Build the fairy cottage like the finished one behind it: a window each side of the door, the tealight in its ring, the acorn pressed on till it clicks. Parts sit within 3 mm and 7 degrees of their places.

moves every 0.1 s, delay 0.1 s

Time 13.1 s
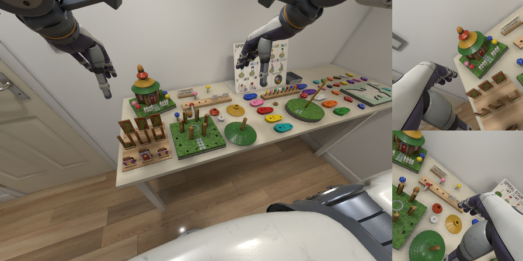C548 R541543348500600500467500594096t515488623i521606624m504606625r487607622l472604602e619506279 L442544332500600500533500406096t515512623i521394624m504394625r487393622l472396602e384521264

hold
R500500500500500501500
R498500499499501503500
R495500498497502507500e503503498
R492500497496503513500e505505496
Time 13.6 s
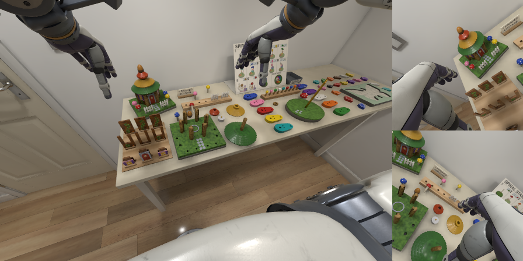C548 R540543347497600499468500595096t515488623i521606624m504606625r487607622l472604602e619506279 L442544332500600500533500406096t515512623i521394624m504394625r487393622l472396602e384521264

R489498495494505519500e508510495
R486496494492507524500e510513495
R483492494489508529500e511516495
R481487494486509534500e513519495
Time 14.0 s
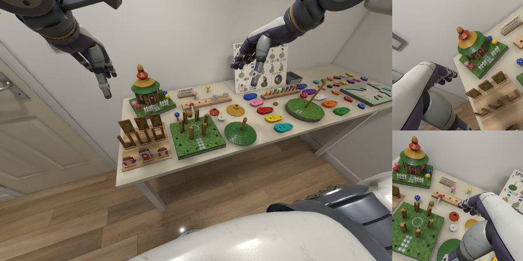C548 R534542345467594491475501597096t515488623i521606624m504606625r487607622l472604602e622510277 L442544332500600500533500406096t515512623i521394624m504394625r487393622l472396602e384521264

R480480495484511539500e514523496
R482472498481512544500e514526496
R485465501477512548500e513529498
R491460506473512551500e512531500
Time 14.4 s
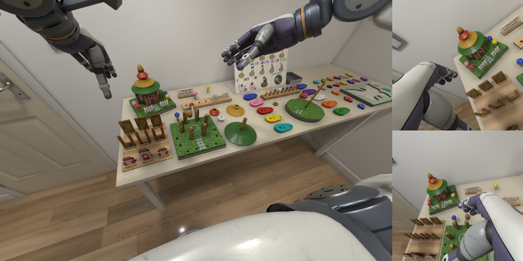C548 R524531343418554480487516598096t515488623i521606624m504606625r487607622l472604602e627519275 L442544332500600500533500406096t515512623i521394624m504394625r487393622l472396602e384521264

R499456511468512554500e511534502
R509455518464511556500e508536506
R518459527460509558500e506536509
R525469535456508558500e503537513
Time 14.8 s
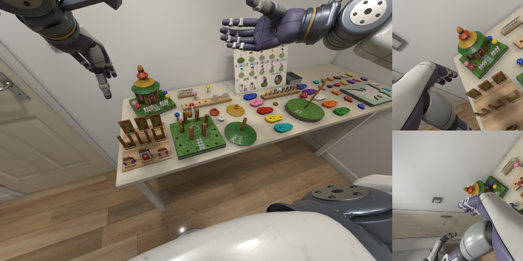C548 R524508349405469490475549584096t515488623i521606624m504606625r487607622l472604602e632533276 L442544332500600500533500406096t515512623i521394624m504394625r487393622l472396602e384521264

R529484542452506558500e499535517
R528500547448504558500
R522521550445502555500
R510540547444500552500e488530528 Le500500500
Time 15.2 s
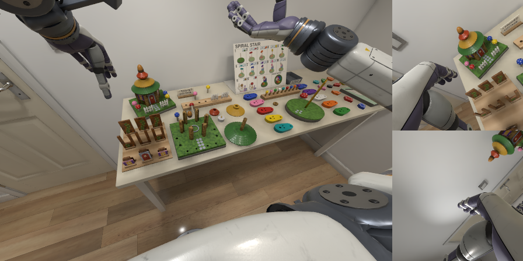C548 R538502370460419544431558544096t515488623i521606624m504606625r487607622l472604602e632548283 L442544332500600500533500406096t515512623i521394624m504394625r487393622l472396602e384521264

R496557541442500548500e486524530
R482568530441501544500e481518533
R472576517440502539500e479514533
R472573505441505534500e481507529
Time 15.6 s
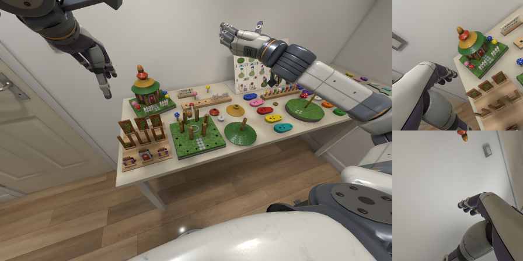C548 R536529387503472596402519508096t515488623i521606624m504606625r487607622l472604602e626559296 L442544332500600500533500406096t515512623i521394624m504394625r487393622l472396602e384521264

R483560498445510531500e483500524
R498541495451516528500e488493517
R510524494458520525500e491489512
R516512493463523524500e493488509
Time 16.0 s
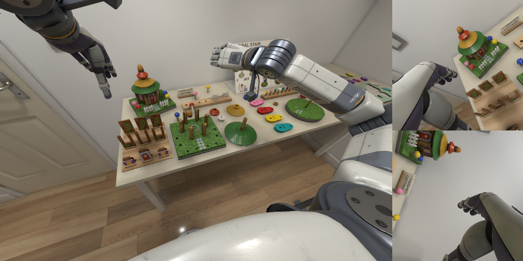C548 R532555386514550585404485524096t515488623i521606624m504606625r487607622l472604602e618560306 L442544332500600500533500406096t515512623i521394624m504394625r487393622l472396602e384521264

R517505492467524522500e495488507
R516500490472524520500e497487505
R515498488475523518500e498489503
R514496487477522515500e498491504
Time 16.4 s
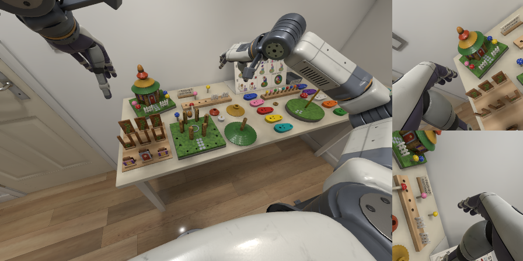C548 R539558381516587547426479564096t515488623i521606624m504606625r487607622l472604602e617554309 L442544332500600500533500406096t515512623i521394624m504394625r487393622l472396602e384521264

R511495487479520513500e497490503 Le499498499
R509495487482518511500e497489502
R507494488485516509500e499492501
R506494489488513507500e499495501
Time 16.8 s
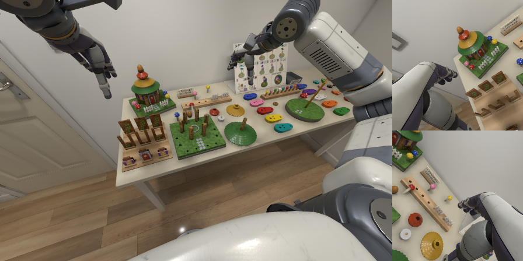C548 R543557375508598519449488585096t515488623i521606624m504606625r487607622l472604602e616550309 L442544332500600500533500406096t515512623i521394624m504394625r487393622l472396602e384521264

R505495491490511505500e499495501
R504496493492508504500
R502497495495506503500
R501499497497503501500
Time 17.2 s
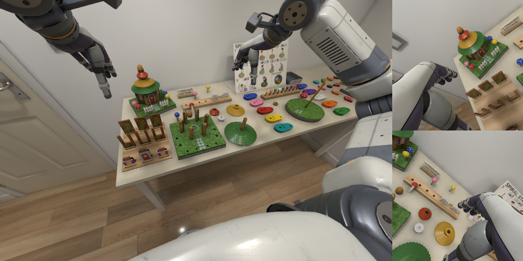C548 R544555370501600502464498593096t515488623i521606624m504606625r487607622l472604602e615548310 L442544332500600500533500406096t515512623i521394624m504394625r487393622l472396602e384521264

R500500499499501500500
hold
R500500500
hold
B500499500
B500491503
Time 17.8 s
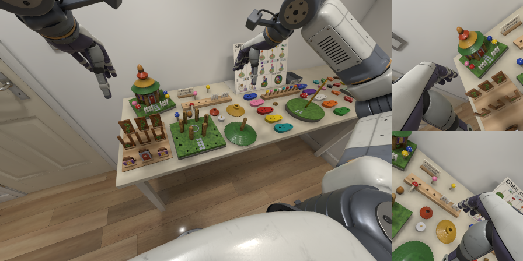C548 R545555369500600500467500594096t515488623i521606624m504606625r487607622l472604602e615548310 L442544332500600500533500406096t515512623i521394624m504394625r487393622l472396602e384521264

B500478508
B499463514
B498451518
B498444520
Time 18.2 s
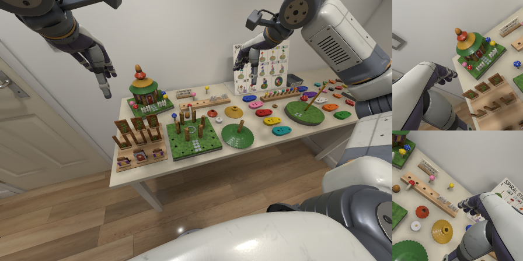C548 R545554369501600500467500594096t515488623i521606624m504606625r487607622l472604602e617548310 L442544332501600500533500406096t515512623i521394624m504394625r487393622l472396602e385521264

B497441521
B496442521
B496447519
B495456516
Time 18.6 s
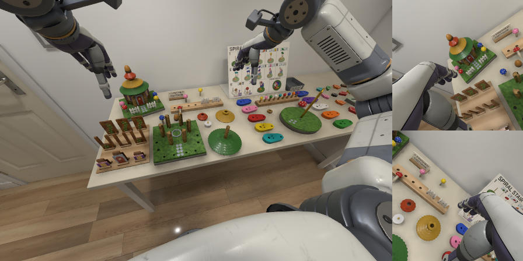C548 R545555369500600500467500594096t515488623i521606624m504606625r487607622l472604602e613548308 L442544332500600500533500406096t515512623i521394624m504394625r487393622l472396602e381521264

B496469512
B498484507
hold
hold
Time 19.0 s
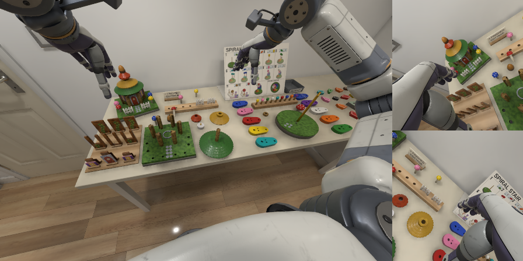C548 R544555369500600500467500594096t515488623i521606624m504606625r487607622l472604602e614548310 L442544332500600500533500406096t515512623i521394624m504394625r487393622l472396602e382521264

hold
hold
hold
hold
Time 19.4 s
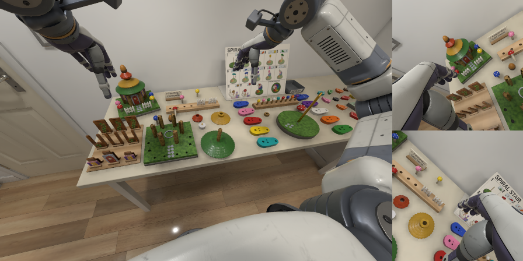C548 R545555369500600500467500594096t515488623i521606624m504606625r487607622l472604602e615548310 L442544332500600500533500406096t515512623i521394624m504394625r487393622l472396602e384521264

hold
hold
hold
Li501500500r500508501l500501501
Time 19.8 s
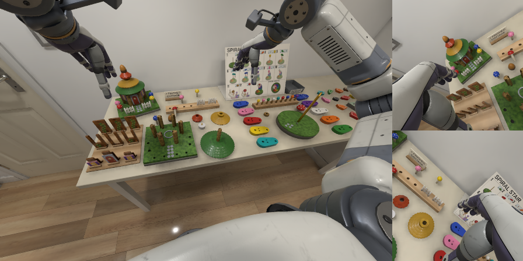C548 R545554369500600500467500594096t515488623i521606624m504606625r487607622l472604602e615548310 L442544332500600500533500406096t515512623i521394624m504394625r487393622l472396602e384521264

Li502500500m501500500r500538496l502520507
Li502500500m502500500r502563471l505552498
Lr502553450l507562471
Lr502525452l505540452
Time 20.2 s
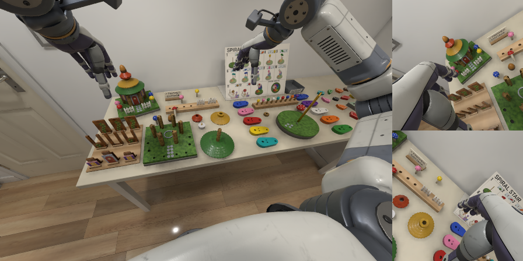C548 R545555369500600500467500594096t515488623i521606624m504606625r487607622l472604602e615548310 L442544332500600500533500406096t515512623i523395624m505394625r488448605l475436607e384521264

Lr501504474l502513464
Ll500500483
Lr500500498
L507504504500502500500t500489501i501515501m500512500r500500498l500499497
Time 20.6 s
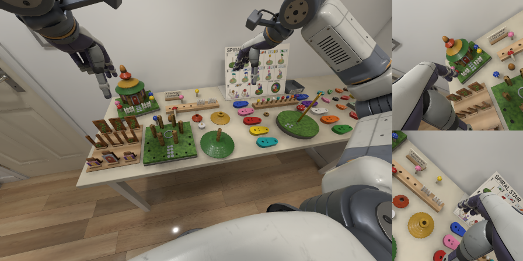C548 R545555369500600500467500594096t515488623i521606624m504606625r487607622l472604602e615548310 L442544332500600500533500406096t515512623i523394624m506394625r490460568l478462562e384521264

L519510510500505500500t500488501
L532517517500510500500t500486501i500512500m500512500
L543524524500515500500t500497500i500499500m500501500
L548528527500518500500t500484501i499507501m500508500r500500499l501500499e524512529
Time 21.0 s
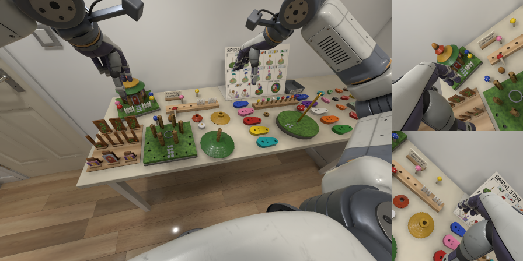C548 R545554369500600500467500594096t515488623i521606624m504606625r487607622l472604602e615548310 L449547336500600500526500403077t515500624i524410625m506406625r490460566l478461560e387522269

L549530527500520500500t500495500i500504500m500505500r500499500l501500500e525514528
L549531526501522500500i500503500r500500501e525518527
L547532525501523499500t500494499i500502499m500505499r500500501e524522525
L546534524500524499500t502473496i499512499m500515498r500500497l500500498e525526524
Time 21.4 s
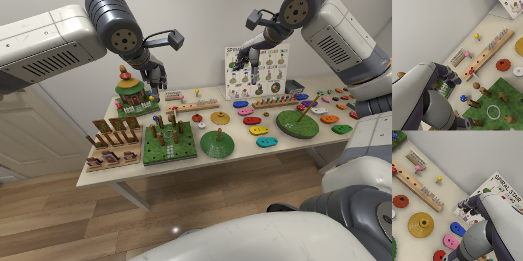C548 R545554369500600500467500594096t515488623i521606624m504606625r487607622l472604602e615548310 L472562349499600500492500400065t515492625i524413626m506412625r490460566l479461560e398528282

L545536524500525499500t500502500i500499500m501500500r500500499l500500499e526527522
L543538524501524500500i500496500l500500501e528527520
L541541523501524500500i501493500r500500502l500500501e529529518
L539545520501523499500m500498500r500500501
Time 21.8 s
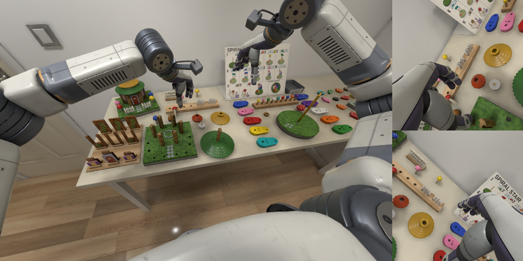C548 R545555369500600500467500594096t515488623i521606624m504606625r487607622l472604602e615548310 L491577359499600499458499409060t515489625i523414625m507414625r490460565l479461559e410539291

L535549519501522499500
L528551516501519499500
L521551512500516500500
L513545507501512500500
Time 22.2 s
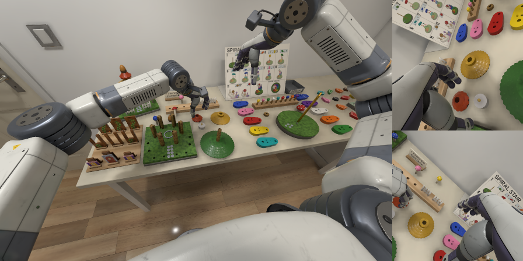C548 R545555369500600500467500594096t515488623i521606624m504606625r487607622l472604602e615548310 L505598367500600499433500426065t515493625i524413625m507413625r490460566l478461560e423554297

L506534503501508499500e508519501
L501521501501504499500
L500509500500502500500
hold
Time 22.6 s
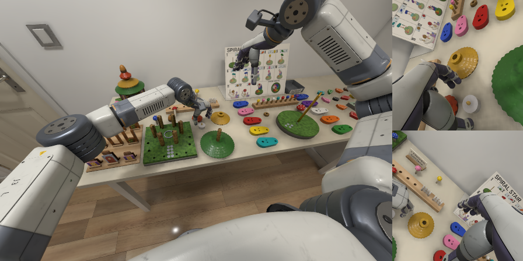C548 R545555369500600500467500594096t515488623i521606624m504606625r487607622l472604602e615548310 L508611368500600500425500434065t515493625i524413625m507413625r490460566l478461560e428562298

hold
L500509500t500495500i500505500m500505500
L500518501
L500522501i500505500m500505500
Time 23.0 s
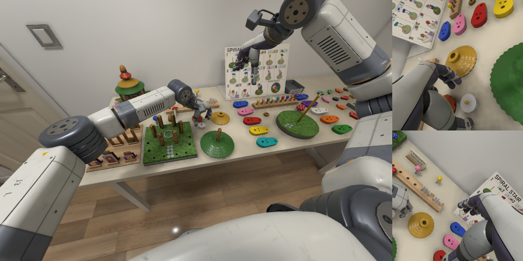C548 R545555369500600500467500594096t515488623i521606624m504606625r487607622l472604602e615548310 L507614368500600500425500434060t515491625i524416625m507416625r490460566l478461560e428564298

L500520500t500496500i500505500m500505500
L500512500t500496500
Lt500501500i500501500m499500500
Lt500491499i499505500m500504499r500500499l500500499
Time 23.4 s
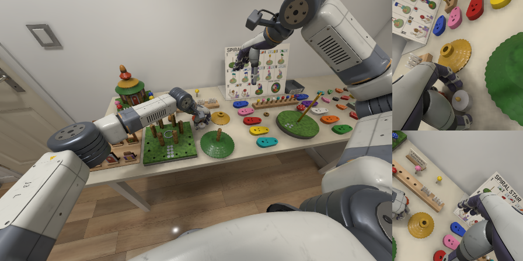C548 R545555369500600500467500594096t515488623i521606624m504606625r487607622l472604602e615548310 L508620368500600500425500434050t515486625i524421625m507421625r490460566l478461560e429568297

Lt500498500i500501500m500501500r500500501l501500500
Lt500493499i500504499m500504499r500500499l501500499
Lt500493500i500509500m500509501r500500501l500500501
Lt500489500i500511500m500511500
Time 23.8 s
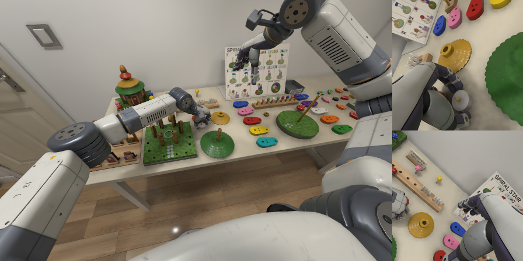C548 R545555369500600500467500594096t515488623i521606624m504606625r487607622l472604602e615548310 L508620368500600500425500434041t515480624i524425625m506424625r490460566l479461559e429568297

Lt500491500i500510500m500511500
Lt500496499i500500499m500499499r500500499l500500499
Lt501489497i499502499m500500498r500500497l501500497
Lt502483495i499504498m500503497
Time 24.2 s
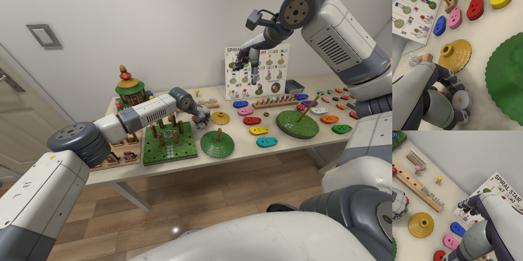C548 R545555369500600500467500594096t515488623i521606624m504606625r487607622l472604602e615548310 L508620368500600500425500434031t515477625i524431626m506431626r490460566l478461560e429568297

Lt502486496i499507498m500506498r500500497l501499497
Lt501486497i499511498m500509498r500500497
Lr500500497l501500498
Lr500500497l500500498
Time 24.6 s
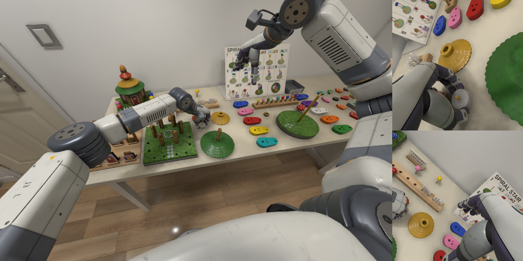C548 R545555369500600500467500594096t515488623i521606624m504606625r487607622l472604602e615548310 L508620368500600500425500434029t515475624i524430625m507430625r490460562l479460556e429568297

L500498500t501484496i499508498m499506498r500500497l500500498
L500491500
L500481500r500499497l500499498
L497467498
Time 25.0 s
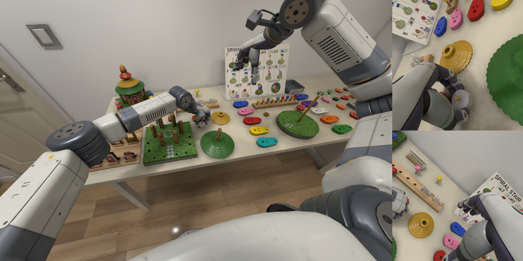C548 R545555369500600500467500594096t515488623i521606624m504606625r487607622l472604602e615548310 L507618368500600500425500434029t515475624i524431625m506431625r490460559l479460553e429567297

L493456496e488475500
L484450492500501500500r499499499l500499499e479472497
L475450488500502500500e474474495
L464456483500503500500e464481489
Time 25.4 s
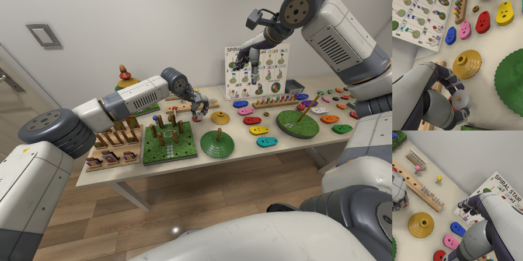C548 R545554369500600500467500594096t515488623i521606624m504606625r487607622l472604602e615547310 L503599366500600500424500435029t515475624i524430625m506431625r490459557l478459552e423558297

L456467479r500498499l500500499e457487484
L450482476499502500500e453495479
L448496475499503500500e452502474
L450515476499503500500
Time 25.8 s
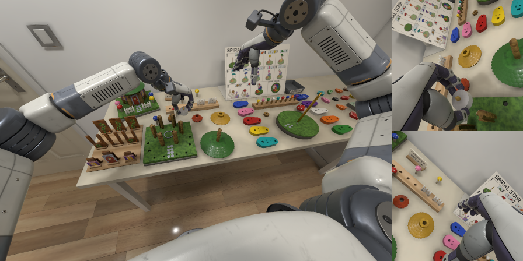C548 R545555369500600500467500594096t515488623i521606624m504606625r487607622l472604602e615548310 L484587357500600501422500437029t515475624i524430625m506431625r490457556l478458551e406552291

L457531479499502500500
L472542487499502500500
L487544494
L497537498
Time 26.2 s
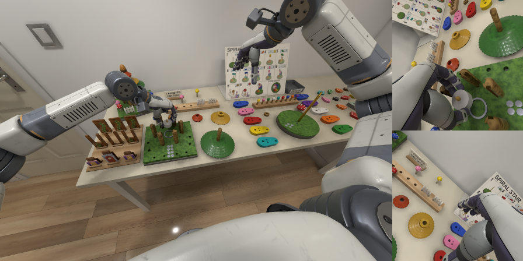C548 R545554369500600500467500594096t515488623i521606624m504606625r487607622l472604602e615548310 L469600349500600500420500440029t515475624i524430625m506431625r490457556l478458551e391559280

L500526500
L500514500e500504499
Le500499500
L500500500
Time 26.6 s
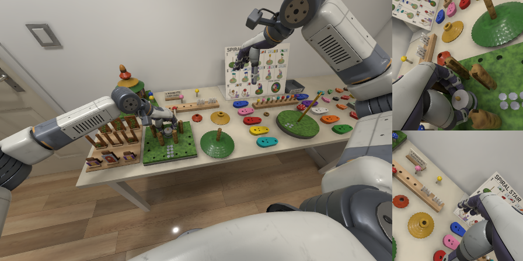C548 R545554369500600500467500594096t515488623i521606624m504606625r487607622l472604602e615548310 L468609349500600500420500440029t515475624i524430625m506431625r490457556l478458551e390566278

hold
hold
L499502500499500499500
L499504500498500499500
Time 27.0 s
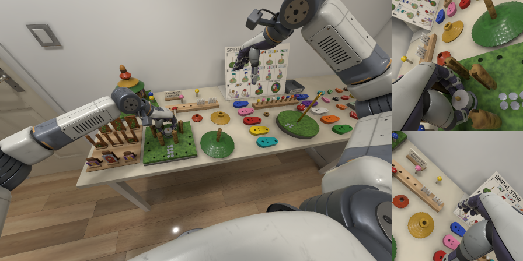C548 R545554369500600500467500594096t515488623i521606624m504606625r487607622l472604602e615548310 L468610349500600500420500440029t515475624i524430625m506431625r490457556l478458551e390565278

L499506501498500499500
L500506500
L500506500
L500505500
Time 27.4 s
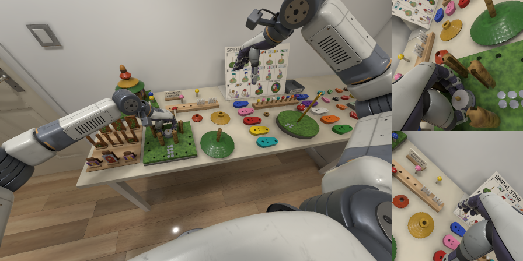C548 R545554369500600500467500594096t515488623i521606624m504606625r487607622l472604602e615548310 L468612349501600497420500440029t515475624i524430625m506431625r490457556l478458551e390567278

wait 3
L500501500t501489498i499506499m500503500
Lt500497500i500501500m500501500
Lt500502500i500498500m500499500
L500501500t500503500i500496500m500496500
Lt500507500i500494500m500493500r500501501l500500501
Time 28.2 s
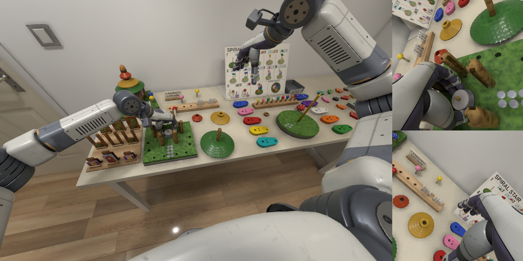C548 R545554369500600500467500594096t515488623i521606624m504606625r487607622l472604602e615548310 L468613349501600498420500440033t515477624i524429625m506430625r490457556l478458551e390567278

L500498500t500508500i500493500m500490500r500502504l500501504
L500489500t500506500i500496500l501503504
L500475500m500497500r500501506l501501504
L500458500m501501501r500501505
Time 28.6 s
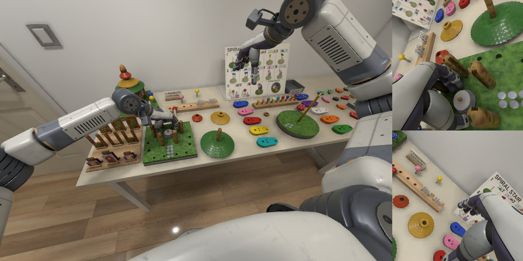C548 R545554369500600500467500594096t515488623i521606624m504606625r487607622l472604602e615548310 L468610349501600497420500440048t515485624i524422625m506420625r490459560l478461554e390567278

L495448501500498500500r500501504l500500502e498473502
L475459505500491500500r500500502l500500502e488474492
L453479509500482500500r500500502
L441494510500474500500r500500502l500500502
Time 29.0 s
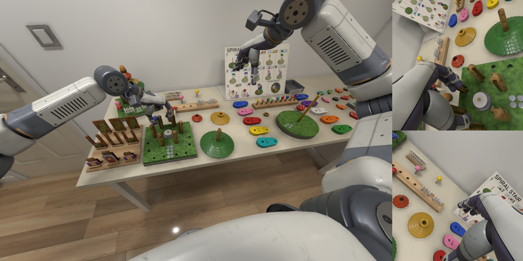C548 R545555369500600500467500594096t515488623i521606624m504606625r487607622l472604602e615547310 L461592350501600498426500433048t515485624i524422625m507422626r490460564l478460557e388557278

L441498510501469500500
L443500510501465500500l501500501
L446500510502464501500
L445500511501464501500l501500501
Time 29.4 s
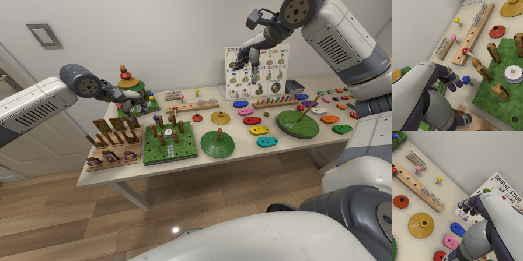C548 R545554369500600500467500594096t515488623i521606624m504606625r487607622l472604602e615548310 L436591354502600500464501407048t515485624i524422625m507422626r490460566l478460559e378554267

L444501511501465501500l500501501e492493488
L447503510501469501500e494494492
L451505509501473501500
L466510507500482501500
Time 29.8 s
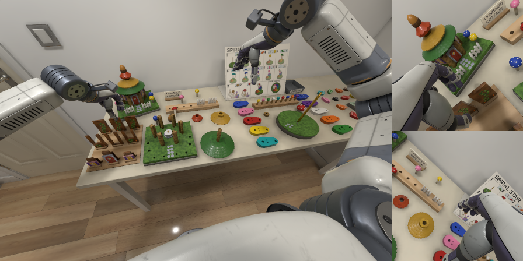C548 R545554369500600500467500594096t515488623i521606624m504606625r487607622l472604602e615548310 L413592359501600502512502401048t515485624i524422625m507422626r490460566l478461560e375552261

L481514504500490501500
L492511502500495501500
hold
hold
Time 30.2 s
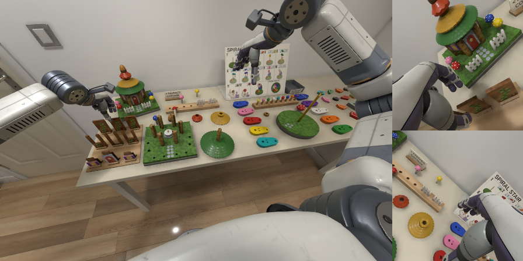C548 R545554369500600500467500594096t515488623i521606624m504606625r487607622l472604602e615548310 L405596360500600502527502404048t515485624i524422625m507422626r490460566l478461560e374554261

hold
L501508500t500495500i500505500m500506500
L501516500
L500520500t500495500i500505500m500506500
L500518500t500496500i500505500m500506500
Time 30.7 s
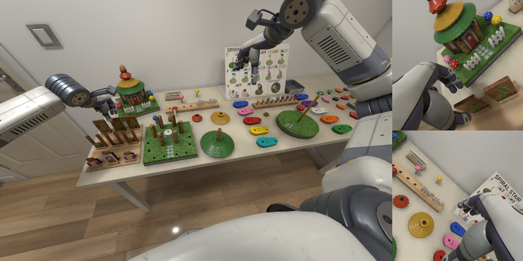C548 R545554369500600500467500594096t515488623i521606624m504606625r487607622l472604602e615548310 L405600360499600502526502404041t515482624i524426625m507426626r490460566l478461560e374556261

L500511500t500496500i500505500m500506500
Lt500496500i500505500m500506500
Lt500496500i500505500m500506500
Lt500495500i500505500m500506500
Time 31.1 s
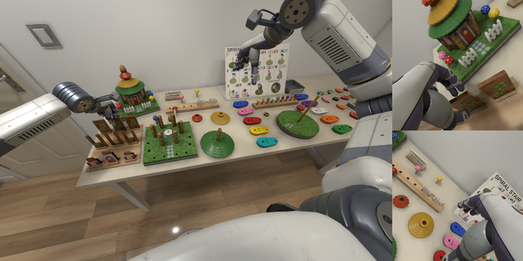C548 R545554369500600500467500594096t515488623i521606624m504606625r487607622l472604602e615548310 L405604360499600502526502404030t515477624i524432625m507433626r490460566l478461560e374558261

Lt500495500i500505500m500506500
Lt500495500i500505500m500506500
Lt500495500i500505500m500506500
Lt500495500i500505500m500506499
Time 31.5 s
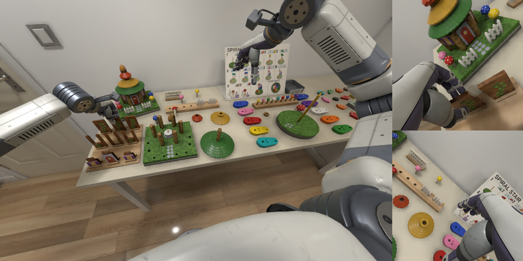C548 R545554369500600500467500594096t515488623i521606624m504606625r487607622l472604602e615548310 L405604360499600502526502404017t515472625i524438625m507441626r490460566l478461560e374558261

Lt500495500i500505500m500506499
Lt500495500i500505500m500505500
Lt500494500i500506500
Lt500498500m499501500
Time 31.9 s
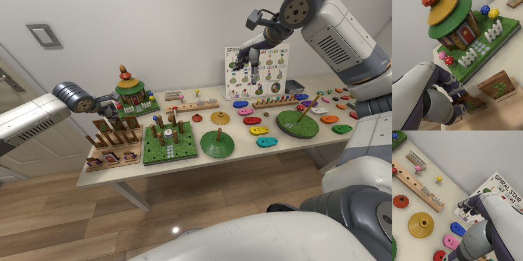C548 R545554369500600500467500594096t515488623i521606624m504606625r487607622l472604602e615548310 L405604360499600502526502404007t515467625i524443626m507447625r490460566l478461560e374558261

L500501500t500494498i499501499m499504498r500500499l500500499
Lt501490496i498502498m499506496r500500497l501500498
Lt501486495i498503498m499507496l501499497
Lt501488496r500500497
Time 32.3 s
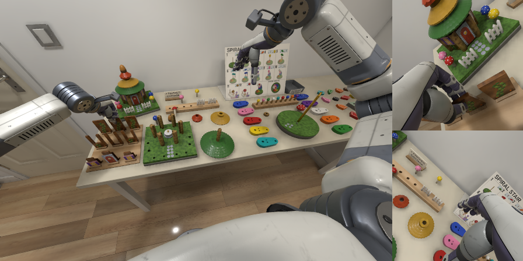C548 R545554369500600500467500594096t515488623i521606624m504606625r487607622l472604602e615548310 L405604360499600502526502404003t515465625i524447625m506448626r490460565l479461559e374558261

L500495500t501488496i499504498m500508496r500500497l501500497
L500486500r500500497l500500498
Re500500500 L500472500i500504499r500500497l500500498e500485501
L500459500r500500497l500500498e500479502
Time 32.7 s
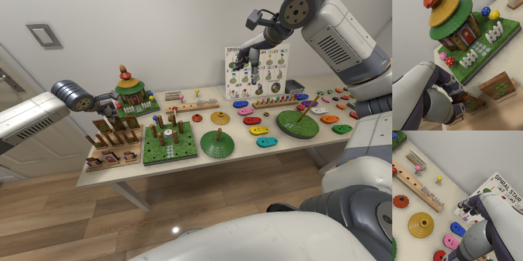C548 R545554369500600500467500594096t515488623i521606624m504606625r487607622l472604602e615548310 L405602360500600502526503404003t515465624i523446625m507448625r490460561l479461555e374557261

L507450500e504476506
L520449500t499489497i499505498r500499498l500499498
L536457501
L550469501
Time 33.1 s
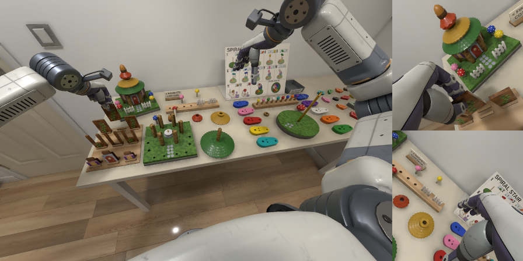C548 R545554369500600500467500594096t515488623i521606624m504606625r487607622l472604602e615548310 L408585360499600503526503404002t516464624i524446625m507448625r490460559l479461553e376548263

L559482501500501500500t500488496r500499499l500499499
L562488501501501500500e525486526
L562493501
L562497500r499499499l500499499
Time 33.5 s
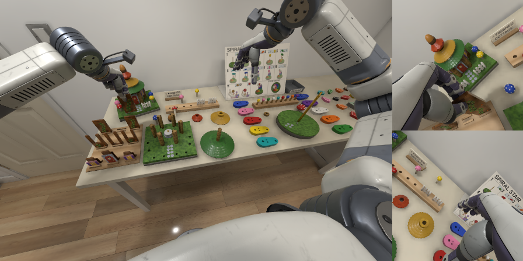C548 R545554369500600500467500594096t515488623i521606624m504606625r487607622l472604602e615548310 L429573361500600503525503403002t516465624i524447625m507448625r490459557l478459552e385541273

L560502500500501500500
L554506501501501500500
L543510501
L528512500e517501511
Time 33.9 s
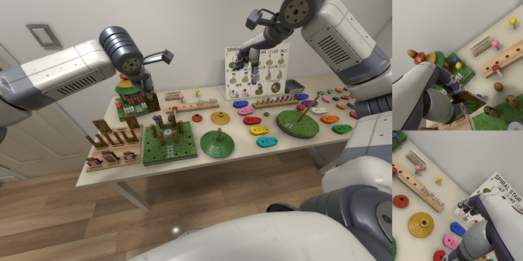C548 R545554369500600500467500594096t515488623i521606624m504606625r487607622l472604602e615548310 L458573361499600504525504403002t516465624i524447625m507448625r490458556l478458551e398540285

L514511500
L504505500
hold
L500500500
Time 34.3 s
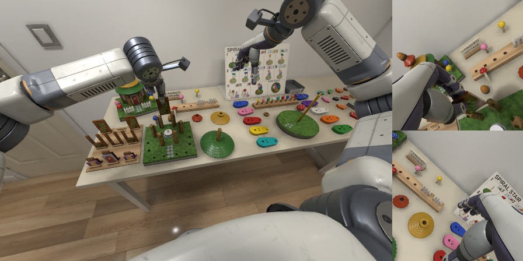C548 R545554369500600500467500594096t515488623i521606624m504606625r487607622l472604602e615548310 L466577361499600504525504403002t516465624i524447625m507448625r490458556l478458551e403541288

hold
L500501500499503500500
L500503502498509500500
L499505503498512500500t499488496i499503499m498508496r500499499
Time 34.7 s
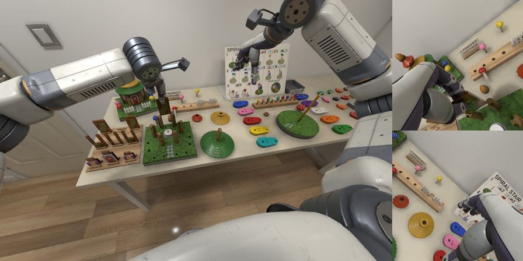C548 R545554369500600500467500594096t515488623i521606624m504606625r487607622l472604602e615548310 L466578361499600503521503402002t516465624i524447625m507448625r490458556l478458551e403541288

L499506502499508500500
L499505501
L500505500
L500506499
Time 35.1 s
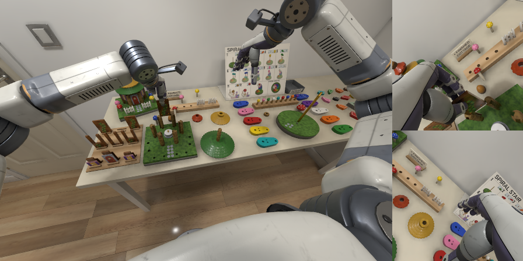C548 R545554369500600500467500594096t515488623i521606624m504606625r487607622l472604602e615548310 L466580362500600502512502401003t515465624i524446625m506448625r490457556l478458551e402543287

L500505500
L500502500499500500500
hold
hold
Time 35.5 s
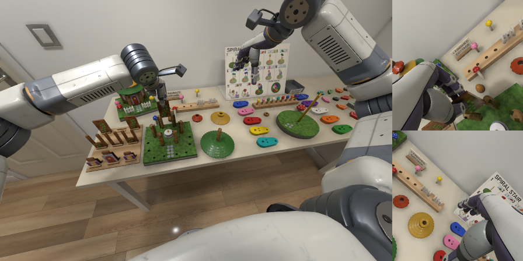C548 R545554369500600500467500594096t515488623i521606624m504606625r487607622l472604602e615548310 L466582362500600501512501401003t515465624i524446625m506448625r490457556l478458551e402544287

L500500500
L500503500
L500510500
L500518500
L500524500
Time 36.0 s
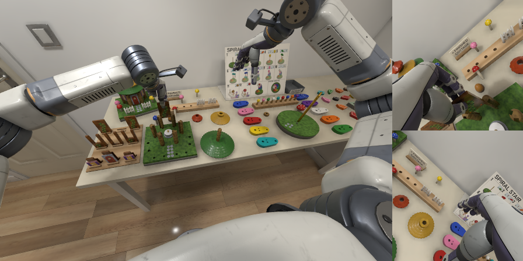C548 R545554369500600500467500594096t515488623i521606624m504606625r487607622l472604602e615548310 L466583362500600501512501401003t515465624i524446625m506448625r490457556l478458551e401545288

L500527500e497512499
L500526500t498489496e499510500
L500521499
L500515499
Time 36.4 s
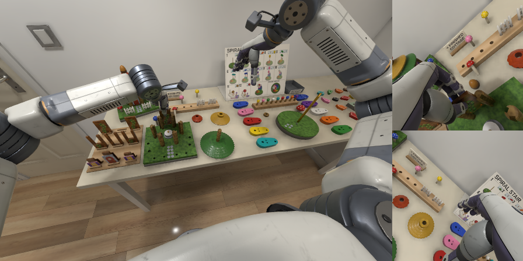C548 R545555369500600500467500594096t515488623i521606624m504606625r487607622l472604602e615548310 L466595362500600501512501401003t515465624i524446625m506448625r490457556l478458551e401551287

L500509500
hold
hold
hold
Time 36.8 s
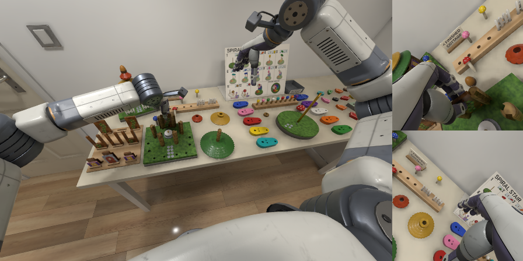C548 R545555369500600500467500594096t515488623i521606624m504606625r487607622l472604602e615548310 L466599362500600501512501401003t515465624i523446625m506448625r490457556l478458551e401553287

hold
Lt499494498i500502499m500504498
L500499500t500499500i500499500m500501500
Lt500502500i500498500m500498500
Lt500504500i500496500m500496500
Lt500510500i500489500m500485499r500501502l500501501
L500498500t500512500i500486500m500483499r500502506l501503503
L500491500t500507500m500488500r500501504l501502506
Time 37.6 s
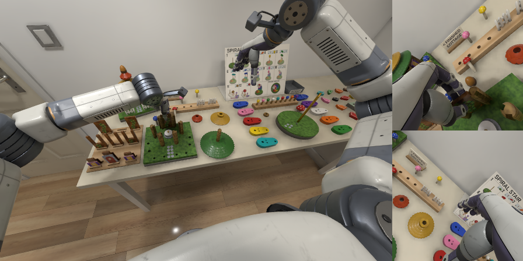C548 R545555369500600500467500594096t515488623i521606624m504606625r487607622l472604602e615548310 L466599362500600501512501401013t515470624i524441625m506442626r490457556l478458551e401553288

L497482500t500502500r500503504l501502505
L483475501500499500500r500501505l500500502
L467475501500498500500l500500502
L451483502501496500500r500499504e473492480
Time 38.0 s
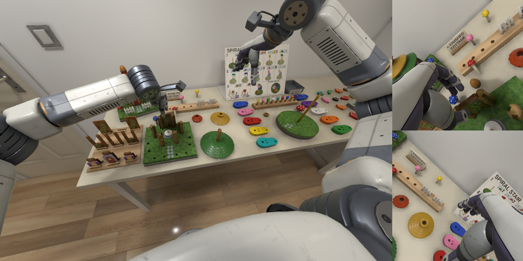C548 R545555369500600500467500594096t515488623i521606624m504606625r487607622l472604602e615548310 L463592362499600501512501401032t515477624i524430625m506430625r490461562l478461556e399550286

L443494503501494500500e471498477
L439500503500494500500l501500502e472500475
Re499502501 L440503503500494500500
L448508503500495500500
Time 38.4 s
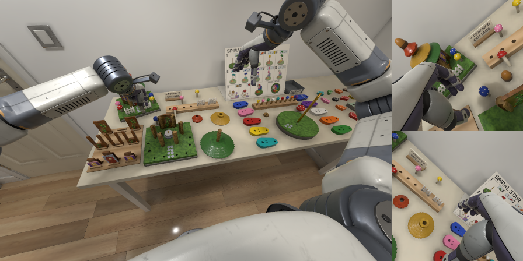C548 R545555369500600500467500594096t515488623i521606624m504606625r487607622l472604602e615549310 L444588363499600502518502402032t515477624i524430625m506430625r490460566l478461558e388548277

L460516502500496500500
L477521500500497500500
L490519501
L498512500
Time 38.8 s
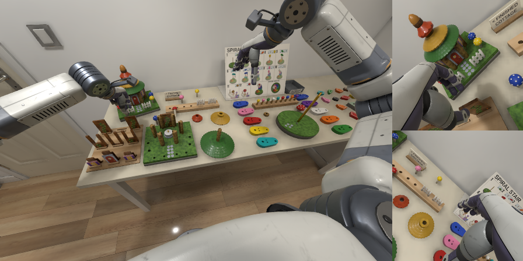C548 R545554369500600500467500594096t515488623i521606624m504606625r487607622l472604602e615548310 L423593364500600502526502403032t515477624i524430625m506430625r490460566l479461559e381551271

L500505500
hold
hold
L500508500t500495500i500504500m500505500
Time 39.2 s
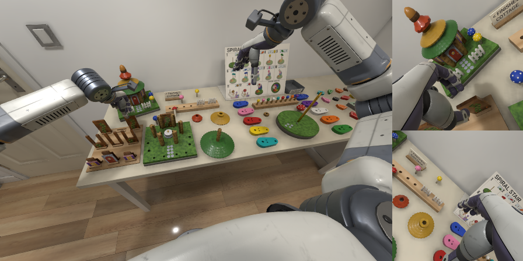C548 R545555369500600500467500594096t515488623i521606624m504606625r487607622l472604602e615548310 L422596364499600502526502403032t515477624i524430625m506430625r490460566l479461559e381552270

L500516501
L500520501500499500500t500495500i500504500m500506500
L501518500t500495500i500504500m500506500
L501511500t500496500i500504500m500506500
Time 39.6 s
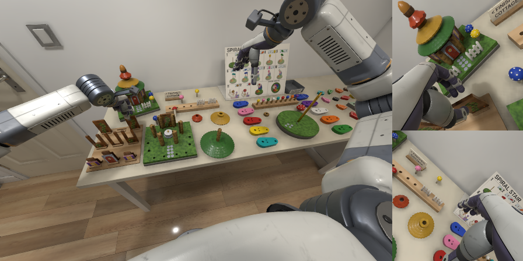C548 R545555369500600500467500594096t515488623i521606624m504606625r487607622l472604602e615548310 L422602364499600502526502404022t515472624i524434625m506435626r490460566l479461559e381555270

Lt500496500i500504500m500506500
Lt500496500i500505500m500506500
Lt500495500i500505500m500506500
Lt500495500i500505500m500506500
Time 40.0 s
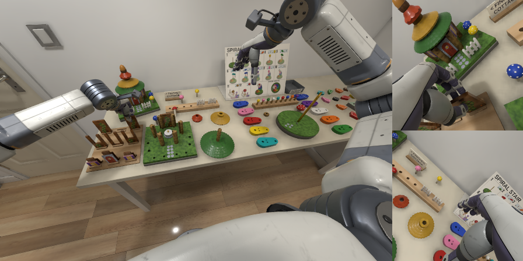C548 R545555369500600500467500594096t515488623i521606624m504606625r487607622l472604602e615548310 L422605364499600502527503404011t515467624i524439625m506442626r490460566l479461559e381557270

Lt500495500i500505500m500505499
Lt500500499i500505500m500501499
Li500505500
L500499500t500495499i500501500m500503499
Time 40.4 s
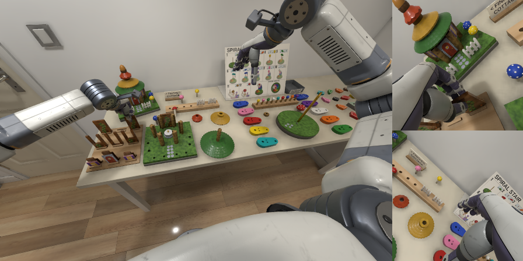C548 R545555369500600500467500594096t515488623i521606624m504606625r487607622l472604602e615548310 L422604364499600502527503404005t515465625i524445626m507446626r490460566l479461559e381557270

L500490500t501489498i499501499m499505498r500500498l500500499
L500478500500501500500t501485496i499502498m499507497r500500497l500500497
L503461499500503500500t501485495i499505497m499508496
L509450498500508500500t501487496r500500497l501500497e501477501
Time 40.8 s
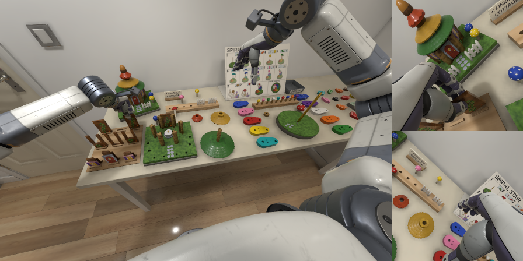C548 R545555369500600500467500594096t515488623i521606624m504606625r487607622l472604602e615548310 L422600364499600502526502404003t515463625i524445626m506446626r490460565l479461558e381555270

L523448497500516500500i498507498r500500497e503474502
L536453496500523500500r500500497l501499498
L546463494501528500500r500500497l500500498
L552471494501531500500
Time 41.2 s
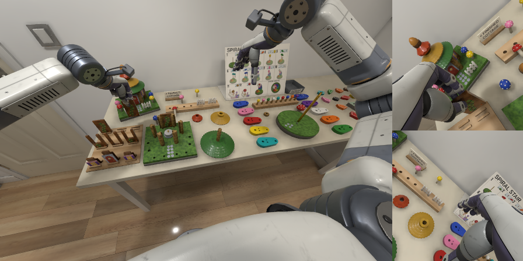C548 R545554369500600500467500594096t515488623i521606624m504606625r487607622l472604602e615548310 L431580363500600503505503400002t515463625i523445626m506446626r490460561l479460555e382545272

L555480493500532500500t500487496m500507497r500499497l500500498
L557485493500533500500
L558491493501531499500e522500520
L558495493501528499500r500499498l500499499e524501520
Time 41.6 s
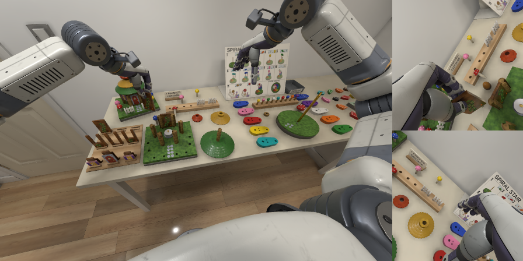C548 R545554369500600500467500594096t515488623i521606624m504606625r487607622l472604602e615548310 L454570360501600503459503409002t515463625i523445626m507446626r490459558l479460553e389543278

L553504493501523499500e524504519
L543513494500517500500e521509516
L524521497500510500500r499499499l500499499
L508523499
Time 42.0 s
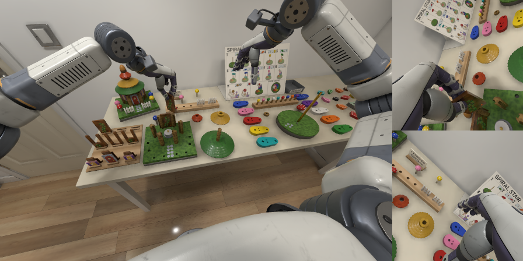C548 R545554369500600500467500594096t515488623i521606624m504606625r487607622l472604602e615548310 L476571357502600504431504428002t515463625i523445626m507446626r490458556l478459552e399545286

L499516500
L498505500
L500500500
hold
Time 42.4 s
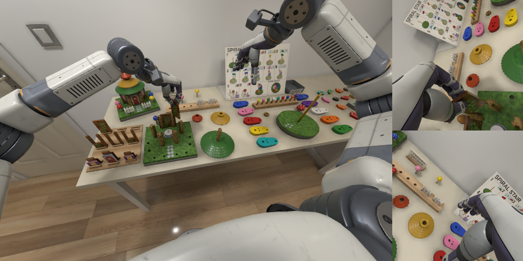C548 R545554369500600500467500594096t515488623i521606624m504606625r487607622l472604602e615548310 L479577357503600504428505430002t515463625i523445626m507446626r490458556l478458551e399549286

hold
hold
L499501500500503500500
L500503501500508501500
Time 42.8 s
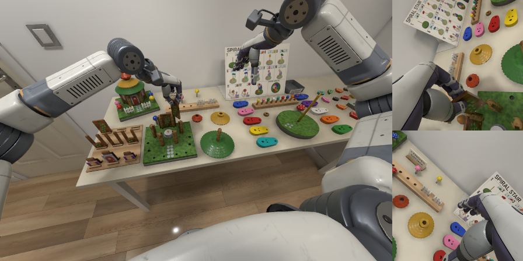C548 R545555369500600500467500594096t515488623i521606624m504606625r487607622l472604602e615548310 L478578357503600504428505430002t515463625i523445626m507446626r490458556l478458551e399549286

L500505501500510502500
L500506501499506501500
L500506500
L500506500500500500500
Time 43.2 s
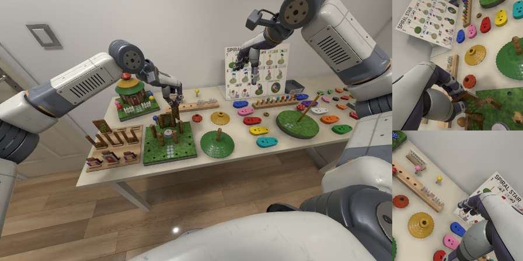C548 R545555369500600500467500594096t515488623i521606624m504606625r487607622l472604602e615548310 L478579357502600503421503438002t515463625i523445626m507446626r490458556l478458551e400551287

L500505500
L500503500
hold
hold
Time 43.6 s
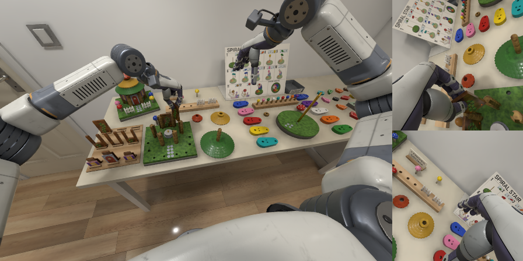C548 R545554369500600500467500594096t515488623i521606624m504606625r487607622l472604602e615548310 L478581357502600503421503438002t515463625i523445626m507446626r490458556l478458551e400552287

hold
L500507500
L500514500
L500522500
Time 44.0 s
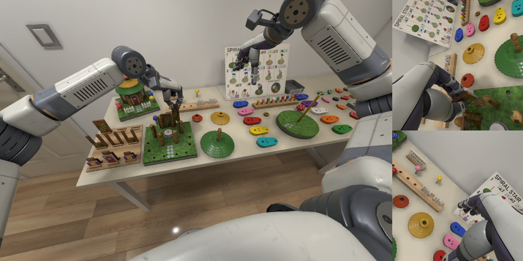C548 R545554369500600500467500594096t515488623i521606624m504606625r487607622l472604602e615548310 L478583358502600503421503438002t515463625i523445626m507446626r490458556l478458551e400553287

L500526500e498512498
L500526499e498512498
L499523499e498510498
L500518500
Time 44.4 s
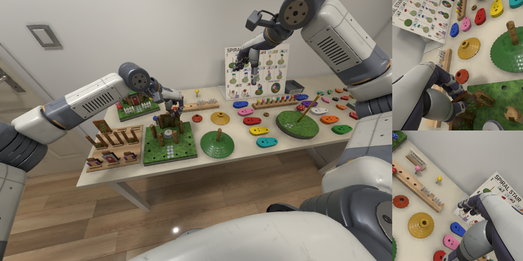C548 R545555369500600500467500594096t515488623i521606624m504606625r487607622l472604602e615548310 L478594357502600503421503438002t515463625i523445626m507446626r490458556l478458551e399558286

L500513500
hold
L500502500
hold
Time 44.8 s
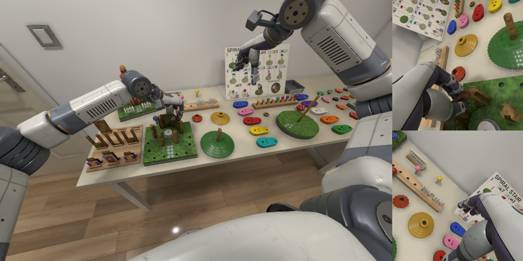C548 R545555369500600500467500594096t515488623i521606624m504606625r487607622l472604602e615548310 L478599357502600503421503438002t515463625i523445626m507446626r490458556l478458551e399561286

L500500500
hold
Rr500499500
Ri501500500m501500500r500480501l501492504
Ri502500500r501448487l503463506
Ri502500500m502500500r502438457l507439486
Rr502459447l506447460
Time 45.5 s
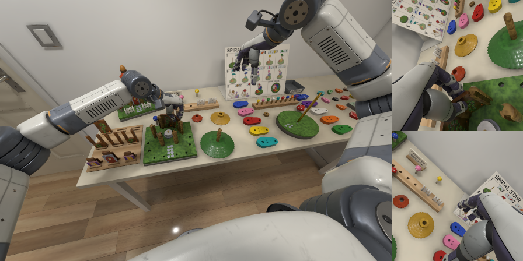C548 R545555369500600500467500594096t515488623i522605624m505606625r488581621l473591608e615548310 L478599357502600503421503438002t515463625i523445626m507446626r490458556l478458551e399561286

Rl504474456
Rr501499488l500497474
Rr500500498l500500492
Rt500505501i500493501m500494500r500500497l501501495 Lt499491497i500504498m499506497
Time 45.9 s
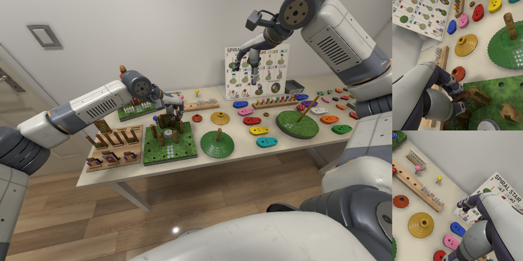C548 R545555369500600500467500594096t515488623i523606624m506606625r490540569l478538565e615548310 L478599357502600503421503438002t515463625i523445626m507446626r490458556l478458551e399561286

Rt500512501i500485501m500488500 Lt500497499i500501499m500502499
Rt500513501i501486501m500488500 L500499500t500501500i500499500m500499500
Rt500513500i501489500m500488500l500500499 Lt500503500i500497500m500497500
Rt500512500i500489500m500488500 Lt500505500i500495500m500495500
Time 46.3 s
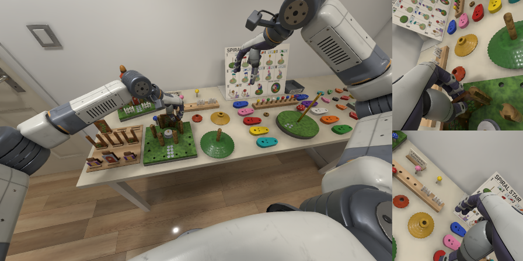C548 R545555369500600500467500594080t515499624i523592626m506596625r490540567l479539560e615548310 L478599357502600503421503438004t515464625i524444625m507445626r490458556l478458551e399561286

Rt500512500i500490500m500488500 Lt500508499i500492500m500489499r500500503l500502504
R498500500t500507500i500498500m500497500r500500499 L500498500t500505499i500494500m500492499r500501504l500501503
R485502501t501525497i499490499m500489498r500500498l500500498 L499488500t500502499r500502507l501502506
R469504502500501500500t500506500i500496500m500496500r500500499l500500499 L497475499500499500500t500499500m499500500r500500504l501500503
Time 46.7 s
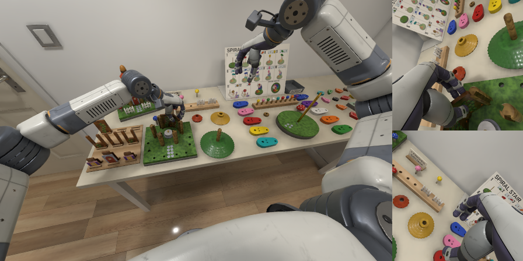C548 R544555369500600500467500594055t515512624i524581626m506583625r490540566l479539560e615548310 L478598357502600503421503438020t515471624i524437625m507436625r490458558l478460553e399561286

R453506502t501520496i499487498m500486497r500501498l500500498 L487463495500495500500r500500504l500500503
R442508502500502500500t499489501i501504500m500503501r500500501l500500501 L475457489499490500500l500500502
R437509502500502500500m500504501 L463458483499486500500r500500502e473473479
R436510503500502500500e453495529 L456464480500484500500r500500502e467475472
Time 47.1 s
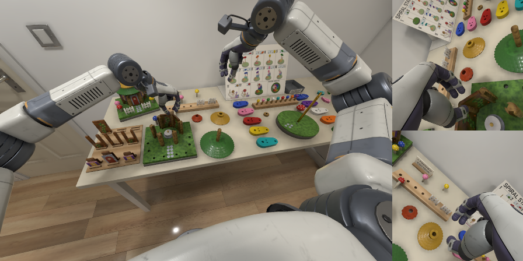C548 R526557370500600500469500595030t516528623i523572625m506573624r490540564l478539558e603547321 L473584355501600503426503432019t515470624i524436625m506436625r490459564l478460558e395554283

R438512503500502500500 L452471478500482500500l501500501
R438513503501502500500 L450475477499481500500r500501501
R438518502500503500500 L449481476499480500500
R439518503500503500500 L448482477499480500500
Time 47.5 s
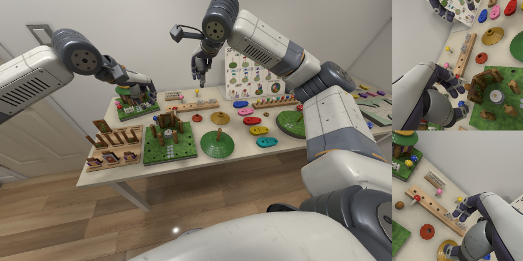C548 R500562371500600500471500596050t515514624i524580625m506579625r490540566l478539559e582546332 L453571346501600503446503416019t515470624i524436625m506436625r490459566l479460559e381545270

R440522503500503500500e449501511 L448484477499479500500
R441524503 L447485476499479500500e479491461
R444528502501502501500 L447487475499479501500e481492460
R447533502501503501500 L447488476499479500500e485495463
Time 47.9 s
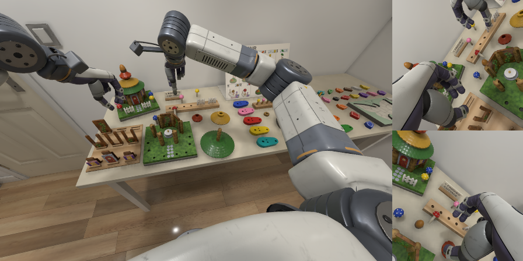C548 R474571372501600499475501597051t515514624i524580625m506579625r490540566l478539559e559546337 L431563335500600502474502403019t515470624i524436625m506436625r490460566l479460559e371542253

R452541503 L447490476499479500500e486500462
R458546503500502500500 L446490476499480500500e488499461
R470548502 L446491475499481500500
R481545501501502501500 L447491475499483500500
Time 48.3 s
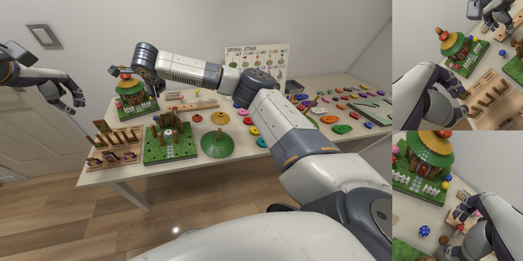C548 R453588373501600499479501598051t515514624i524580625m506579625r490540566l478539559e540553337 L408559325500600501505501400019t515470624i524436625m506436625r490460566l479460559e365541236

R492536500 L450492477499485500500
R497526500 L454493479499487500500
R500514501 L464495483499491501500
L475497488500494501500
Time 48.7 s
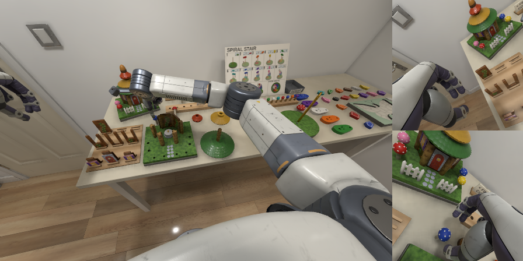C548 R448603373500600500480500598051t515514624i524580625m506579625r490540566l478539559e535561336 L386555315501600500528500404019t515470624i524436625m506436625r490460566l479460559e362543222

L487498494
hold
R500500500 L500500501499500500500
hold
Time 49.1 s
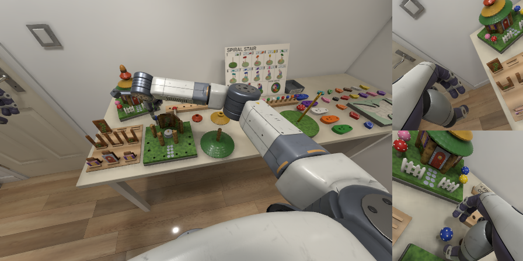C548 R448604373500600500480500598051t515514624i524580625m506579625r490540566l478539559e536562336 L379554311500600501533500406019t515470624i524436625m506436625r490460566l479460559e362544218

hold
R500508500t500506500i500495500m500495500
R500516500
R501520500i500495500m500495500
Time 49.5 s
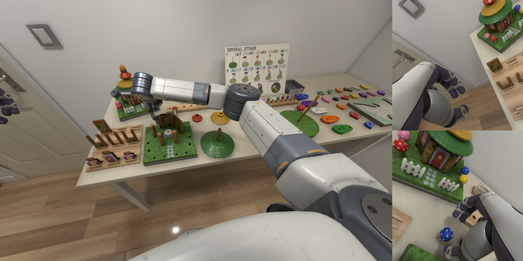C548 R448605373500600500480500598049t515515624i524579625m506578625r490540566l478539559e535562336 L379554311500600500533500406019t515470624i524436625m506436625r490460566l479460559e362543219

R500518501t501505499i499498500m500498499l501500500
R501512500t501515497i499493499m500493498r500501498l501500498
Rt500504500i500498500m500497500r500501500l501500500
Rt500496501i500501500m500501501r500500501
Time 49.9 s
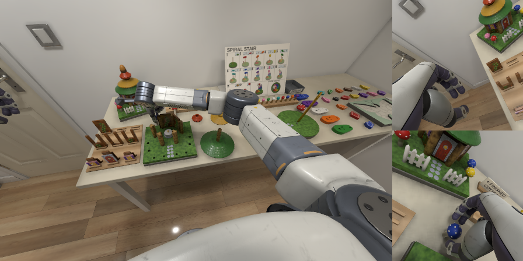C548 R448613373500600500480500598033t515524623i523573625m506572624r490540565l479539559e536566335 L379554311500600500533500406019t515470624i524436625m506436625r490460566l479460559e362543219

Rr500500501l500500501
hold
hold
hold
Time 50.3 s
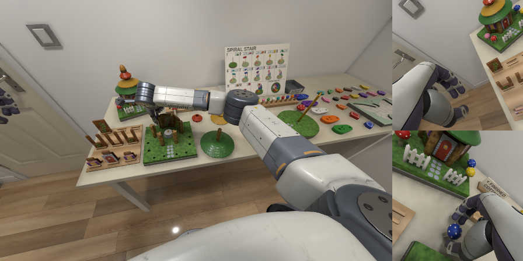C548 R448613373500600500480500598037t515521624i523573625m506573625r490540566l479539559e536566335 L379554311500600500533500406019t515470624i524436625m506436625r490460566l479460559e362543219

Rt500507500i500495500m500494500
Rt500513500i500489500m500488500
Rt500513500i500489500m500488500
Rt500505500i500490500m500495500
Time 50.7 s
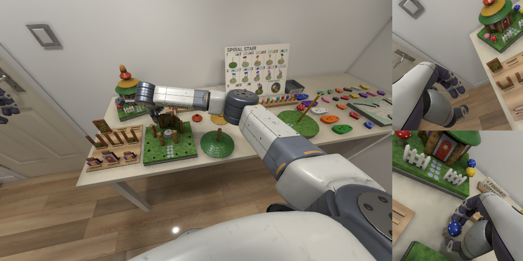C548 R448613373500600500480500598027t515527625i524569625m506567626r490540566l479539559e536566335 L379554311500600500533500406019t515470624i524436625m506436625r490460566l479460559e362543219

Rt500505498i500500499m500499498
Rt501512496i499499498m500497497r500500497l500500498
hold
Rt501510497i499497499r500500497l501500497
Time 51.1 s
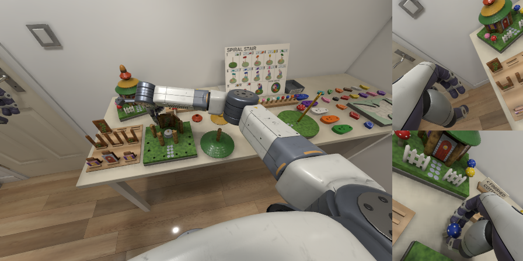C548 R448613373500600500480500598023t515528625i524566625m506566625r490540565l479539559e536566335 L379554311500600500533500406019t515470624i524436625m506436625r490460566l479460559e362543219

Ri499495499m500494498r500500497
Ri499494499m500493498r500500497l501501498
Rt500510498r500500497l500500498
R499499500
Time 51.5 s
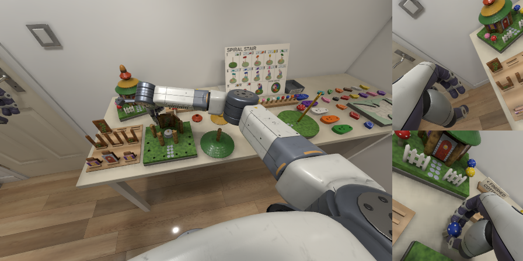C548 R448613373500600500480500598022t516529624i523567625m506566625r490540561l479540556e536566335 L379554311500600500533500406019t515470624i524436625m506436625r490460566l479460559e362543219

R499490500r500501497l500500498
R500478500
R502463499i500496499m500495498r500501498l500501498e501479503
R506453496499501500500e504474503
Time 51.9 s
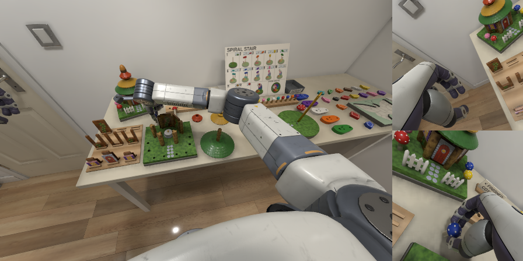C548 R448608373500600500480500598022t515529625i523566625m506565625r490541558l479540553e536564335 L379554311500600500533500406019t515470624i524436625m506436625r490460566l479460559e362543219

R516447490500503500500r499501498l500501498e512473504
R526450484500504500500e521475505
R537458477500505500500t501512497i499495499m500494498r500501499l500501499
R544467473499505499500t501513496r500502499
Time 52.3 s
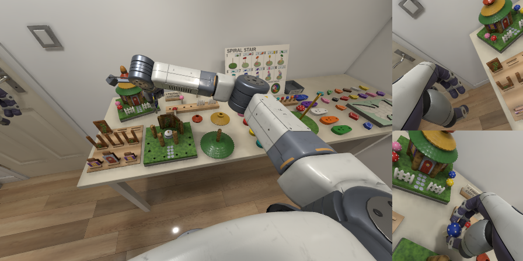C548 R454588370499600501484499599022t515529625i524566625m506565625r490542556l478541551e541554337 L379555311500600500533500406019t515470624i524436625m506436625r490460566l479460559e362544219

R549477469499505499500t501515496i499494499m500493498
R551484468500506500500e545481498
R553493467500506500500t501514496i499493498m500492497e550471494
R551501468499505499500e549470490
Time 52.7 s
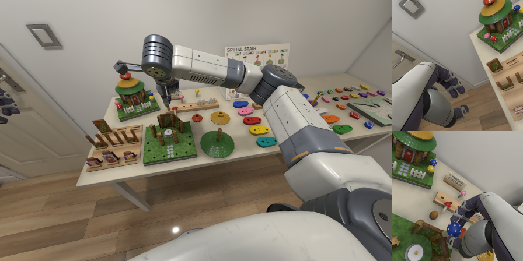C548 R474577357499600501491499600022t516530624i524567625m506566626r490543555l478542551e558548337 L379554311500600500533500406019t515470624i524436625m506436625r490460566l479460559e362543219

R542520473499503499500e539490491
R529538481499502500500e528510494
R515550491
R505551497499501499500
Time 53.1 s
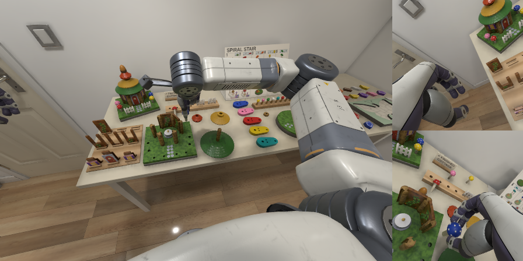C548 R491584346499600501497499600022t516529624i524566625m507565625r490543555l478542551e575543335 L379554311500600500533500406019t515470624i524436625m506436625r490460566l479460559e361544219

R500542500
R499530499
R500516499
hold
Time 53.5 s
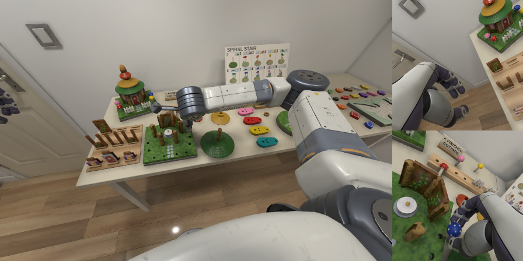C548 R493601345500600501498499600022t516529624i524566625m507565625r490543555l478542551e576552335 L379554311500600500533500406019t515470624i524436625m506436625r490460566l479460559e362543219

hold
hold
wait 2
R501501500500500501500
R501503500
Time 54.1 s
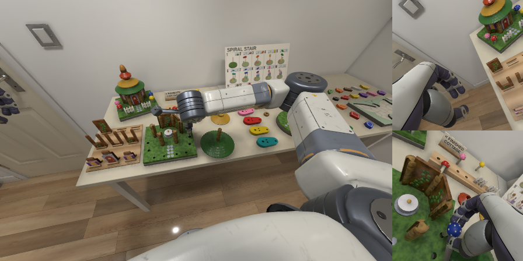C548 R493603345500600501498499600022t516529624i524566625m507565625r490543555l478542551e576553335 L379554311500600500533500406019t515470624i524436625m506436625r490460566l479460559e362543219

R501505500500500501500
R500506500
R500506500
R500506500
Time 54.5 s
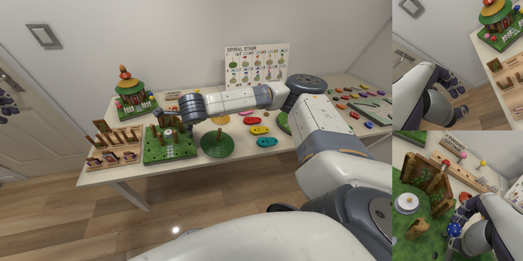C548 R493605345499600501498499600022t516529624i524566625m507565625r490543555l478542551e577554334 L379554311500600500533500406019t515470624i524436625m506436625r490460566l479460559e362543219

R500506500
R500506500
R500506499
R500505499
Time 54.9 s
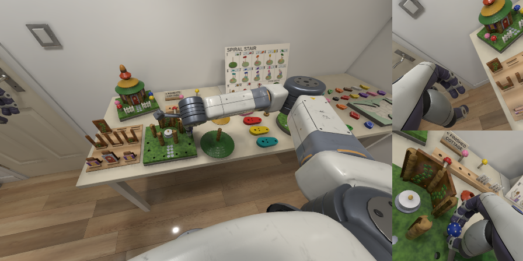C548 R493607345499600501498499600022t516529624i524566625m507565625r490543555l478542551e577556334 L379554311500600500533500406019t515470624i524436625m506436625r490460566l479460559e362543219

R500503500
hold
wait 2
Rt501507498i499497499m500496499
R500499500t500501500i500499500m500499500e499497500
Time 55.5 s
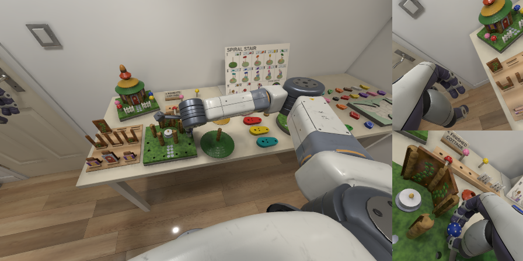C548 R493608345499600501498499600021t516529624i524566625m507565625r490543555l478542551e577556334 L379554311500600500533500406019t515470624i524436625m506436625r490460566l479460559e362543219

Rt500498500i500502500m500502500e499497500
Rt500496500i500504500m500504500
Rt500491500i500509500m500509500r500499502l500499501
R500498500i500507500m500507500r500496504l501497503
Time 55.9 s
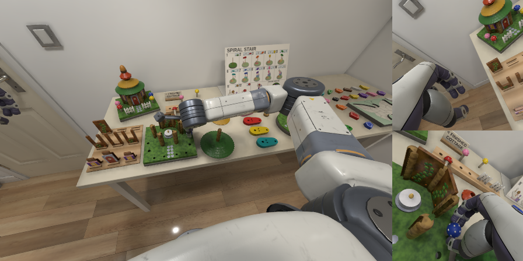C548 R493609345499600501498499600027t516527625i524568625m507568626r490543555l478542551e577556334 L380555311500600500533500406019t515470624i524436625m506436625r490460566l479460559e362544219

R500489502t500495500i500503500m500504500r500499505l500499504
R502480507r500499503l501499503
R506477525500499500500r500500506l500501504
R509480543500498500500e516488495 Le500500499
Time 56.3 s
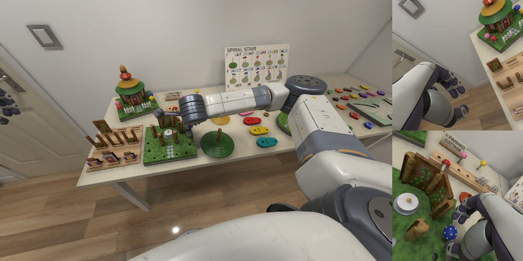C548 R493604346499600501498499600040t515519625i524574625m507574626r490541560l478540555e577554334 L379555311500600500533500406019t515470624i524436625m506436625r490460566l479460559e362544219

R512486556500497500500t499501500r500500504l500500503e517489494
R513492561501497500500r500500502
R514496562501497500500
R514498562501496500500l501500501
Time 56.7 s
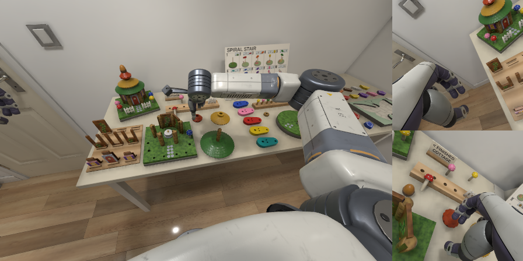C548 R498598368499600501494499600040t515520625i524574625m507574626r490541565l478540558e583550332 L379555311500600500533500406019t515470624i524436625m506436625r490460566l479460559e362543219

R514501563501496500500
R514504563501496500500l501499501e492503503
R512507556501497500500e488503505
R510510548502498500500e486504506
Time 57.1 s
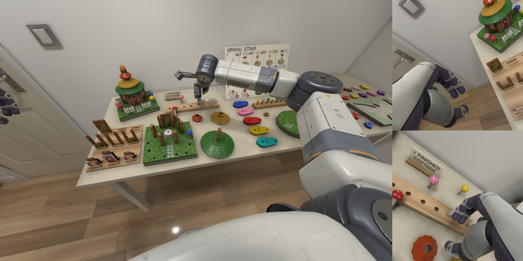C548 R503598395499600501488499599039t515520625i524574625m507574626r490540566l479539559e582552332 L380555311500600500533500406019t515470624i524436625m506436625r490460566l479460559e362543218

R507514533
R504515519501499500500
R501511508
hold
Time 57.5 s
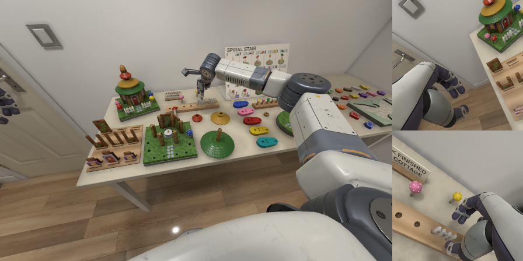C548 R507602409499600502486498599039t515520625i524574625m507574626r490540566l479539560e578554334 L379555311500600500533500406019t515470624i524436625m506436625r490460566l479460559e362543218

hold
hold
hold
R500507500t500506500i500495500m500494500
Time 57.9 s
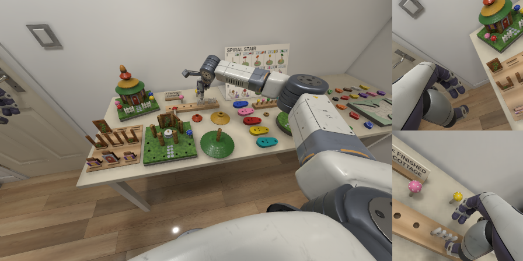C548 R507603411499600502485498599039t515520625i524574625m507574626r490540566l479539560e577554334 L379554311500600500533500406019t515470624i524436625m506436625r490460566l479460559e362543219

R500514500
R500519500t500506500i500495500m500494500
R500519500t500505500i500495500m500494500
R500516500t500505500i500495500m500494500
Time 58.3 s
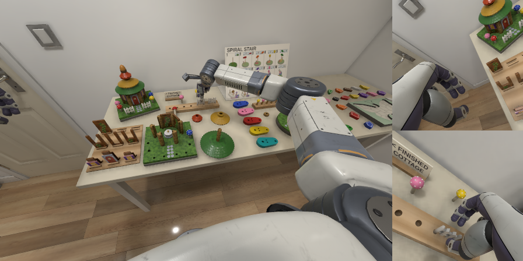C548 R507608411499600502485498599028t515526625i524569625m507568626r490540566l479539560e577557334 L379555311500600500533500406019t515470624i524436625m506436625r490460566l479460559e362543219

R500509500t500505500i500495500m500494500
R500504500t500505500i500495500m500494500
Rt500505500i500495500m500494500
Rt500505500i500495500m500494500
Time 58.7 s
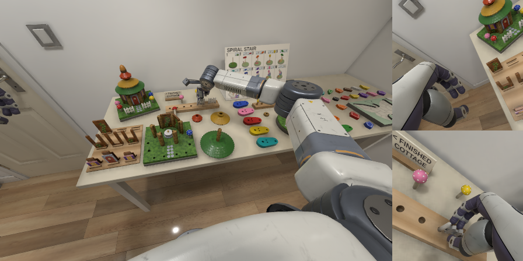C548 R507613411499600502485498599015t515532625i524563625m507561626r490540566l479539560e577559334 L379555311500600500533500406019t515470624i524436625m506436625r490460566l479460559e362543219

Rt500505500i500495500m500494500
Rt500505500i500495500m500494500
Rt500501500i500495500m500498499
Ri500494500
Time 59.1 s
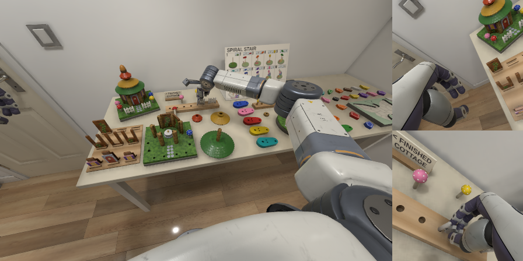C548 R507613411499600502485498599005t515536625i524557626m507555627r490540566l479539560e577559334 L379555311500600500533500406019t515470624i524436625m506436625r490460566l479460559e362543219

Rt500505499i499498500m499496499
R500499500t501511497i499499499m499494498r500500499l500500499
R500489500t501515495i498497498m499493497r500500497l500500497
R499477498t501516495i499495498m499492496l501500497
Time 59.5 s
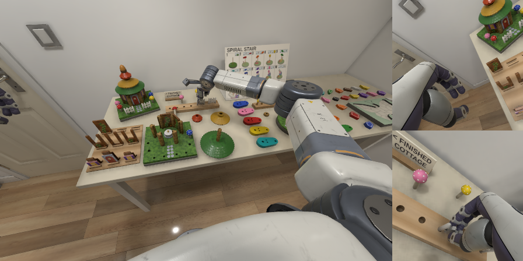C548 R507613411499600502485498599003t515536625i524555626m506554627r490540566l479539559e577559334 L379555311500600500533500406019t515470624i524436625m506436625r490460566l479460559e362543219

R495462491i499494498r500500497e503481500
R490453480t501513495r500500497l501501497e502475500
R484454467
R478462456r500500497l500500498
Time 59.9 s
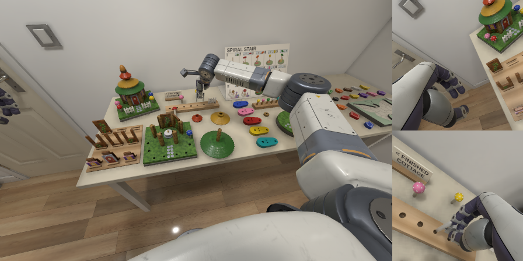C548 R505599407499600502486498599002t515538625i524555626m506554626r490540562l479539556e578552334 L379555311500600500533500406019t515470624i524436625m506436625r490460566l479460559e362543218

R475471449t501513496r500500497l500500498
R473478446
R472484444500500500500e490487502
R472489443r500501498l500501499
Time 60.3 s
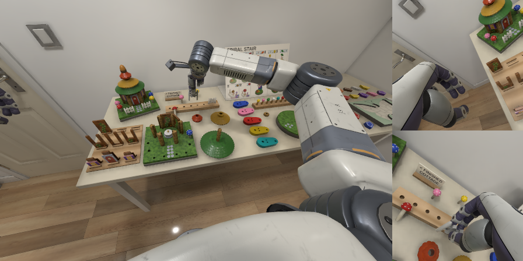C548 R495585386499600503486497599002t515538625i524555626m506554626r490540559l479540553e578546334 L379554311500600500533500406019t515470624i524436625m506436625r490460566l479460559e362543219

R471493442
R471496441
R471499442500500500500r499501499l500501499e469491505
R470502442
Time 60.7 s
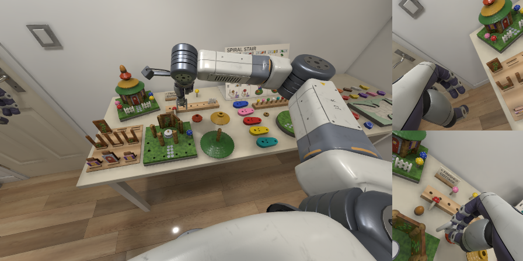C548 R483582362499600503486496599002t515538625i524555626m506554626r491541557l479541552e571542335 L379555311500600500533500406019t515470624i524436625m506436625r490460566l479460559e362543219

R471506442
R472511442i498494497r500502499e457497503
R473517445e455487499
R474523448500500500500e451480494
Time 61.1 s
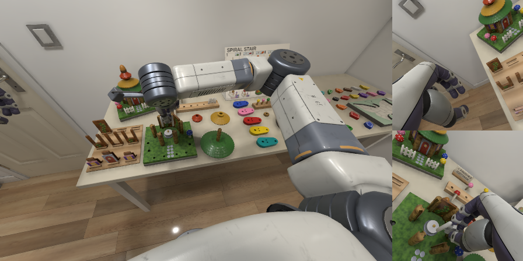C548 R471584337499600504486496599002t515538625i524555626m506554626r490542556l478541551e555540337 L379554311500600500533500406019t515470624i524436625m506436625r490460566l479460559e362543219

R481533461e460493495
R488540475e471511498
R495538489
R499529497
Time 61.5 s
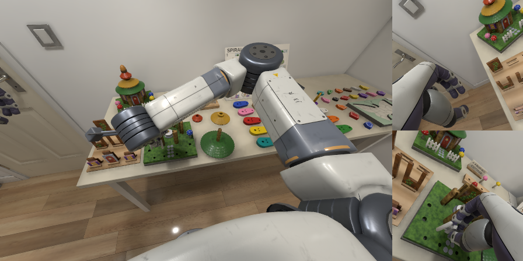C548 R463597320499600505486495599002t515538625i523555625m506554626r490543556l478541551e538537336 L380555311500600500533500406019t515470624i524436625m506436625r490460566l479460559e362543219

R500515500
R500505500
Rt500513496
hold
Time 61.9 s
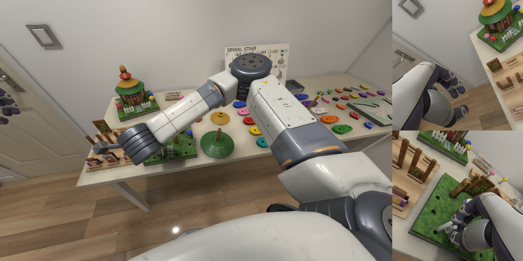C548 R462605319499600504486496599002t515538625i523555625m506554626r490543556l478541551e535542335 L379555311500600500533500406019t515470624i524436625m506436625r490460566l479460559e362543219

R500500500500499499500
R499502500500494497500
R498504500500489495500
R499506501500491496500
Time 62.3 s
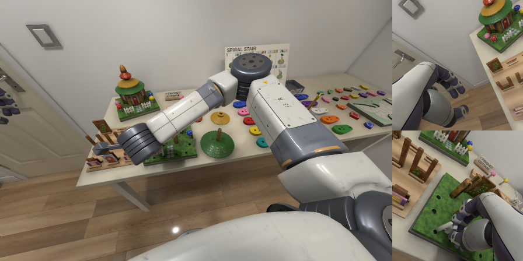C548 R462605319500600504482496598002t514538625i523555625m506554626r490543556l478541551e536542335 L379555311500600500533500406019t515470624i524436625m506436625r490460566l479460559e362543218

R500506501
R500506500
R500506500
R500506500
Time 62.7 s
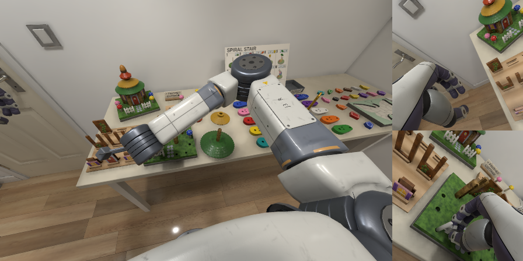C548 R462608319504600504474497597002t514538625i523555625m506554626r490543556l478541551e536543336 L379555311500600500533500406019t515470624i524436625m506436625r490460566l479460559e362543219

R500506500
R500505500
R500504500
hold
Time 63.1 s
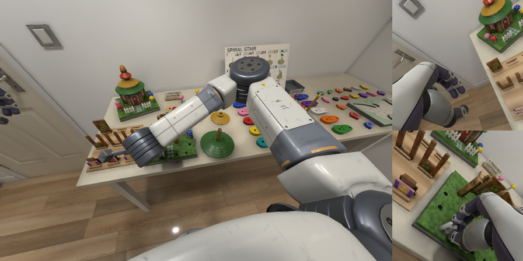C548 R462610319504600504474497597002t514538625i523555625m506554626r490543556l478541551e536544336 L379555311500600500533500406019t515470624i524436625m506436625r490460566l479460559e362543219

hold
R500500500t500509497i500496499m500495498
Rt500502500i500499500m500499500
Rt500498500i500501500m500501500
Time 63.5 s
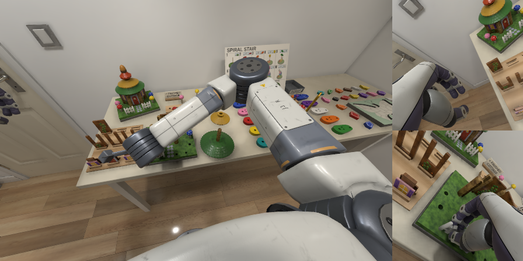C548 R462611319504600504474497597002t514538625i523555625m506554626r490543556l478541551e536544336 L379555311500600500533500406019t515470624i524436625m506436625r490460566l479460559e362543219

R500500500t500496500i500503500m500503500
Rt500494499i500507499m500508499r500499501l500500501
R500498500t500485499i500516500m500517499r500498503l500500503
R500487500t501489499i500512500m500513499r500499503l500499503e501489499
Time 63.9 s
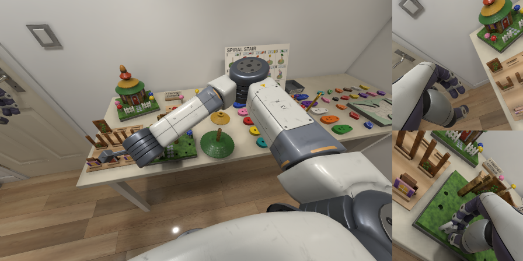C548 R462611319504600504474497597009t514534625i523558625m506558626r490543556l478541551e536544336 L379555311500600500533500406019t515470624i524436625m506436625r490460566l479460559e362543219

R501473502r500499506l501498505e506481499
R506460510l500499503e517475499
R514455520499501500500r500500502l500500503
R523460535r500500502l500500502
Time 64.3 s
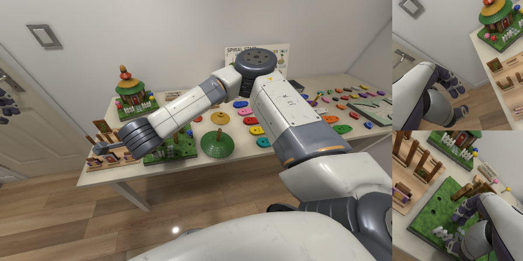C548 R463601320504600504474497597032t515523624i523570625m506570625r490541562l478540556e539538336 L380555311500600500533500406019t515470624i524436625m506436625r490460566l479460559e362543219

R531471547500501501500r500500502
R535481553500502501500
R536487554r500500502l501500501e553501495
R535491554500502500500e547502493
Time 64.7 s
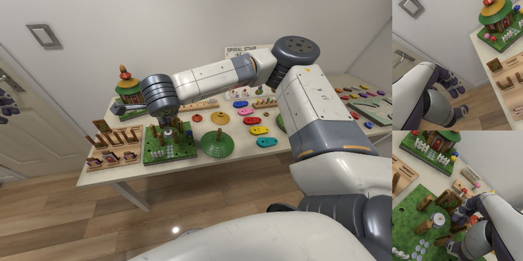C548 R475587338503600504477497597033t515523624i523570625m506571625r490541564l478540558e560533335 L379554311500600500533500406019t515470624i524436625m506436625r490460566l479460559e362543219

R535494555500502501500r500499501e543503491
R536497554500502501500l500499501
R537499556500503501500
R536502555
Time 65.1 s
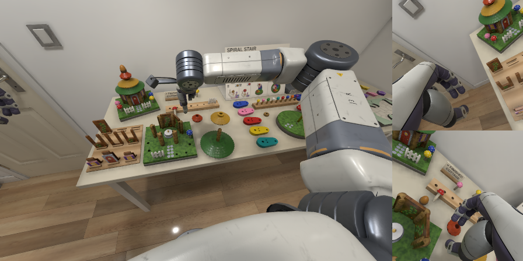C548 R490584362502600503479498598033t515523624i523570625m506571625r490540566l479539559e578535332 L380555311500600500533500406019t515470624i524436625m506436625r490460566l479460559e362543219

R535504555501502501500
R535506554501502501500e515509495
R536509554500502501500e511507496
R535514553500502501500e507509498
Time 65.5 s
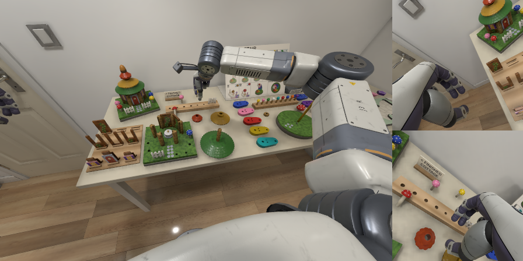C548 R505586386501600502482498598033t515523624i523570625m506571625r490540566l479539560e587539329 L379554311500600500533500406019t515470624i524436625m506436625r490460566l479460559e362543219

R534519552e500511502
R530524546501502500500
R525529538
R515529524
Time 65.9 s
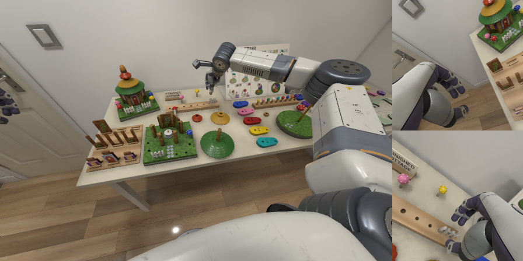C548 R520593407500600502485498599033t515523624i523570625m506571625r490540566l479539560e588544329 L379554311500600500533500406019t515470624i524436625m506436625r490460566l479460559e362543219

R506525511500501501500
R501515503
hold
hold
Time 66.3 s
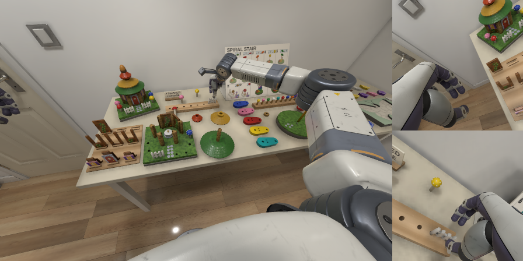C548 R524603414499600502486498599033t515523624i523570625m506571625r490540566l479539560e587549330 L379554311500600500533500406019t515470624i524436625m506436625r490460566l479460559e362543218

hold
hold
R499507500t500504500i500496500m500495500
R499514500
R500519500i500496500m500495500
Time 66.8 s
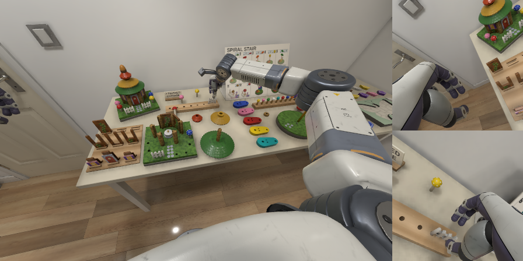C548 R524604414499600502486498599031t515523624i523569625m506570625r490540566l479539560e587549330 L379554311500600500533500406019t515470624i524436625m506436625r490460566l479460559e362543219

R500519501t500503500i500496500m500495500
R500516500i500496500m500495500
R500510500t500503500i500496500m500495500
R500504500t500503500i500496500m500495500
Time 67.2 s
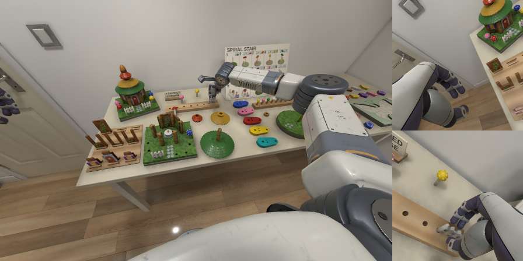C548 R524612414499600502486498599021t515528624i523564625m506563625r490540566l479539560e586553331 L379554311500600500533500406019t515470624i524436625m506436625r490460566l479460559e362543219

Rt500503500i500496500m500495500
Rt500503500i500496500m500495500
Rt500504500i500496500m500495500
R500500500i500496500m500495500
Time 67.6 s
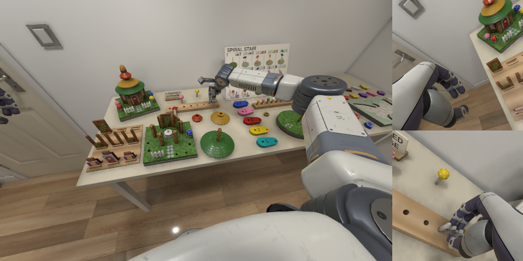C548 R524613414499600502486498599012t515531624i524559625m506556626r490540566l479539560e586553331 L379554311500600500533500406019t515470624i524436625m506436625r490460566l479460559e362543219

Rt499504500i500495500m500495499e500496501
Rt499502500i500495500m500499499
Rt500499500i500495500
R500499500t501504499i500499499m500497499l500500499
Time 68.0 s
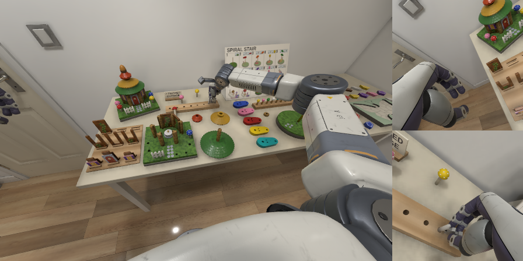C548 R524613414499600502486498599005t515533624i524553625m506553626r490540566l479539560e586552331 L380555311500600500533500406019t515470624i524436625m506436625r490460566l479460559e362543219

R500490500t501509497i499499498m500495498r500500498l501501498
R499480498t501513496i499498498m500494497r500500497l501500497
R494470486r500500497l501501497
R487466470t501510497i499495498m499494497r500500497
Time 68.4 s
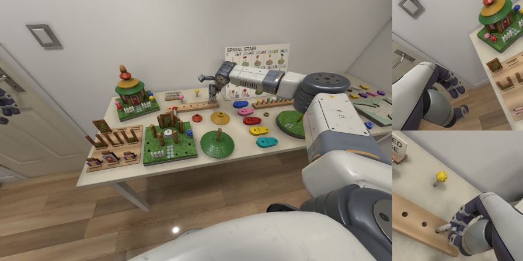C548 R524609414499600502486498599003t515535624i523553625m506552625r490540564l479539558e587551330 L379555311500600500533500406019t515470624i524436625m506436625r490460566l479460559e362543218

R481470456t501507498i499496499m499495498r500500497l501500498
R477478448t501508498m499494498r500500497l500500498e511485493
R475486443500500500500t501509497i499495498r500500497l500500498
R474490442l500500498
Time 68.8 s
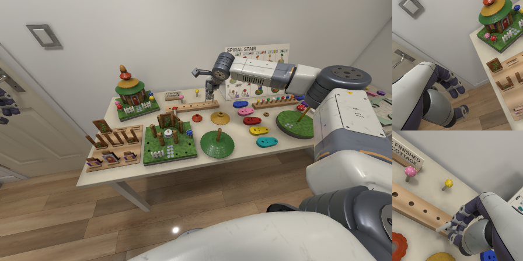C548 R516597397499600503486497599002t516535624i523553625m506552625r490540561l479540555e592545328 L379554311500600500533500406019t515470624i524436625m506436625r490460566l479460559e362543219

R474493440t500510497m500495497r500501497l500501498
R474495441500500500500
R473496440e486492506
R473498441i499496499r499501499l500501499e481490508
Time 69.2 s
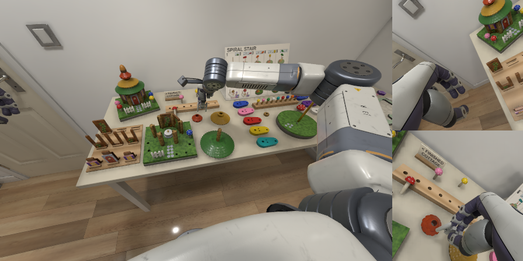C548 R506593372499600504486496599002t516535624i524553625m506551625r490541557l479540552e592543328 L379554311500600500533500406019t515470624i524436625m506436625r490460566l479460559e362543219

R473500439e475490510
R473502440
R473503440500500500500r500502499
R474507441
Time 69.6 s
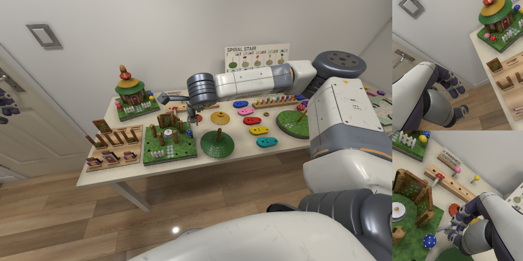C548 R495592347499600504486496599002t516535624i524553625m506551625r490541557l478541552e582539331 L379554311500600500533500406019t515470624i524436625m506436625r490460566l479460559e362543219

R478515450
R483522461
R490527478t500508498i499497499l500500499e475511506
R497525493500499500500t500506499m500496498
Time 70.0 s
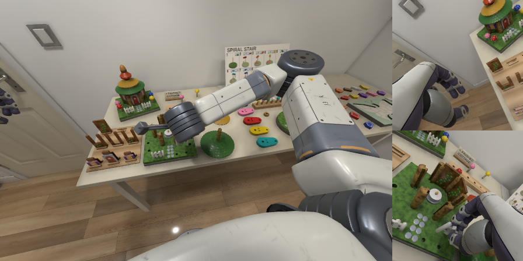C548 R486598325499600505486495599002t516535624i524553625m506551625r490543556l478542551e563541336 L380554311500600500533500406019t515470624i524436625m506436625r490460566l479460559e362543219

R500516500
hold
Ri500498499l501500501
hold
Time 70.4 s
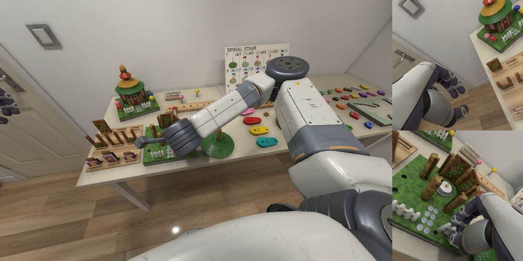C548 R485605323499600505486495599003t516535624i523553625m506551625r490543556l478541551e560544337 L379554311500600500533500406019t515470624i524436625m506436625r490460566l479460559e361543219

hold
R500500501499498500500
R500500501498495499500
R500501502496493499500
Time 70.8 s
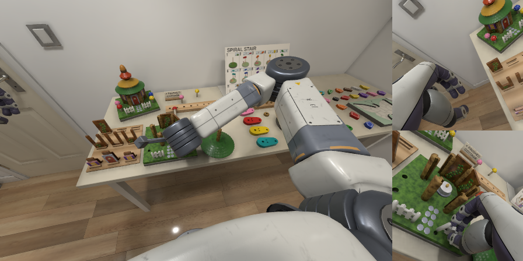C548 R485605323499600504484496599003t516535624i524554625m506551625r490543556l478542551e561544337 L380554311500600500533500406019t515470624i524436625m506436625r490460566l479460559e362543219

R500501502496491499500
R500501501497492500500
R500500501498495500500
R500500500499498500500
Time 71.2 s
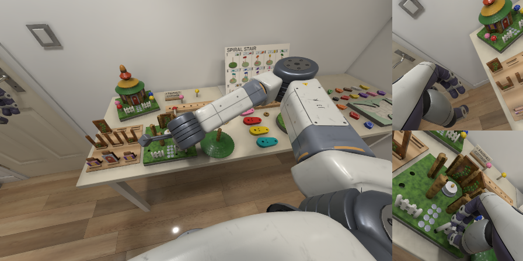C548 R485606324500600499473501596003t516535624i524554625m506551625r490543556l478542551e566544336 L379554311500600500533500406019t515470624i524436625m506436625r490460566l479460559e362543219

hold
R499500500
hold
hold
R500501500500499499500
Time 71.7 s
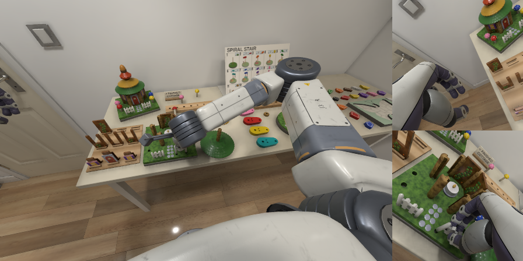C548 R485606324500600498472502596003t516535624i524554625m506551625r490543556l478542551e566544336 L379554311500600500533500406019t515470624i524436625m506436625r490460566l479460559e362543219

R500503500
R500504500499499499500
R500505500
R500506500t499507497
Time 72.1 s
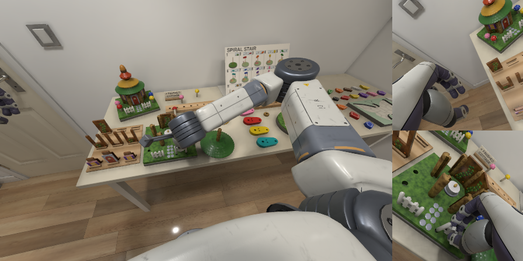C548 R485607324502600498470503595003t516535624i524554625m506551625r490543556l478542551e566545336 L379554311500600500533500406019t515470624i524436625m506436625r490460566l479460559e362543219

R500506500
R500506500
R500506500
R500506500
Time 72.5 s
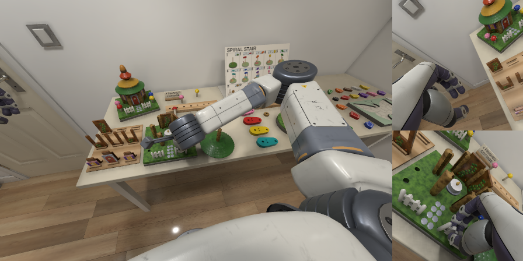C548 R485609324502600497470503595003t516535624i524553625m506551625r490543556l478542551e566546337 L379554311500600500533500406019t515470624i524436625m506436625r490460566l479460559e362543219

hold
hold
Rt499506499i500499500
Rt500502500m500498499
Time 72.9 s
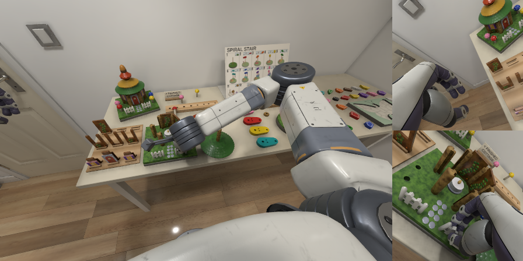C548 R485611324502600497470503595003t516535624i524553625m506551625r490543556l478542551e566547337 L379554311500600500533500406019t515470624i524436625m506436625r490460566l479460559e362543219

Rt500499500i500501500m500501500
Rt500497500i500503500m500503500
Rt500496500i500505500m500505500
R500498500t500485500i500516500m500519500r500498503l500499502
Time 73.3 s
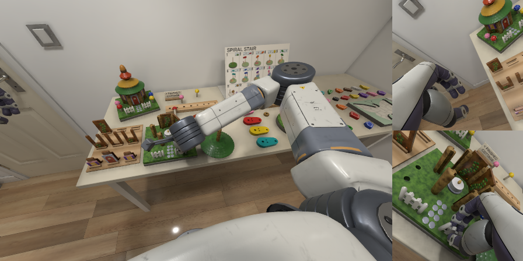C548 R485611324502600497470503595006t516533624i524555625m506553625r490543556l478542551e566547337 L379554311500600500533500406019t515470624i524436625m506436625r490460566l479460559e362543219

R500490500t500475500i500526500m500527500r500499503l500498505e500490499
R500479500t500480500i500524500m500525500r500498506
R500467500t499490500r500499504
R500459501i500508500l501500502
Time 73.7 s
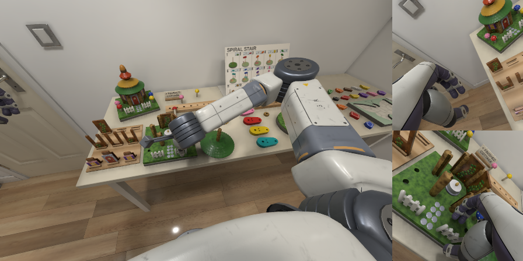C548 R485606324502600497470503595052t515512624i524577626m507579625r490542560l478540555e566544336 L379554311500600500533500406019t515470624i524436625m506436625r490460566l479460559e362543219

R500464501i500504500r500500502
R500474500i500501500r500500502l500500502
R500487500r500500502l500500502
Ri500499500r500500502
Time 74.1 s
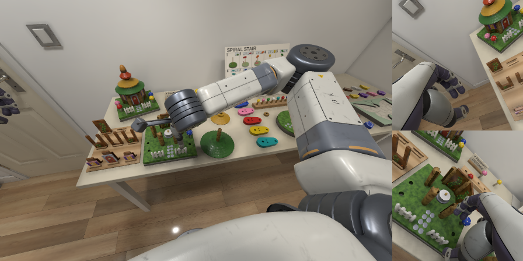C548 R485593324502600498470503595060t515509624i524585626m507584625r490541563l479539557e568536335 L379554311500600500533500406019t515470624i524436625m506436625r490460566l479460559e362543219

R500500500
Rl501500501
Rr500499501
Rt500498500i499503500m499495499
Rt500491501i496510501m498481490
Rt501484500i494517500m499463468
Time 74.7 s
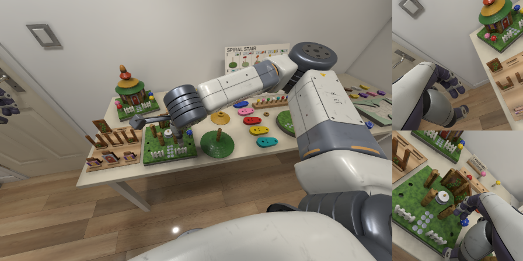C548 R485591324502600497470503595060t515509624i524585626m506583625r490540566l479539560e568536335 L379554311500600500533500406019t515470624i524436625m506436625r490460566l479460559e362543219

Rt500482498i493517498m500467460
Rt500487498m501482463
Rm501495480
hold
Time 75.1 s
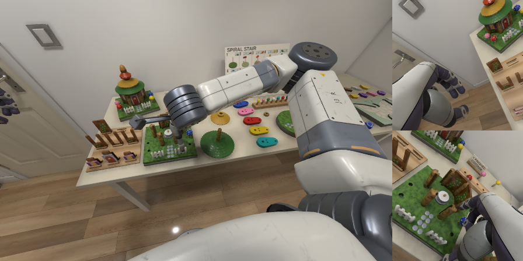C548 R485591324502600497470503595070t515490624i516604624m506544583r490540566l479539560e568536335 L379554311500600500533500406019t515470624i524436625m506436625r490460566l479460559e362543219

Rm500500497
hold
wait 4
R498499501t500503501i499497501
R490495504t500517502i499483502e491494500
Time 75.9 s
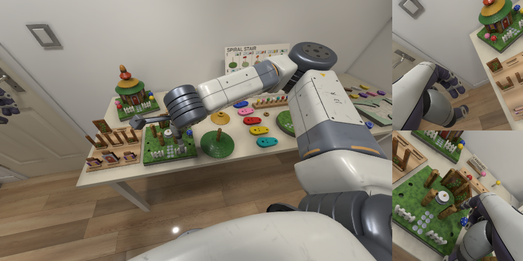C548 R485591324502600497470503595072t515488623i516606624m506543574r490540566l479539560e568536335 L379554311500600500533500406019t515470624i524436625m506436625r490460566l479460559e362543219

R479492508501501500500i499489501e480490501
R463493513501502501500t500512500i500488500
R450496518502504501500t500508499i500490499
R444500520502505501500t500510500i500488500
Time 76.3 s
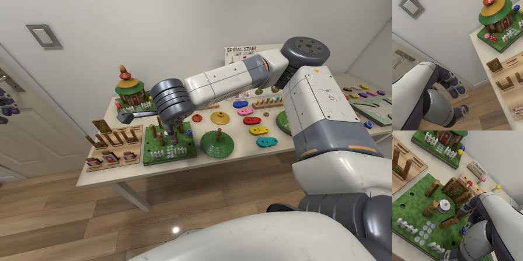C548 R476588327501600498472502596049t515504625i515591625m506543574r490540566l479539560e560533335 L379554311500600500533500406019t515470624i524436625m506436625r490460566l479460559e361543219

R442502520503506501500t500513500i500488500
R443504521503506501500t500512500i500487500e446502494
R444506520503506502500t500509500i500493500e446503490
R449508518503506502500t500507500i500495500
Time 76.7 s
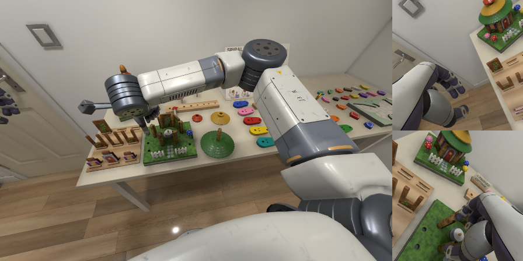C548 R452589336501600501479499598028t515517625i515576625m506543574r490540566l479539560e537534334 L380555311500600500533500406019t515470624i524436625m506436625r490460566l479460559e362543219

R456511516503505501500t500502500i500497500
R470514512t500499500i500498500
R484515506501501501500t501504499i501493499m500500499r500500499l500500499
R494510503t500501500i500499500m501500500r500501500l500499500
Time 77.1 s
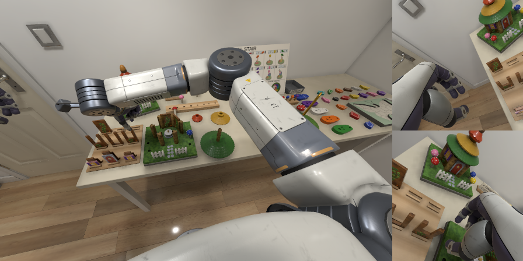C548 R434592342500600504486496599020t515522625i515572625m506543574r490540566l479539560e519538330 L380555311500600500533500406019t515470624i524436625m506436625r490460566l479460559e362543219

R499504501t500505499i500496499l500500499
Rt500499500i499502500m500500501r500500501l500500501
Rt500499500
R500501500t500503501i500497501
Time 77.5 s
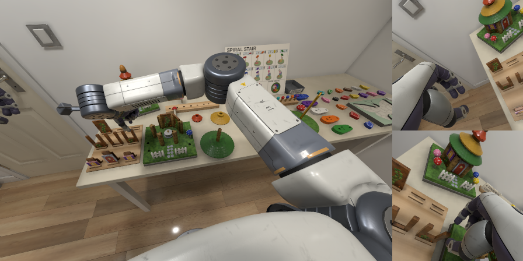C548 R431596343499600505487495599016t515525624i515568625m507543574r490541566l479539559e517540329 L379554311500600500533500406019t515470624i524436625m506436625r490460566l479460559e362543219

R500506500i500497500e499508501
R500512500t500505500i500495500e499517502
R500515500500501500500t500506500i500495500e501517502
R501513500
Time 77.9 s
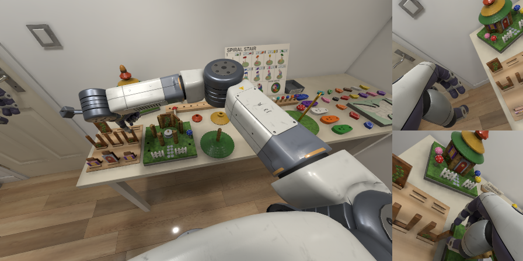C548 R431599343499600505487495599011t515529625i515566625m506543574r490540567l479539560e517543330 L379554311500600500533500406019t515470624i524436625m506436625r490460566l479460559e362543219

R500508500t500505500i500495500
Rt500505500i501494500
R500500500t500505500i501494500
Rt500505500i501494500
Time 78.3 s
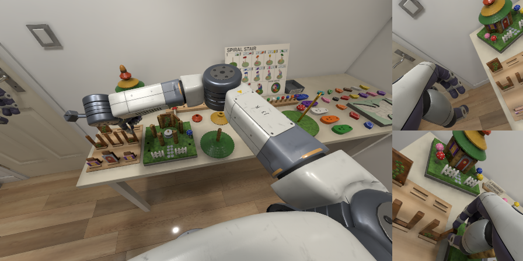C548 R431602343499600505487495599001t515535625i516559626m506543574r490540567l479539560e517546330 L379554311500600500533500406019t515470624i524436625m506436625r490460566l479460559e362543219

Rt500505500i501494500
Rt500502499i500498499
Rt501506497i501494497m500500499r500500499l500500499
Rt501511496i501490496m500500497r500500497l501500497
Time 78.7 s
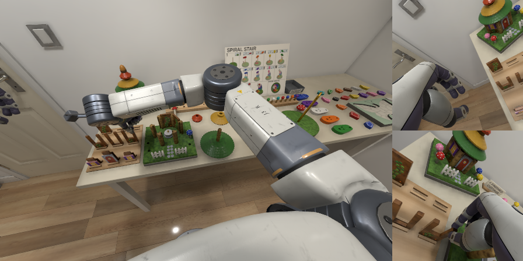C548 R432602343499600505487495599000t515537625i516556626m506543574r490540567l479539560e517546330 L379554311500600500533500406019t515470624i524436625m506436625r490460566l479460559e362543219

R500498500t501512496i502489496
R500489500m500500497r500500497l501500497
R501477500i502489496m500500497r500500497l501500497
R504461500500496501500m500500497r500500497
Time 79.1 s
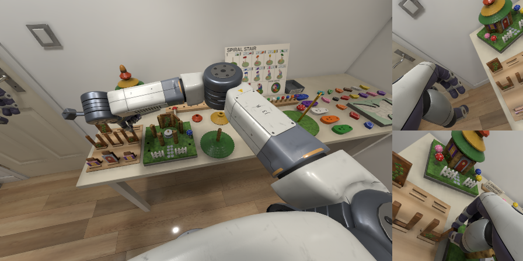C548 R432599343499600505487495599000t515538624i517555625m506543571r490540563l479539557e517545330 L380555311500600500533500406019t515470624i524436625m506436625r490460566l479460559e362543218

R511450501500491501500m500500497r500500497l500500498e522474505
R526450504500482500500m500500497r500500497l500500498e542473510
R539459505500474499500e560481513
R549469506500469500500m500500497r500501497l500501498e575494513
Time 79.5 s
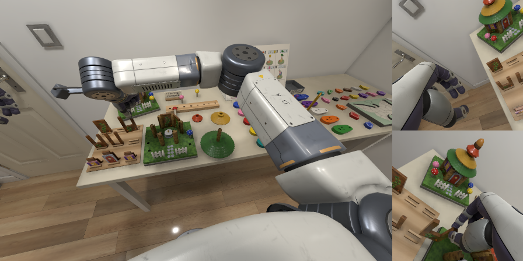C548 R437582344498600505474495596000t515538624i516555625m506543567r491540560l479539554e527536332 L380555311500600500533500406019t515470624i524436625m506436625r490460566l479460559e362543219

R554478507500467500500e580503508
R556487507499466500500e580512502
R556493507499467500500m500501498r499501499l500501499e576516495
R555499507500470500500e570517489
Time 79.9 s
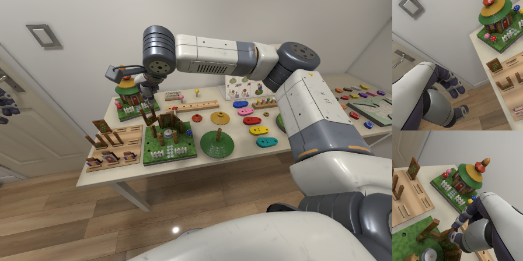C548 R462571347496600503428495569000t515538624i516555625m506544565r491541557l479540552e559536336 L379555311500600500533500406019t515470624i524436625m506436625r490460566l479460559e362543218

R550505506500475500500
R537511505500482500500m500501499r500502499l500501499
R523515503500489499500
R509510501499495499500
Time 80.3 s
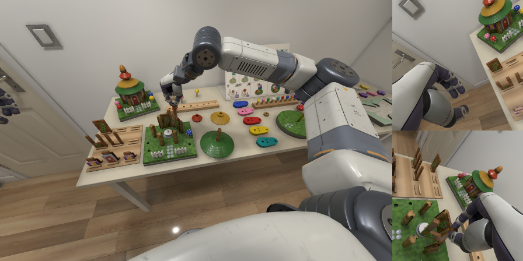C548 R480574349495600503410494542000t515538624i516555625m506545563r490542556l478542551e584544331 L379554311500600500533500406019t515470624i524436625m506436625r490460566l479460559e361543219

hold
hold
R500500500
R501501501500500500500
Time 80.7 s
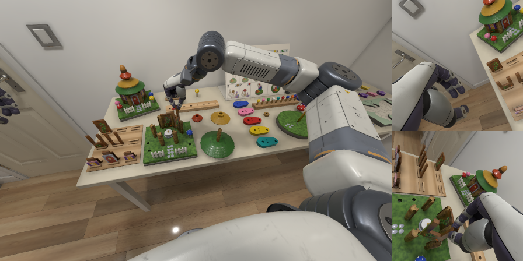C548 R482575349495600502408495540000t515538624i516555625m506545563r490543556l478542551e587545330 L379554311500600500533500406019t515470624i524436625m506436625r490460566l479460559e362543219

R501503501498500502500
R502504501496501503500
R502505501497501503500
R501505500
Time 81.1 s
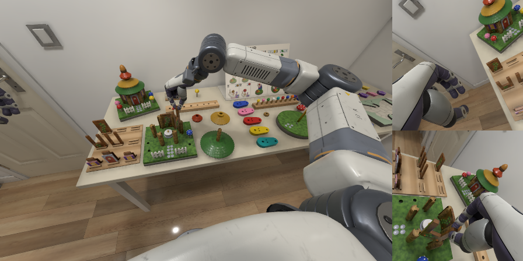C548 R482577349493600498409494541000t515538624i516555625m506545563r490543556l478542551e588547330 L380554311500600500533500406019t515470624i524436625m506436625r490460566l479460559e362543219

R500506500
R500506500
R500506500
hold
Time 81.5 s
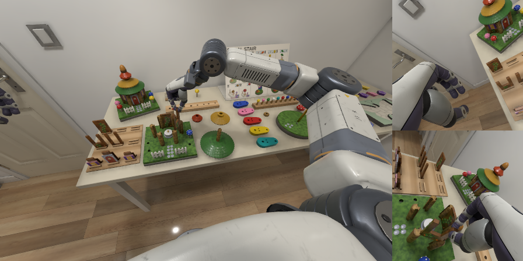C548 R482579350492600498409493541000t515538624i516555625m506545563r490543556l478542551e589548330 L380554311500600500533500406019t515470624i524436625m506436625r490460566l479460559e362543219

hold
R500501500
R500506500
R500513500
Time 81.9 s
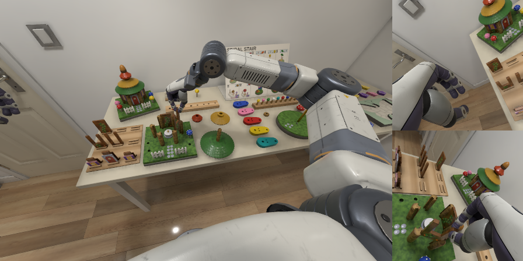C548 R482580350492600498409493541000t515538624i516555625m506545563r490543556l478542551e589549329 L379554311500600500533500406019t515470624i524436625m506436625r490460566l479460559e362543219

R500521500
R500526500
R500526500
R500524500
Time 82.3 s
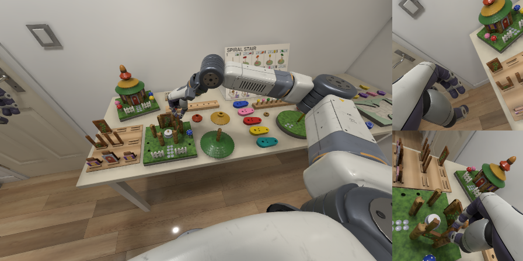C548 R482589349492600498409493541000t515538624i516555625m506545563r490543556l478542551e590553329 L379554311500600500533500406019t515470624i524436625m506436625r490460566l479460559e362543219

R500518500e502506499
R500512500e502502499
R500506500
hold
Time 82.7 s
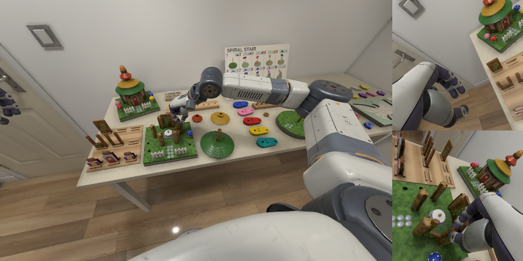C548 R482597349492600498409493541000t515538624i516555625m506545563r490543556l478542551e590556329 L380555311500600500533500406019t515470624i524436625m506436625r490460566l479460559e362544218

hold
hold
Rt502508497i501492497
R500500500t500503499i500497499
Rt500499500i500501500
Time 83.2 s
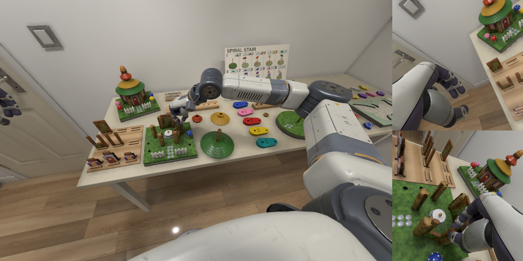C548 R482597350492600498409493541000t515538624i516555625m506545563r490543556l478542551e590557329 L379555311500600500533500406019t515470624i524436625m506436625r490460566l479460559e362544218

Rt500497500i500503500
Rt500495500i500505500
R499499500t500483500i499518500m500498504r500498504l500498504
R498490499t500483500i499518500m500499504r500499504l500499503
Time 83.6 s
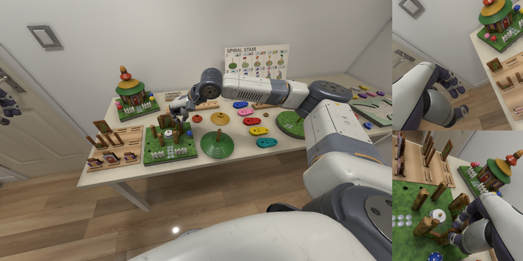C548 R482597349492600498409493541001t515536624i516557625m506545563r490543556l478542551e590556329 L379555311500600500533500406019t515470624i524436625m506436625r490460566l479460559e362544218

R494481496500501500500t500488500i499512500m500500506r500498507l501498505
R478481487500508500500m500500506
R461486478500516499500m500500506r500500503l500500502
R451492472501522498500m500499505r500500502l500500502e442484519
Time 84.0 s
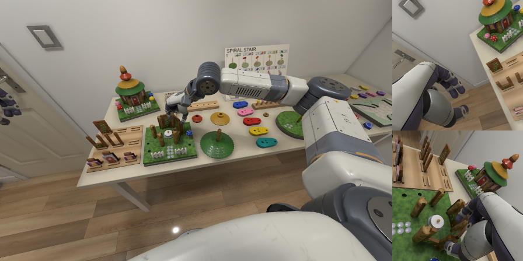C548 R478591347492600498411493545026t515519624i515575626m506544569r490541563l479539556e586554331 L379555311500600500533500406019t515470624i524436625m506436625r490460566l479460559e361544218

R448497471501527499500r500500502 Le500502500
R448502470501531499500l500500502
R449505471501532499500r500500502l500500502
R451512471500532498500
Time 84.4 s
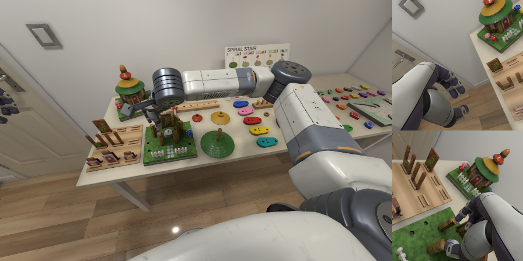C548 R457589335494600502434494575026t515519624i515575626m506543574r490541565l478540558e558546337 L380554311500600500533500406019t515470624i524436625m506436625r490460566l479460559e362543218

R451516472500531499500
R457523475501526499500
R466529479501522499500
R480527488500515499500
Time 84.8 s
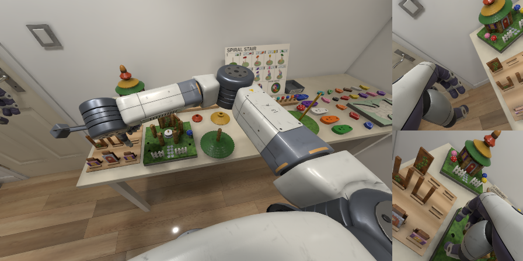C548 R438596323498600504472495596026t515519624i515575626m506543574r490541566l478539559e522549332 L380555311500600500533500406019t515470624i524436625m506436625r490460566l479460559e362543219

R492523495500508500500e481509491
R498514499500503500500e494503497
Re498501499
hold
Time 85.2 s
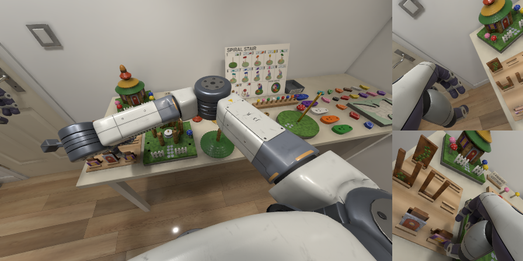C548 R432605320499600505487495599026t515519624i515575626m506543574r490541566l478539559e511553327 L379554311500600500533500406019t515470624i524436625m506436625r490460566l479460559e362543219

hold
R500507500t500505500i500494500
R500514500
R500520500499501500500t500505500i500494500
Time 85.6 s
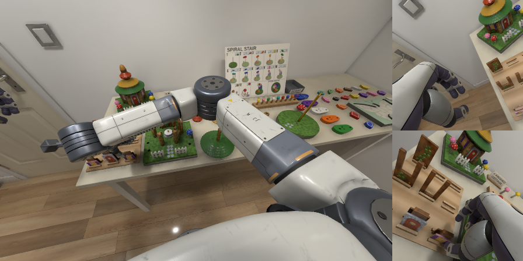C548 R432605320499600505486495599024t515520624i515574626m506543574r490541566l478539559e511553327 L379554311500600500533500406019t515470624i524436625m506436625r490460566l479460559e362543219

R500521501t500504500i500494500
R500517500t500504500i500494500
R500510500t500504500i500494500e502510500
Rt500504500i501494500e502509500
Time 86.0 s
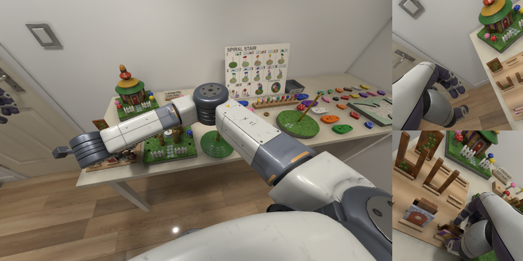C548 R432613320499600504487496599014t515525624i515566626m506543574r490541566l478539559e511558327 L380554311500600500533500406019t515470624i524436625m506436625r490460566l479460559e362543219

Rt500505500i501494500
Rt500505500i501494500
Rt499505500i500494500
R500500500t499505500i500494500
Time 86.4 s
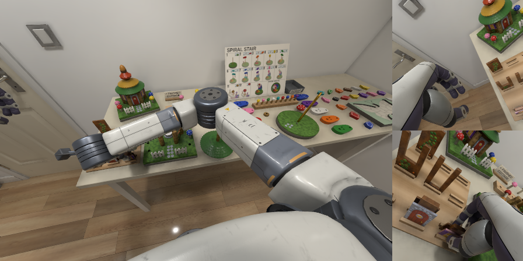C548 R432615320499600504487496599005t515531625i516559626m506543574r490541566l478539559e511561327 L380555311500600500533500406019t515470624i524436625m506436625r490460566l479460559e362543218

Rt500503499i500495498r500500499
R500501500t501508497i501491496m500500498r500500498l501500498
Rt502512496i502488495m500500497r500500497
Ri502489496m500500497r500500497l501501497
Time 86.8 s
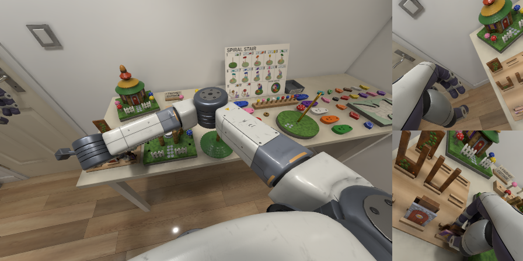C548 R432615320499600504487496599004t515531625i516556626m506543574r490541565l478539559e511561327 L379555311500600500533500406019t515470624i524436625m506436625r490460566l479460559e362543219

Rt502513497i502488496m500500497r500500497
R500494500m500500497r500500497l500500498
R500483500m500500497r500500497l500500498
R504469503500495500500
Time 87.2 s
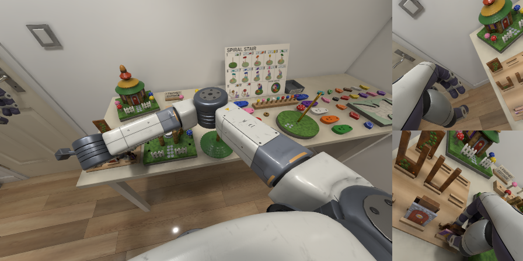C548 R432615320499600504487496599003t515532624i516556626m506543570r490541562l479540556e511560327 L379555311500600500533500406019t515470624i524436625m506436625r490460566l479460559e362543218

R511456506500488500500t501512496m500500497r500500497l500501498e523473513
R522450510500480500500e540469518
R533452516500475500500m500500497r500501497l500501498e556475520
R542460521500471500500e572482519
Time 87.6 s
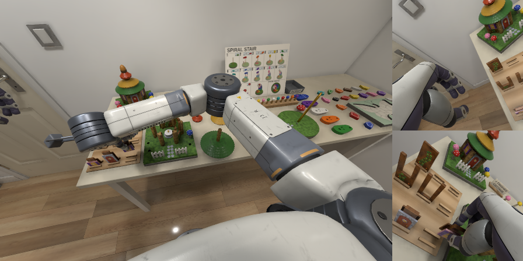C548 R436598323499600504471495596003t515533624i516557626m507544567r490541559l479541553e521551332 L380555311500600500533500406019t515470624i524436625m506436625r490460566l479460559e362543219

R547470524499470500500m500500497l500501498e581491514
R551479525499469500500m500501498r499501499e584501506
R553486527500469500500e586507498
R553493527500472500500e578508490
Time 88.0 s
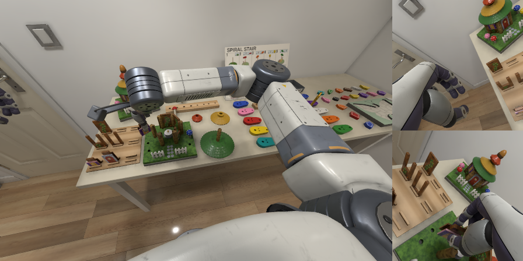C548 R456584332497600503433496574003t515533624i516557626m507544564r490542557l478542551e553546338 L379555311500600500533500406019t515470624i524436625m506436625r490460566l479460559e362543218

R552500527500475500500
R542506522500480500500
R529513515500487500500
R515512508500493500500
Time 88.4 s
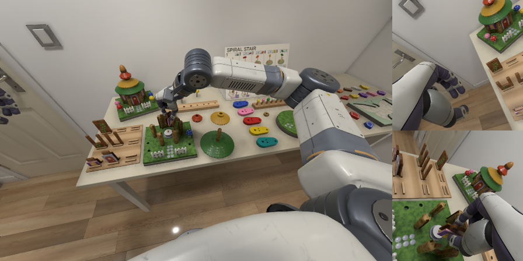C548 R476583343495600502411495546003t515533624i516557626m507545563r490542556l478542551e582551332 L379554311500600500533500406019t515470624i524436625m506436625r490460566l479460559e361543218

R505507503
hold
R500500500
hold
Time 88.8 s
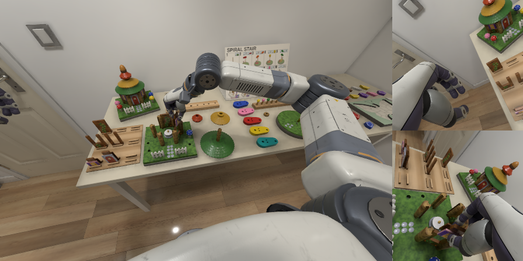C548 R480586345495600501408495540003t515533624i516557626m507545563r490542556l478542551e587553331 L379555311500600500533500406019t515470624i524436625m506436625r490460566l479460559e362543218

R500501501500500499500
R499503501
R499504500499501499500
R500505500499501499500
R500506500
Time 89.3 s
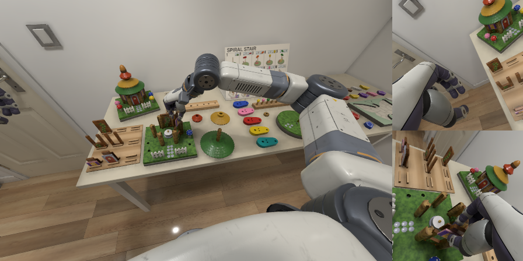C548 R480587345496600501409496540003t515533624i516557626m507545563r490542556l478542551e586554331 L379554311500600500533500406019t515470624i524436625m506436625r490460566l479460559e362543218

R500506500
R500505500
R500503500
hold
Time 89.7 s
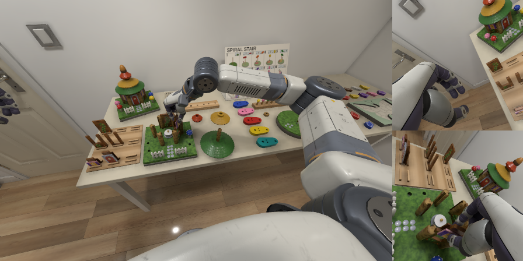C548 R480590345497600500409497541003t515533624i516557626m507545563r490542556l478542551e586555331 L379554311500600500533500406019t515470624i524436625m506436625r490460566l479460559e362543218

hold
R500501500
R500506500
R500513500
R500519500
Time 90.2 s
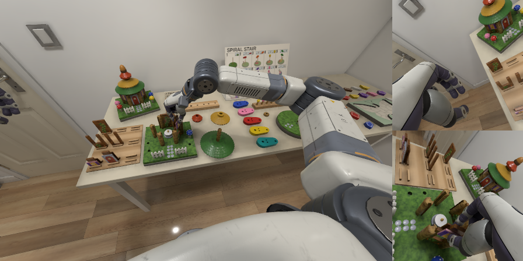C548 R480591345497600501409497541003t515533624i516557626m507545563r490542556l478542551e586555331 L380554311500600500533500406019t515470624i524436625m506436625r490460566l479460559e362543219

R500522500
R500519500
R500513500
R500506500
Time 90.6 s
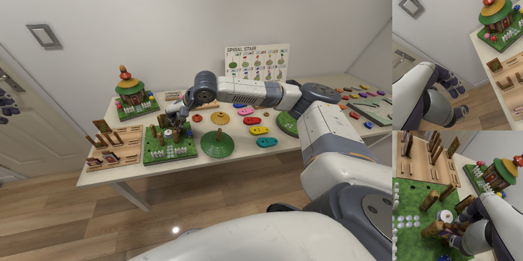C548 R480599345497600501409497541003t515533624i516557626m507545563r490542556l478542551e586559330 L379554311500600500533500406019t515470624i524436625m506436625r490460566l479460559e362543218

hold
R500500500
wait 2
Lt500504501i500494502m500504498
Lt499517502i498480503m499515485
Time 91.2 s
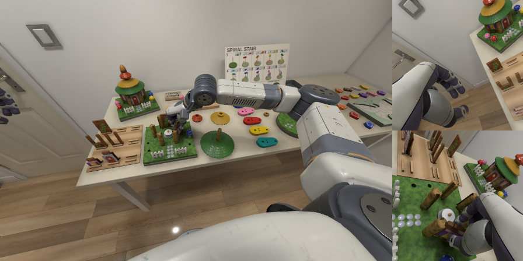C548 R480601345497600501409497541003t515533624i516557626m507545563r490542556l478542551e587560330 L379554311500600500533500406019t515470624i524436625m506436625r490460566l479460559e362543219

Lt500531501i497467501m499521467
Lt500535498i494467497m500514461
Lt501526496i494479495m501504467
Li495491497
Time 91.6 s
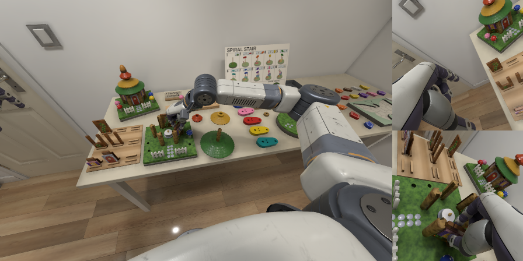C548 R480601345497600501409497541003t515533624i516557626m507545563r490542556l478542551e587560330 L379554311500600500533500406060t515504625i519400626m505457587r490460566l479460559e362543219

Lt500505499m501500493
Lm500500498
Lm500500499
hold
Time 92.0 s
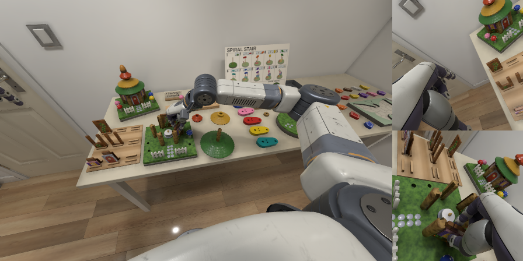C548 R480601345497600501409497541003t515533624i516557626m507545563r490542556l478542551e587560330 L379554311500600500533500406072t515512623i515395624m506456575r490460566l479460559e362543219

Rt501506499i501494498 L502505505t500483501i499511501
R500499500t501500500i500499500 L506513514501500500500t500484501
Rt500498500i500502500 L510526524501501500500t500486501i500513501
Rt500496500i500504500 L513538533501502501500t500488500i500513500
Rt500492499i499511499m500500502r500499502l500499501 L514546536502502501500t500487500i500513500
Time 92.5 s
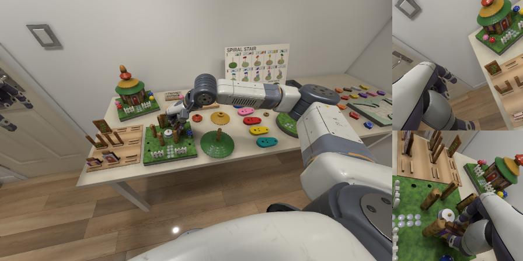C548 R480600345497600501409497541005t515531625i516558626m507545563r490542556l478542551e587560330 L382560317500600501533501405050t515496624i515407625m506456575r490460566l479460559e362544222

Rm500499505r501497503l501498505 L514551534503502500500t500488500i500511500
R500494500t500498500i499506500m500499504r500499506l500499503e501493500 L511553526t500490500i500512500e503513515
R501484500m500499507r500500504l501498505 L508551518502501500500t500495500i500508500
R508472502500502500500r500499503l500499504 L505543511502501501500t500498499m500500499
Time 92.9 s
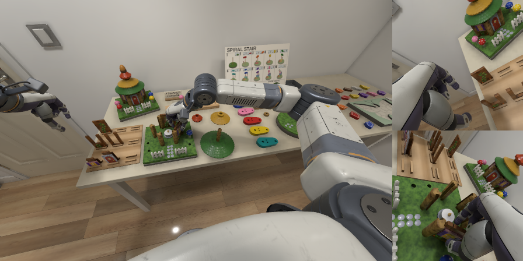C548 R480600345497600501409497541017t515524624i515568625m507544567r490540560l478540554e587559330 L387581331500600503530503405028t515482625i515423625m506456575r490460566l479460559e362550230

R519462506500507500500m500500505r500500502 L502532504t500498500i500504500
R532457511500512499500t500501500r500500502 L501520501t500497500
R542460515500516499500m499500502r500500502l501500501 L501508500501500500500t500497500i500503500m500500501
R547464517500518499500r500500502l501500501 Lt500496499i500505499m500501500
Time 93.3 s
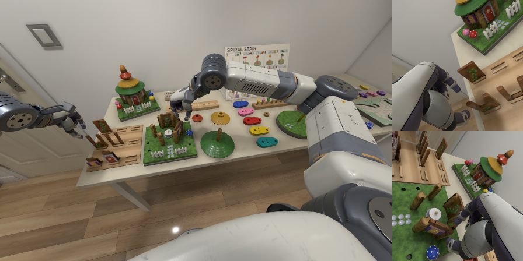C548 R486587347497600501412497547015t515526624i515568626m507543573r490540563l478539558e592552328 L389595334499600504529504404022t515479624i515428625m506456574r490460566l479460559e363554232

R549469518499520499500 Lt500501500i500501500m500500501
R550471519499521499500r500501501e526486480 Lt500497499i500504499m500500499
R551473519499521499500 Lt501493499i501507499m500500497r500500497l500500498
R552474519499521499500 Lt500501500i500499500m500500501r500500501l500501501
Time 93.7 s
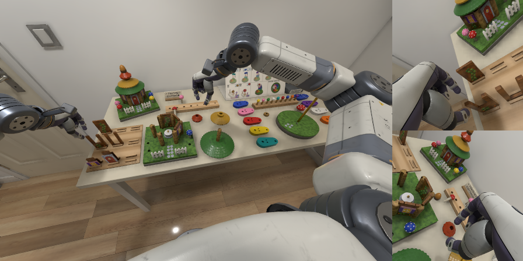C548 R508571356498600501431498572014t515526624i515568626m506543574r490540565l479539559e604547320 L389596334499600505529505404017t515476624i515431625m506457574r490460566l479460559e363555232

R553475519500520499500 Lt500502501m500500502r500500501
R551477519500518499500
R549479519500516499500
R541484516499512499500
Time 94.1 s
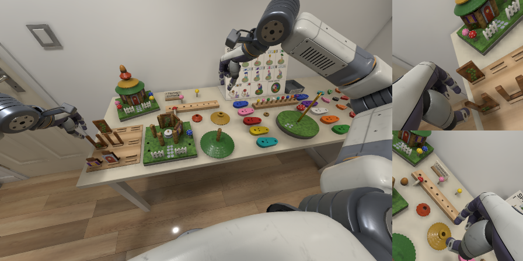C548 R531560364499600501454499589014t515526624i515568626m506543574r490540566l479539559e613544312 L389596334499600505529505404017t515476624i515431625m506457575r490460566l478461560e363555232

R530488511500508499500
R517493506500504499500
R507497503
hold
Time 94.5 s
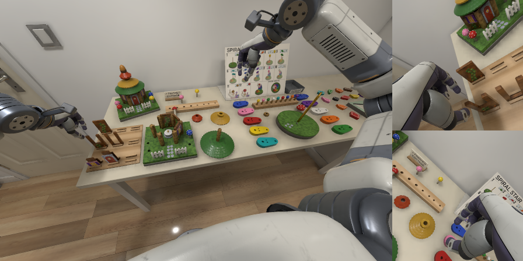C548 R544555369500600500466500594014t515526624i515568626m506543574r490540566l479539559e616544308 L389596334499600505529505404017t515476624i515431625m506457575r490460566l478461560e363555232

hold
hold
L500506500t500494500i500504500
L499512500
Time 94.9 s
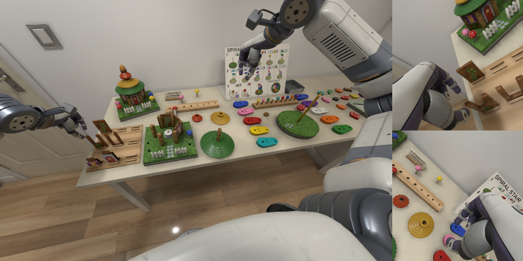C548 R545554369500600500467500594014t515526624i515568626m506543574r490540566l479539559e616544308 L389596334499600505529505404017t515476624i515431625m506457575r490460566l478461560e363555232

L499515500t500495500
L500514500t500496500i500504500
L500509500t500496500
Lt500496500i500504500
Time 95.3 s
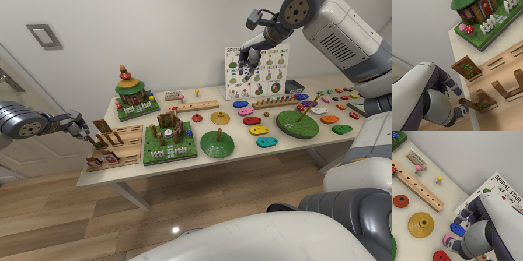C548 R545554369500600500467500594014t515526624i515568626m506543574r490540566l479539559e616544308 L389602334499600505529505404008t515469624i516436625m506457575r490460566l478461560e363556231

Lt500496500i500504500
Lt499496500i500504500
Lt499496500i500504500
Lt500496500i501504500
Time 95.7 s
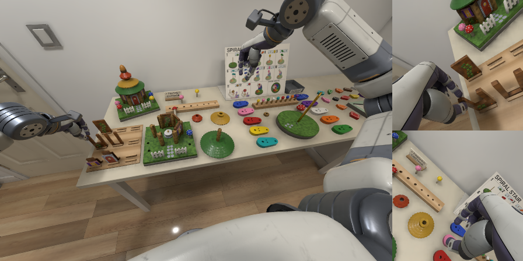C548 R545554369500600500467500594014t515526624i515568626m506543574r490540566l479539559e616544308 L388602334499600505529505404001t515464624i516440625m506457575r490460566l478461560e363557231

Lt500495500i500504500
Lt500495500i500505500
Lt500497499i500504499m500500499l501499499
L500500500t501493497i501508497m500500497r500500498l501499498
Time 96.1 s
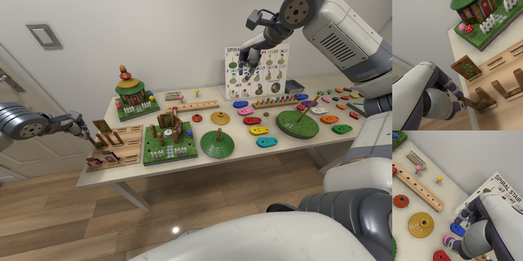C548 R545554369500600500467500594014t515526624i515568626m506543574r490540566l479539559e616544308 L388602334499600505529505404000t515461625i516442626m506457575r490460566l478461560e363557231

L500498500t502489495i502511495r500500497l501500497
L500489500m500500497r500500497l501500497
L500478500t501487496i502511496m500500497r500500497
L500462500t501488496m500500497r500500497l500500498e500486503
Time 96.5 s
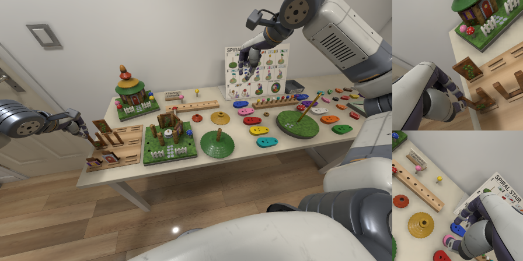C548 R545554369500600500467500594014t515526624i515568626m506543574r490540566l479539559e616544308 L388599334499600505529505404000t515461624i516444625m506457571r490460563l479461557e363556231

L503450501500501500500m500500497r500500497l500500498e501481504
L513444502500506500500e502479508
L525449503499512500500m500500497r500499497l500499498
L538460506499517500500
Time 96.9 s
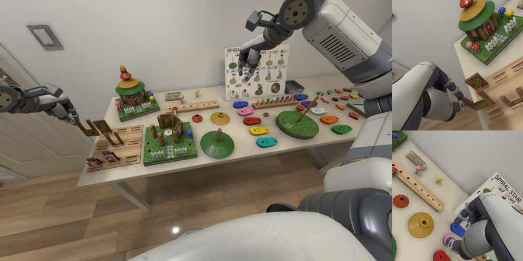C548 R545555369501600500467500594014t515526624i515568626m506543574r490540566l479539559e617544308 L392579334499600505523505403000t515461624i516444625m506456568r490460560l479461554e363549234

L549470508500522500500m500500497r500499497l500499498
L554481508500525500500
L556487508500527500500m500499497r500499498l500499498
L556493509500527499500e512497529
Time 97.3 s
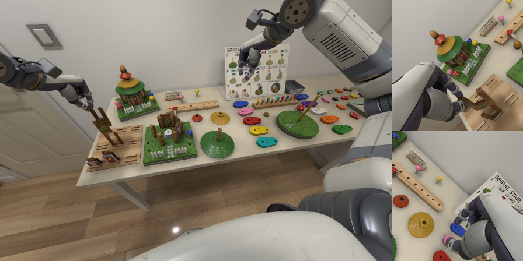C548 R545555369500600500467500594014t515526624i515568626m506543574r490540566l479539559e616544308 L413567338500600505490505401000t515461624i516444625m507456565r490459557l478459552e366545243

L557497509500527499500e514498530
Re501497498 L557501509501527500500r499498499e517500533
L556505508500526500500e519505534
L554511507500523499500e520505532
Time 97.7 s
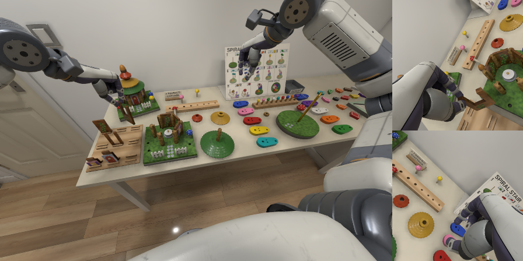C548 R545554369501600500467500594014t515526624i515568626m506543574r490540566l479539559e616544308 L437566341502600504452505412000t515461624i516444625m507455563r490457556l478459551e372544257

L547517507500519499500
L532520505500513500500
L517519503500508500500
L506513501501504499500
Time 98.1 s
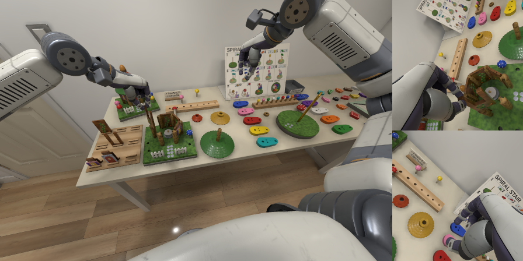C548 R545554369500600500467500594014t515526624i515568626m506543574r490540566l479539559e616543308 L454573344503600503432504427000t515461624i516444625m507455563r490457556l478459551e380547268

hold
L500500499
hold
L500500500
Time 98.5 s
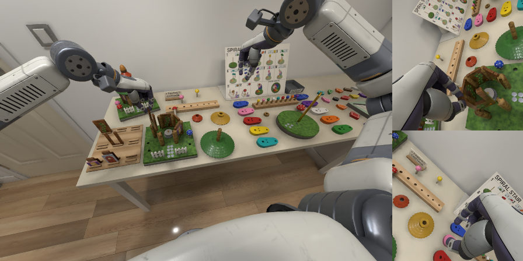C548 R545554369500600500467500594014t515526624i515568626m506543574r490540566l479539559e617543308 L456575344504600504430505429000t515461624i516444625m507455563r490457556l478459551e380549269

L498502500499499498500
L497504499498498496500
L497505499498498496500
L499506499
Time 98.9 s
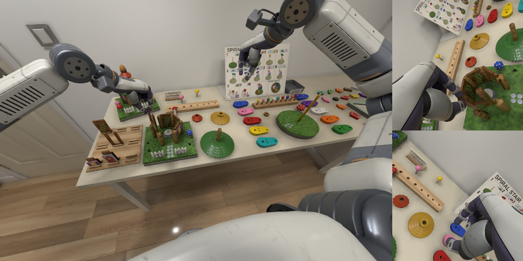C548 R545554369500600500467500594014t515526624i515568626m506543574r490540566l479539559e617543308 L455576344506600503431506427000t515461624i516444625m507455563r490457556l478459551e380550269

L500506500
L500506500
L500505500
L500503500
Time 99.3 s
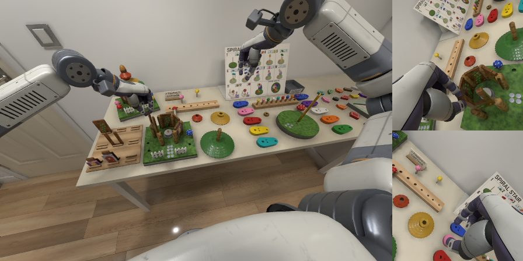C548 R545554369500600500467500594014t515526624i515568626m506543574r490540566l479539559e617543308 L455579344508600502432507427000t515461624i516444625m507455563r490457556l478459551e379552268

hold
hold
L500506500
L500514500
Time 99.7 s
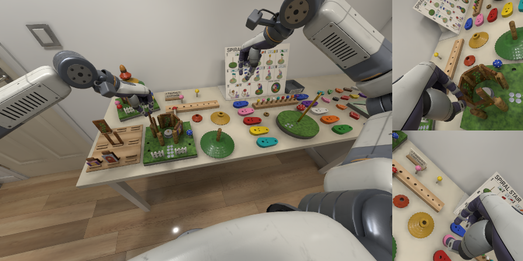C548 R545554369500600500467500594014t515526624i515568626m506543574r490540566l479539559e617543308 L455579344508600502432507427000t515461624i516444625m507455563r490457556l478459551e379553268

L500522500
L500526500
L500526500
L500524500
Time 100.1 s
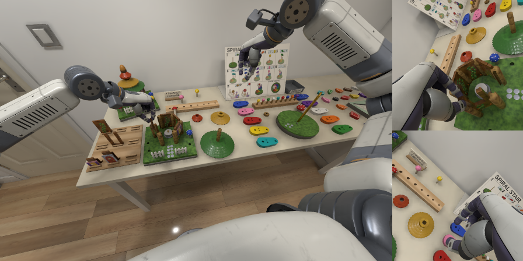C548 R545554369500600500467500594014t515526624i515568626m506543574r490540566l479539559e617543308 L455589344508600502432507427000t515461624i516444625m507455563r490457556l478459551e379557267

L500518500
L500512499e499503498
L500506500e499498499
L500502500e500499500
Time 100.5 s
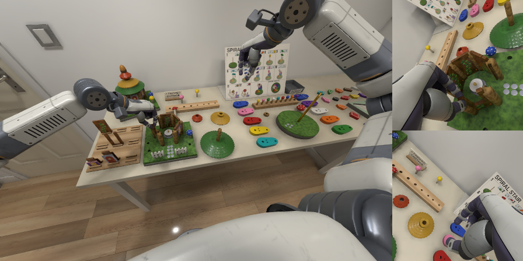C548 R545555369500600500467500594014t515526624i515568626m506543574r490540566l479539559e617543308 L455596344508600502432507427000t515461624i516444625m507455563r490457556l478459551e378561266

hold
hold
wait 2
L500500500t501494498i501506498
Lt501500500i500501500
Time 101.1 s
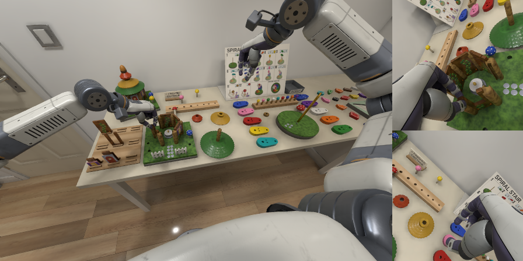C548 R545555369500600500467500594014t515526624i515568626m506543574r490540566l479539559e617543308 L455596344508600502432507427000t515461624i516444625m507455563r490457556l478459551e378561266

Lt500502500i500498500
Lt500504500i500496500
Lt500511500i499489500m500500502r500501502l500501501
L500498500t500515500i499486500m500503504r501504503l501503503
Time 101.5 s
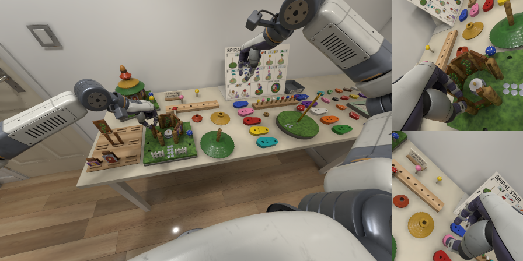C548 R545555369500600500467500594014t515526624i515568626m506543574r490540566l479539559e617543308 L455596344508600502432507427000t515463624i516442625m507455563r490457556l478459551e378561266

L499489500t500511500i499491500m500501507r500501505l501502505
L496480500500498500500t500505500i499497500m500500506r500501504
L483474498500492500500m500499506r500499505
L469473496500485501500i500501500m500500504l500499503
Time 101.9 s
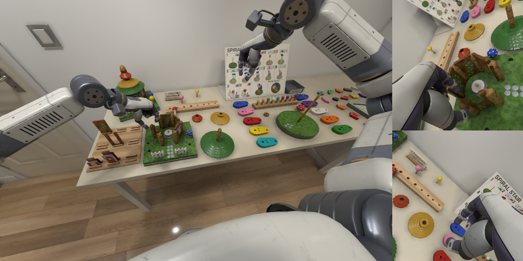C548 R545555369500600500467500594014t515526624i515568626m506543574r490540566l479539559e617543308 L454592344508600502433507426018t515476624i515429625m507457569r490459561l478461555e378559266

L456478494500477501500r500500503l500500504
L450487493500472501500m500500502r500500502l500500502
L448495493500469502500l501500501e484488470
L449500494500467502500r500501501
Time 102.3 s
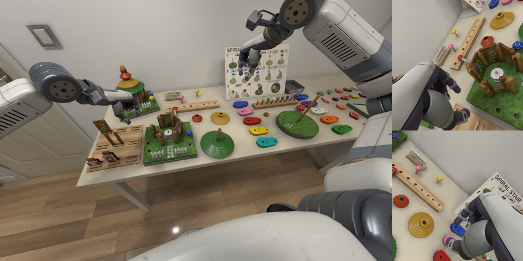C548 R545555369500600500467500594014t515526624i515568626m506543574r490540566l479539559e617543308 L437583341506600504459506409018t515477624i515430626m507457573r490459565l478461559e371554256

L449506494499467502500
L451512494499469502500r500501501
L457520495499473502500
L466525496499478501500
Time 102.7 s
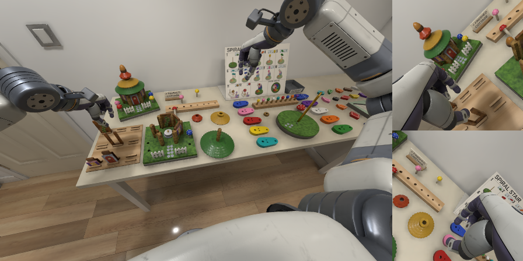C548 R545554369500600500467500594014t515526624i515568626m506543574r490540566l479539559e616543308 L415585339501600505505505400018t515477624i515430626m507457574r490460566l479461559e366551245

L480524498500485501500
L491520499500492501500
L498512500
L500505500500499500500
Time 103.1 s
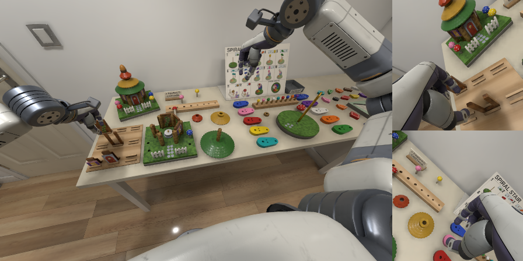C548 R545554369500600500467500594014t515526624i515568626m506543574r490540566l479539559e617543308 L405594337499600505528505404018t515477624i515430626m507457574r490460566l479461559e366555242

hold
hold
L501506500t500494500i500505500
L500512500
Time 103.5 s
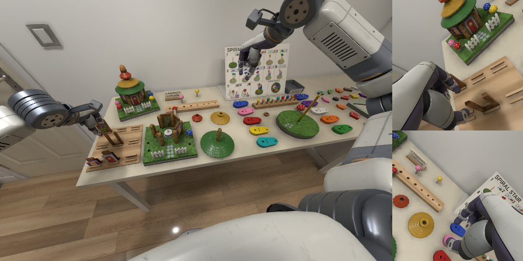C548 R545554369500600500467500594014t515526624i515568626m506543574r490540566l479539559e617543308 L405596337499600505529505404018t515477624i515430626m507457574r490460566l479461559e365555242

L500515500499500500500t500495500i500506500e500502500
L500514500t500495500i500506500
Lt500496500i500506500
L500503500t500495500i501506500
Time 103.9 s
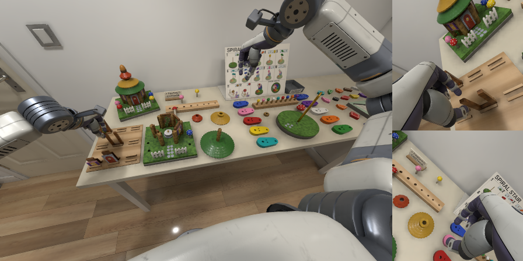C548 R545554369500600500467500594014t515526624i515568626m506543574r490540566l479539559e617543308 L405601337499600504529504404008t515470625i515437626m507457574r490460566l479461559e366557243

Lt500495500i501506500
Lt500495500i501506500
Lt500495500i501506500
hold
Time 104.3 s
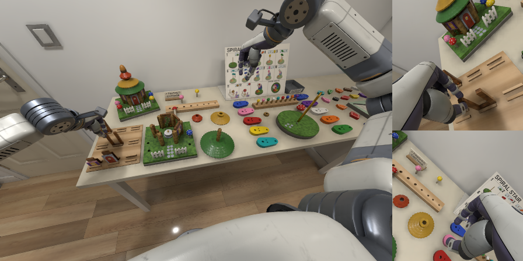C548 R545554369500600500467500594014t515526624i515568626m506543574r490540566l479539559e617543308 L405602337499600504529504404000t515464625i516444626m507457574r490460566l479461559e366557243

Lt501496498i501506497m500500499
Lt501491497i501510496m500500497r500500498l500500498
L500499500t501487495i502512495r500500497
L500491500i502511496m500500497r500500497l500500497
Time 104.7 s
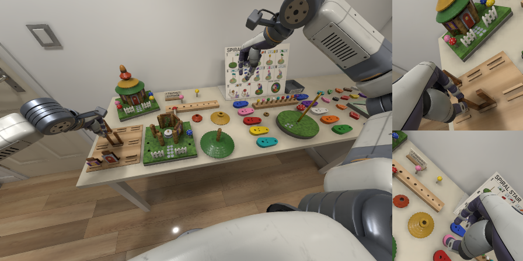C548 R545554369500600500467500594014t515526624i515568626m506543574r490540566l479539559e617543308 L405602337499600504529504404000t515464625i516446626m507457573r490460566l479461559e366557243

L501480500m500500497r500500497
L506466500i501512495m500500497r500500497l501499498
L512455500m500500497r500500497l501499498
L523450499e507478517
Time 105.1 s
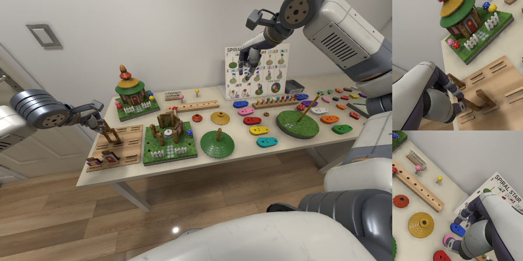C548 R545554369500600500467500594014t515526624i515568626m506543574r490540566l479539559e617543308 L406596337499600504529504404000t515462624i517446626m507457570r490460562l479460556e366554243

L534452499i502512496m500500497r500500497l500500498e511475524
L545458499e515477530
L552468498500501500500m500500497r500499498l500500498e519479533
L557476498e523482536
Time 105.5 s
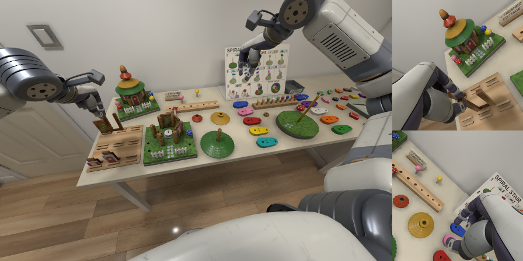C548 R545555369500600500467500594014t515526624i515568626m506543574r490540566l479539559e617543308 L420574337499600504529505404000t515462624i516446626m507457566r490460559l479460553e370545253

L559483498500501500500e528483538
L562492497m500499498r499499499l500499499e532485539
L561500497499501500500e535489538
L556509498e534494534
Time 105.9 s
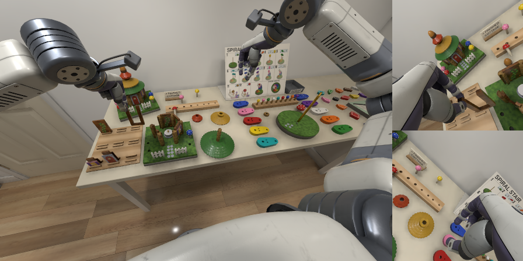C548 R545554369501600500467500594014t515526624i515568626m506543574r490540566l479539559e617543308 L445566336499600505528505404000t515462624i516446626m507456564r490459557l479459552e382538269

L546515498t502489496m500499500r500499499
L530519499
L515519499
L505512499
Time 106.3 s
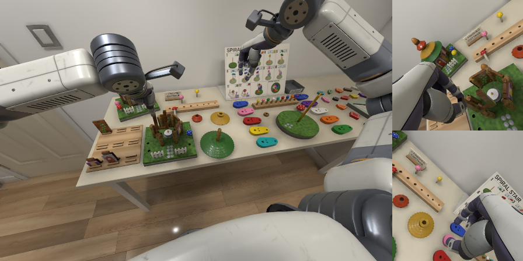C548 R545555369500600500467500594014t515526624i515568626m506543574r490540566l479539559e616543308 L464572335498600504527504404000t515463624i516446626m507455563r490458556l478459551e394537281

hold
hold
L500500500
hold
L500502500502500499500
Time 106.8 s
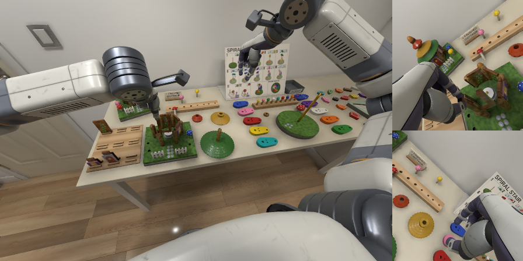C548 R545555369500600500467500594014t515526624i515568626m506543574r490540566l479539559e617543308 L466575335499600504527504404000t515463624i516446626m507455563r490458556l478459551e395539282

L500503499504499498500
L499503499504498498500
L499502499504498498500
L500501500
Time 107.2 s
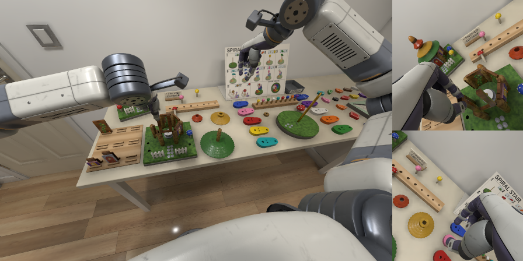C548 R545555369500600500467500594014t515526624i515568626m506543574r490540566l479539559e617543308 L466576335501600508528507404000t515463624i516446626m507455563r490458556l478459551e394540281

hold
hold
hold
L500501500
L500503500
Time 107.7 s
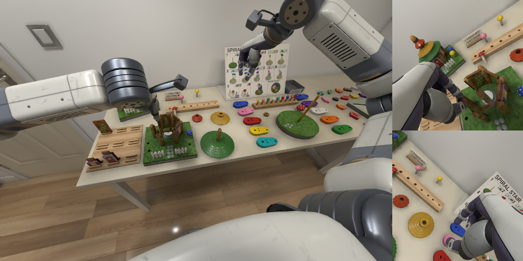C548 R545555369500600500467500594014t515526624i515568626m506543574r490540566l479539559e617543308 L466576335502599510530509405000t515463624i516446626m507455563r490458556l478459551e393540281

L500505500
L500506500
L500506500
L500506500
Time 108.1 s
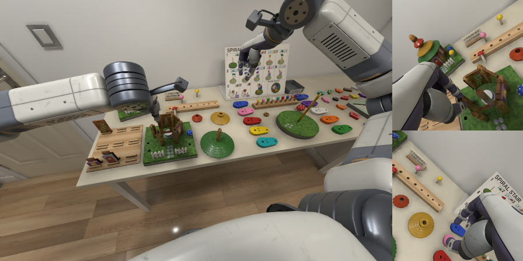C548 R545555369500600500467500594014t515526624i515568626m506543574r490540566l479539559e617543308 L466578335502599510529509405000t515463624i516446626m507455563r490458556l478459551e393542281

hold
hold
hold
L500506500
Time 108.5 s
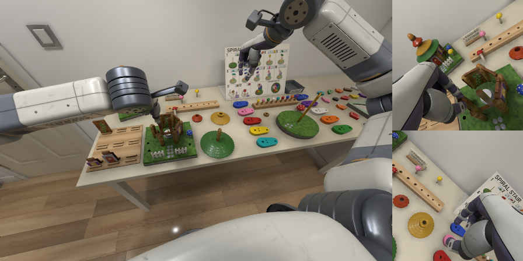C548 R545555369500600500467500594014t515526624i515568626m506543574r490540566l479539559e617543308 L466580335502599510529509405000t515463624i516446626m507455563r490458556l478459551e393542281

L500514500
L500522500
L500526500e498513500
L500526500e499511500
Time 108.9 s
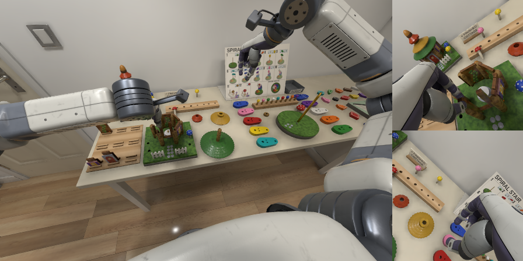C548 R545555369500600500467500594014t515526624i515568626m506543574r490540566l479539559e617543308 L466586335502599510530509405000t515463624i516446626m507455563r490458556l478459551e393546282

L500523500e499511500
L500518500e499510500
L500512500e499508500
L500506499e498502499
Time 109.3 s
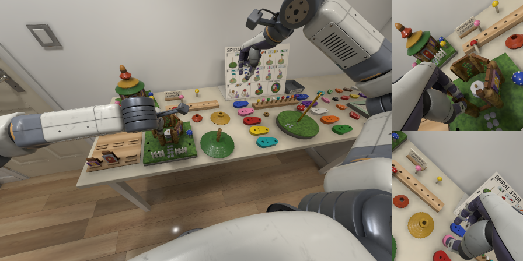C548 R545555369500600500467500594014t515526624i515568626m506543574r490540566l479539559e617543308 L466595335502599510529509405000t515463624i516446626m507455563r490458556l478459551e392550282

hold
hold
L500500500500500500500
Lt502492498i502510497r500499500
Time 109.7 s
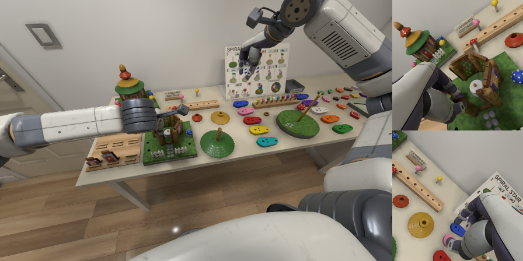C548 R545554369500600500467500594014t515526624i515568626m506543574r490540566l479539559e616543308 L466595335502599510529509405000t515463624i516446626m507455563r490458556l478459551e392550281

L500500500t501497499i501503499
Lt500501500i500499500r500501500
Lt500503500i499497500r500501500
Lt500505500i499495500
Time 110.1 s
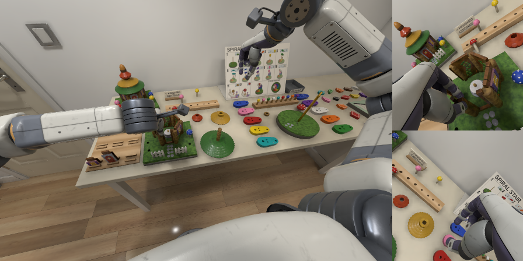C548 R545554369500600500467500594014t515526624i515568626m506543574r490540566l479539559e616543308 L466595335502599510529509405000t515464624i516444626m507455563r490458556l478459551e392550281

Lt500517500i498481499m500502503r500500503l500500503
L500498500i499479499m500501504r500501504l500501503
L499489500t500511500i499486499m500500505r500501507l501502506
L495480499i500496500m499500506
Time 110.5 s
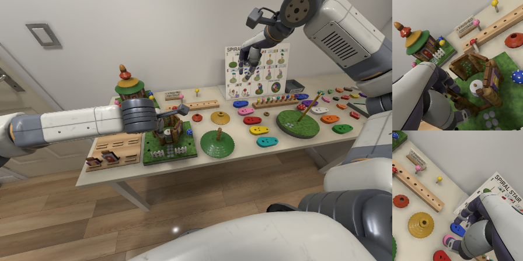C548 R545554369500600500467500594014t515526624i515568626m506543574r490540566l479539559e616543308 L466595335502599510529509405023t515479624i515426625m507456566r490459560l478459554e392550281

L480475494m499500506r500500504l500500503
L463475488m500501505l500500502
L448481483499500500500i500501500m500500502r500500502e462490458
L442489481498500501500m500500502
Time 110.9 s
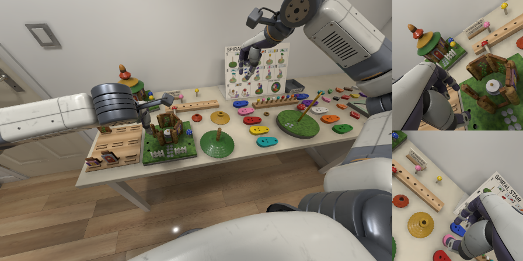C548 R545554369500600500467500594014t515526624i515568626m506543574r490540566l479539559e616543308 L455585331502599510529509405026t515481624i515424625m506457573r490459565l479460558e385546275

L440496481498500501500m500500501l500500501
L440501481498500501500
L440506482
L440510481498500501500e477509438
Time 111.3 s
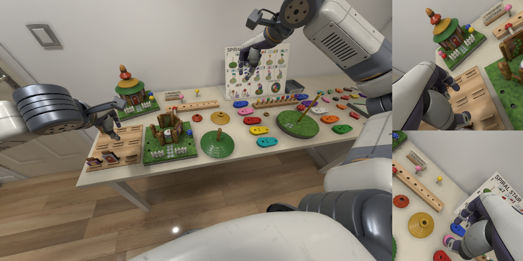C548 R545554369500600500467500594014t515526624i515568626m506543574r490540566l479539559e617543308 L429584323501600508529507405026t515481624i515425625m506457574r490460566l478461559e369547252

L442517481e483507438
L445523482499500501500
L454531486499500501500
L465535490
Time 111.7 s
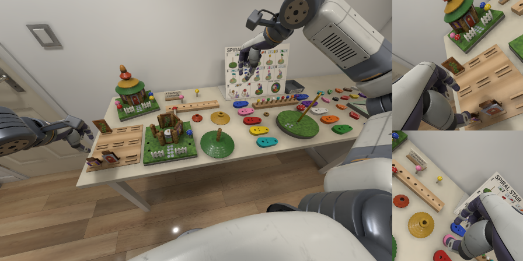C548 R545555369500600500467500594014t515526624i515568626m506543574r490540566l479539559e617543308 L408590316500600506529506404026t515481624i515425625m506457574r490460566l478461560e362551226

L480532494499500501500
L492525497
L499514499
L500505500500500500500
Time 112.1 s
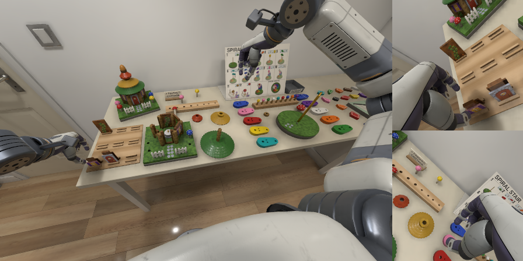C548 R545554369500600500467500594014t515526624i515568626m506543574r490540566l479539559e617543308 L398604313499600505529505404026t515481624i515425625m506457574r490460566l478461560e361555216

hold
hold
L500506501t500495500i500505500
L500514501
L500520501t500495500i500505500
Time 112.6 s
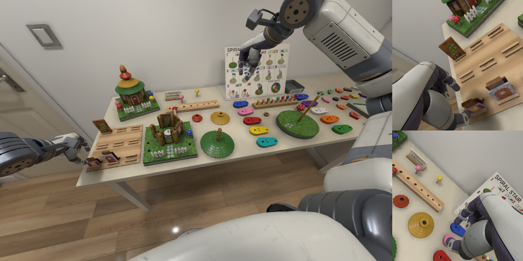C548 R545554369500600500467500594014t515526624i515568626m506543574r490540566l479539559e617543308 L398606313499600505529505404024t515480624i515426625m506457574r490460566l478461560e361555216

L500522500t500496500i500506500
L500517500t500496500
L500510500t500496500i500506500
L500504500t500496500i500506500
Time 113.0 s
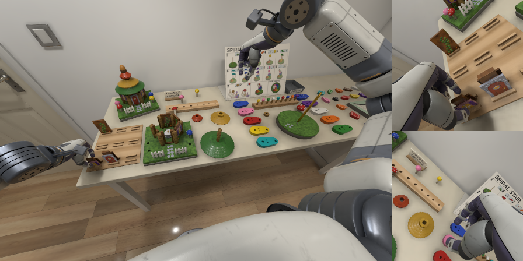C548 R545554369500600500467500594014t515526624i515568626m506543574r490540566l479539559e617543308 L398614313499600505529505404015t515474624i515433626m506457574r490460566l478461560e361558216

Lt500496500i501506500
L500500500t500496500i501506500
Lt500496500i501506500
Lt500496500i500506500
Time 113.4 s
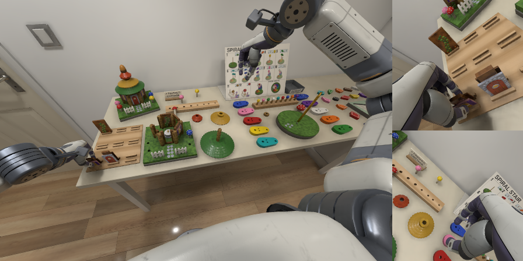C548 R545554369500600500467500594014t515526624i515568626m506543574r490540566l479539559e617543308 L398615313499600505529505404007t515470624i516440626m506457574r490460566l478461560e361558217

Lt500499500i500502500
Lt500495499i501505498m500500499
Lt501491497i502509496m500500497r500500497l500500498
L500499500t501488496i502512495l501500497
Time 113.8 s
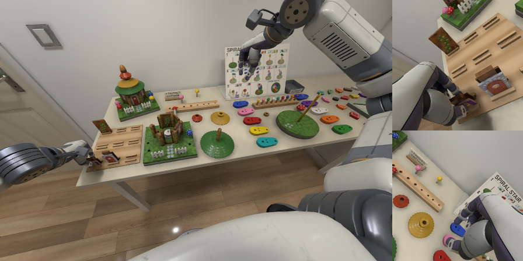C548 R545554369500600500467500594014t515526624i515568626m506543574r490540566l479539559e617543308 L398615313499600505529505404004t515469625i516443626m506457574r490460566l478461560e361558217

L500490500m500500497r500500497
L501477500500501500500t501488496m500500497r500500497l501499498
L504461502500503500500m500500497r500500497l501500498e499486501
L510451505500507500500t501488497m500500497r500500497l500500498
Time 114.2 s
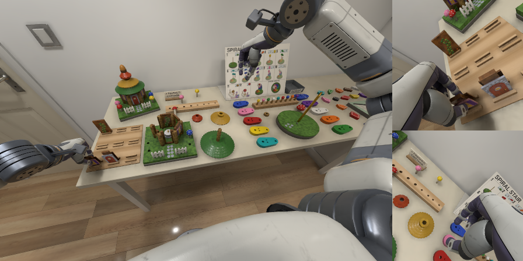C548 R545554369500600500467500594014t515526624i515568626m506543574r490540566l479539559e617543308 L398610313499600505528505404003t515468624i516444625m506456570r490460562l479460556e361557216

L524450511499514500500
L537456517499521500500m500500497r500500497l500500498
L547466522500525500500
L551475523500527500500m500500497r500499498l500499498
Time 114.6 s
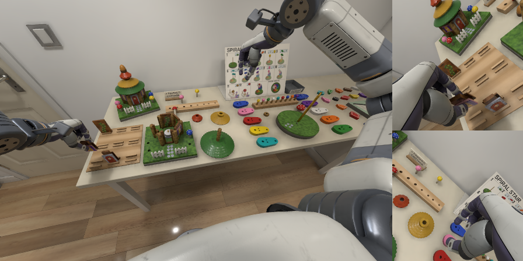C548 R545554369500600500467500594014t515526624i515568626m506543574r490540566l479539559e617543308 L407590318500600504509504401003t515468624i516444625m506456567r490460559l479460554e361551223

L554482524500529499500
L555487525500529499500e513493546
L556493525500528500500m500499498r499499499l500499499e517494548
L556497525501528500500e522499550
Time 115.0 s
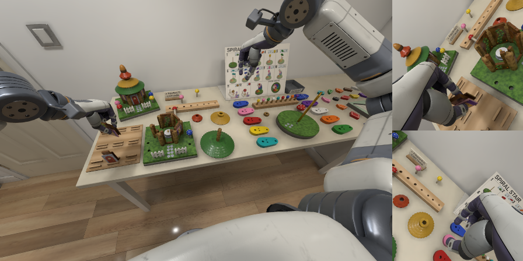C548 R545554369501600500467500594014t515526624i515568626m506543574r490540566l479539559e617543308 L430581328502600504468504405003t515468624i516444625m507456564r491459557l479459552e366548243

L554501524501524499500e524504547
L548506521500520499500r500499499e525505542
L535511516500514499500e520505530
L522513510501509500500e513506518
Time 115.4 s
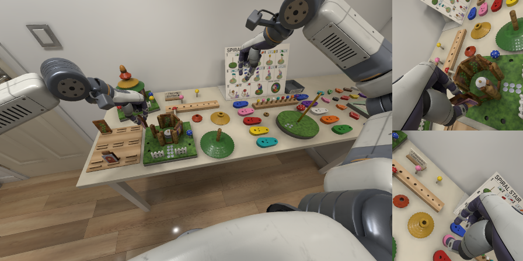C548 R545555369501600500467500594014t515526624i515568626m506543574r490540566l479539559e617543308 L453582338503600503437504423003t515468624i516444625m507455563r490458556l478458551e376548263

L510509504
hold
hold
hold
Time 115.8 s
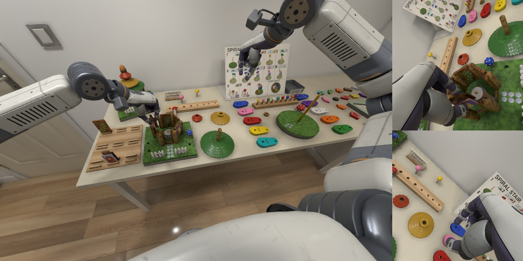C548 R545554369500600500467500594014t515526624i515568626m506543574r490540566l479539559e617543308 L459586341503600503430505428003t515468624i516444625m507455563r490458556l478458551e379550268

hold
L499502500499500500500
L499505501498500501500
L499506501498500502500
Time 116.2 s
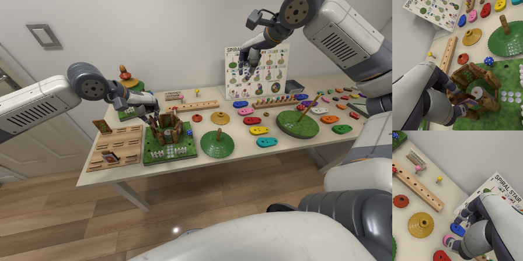C548 R545554369500600500467500594014t515526624i515568626m506543574r490540566l479539559e617543308 L459586341503600503431504428003t515468624i516444625m507455563r490458556l478458551e379550268

L500506500
L500506500
L500506500
L500504500
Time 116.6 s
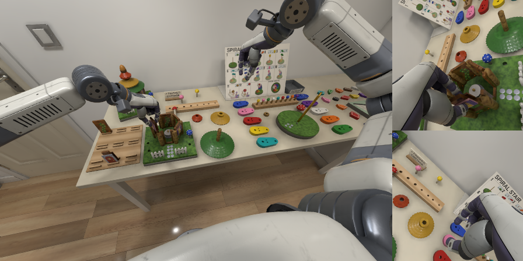C548 R545554369500600500467500594014t515526624i515568626m506543574r490540566l479539559e617543308 L459588341502600501430502428003t515468624i516444625m507455563r490458556l478458551e380551269

hold
L500501500
hold
hold
L500507500
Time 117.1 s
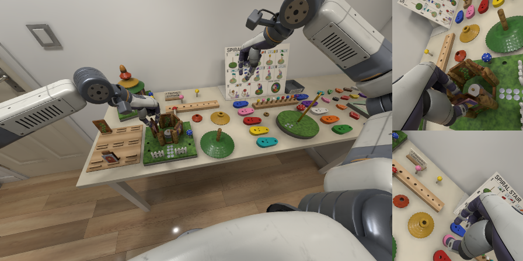C548 R545554369500600500467500594014t515526624i515568626m506543574r490540566l479539559e617543308 L459590341502600501431502428003t515468624i516444625m507455563r490458556l478458551e380551269

L500514500
L500519500
L500521500
L500518500
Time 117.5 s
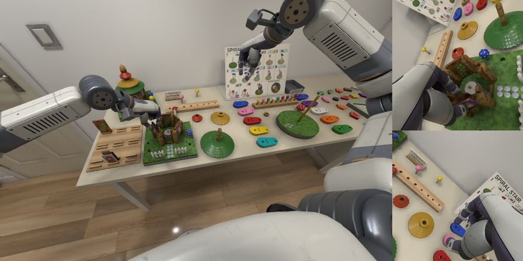C548 R545554369500600500467500594014t515526624i515568626m506543574r490540566l479539559e617543308 L459596341502600501431502428003t515468624i516444625m507455563r490458556l478458551e380554269

L500512500
L500506500
hold
L500500500
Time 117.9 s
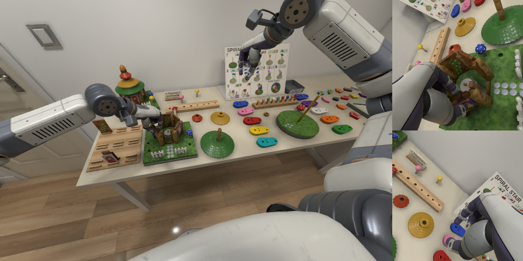C548 R545554369500600500467500594014t515526624i515568626m506543574r490540566l479539559e617543308 L459600341502600501431502428003t515468624i516444625m507455563r490458556l478458551e380557268

hold
Lt501491497i501508497
Lt500497499i500503499
L500499500t500501500i500499500
Lt500503500i500497500
Lt500505500i499495500
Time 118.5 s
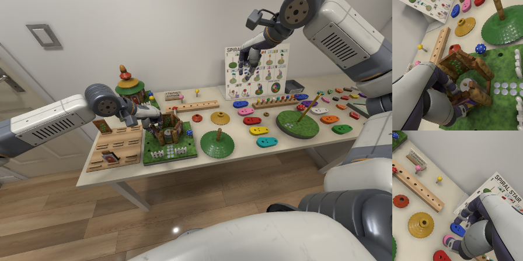C548 R545554369500600500467500594014t515526624i515568626m506543574r490540566l479539559e617543308 L459600341502600501431502428005t515469624i516442625m507455563r490458556l478458551e380557268

Lt500516500i499482500m500501505r500500503l500501501
L500498500t500511500i499485500m500501504r500501504l501502505
L500490500m500501508r500502507l500501504
L498480499500499500500m500500506r500500504l500501503
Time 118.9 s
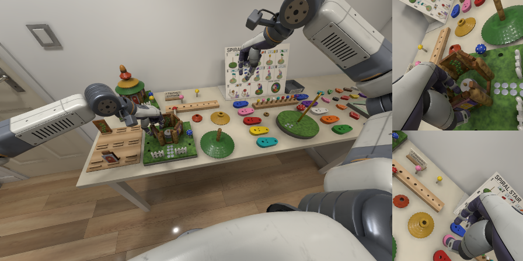C548 R545554369500600500467500594014t515526624i515568626m506543574r490540566l479539559e617543308 L459600341502600501431502428024t515481625i515428626m507456566r490458559l478460553e380557268

L489474493500497500500m500500506r500500503l500500502
L477474487500492499500r500500502e484484478
L464483481500482499500r500500502l501500502
L456494476500473500500r500500502
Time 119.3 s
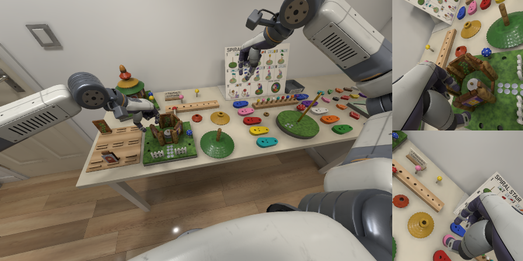C548 R545555369500600500467500594014t515526624i515568626m506543574r490540566l479539559e616543308 L454590338502600502435503424026t515482624i515425625m507456573r490459563l478460557e376552264

L453501474500467500500l500500502
L454503475501465500500t500499500r500501501
L456505476501464500500r500501501
L457507476500465500500l501501501
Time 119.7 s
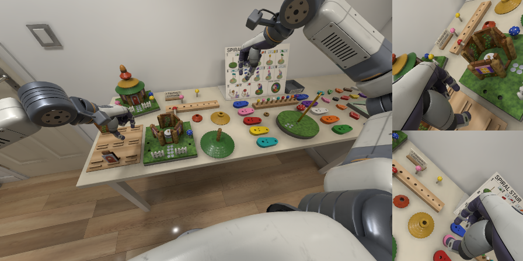C548 R545554369500600500467500594014t515526624i515568626m506543574r490540566l479539559e617543308 L435589328501600504474504403026t515482624i515425625m507456574r490459565l478460559e367550246

L460512478500469500500m500500501
L465515482500475500500e495502477
L477517488500483501500
L488517493500490501500
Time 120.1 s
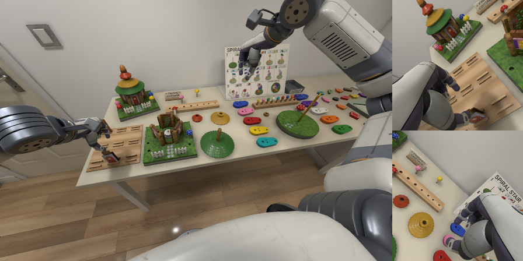C548 R545554369500600500467500594014t515526624i515568626m506543574r490540566l479539559e617543308 L418594318500600505520505402025t515481624i515425625m507456574r490460566l479461560e363552233

L496512497
L499504500499499500500
hold
hold
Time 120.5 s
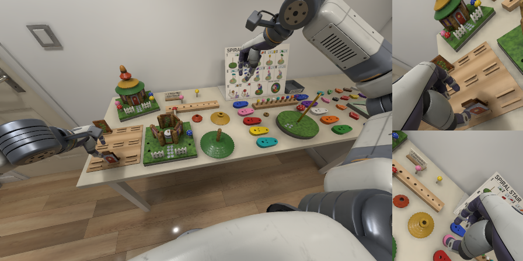C548 R545555369500600500467500594014t515526624i515568626m506543574r490540566l479539559e617543308 L415599316499600505528505404025t515481624i515425625m507456574r490460566l479461560e362553231

L500507500t500495500i500505500
L500514500
L499520500i500505500
L499522501t500496500i500505500
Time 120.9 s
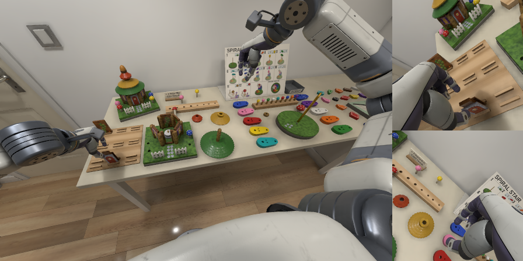C548 R545555369500600500467500594014t515526624i515568626m506543574r490540566l479539559e617543308 L415601316499600504528504404020t515478624i515429625m507456574r490460566l479461560e362554231

L500517500t500496500i500505500
L501510500t500496500i500505500
L501504500t500496500i500505500
Lt500496500i501505500
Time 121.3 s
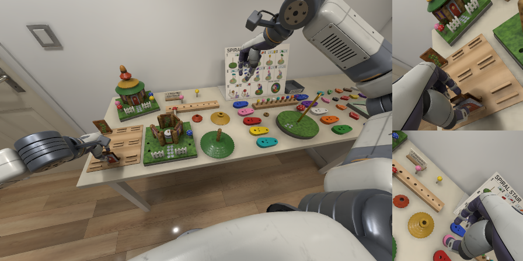C548 R545555369500600500467500594014t515526624i515568626m506543574r490540566l479539559e617543308 L414609317499600504528504404013t515473624i515434625m507456574r490460566l479461560e363557231

Lt500496500i501505500
Lt500496500i501505500
Lt500496500i500505500
Lt500495500i500505500
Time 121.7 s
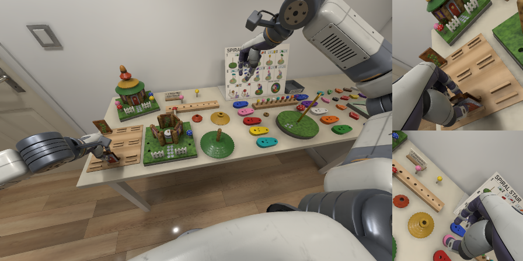C548 R545555369500600500467500594014t515526624i515568626m506543574r490540566l479539559e617543308 L415609317499600504528504404005t515469624i516440626m507456574r490460566l479461560e363557231

Lt500498499i500503499
Lt500494498i501507497m500500498r500500498l500499498
L500499500t501489496i502511495m500500497r500500497l500500497
L500490500t501488496m500500497r500500497l501500497
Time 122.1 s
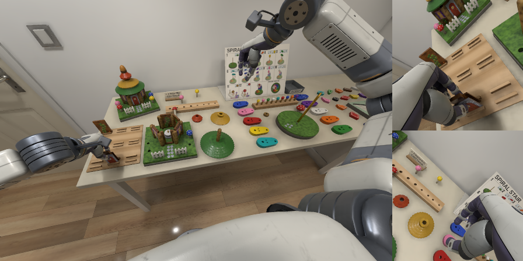C548 R545555369500600500467500594014t515526624i515568626m506543574r490540566l479539559e617543308 L415609317499600504528504404004t515468624i516442626m507456574r490460566l479461559e363557231

L502477501m500500497r500500497l501500497
L508461503m500500497r500500497e501484510
Re500501500 L517450506i502511497m500500497r500500497l500500498e505477521
L531449511m500500497r500500497l500500498
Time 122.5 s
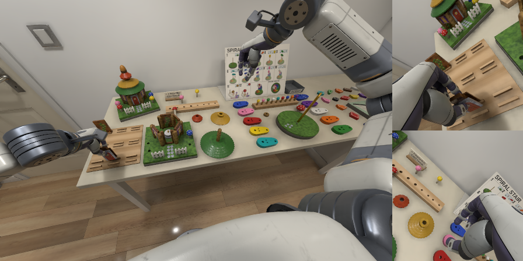C548 R545555369500600500467500594014t515526624i515568626m506543574r490540566l479539559e617543308 L415602317499600504528504404002t515467624i516443625m507456571r490460562l479461556e363554233

L543454516
L552464519m500500497r500499497l500499498
L558473520500501500500e534477560
L561483521m500500497l500499498e540479558
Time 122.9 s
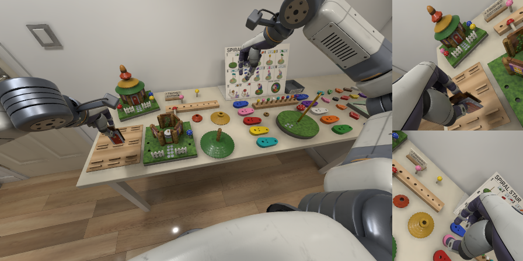C548 R545554369501600500467500594014t515526624i515568626m506543574r490540566l479539559e617543308 L433580323499600504528504404002t515467624i516443626m507456567r491460559l479460553e370544252

L562489521m500500497r499499499e545483555
L559497520500501500500
L554503519
L539510513m500499499r500499499l500499499
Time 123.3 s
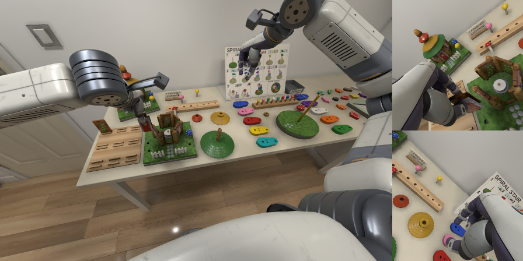C548 R545554369501600500467500594014t515526624i515568626m506543574r490540566l479539559e617543308 L459575332499600504527504404002t515467624i516443626m507456563r490459557l479459551e388537276

L524513508
L510509503
hold
hold
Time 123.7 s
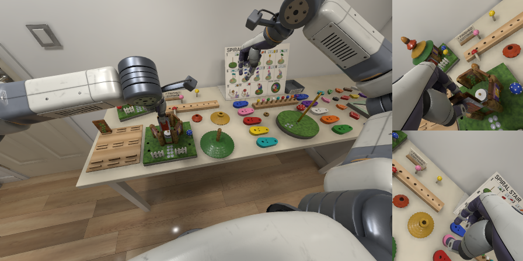C548 R545555369500600500467500594014t515526624i515568626m506543574r490540566l479539559e617543308 L471579336499600504527504404003t515467624i516443626m507455562r490458556l478458551e398538284

L500500500
hold
L500502500502500500500
L500505499504499500500
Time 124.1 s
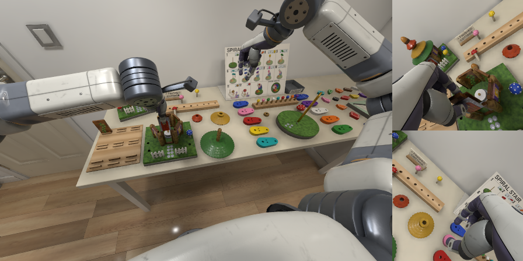C548 R545555369500600500467500594014t515526624i515568626m506543574r490540566l479539559e617543308 L471579336499600505527505404003t515467624i516443626m507455562r490458556l478458551e398538284

L500506499
L500506500502500501500
L500506500
L500506500500500500500
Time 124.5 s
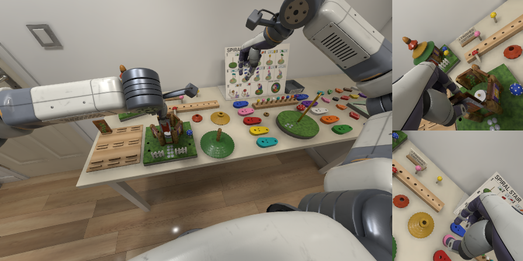C548 R545554369500600500467500594014t515526624i515568626m506543574r490540566l479539559e617543308 L471582336498600509527509404003t515467624i516443626m507455562r490458556l478458551e398540284

L500505500
hold
hold
L500501500
L500507500e500500500
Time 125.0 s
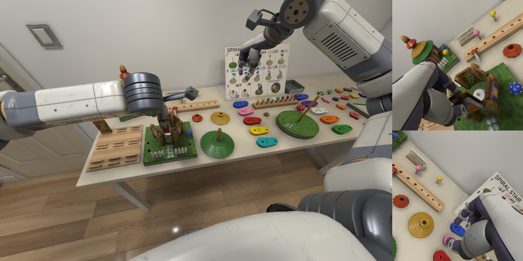C548 R545555369500600500467500594014t515526624i515568626m506543574r490540566l479539559e617543308 L471583336499600508527508404003t515467624i516443626m507455562r490458556l478458551e398541284

L500514500
L500521500
L500527500
L500527500
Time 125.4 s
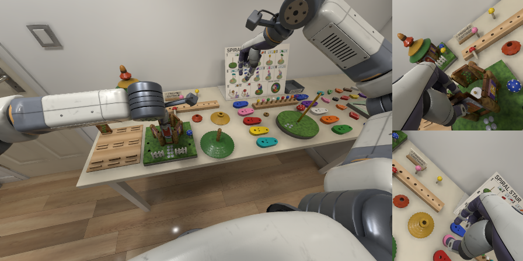C548 R545555369500600500467500594014t515526624i515568626m506543574r490540566l479539559e617543308 L471589336499600508527508404003t515467624i516443626m507455562r490458556l478458551e398543285

L500524500
L500518500
L500513500
Le500499500
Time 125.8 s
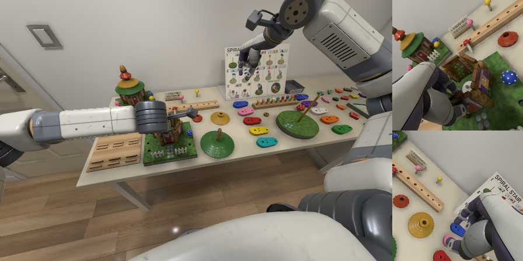C548 R545555369500600500467500594014t515526624i515568626m506543574r490540566l479539559e617543308 L471599336499600508527508404003t515467624i516443626m507455562r490458556l478458551e398549285

L500502500
hold
hold
L500499500t501492498i501509497r500499500
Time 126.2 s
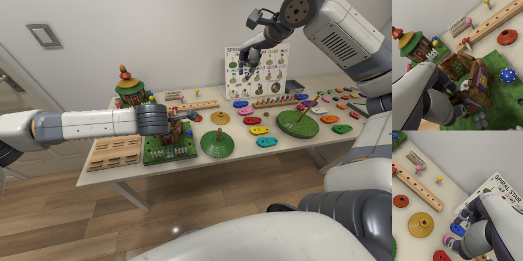C548 R545554369500600500467500594014t515526624i515568626m506543574r490540566l479539559e617543308 L471600336499600509527509404003t515466624i516443626m507455562r490458556l478458551e398549285

Lt500497499i500503499
Lt500501500i500499500r500501500
Lt500503500i500497500r500501500
Lt500505500i500495500
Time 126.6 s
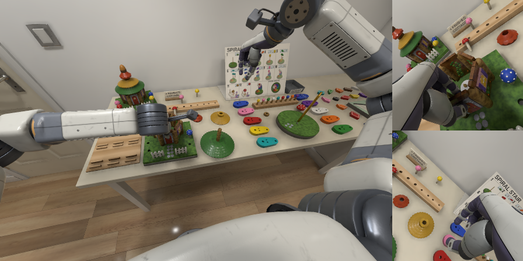C548 R545554369500600500467500594014t515526624i515568626m506543574r490540566l479539559e617543308 L471600336499600508527508404005t515468624i516441626m507455562r490458556l478458551e398549285

L499498500t500508500i499491499m500501505r500501504l501502502
L498488499t500504500i499493500m500501504l500502505
L495476498m499501508r500501507l500501504
L481465495m499500505l500501506
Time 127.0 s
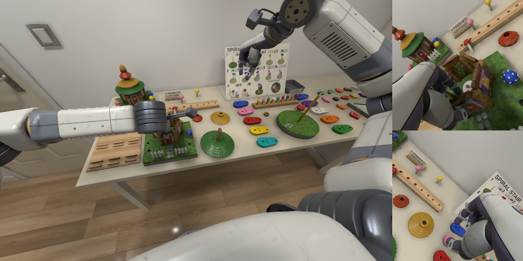C548 R545554369500600500467500594014t515526624i515568626m506543574r490540566l479539559e617543308 L470597336499600508527509404015t515474624i515433625m507456566r490459560l478460554e397548285

L465460491499499500500r500500504
L451462487m500500502r500500502e462481463
L444466485498499499500m500500502r500500502l501500502e459485455
L441470485498499499500m500500502e462490451
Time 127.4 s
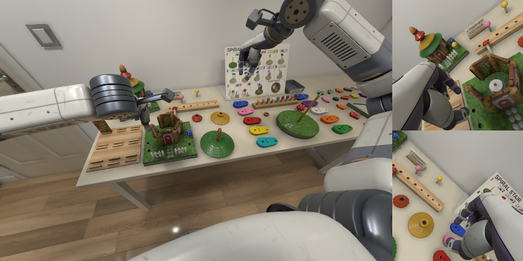C548 R545554369500600500467500594014t515526624i515568626m506543574r490540566l479539559e617543308 L454581332499600508528508404015t515474624i515432626m506457571r490460565l478461559e386541275

L439473485498499500500m500500502
L440476484498499500500m500500502
L438477484498498500500
L438478484498498500500
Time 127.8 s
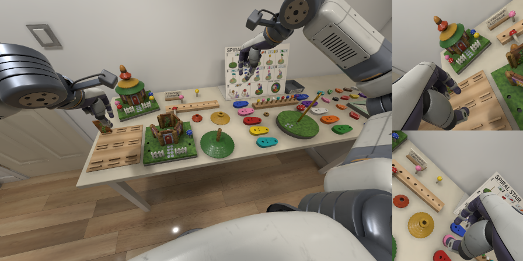C548 R545555369500600500467500594014t515526624i515568626m506543574r490540566l479539559e617543308 L428570325500600505530505405015t515474624i515432626m506457574r490460566l479461560e371539253

L438479484498499500500
L438480484498499500500e488503454
L438481484498499500500e492501458
L442483485498499500500
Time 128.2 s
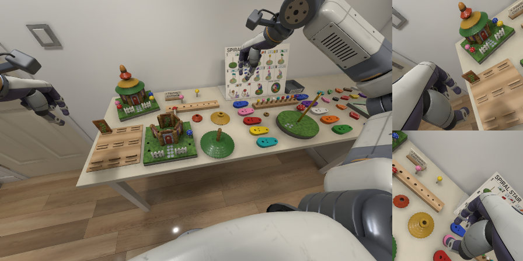C548 R545554369500600500467500594014t515526624i515568626m506543574r490540566l479539559e617543308 L402561317500600502532502405015t515474624i515432626m506457574r490460566l479461560e363540232

L449485486
L460488490499499500500
L472492493
L486496497
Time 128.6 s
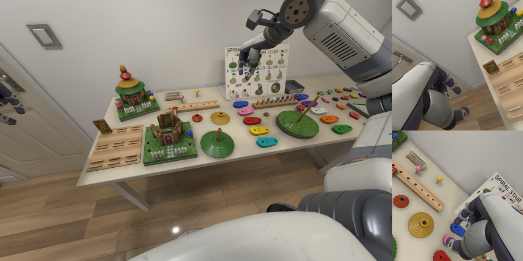C548 R545554369500600500467500594014t515526624i515568626m506543574r490540566l479539559e617543308 L382555312501600500533500406015t515474624i515432626m506457574r490460566l479461560e362542219

hold
hold
hold
B500500504
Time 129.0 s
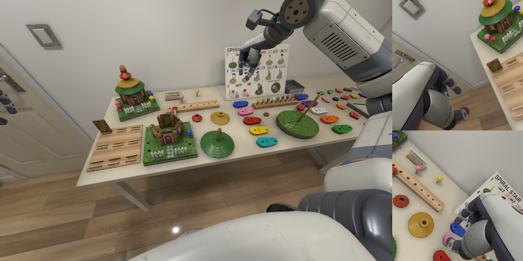C548 R545554369500600500467500594014t515526624i515568626m506543574r490540566l479539559e617543308 L379554311500600500533500406015t515474624i515432626m506457574r490460566l479461560e362542218

B500499515
B500497530
B499494546
B499493558
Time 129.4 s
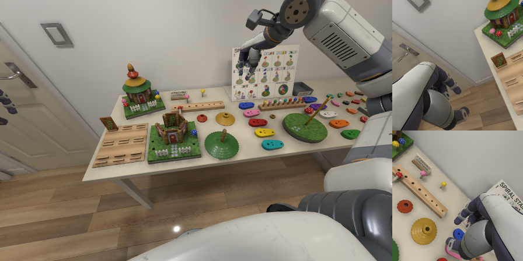C548 R545555369500600500467500594014t515526624i515568626m506543574r490540566l479539559e618543306 L380554311500600500533500406015t515474624i515432626m506457574r490460566l479461560e361542220

L500500499 B499492565
B498492570
B497492570
B497493565
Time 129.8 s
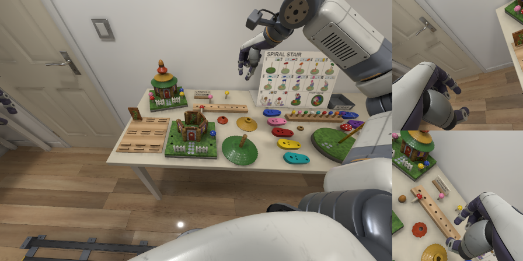C548 R545555369500600500467500594014t515526624i515568626m506543574r490540566l479539559e619543305 L380555311500600500533500406015t515474624i515432626m506457574r490460566l479461560e361542222

B497494556
B498496545
B499497530
B499499514
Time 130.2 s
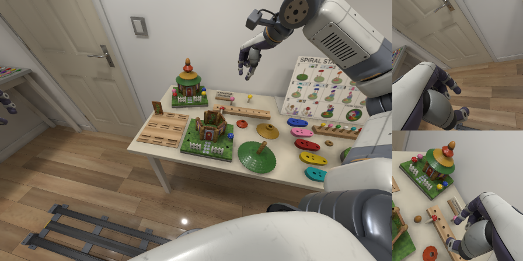C548 R545554369501600500467500594014t515526624i515568626m506543574r490540566l479539559e617543307 L380555311500600501533500406015t515474624i515432626m506457574r490460566l479461560e362542220

hold
hold
hold
hold
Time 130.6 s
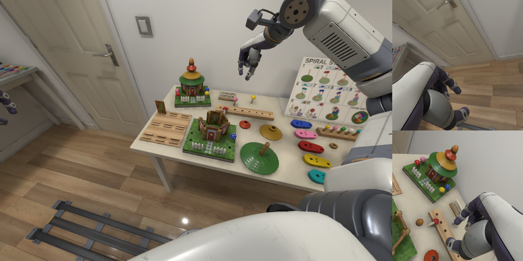C548 R545554369500600500467500594014t515526624i515568626m506543574r490540566l479539559e616543308 L380555311500600500533500406015t515474624i515432626m506457574r490460566l479461560e362542218

hold
hold
hold
hold
R485504504500502500500t500498500i500502500
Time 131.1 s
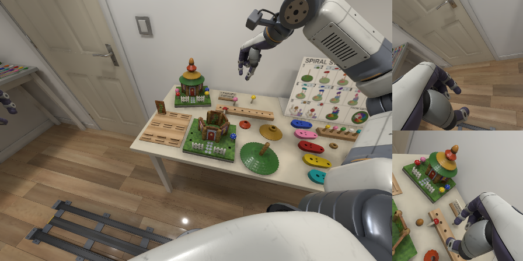C548 R545554369500600500467500594014t515526624i515568626m506543574r490540566l479539559e617543308 L380555311500600500533500406015t515474624i515432626m506457574r490460566l479461560e362542218

R468507509500504500500
R452511513500506500500t500498500
R442514516501509500500
R438517517501511500500
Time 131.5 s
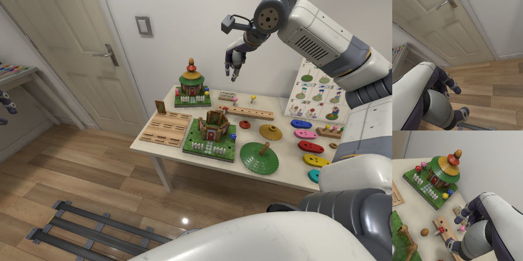C548 R530558373500600500473500596017t515524624i515570626m506543574r490540566l479539559e609542316 L380555311500600500533500406015t515474624i515432626m506457574r490460566l479461560e362542218

R439517516501512500500e449494532
R438517516502512501500e443493529
R439517516502513500500e440495525
R440519516501513500500e437499521
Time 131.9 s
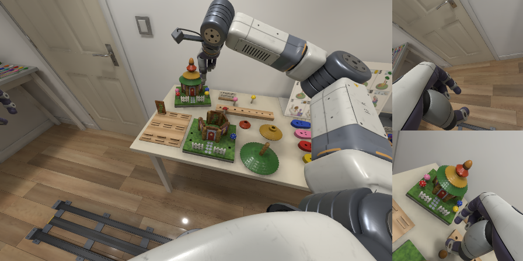C548 R503565380500600502491498600018t515524624i515570626m506543574r490540566l479539559e586539330 L380555311500600500533500406015t515474624i515432626m506457574r490460566l479461560e362542218

R440521516501513500500e434502516
R440522516502513500500e433503510
R441524516502513500500
R442527515502512500500
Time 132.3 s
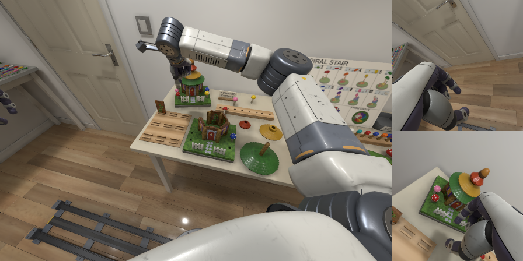C548 R478574387501600503510497599018t515524624i515570626m506543574r490540566l479539559e558539337 L380555311500600500533500406015t515474624i515432626m506457574r490460566l479461560e362542218

R446531515502511500500
R454534513501509501500
R463536511501508501500
R478532507501505500500
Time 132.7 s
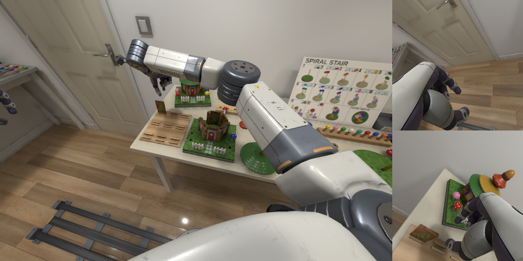C548 R456588393501600504526496597018t515524624i515570626m506543574r490540566l479539559e529545334 L380555311500600500533500406015t515474624i515432626m506457574r490460566l479461560e362542218

R490525503501503500500
R498514502
hold
hold
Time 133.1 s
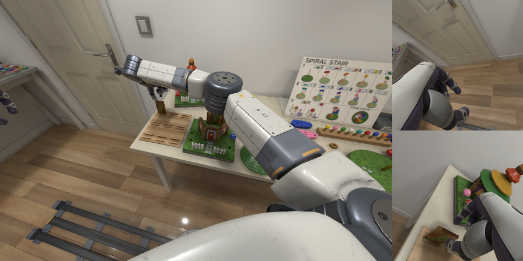C548 R451597394502600505530495595018t515524624i515570626m506543574r490540566l479539559e519551331 L380555311500600500533500406015t515474624i515432626m506457574r490460566l479461560e362542218

hold
R501508500t500506500i500493500
R501516501e500505501
R500520502i500493500
R499517501t500505500i501493500
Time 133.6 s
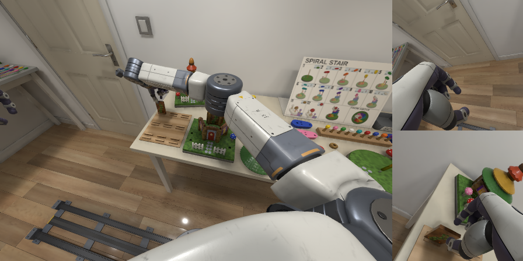C548 R452599394501600505529495595013t515527625i515567626m506543574r490540566l479539559e519553331 L380555311500600500533500406015t515474624i515432626m506457574r490460566l479461560e362542218

R500511500t500504500i501493500
R500504500t500504500i501493500
Rt500505500i501493499
Rt500505500i501494499
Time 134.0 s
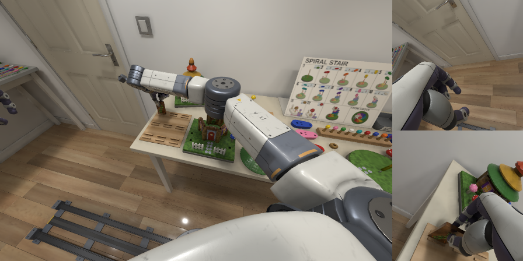C548 R452605395501600505530495595002t515533625i516557626m506543574r490540566l479539559e519555331 L380555311500600500533500406015t515474624i515432626m506457574r490460566l479461560e362542218

Rt500505500
Rt500504498i500495498
Rt501508497i501490497m501500498r500500498l500500498
Rt501511496i502487495m501500497r500500497
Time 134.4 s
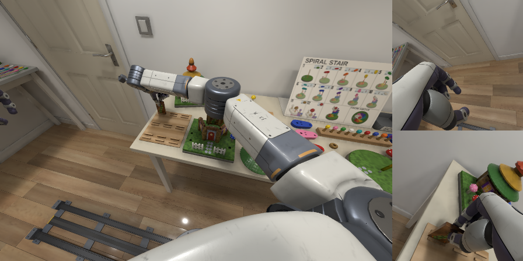C548 R451605395501600505529495595000t515536625i517554626m506543574r490540566l479539559e519555331 L380555311500600500533500406015t515474624i515432626m506457574r490460566l479461560e362542218

R500498500m500500497r500500497l501500497
R500490500t501513496i502487495m500500497r500500497
R502480499i502488496m500500497r500500497l501501498
R510468495500495500500m500500497r500500497l500500498
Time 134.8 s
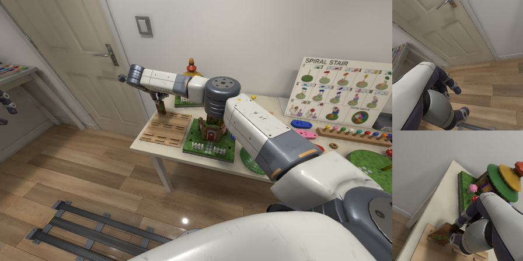C548 R451603394501600505529495595000t515535624i516552626m506543571r490540562l479539556e519554331 L380555311500600500533500406015t515474624i515432626m506457574r490460566l479461560e362542218

R519459490500488500500e542476513
R531459484500482500500m500500497r500501497l500500498e561478515
R541466478499478500500e572483512
R547473475499475500500m500500497r500501498l500501498e578490507
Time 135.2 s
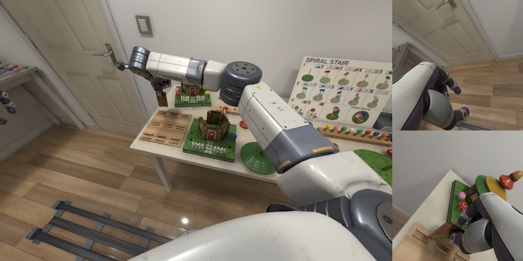C548 R459588391501600505515494599000t515536624i517553626m506543567r490540559l479540554e534546336 L380554311500600500533500406015t515474624i515432626m506457574r490460566l479461560e362542218

R548480474499473500500
R549485473499472500500t502512496m500501498r499501498l500501498
R550489473499473500500
R551493472499473500500
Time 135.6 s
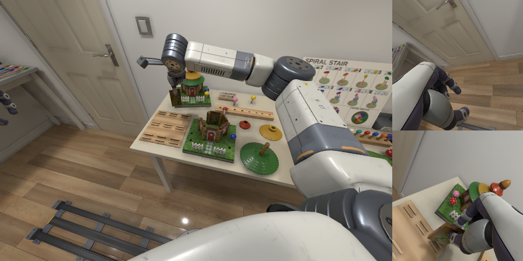C548 R479579380499600505477495597000t515536624i517553626m506543564r490541557l479541552e567544336 L380555311500600500533500406015t515474624i515432626m506457574r490460566l479461560e362543218

R551495472499474500500
R549498474499477500500e560506471
R543500477500482500500e549504471
R533504482500487500500e537504475
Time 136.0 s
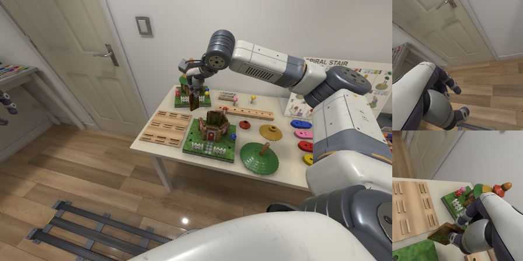C548 R500577368497600504443495582000t515536624i517553626m506544564r490542556l478541551e595547326 L380555311500600500533500406015t515474624i515432626m506457574r490460566l479461560e361543218

R522506488499492500500
R511504495499496500500
hold
hold
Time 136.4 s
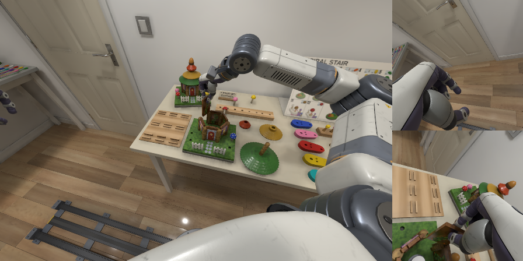C548 R511578363497600504433495574000t515536624i517553626m506544564r490542556l478541551e606548318 L380554311500600500533500406015t515474624i515432626m506457574r490460566l479461560e362542218

R500502500500502501500
R500502500501503502500
R500502501502503503500
R500502502501503503500
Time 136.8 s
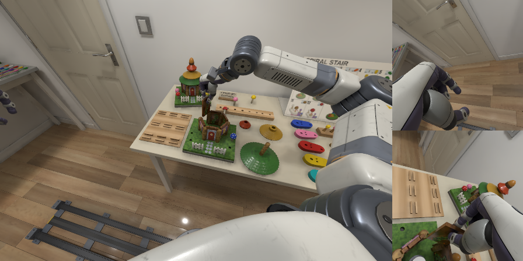C548 R511578363495600505434493575000t515536624i517553626m506544564r490542556l478541551e607549318 L380554311500600500533500406015t515474624i515432626m506457574r490460566l479461560e362542218

hold
R500500500500501500500
hold
hold
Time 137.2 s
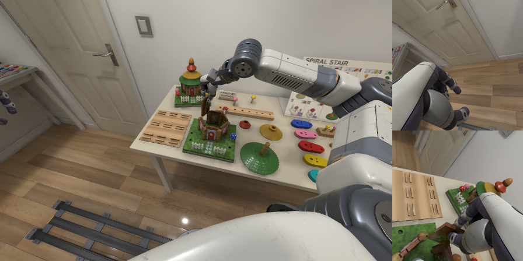C548 R511579363493600506437491577000t515536624i517553626m506544564r490542556l478541551e608549317 L380554311500600500533500406015t515474624i515432626m506457574r490460566l479461560e362542218

hold
R500501500
R500502500
R500504499
R500505500
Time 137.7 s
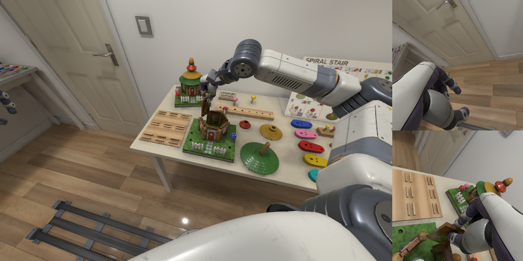C548 R511579363493600506437491577000t515536624i517553626m506544564r490542556l478541551e608549317 L380554311500600500533500406015t515474624i515432626m506457574r490460566l479461560e362542218

R500506500
R500506500
R500505500
hold
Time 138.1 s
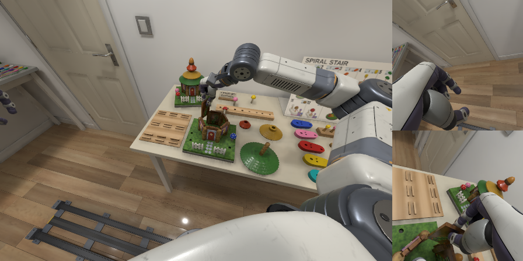C548 R510581363493600506437491577000t515536624i517553626m506544564r490542556l478541551e608550317 L380554311500600500533500406015t515474624i515432626m506457574r490460566l479461560e362542218

hold
R500501500
R500506500
R500513500
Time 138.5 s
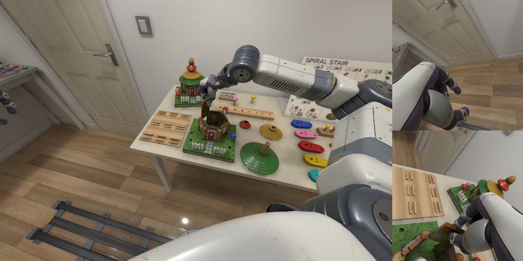C548 R511583363493600506437491577000t515536624i517553626m506544564r490542556l478541551e608550317 L380554311500600500533500406015t515474624i515432626m506457574r490460566l479461560e362542218

R500521500
R500526499
R500526500
R501524500
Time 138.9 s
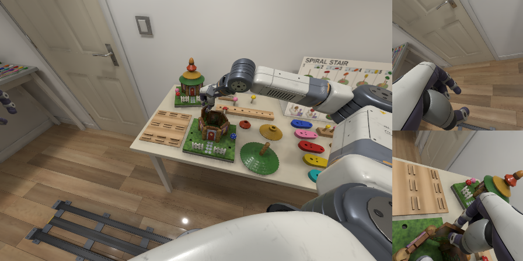C548 R510592363493600506437491577000t515536624i517553626m506544564r490542556l478541551e608553317 L380554311500600500533500406015t515474624i515432626m506457574r490460566l479461560e362542218

R500518500
R500512499t503512496m500501499r500501500l500501500
R500506500
hold
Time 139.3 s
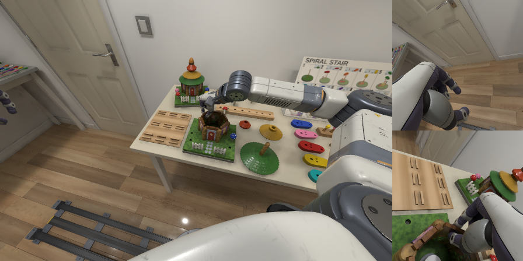C548 R510599363493600506437491577000t515536624i517553626m506545563r490542556l478542551e609556316 L380554311500600500533500406015t515474624i515432626m506457574r490460566l479461560e362542218

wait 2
R500500500t502509497i501490496
Rt500503499i500497499
Rt500499500i500501500
Rt500497500i500503500
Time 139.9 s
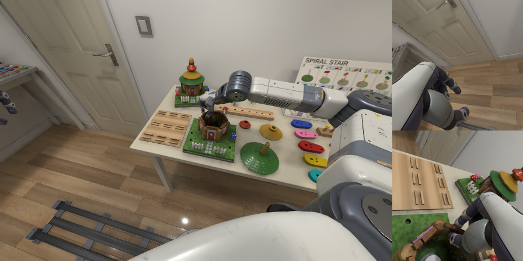C548 R511599363493600506437491577000t515535624i516553626m506545563r490543556l478542551e609556316 L380554311500600500533500406015t515474624i515432626m506457574r490460566l479461560e362542218

Rt501495500i500505500
R500498500t500484500i499520499m500498503r500500503l501498502
R500492500t500474500i499529499m500497505r500499504l500499503
R500483500t499480500m500500506r500498507l500499504
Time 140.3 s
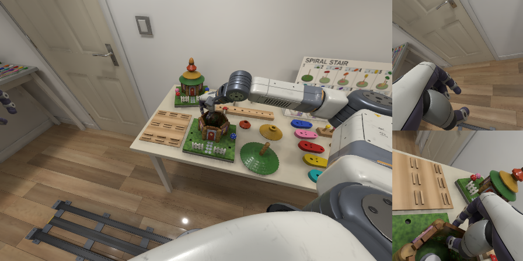C548 R511598363493600506437491577016t515524625i516566626m506544564r490542558l478541552e609556316 L380554311500600500533500406015t515474624i515432626m506457574r490460566l479461560e362542218

R500474500t500490500m500500506r500499504l500499503e500489501
R500470500m500501506r500501503l501497504e499487502
R500478500m500500505r500500502l501498503e498492501
R500491500r500500502e498497501
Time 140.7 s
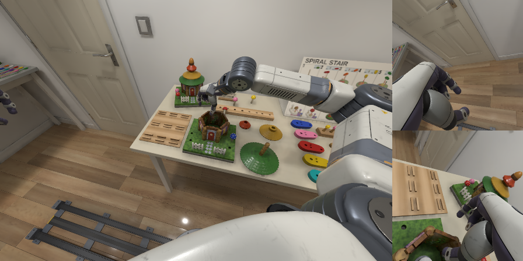C548 R511588363493600506437491577040t515509625i515585625m506543572r490542563l478539557e609553317 L380555311500600500533500406015t515474624i515432626m506457574r490460566l479461560e362542218

Rl501500501e500499500
Rr500499501l500501501
Rr500499501
Rr500499501l500501501
hold
Rt500497500i500503501m500500504
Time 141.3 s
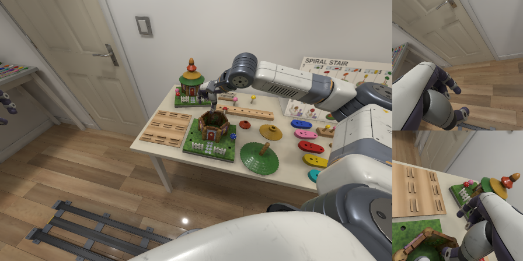C548 R511587363493600506437491577040t515510625i515585625m506544574r490540566l479539559e608552317 L380555311500600500533500406015t515474624i515432626m506457574r490460566l479461560e362542218

Rt500491500i503510501m499504522
Rt500484500i506513501m498528544
Rt500482498i506517498m499552543
Ri505511498m500555526
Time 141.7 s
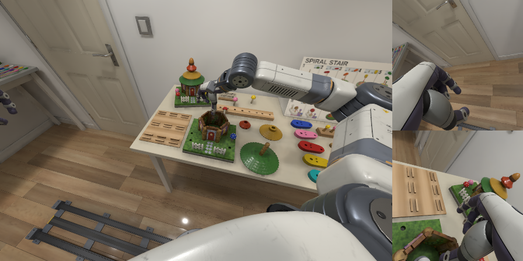C548 R511587363493600506437491577066t515497625i520597626m504557611r490540566l479539559e608552317 L380555311500600500533500406015t515474624i515432626m506457574r490460566l479461560e362542218

Rt500494498m502536506
Rm502516500
Rt500499500i501501500
hold
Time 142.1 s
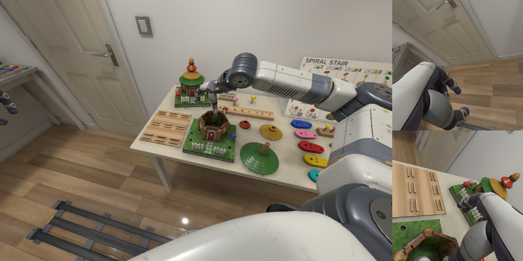C548 R511587363493600506437491577096t515488623i523605624m506605625r490540566l479539559e608552317 L380555311500600500533500406015t515474624i515432626m506457574r490460566l479461560e362542218

Rm500501500
Rt500505501i500497501m500497500
R506501507t500512501i500488501m500488500
R516503517t500513501m500488500
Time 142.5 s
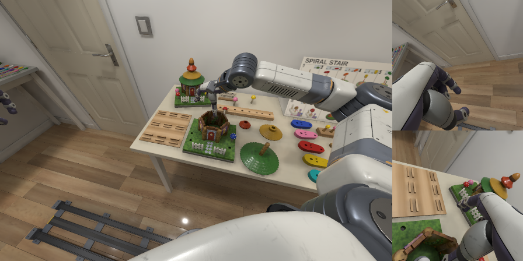C548 R511587363493600506437491577096t515491624i524604625m507604625r490540566l479539559e608552317 L380555311500600500533500406015t515474624i515432626m506457574r490460566l479461560e362542218

R527505529499499499500t500513500i500488500m500488500
R536507539499497499500t500512500i500489500m500488500
R541509544499497499500t500512500i500488500m500488500
R542510545499497498500t500507500i500495500m500494500
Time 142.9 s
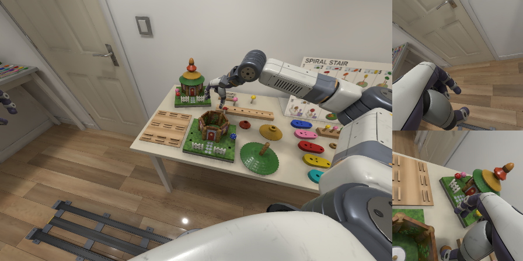C548 R523589377494600505435493575064t515508624i524587626m507587625r490540566l479539559e612553314 L380555311500600500533500406015t515474624i515432626m506457574r490460566l479461560e362542218

R542510545498497497500t500504500i500495500m500495500
R542511545499496498500t500502500i500499500m500499500e494499507
R542512545499496498500t500499500m500499500e491501508
R541513544499497498500t500502500i500499500m500498500e485504514
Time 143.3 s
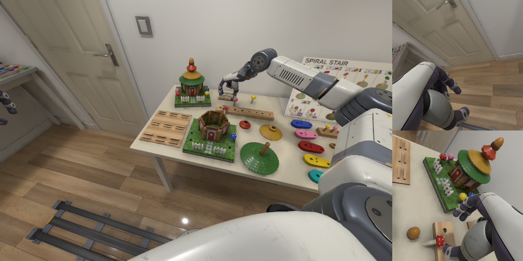C548 R541594396497600502431497572053t515513624i524581625m506582625r490540566l479539559e611554314 L380555311500600500533500406015t515474624i515432626m506457574r490460566l479461560e362542218

R538516541499498498500t500501500m500499500
R534517536500498498500t500503500i500498500m500498500
R525518525500498498500t499500500m500499500
R514518514t500499500
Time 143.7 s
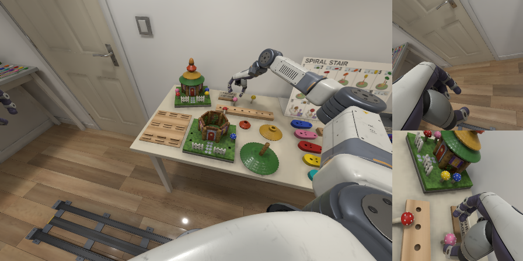C548 R555600411499600500428499570051t515514624i524580625m506580625r490540566l479539559e604557320 L380555311500600500533500406015t515474624i515432626m506457574r490460566l479461560e362542218

R506512506t500499500
R502505502
hold
R500500500
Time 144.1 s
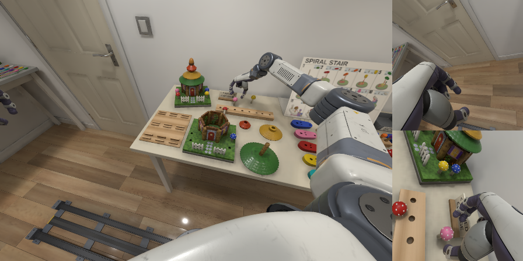C548 R559605415500600500428500569051t515514624i524580625m506580625r490540566l479539559e601559323 L380555311500600500533500406015t515474624i515432626m506457574r490460566l479461560e362542218

Rt500502500i500498500m500498500
R500505501t500505500i500495500m500495500
R500514501i500495500m500495500
R500519501t500504500i500496500m500496500
R500518501t500503500
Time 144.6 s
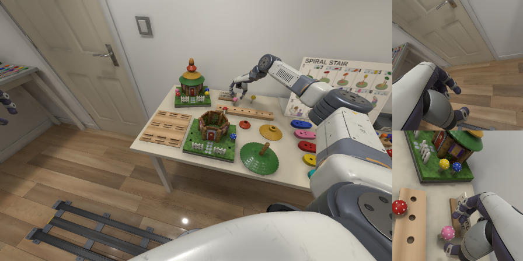C548 R559608416500600500428500569043t515518624i524576626m506575625r490540566l479539559e600560323 L380555311500600500533500406015t515474624i515432626m506457574r490460566l479461560e362542218

R500513501t499500500
Rt500502500i500498500m500498500
R499501500t500501500i500499500m500499500
Rm500501500
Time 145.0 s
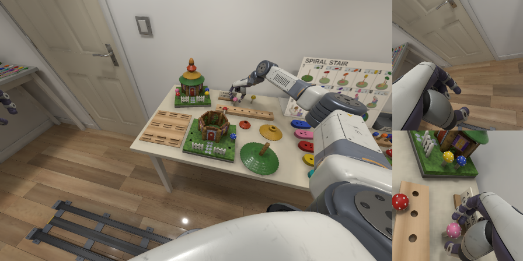C548 R559613416500600500428500569039t515520624i524573625m506573625r490540566l479539559e600562323 L380555311500600500533500406015t515474624i515432626m506457574r490460566l479461560e362542218

Rt500502500i500497500m500498500
Rt500512500i500488500m500488500
Ri500488500
Ri500495500m500492500
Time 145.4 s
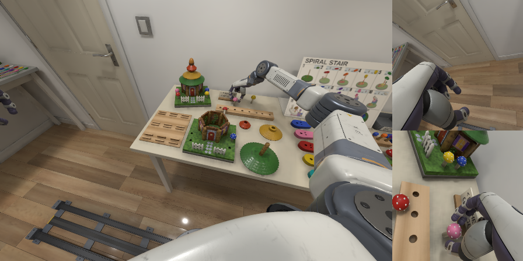C548 R559613416500600500428500569030t515524625i524569626m506569626r490540566l479539559e600562323 L380555311500600500533500406015t515474624i515432626m506457574r490460566l479461560e362542218

Rt501505499i499499499m500500499
Rt501511496i499496498m500498497r500500497l500500498
Rt501514495i499493497m499495496l501500497
Rr500500497
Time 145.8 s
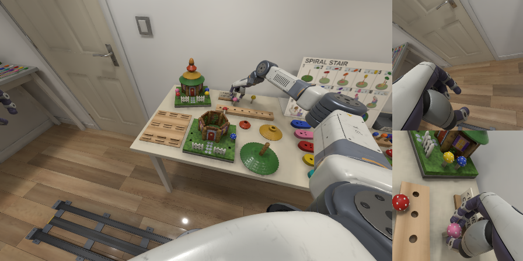C548 R559613416500600500428500569023t515528625i524565626m507565625r490540565l479539559e600562323 L380555311500600500533500406015t515474624i515432626m506457574r490460566l479461560e362542218

Rt501514496i499491498m500492498r500500497l501501498
Rm500493498r500500497l500500498
Rl500500498
Rr500500497l500500498
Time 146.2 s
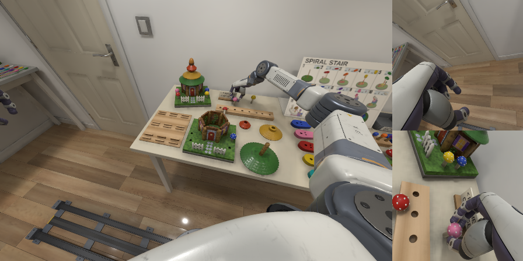C548 R559613416500600500428500569021t515529624i524564625m506565625r490540562l479540556e600562323 L380555311500600500533500406015t515474624i515432626m506457574r490460566l479461560e362542218

R500492500
R499481499r500501497l500501498
R494467493e507485497
R486457485500498500500e510480495
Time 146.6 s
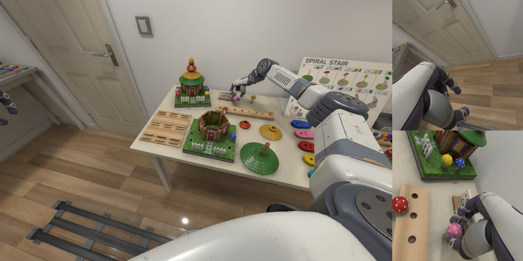C548 R559609416500600500428500569021t515528624i524564626m506565625r490540558l479540553e600561323 L380555311500600500533500406015t515474624i515432626m506457574r490460566l479461560e362542218

R476456476500497500500r500501499l500501498
R467461468500497500500
R462469462500497500500
R459475459500497500500r499502499
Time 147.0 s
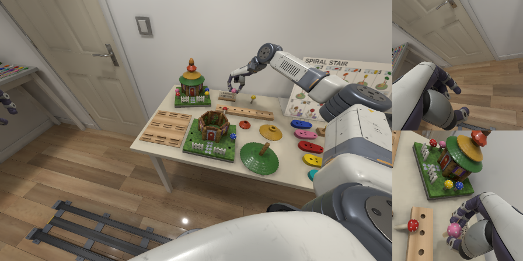C548 R549592406500600500426500567021t515528624i524564626m506565625r490541556l478542551e605554320 L380555311500600500533500406015t515474624i515432626m506457574r490460566l479461560e362543218

R457481458500496500500
R457485457499496500500e501493499
R456488457499496500500e498491501
R456490457499496500500
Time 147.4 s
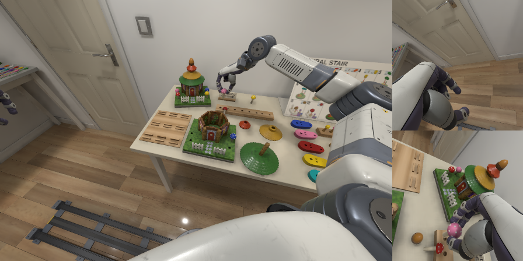C548 R532583388500600501422500563021t515528624i524564626m506565625r490543556l478542551e608551317 L380555311500600500533500406015t515474624i515432626m506457574r490460566l479461560e362543218

R455493456499496501500
R455494456500497501500
R456497456500497500500
R456499456499497500500
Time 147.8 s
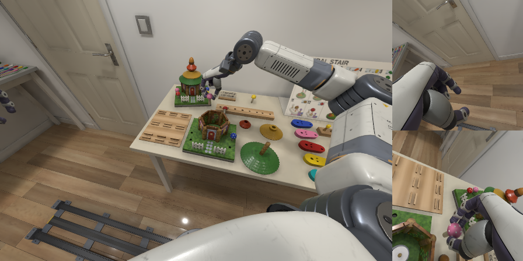C548 R513579369500600501419500559021t515528624i524564626m506565625r490543556l478542551e605548320 L380554311500600500533500406015t515474624i515432626m506457574r490460566l479461560e362542218

R462510463499498500500
R470525471500498500500e486505510
R483539483e493509505
R494548493
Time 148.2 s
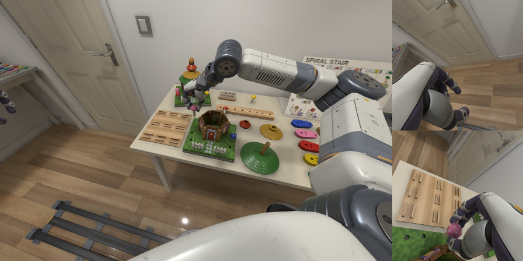C548 R497584353501600500417500556021t515528624i524564626m506565625r490543556l478542551e598549325 L380554311500600500533500406015t515474624i515432626m506457574r490460566l479461560e362542218

R500544499
R501533501
R501519501
R500507500
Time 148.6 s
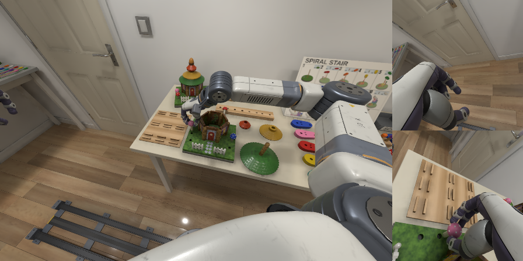C548 R495602351500600500417500556021t515528624i524564626m506565625r490543556l478542551e597556325 L380555311500600500533500406015t515474624i515432626m506457574r490460566l479461560e362542218

hold
hold
hold
R501501500499500502500
R501503500498500503500
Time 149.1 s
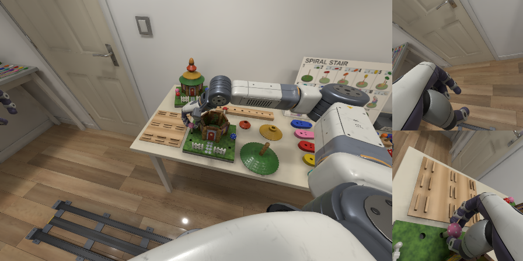C548 R495604352500600500417500556021t515528624i524564626m506565625r490543556l478542551e597557325 L380555311500600500533500406015t515474624i515432626m506457574r490460566l479461560e362542218

R501505500498500503500
R500506500
R500506500
R500506500
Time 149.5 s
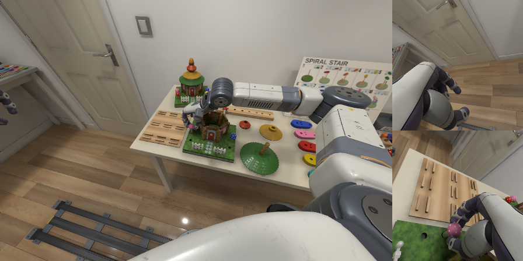C548 R495605351497600498417498556021t515528624i524564626m506565625r490543556l478542551e599558324 L380555311500600500533500406015t515474624i515432626m506457574r490460566l479461560e362542218

R500506500
R500506500
R500506500
R500504499
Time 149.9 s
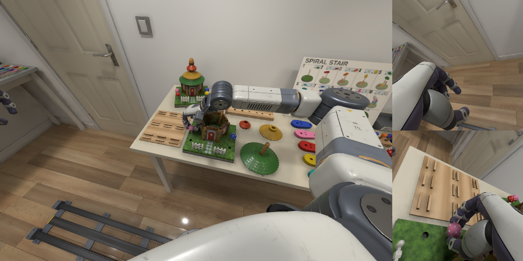C548 R495608352497600498417498556021t515528624i524564626m506565625r490543556l478542551e599559324 L380555311500600500533500406015t515474624i515432626m506457574r490460566l479461560e362542218

hold
R500501500i498491497m500494498
hold
hold
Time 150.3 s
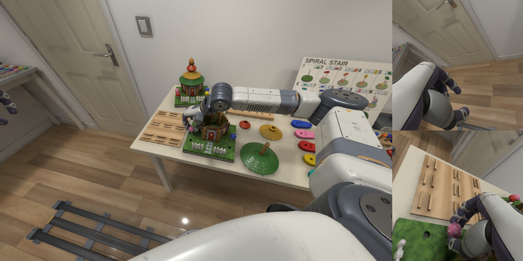C548 R495609351497600498417498556021t515528624i524564626m506565625r490543556l478542551e599560324 L380555311500600500533500406015t515474624i515432626m506457574r490460566l479461560e362542218

R500500500t501507499i500496499m500497500
Rt501500500i501500500m499500500
Rt500498500i500502500m500502500
R500500500t500496500i500504500m500504500
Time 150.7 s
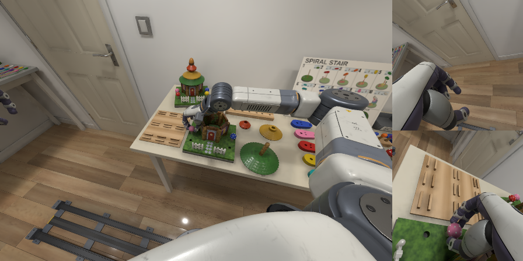C548 R495609351497600498417498556023t515527624i524564625m506565625r490543556l478542551e599559324 L380555311500600500533500406015t515474624i515432626m506457574r490460566l479461560e362542218

Rt500490500i500512500m501511500r500499502l500499501
R500498500t500487500i500514500m500513500r501497503l501498505
R500489500t500491500m500510500r500498506l500499504
R500477500r500499504l501498504
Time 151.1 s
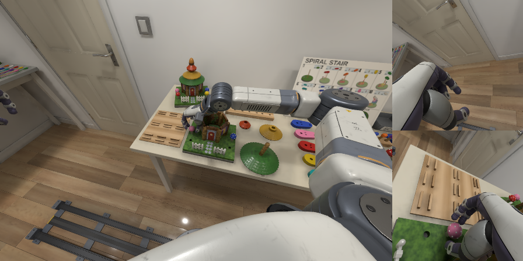C548 R495609351497600498417498556042t515518624i524576626m506575625r490541557l478541552e599559324 L380555311500600500533500406015t515474624i515432626m506457574r490460566l479461560e362542218

R500461500i500501500l501499504
R503453503r500500502l501499504e501479501
R517463517498498501500r500500502
R534480534496496502500r500500502
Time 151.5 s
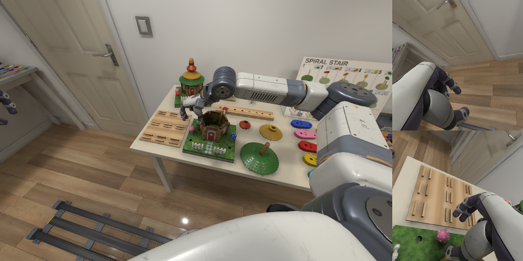C548 R495597351497600498417498556051t515514624i524580626m506580625r490540562l479539557e599554324 L380555311500600500533500406015t515474624i515432626m506457574r490460566l479461560e362542218

R545494544494493503500r500500502l500500501
R548501546493491504500r500500502
R547505546492491504500r500500502
R545506545492490503500
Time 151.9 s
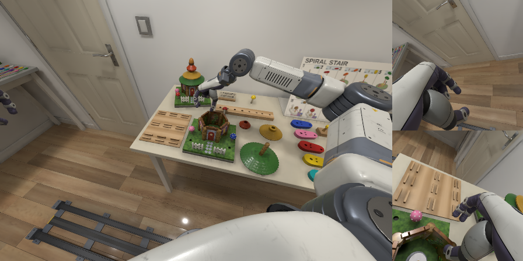C548 R512589368493599490412499548051t515514624i524580626m506580625r490540565l479539559e605554319 L380555311500600500533500406015t515474624i515432626m506457574r490460566l479461560e361542218

R543510544492490503500e486504511
R542514543492490503500
R539518539494492502500
R534523534495493501500
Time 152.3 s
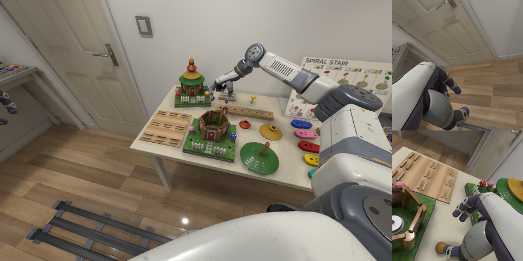C548 R531593386491597476406499535051t515514624i524580626m506580625r490540566l479539560e600556323 L380554311500600500533500406015t515474624i515432626m506457574r490460566l479461560e362542218

R523525522496495500500
R511524511498497500500
R504515504
hold
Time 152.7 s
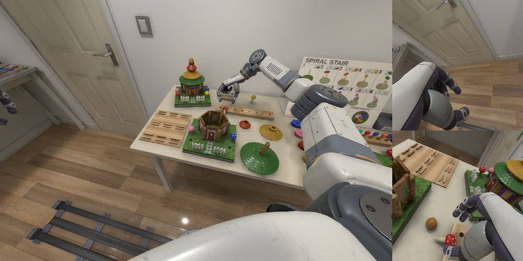C548 R541603396491595469404499527051t515514624i524580626m506580625r490540566l479539560e589560329 L380554311500600500533500406015t515474624i515432626m506457574r490460566l479461560e362542218

hold
hold
R500508501499500500500t500505500i500495500m500495500
R500517502
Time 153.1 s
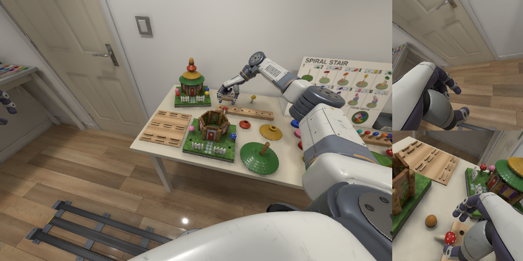C548 R541604396491595470404500527051t515514624i524580626m506580625r490540566l479539560e589561329 L380554311500600500533500406015t515474624i515432626m506457574r490460566l479461560e362542218

R500524502499500500500t500505500i500495500m500495500
R500525502t500502500i500498500m500499500
R500519501499500500500t501506499i499496499m500497499r500500499l500500499
R500511500t500502500i500498500m500499500r500499500l501500500
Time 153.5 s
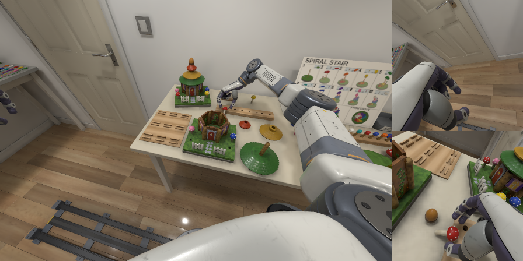C548 R541613397491594468404500527041t515519624i524575626m506574625r490540566l479539560e586565330 L380554311500600500533500406015t515474624i515432626m506457574r490460566l479461560e362542218

R500505500t501506499i500496499m500496499r500500499l500501499
Rt500498500i500501500m500500501r500500501l500500501
hold
hold
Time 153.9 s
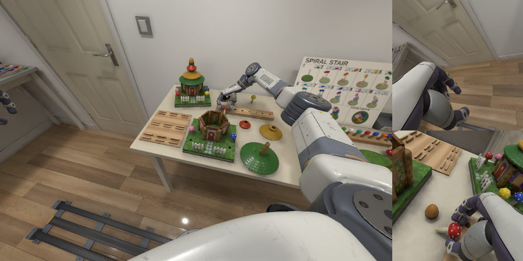C548 R541616397491594467404500527033t515523624i524571625m506572625r490540565l478539559e585566330 L380554311500600500533500406015t515474624i515432626m506457574r490460566l479461560e362542218

Rt500510500i500489500m500489500
Rm500488500
Rt500511500i500488500m500489499
Rt500499500i499500500m500499499
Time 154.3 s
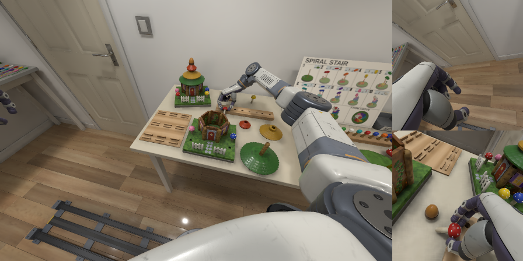C548 R541615397491594468404500527024t515527624i524566625m506565626r490540566l478539560e585566330 L380554311500600500533500406015t515474624i515432626m506457574r490460566l479461560e362542218

Rt501506498i499499499m500498498r500500499l501500499
Rt501512496i499497498m500496497r500500497l501500497
Rt501515496i499494498m500494498
Rt501513497r500500497l501500497
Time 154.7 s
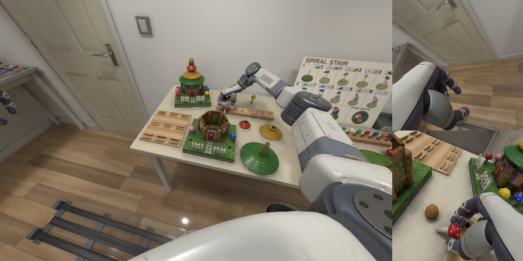C548 R541616397491594468404500527022t515527624i523565625m506564625r490540565l479539559e585566330 L380554311500600500533500406015t515474624i515432626m506457574r490460566l479461560e362542218

Rt501513497i499493498m500493498r500500497l501501497
Rr500500497
Rr500500497l500500498
Rr500500497l500500498
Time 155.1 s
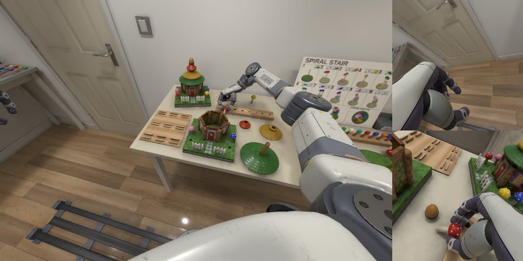C548 R541616397491594468404500527021t515528624i523565625m506564625r490540561l479540555e585566330 L380554311500600500533500406015t515474624i515432626m506457574r490460566l479461560e362542218

hold
R500495500r500501498l500501498
R500486500
R498472498502500499500e510484499
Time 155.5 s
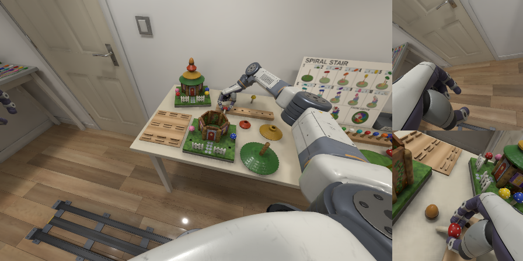C548 R541615397491594467404500527021t515528624i523564625m506564625r490540558l479540553e585566330 L380554311500600500533500406015t515474624i515432626m506457574r490460566l479461560e362542218

R496458495504499498500r499501499l500501499
R491450488507498498500
R484448480509497497500
R477452472512496496500r500501499l500501499
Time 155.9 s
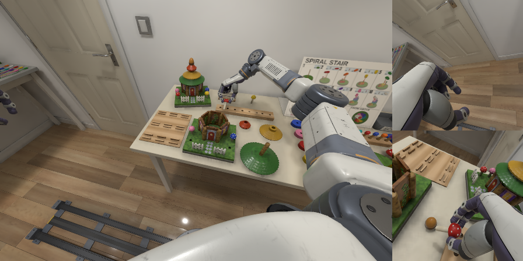C548 R539599395493596473403501526021t515528624i523564625m506564625r490541557l478541552e592558328 L380555311500600500533500406015t515474624i515432626m506457574r490460566l479461560e362542218

R471459466514496496500e525484485
R466468459515496496500e521485486
R463478455515495496500e515488489
R461486452515495496500
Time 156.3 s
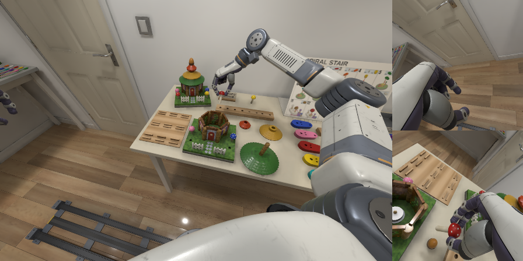C548 R528582382501600493402502521021t515528624i523564625m506564625r490542556l478542551e602551322 L380555311500600500533500406015t515474624i515432626m506457574r490460566l479461560e362542218

R461493453516495496500
R461502453516495496500
R461510452515495497500
R463519453515495497500
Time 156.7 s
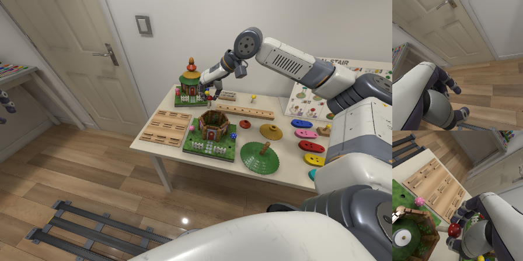C548 R512577363507598517401504515021t515528624i523564625m506564625r490542556l478542551e605548320 L380554311500600500533500406015t515474624i515432626m506457574r490460566l479461560e362542218

R465528457515495497500
R471536464513495498500
R478542473511496499500e486513511
R487540484509497499500
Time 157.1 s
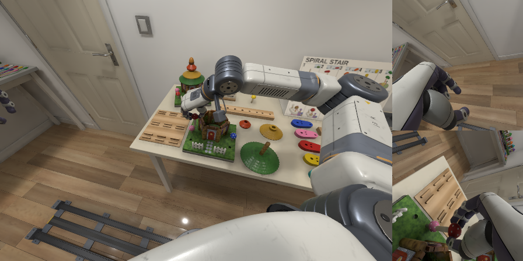C548 R498588345509592538401506509021t515528624i523564625m506564625r490542556l478542551e599550324 L380554311500600500533500406015t515474624i515432626m506457574r490460566l479461560e362542218

R494533491506498499500
R498522496503499500500
hold
R500502501
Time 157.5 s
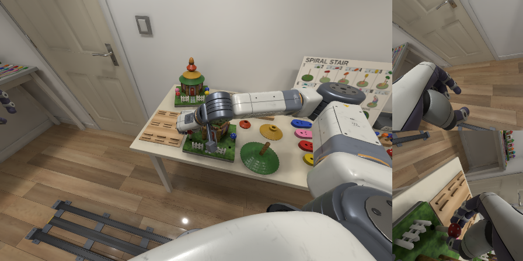C548 R494602340509588547400506506021t515528624i523564625m506564625r490542556l478542551e596557326 L380554311500600500533500406015t515474624i515432626m506457574r490460566l479461560e362542218

hold
hold
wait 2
R501502500501500500500
R501504499502500500500
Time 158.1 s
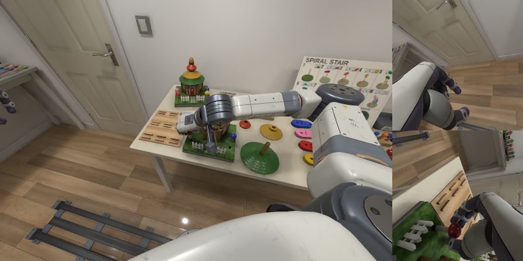C548 R494603341508588547400506506021t515528624i523564625m506564625r490542556l478542551e596557326 L380554311500600500533500406015t515474624i515432626m506457574r490460566l479461560e362542218

R500506499
R500506500
R500506500
R500505500
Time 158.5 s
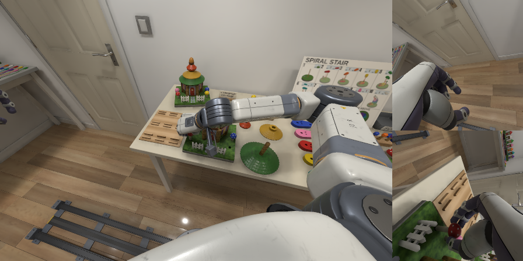C548 R494605340508587549400506506021t515528624i523564625m506564625r490542556l478542551e596558326 L380554311500600500533500406015t515474624i515432626m506457574r490460566l479461560e362542218

R500505500
R500506500
R500506500
R500504500
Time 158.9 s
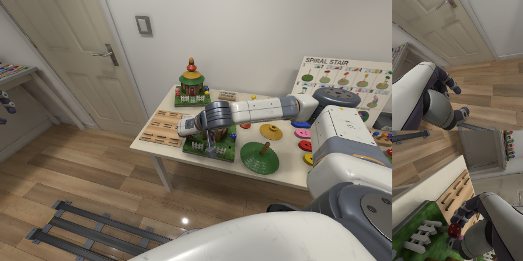C548 R494607340508587549400506506021t515528624i523564625m506564625r490542556l478542551e596560326 L380554311500600500533500406015t515474624i515432626m506457574r490460566l479461560e362542218

hold
hold
R500500500t500508498i500497499m500497499r500501500
Rt500501500i500499500m500499500r500501500
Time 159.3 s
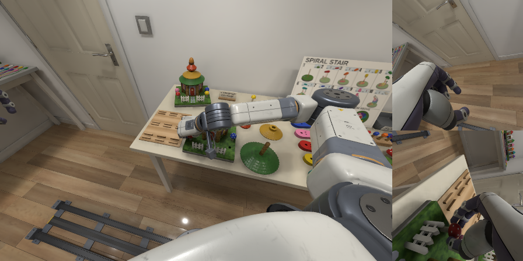C548 R494608340508587549400506506021t515528624i523564625m506564625r490542556l478542551e596560326 L380554311500600500533500406015t515474624i515432626m506457574r490460566l479461560e362542218

Rt500498500i500502500m500502500r500499500
Rt500496500i500504500m500504500r500499500
Rt500493500i500508500m500510500r500499501l500499501
R500497500t500488500i500513500m500515500r500498503
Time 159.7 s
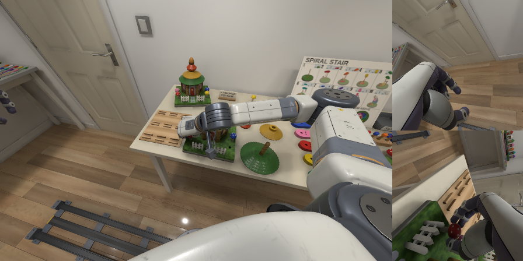C548 R494608340508587549400506506026t515525624i524566625m506566625r490542556l478542551e596560326 L380554311500600500533500406015t515474624i515432626m506457574r490460566l479461560e362542218

R500486500m500511500r500499506l501498505
R500472501t500494500l501499503
R502457502r500500503l501499506
R508448506500501500500r500500502e506472497 Le500500501
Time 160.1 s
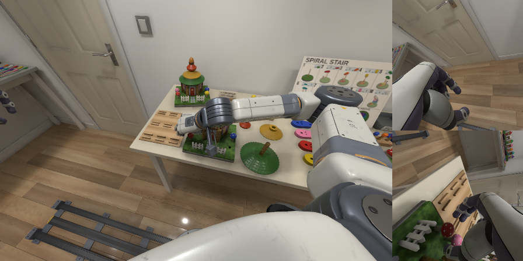C548 R494602340508587549400506506050t515514624i524579625m506579625r490540561l479540555e596557326 L380554311500600500533500406015t515474624i515432626m506457574r490460566l479461560e362542218

R524461520498505500500r500500502l500499504e519479487
R540478536496510501500r500500502e531490478 Le500499499
R549491544494514502500r500500502e534498474
R550495544493517502500r500500502
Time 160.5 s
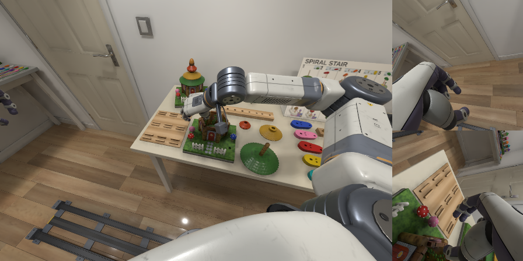C548 R504587349511588546401506514051t515513624i524579625m506580625r490540564l479539559e604550321 L380555311500600500533500406015t515474624i515432626m506457574r490460566l479461560e362543218

R549497543493518503500
R548499542493519503500
R549501543493520504500
R549502544493521504500
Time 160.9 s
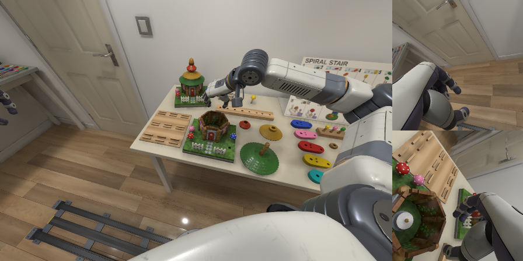C548 R525586367517593532408504538051t515513624i524579625m506580625r490540566l478539559e614551312 L380555311500600500533500406015t515474624i515432626m506457574r490460566l479461560e362543218

R549502543494521505500
R548503542494521506500e504499495 Le500500500
R548504542495521506500e502497497
R548505543495521506500
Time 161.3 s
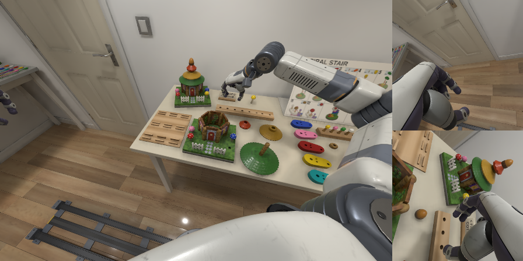C548 R543587382518597518421503561051t515513624i524579625m506580625r490540566l478539559e617551308 L380555311500600500533500406015t515474624i515432626m506457574r490460566l479461560e362543218

R549507542496521507500
R549510542496520507500
R548512541497519507500
R548515541498518506500
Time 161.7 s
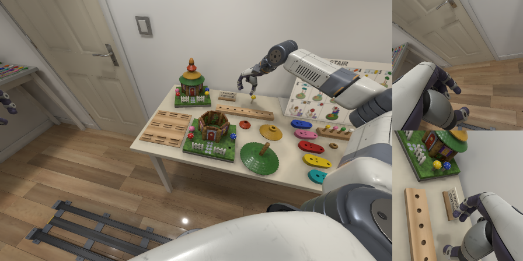C548 R566590402510599505446502584051t515513624i524579625m506580625r490540566l478539559e615552310 L380555311500600500533500406015t515474624i515432626m506457574r490460566l479461560e362543218

R544520538499516505500
R537525532500513505500
R524526521500509503500
R512523511500505501500
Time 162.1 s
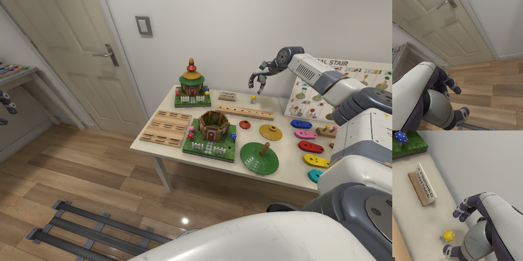C548 R585598418501600500467501595051t515513624i524579625m506580625r490540566l478539559e609555316 L380555311500600500533500406015t515474624i515432626m506457574r490460566l479461560e362543218

R504514504501502500500
hold
hold
R499500500500500500500
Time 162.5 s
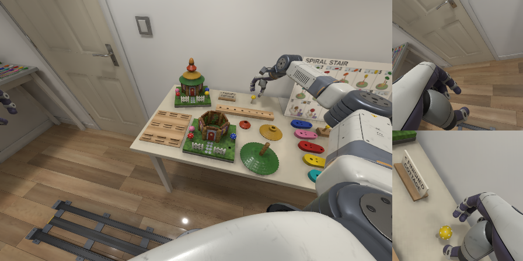C548 R588605421500600500472500596051t515513624i524579625m506580625r490540566l478539559e608557317 L380555311500600500533500406015t515474624i515432626m506457574r490460566l479461560e362543218

R499502501t500505500i500495500m500495500
R499509501e499500501
R499516501t500505500i500495500m500495500e499502500
R499519501t500501500i500500501m500499500
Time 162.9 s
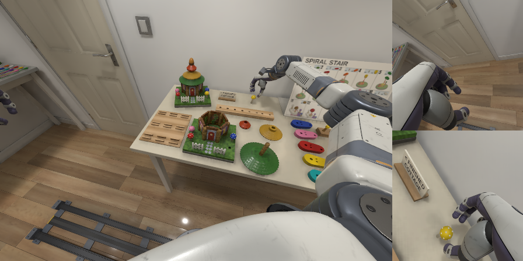C548 R588606421500600500472500596044t515517624i524576625m506576625r490540566l478539559e607557317 L380555311500600500533500406015t515474624i515432626m506457574r490460566l479461560e362543218

R500518501t500506499i500498500m500497499r500500499l500500499
R500511501t500502500i500499500m500498500r499500500l501500500
Rt501507499i500496499m500496499r500500499l501500499
Rt500499500i500499500m500501500r500500501l500500501
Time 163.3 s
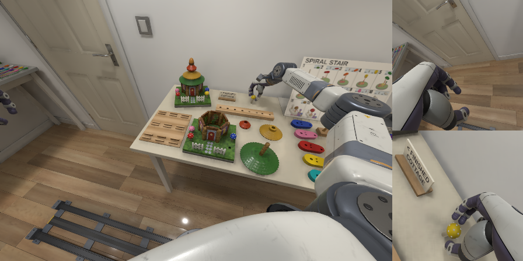C548 R588613421500600500472500596037t515521624i524574625m506573625r490540565l479539559e607559318 L380555311500600500533500406015t515474624i515432626m506457574r490460566l479461560e362543218

hold
Rt500503501i500496501m500495501
Rt500510500i500489500m500489500
Rt500511500i500488500m500488500
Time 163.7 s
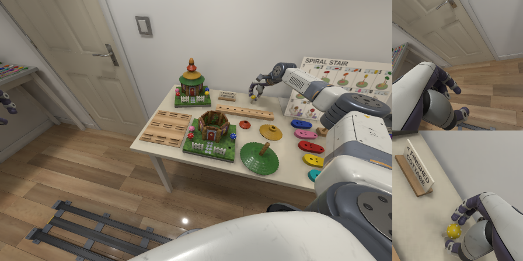C548 R587613422500600500472500596032t515523624i524570626m506570625r490540566l478539560e607559318 L380555311500600500533500406015t515474624i515432626m506457574r490460566l479461560e362543218

Rt500501500i500498500m500499500
Rt501506498i499499499m500499499r500500499l501500499
Rt501513496i499497498m500497498r500500497l501500497
R500501500t501514496i499494498m499495497
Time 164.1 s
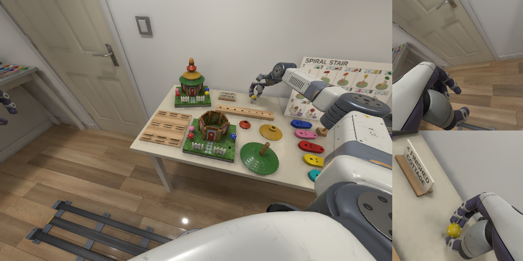C548 R588613422500600500472500596023t515528624i524566626m507565625r490540566l479539559e607559318 L380555311500600500533500406015t515474624i515432626m506457574r490460566l479461560e362543218

Rt501512497i499493498m499494498r500500497l501500497
Rt501512497i499492498m500493498r500500497l501500497
Rm500493498r500500497
Rt501513497r500500497l500500498
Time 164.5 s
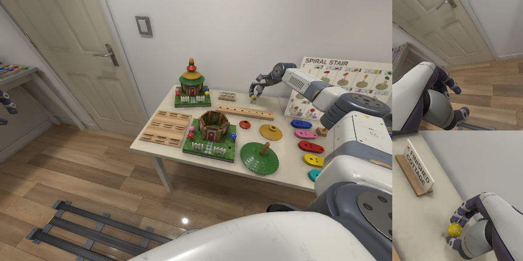C548 R587613422500600500472500596021t515529624i524565625m506565625r490540562l479539556e607560318 L380555311500600500533500406015t515474624i515432626m506457574r490460566l479461560e362543218

R500498500r500500497l500500498
R500489499
R498477496500499500500r500501498l500501498
R492465486500494500500
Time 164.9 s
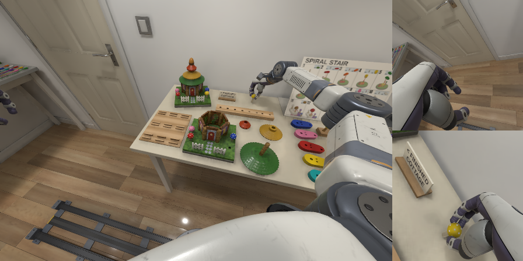C548 R587610421500600500472500596021t515529624i524565625m506565625r490540559l479539553e607559318 L380555311500600500533500406015t515474624i515432626m506457574r490460566l479461560e362543218

R485460473500489500500
R479464462500486501500r499501499l500501499
R474472454500483501500
R471478450500481500500
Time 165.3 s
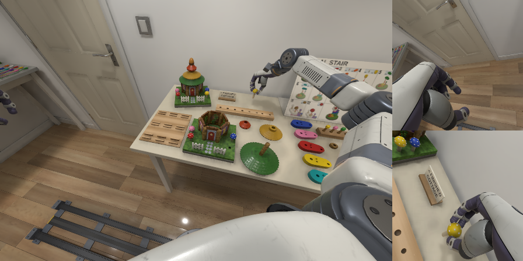C548 R580595409500600501456499590021t515529624i524565625m506565625r490541557l479541552e614555311 L380555311500600500533500406015t515474624i515432626m506457574r490460566l479461560e362543218

R471484448499479500500r500501499l500501499
R470488448499478500500
R469491447499478501500
R470493447499478501500
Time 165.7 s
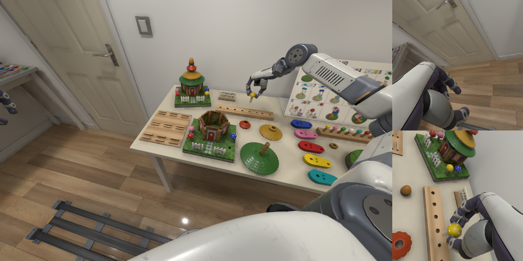C548 R568588387501600501432500573021t515529624i524565625m506565625r490542556l478542551e623553300 L380555311500600500533500406015t515474624i515432626m506457574r490460566l479461560e362543218

R470496447499477500500
R469498447499477500500
R469500447499477501500
R469502446499478501500
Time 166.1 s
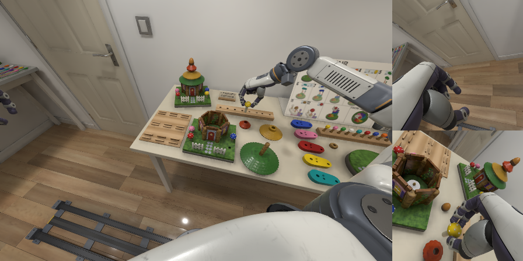C548 R556586364501600501412500547021t515529624i524565625m506565625r490542556l478542551e627553293 L380555311500600500533500406015t515474624i515432626m506457574r490460566l479461560e362543218

R469504446499479501500
R470508447499481500500
R471513449499483500500
R475523458499486501500
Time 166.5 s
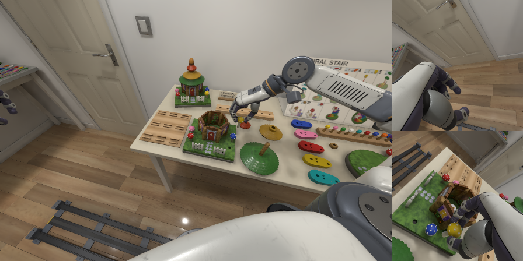C548 R543589342501600501402500519021t515529624i524565625m506565625r490542556l478542551e629552289 L380555311500600500533500406015t515474624i515432626m506457574r490460566l479461560e362543218

R481531469499489501500
R491532484
R497527494
R500516499
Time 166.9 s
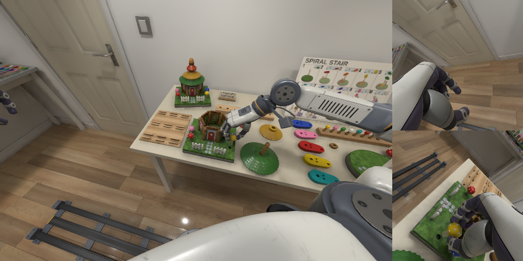C548 R537601330500600500400500507021t515529624i524565625m506565625r490542556l478542551e630553288 L380555311500600500533500406015t515474624i515432626m506457574r490460566l479461560e362543218

hold
hold
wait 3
R500499501
hold
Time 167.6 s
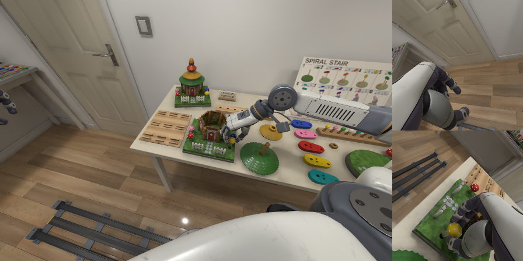C548 R537603330500600500400500507021t515529624i524565625m506565625r490542556l478542551e630553288 L380555311500600500533500406015t515474624i515432626m506457574r490460566l479461560e362543218

R500500501500499500500
hold
hold
hold
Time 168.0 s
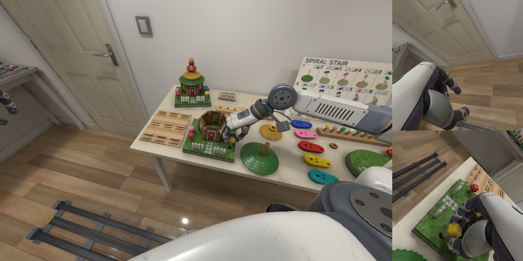C548 R537603331500600500400500506021t515529624i524565625m506565625r490542556l478542551e630553288 L380555311500600500533500406015t515474624i515432626m506457574r490460566l479461560e362543218

R500502499
R501504499501500501500
R501506500
R501506500
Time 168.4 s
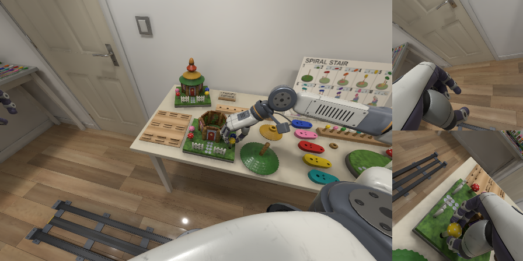C548 R537604331499600501400499506021t515529624i524565625m506565625r490542556l478542551e630553288 L380555311500600500533500406015t515474624i515432626m506457574r490460566l479461560e362543218

R501506500
R500506500
R500506500
R500506500
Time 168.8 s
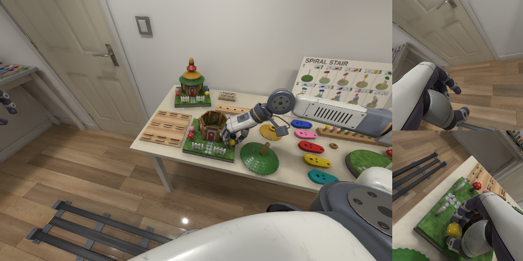C548 R537607331499600501400499506021t515529624i524565625m506565625r490542556l478542551e630553287 L380555311500600500533500406015t515474624i515432626m506457574r490460566l479461560e362543218

R500505500
R500505500
hold
hold
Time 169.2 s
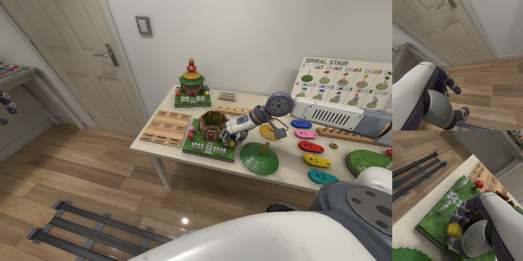C548 R537609331499600501400499506021t515529624i524565625m506565625r490542556l478542551e630554287 L380555311500600500533500406015t515474624i515432626m506457574r490460566l479461560e362543218

R500500500t502512497m500494498r500501500
Rt501506499i499497499m500497499
Rt500499500i500501500m500501500r500499500
Rt500498500i500503500m500503500r500499500
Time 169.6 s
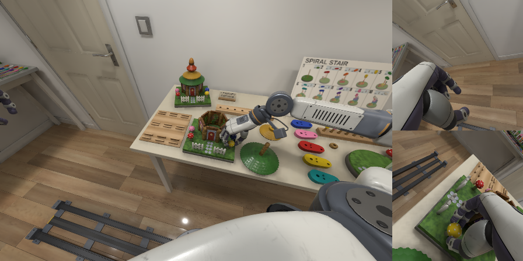C548 R537609331499600501400499506022t515528624i524565625m506565625r490543556l478542551e630554287 L380555311500600500533500406015t515474624i515432626m506457574r490460566l479461560e362543218

Rt500496500i500505500m500505500
R500499500t500492500i500508500m500509500r500499502l500499501
R500491500m500507500r500499506l501498505
R501482500501499500500r500499505l500499504
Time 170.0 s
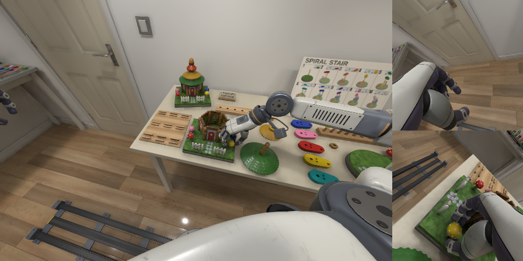C548 R537608331499600501400499506035t515522624i524572625m506572625r490541557l478541551e630554287 L380555311500600500533500406015t515474624i515432626m506457574r490460566l479461560e362543218

R508472498500493500500t500499500l501499506
R516467496500485500500r500500502
R526470493499475500500r500500502l501499504
R534476490499468499500r500500502l500500502
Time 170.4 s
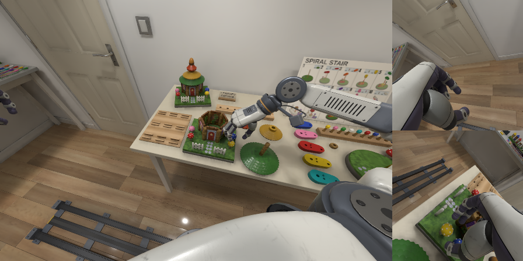C548 R542596329499600502400499491040t515519624i524574625m506575625r490540562l479539558e631552286 L380555311500600500533500406015t515474624i515432626m506457574r490460566l479461560e362543218

R539483488499465499500r500500502
R541489488499465499500r500500502
R539496489499469499500r500500502
R534500490499475499500
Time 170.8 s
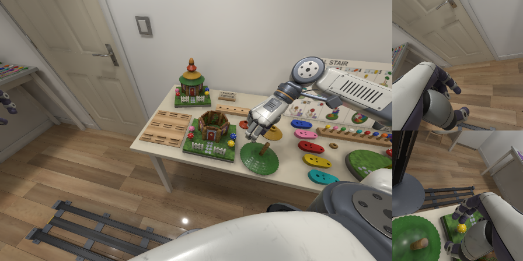C548 R558590325499600500417499445040t515519624i524574625m506575625r490540565l479539559e632551283 L380555311500600500533500406015t515474624i515432626m506457574r490460566l479461560e362543218

R525505492500483499500
R516509495500490499500
R508507498
hold
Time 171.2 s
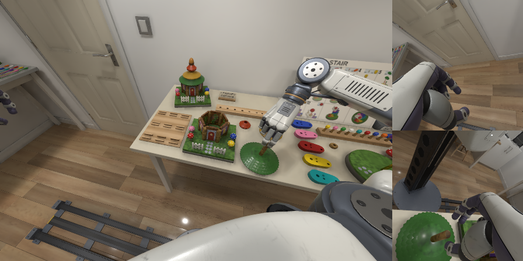C548 R567592322499600500431500428040t515519624i524574625m506575625r490540566l479539559e633550281 L380555311500600500533500406015t515474624i515432626m506457574r490460566l479461560e362543218

hold
hold
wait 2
R500501499
hold
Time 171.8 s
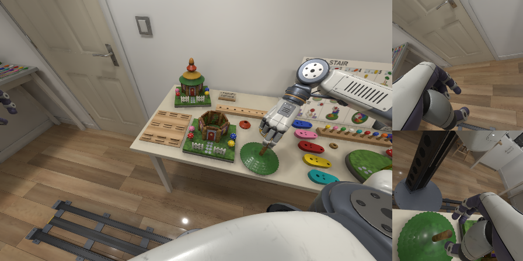C548 R568592322500600500431500428040t515519624i524574625m506575625r490540566l479539559e633550281 L380555311500600500533500406015t515474624i515432626m506457574r490460566l479461560e362543218

hold
hold
R500506500500499500500t500505500i500495500m500495500
R499513501
R499518501t500505500i500495500m500495500
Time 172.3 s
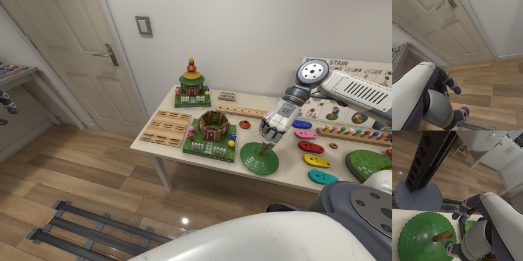C548 R568593322500600500431500428038t515520624i524573625m506574625r490540566l479539559e633550280 L380555311500600500533500406015t515474624i515432626m506457574r490460566l479461560e362543218

R500519502i500499500m500499500
R500515501t500507498i499497499m500497499r500500499l500500499
R500510500t500502500i500498500m500499500r499500500l501500500
Rt501506498i500496499m500496499r500500498l500500499
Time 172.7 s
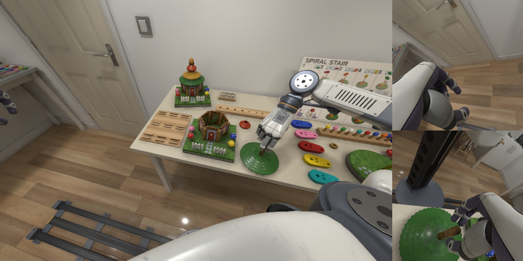C548 R568601322500600500431500427027t515526624i524569625m506569625r490540566l479539559e633551281 L380555311500600500533500406015t515474624i515432626m506457574r490460566l479461560e362543218

R500501500t500500501i500501500m500500501r500500501l500500501
Rt500497501r500500501
Ri500502501
Rt500504500i500497501m500495500
hold
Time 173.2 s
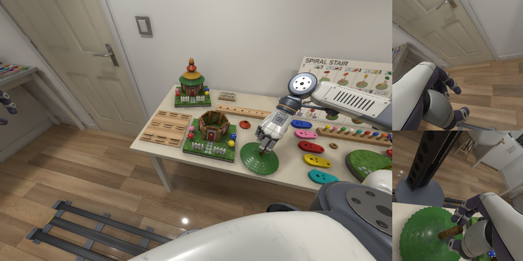C548 R567602322500600500431500427026t515527624i523568625m506568625r490540566l478539560e633551281 L380555311500600500533500406015t515474624i515432626m506457574r490460566l479461560e362543218

Ri500494500m500494500
Rt500504500i500494500m500495500
Ri500494500m500495500
Rt500499500i500494500m500494500
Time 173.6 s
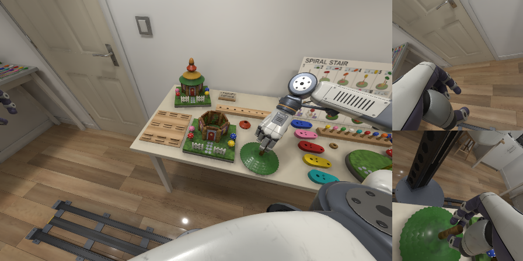C548 R567602322500600500431500427014t515532624i524562626m506561626r490540566l478539560e633551281 L380555311500600500533500406015t515474624i515432626m506457574r490460566l479461560e362543218

Ri500494500m500497500
Ri500493499m500500499
Rt500502500i500497499m500498499
Rt500509498i499497498m500495498r500500499l500500499
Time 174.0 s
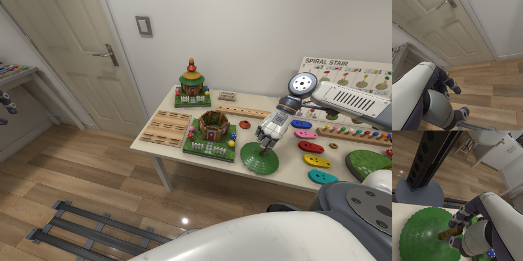C548 R567602322500600500431500427011t515530624i524556626m506557626r490540566l478539560e633551281 L380555311500600500533500406015t515474624i515432626m506457574r490460566l479461560e362543218

Rt501512497i499497498m500494498r500500497l501500497
Rt501513496i499496498m500494498
Ri499495498r500500497l501501497
Rm499494497r500500497l501500498
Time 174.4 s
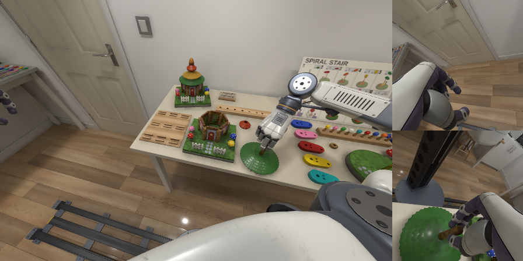C548 R567602322500600500431500427008t515533624i524555625m507556625r490540564l479539557e633551281 L380555311500600500533500406015t515474624i515432626m506457574r490460566l479461560e362543218

Rl500500498
Rr500500497l500500498
hold
R500498500r500501497l500501498
R500489500
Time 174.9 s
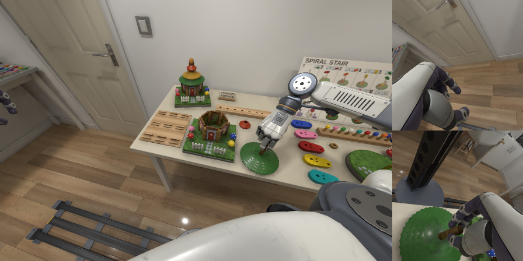C548 R567602322500600500431500427008t515533624i524555625m506556625r490540560l479540554e633551281 L380555311500600500533500406015t515474624i515432626m506457574r490460566l479461560e362543218

R498477501
R493462505r500501498l500501498
R486450509t501512496m500493497
R475448517t501514495i498494498m500492496
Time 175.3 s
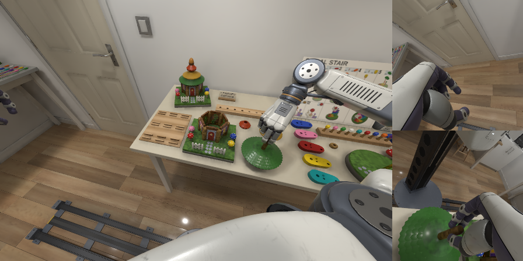C548 R566593323500600500431500427008t515533624i524555625m506556625r490541558l478541552e632551283 L380555311500600500533500406015t515474624i515432626m506457574r490460566l479461560e362543218

R465453524t501515495i498493498m500491496r500501499e475503550 Le500501500
R455462530t501516495e466500557
R450470533r499502499e460497557
R447481534e455497552 Le500500499
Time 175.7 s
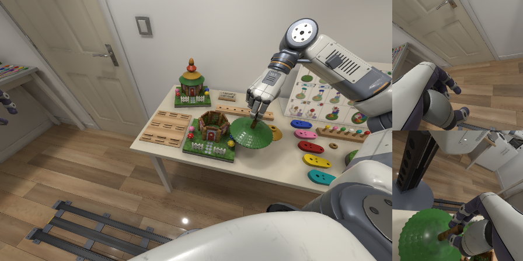C548 R550572334500600500431500427007t516533624i524555625m506556625r490542556l478542551e622553302 L380555311500600500533500406015t515474624i515432626m506457574r490460566l479461560e362543218

R446488535e452496547
R448496534e454496538
R453502531
R467509522
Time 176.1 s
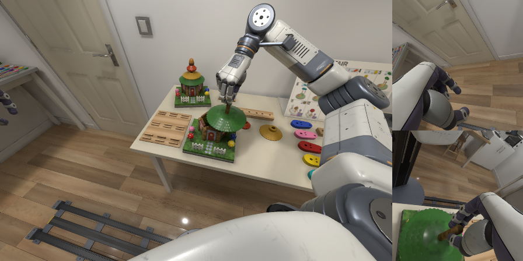C548 R527567348500600499431500427007t516533624i524555626m507556625r489543556l478542551e602551322 L380555311500600500533500406015t515474624i515432626m506457574r490460566l479461560e362543218

R480513514
R492510506
hold
hold
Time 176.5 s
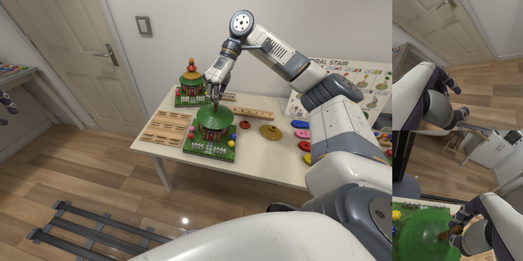C548 R519571353500600500431500427007t516533624i524555626m507556625r489543556l478542551e592552328 L380555311500600500533500406015t515474624i515432626m506457574r490460566l479461560e362543218

hold
R500500500
R501502501498500501500
R501504501496500502500
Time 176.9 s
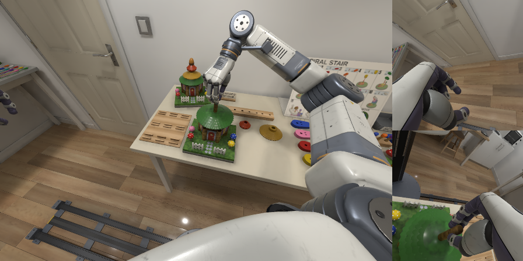C548 R520571354500600500431500427007t516533624i524555626m507556625r489543556l478542551e593552328 L380555311500600500533500406015t515474624i515432626m506457574r490460566l479461560e362543218

R501505500496500502500
R500505500m499490495
R500505500
R500505500
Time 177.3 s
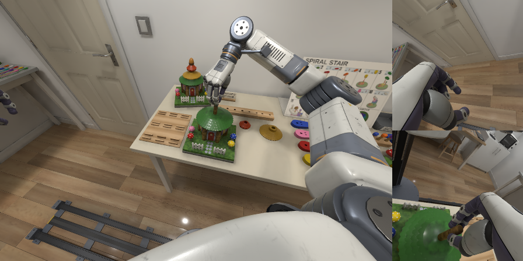C548 R520574354497600495431495428007t516533624i524555626m506556625r489543556l478542551e593554328 L380555311500600500533500406015t515474624i515432626m506457574r490460566l479461560e362543218

R500504499
hold
hold
Rt500515495
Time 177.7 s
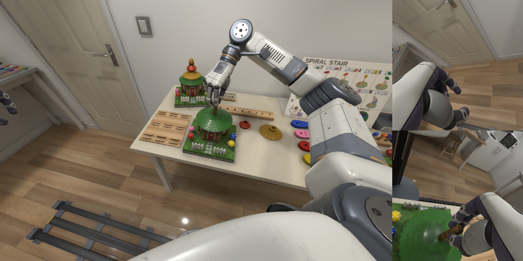C548 R520575353498600496431495427008t515533624i523555626m506556625r489543556l478542551e593554328 L380555311500600500533500406015t515474624i515432626m506457574r490460566l479461560e362543218

Rt500507498i499497499m500496498
Rt500499500i500501500m500501500
Rt500498500i500502500m500502500
Rt500496500i500504500m500504500
Rt500489500i500515500m500514500r500498502l500499502
R500498500t500477500i500526499m500526499r500499504l501498503
R500487500t500481500i500523500m500523500r500498507l501498506
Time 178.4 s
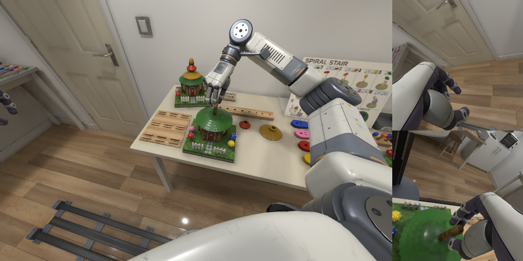C548 R520575353498600495431495427026t515525624i524566626m506566625r490542557l478541552e593554327 L380555311500600500533500406015t515474624i515432626m506457574r490460566l479461560e362543218

R503476501t500489500m500513500l500500504
R519474501500501500500r500500504l500500503
R538479502500503500500r500500502l500500502e520490488
R555490504501507500500r500500502e534494479
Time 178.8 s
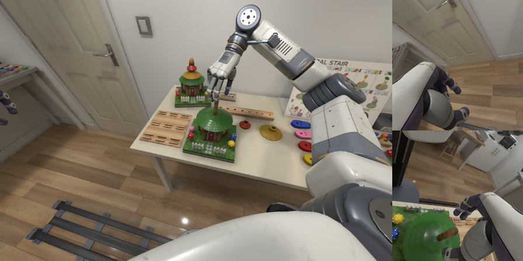C548 R525566354498600496431495428060t515510624i524584626m506584625r490541563l478540557e594551327 L380555311500600500533500406015t515474624i515432626m506457574r490460566l479461560e362542218

R565501504501509499500l501500501e539500472
R566509504501510499500r500500502l501500501e538503470
R566515504500511499500r500499501e536506467
R562518504501512499500l500499501
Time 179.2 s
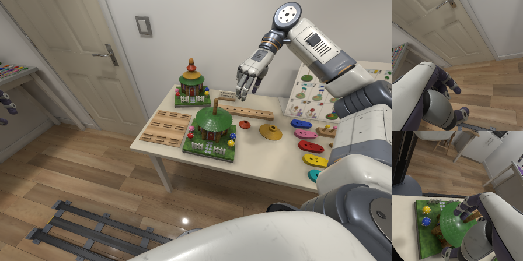C548 R551567356498600497421496438060t515510624i524584626m506584625r490541565l479540559e609551316 L380554311500600500533500406015t515474624i515432626m506457574r490460566l479461560e361543218

R562524504501513499500
R558529504501512499500
R555536504501512498500
R549544503501512498500
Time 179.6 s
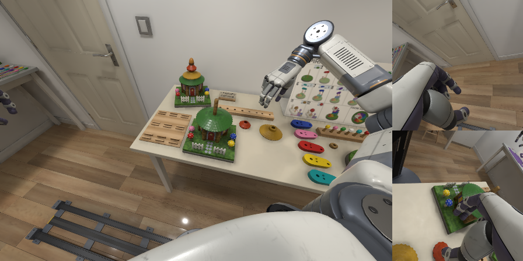C548 R578578358498600499411498454060t515510624i524584626m506584625r490540566l478539560e622553302 L380555311500600500533500406015t515474624i515432626m506457574r490460566l479461560e362543218

R540549502500511499500
R529553502500509499500
R518551502501507499500
R509541501501505499500
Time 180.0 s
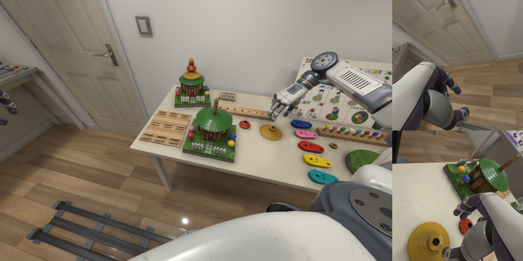C548 R593599359500600499405499468060t515510624i524584626m506584625r490540566l478539560e627554293 L380555311500600500533500406015t515474624i515432626m506457574r490460566l479461560e362543218

R503528500501503500500
R501514500
R500505499500501500500
hold
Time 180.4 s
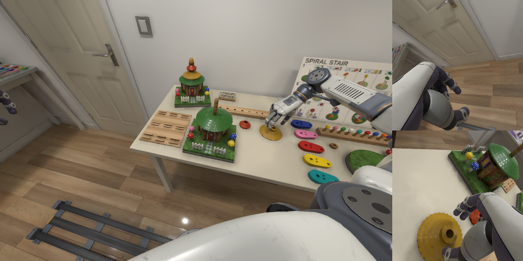C548 R595610359500600500404500471060t515510624i524584626m506584625r490540566l478539560e628555291 L380555311500600500533500406015t515474624i515432626m506457574r490460566l479461560e362543218

hold
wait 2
R500506501t500505500i500496500m500495500
R500512502
R500515502t500505500i500496500m500495500
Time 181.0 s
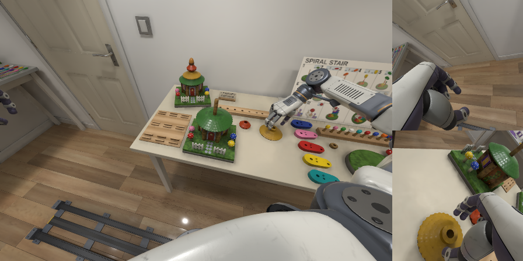C548 R595611359500600500404500472058t515510624i524583626m506583625r490540566l478539560e629555291 L380555311500600500533500406015t515474624i515432626m506457574r490460566l479461560e362543218

R500513502t500501500i500499500m500499500
R500508501t500507499i500496499m500497499r500500499l501500499
Rt500502500i500498500m500498500r501500500l501500500
Rt500508499i500495499m500495499r500501499l501501498
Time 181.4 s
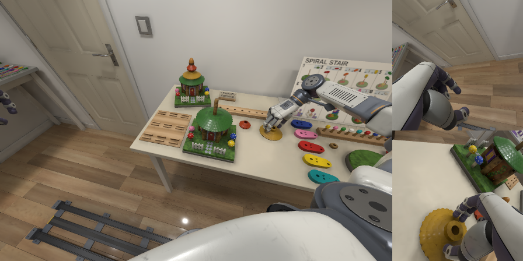C548 R595616360500600500404500472048t516516624i524579625m506579625r490540566l478539559e628556292 L380555311500600500533500406015t515474624i515432626m506457574r490460566l479461560e362543218

Rt499498500i500500501m500500501r500500501l500500501
Rt499504500i500495500m500495500l500500501
Rt500509500i500488500m500489500
Ri500487500m500488500
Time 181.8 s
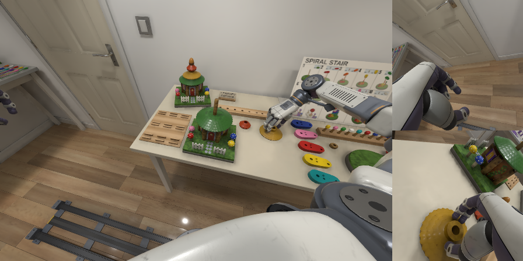C548 R595616360500600500404500472039t515520624i524574626m506574625r490540566l479539560e628556292 L380555311500600500533500406015t515474624i515432626m506457574r490460566l479461560e362543218

Rt500501500i500499500m500500499
Rt501508498i499499498m500500498r500500498l500500498
Rt502516496i499496498m500497498r500500497l501500497
Rt502518495i499492498m500493498r500500497
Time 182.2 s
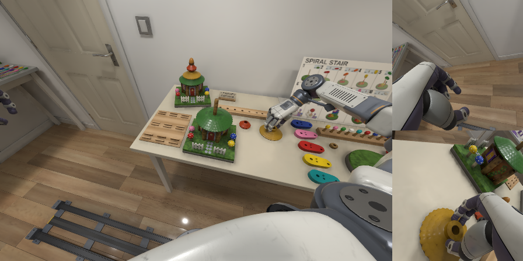C548 R595616360500600500404500472031t515523624i524570625m506570625r490540566l479539559e628556292 L380555311500600500533500406015t515474624i515432626m506457574r490460566l479461560e362543218

Rt501516496i499491498r500500497l501501497
Rt501517496i499488498m500490498r500500497
Rr500500497l500500498
Rr500500497l500500498
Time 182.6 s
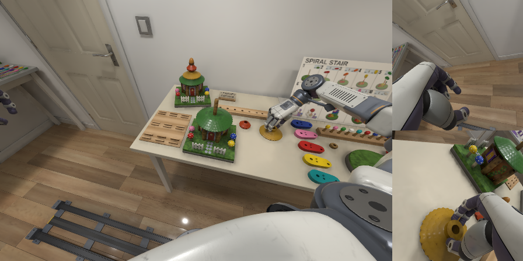C548 R595616360500600500404500472029t515526624i524570625m506569625r490540562l479540556e628556292 L380555311500600500533500406015t515474624i515432626m506457574r490460566l479461560e362543218

R500498500
R499489500t501519494i499491497m499493497r500501497l500501498
R498476500
R496459499501498500500
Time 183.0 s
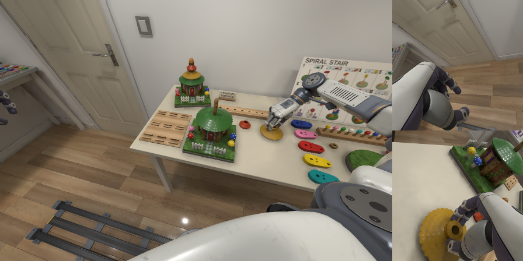C548 R594613359500600499404500472028t515525624i524569625m506568625r490540558l479540553e628556292 L380555311500600500533500406015t515474624i515432626m506457574r490460566l479461560e362543218

R492445499500497500500t502518495m500492497r500501499l500501499
R484437499500496500500
R475438499500496500500e494494514
R466442498499495500500r499501499l500501499e490493518 Le500499499
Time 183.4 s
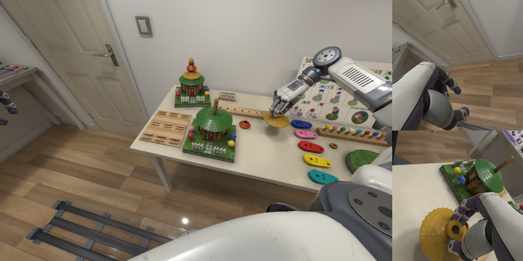C548 R589590359500600500405500467028t515525624i524569625m506568625r490541557l478541552e627554293 L380555311500600500533500406015t515474624i515432626m506457574r490460566l479461560e362543218

R459447497499494500500
R451454496500494500500
R445461496500495500500
R441468496499495500500e476492530 Le500501500
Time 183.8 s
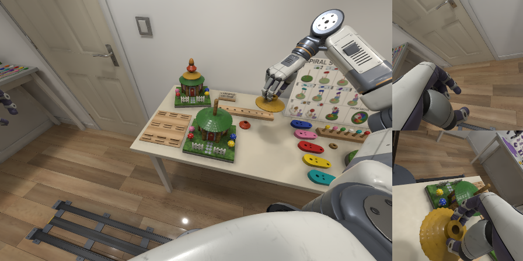C548 R571568358500600500408500460028t515525624i524569625m506568625r490542556l478542551e622552302 L380555311500600500533500406015t515474624i515432626m506457574r490460566l479461560e362543218

R438474496499494500500e472491532
R434480495500494500500e470492530
R433487495500495501500e469493528
R436494496500496501500
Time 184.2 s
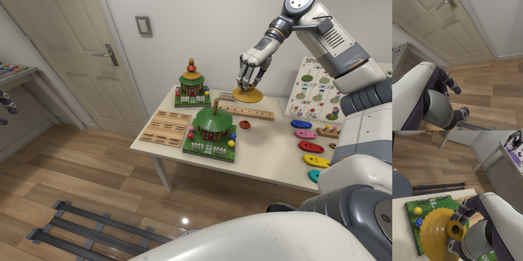C548 R544557356501600500412500452028t515525624i524569625m506568625r490542556l478542551e610548315 L380554311500600500533500406015t515474624i515432626m506457574r490460566l479461560e362542218

R442500496500496501500
R456508497
R472512498500499500500
R487509499
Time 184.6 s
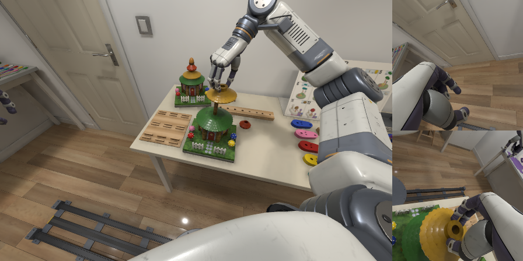C548 R522559354500600500414500448028t515525624i524569625m506568625r490542556l478542551e598547325 L380554311500600500533500406015t515474624i515432626m506457574r490460566l479461560e362542218

hold
R500500500500500501500
hold
hold
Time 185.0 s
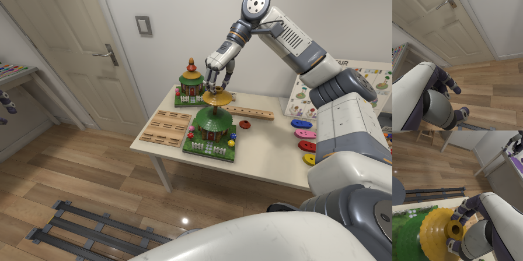C548 R520560354500600500415500448028t515525624i524569625m506568625r490542556l478542551e595548326 L380554311500600500533500406015t515474624i515432626m506457574r490460566l479461560e362542218

R501502500501500501500
R501504500502500502500
R501505500
R500505500
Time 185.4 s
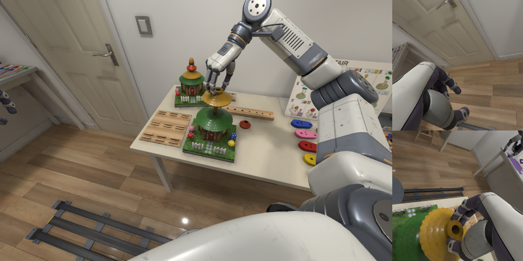C548 R520562354498600501415499448028t515525624i524569625m506568625r490542556l478542551e597549325 L380554311500600500533500406015t515474624i515432626m506457574r490460566l479461560e362542218

R500505500500500501500
R500505500
R500504500
Rt503518495i498490497r500501500
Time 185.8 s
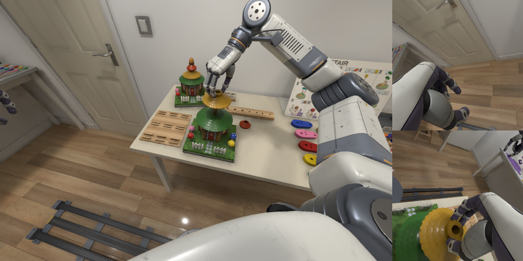C548 R520564354497600501415498448028t515525624i524569625m506568625r490542556l478542551e598550325 L380554311500600500533500406015t515474624i515432626m506457574r490460566l479461560e362542218

hold
hold
R500506500
R500513500
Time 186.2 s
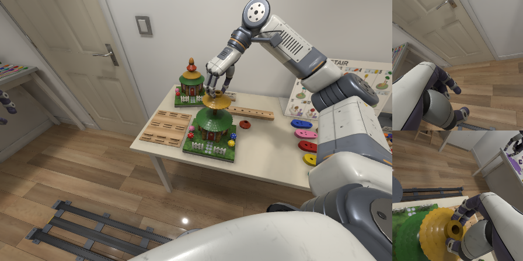C548 R520564354497600501415498448028t516525624i524569625m506568625r490543556l478542551e598550325 L380554311500600500533500406015t515474624i515432626m506457574r490460566l479461560e362542218

R500521500
R500525500e506507496
R500526500e506505496
R500523499e504507497
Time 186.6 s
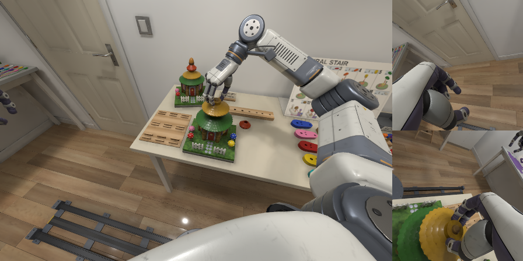C548 R520574354497600501415498448028t516525624i524569625m506568625r490543556l478542551e599554323 L380555311500600500533500406015t515474624i515432626m506457574r490460566l479461560e362543218

R500517499e504507497
R500511500
R501506500
hold
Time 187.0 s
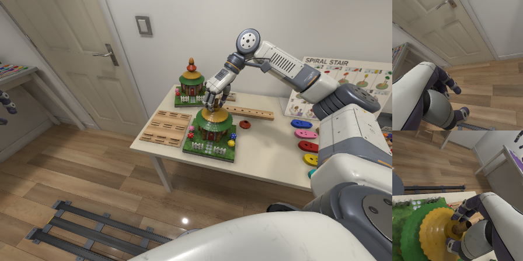C548 R520581354497600501415498448028t516525624i524569625m506568625r490543556l478542551e601556322 L380554311500600500533500406015t515474624i515432626m506457574r490460566l479461560e362542218

R500500500
Rt501518495
Rt500514497i499492499m500494499
Rt500505499i500497499m500498499
R500499500t500499500i500501500m500501500
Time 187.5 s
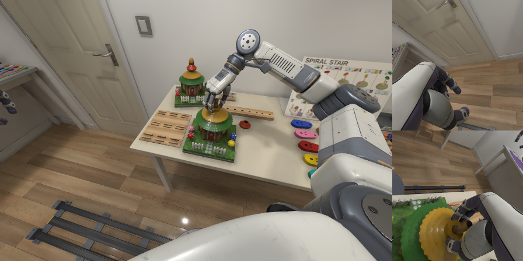C548 R520581354497600501415498448028t516525624i524569625m506568625r490543556l478542551e601556322 L380554311500600500533500406015t515474624i515432626m506457574r490460566l479461560e362542218

Rt501497500i500503500m500503500
Rt500495500i500505500m500505500
Rt500483500i500517500m500517500r500499502l501498503
R500498500t499477500i500521500m500522500r500498506l500499503
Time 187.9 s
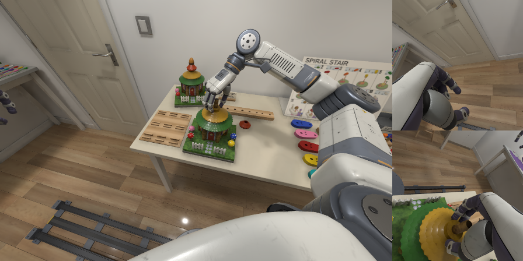C548 R520580354497600501415498448035t516522624i524573625m506571625r490543556l478542551e601556322 L380554311500600500533500406015t515474624i515432626m506457574r490460566l479461560e362542218

R500487500t500482500r500499504l500499504
R502474501t500491500m500509500l500499502
R512463505500503500500r500500502l501498504
R526460510500506499500
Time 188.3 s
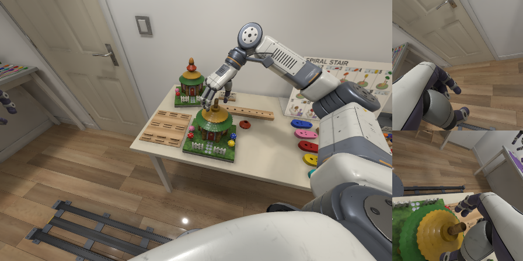C548 R520575354497600501415498448078t515500624i524593625m506593625r490541561l478540555e600554323 L380554311500600500533500406015t515474624i515432626m506457574r490460566l479461560e362542218

R544474516500511499500r500500502l501499503
R555495520499516500500r500500502e527497479
R558514522499519500500r500500502l500500502e531501473
R555527521499520499500r500500502
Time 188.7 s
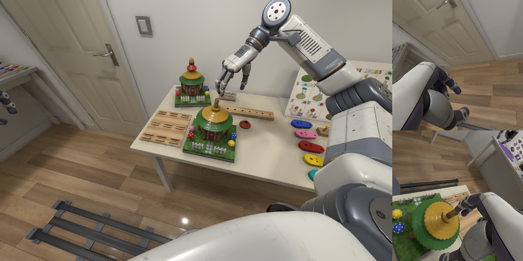C548 R537565360498600501408499462079t515500624i524593625m506594625r490541564l479539558e607551318 L380555311500600500533500406015t515474624i515432626m506457574r490460566l479461560e362543218

R547539518500521499500
R539548516500522499500r500499501
R530555512500521499500
R523559509500520499500
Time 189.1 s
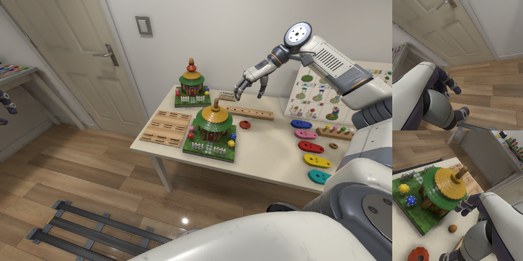C548 R557580369499600501400499492079t515500624i524593625m506594625r490541566l478539560e619554306 L380555311500600500533500406015t515474624i515432626m506457574r490460566l479461560e362543218

R515558506500517500500
R509553503500514500500
R504543501500510500500
R502530500500506500500
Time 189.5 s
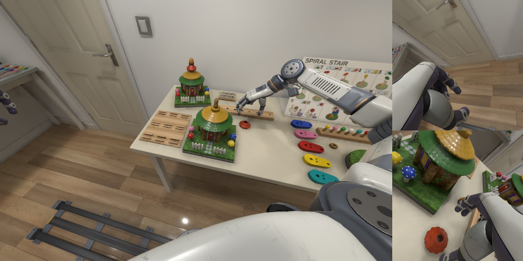C548 R564604371500600500402500518079t515500624i524593625m506594625r490540566l478539560e624557298 L380555311500600500533500406015t515474624i515432626m506457574r490460566l479461560e362543218

R500515500
R500505500
hold
hold
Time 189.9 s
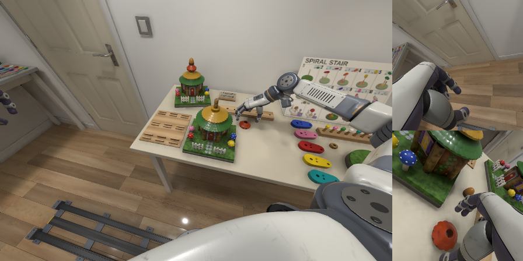C548 R565613371500600500403500523079t515500624i524593625m506594625r490540566l478539560e625558297 L380555311500600500533500406015t515474624i515432626m506457574r490460566l479461560e362543218

R500506500t500505500i500494500m500495500
R500512501
R499518501t500505500m500495500
R499520501t500504500i500498500m500498500
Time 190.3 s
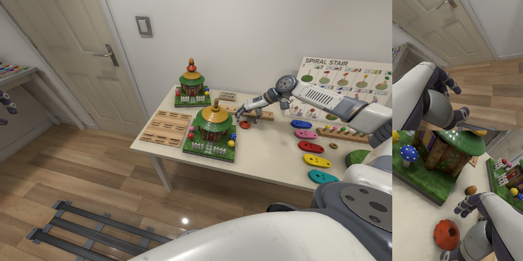C548 R565616372500600500403500523070t516504624i524588625m506590625r490540566l478539560e625559297 L380555311500600500533500406015t515474624i515432626m506457574r490460566l479461560e362543218

R500516500t500510500i500495500m500495499r500500498l501501498
R501509500t499501500i500500501m500499500r500500501l501500500
R500504500i500501500r500500501
Rr500500501l500500501
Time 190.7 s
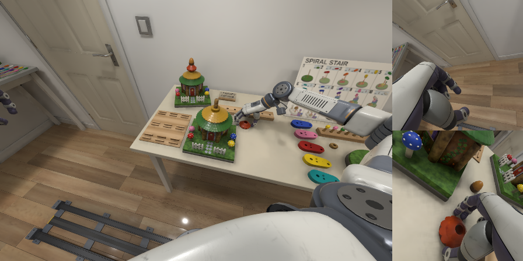C548 R565622372500600500403500523061t515510624i524586626m506586625r490540566l479539559e624560298 L380555311500600500533500406015t515474624i515432626m506457574r490460566l479461560e362543218

Rt500496500
hold
Rt500505500i500494500m500494500
Rt500512500i500488500m500488500
Ri500488500
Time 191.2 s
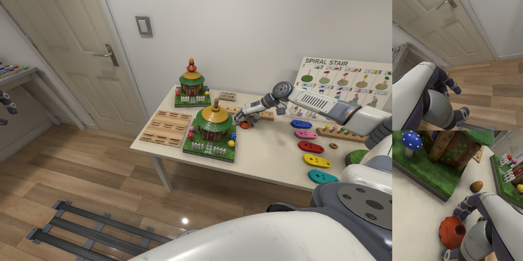C548 R565622372500600500403500523061t515508624i524584625m506584625r490540566l479539560e624560298 L380555311500600500533500406015t515474624i515432626m506457574r490460566l479461560e362543218

Rt500511500i500495500m500495500
Rt500500499i499500500m500499500
R500502500500500500500t500506499i499498499m500497499r500500499l500500499
Rt501511499i499494499m500495499r500500497l500500497
Rt501515499i500493500m500494499l501500497
Ri500494500r500500497
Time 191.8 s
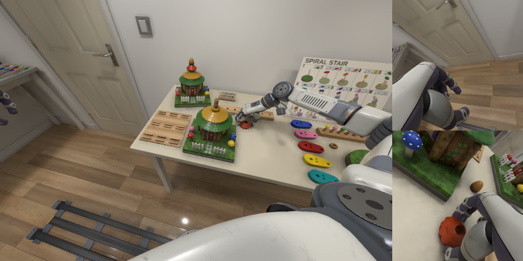C548 R565622372500600500403500523050t515512624i523577625m506577625r490540565l479539559e624560298 L380555311500600500533500406015t515474624i515432626m506457574r490460566l479461560e362543218

Rt501516498i500492499m500492498r500500497l501501497
hold
Rr500500497l500500498
Rr500501497l500500498
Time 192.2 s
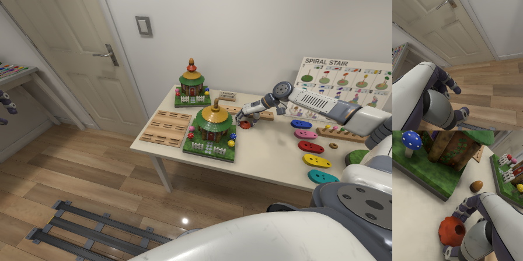C548 R565622372500600500403500523049t515513624i524576625m506577625r490540562l479540555e624560298 L380555311500600500533500406015t515474624i515432626m506457574r490460566l479461560e362543218

R500499500
R500490500r500501497l500501498
R499476500
R498457499e503488498
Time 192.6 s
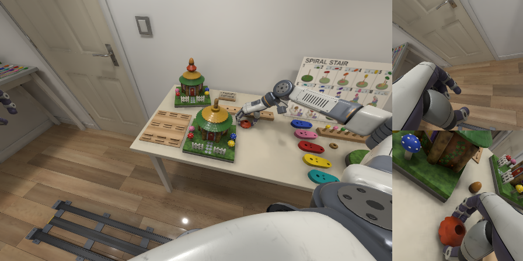C548 R565619372500600500403500523049t515513624i524576625m506576625r490541557l479540552e624560297 L380555311500600500533500406015t515474624i515432626m506457574r490460566l479461560e362543218

R496444498r500501499l500501499
R491436497
R486435495
R480436492r499501499
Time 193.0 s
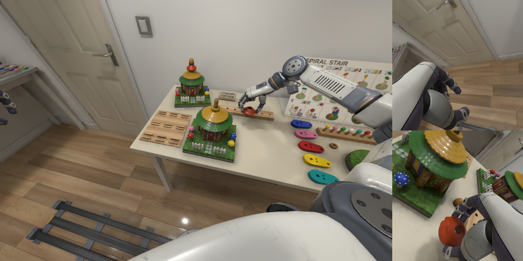C548 R562595371500600500403500523049t515513624i524576625m506576625r490542556l478542551e625556297 L380555311500600500533500406015t515474624i515432626m506457574r490460566l479461560e362543218

R475439490
R467442487
R459449484e484489520
R451460481e482487522
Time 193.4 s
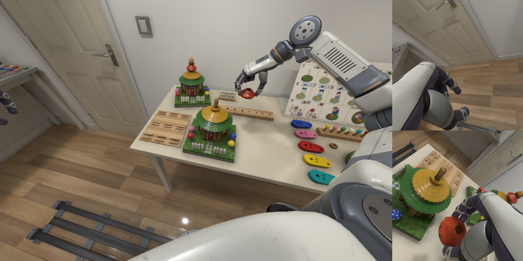C548 R552572367500600500403500523049t515513624i524576625m506576625r490542556l478542551e621553303 L380555311500600500533500406015t515474624i515432626m506457574r490460566l479461560e362543218

R445471479
R444488478
R448503480
R464516486
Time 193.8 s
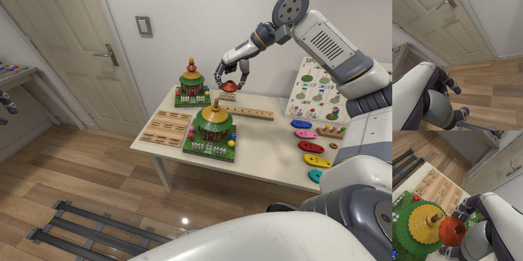C548 R527560357500600500403500523049t515513624i524576625m506576625r490542556l478542551e613548313 L380555311500600500533500406015t515474624i515432626m506457574r490460566l479461560e362543218

R481521492
R493515497
hold
hold
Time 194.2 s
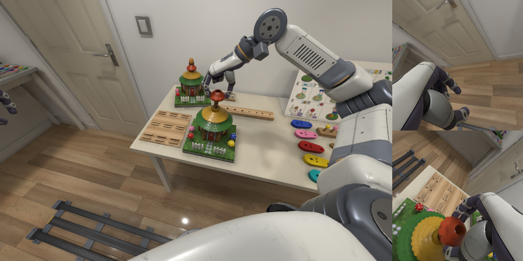C548 R519566354500600500403500523049t515513624i524576625m506576625r490542556l478542551e609550316 L380555311500600500533500406015t515474624i515432626m506457574r490460566l479461560e362543218

hold
R500501500
R500504500
R500506500
R500506500
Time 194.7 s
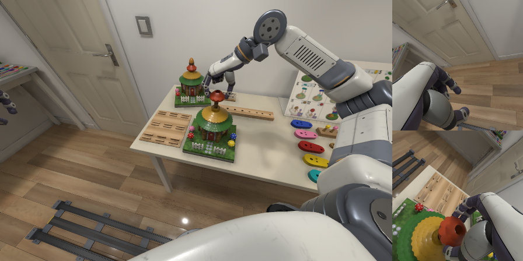C548 R519567354500600500403500523049t515513624i524576625m506576625r490542556l478542551e610551316 L380555311500600500533500406015t515474624i515432626m506457574r490460566l479461560e362543218

R500505500
R500505500
R500505500
R500504500
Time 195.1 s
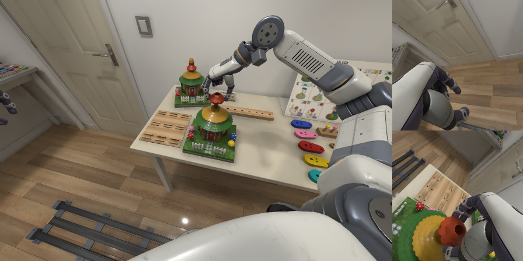C548 R519569354500600500403500523049t515513624i524576625m506576625r490542556l478542551e610551315 L380555311500600500533500406015t515474624i515432626m506457574r490460566l479461560e362543218

hold
hold
R500500500
R500504500
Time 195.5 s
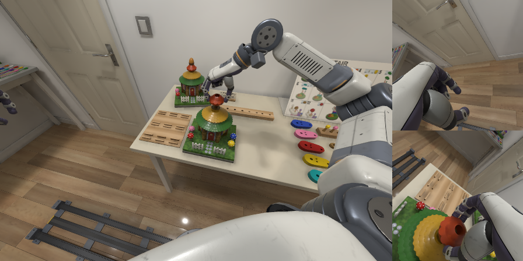C548 R519570354500600500403500523049t515513624i524576625m506576625r490542556l478542551e610552315 L380555311500600500533500406015t515474624i515432626m506457574r490460566l479461560e362543218

R500509500
R500513500
R500515500
R500513500
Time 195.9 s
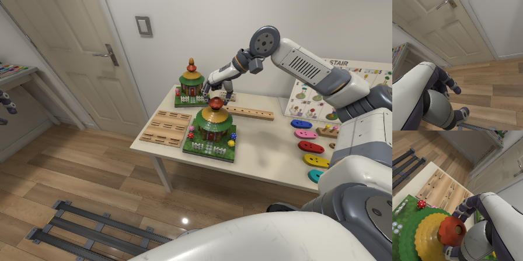C548 R519574354500600500403500523049t515513624i524576625m506576625r490542556l478542551e611553314 L380555311500600500533500406015t515474624i515432626m506457574r490460566l479461560e362543218

R500508500
R500504500
hold
hold
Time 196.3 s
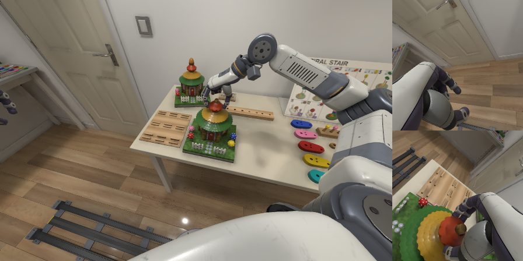C548 R519577354500600500403500523049t515513624i524576625m506576625r490542556l478542551e612554314 L380555311500600500533500406015t515474624i515432626m506457574r490460566l479461560e362543218

R500500500t500512499i499494499m500494499
Rt500504500i500498500m500498500
R500499500t500499500i500501500m500501500
Rt500497500i500503500m500503500
Rt500495500i500505500m500505500
R500499500t500492500i500511500m500510500r500500503l501498502
R501491503t500496500r500499504l501497503
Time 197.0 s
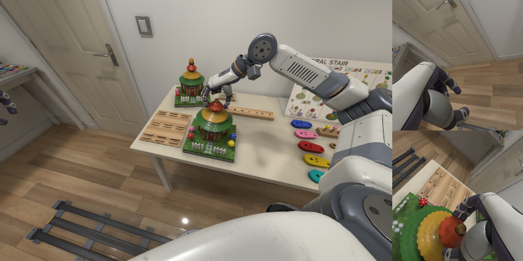C548 R519577354500600500403500523058t515508624i524580625m506581625r490542556l478542551e612554314 L380555311500600500533500406015t515474624i515432626m506457574r490460566l479461560e362543218

R503485508i499505500r500498507l500498506e498493503
R509492525t500501500r500500504e497495505
R516504542r500500504l501500503
R519520549l501500502
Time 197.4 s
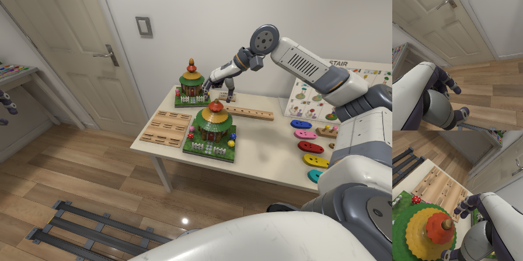C548 R522574361500600500403500523068t515505624i524588626m506588625r490541562l478539557e611552315 L380555311500600500533500406015t515474624i515432626m506457574r490460566l479461560e362542218

R518533548r500500502
R515545540r500500502l500500502
R511552530
R508552519r500499501
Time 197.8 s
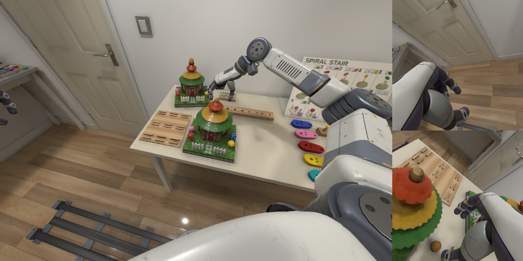C548 R528586378500600499403500523067t515505624i523587626m506588625r490541565l479539559e607557318 L380555311500600500533500406015t515474624i515432626m506457574r490460566l479461560e362543218

R505549511e499514499
R502538505e500508499
R500527501
R500513500
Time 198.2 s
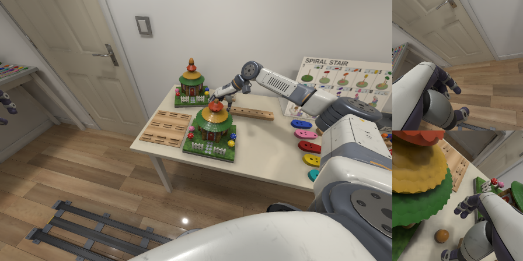C548 R531606384500600500403500523067t515505624i523587626m506588625r490540566l478539560e605563318 L380555311500600500533500406015t515474624i515432626m506457574r490460566l479461560e362543218

hold
hold
hold
hold
R500510501t500512500i500489500m500488500
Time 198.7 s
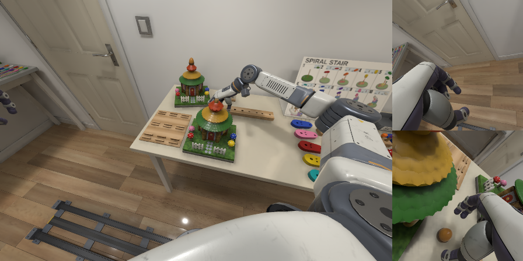C548 R531610384500600500403500523067t515505624i523587626m506588625r490540566l478539560e606564318 L380554311500600500533500406015t515474624i515432626m506457574r490460566l479461560e362543218

R500519501
R499523501t500511500i500489500m500488500
R499519501t500503500m500495500
R500511500t500502500
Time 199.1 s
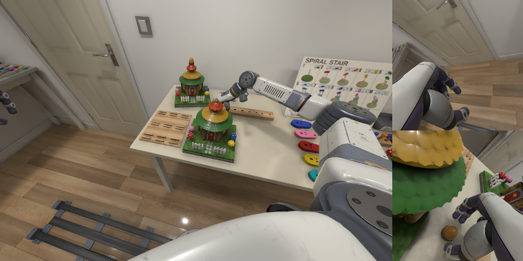C548 R530617385500600500403500523043t515517625i523576626m506575625r490540566l478539560e605566318 L380554311500600500533500406015t515474624i515432626m506457574r490460566l479461560e362542218

Rt500500499i500499500m500499500
R500500500t500505499i500496499m500497499r500500499l501500499
Rt500502500i500498500m500499500r501500500
Rt500503500i500495500m500496500r500500501l501500500
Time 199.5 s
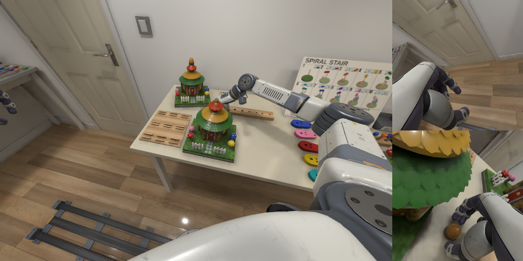C548 R530619385500600500403500523037t515520624i523572625m506572625r490540565l479539559e605567318 L380554311500600500533500406015t515474624i515432626m506457574r490460566l479461560e362543218

Rt500510500i500489500m500489500r500500501
Rt500511500i500488500m500488500
Rt500510500i500495500m500495500
Rt501500500
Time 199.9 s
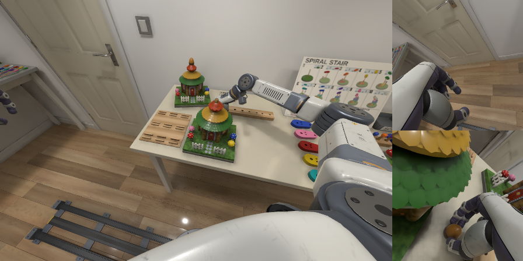C548 R530619385500600500403500523022t515526625i524563626m506563626r490540566l479539560e605567318 L380554311500600500533500406015t515474624i515432626m506457574r490460566l479461560e362543218

Rt501508498i499496498m500497498r500500498l500500499
Rt502515495i499490497m499492496r500500497l500500497
Rt502521493i498489496m499490496
Rt502519494r500500497l501500497
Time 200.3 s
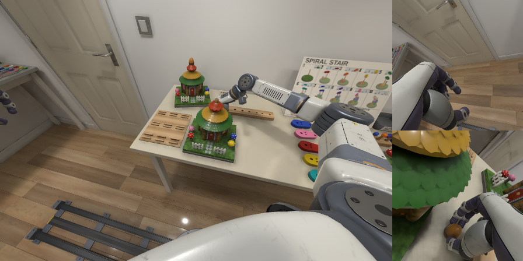C548 R530619385500600500403500523020t515528624i524563625m506563625r490540564l479539558e605567318 L380554311500600500533500406015t515474624i515432626m506457574r490460566l479461560e362542218

Rt502520494i498488497m500490497r500500497l501501497
Rt501520494
Ri498488496r500500497l500500498
Ri498488496l500500498
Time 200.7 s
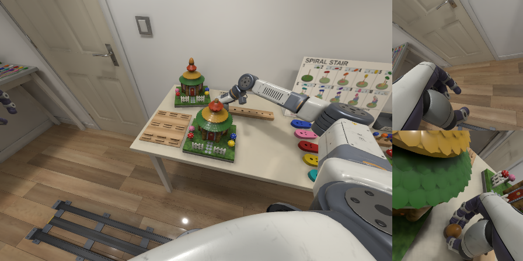C548 R530619385500600500403500523019t515528624i524562626m506562625r490540561l479540554e605567318 L380554311500600500533500406015t515474624i515432626m506457574r490460566l479461560e362543218

R500499500r500501497l500500498
R500490500
R500478500
R500462499r499501498l500501499
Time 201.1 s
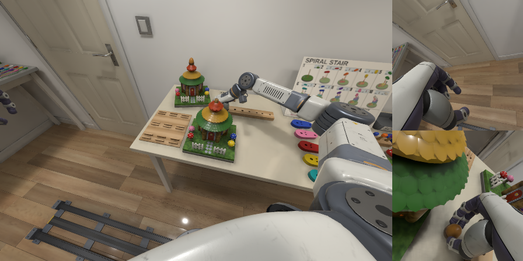C548 R530616385500600500403500523019t515528624i524562626m506562625r490541558l479540552e605567318 L380554311500600500533500406015t515474624i515432626m506457574r490460566l479461560e362542218

R500450498
R498441495e501480502
R496438491e500476503
R494439485r500502499l500501499
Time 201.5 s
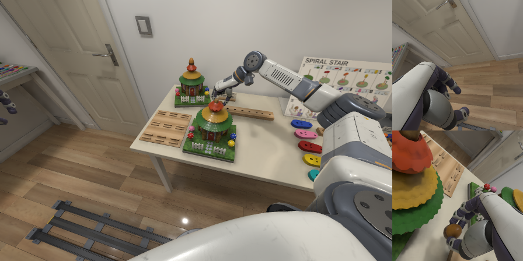C548 R530597384500600500403500523019t515528624i524562626m506562625r490542556l478541551e606561319 L380554311500600500533500406015t515474624i515432626m506457574r490460566l479461560e362542218

R492441478
R489446469
R487454462
R484465457
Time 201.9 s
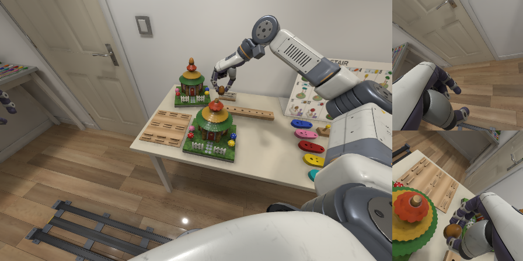C548 R526569372500600501403500523019t515528624i524562626m506562625r490543556l478542550e606552319 L380554311500600500533500406015t515474624i515432626m506457574r490460566l479461560e362542218

R484478456
R487493465
R491502477e507497494
R496504489e505499496
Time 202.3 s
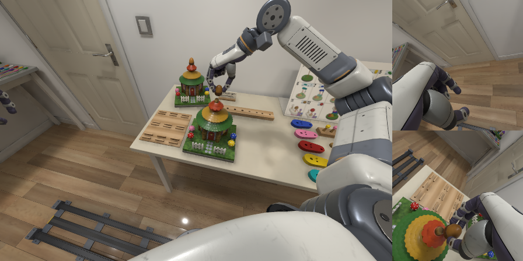C548 R520562356500600501403500523019t515528624i524562626m506562625r490543556l478542550e608549317 L380554311500600500533500406015t515474624i515432626m506457574r490460566l479461560e362542218

R499502496
hold
hold
hold
R500502501499501501500
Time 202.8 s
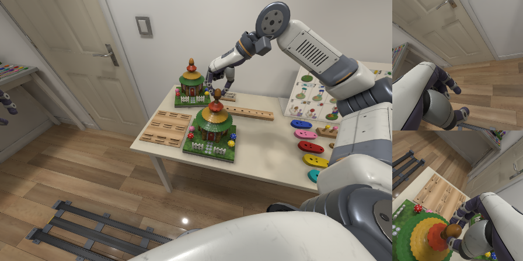C548 R520563354500600500403500523019t515528624i524562626m506562625r490543556l478542550e609549316 L380555311500600500533500406015t515474624i515432626m506457574r490460566l479461560e362543218

R500505501
R500506500499500501500
R500506500
R500506500
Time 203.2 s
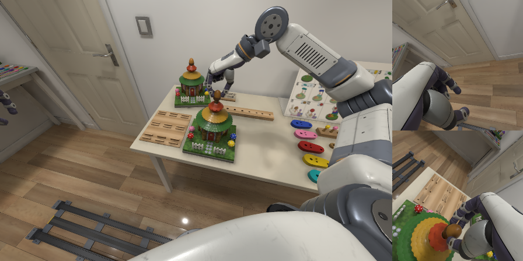C548 R519565354499600499403499524019t515528624i524562626m506562625r490543556l478542550e610550316 L380555311500600500533500406015t515474624i515432626m506457574r490460566l479461560e362543218

R500506500
R500506500
R500506500
R500505500
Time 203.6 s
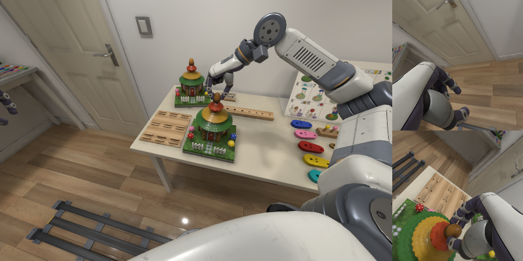C548 R519568354499600499403499524019t515528624i524562626m506562625r490543556l478542550e610551315 L380555311500600500533500406015t515474624i515432626m506457574r490460566l479461560e362543218

R500504500
hold
hold
hold
R500505500t503526490i497485494m500488494
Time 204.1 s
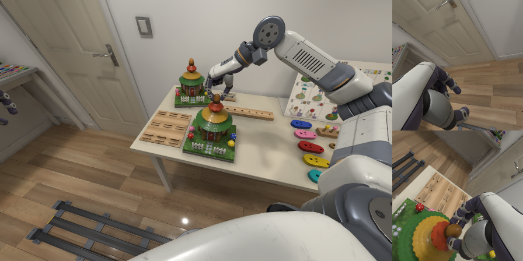C548 R519569354498600499403499524019t515528624i524562626m506562625r490543556l478542550e611551315 L380555311500600500533500406015t515474624i515432626m506457574r490460566l479461560e362543218

R500508500t503528489i497484494m500487494
R500512500
R501515500
R501518501
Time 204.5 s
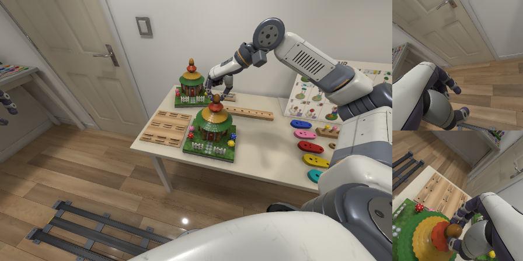C548 R519569354498600500403498524019t515528624i523562625m506562625r490543556l478542550e611552315 L380555312500600500533500406015t515474624i515432626m506457574r490460566l479461560e362543218

R500519501
hold
R501519501
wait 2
R501513501
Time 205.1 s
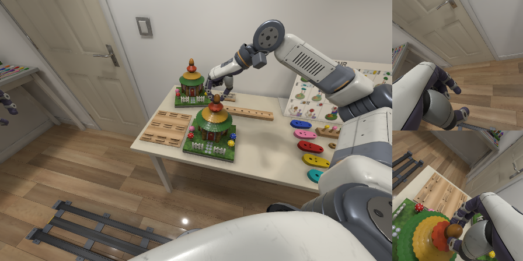C548 R519570355497600501403497524019t514528623i523561625m506562624r490543556l478542550e611552315 L380555312500600501533500406015t515474624i515432626m506457574r490460566l479461560e362543219

R501508501
R500504501
R501499501
R501497501
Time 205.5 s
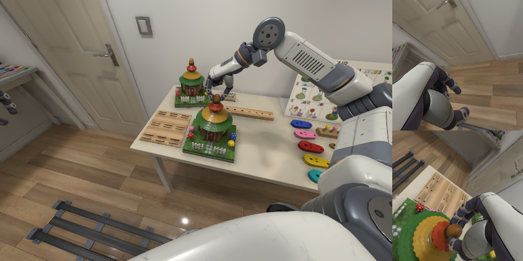C548 R519569354498600499403499524019t514528623i523562625m506562625r490543556l478542550e611552315 L380555311500600500533500406015t515474624i515432626m506457574r490460566l479461560e362543218

R501495501
hold
hold
hold
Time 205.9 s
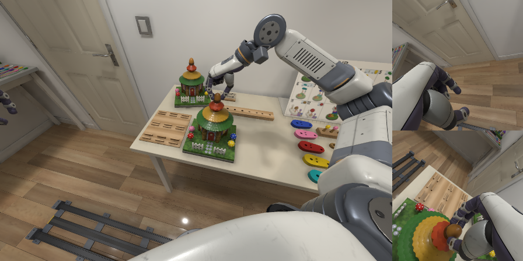C548 R520568354499600499403499524019t514528623i523562625m506562625r490543556l478542550e610551315 L380555311500600500533500406015t515474624i515432626m506457574r490460566l479461560e362543218

hold
R500500500
R500501500
R500503499
R500503499
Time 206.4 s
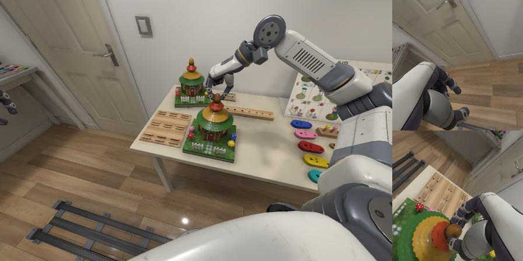C548 R520569354499600499403499524019t514528623i523562625m506562625r490543556l478542550e610551315 L380555311500600500533500406015t515474624i515432626m506457574r490460566l479461560e362543218

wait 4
R500502500t503522493i499489496m499490495
Rt501507499i500496499m500496499
Rt500499500i500501500m500501500
Rt500497500i499504500m501504500
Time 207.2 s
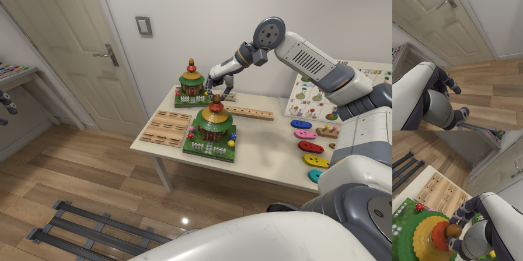C548 R520569354498600499403499524020t514527624i524562625m506562625r490543556l478542550e611552315 L380555311500600500533500406015t515474624i515432626m506457574r490460566l479461560e362543218

Rt500496500i499505500m500505500
R500501500t500484500i500519500m500518500r500498504l500499503
R500499501t501480500i500520500m500520500
Rt501488500i500514499m500515500r500498507l501498506
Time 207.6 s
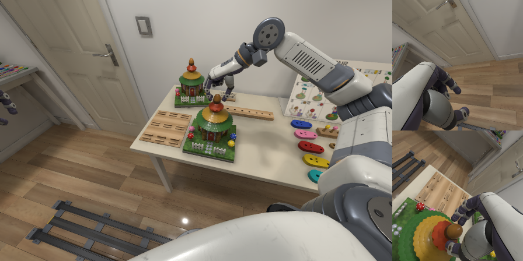C548 R520569354499600499403499524043t514517624i524575626m506575625r490542558l478541552e611552315 L380555311500600500533500406015t515474624i515432626m506457574r490460566l479461560e362543218

R500499500r500499504l501499503
R500498500i500501500m500501500r500500504
R500491500r500500502l500500502
R502484500r500500502
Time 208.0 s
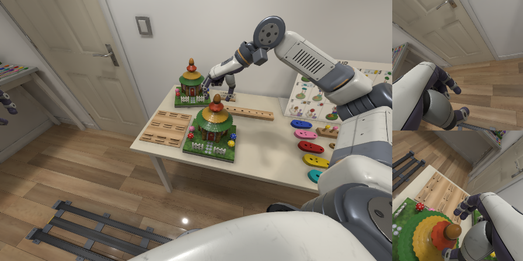C548 R520568354499600499403499524061t515509624i523584625m506585625r490541563l479540556e611552315 L380555311500600500533500406015t515474624i515432626m506457574r490460566l479461560e362543218

R513478503r500500502
R526475506l500500502e508492492
R539479510r500499501e513491486
R548484512l501500501
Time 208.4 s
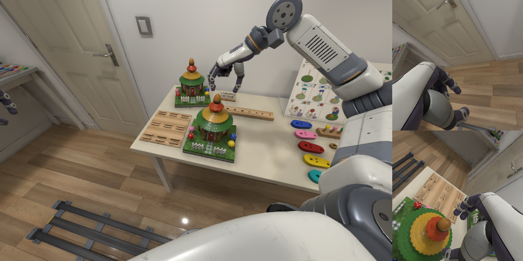C548 R527559356498600499403499524061t515509624i523585625m506585625r490541565l478539559e612549314 L380555311500600500533500406015t515474624i515432626m506457574r490460566l479461560e362543218

R546489511
R539492510
R528496507
R519498505
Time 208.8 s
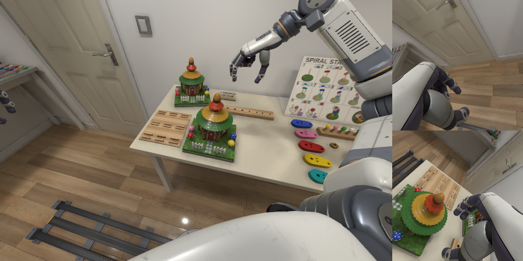C548 R545554360498600499403498524061t515509624i523584625m506585625r490540566l479539559e617547308 L380554311500600500533500406015t515474624i515432626m506457574r490460566l479461560e362542218

R510499503
hold
hold
hold
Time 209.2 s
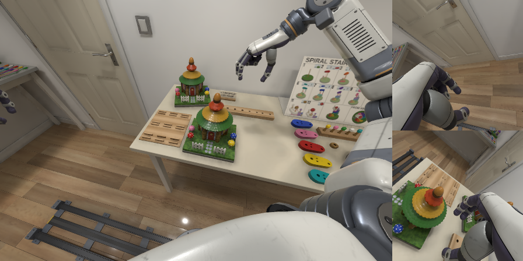C548 R549553361498600499403499524061t515509624i523584625m506585625r490540566l479539559e618548306 L380554311500600500533500406015t515474624i515432626m506457574r490460566l479461560e362542218

hold
hold
hold
hold
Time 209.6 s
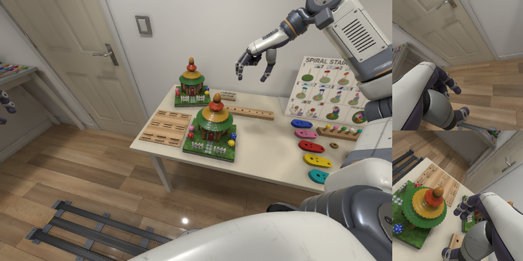C548 R549553361499600499403499524061t515509624i523584625m506585625r490540566l479539559e618548306 L380554311500600500533500406015t515474624i515432626m506457574r490460566l479461560e362542218

hold
hold
hold
hold
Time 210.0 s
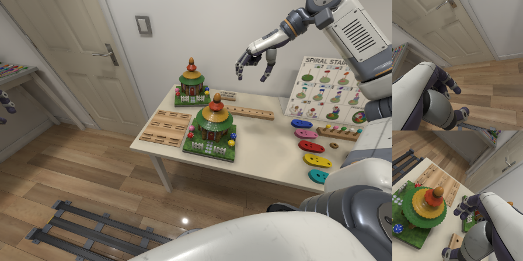C548 R549553361499600499403499524061t515509624i523584625m506585625r490540566l479539559e618548306 L380554311500600500533500406015t515474624i515432626m506457574r490460566l479461560e362542218

done
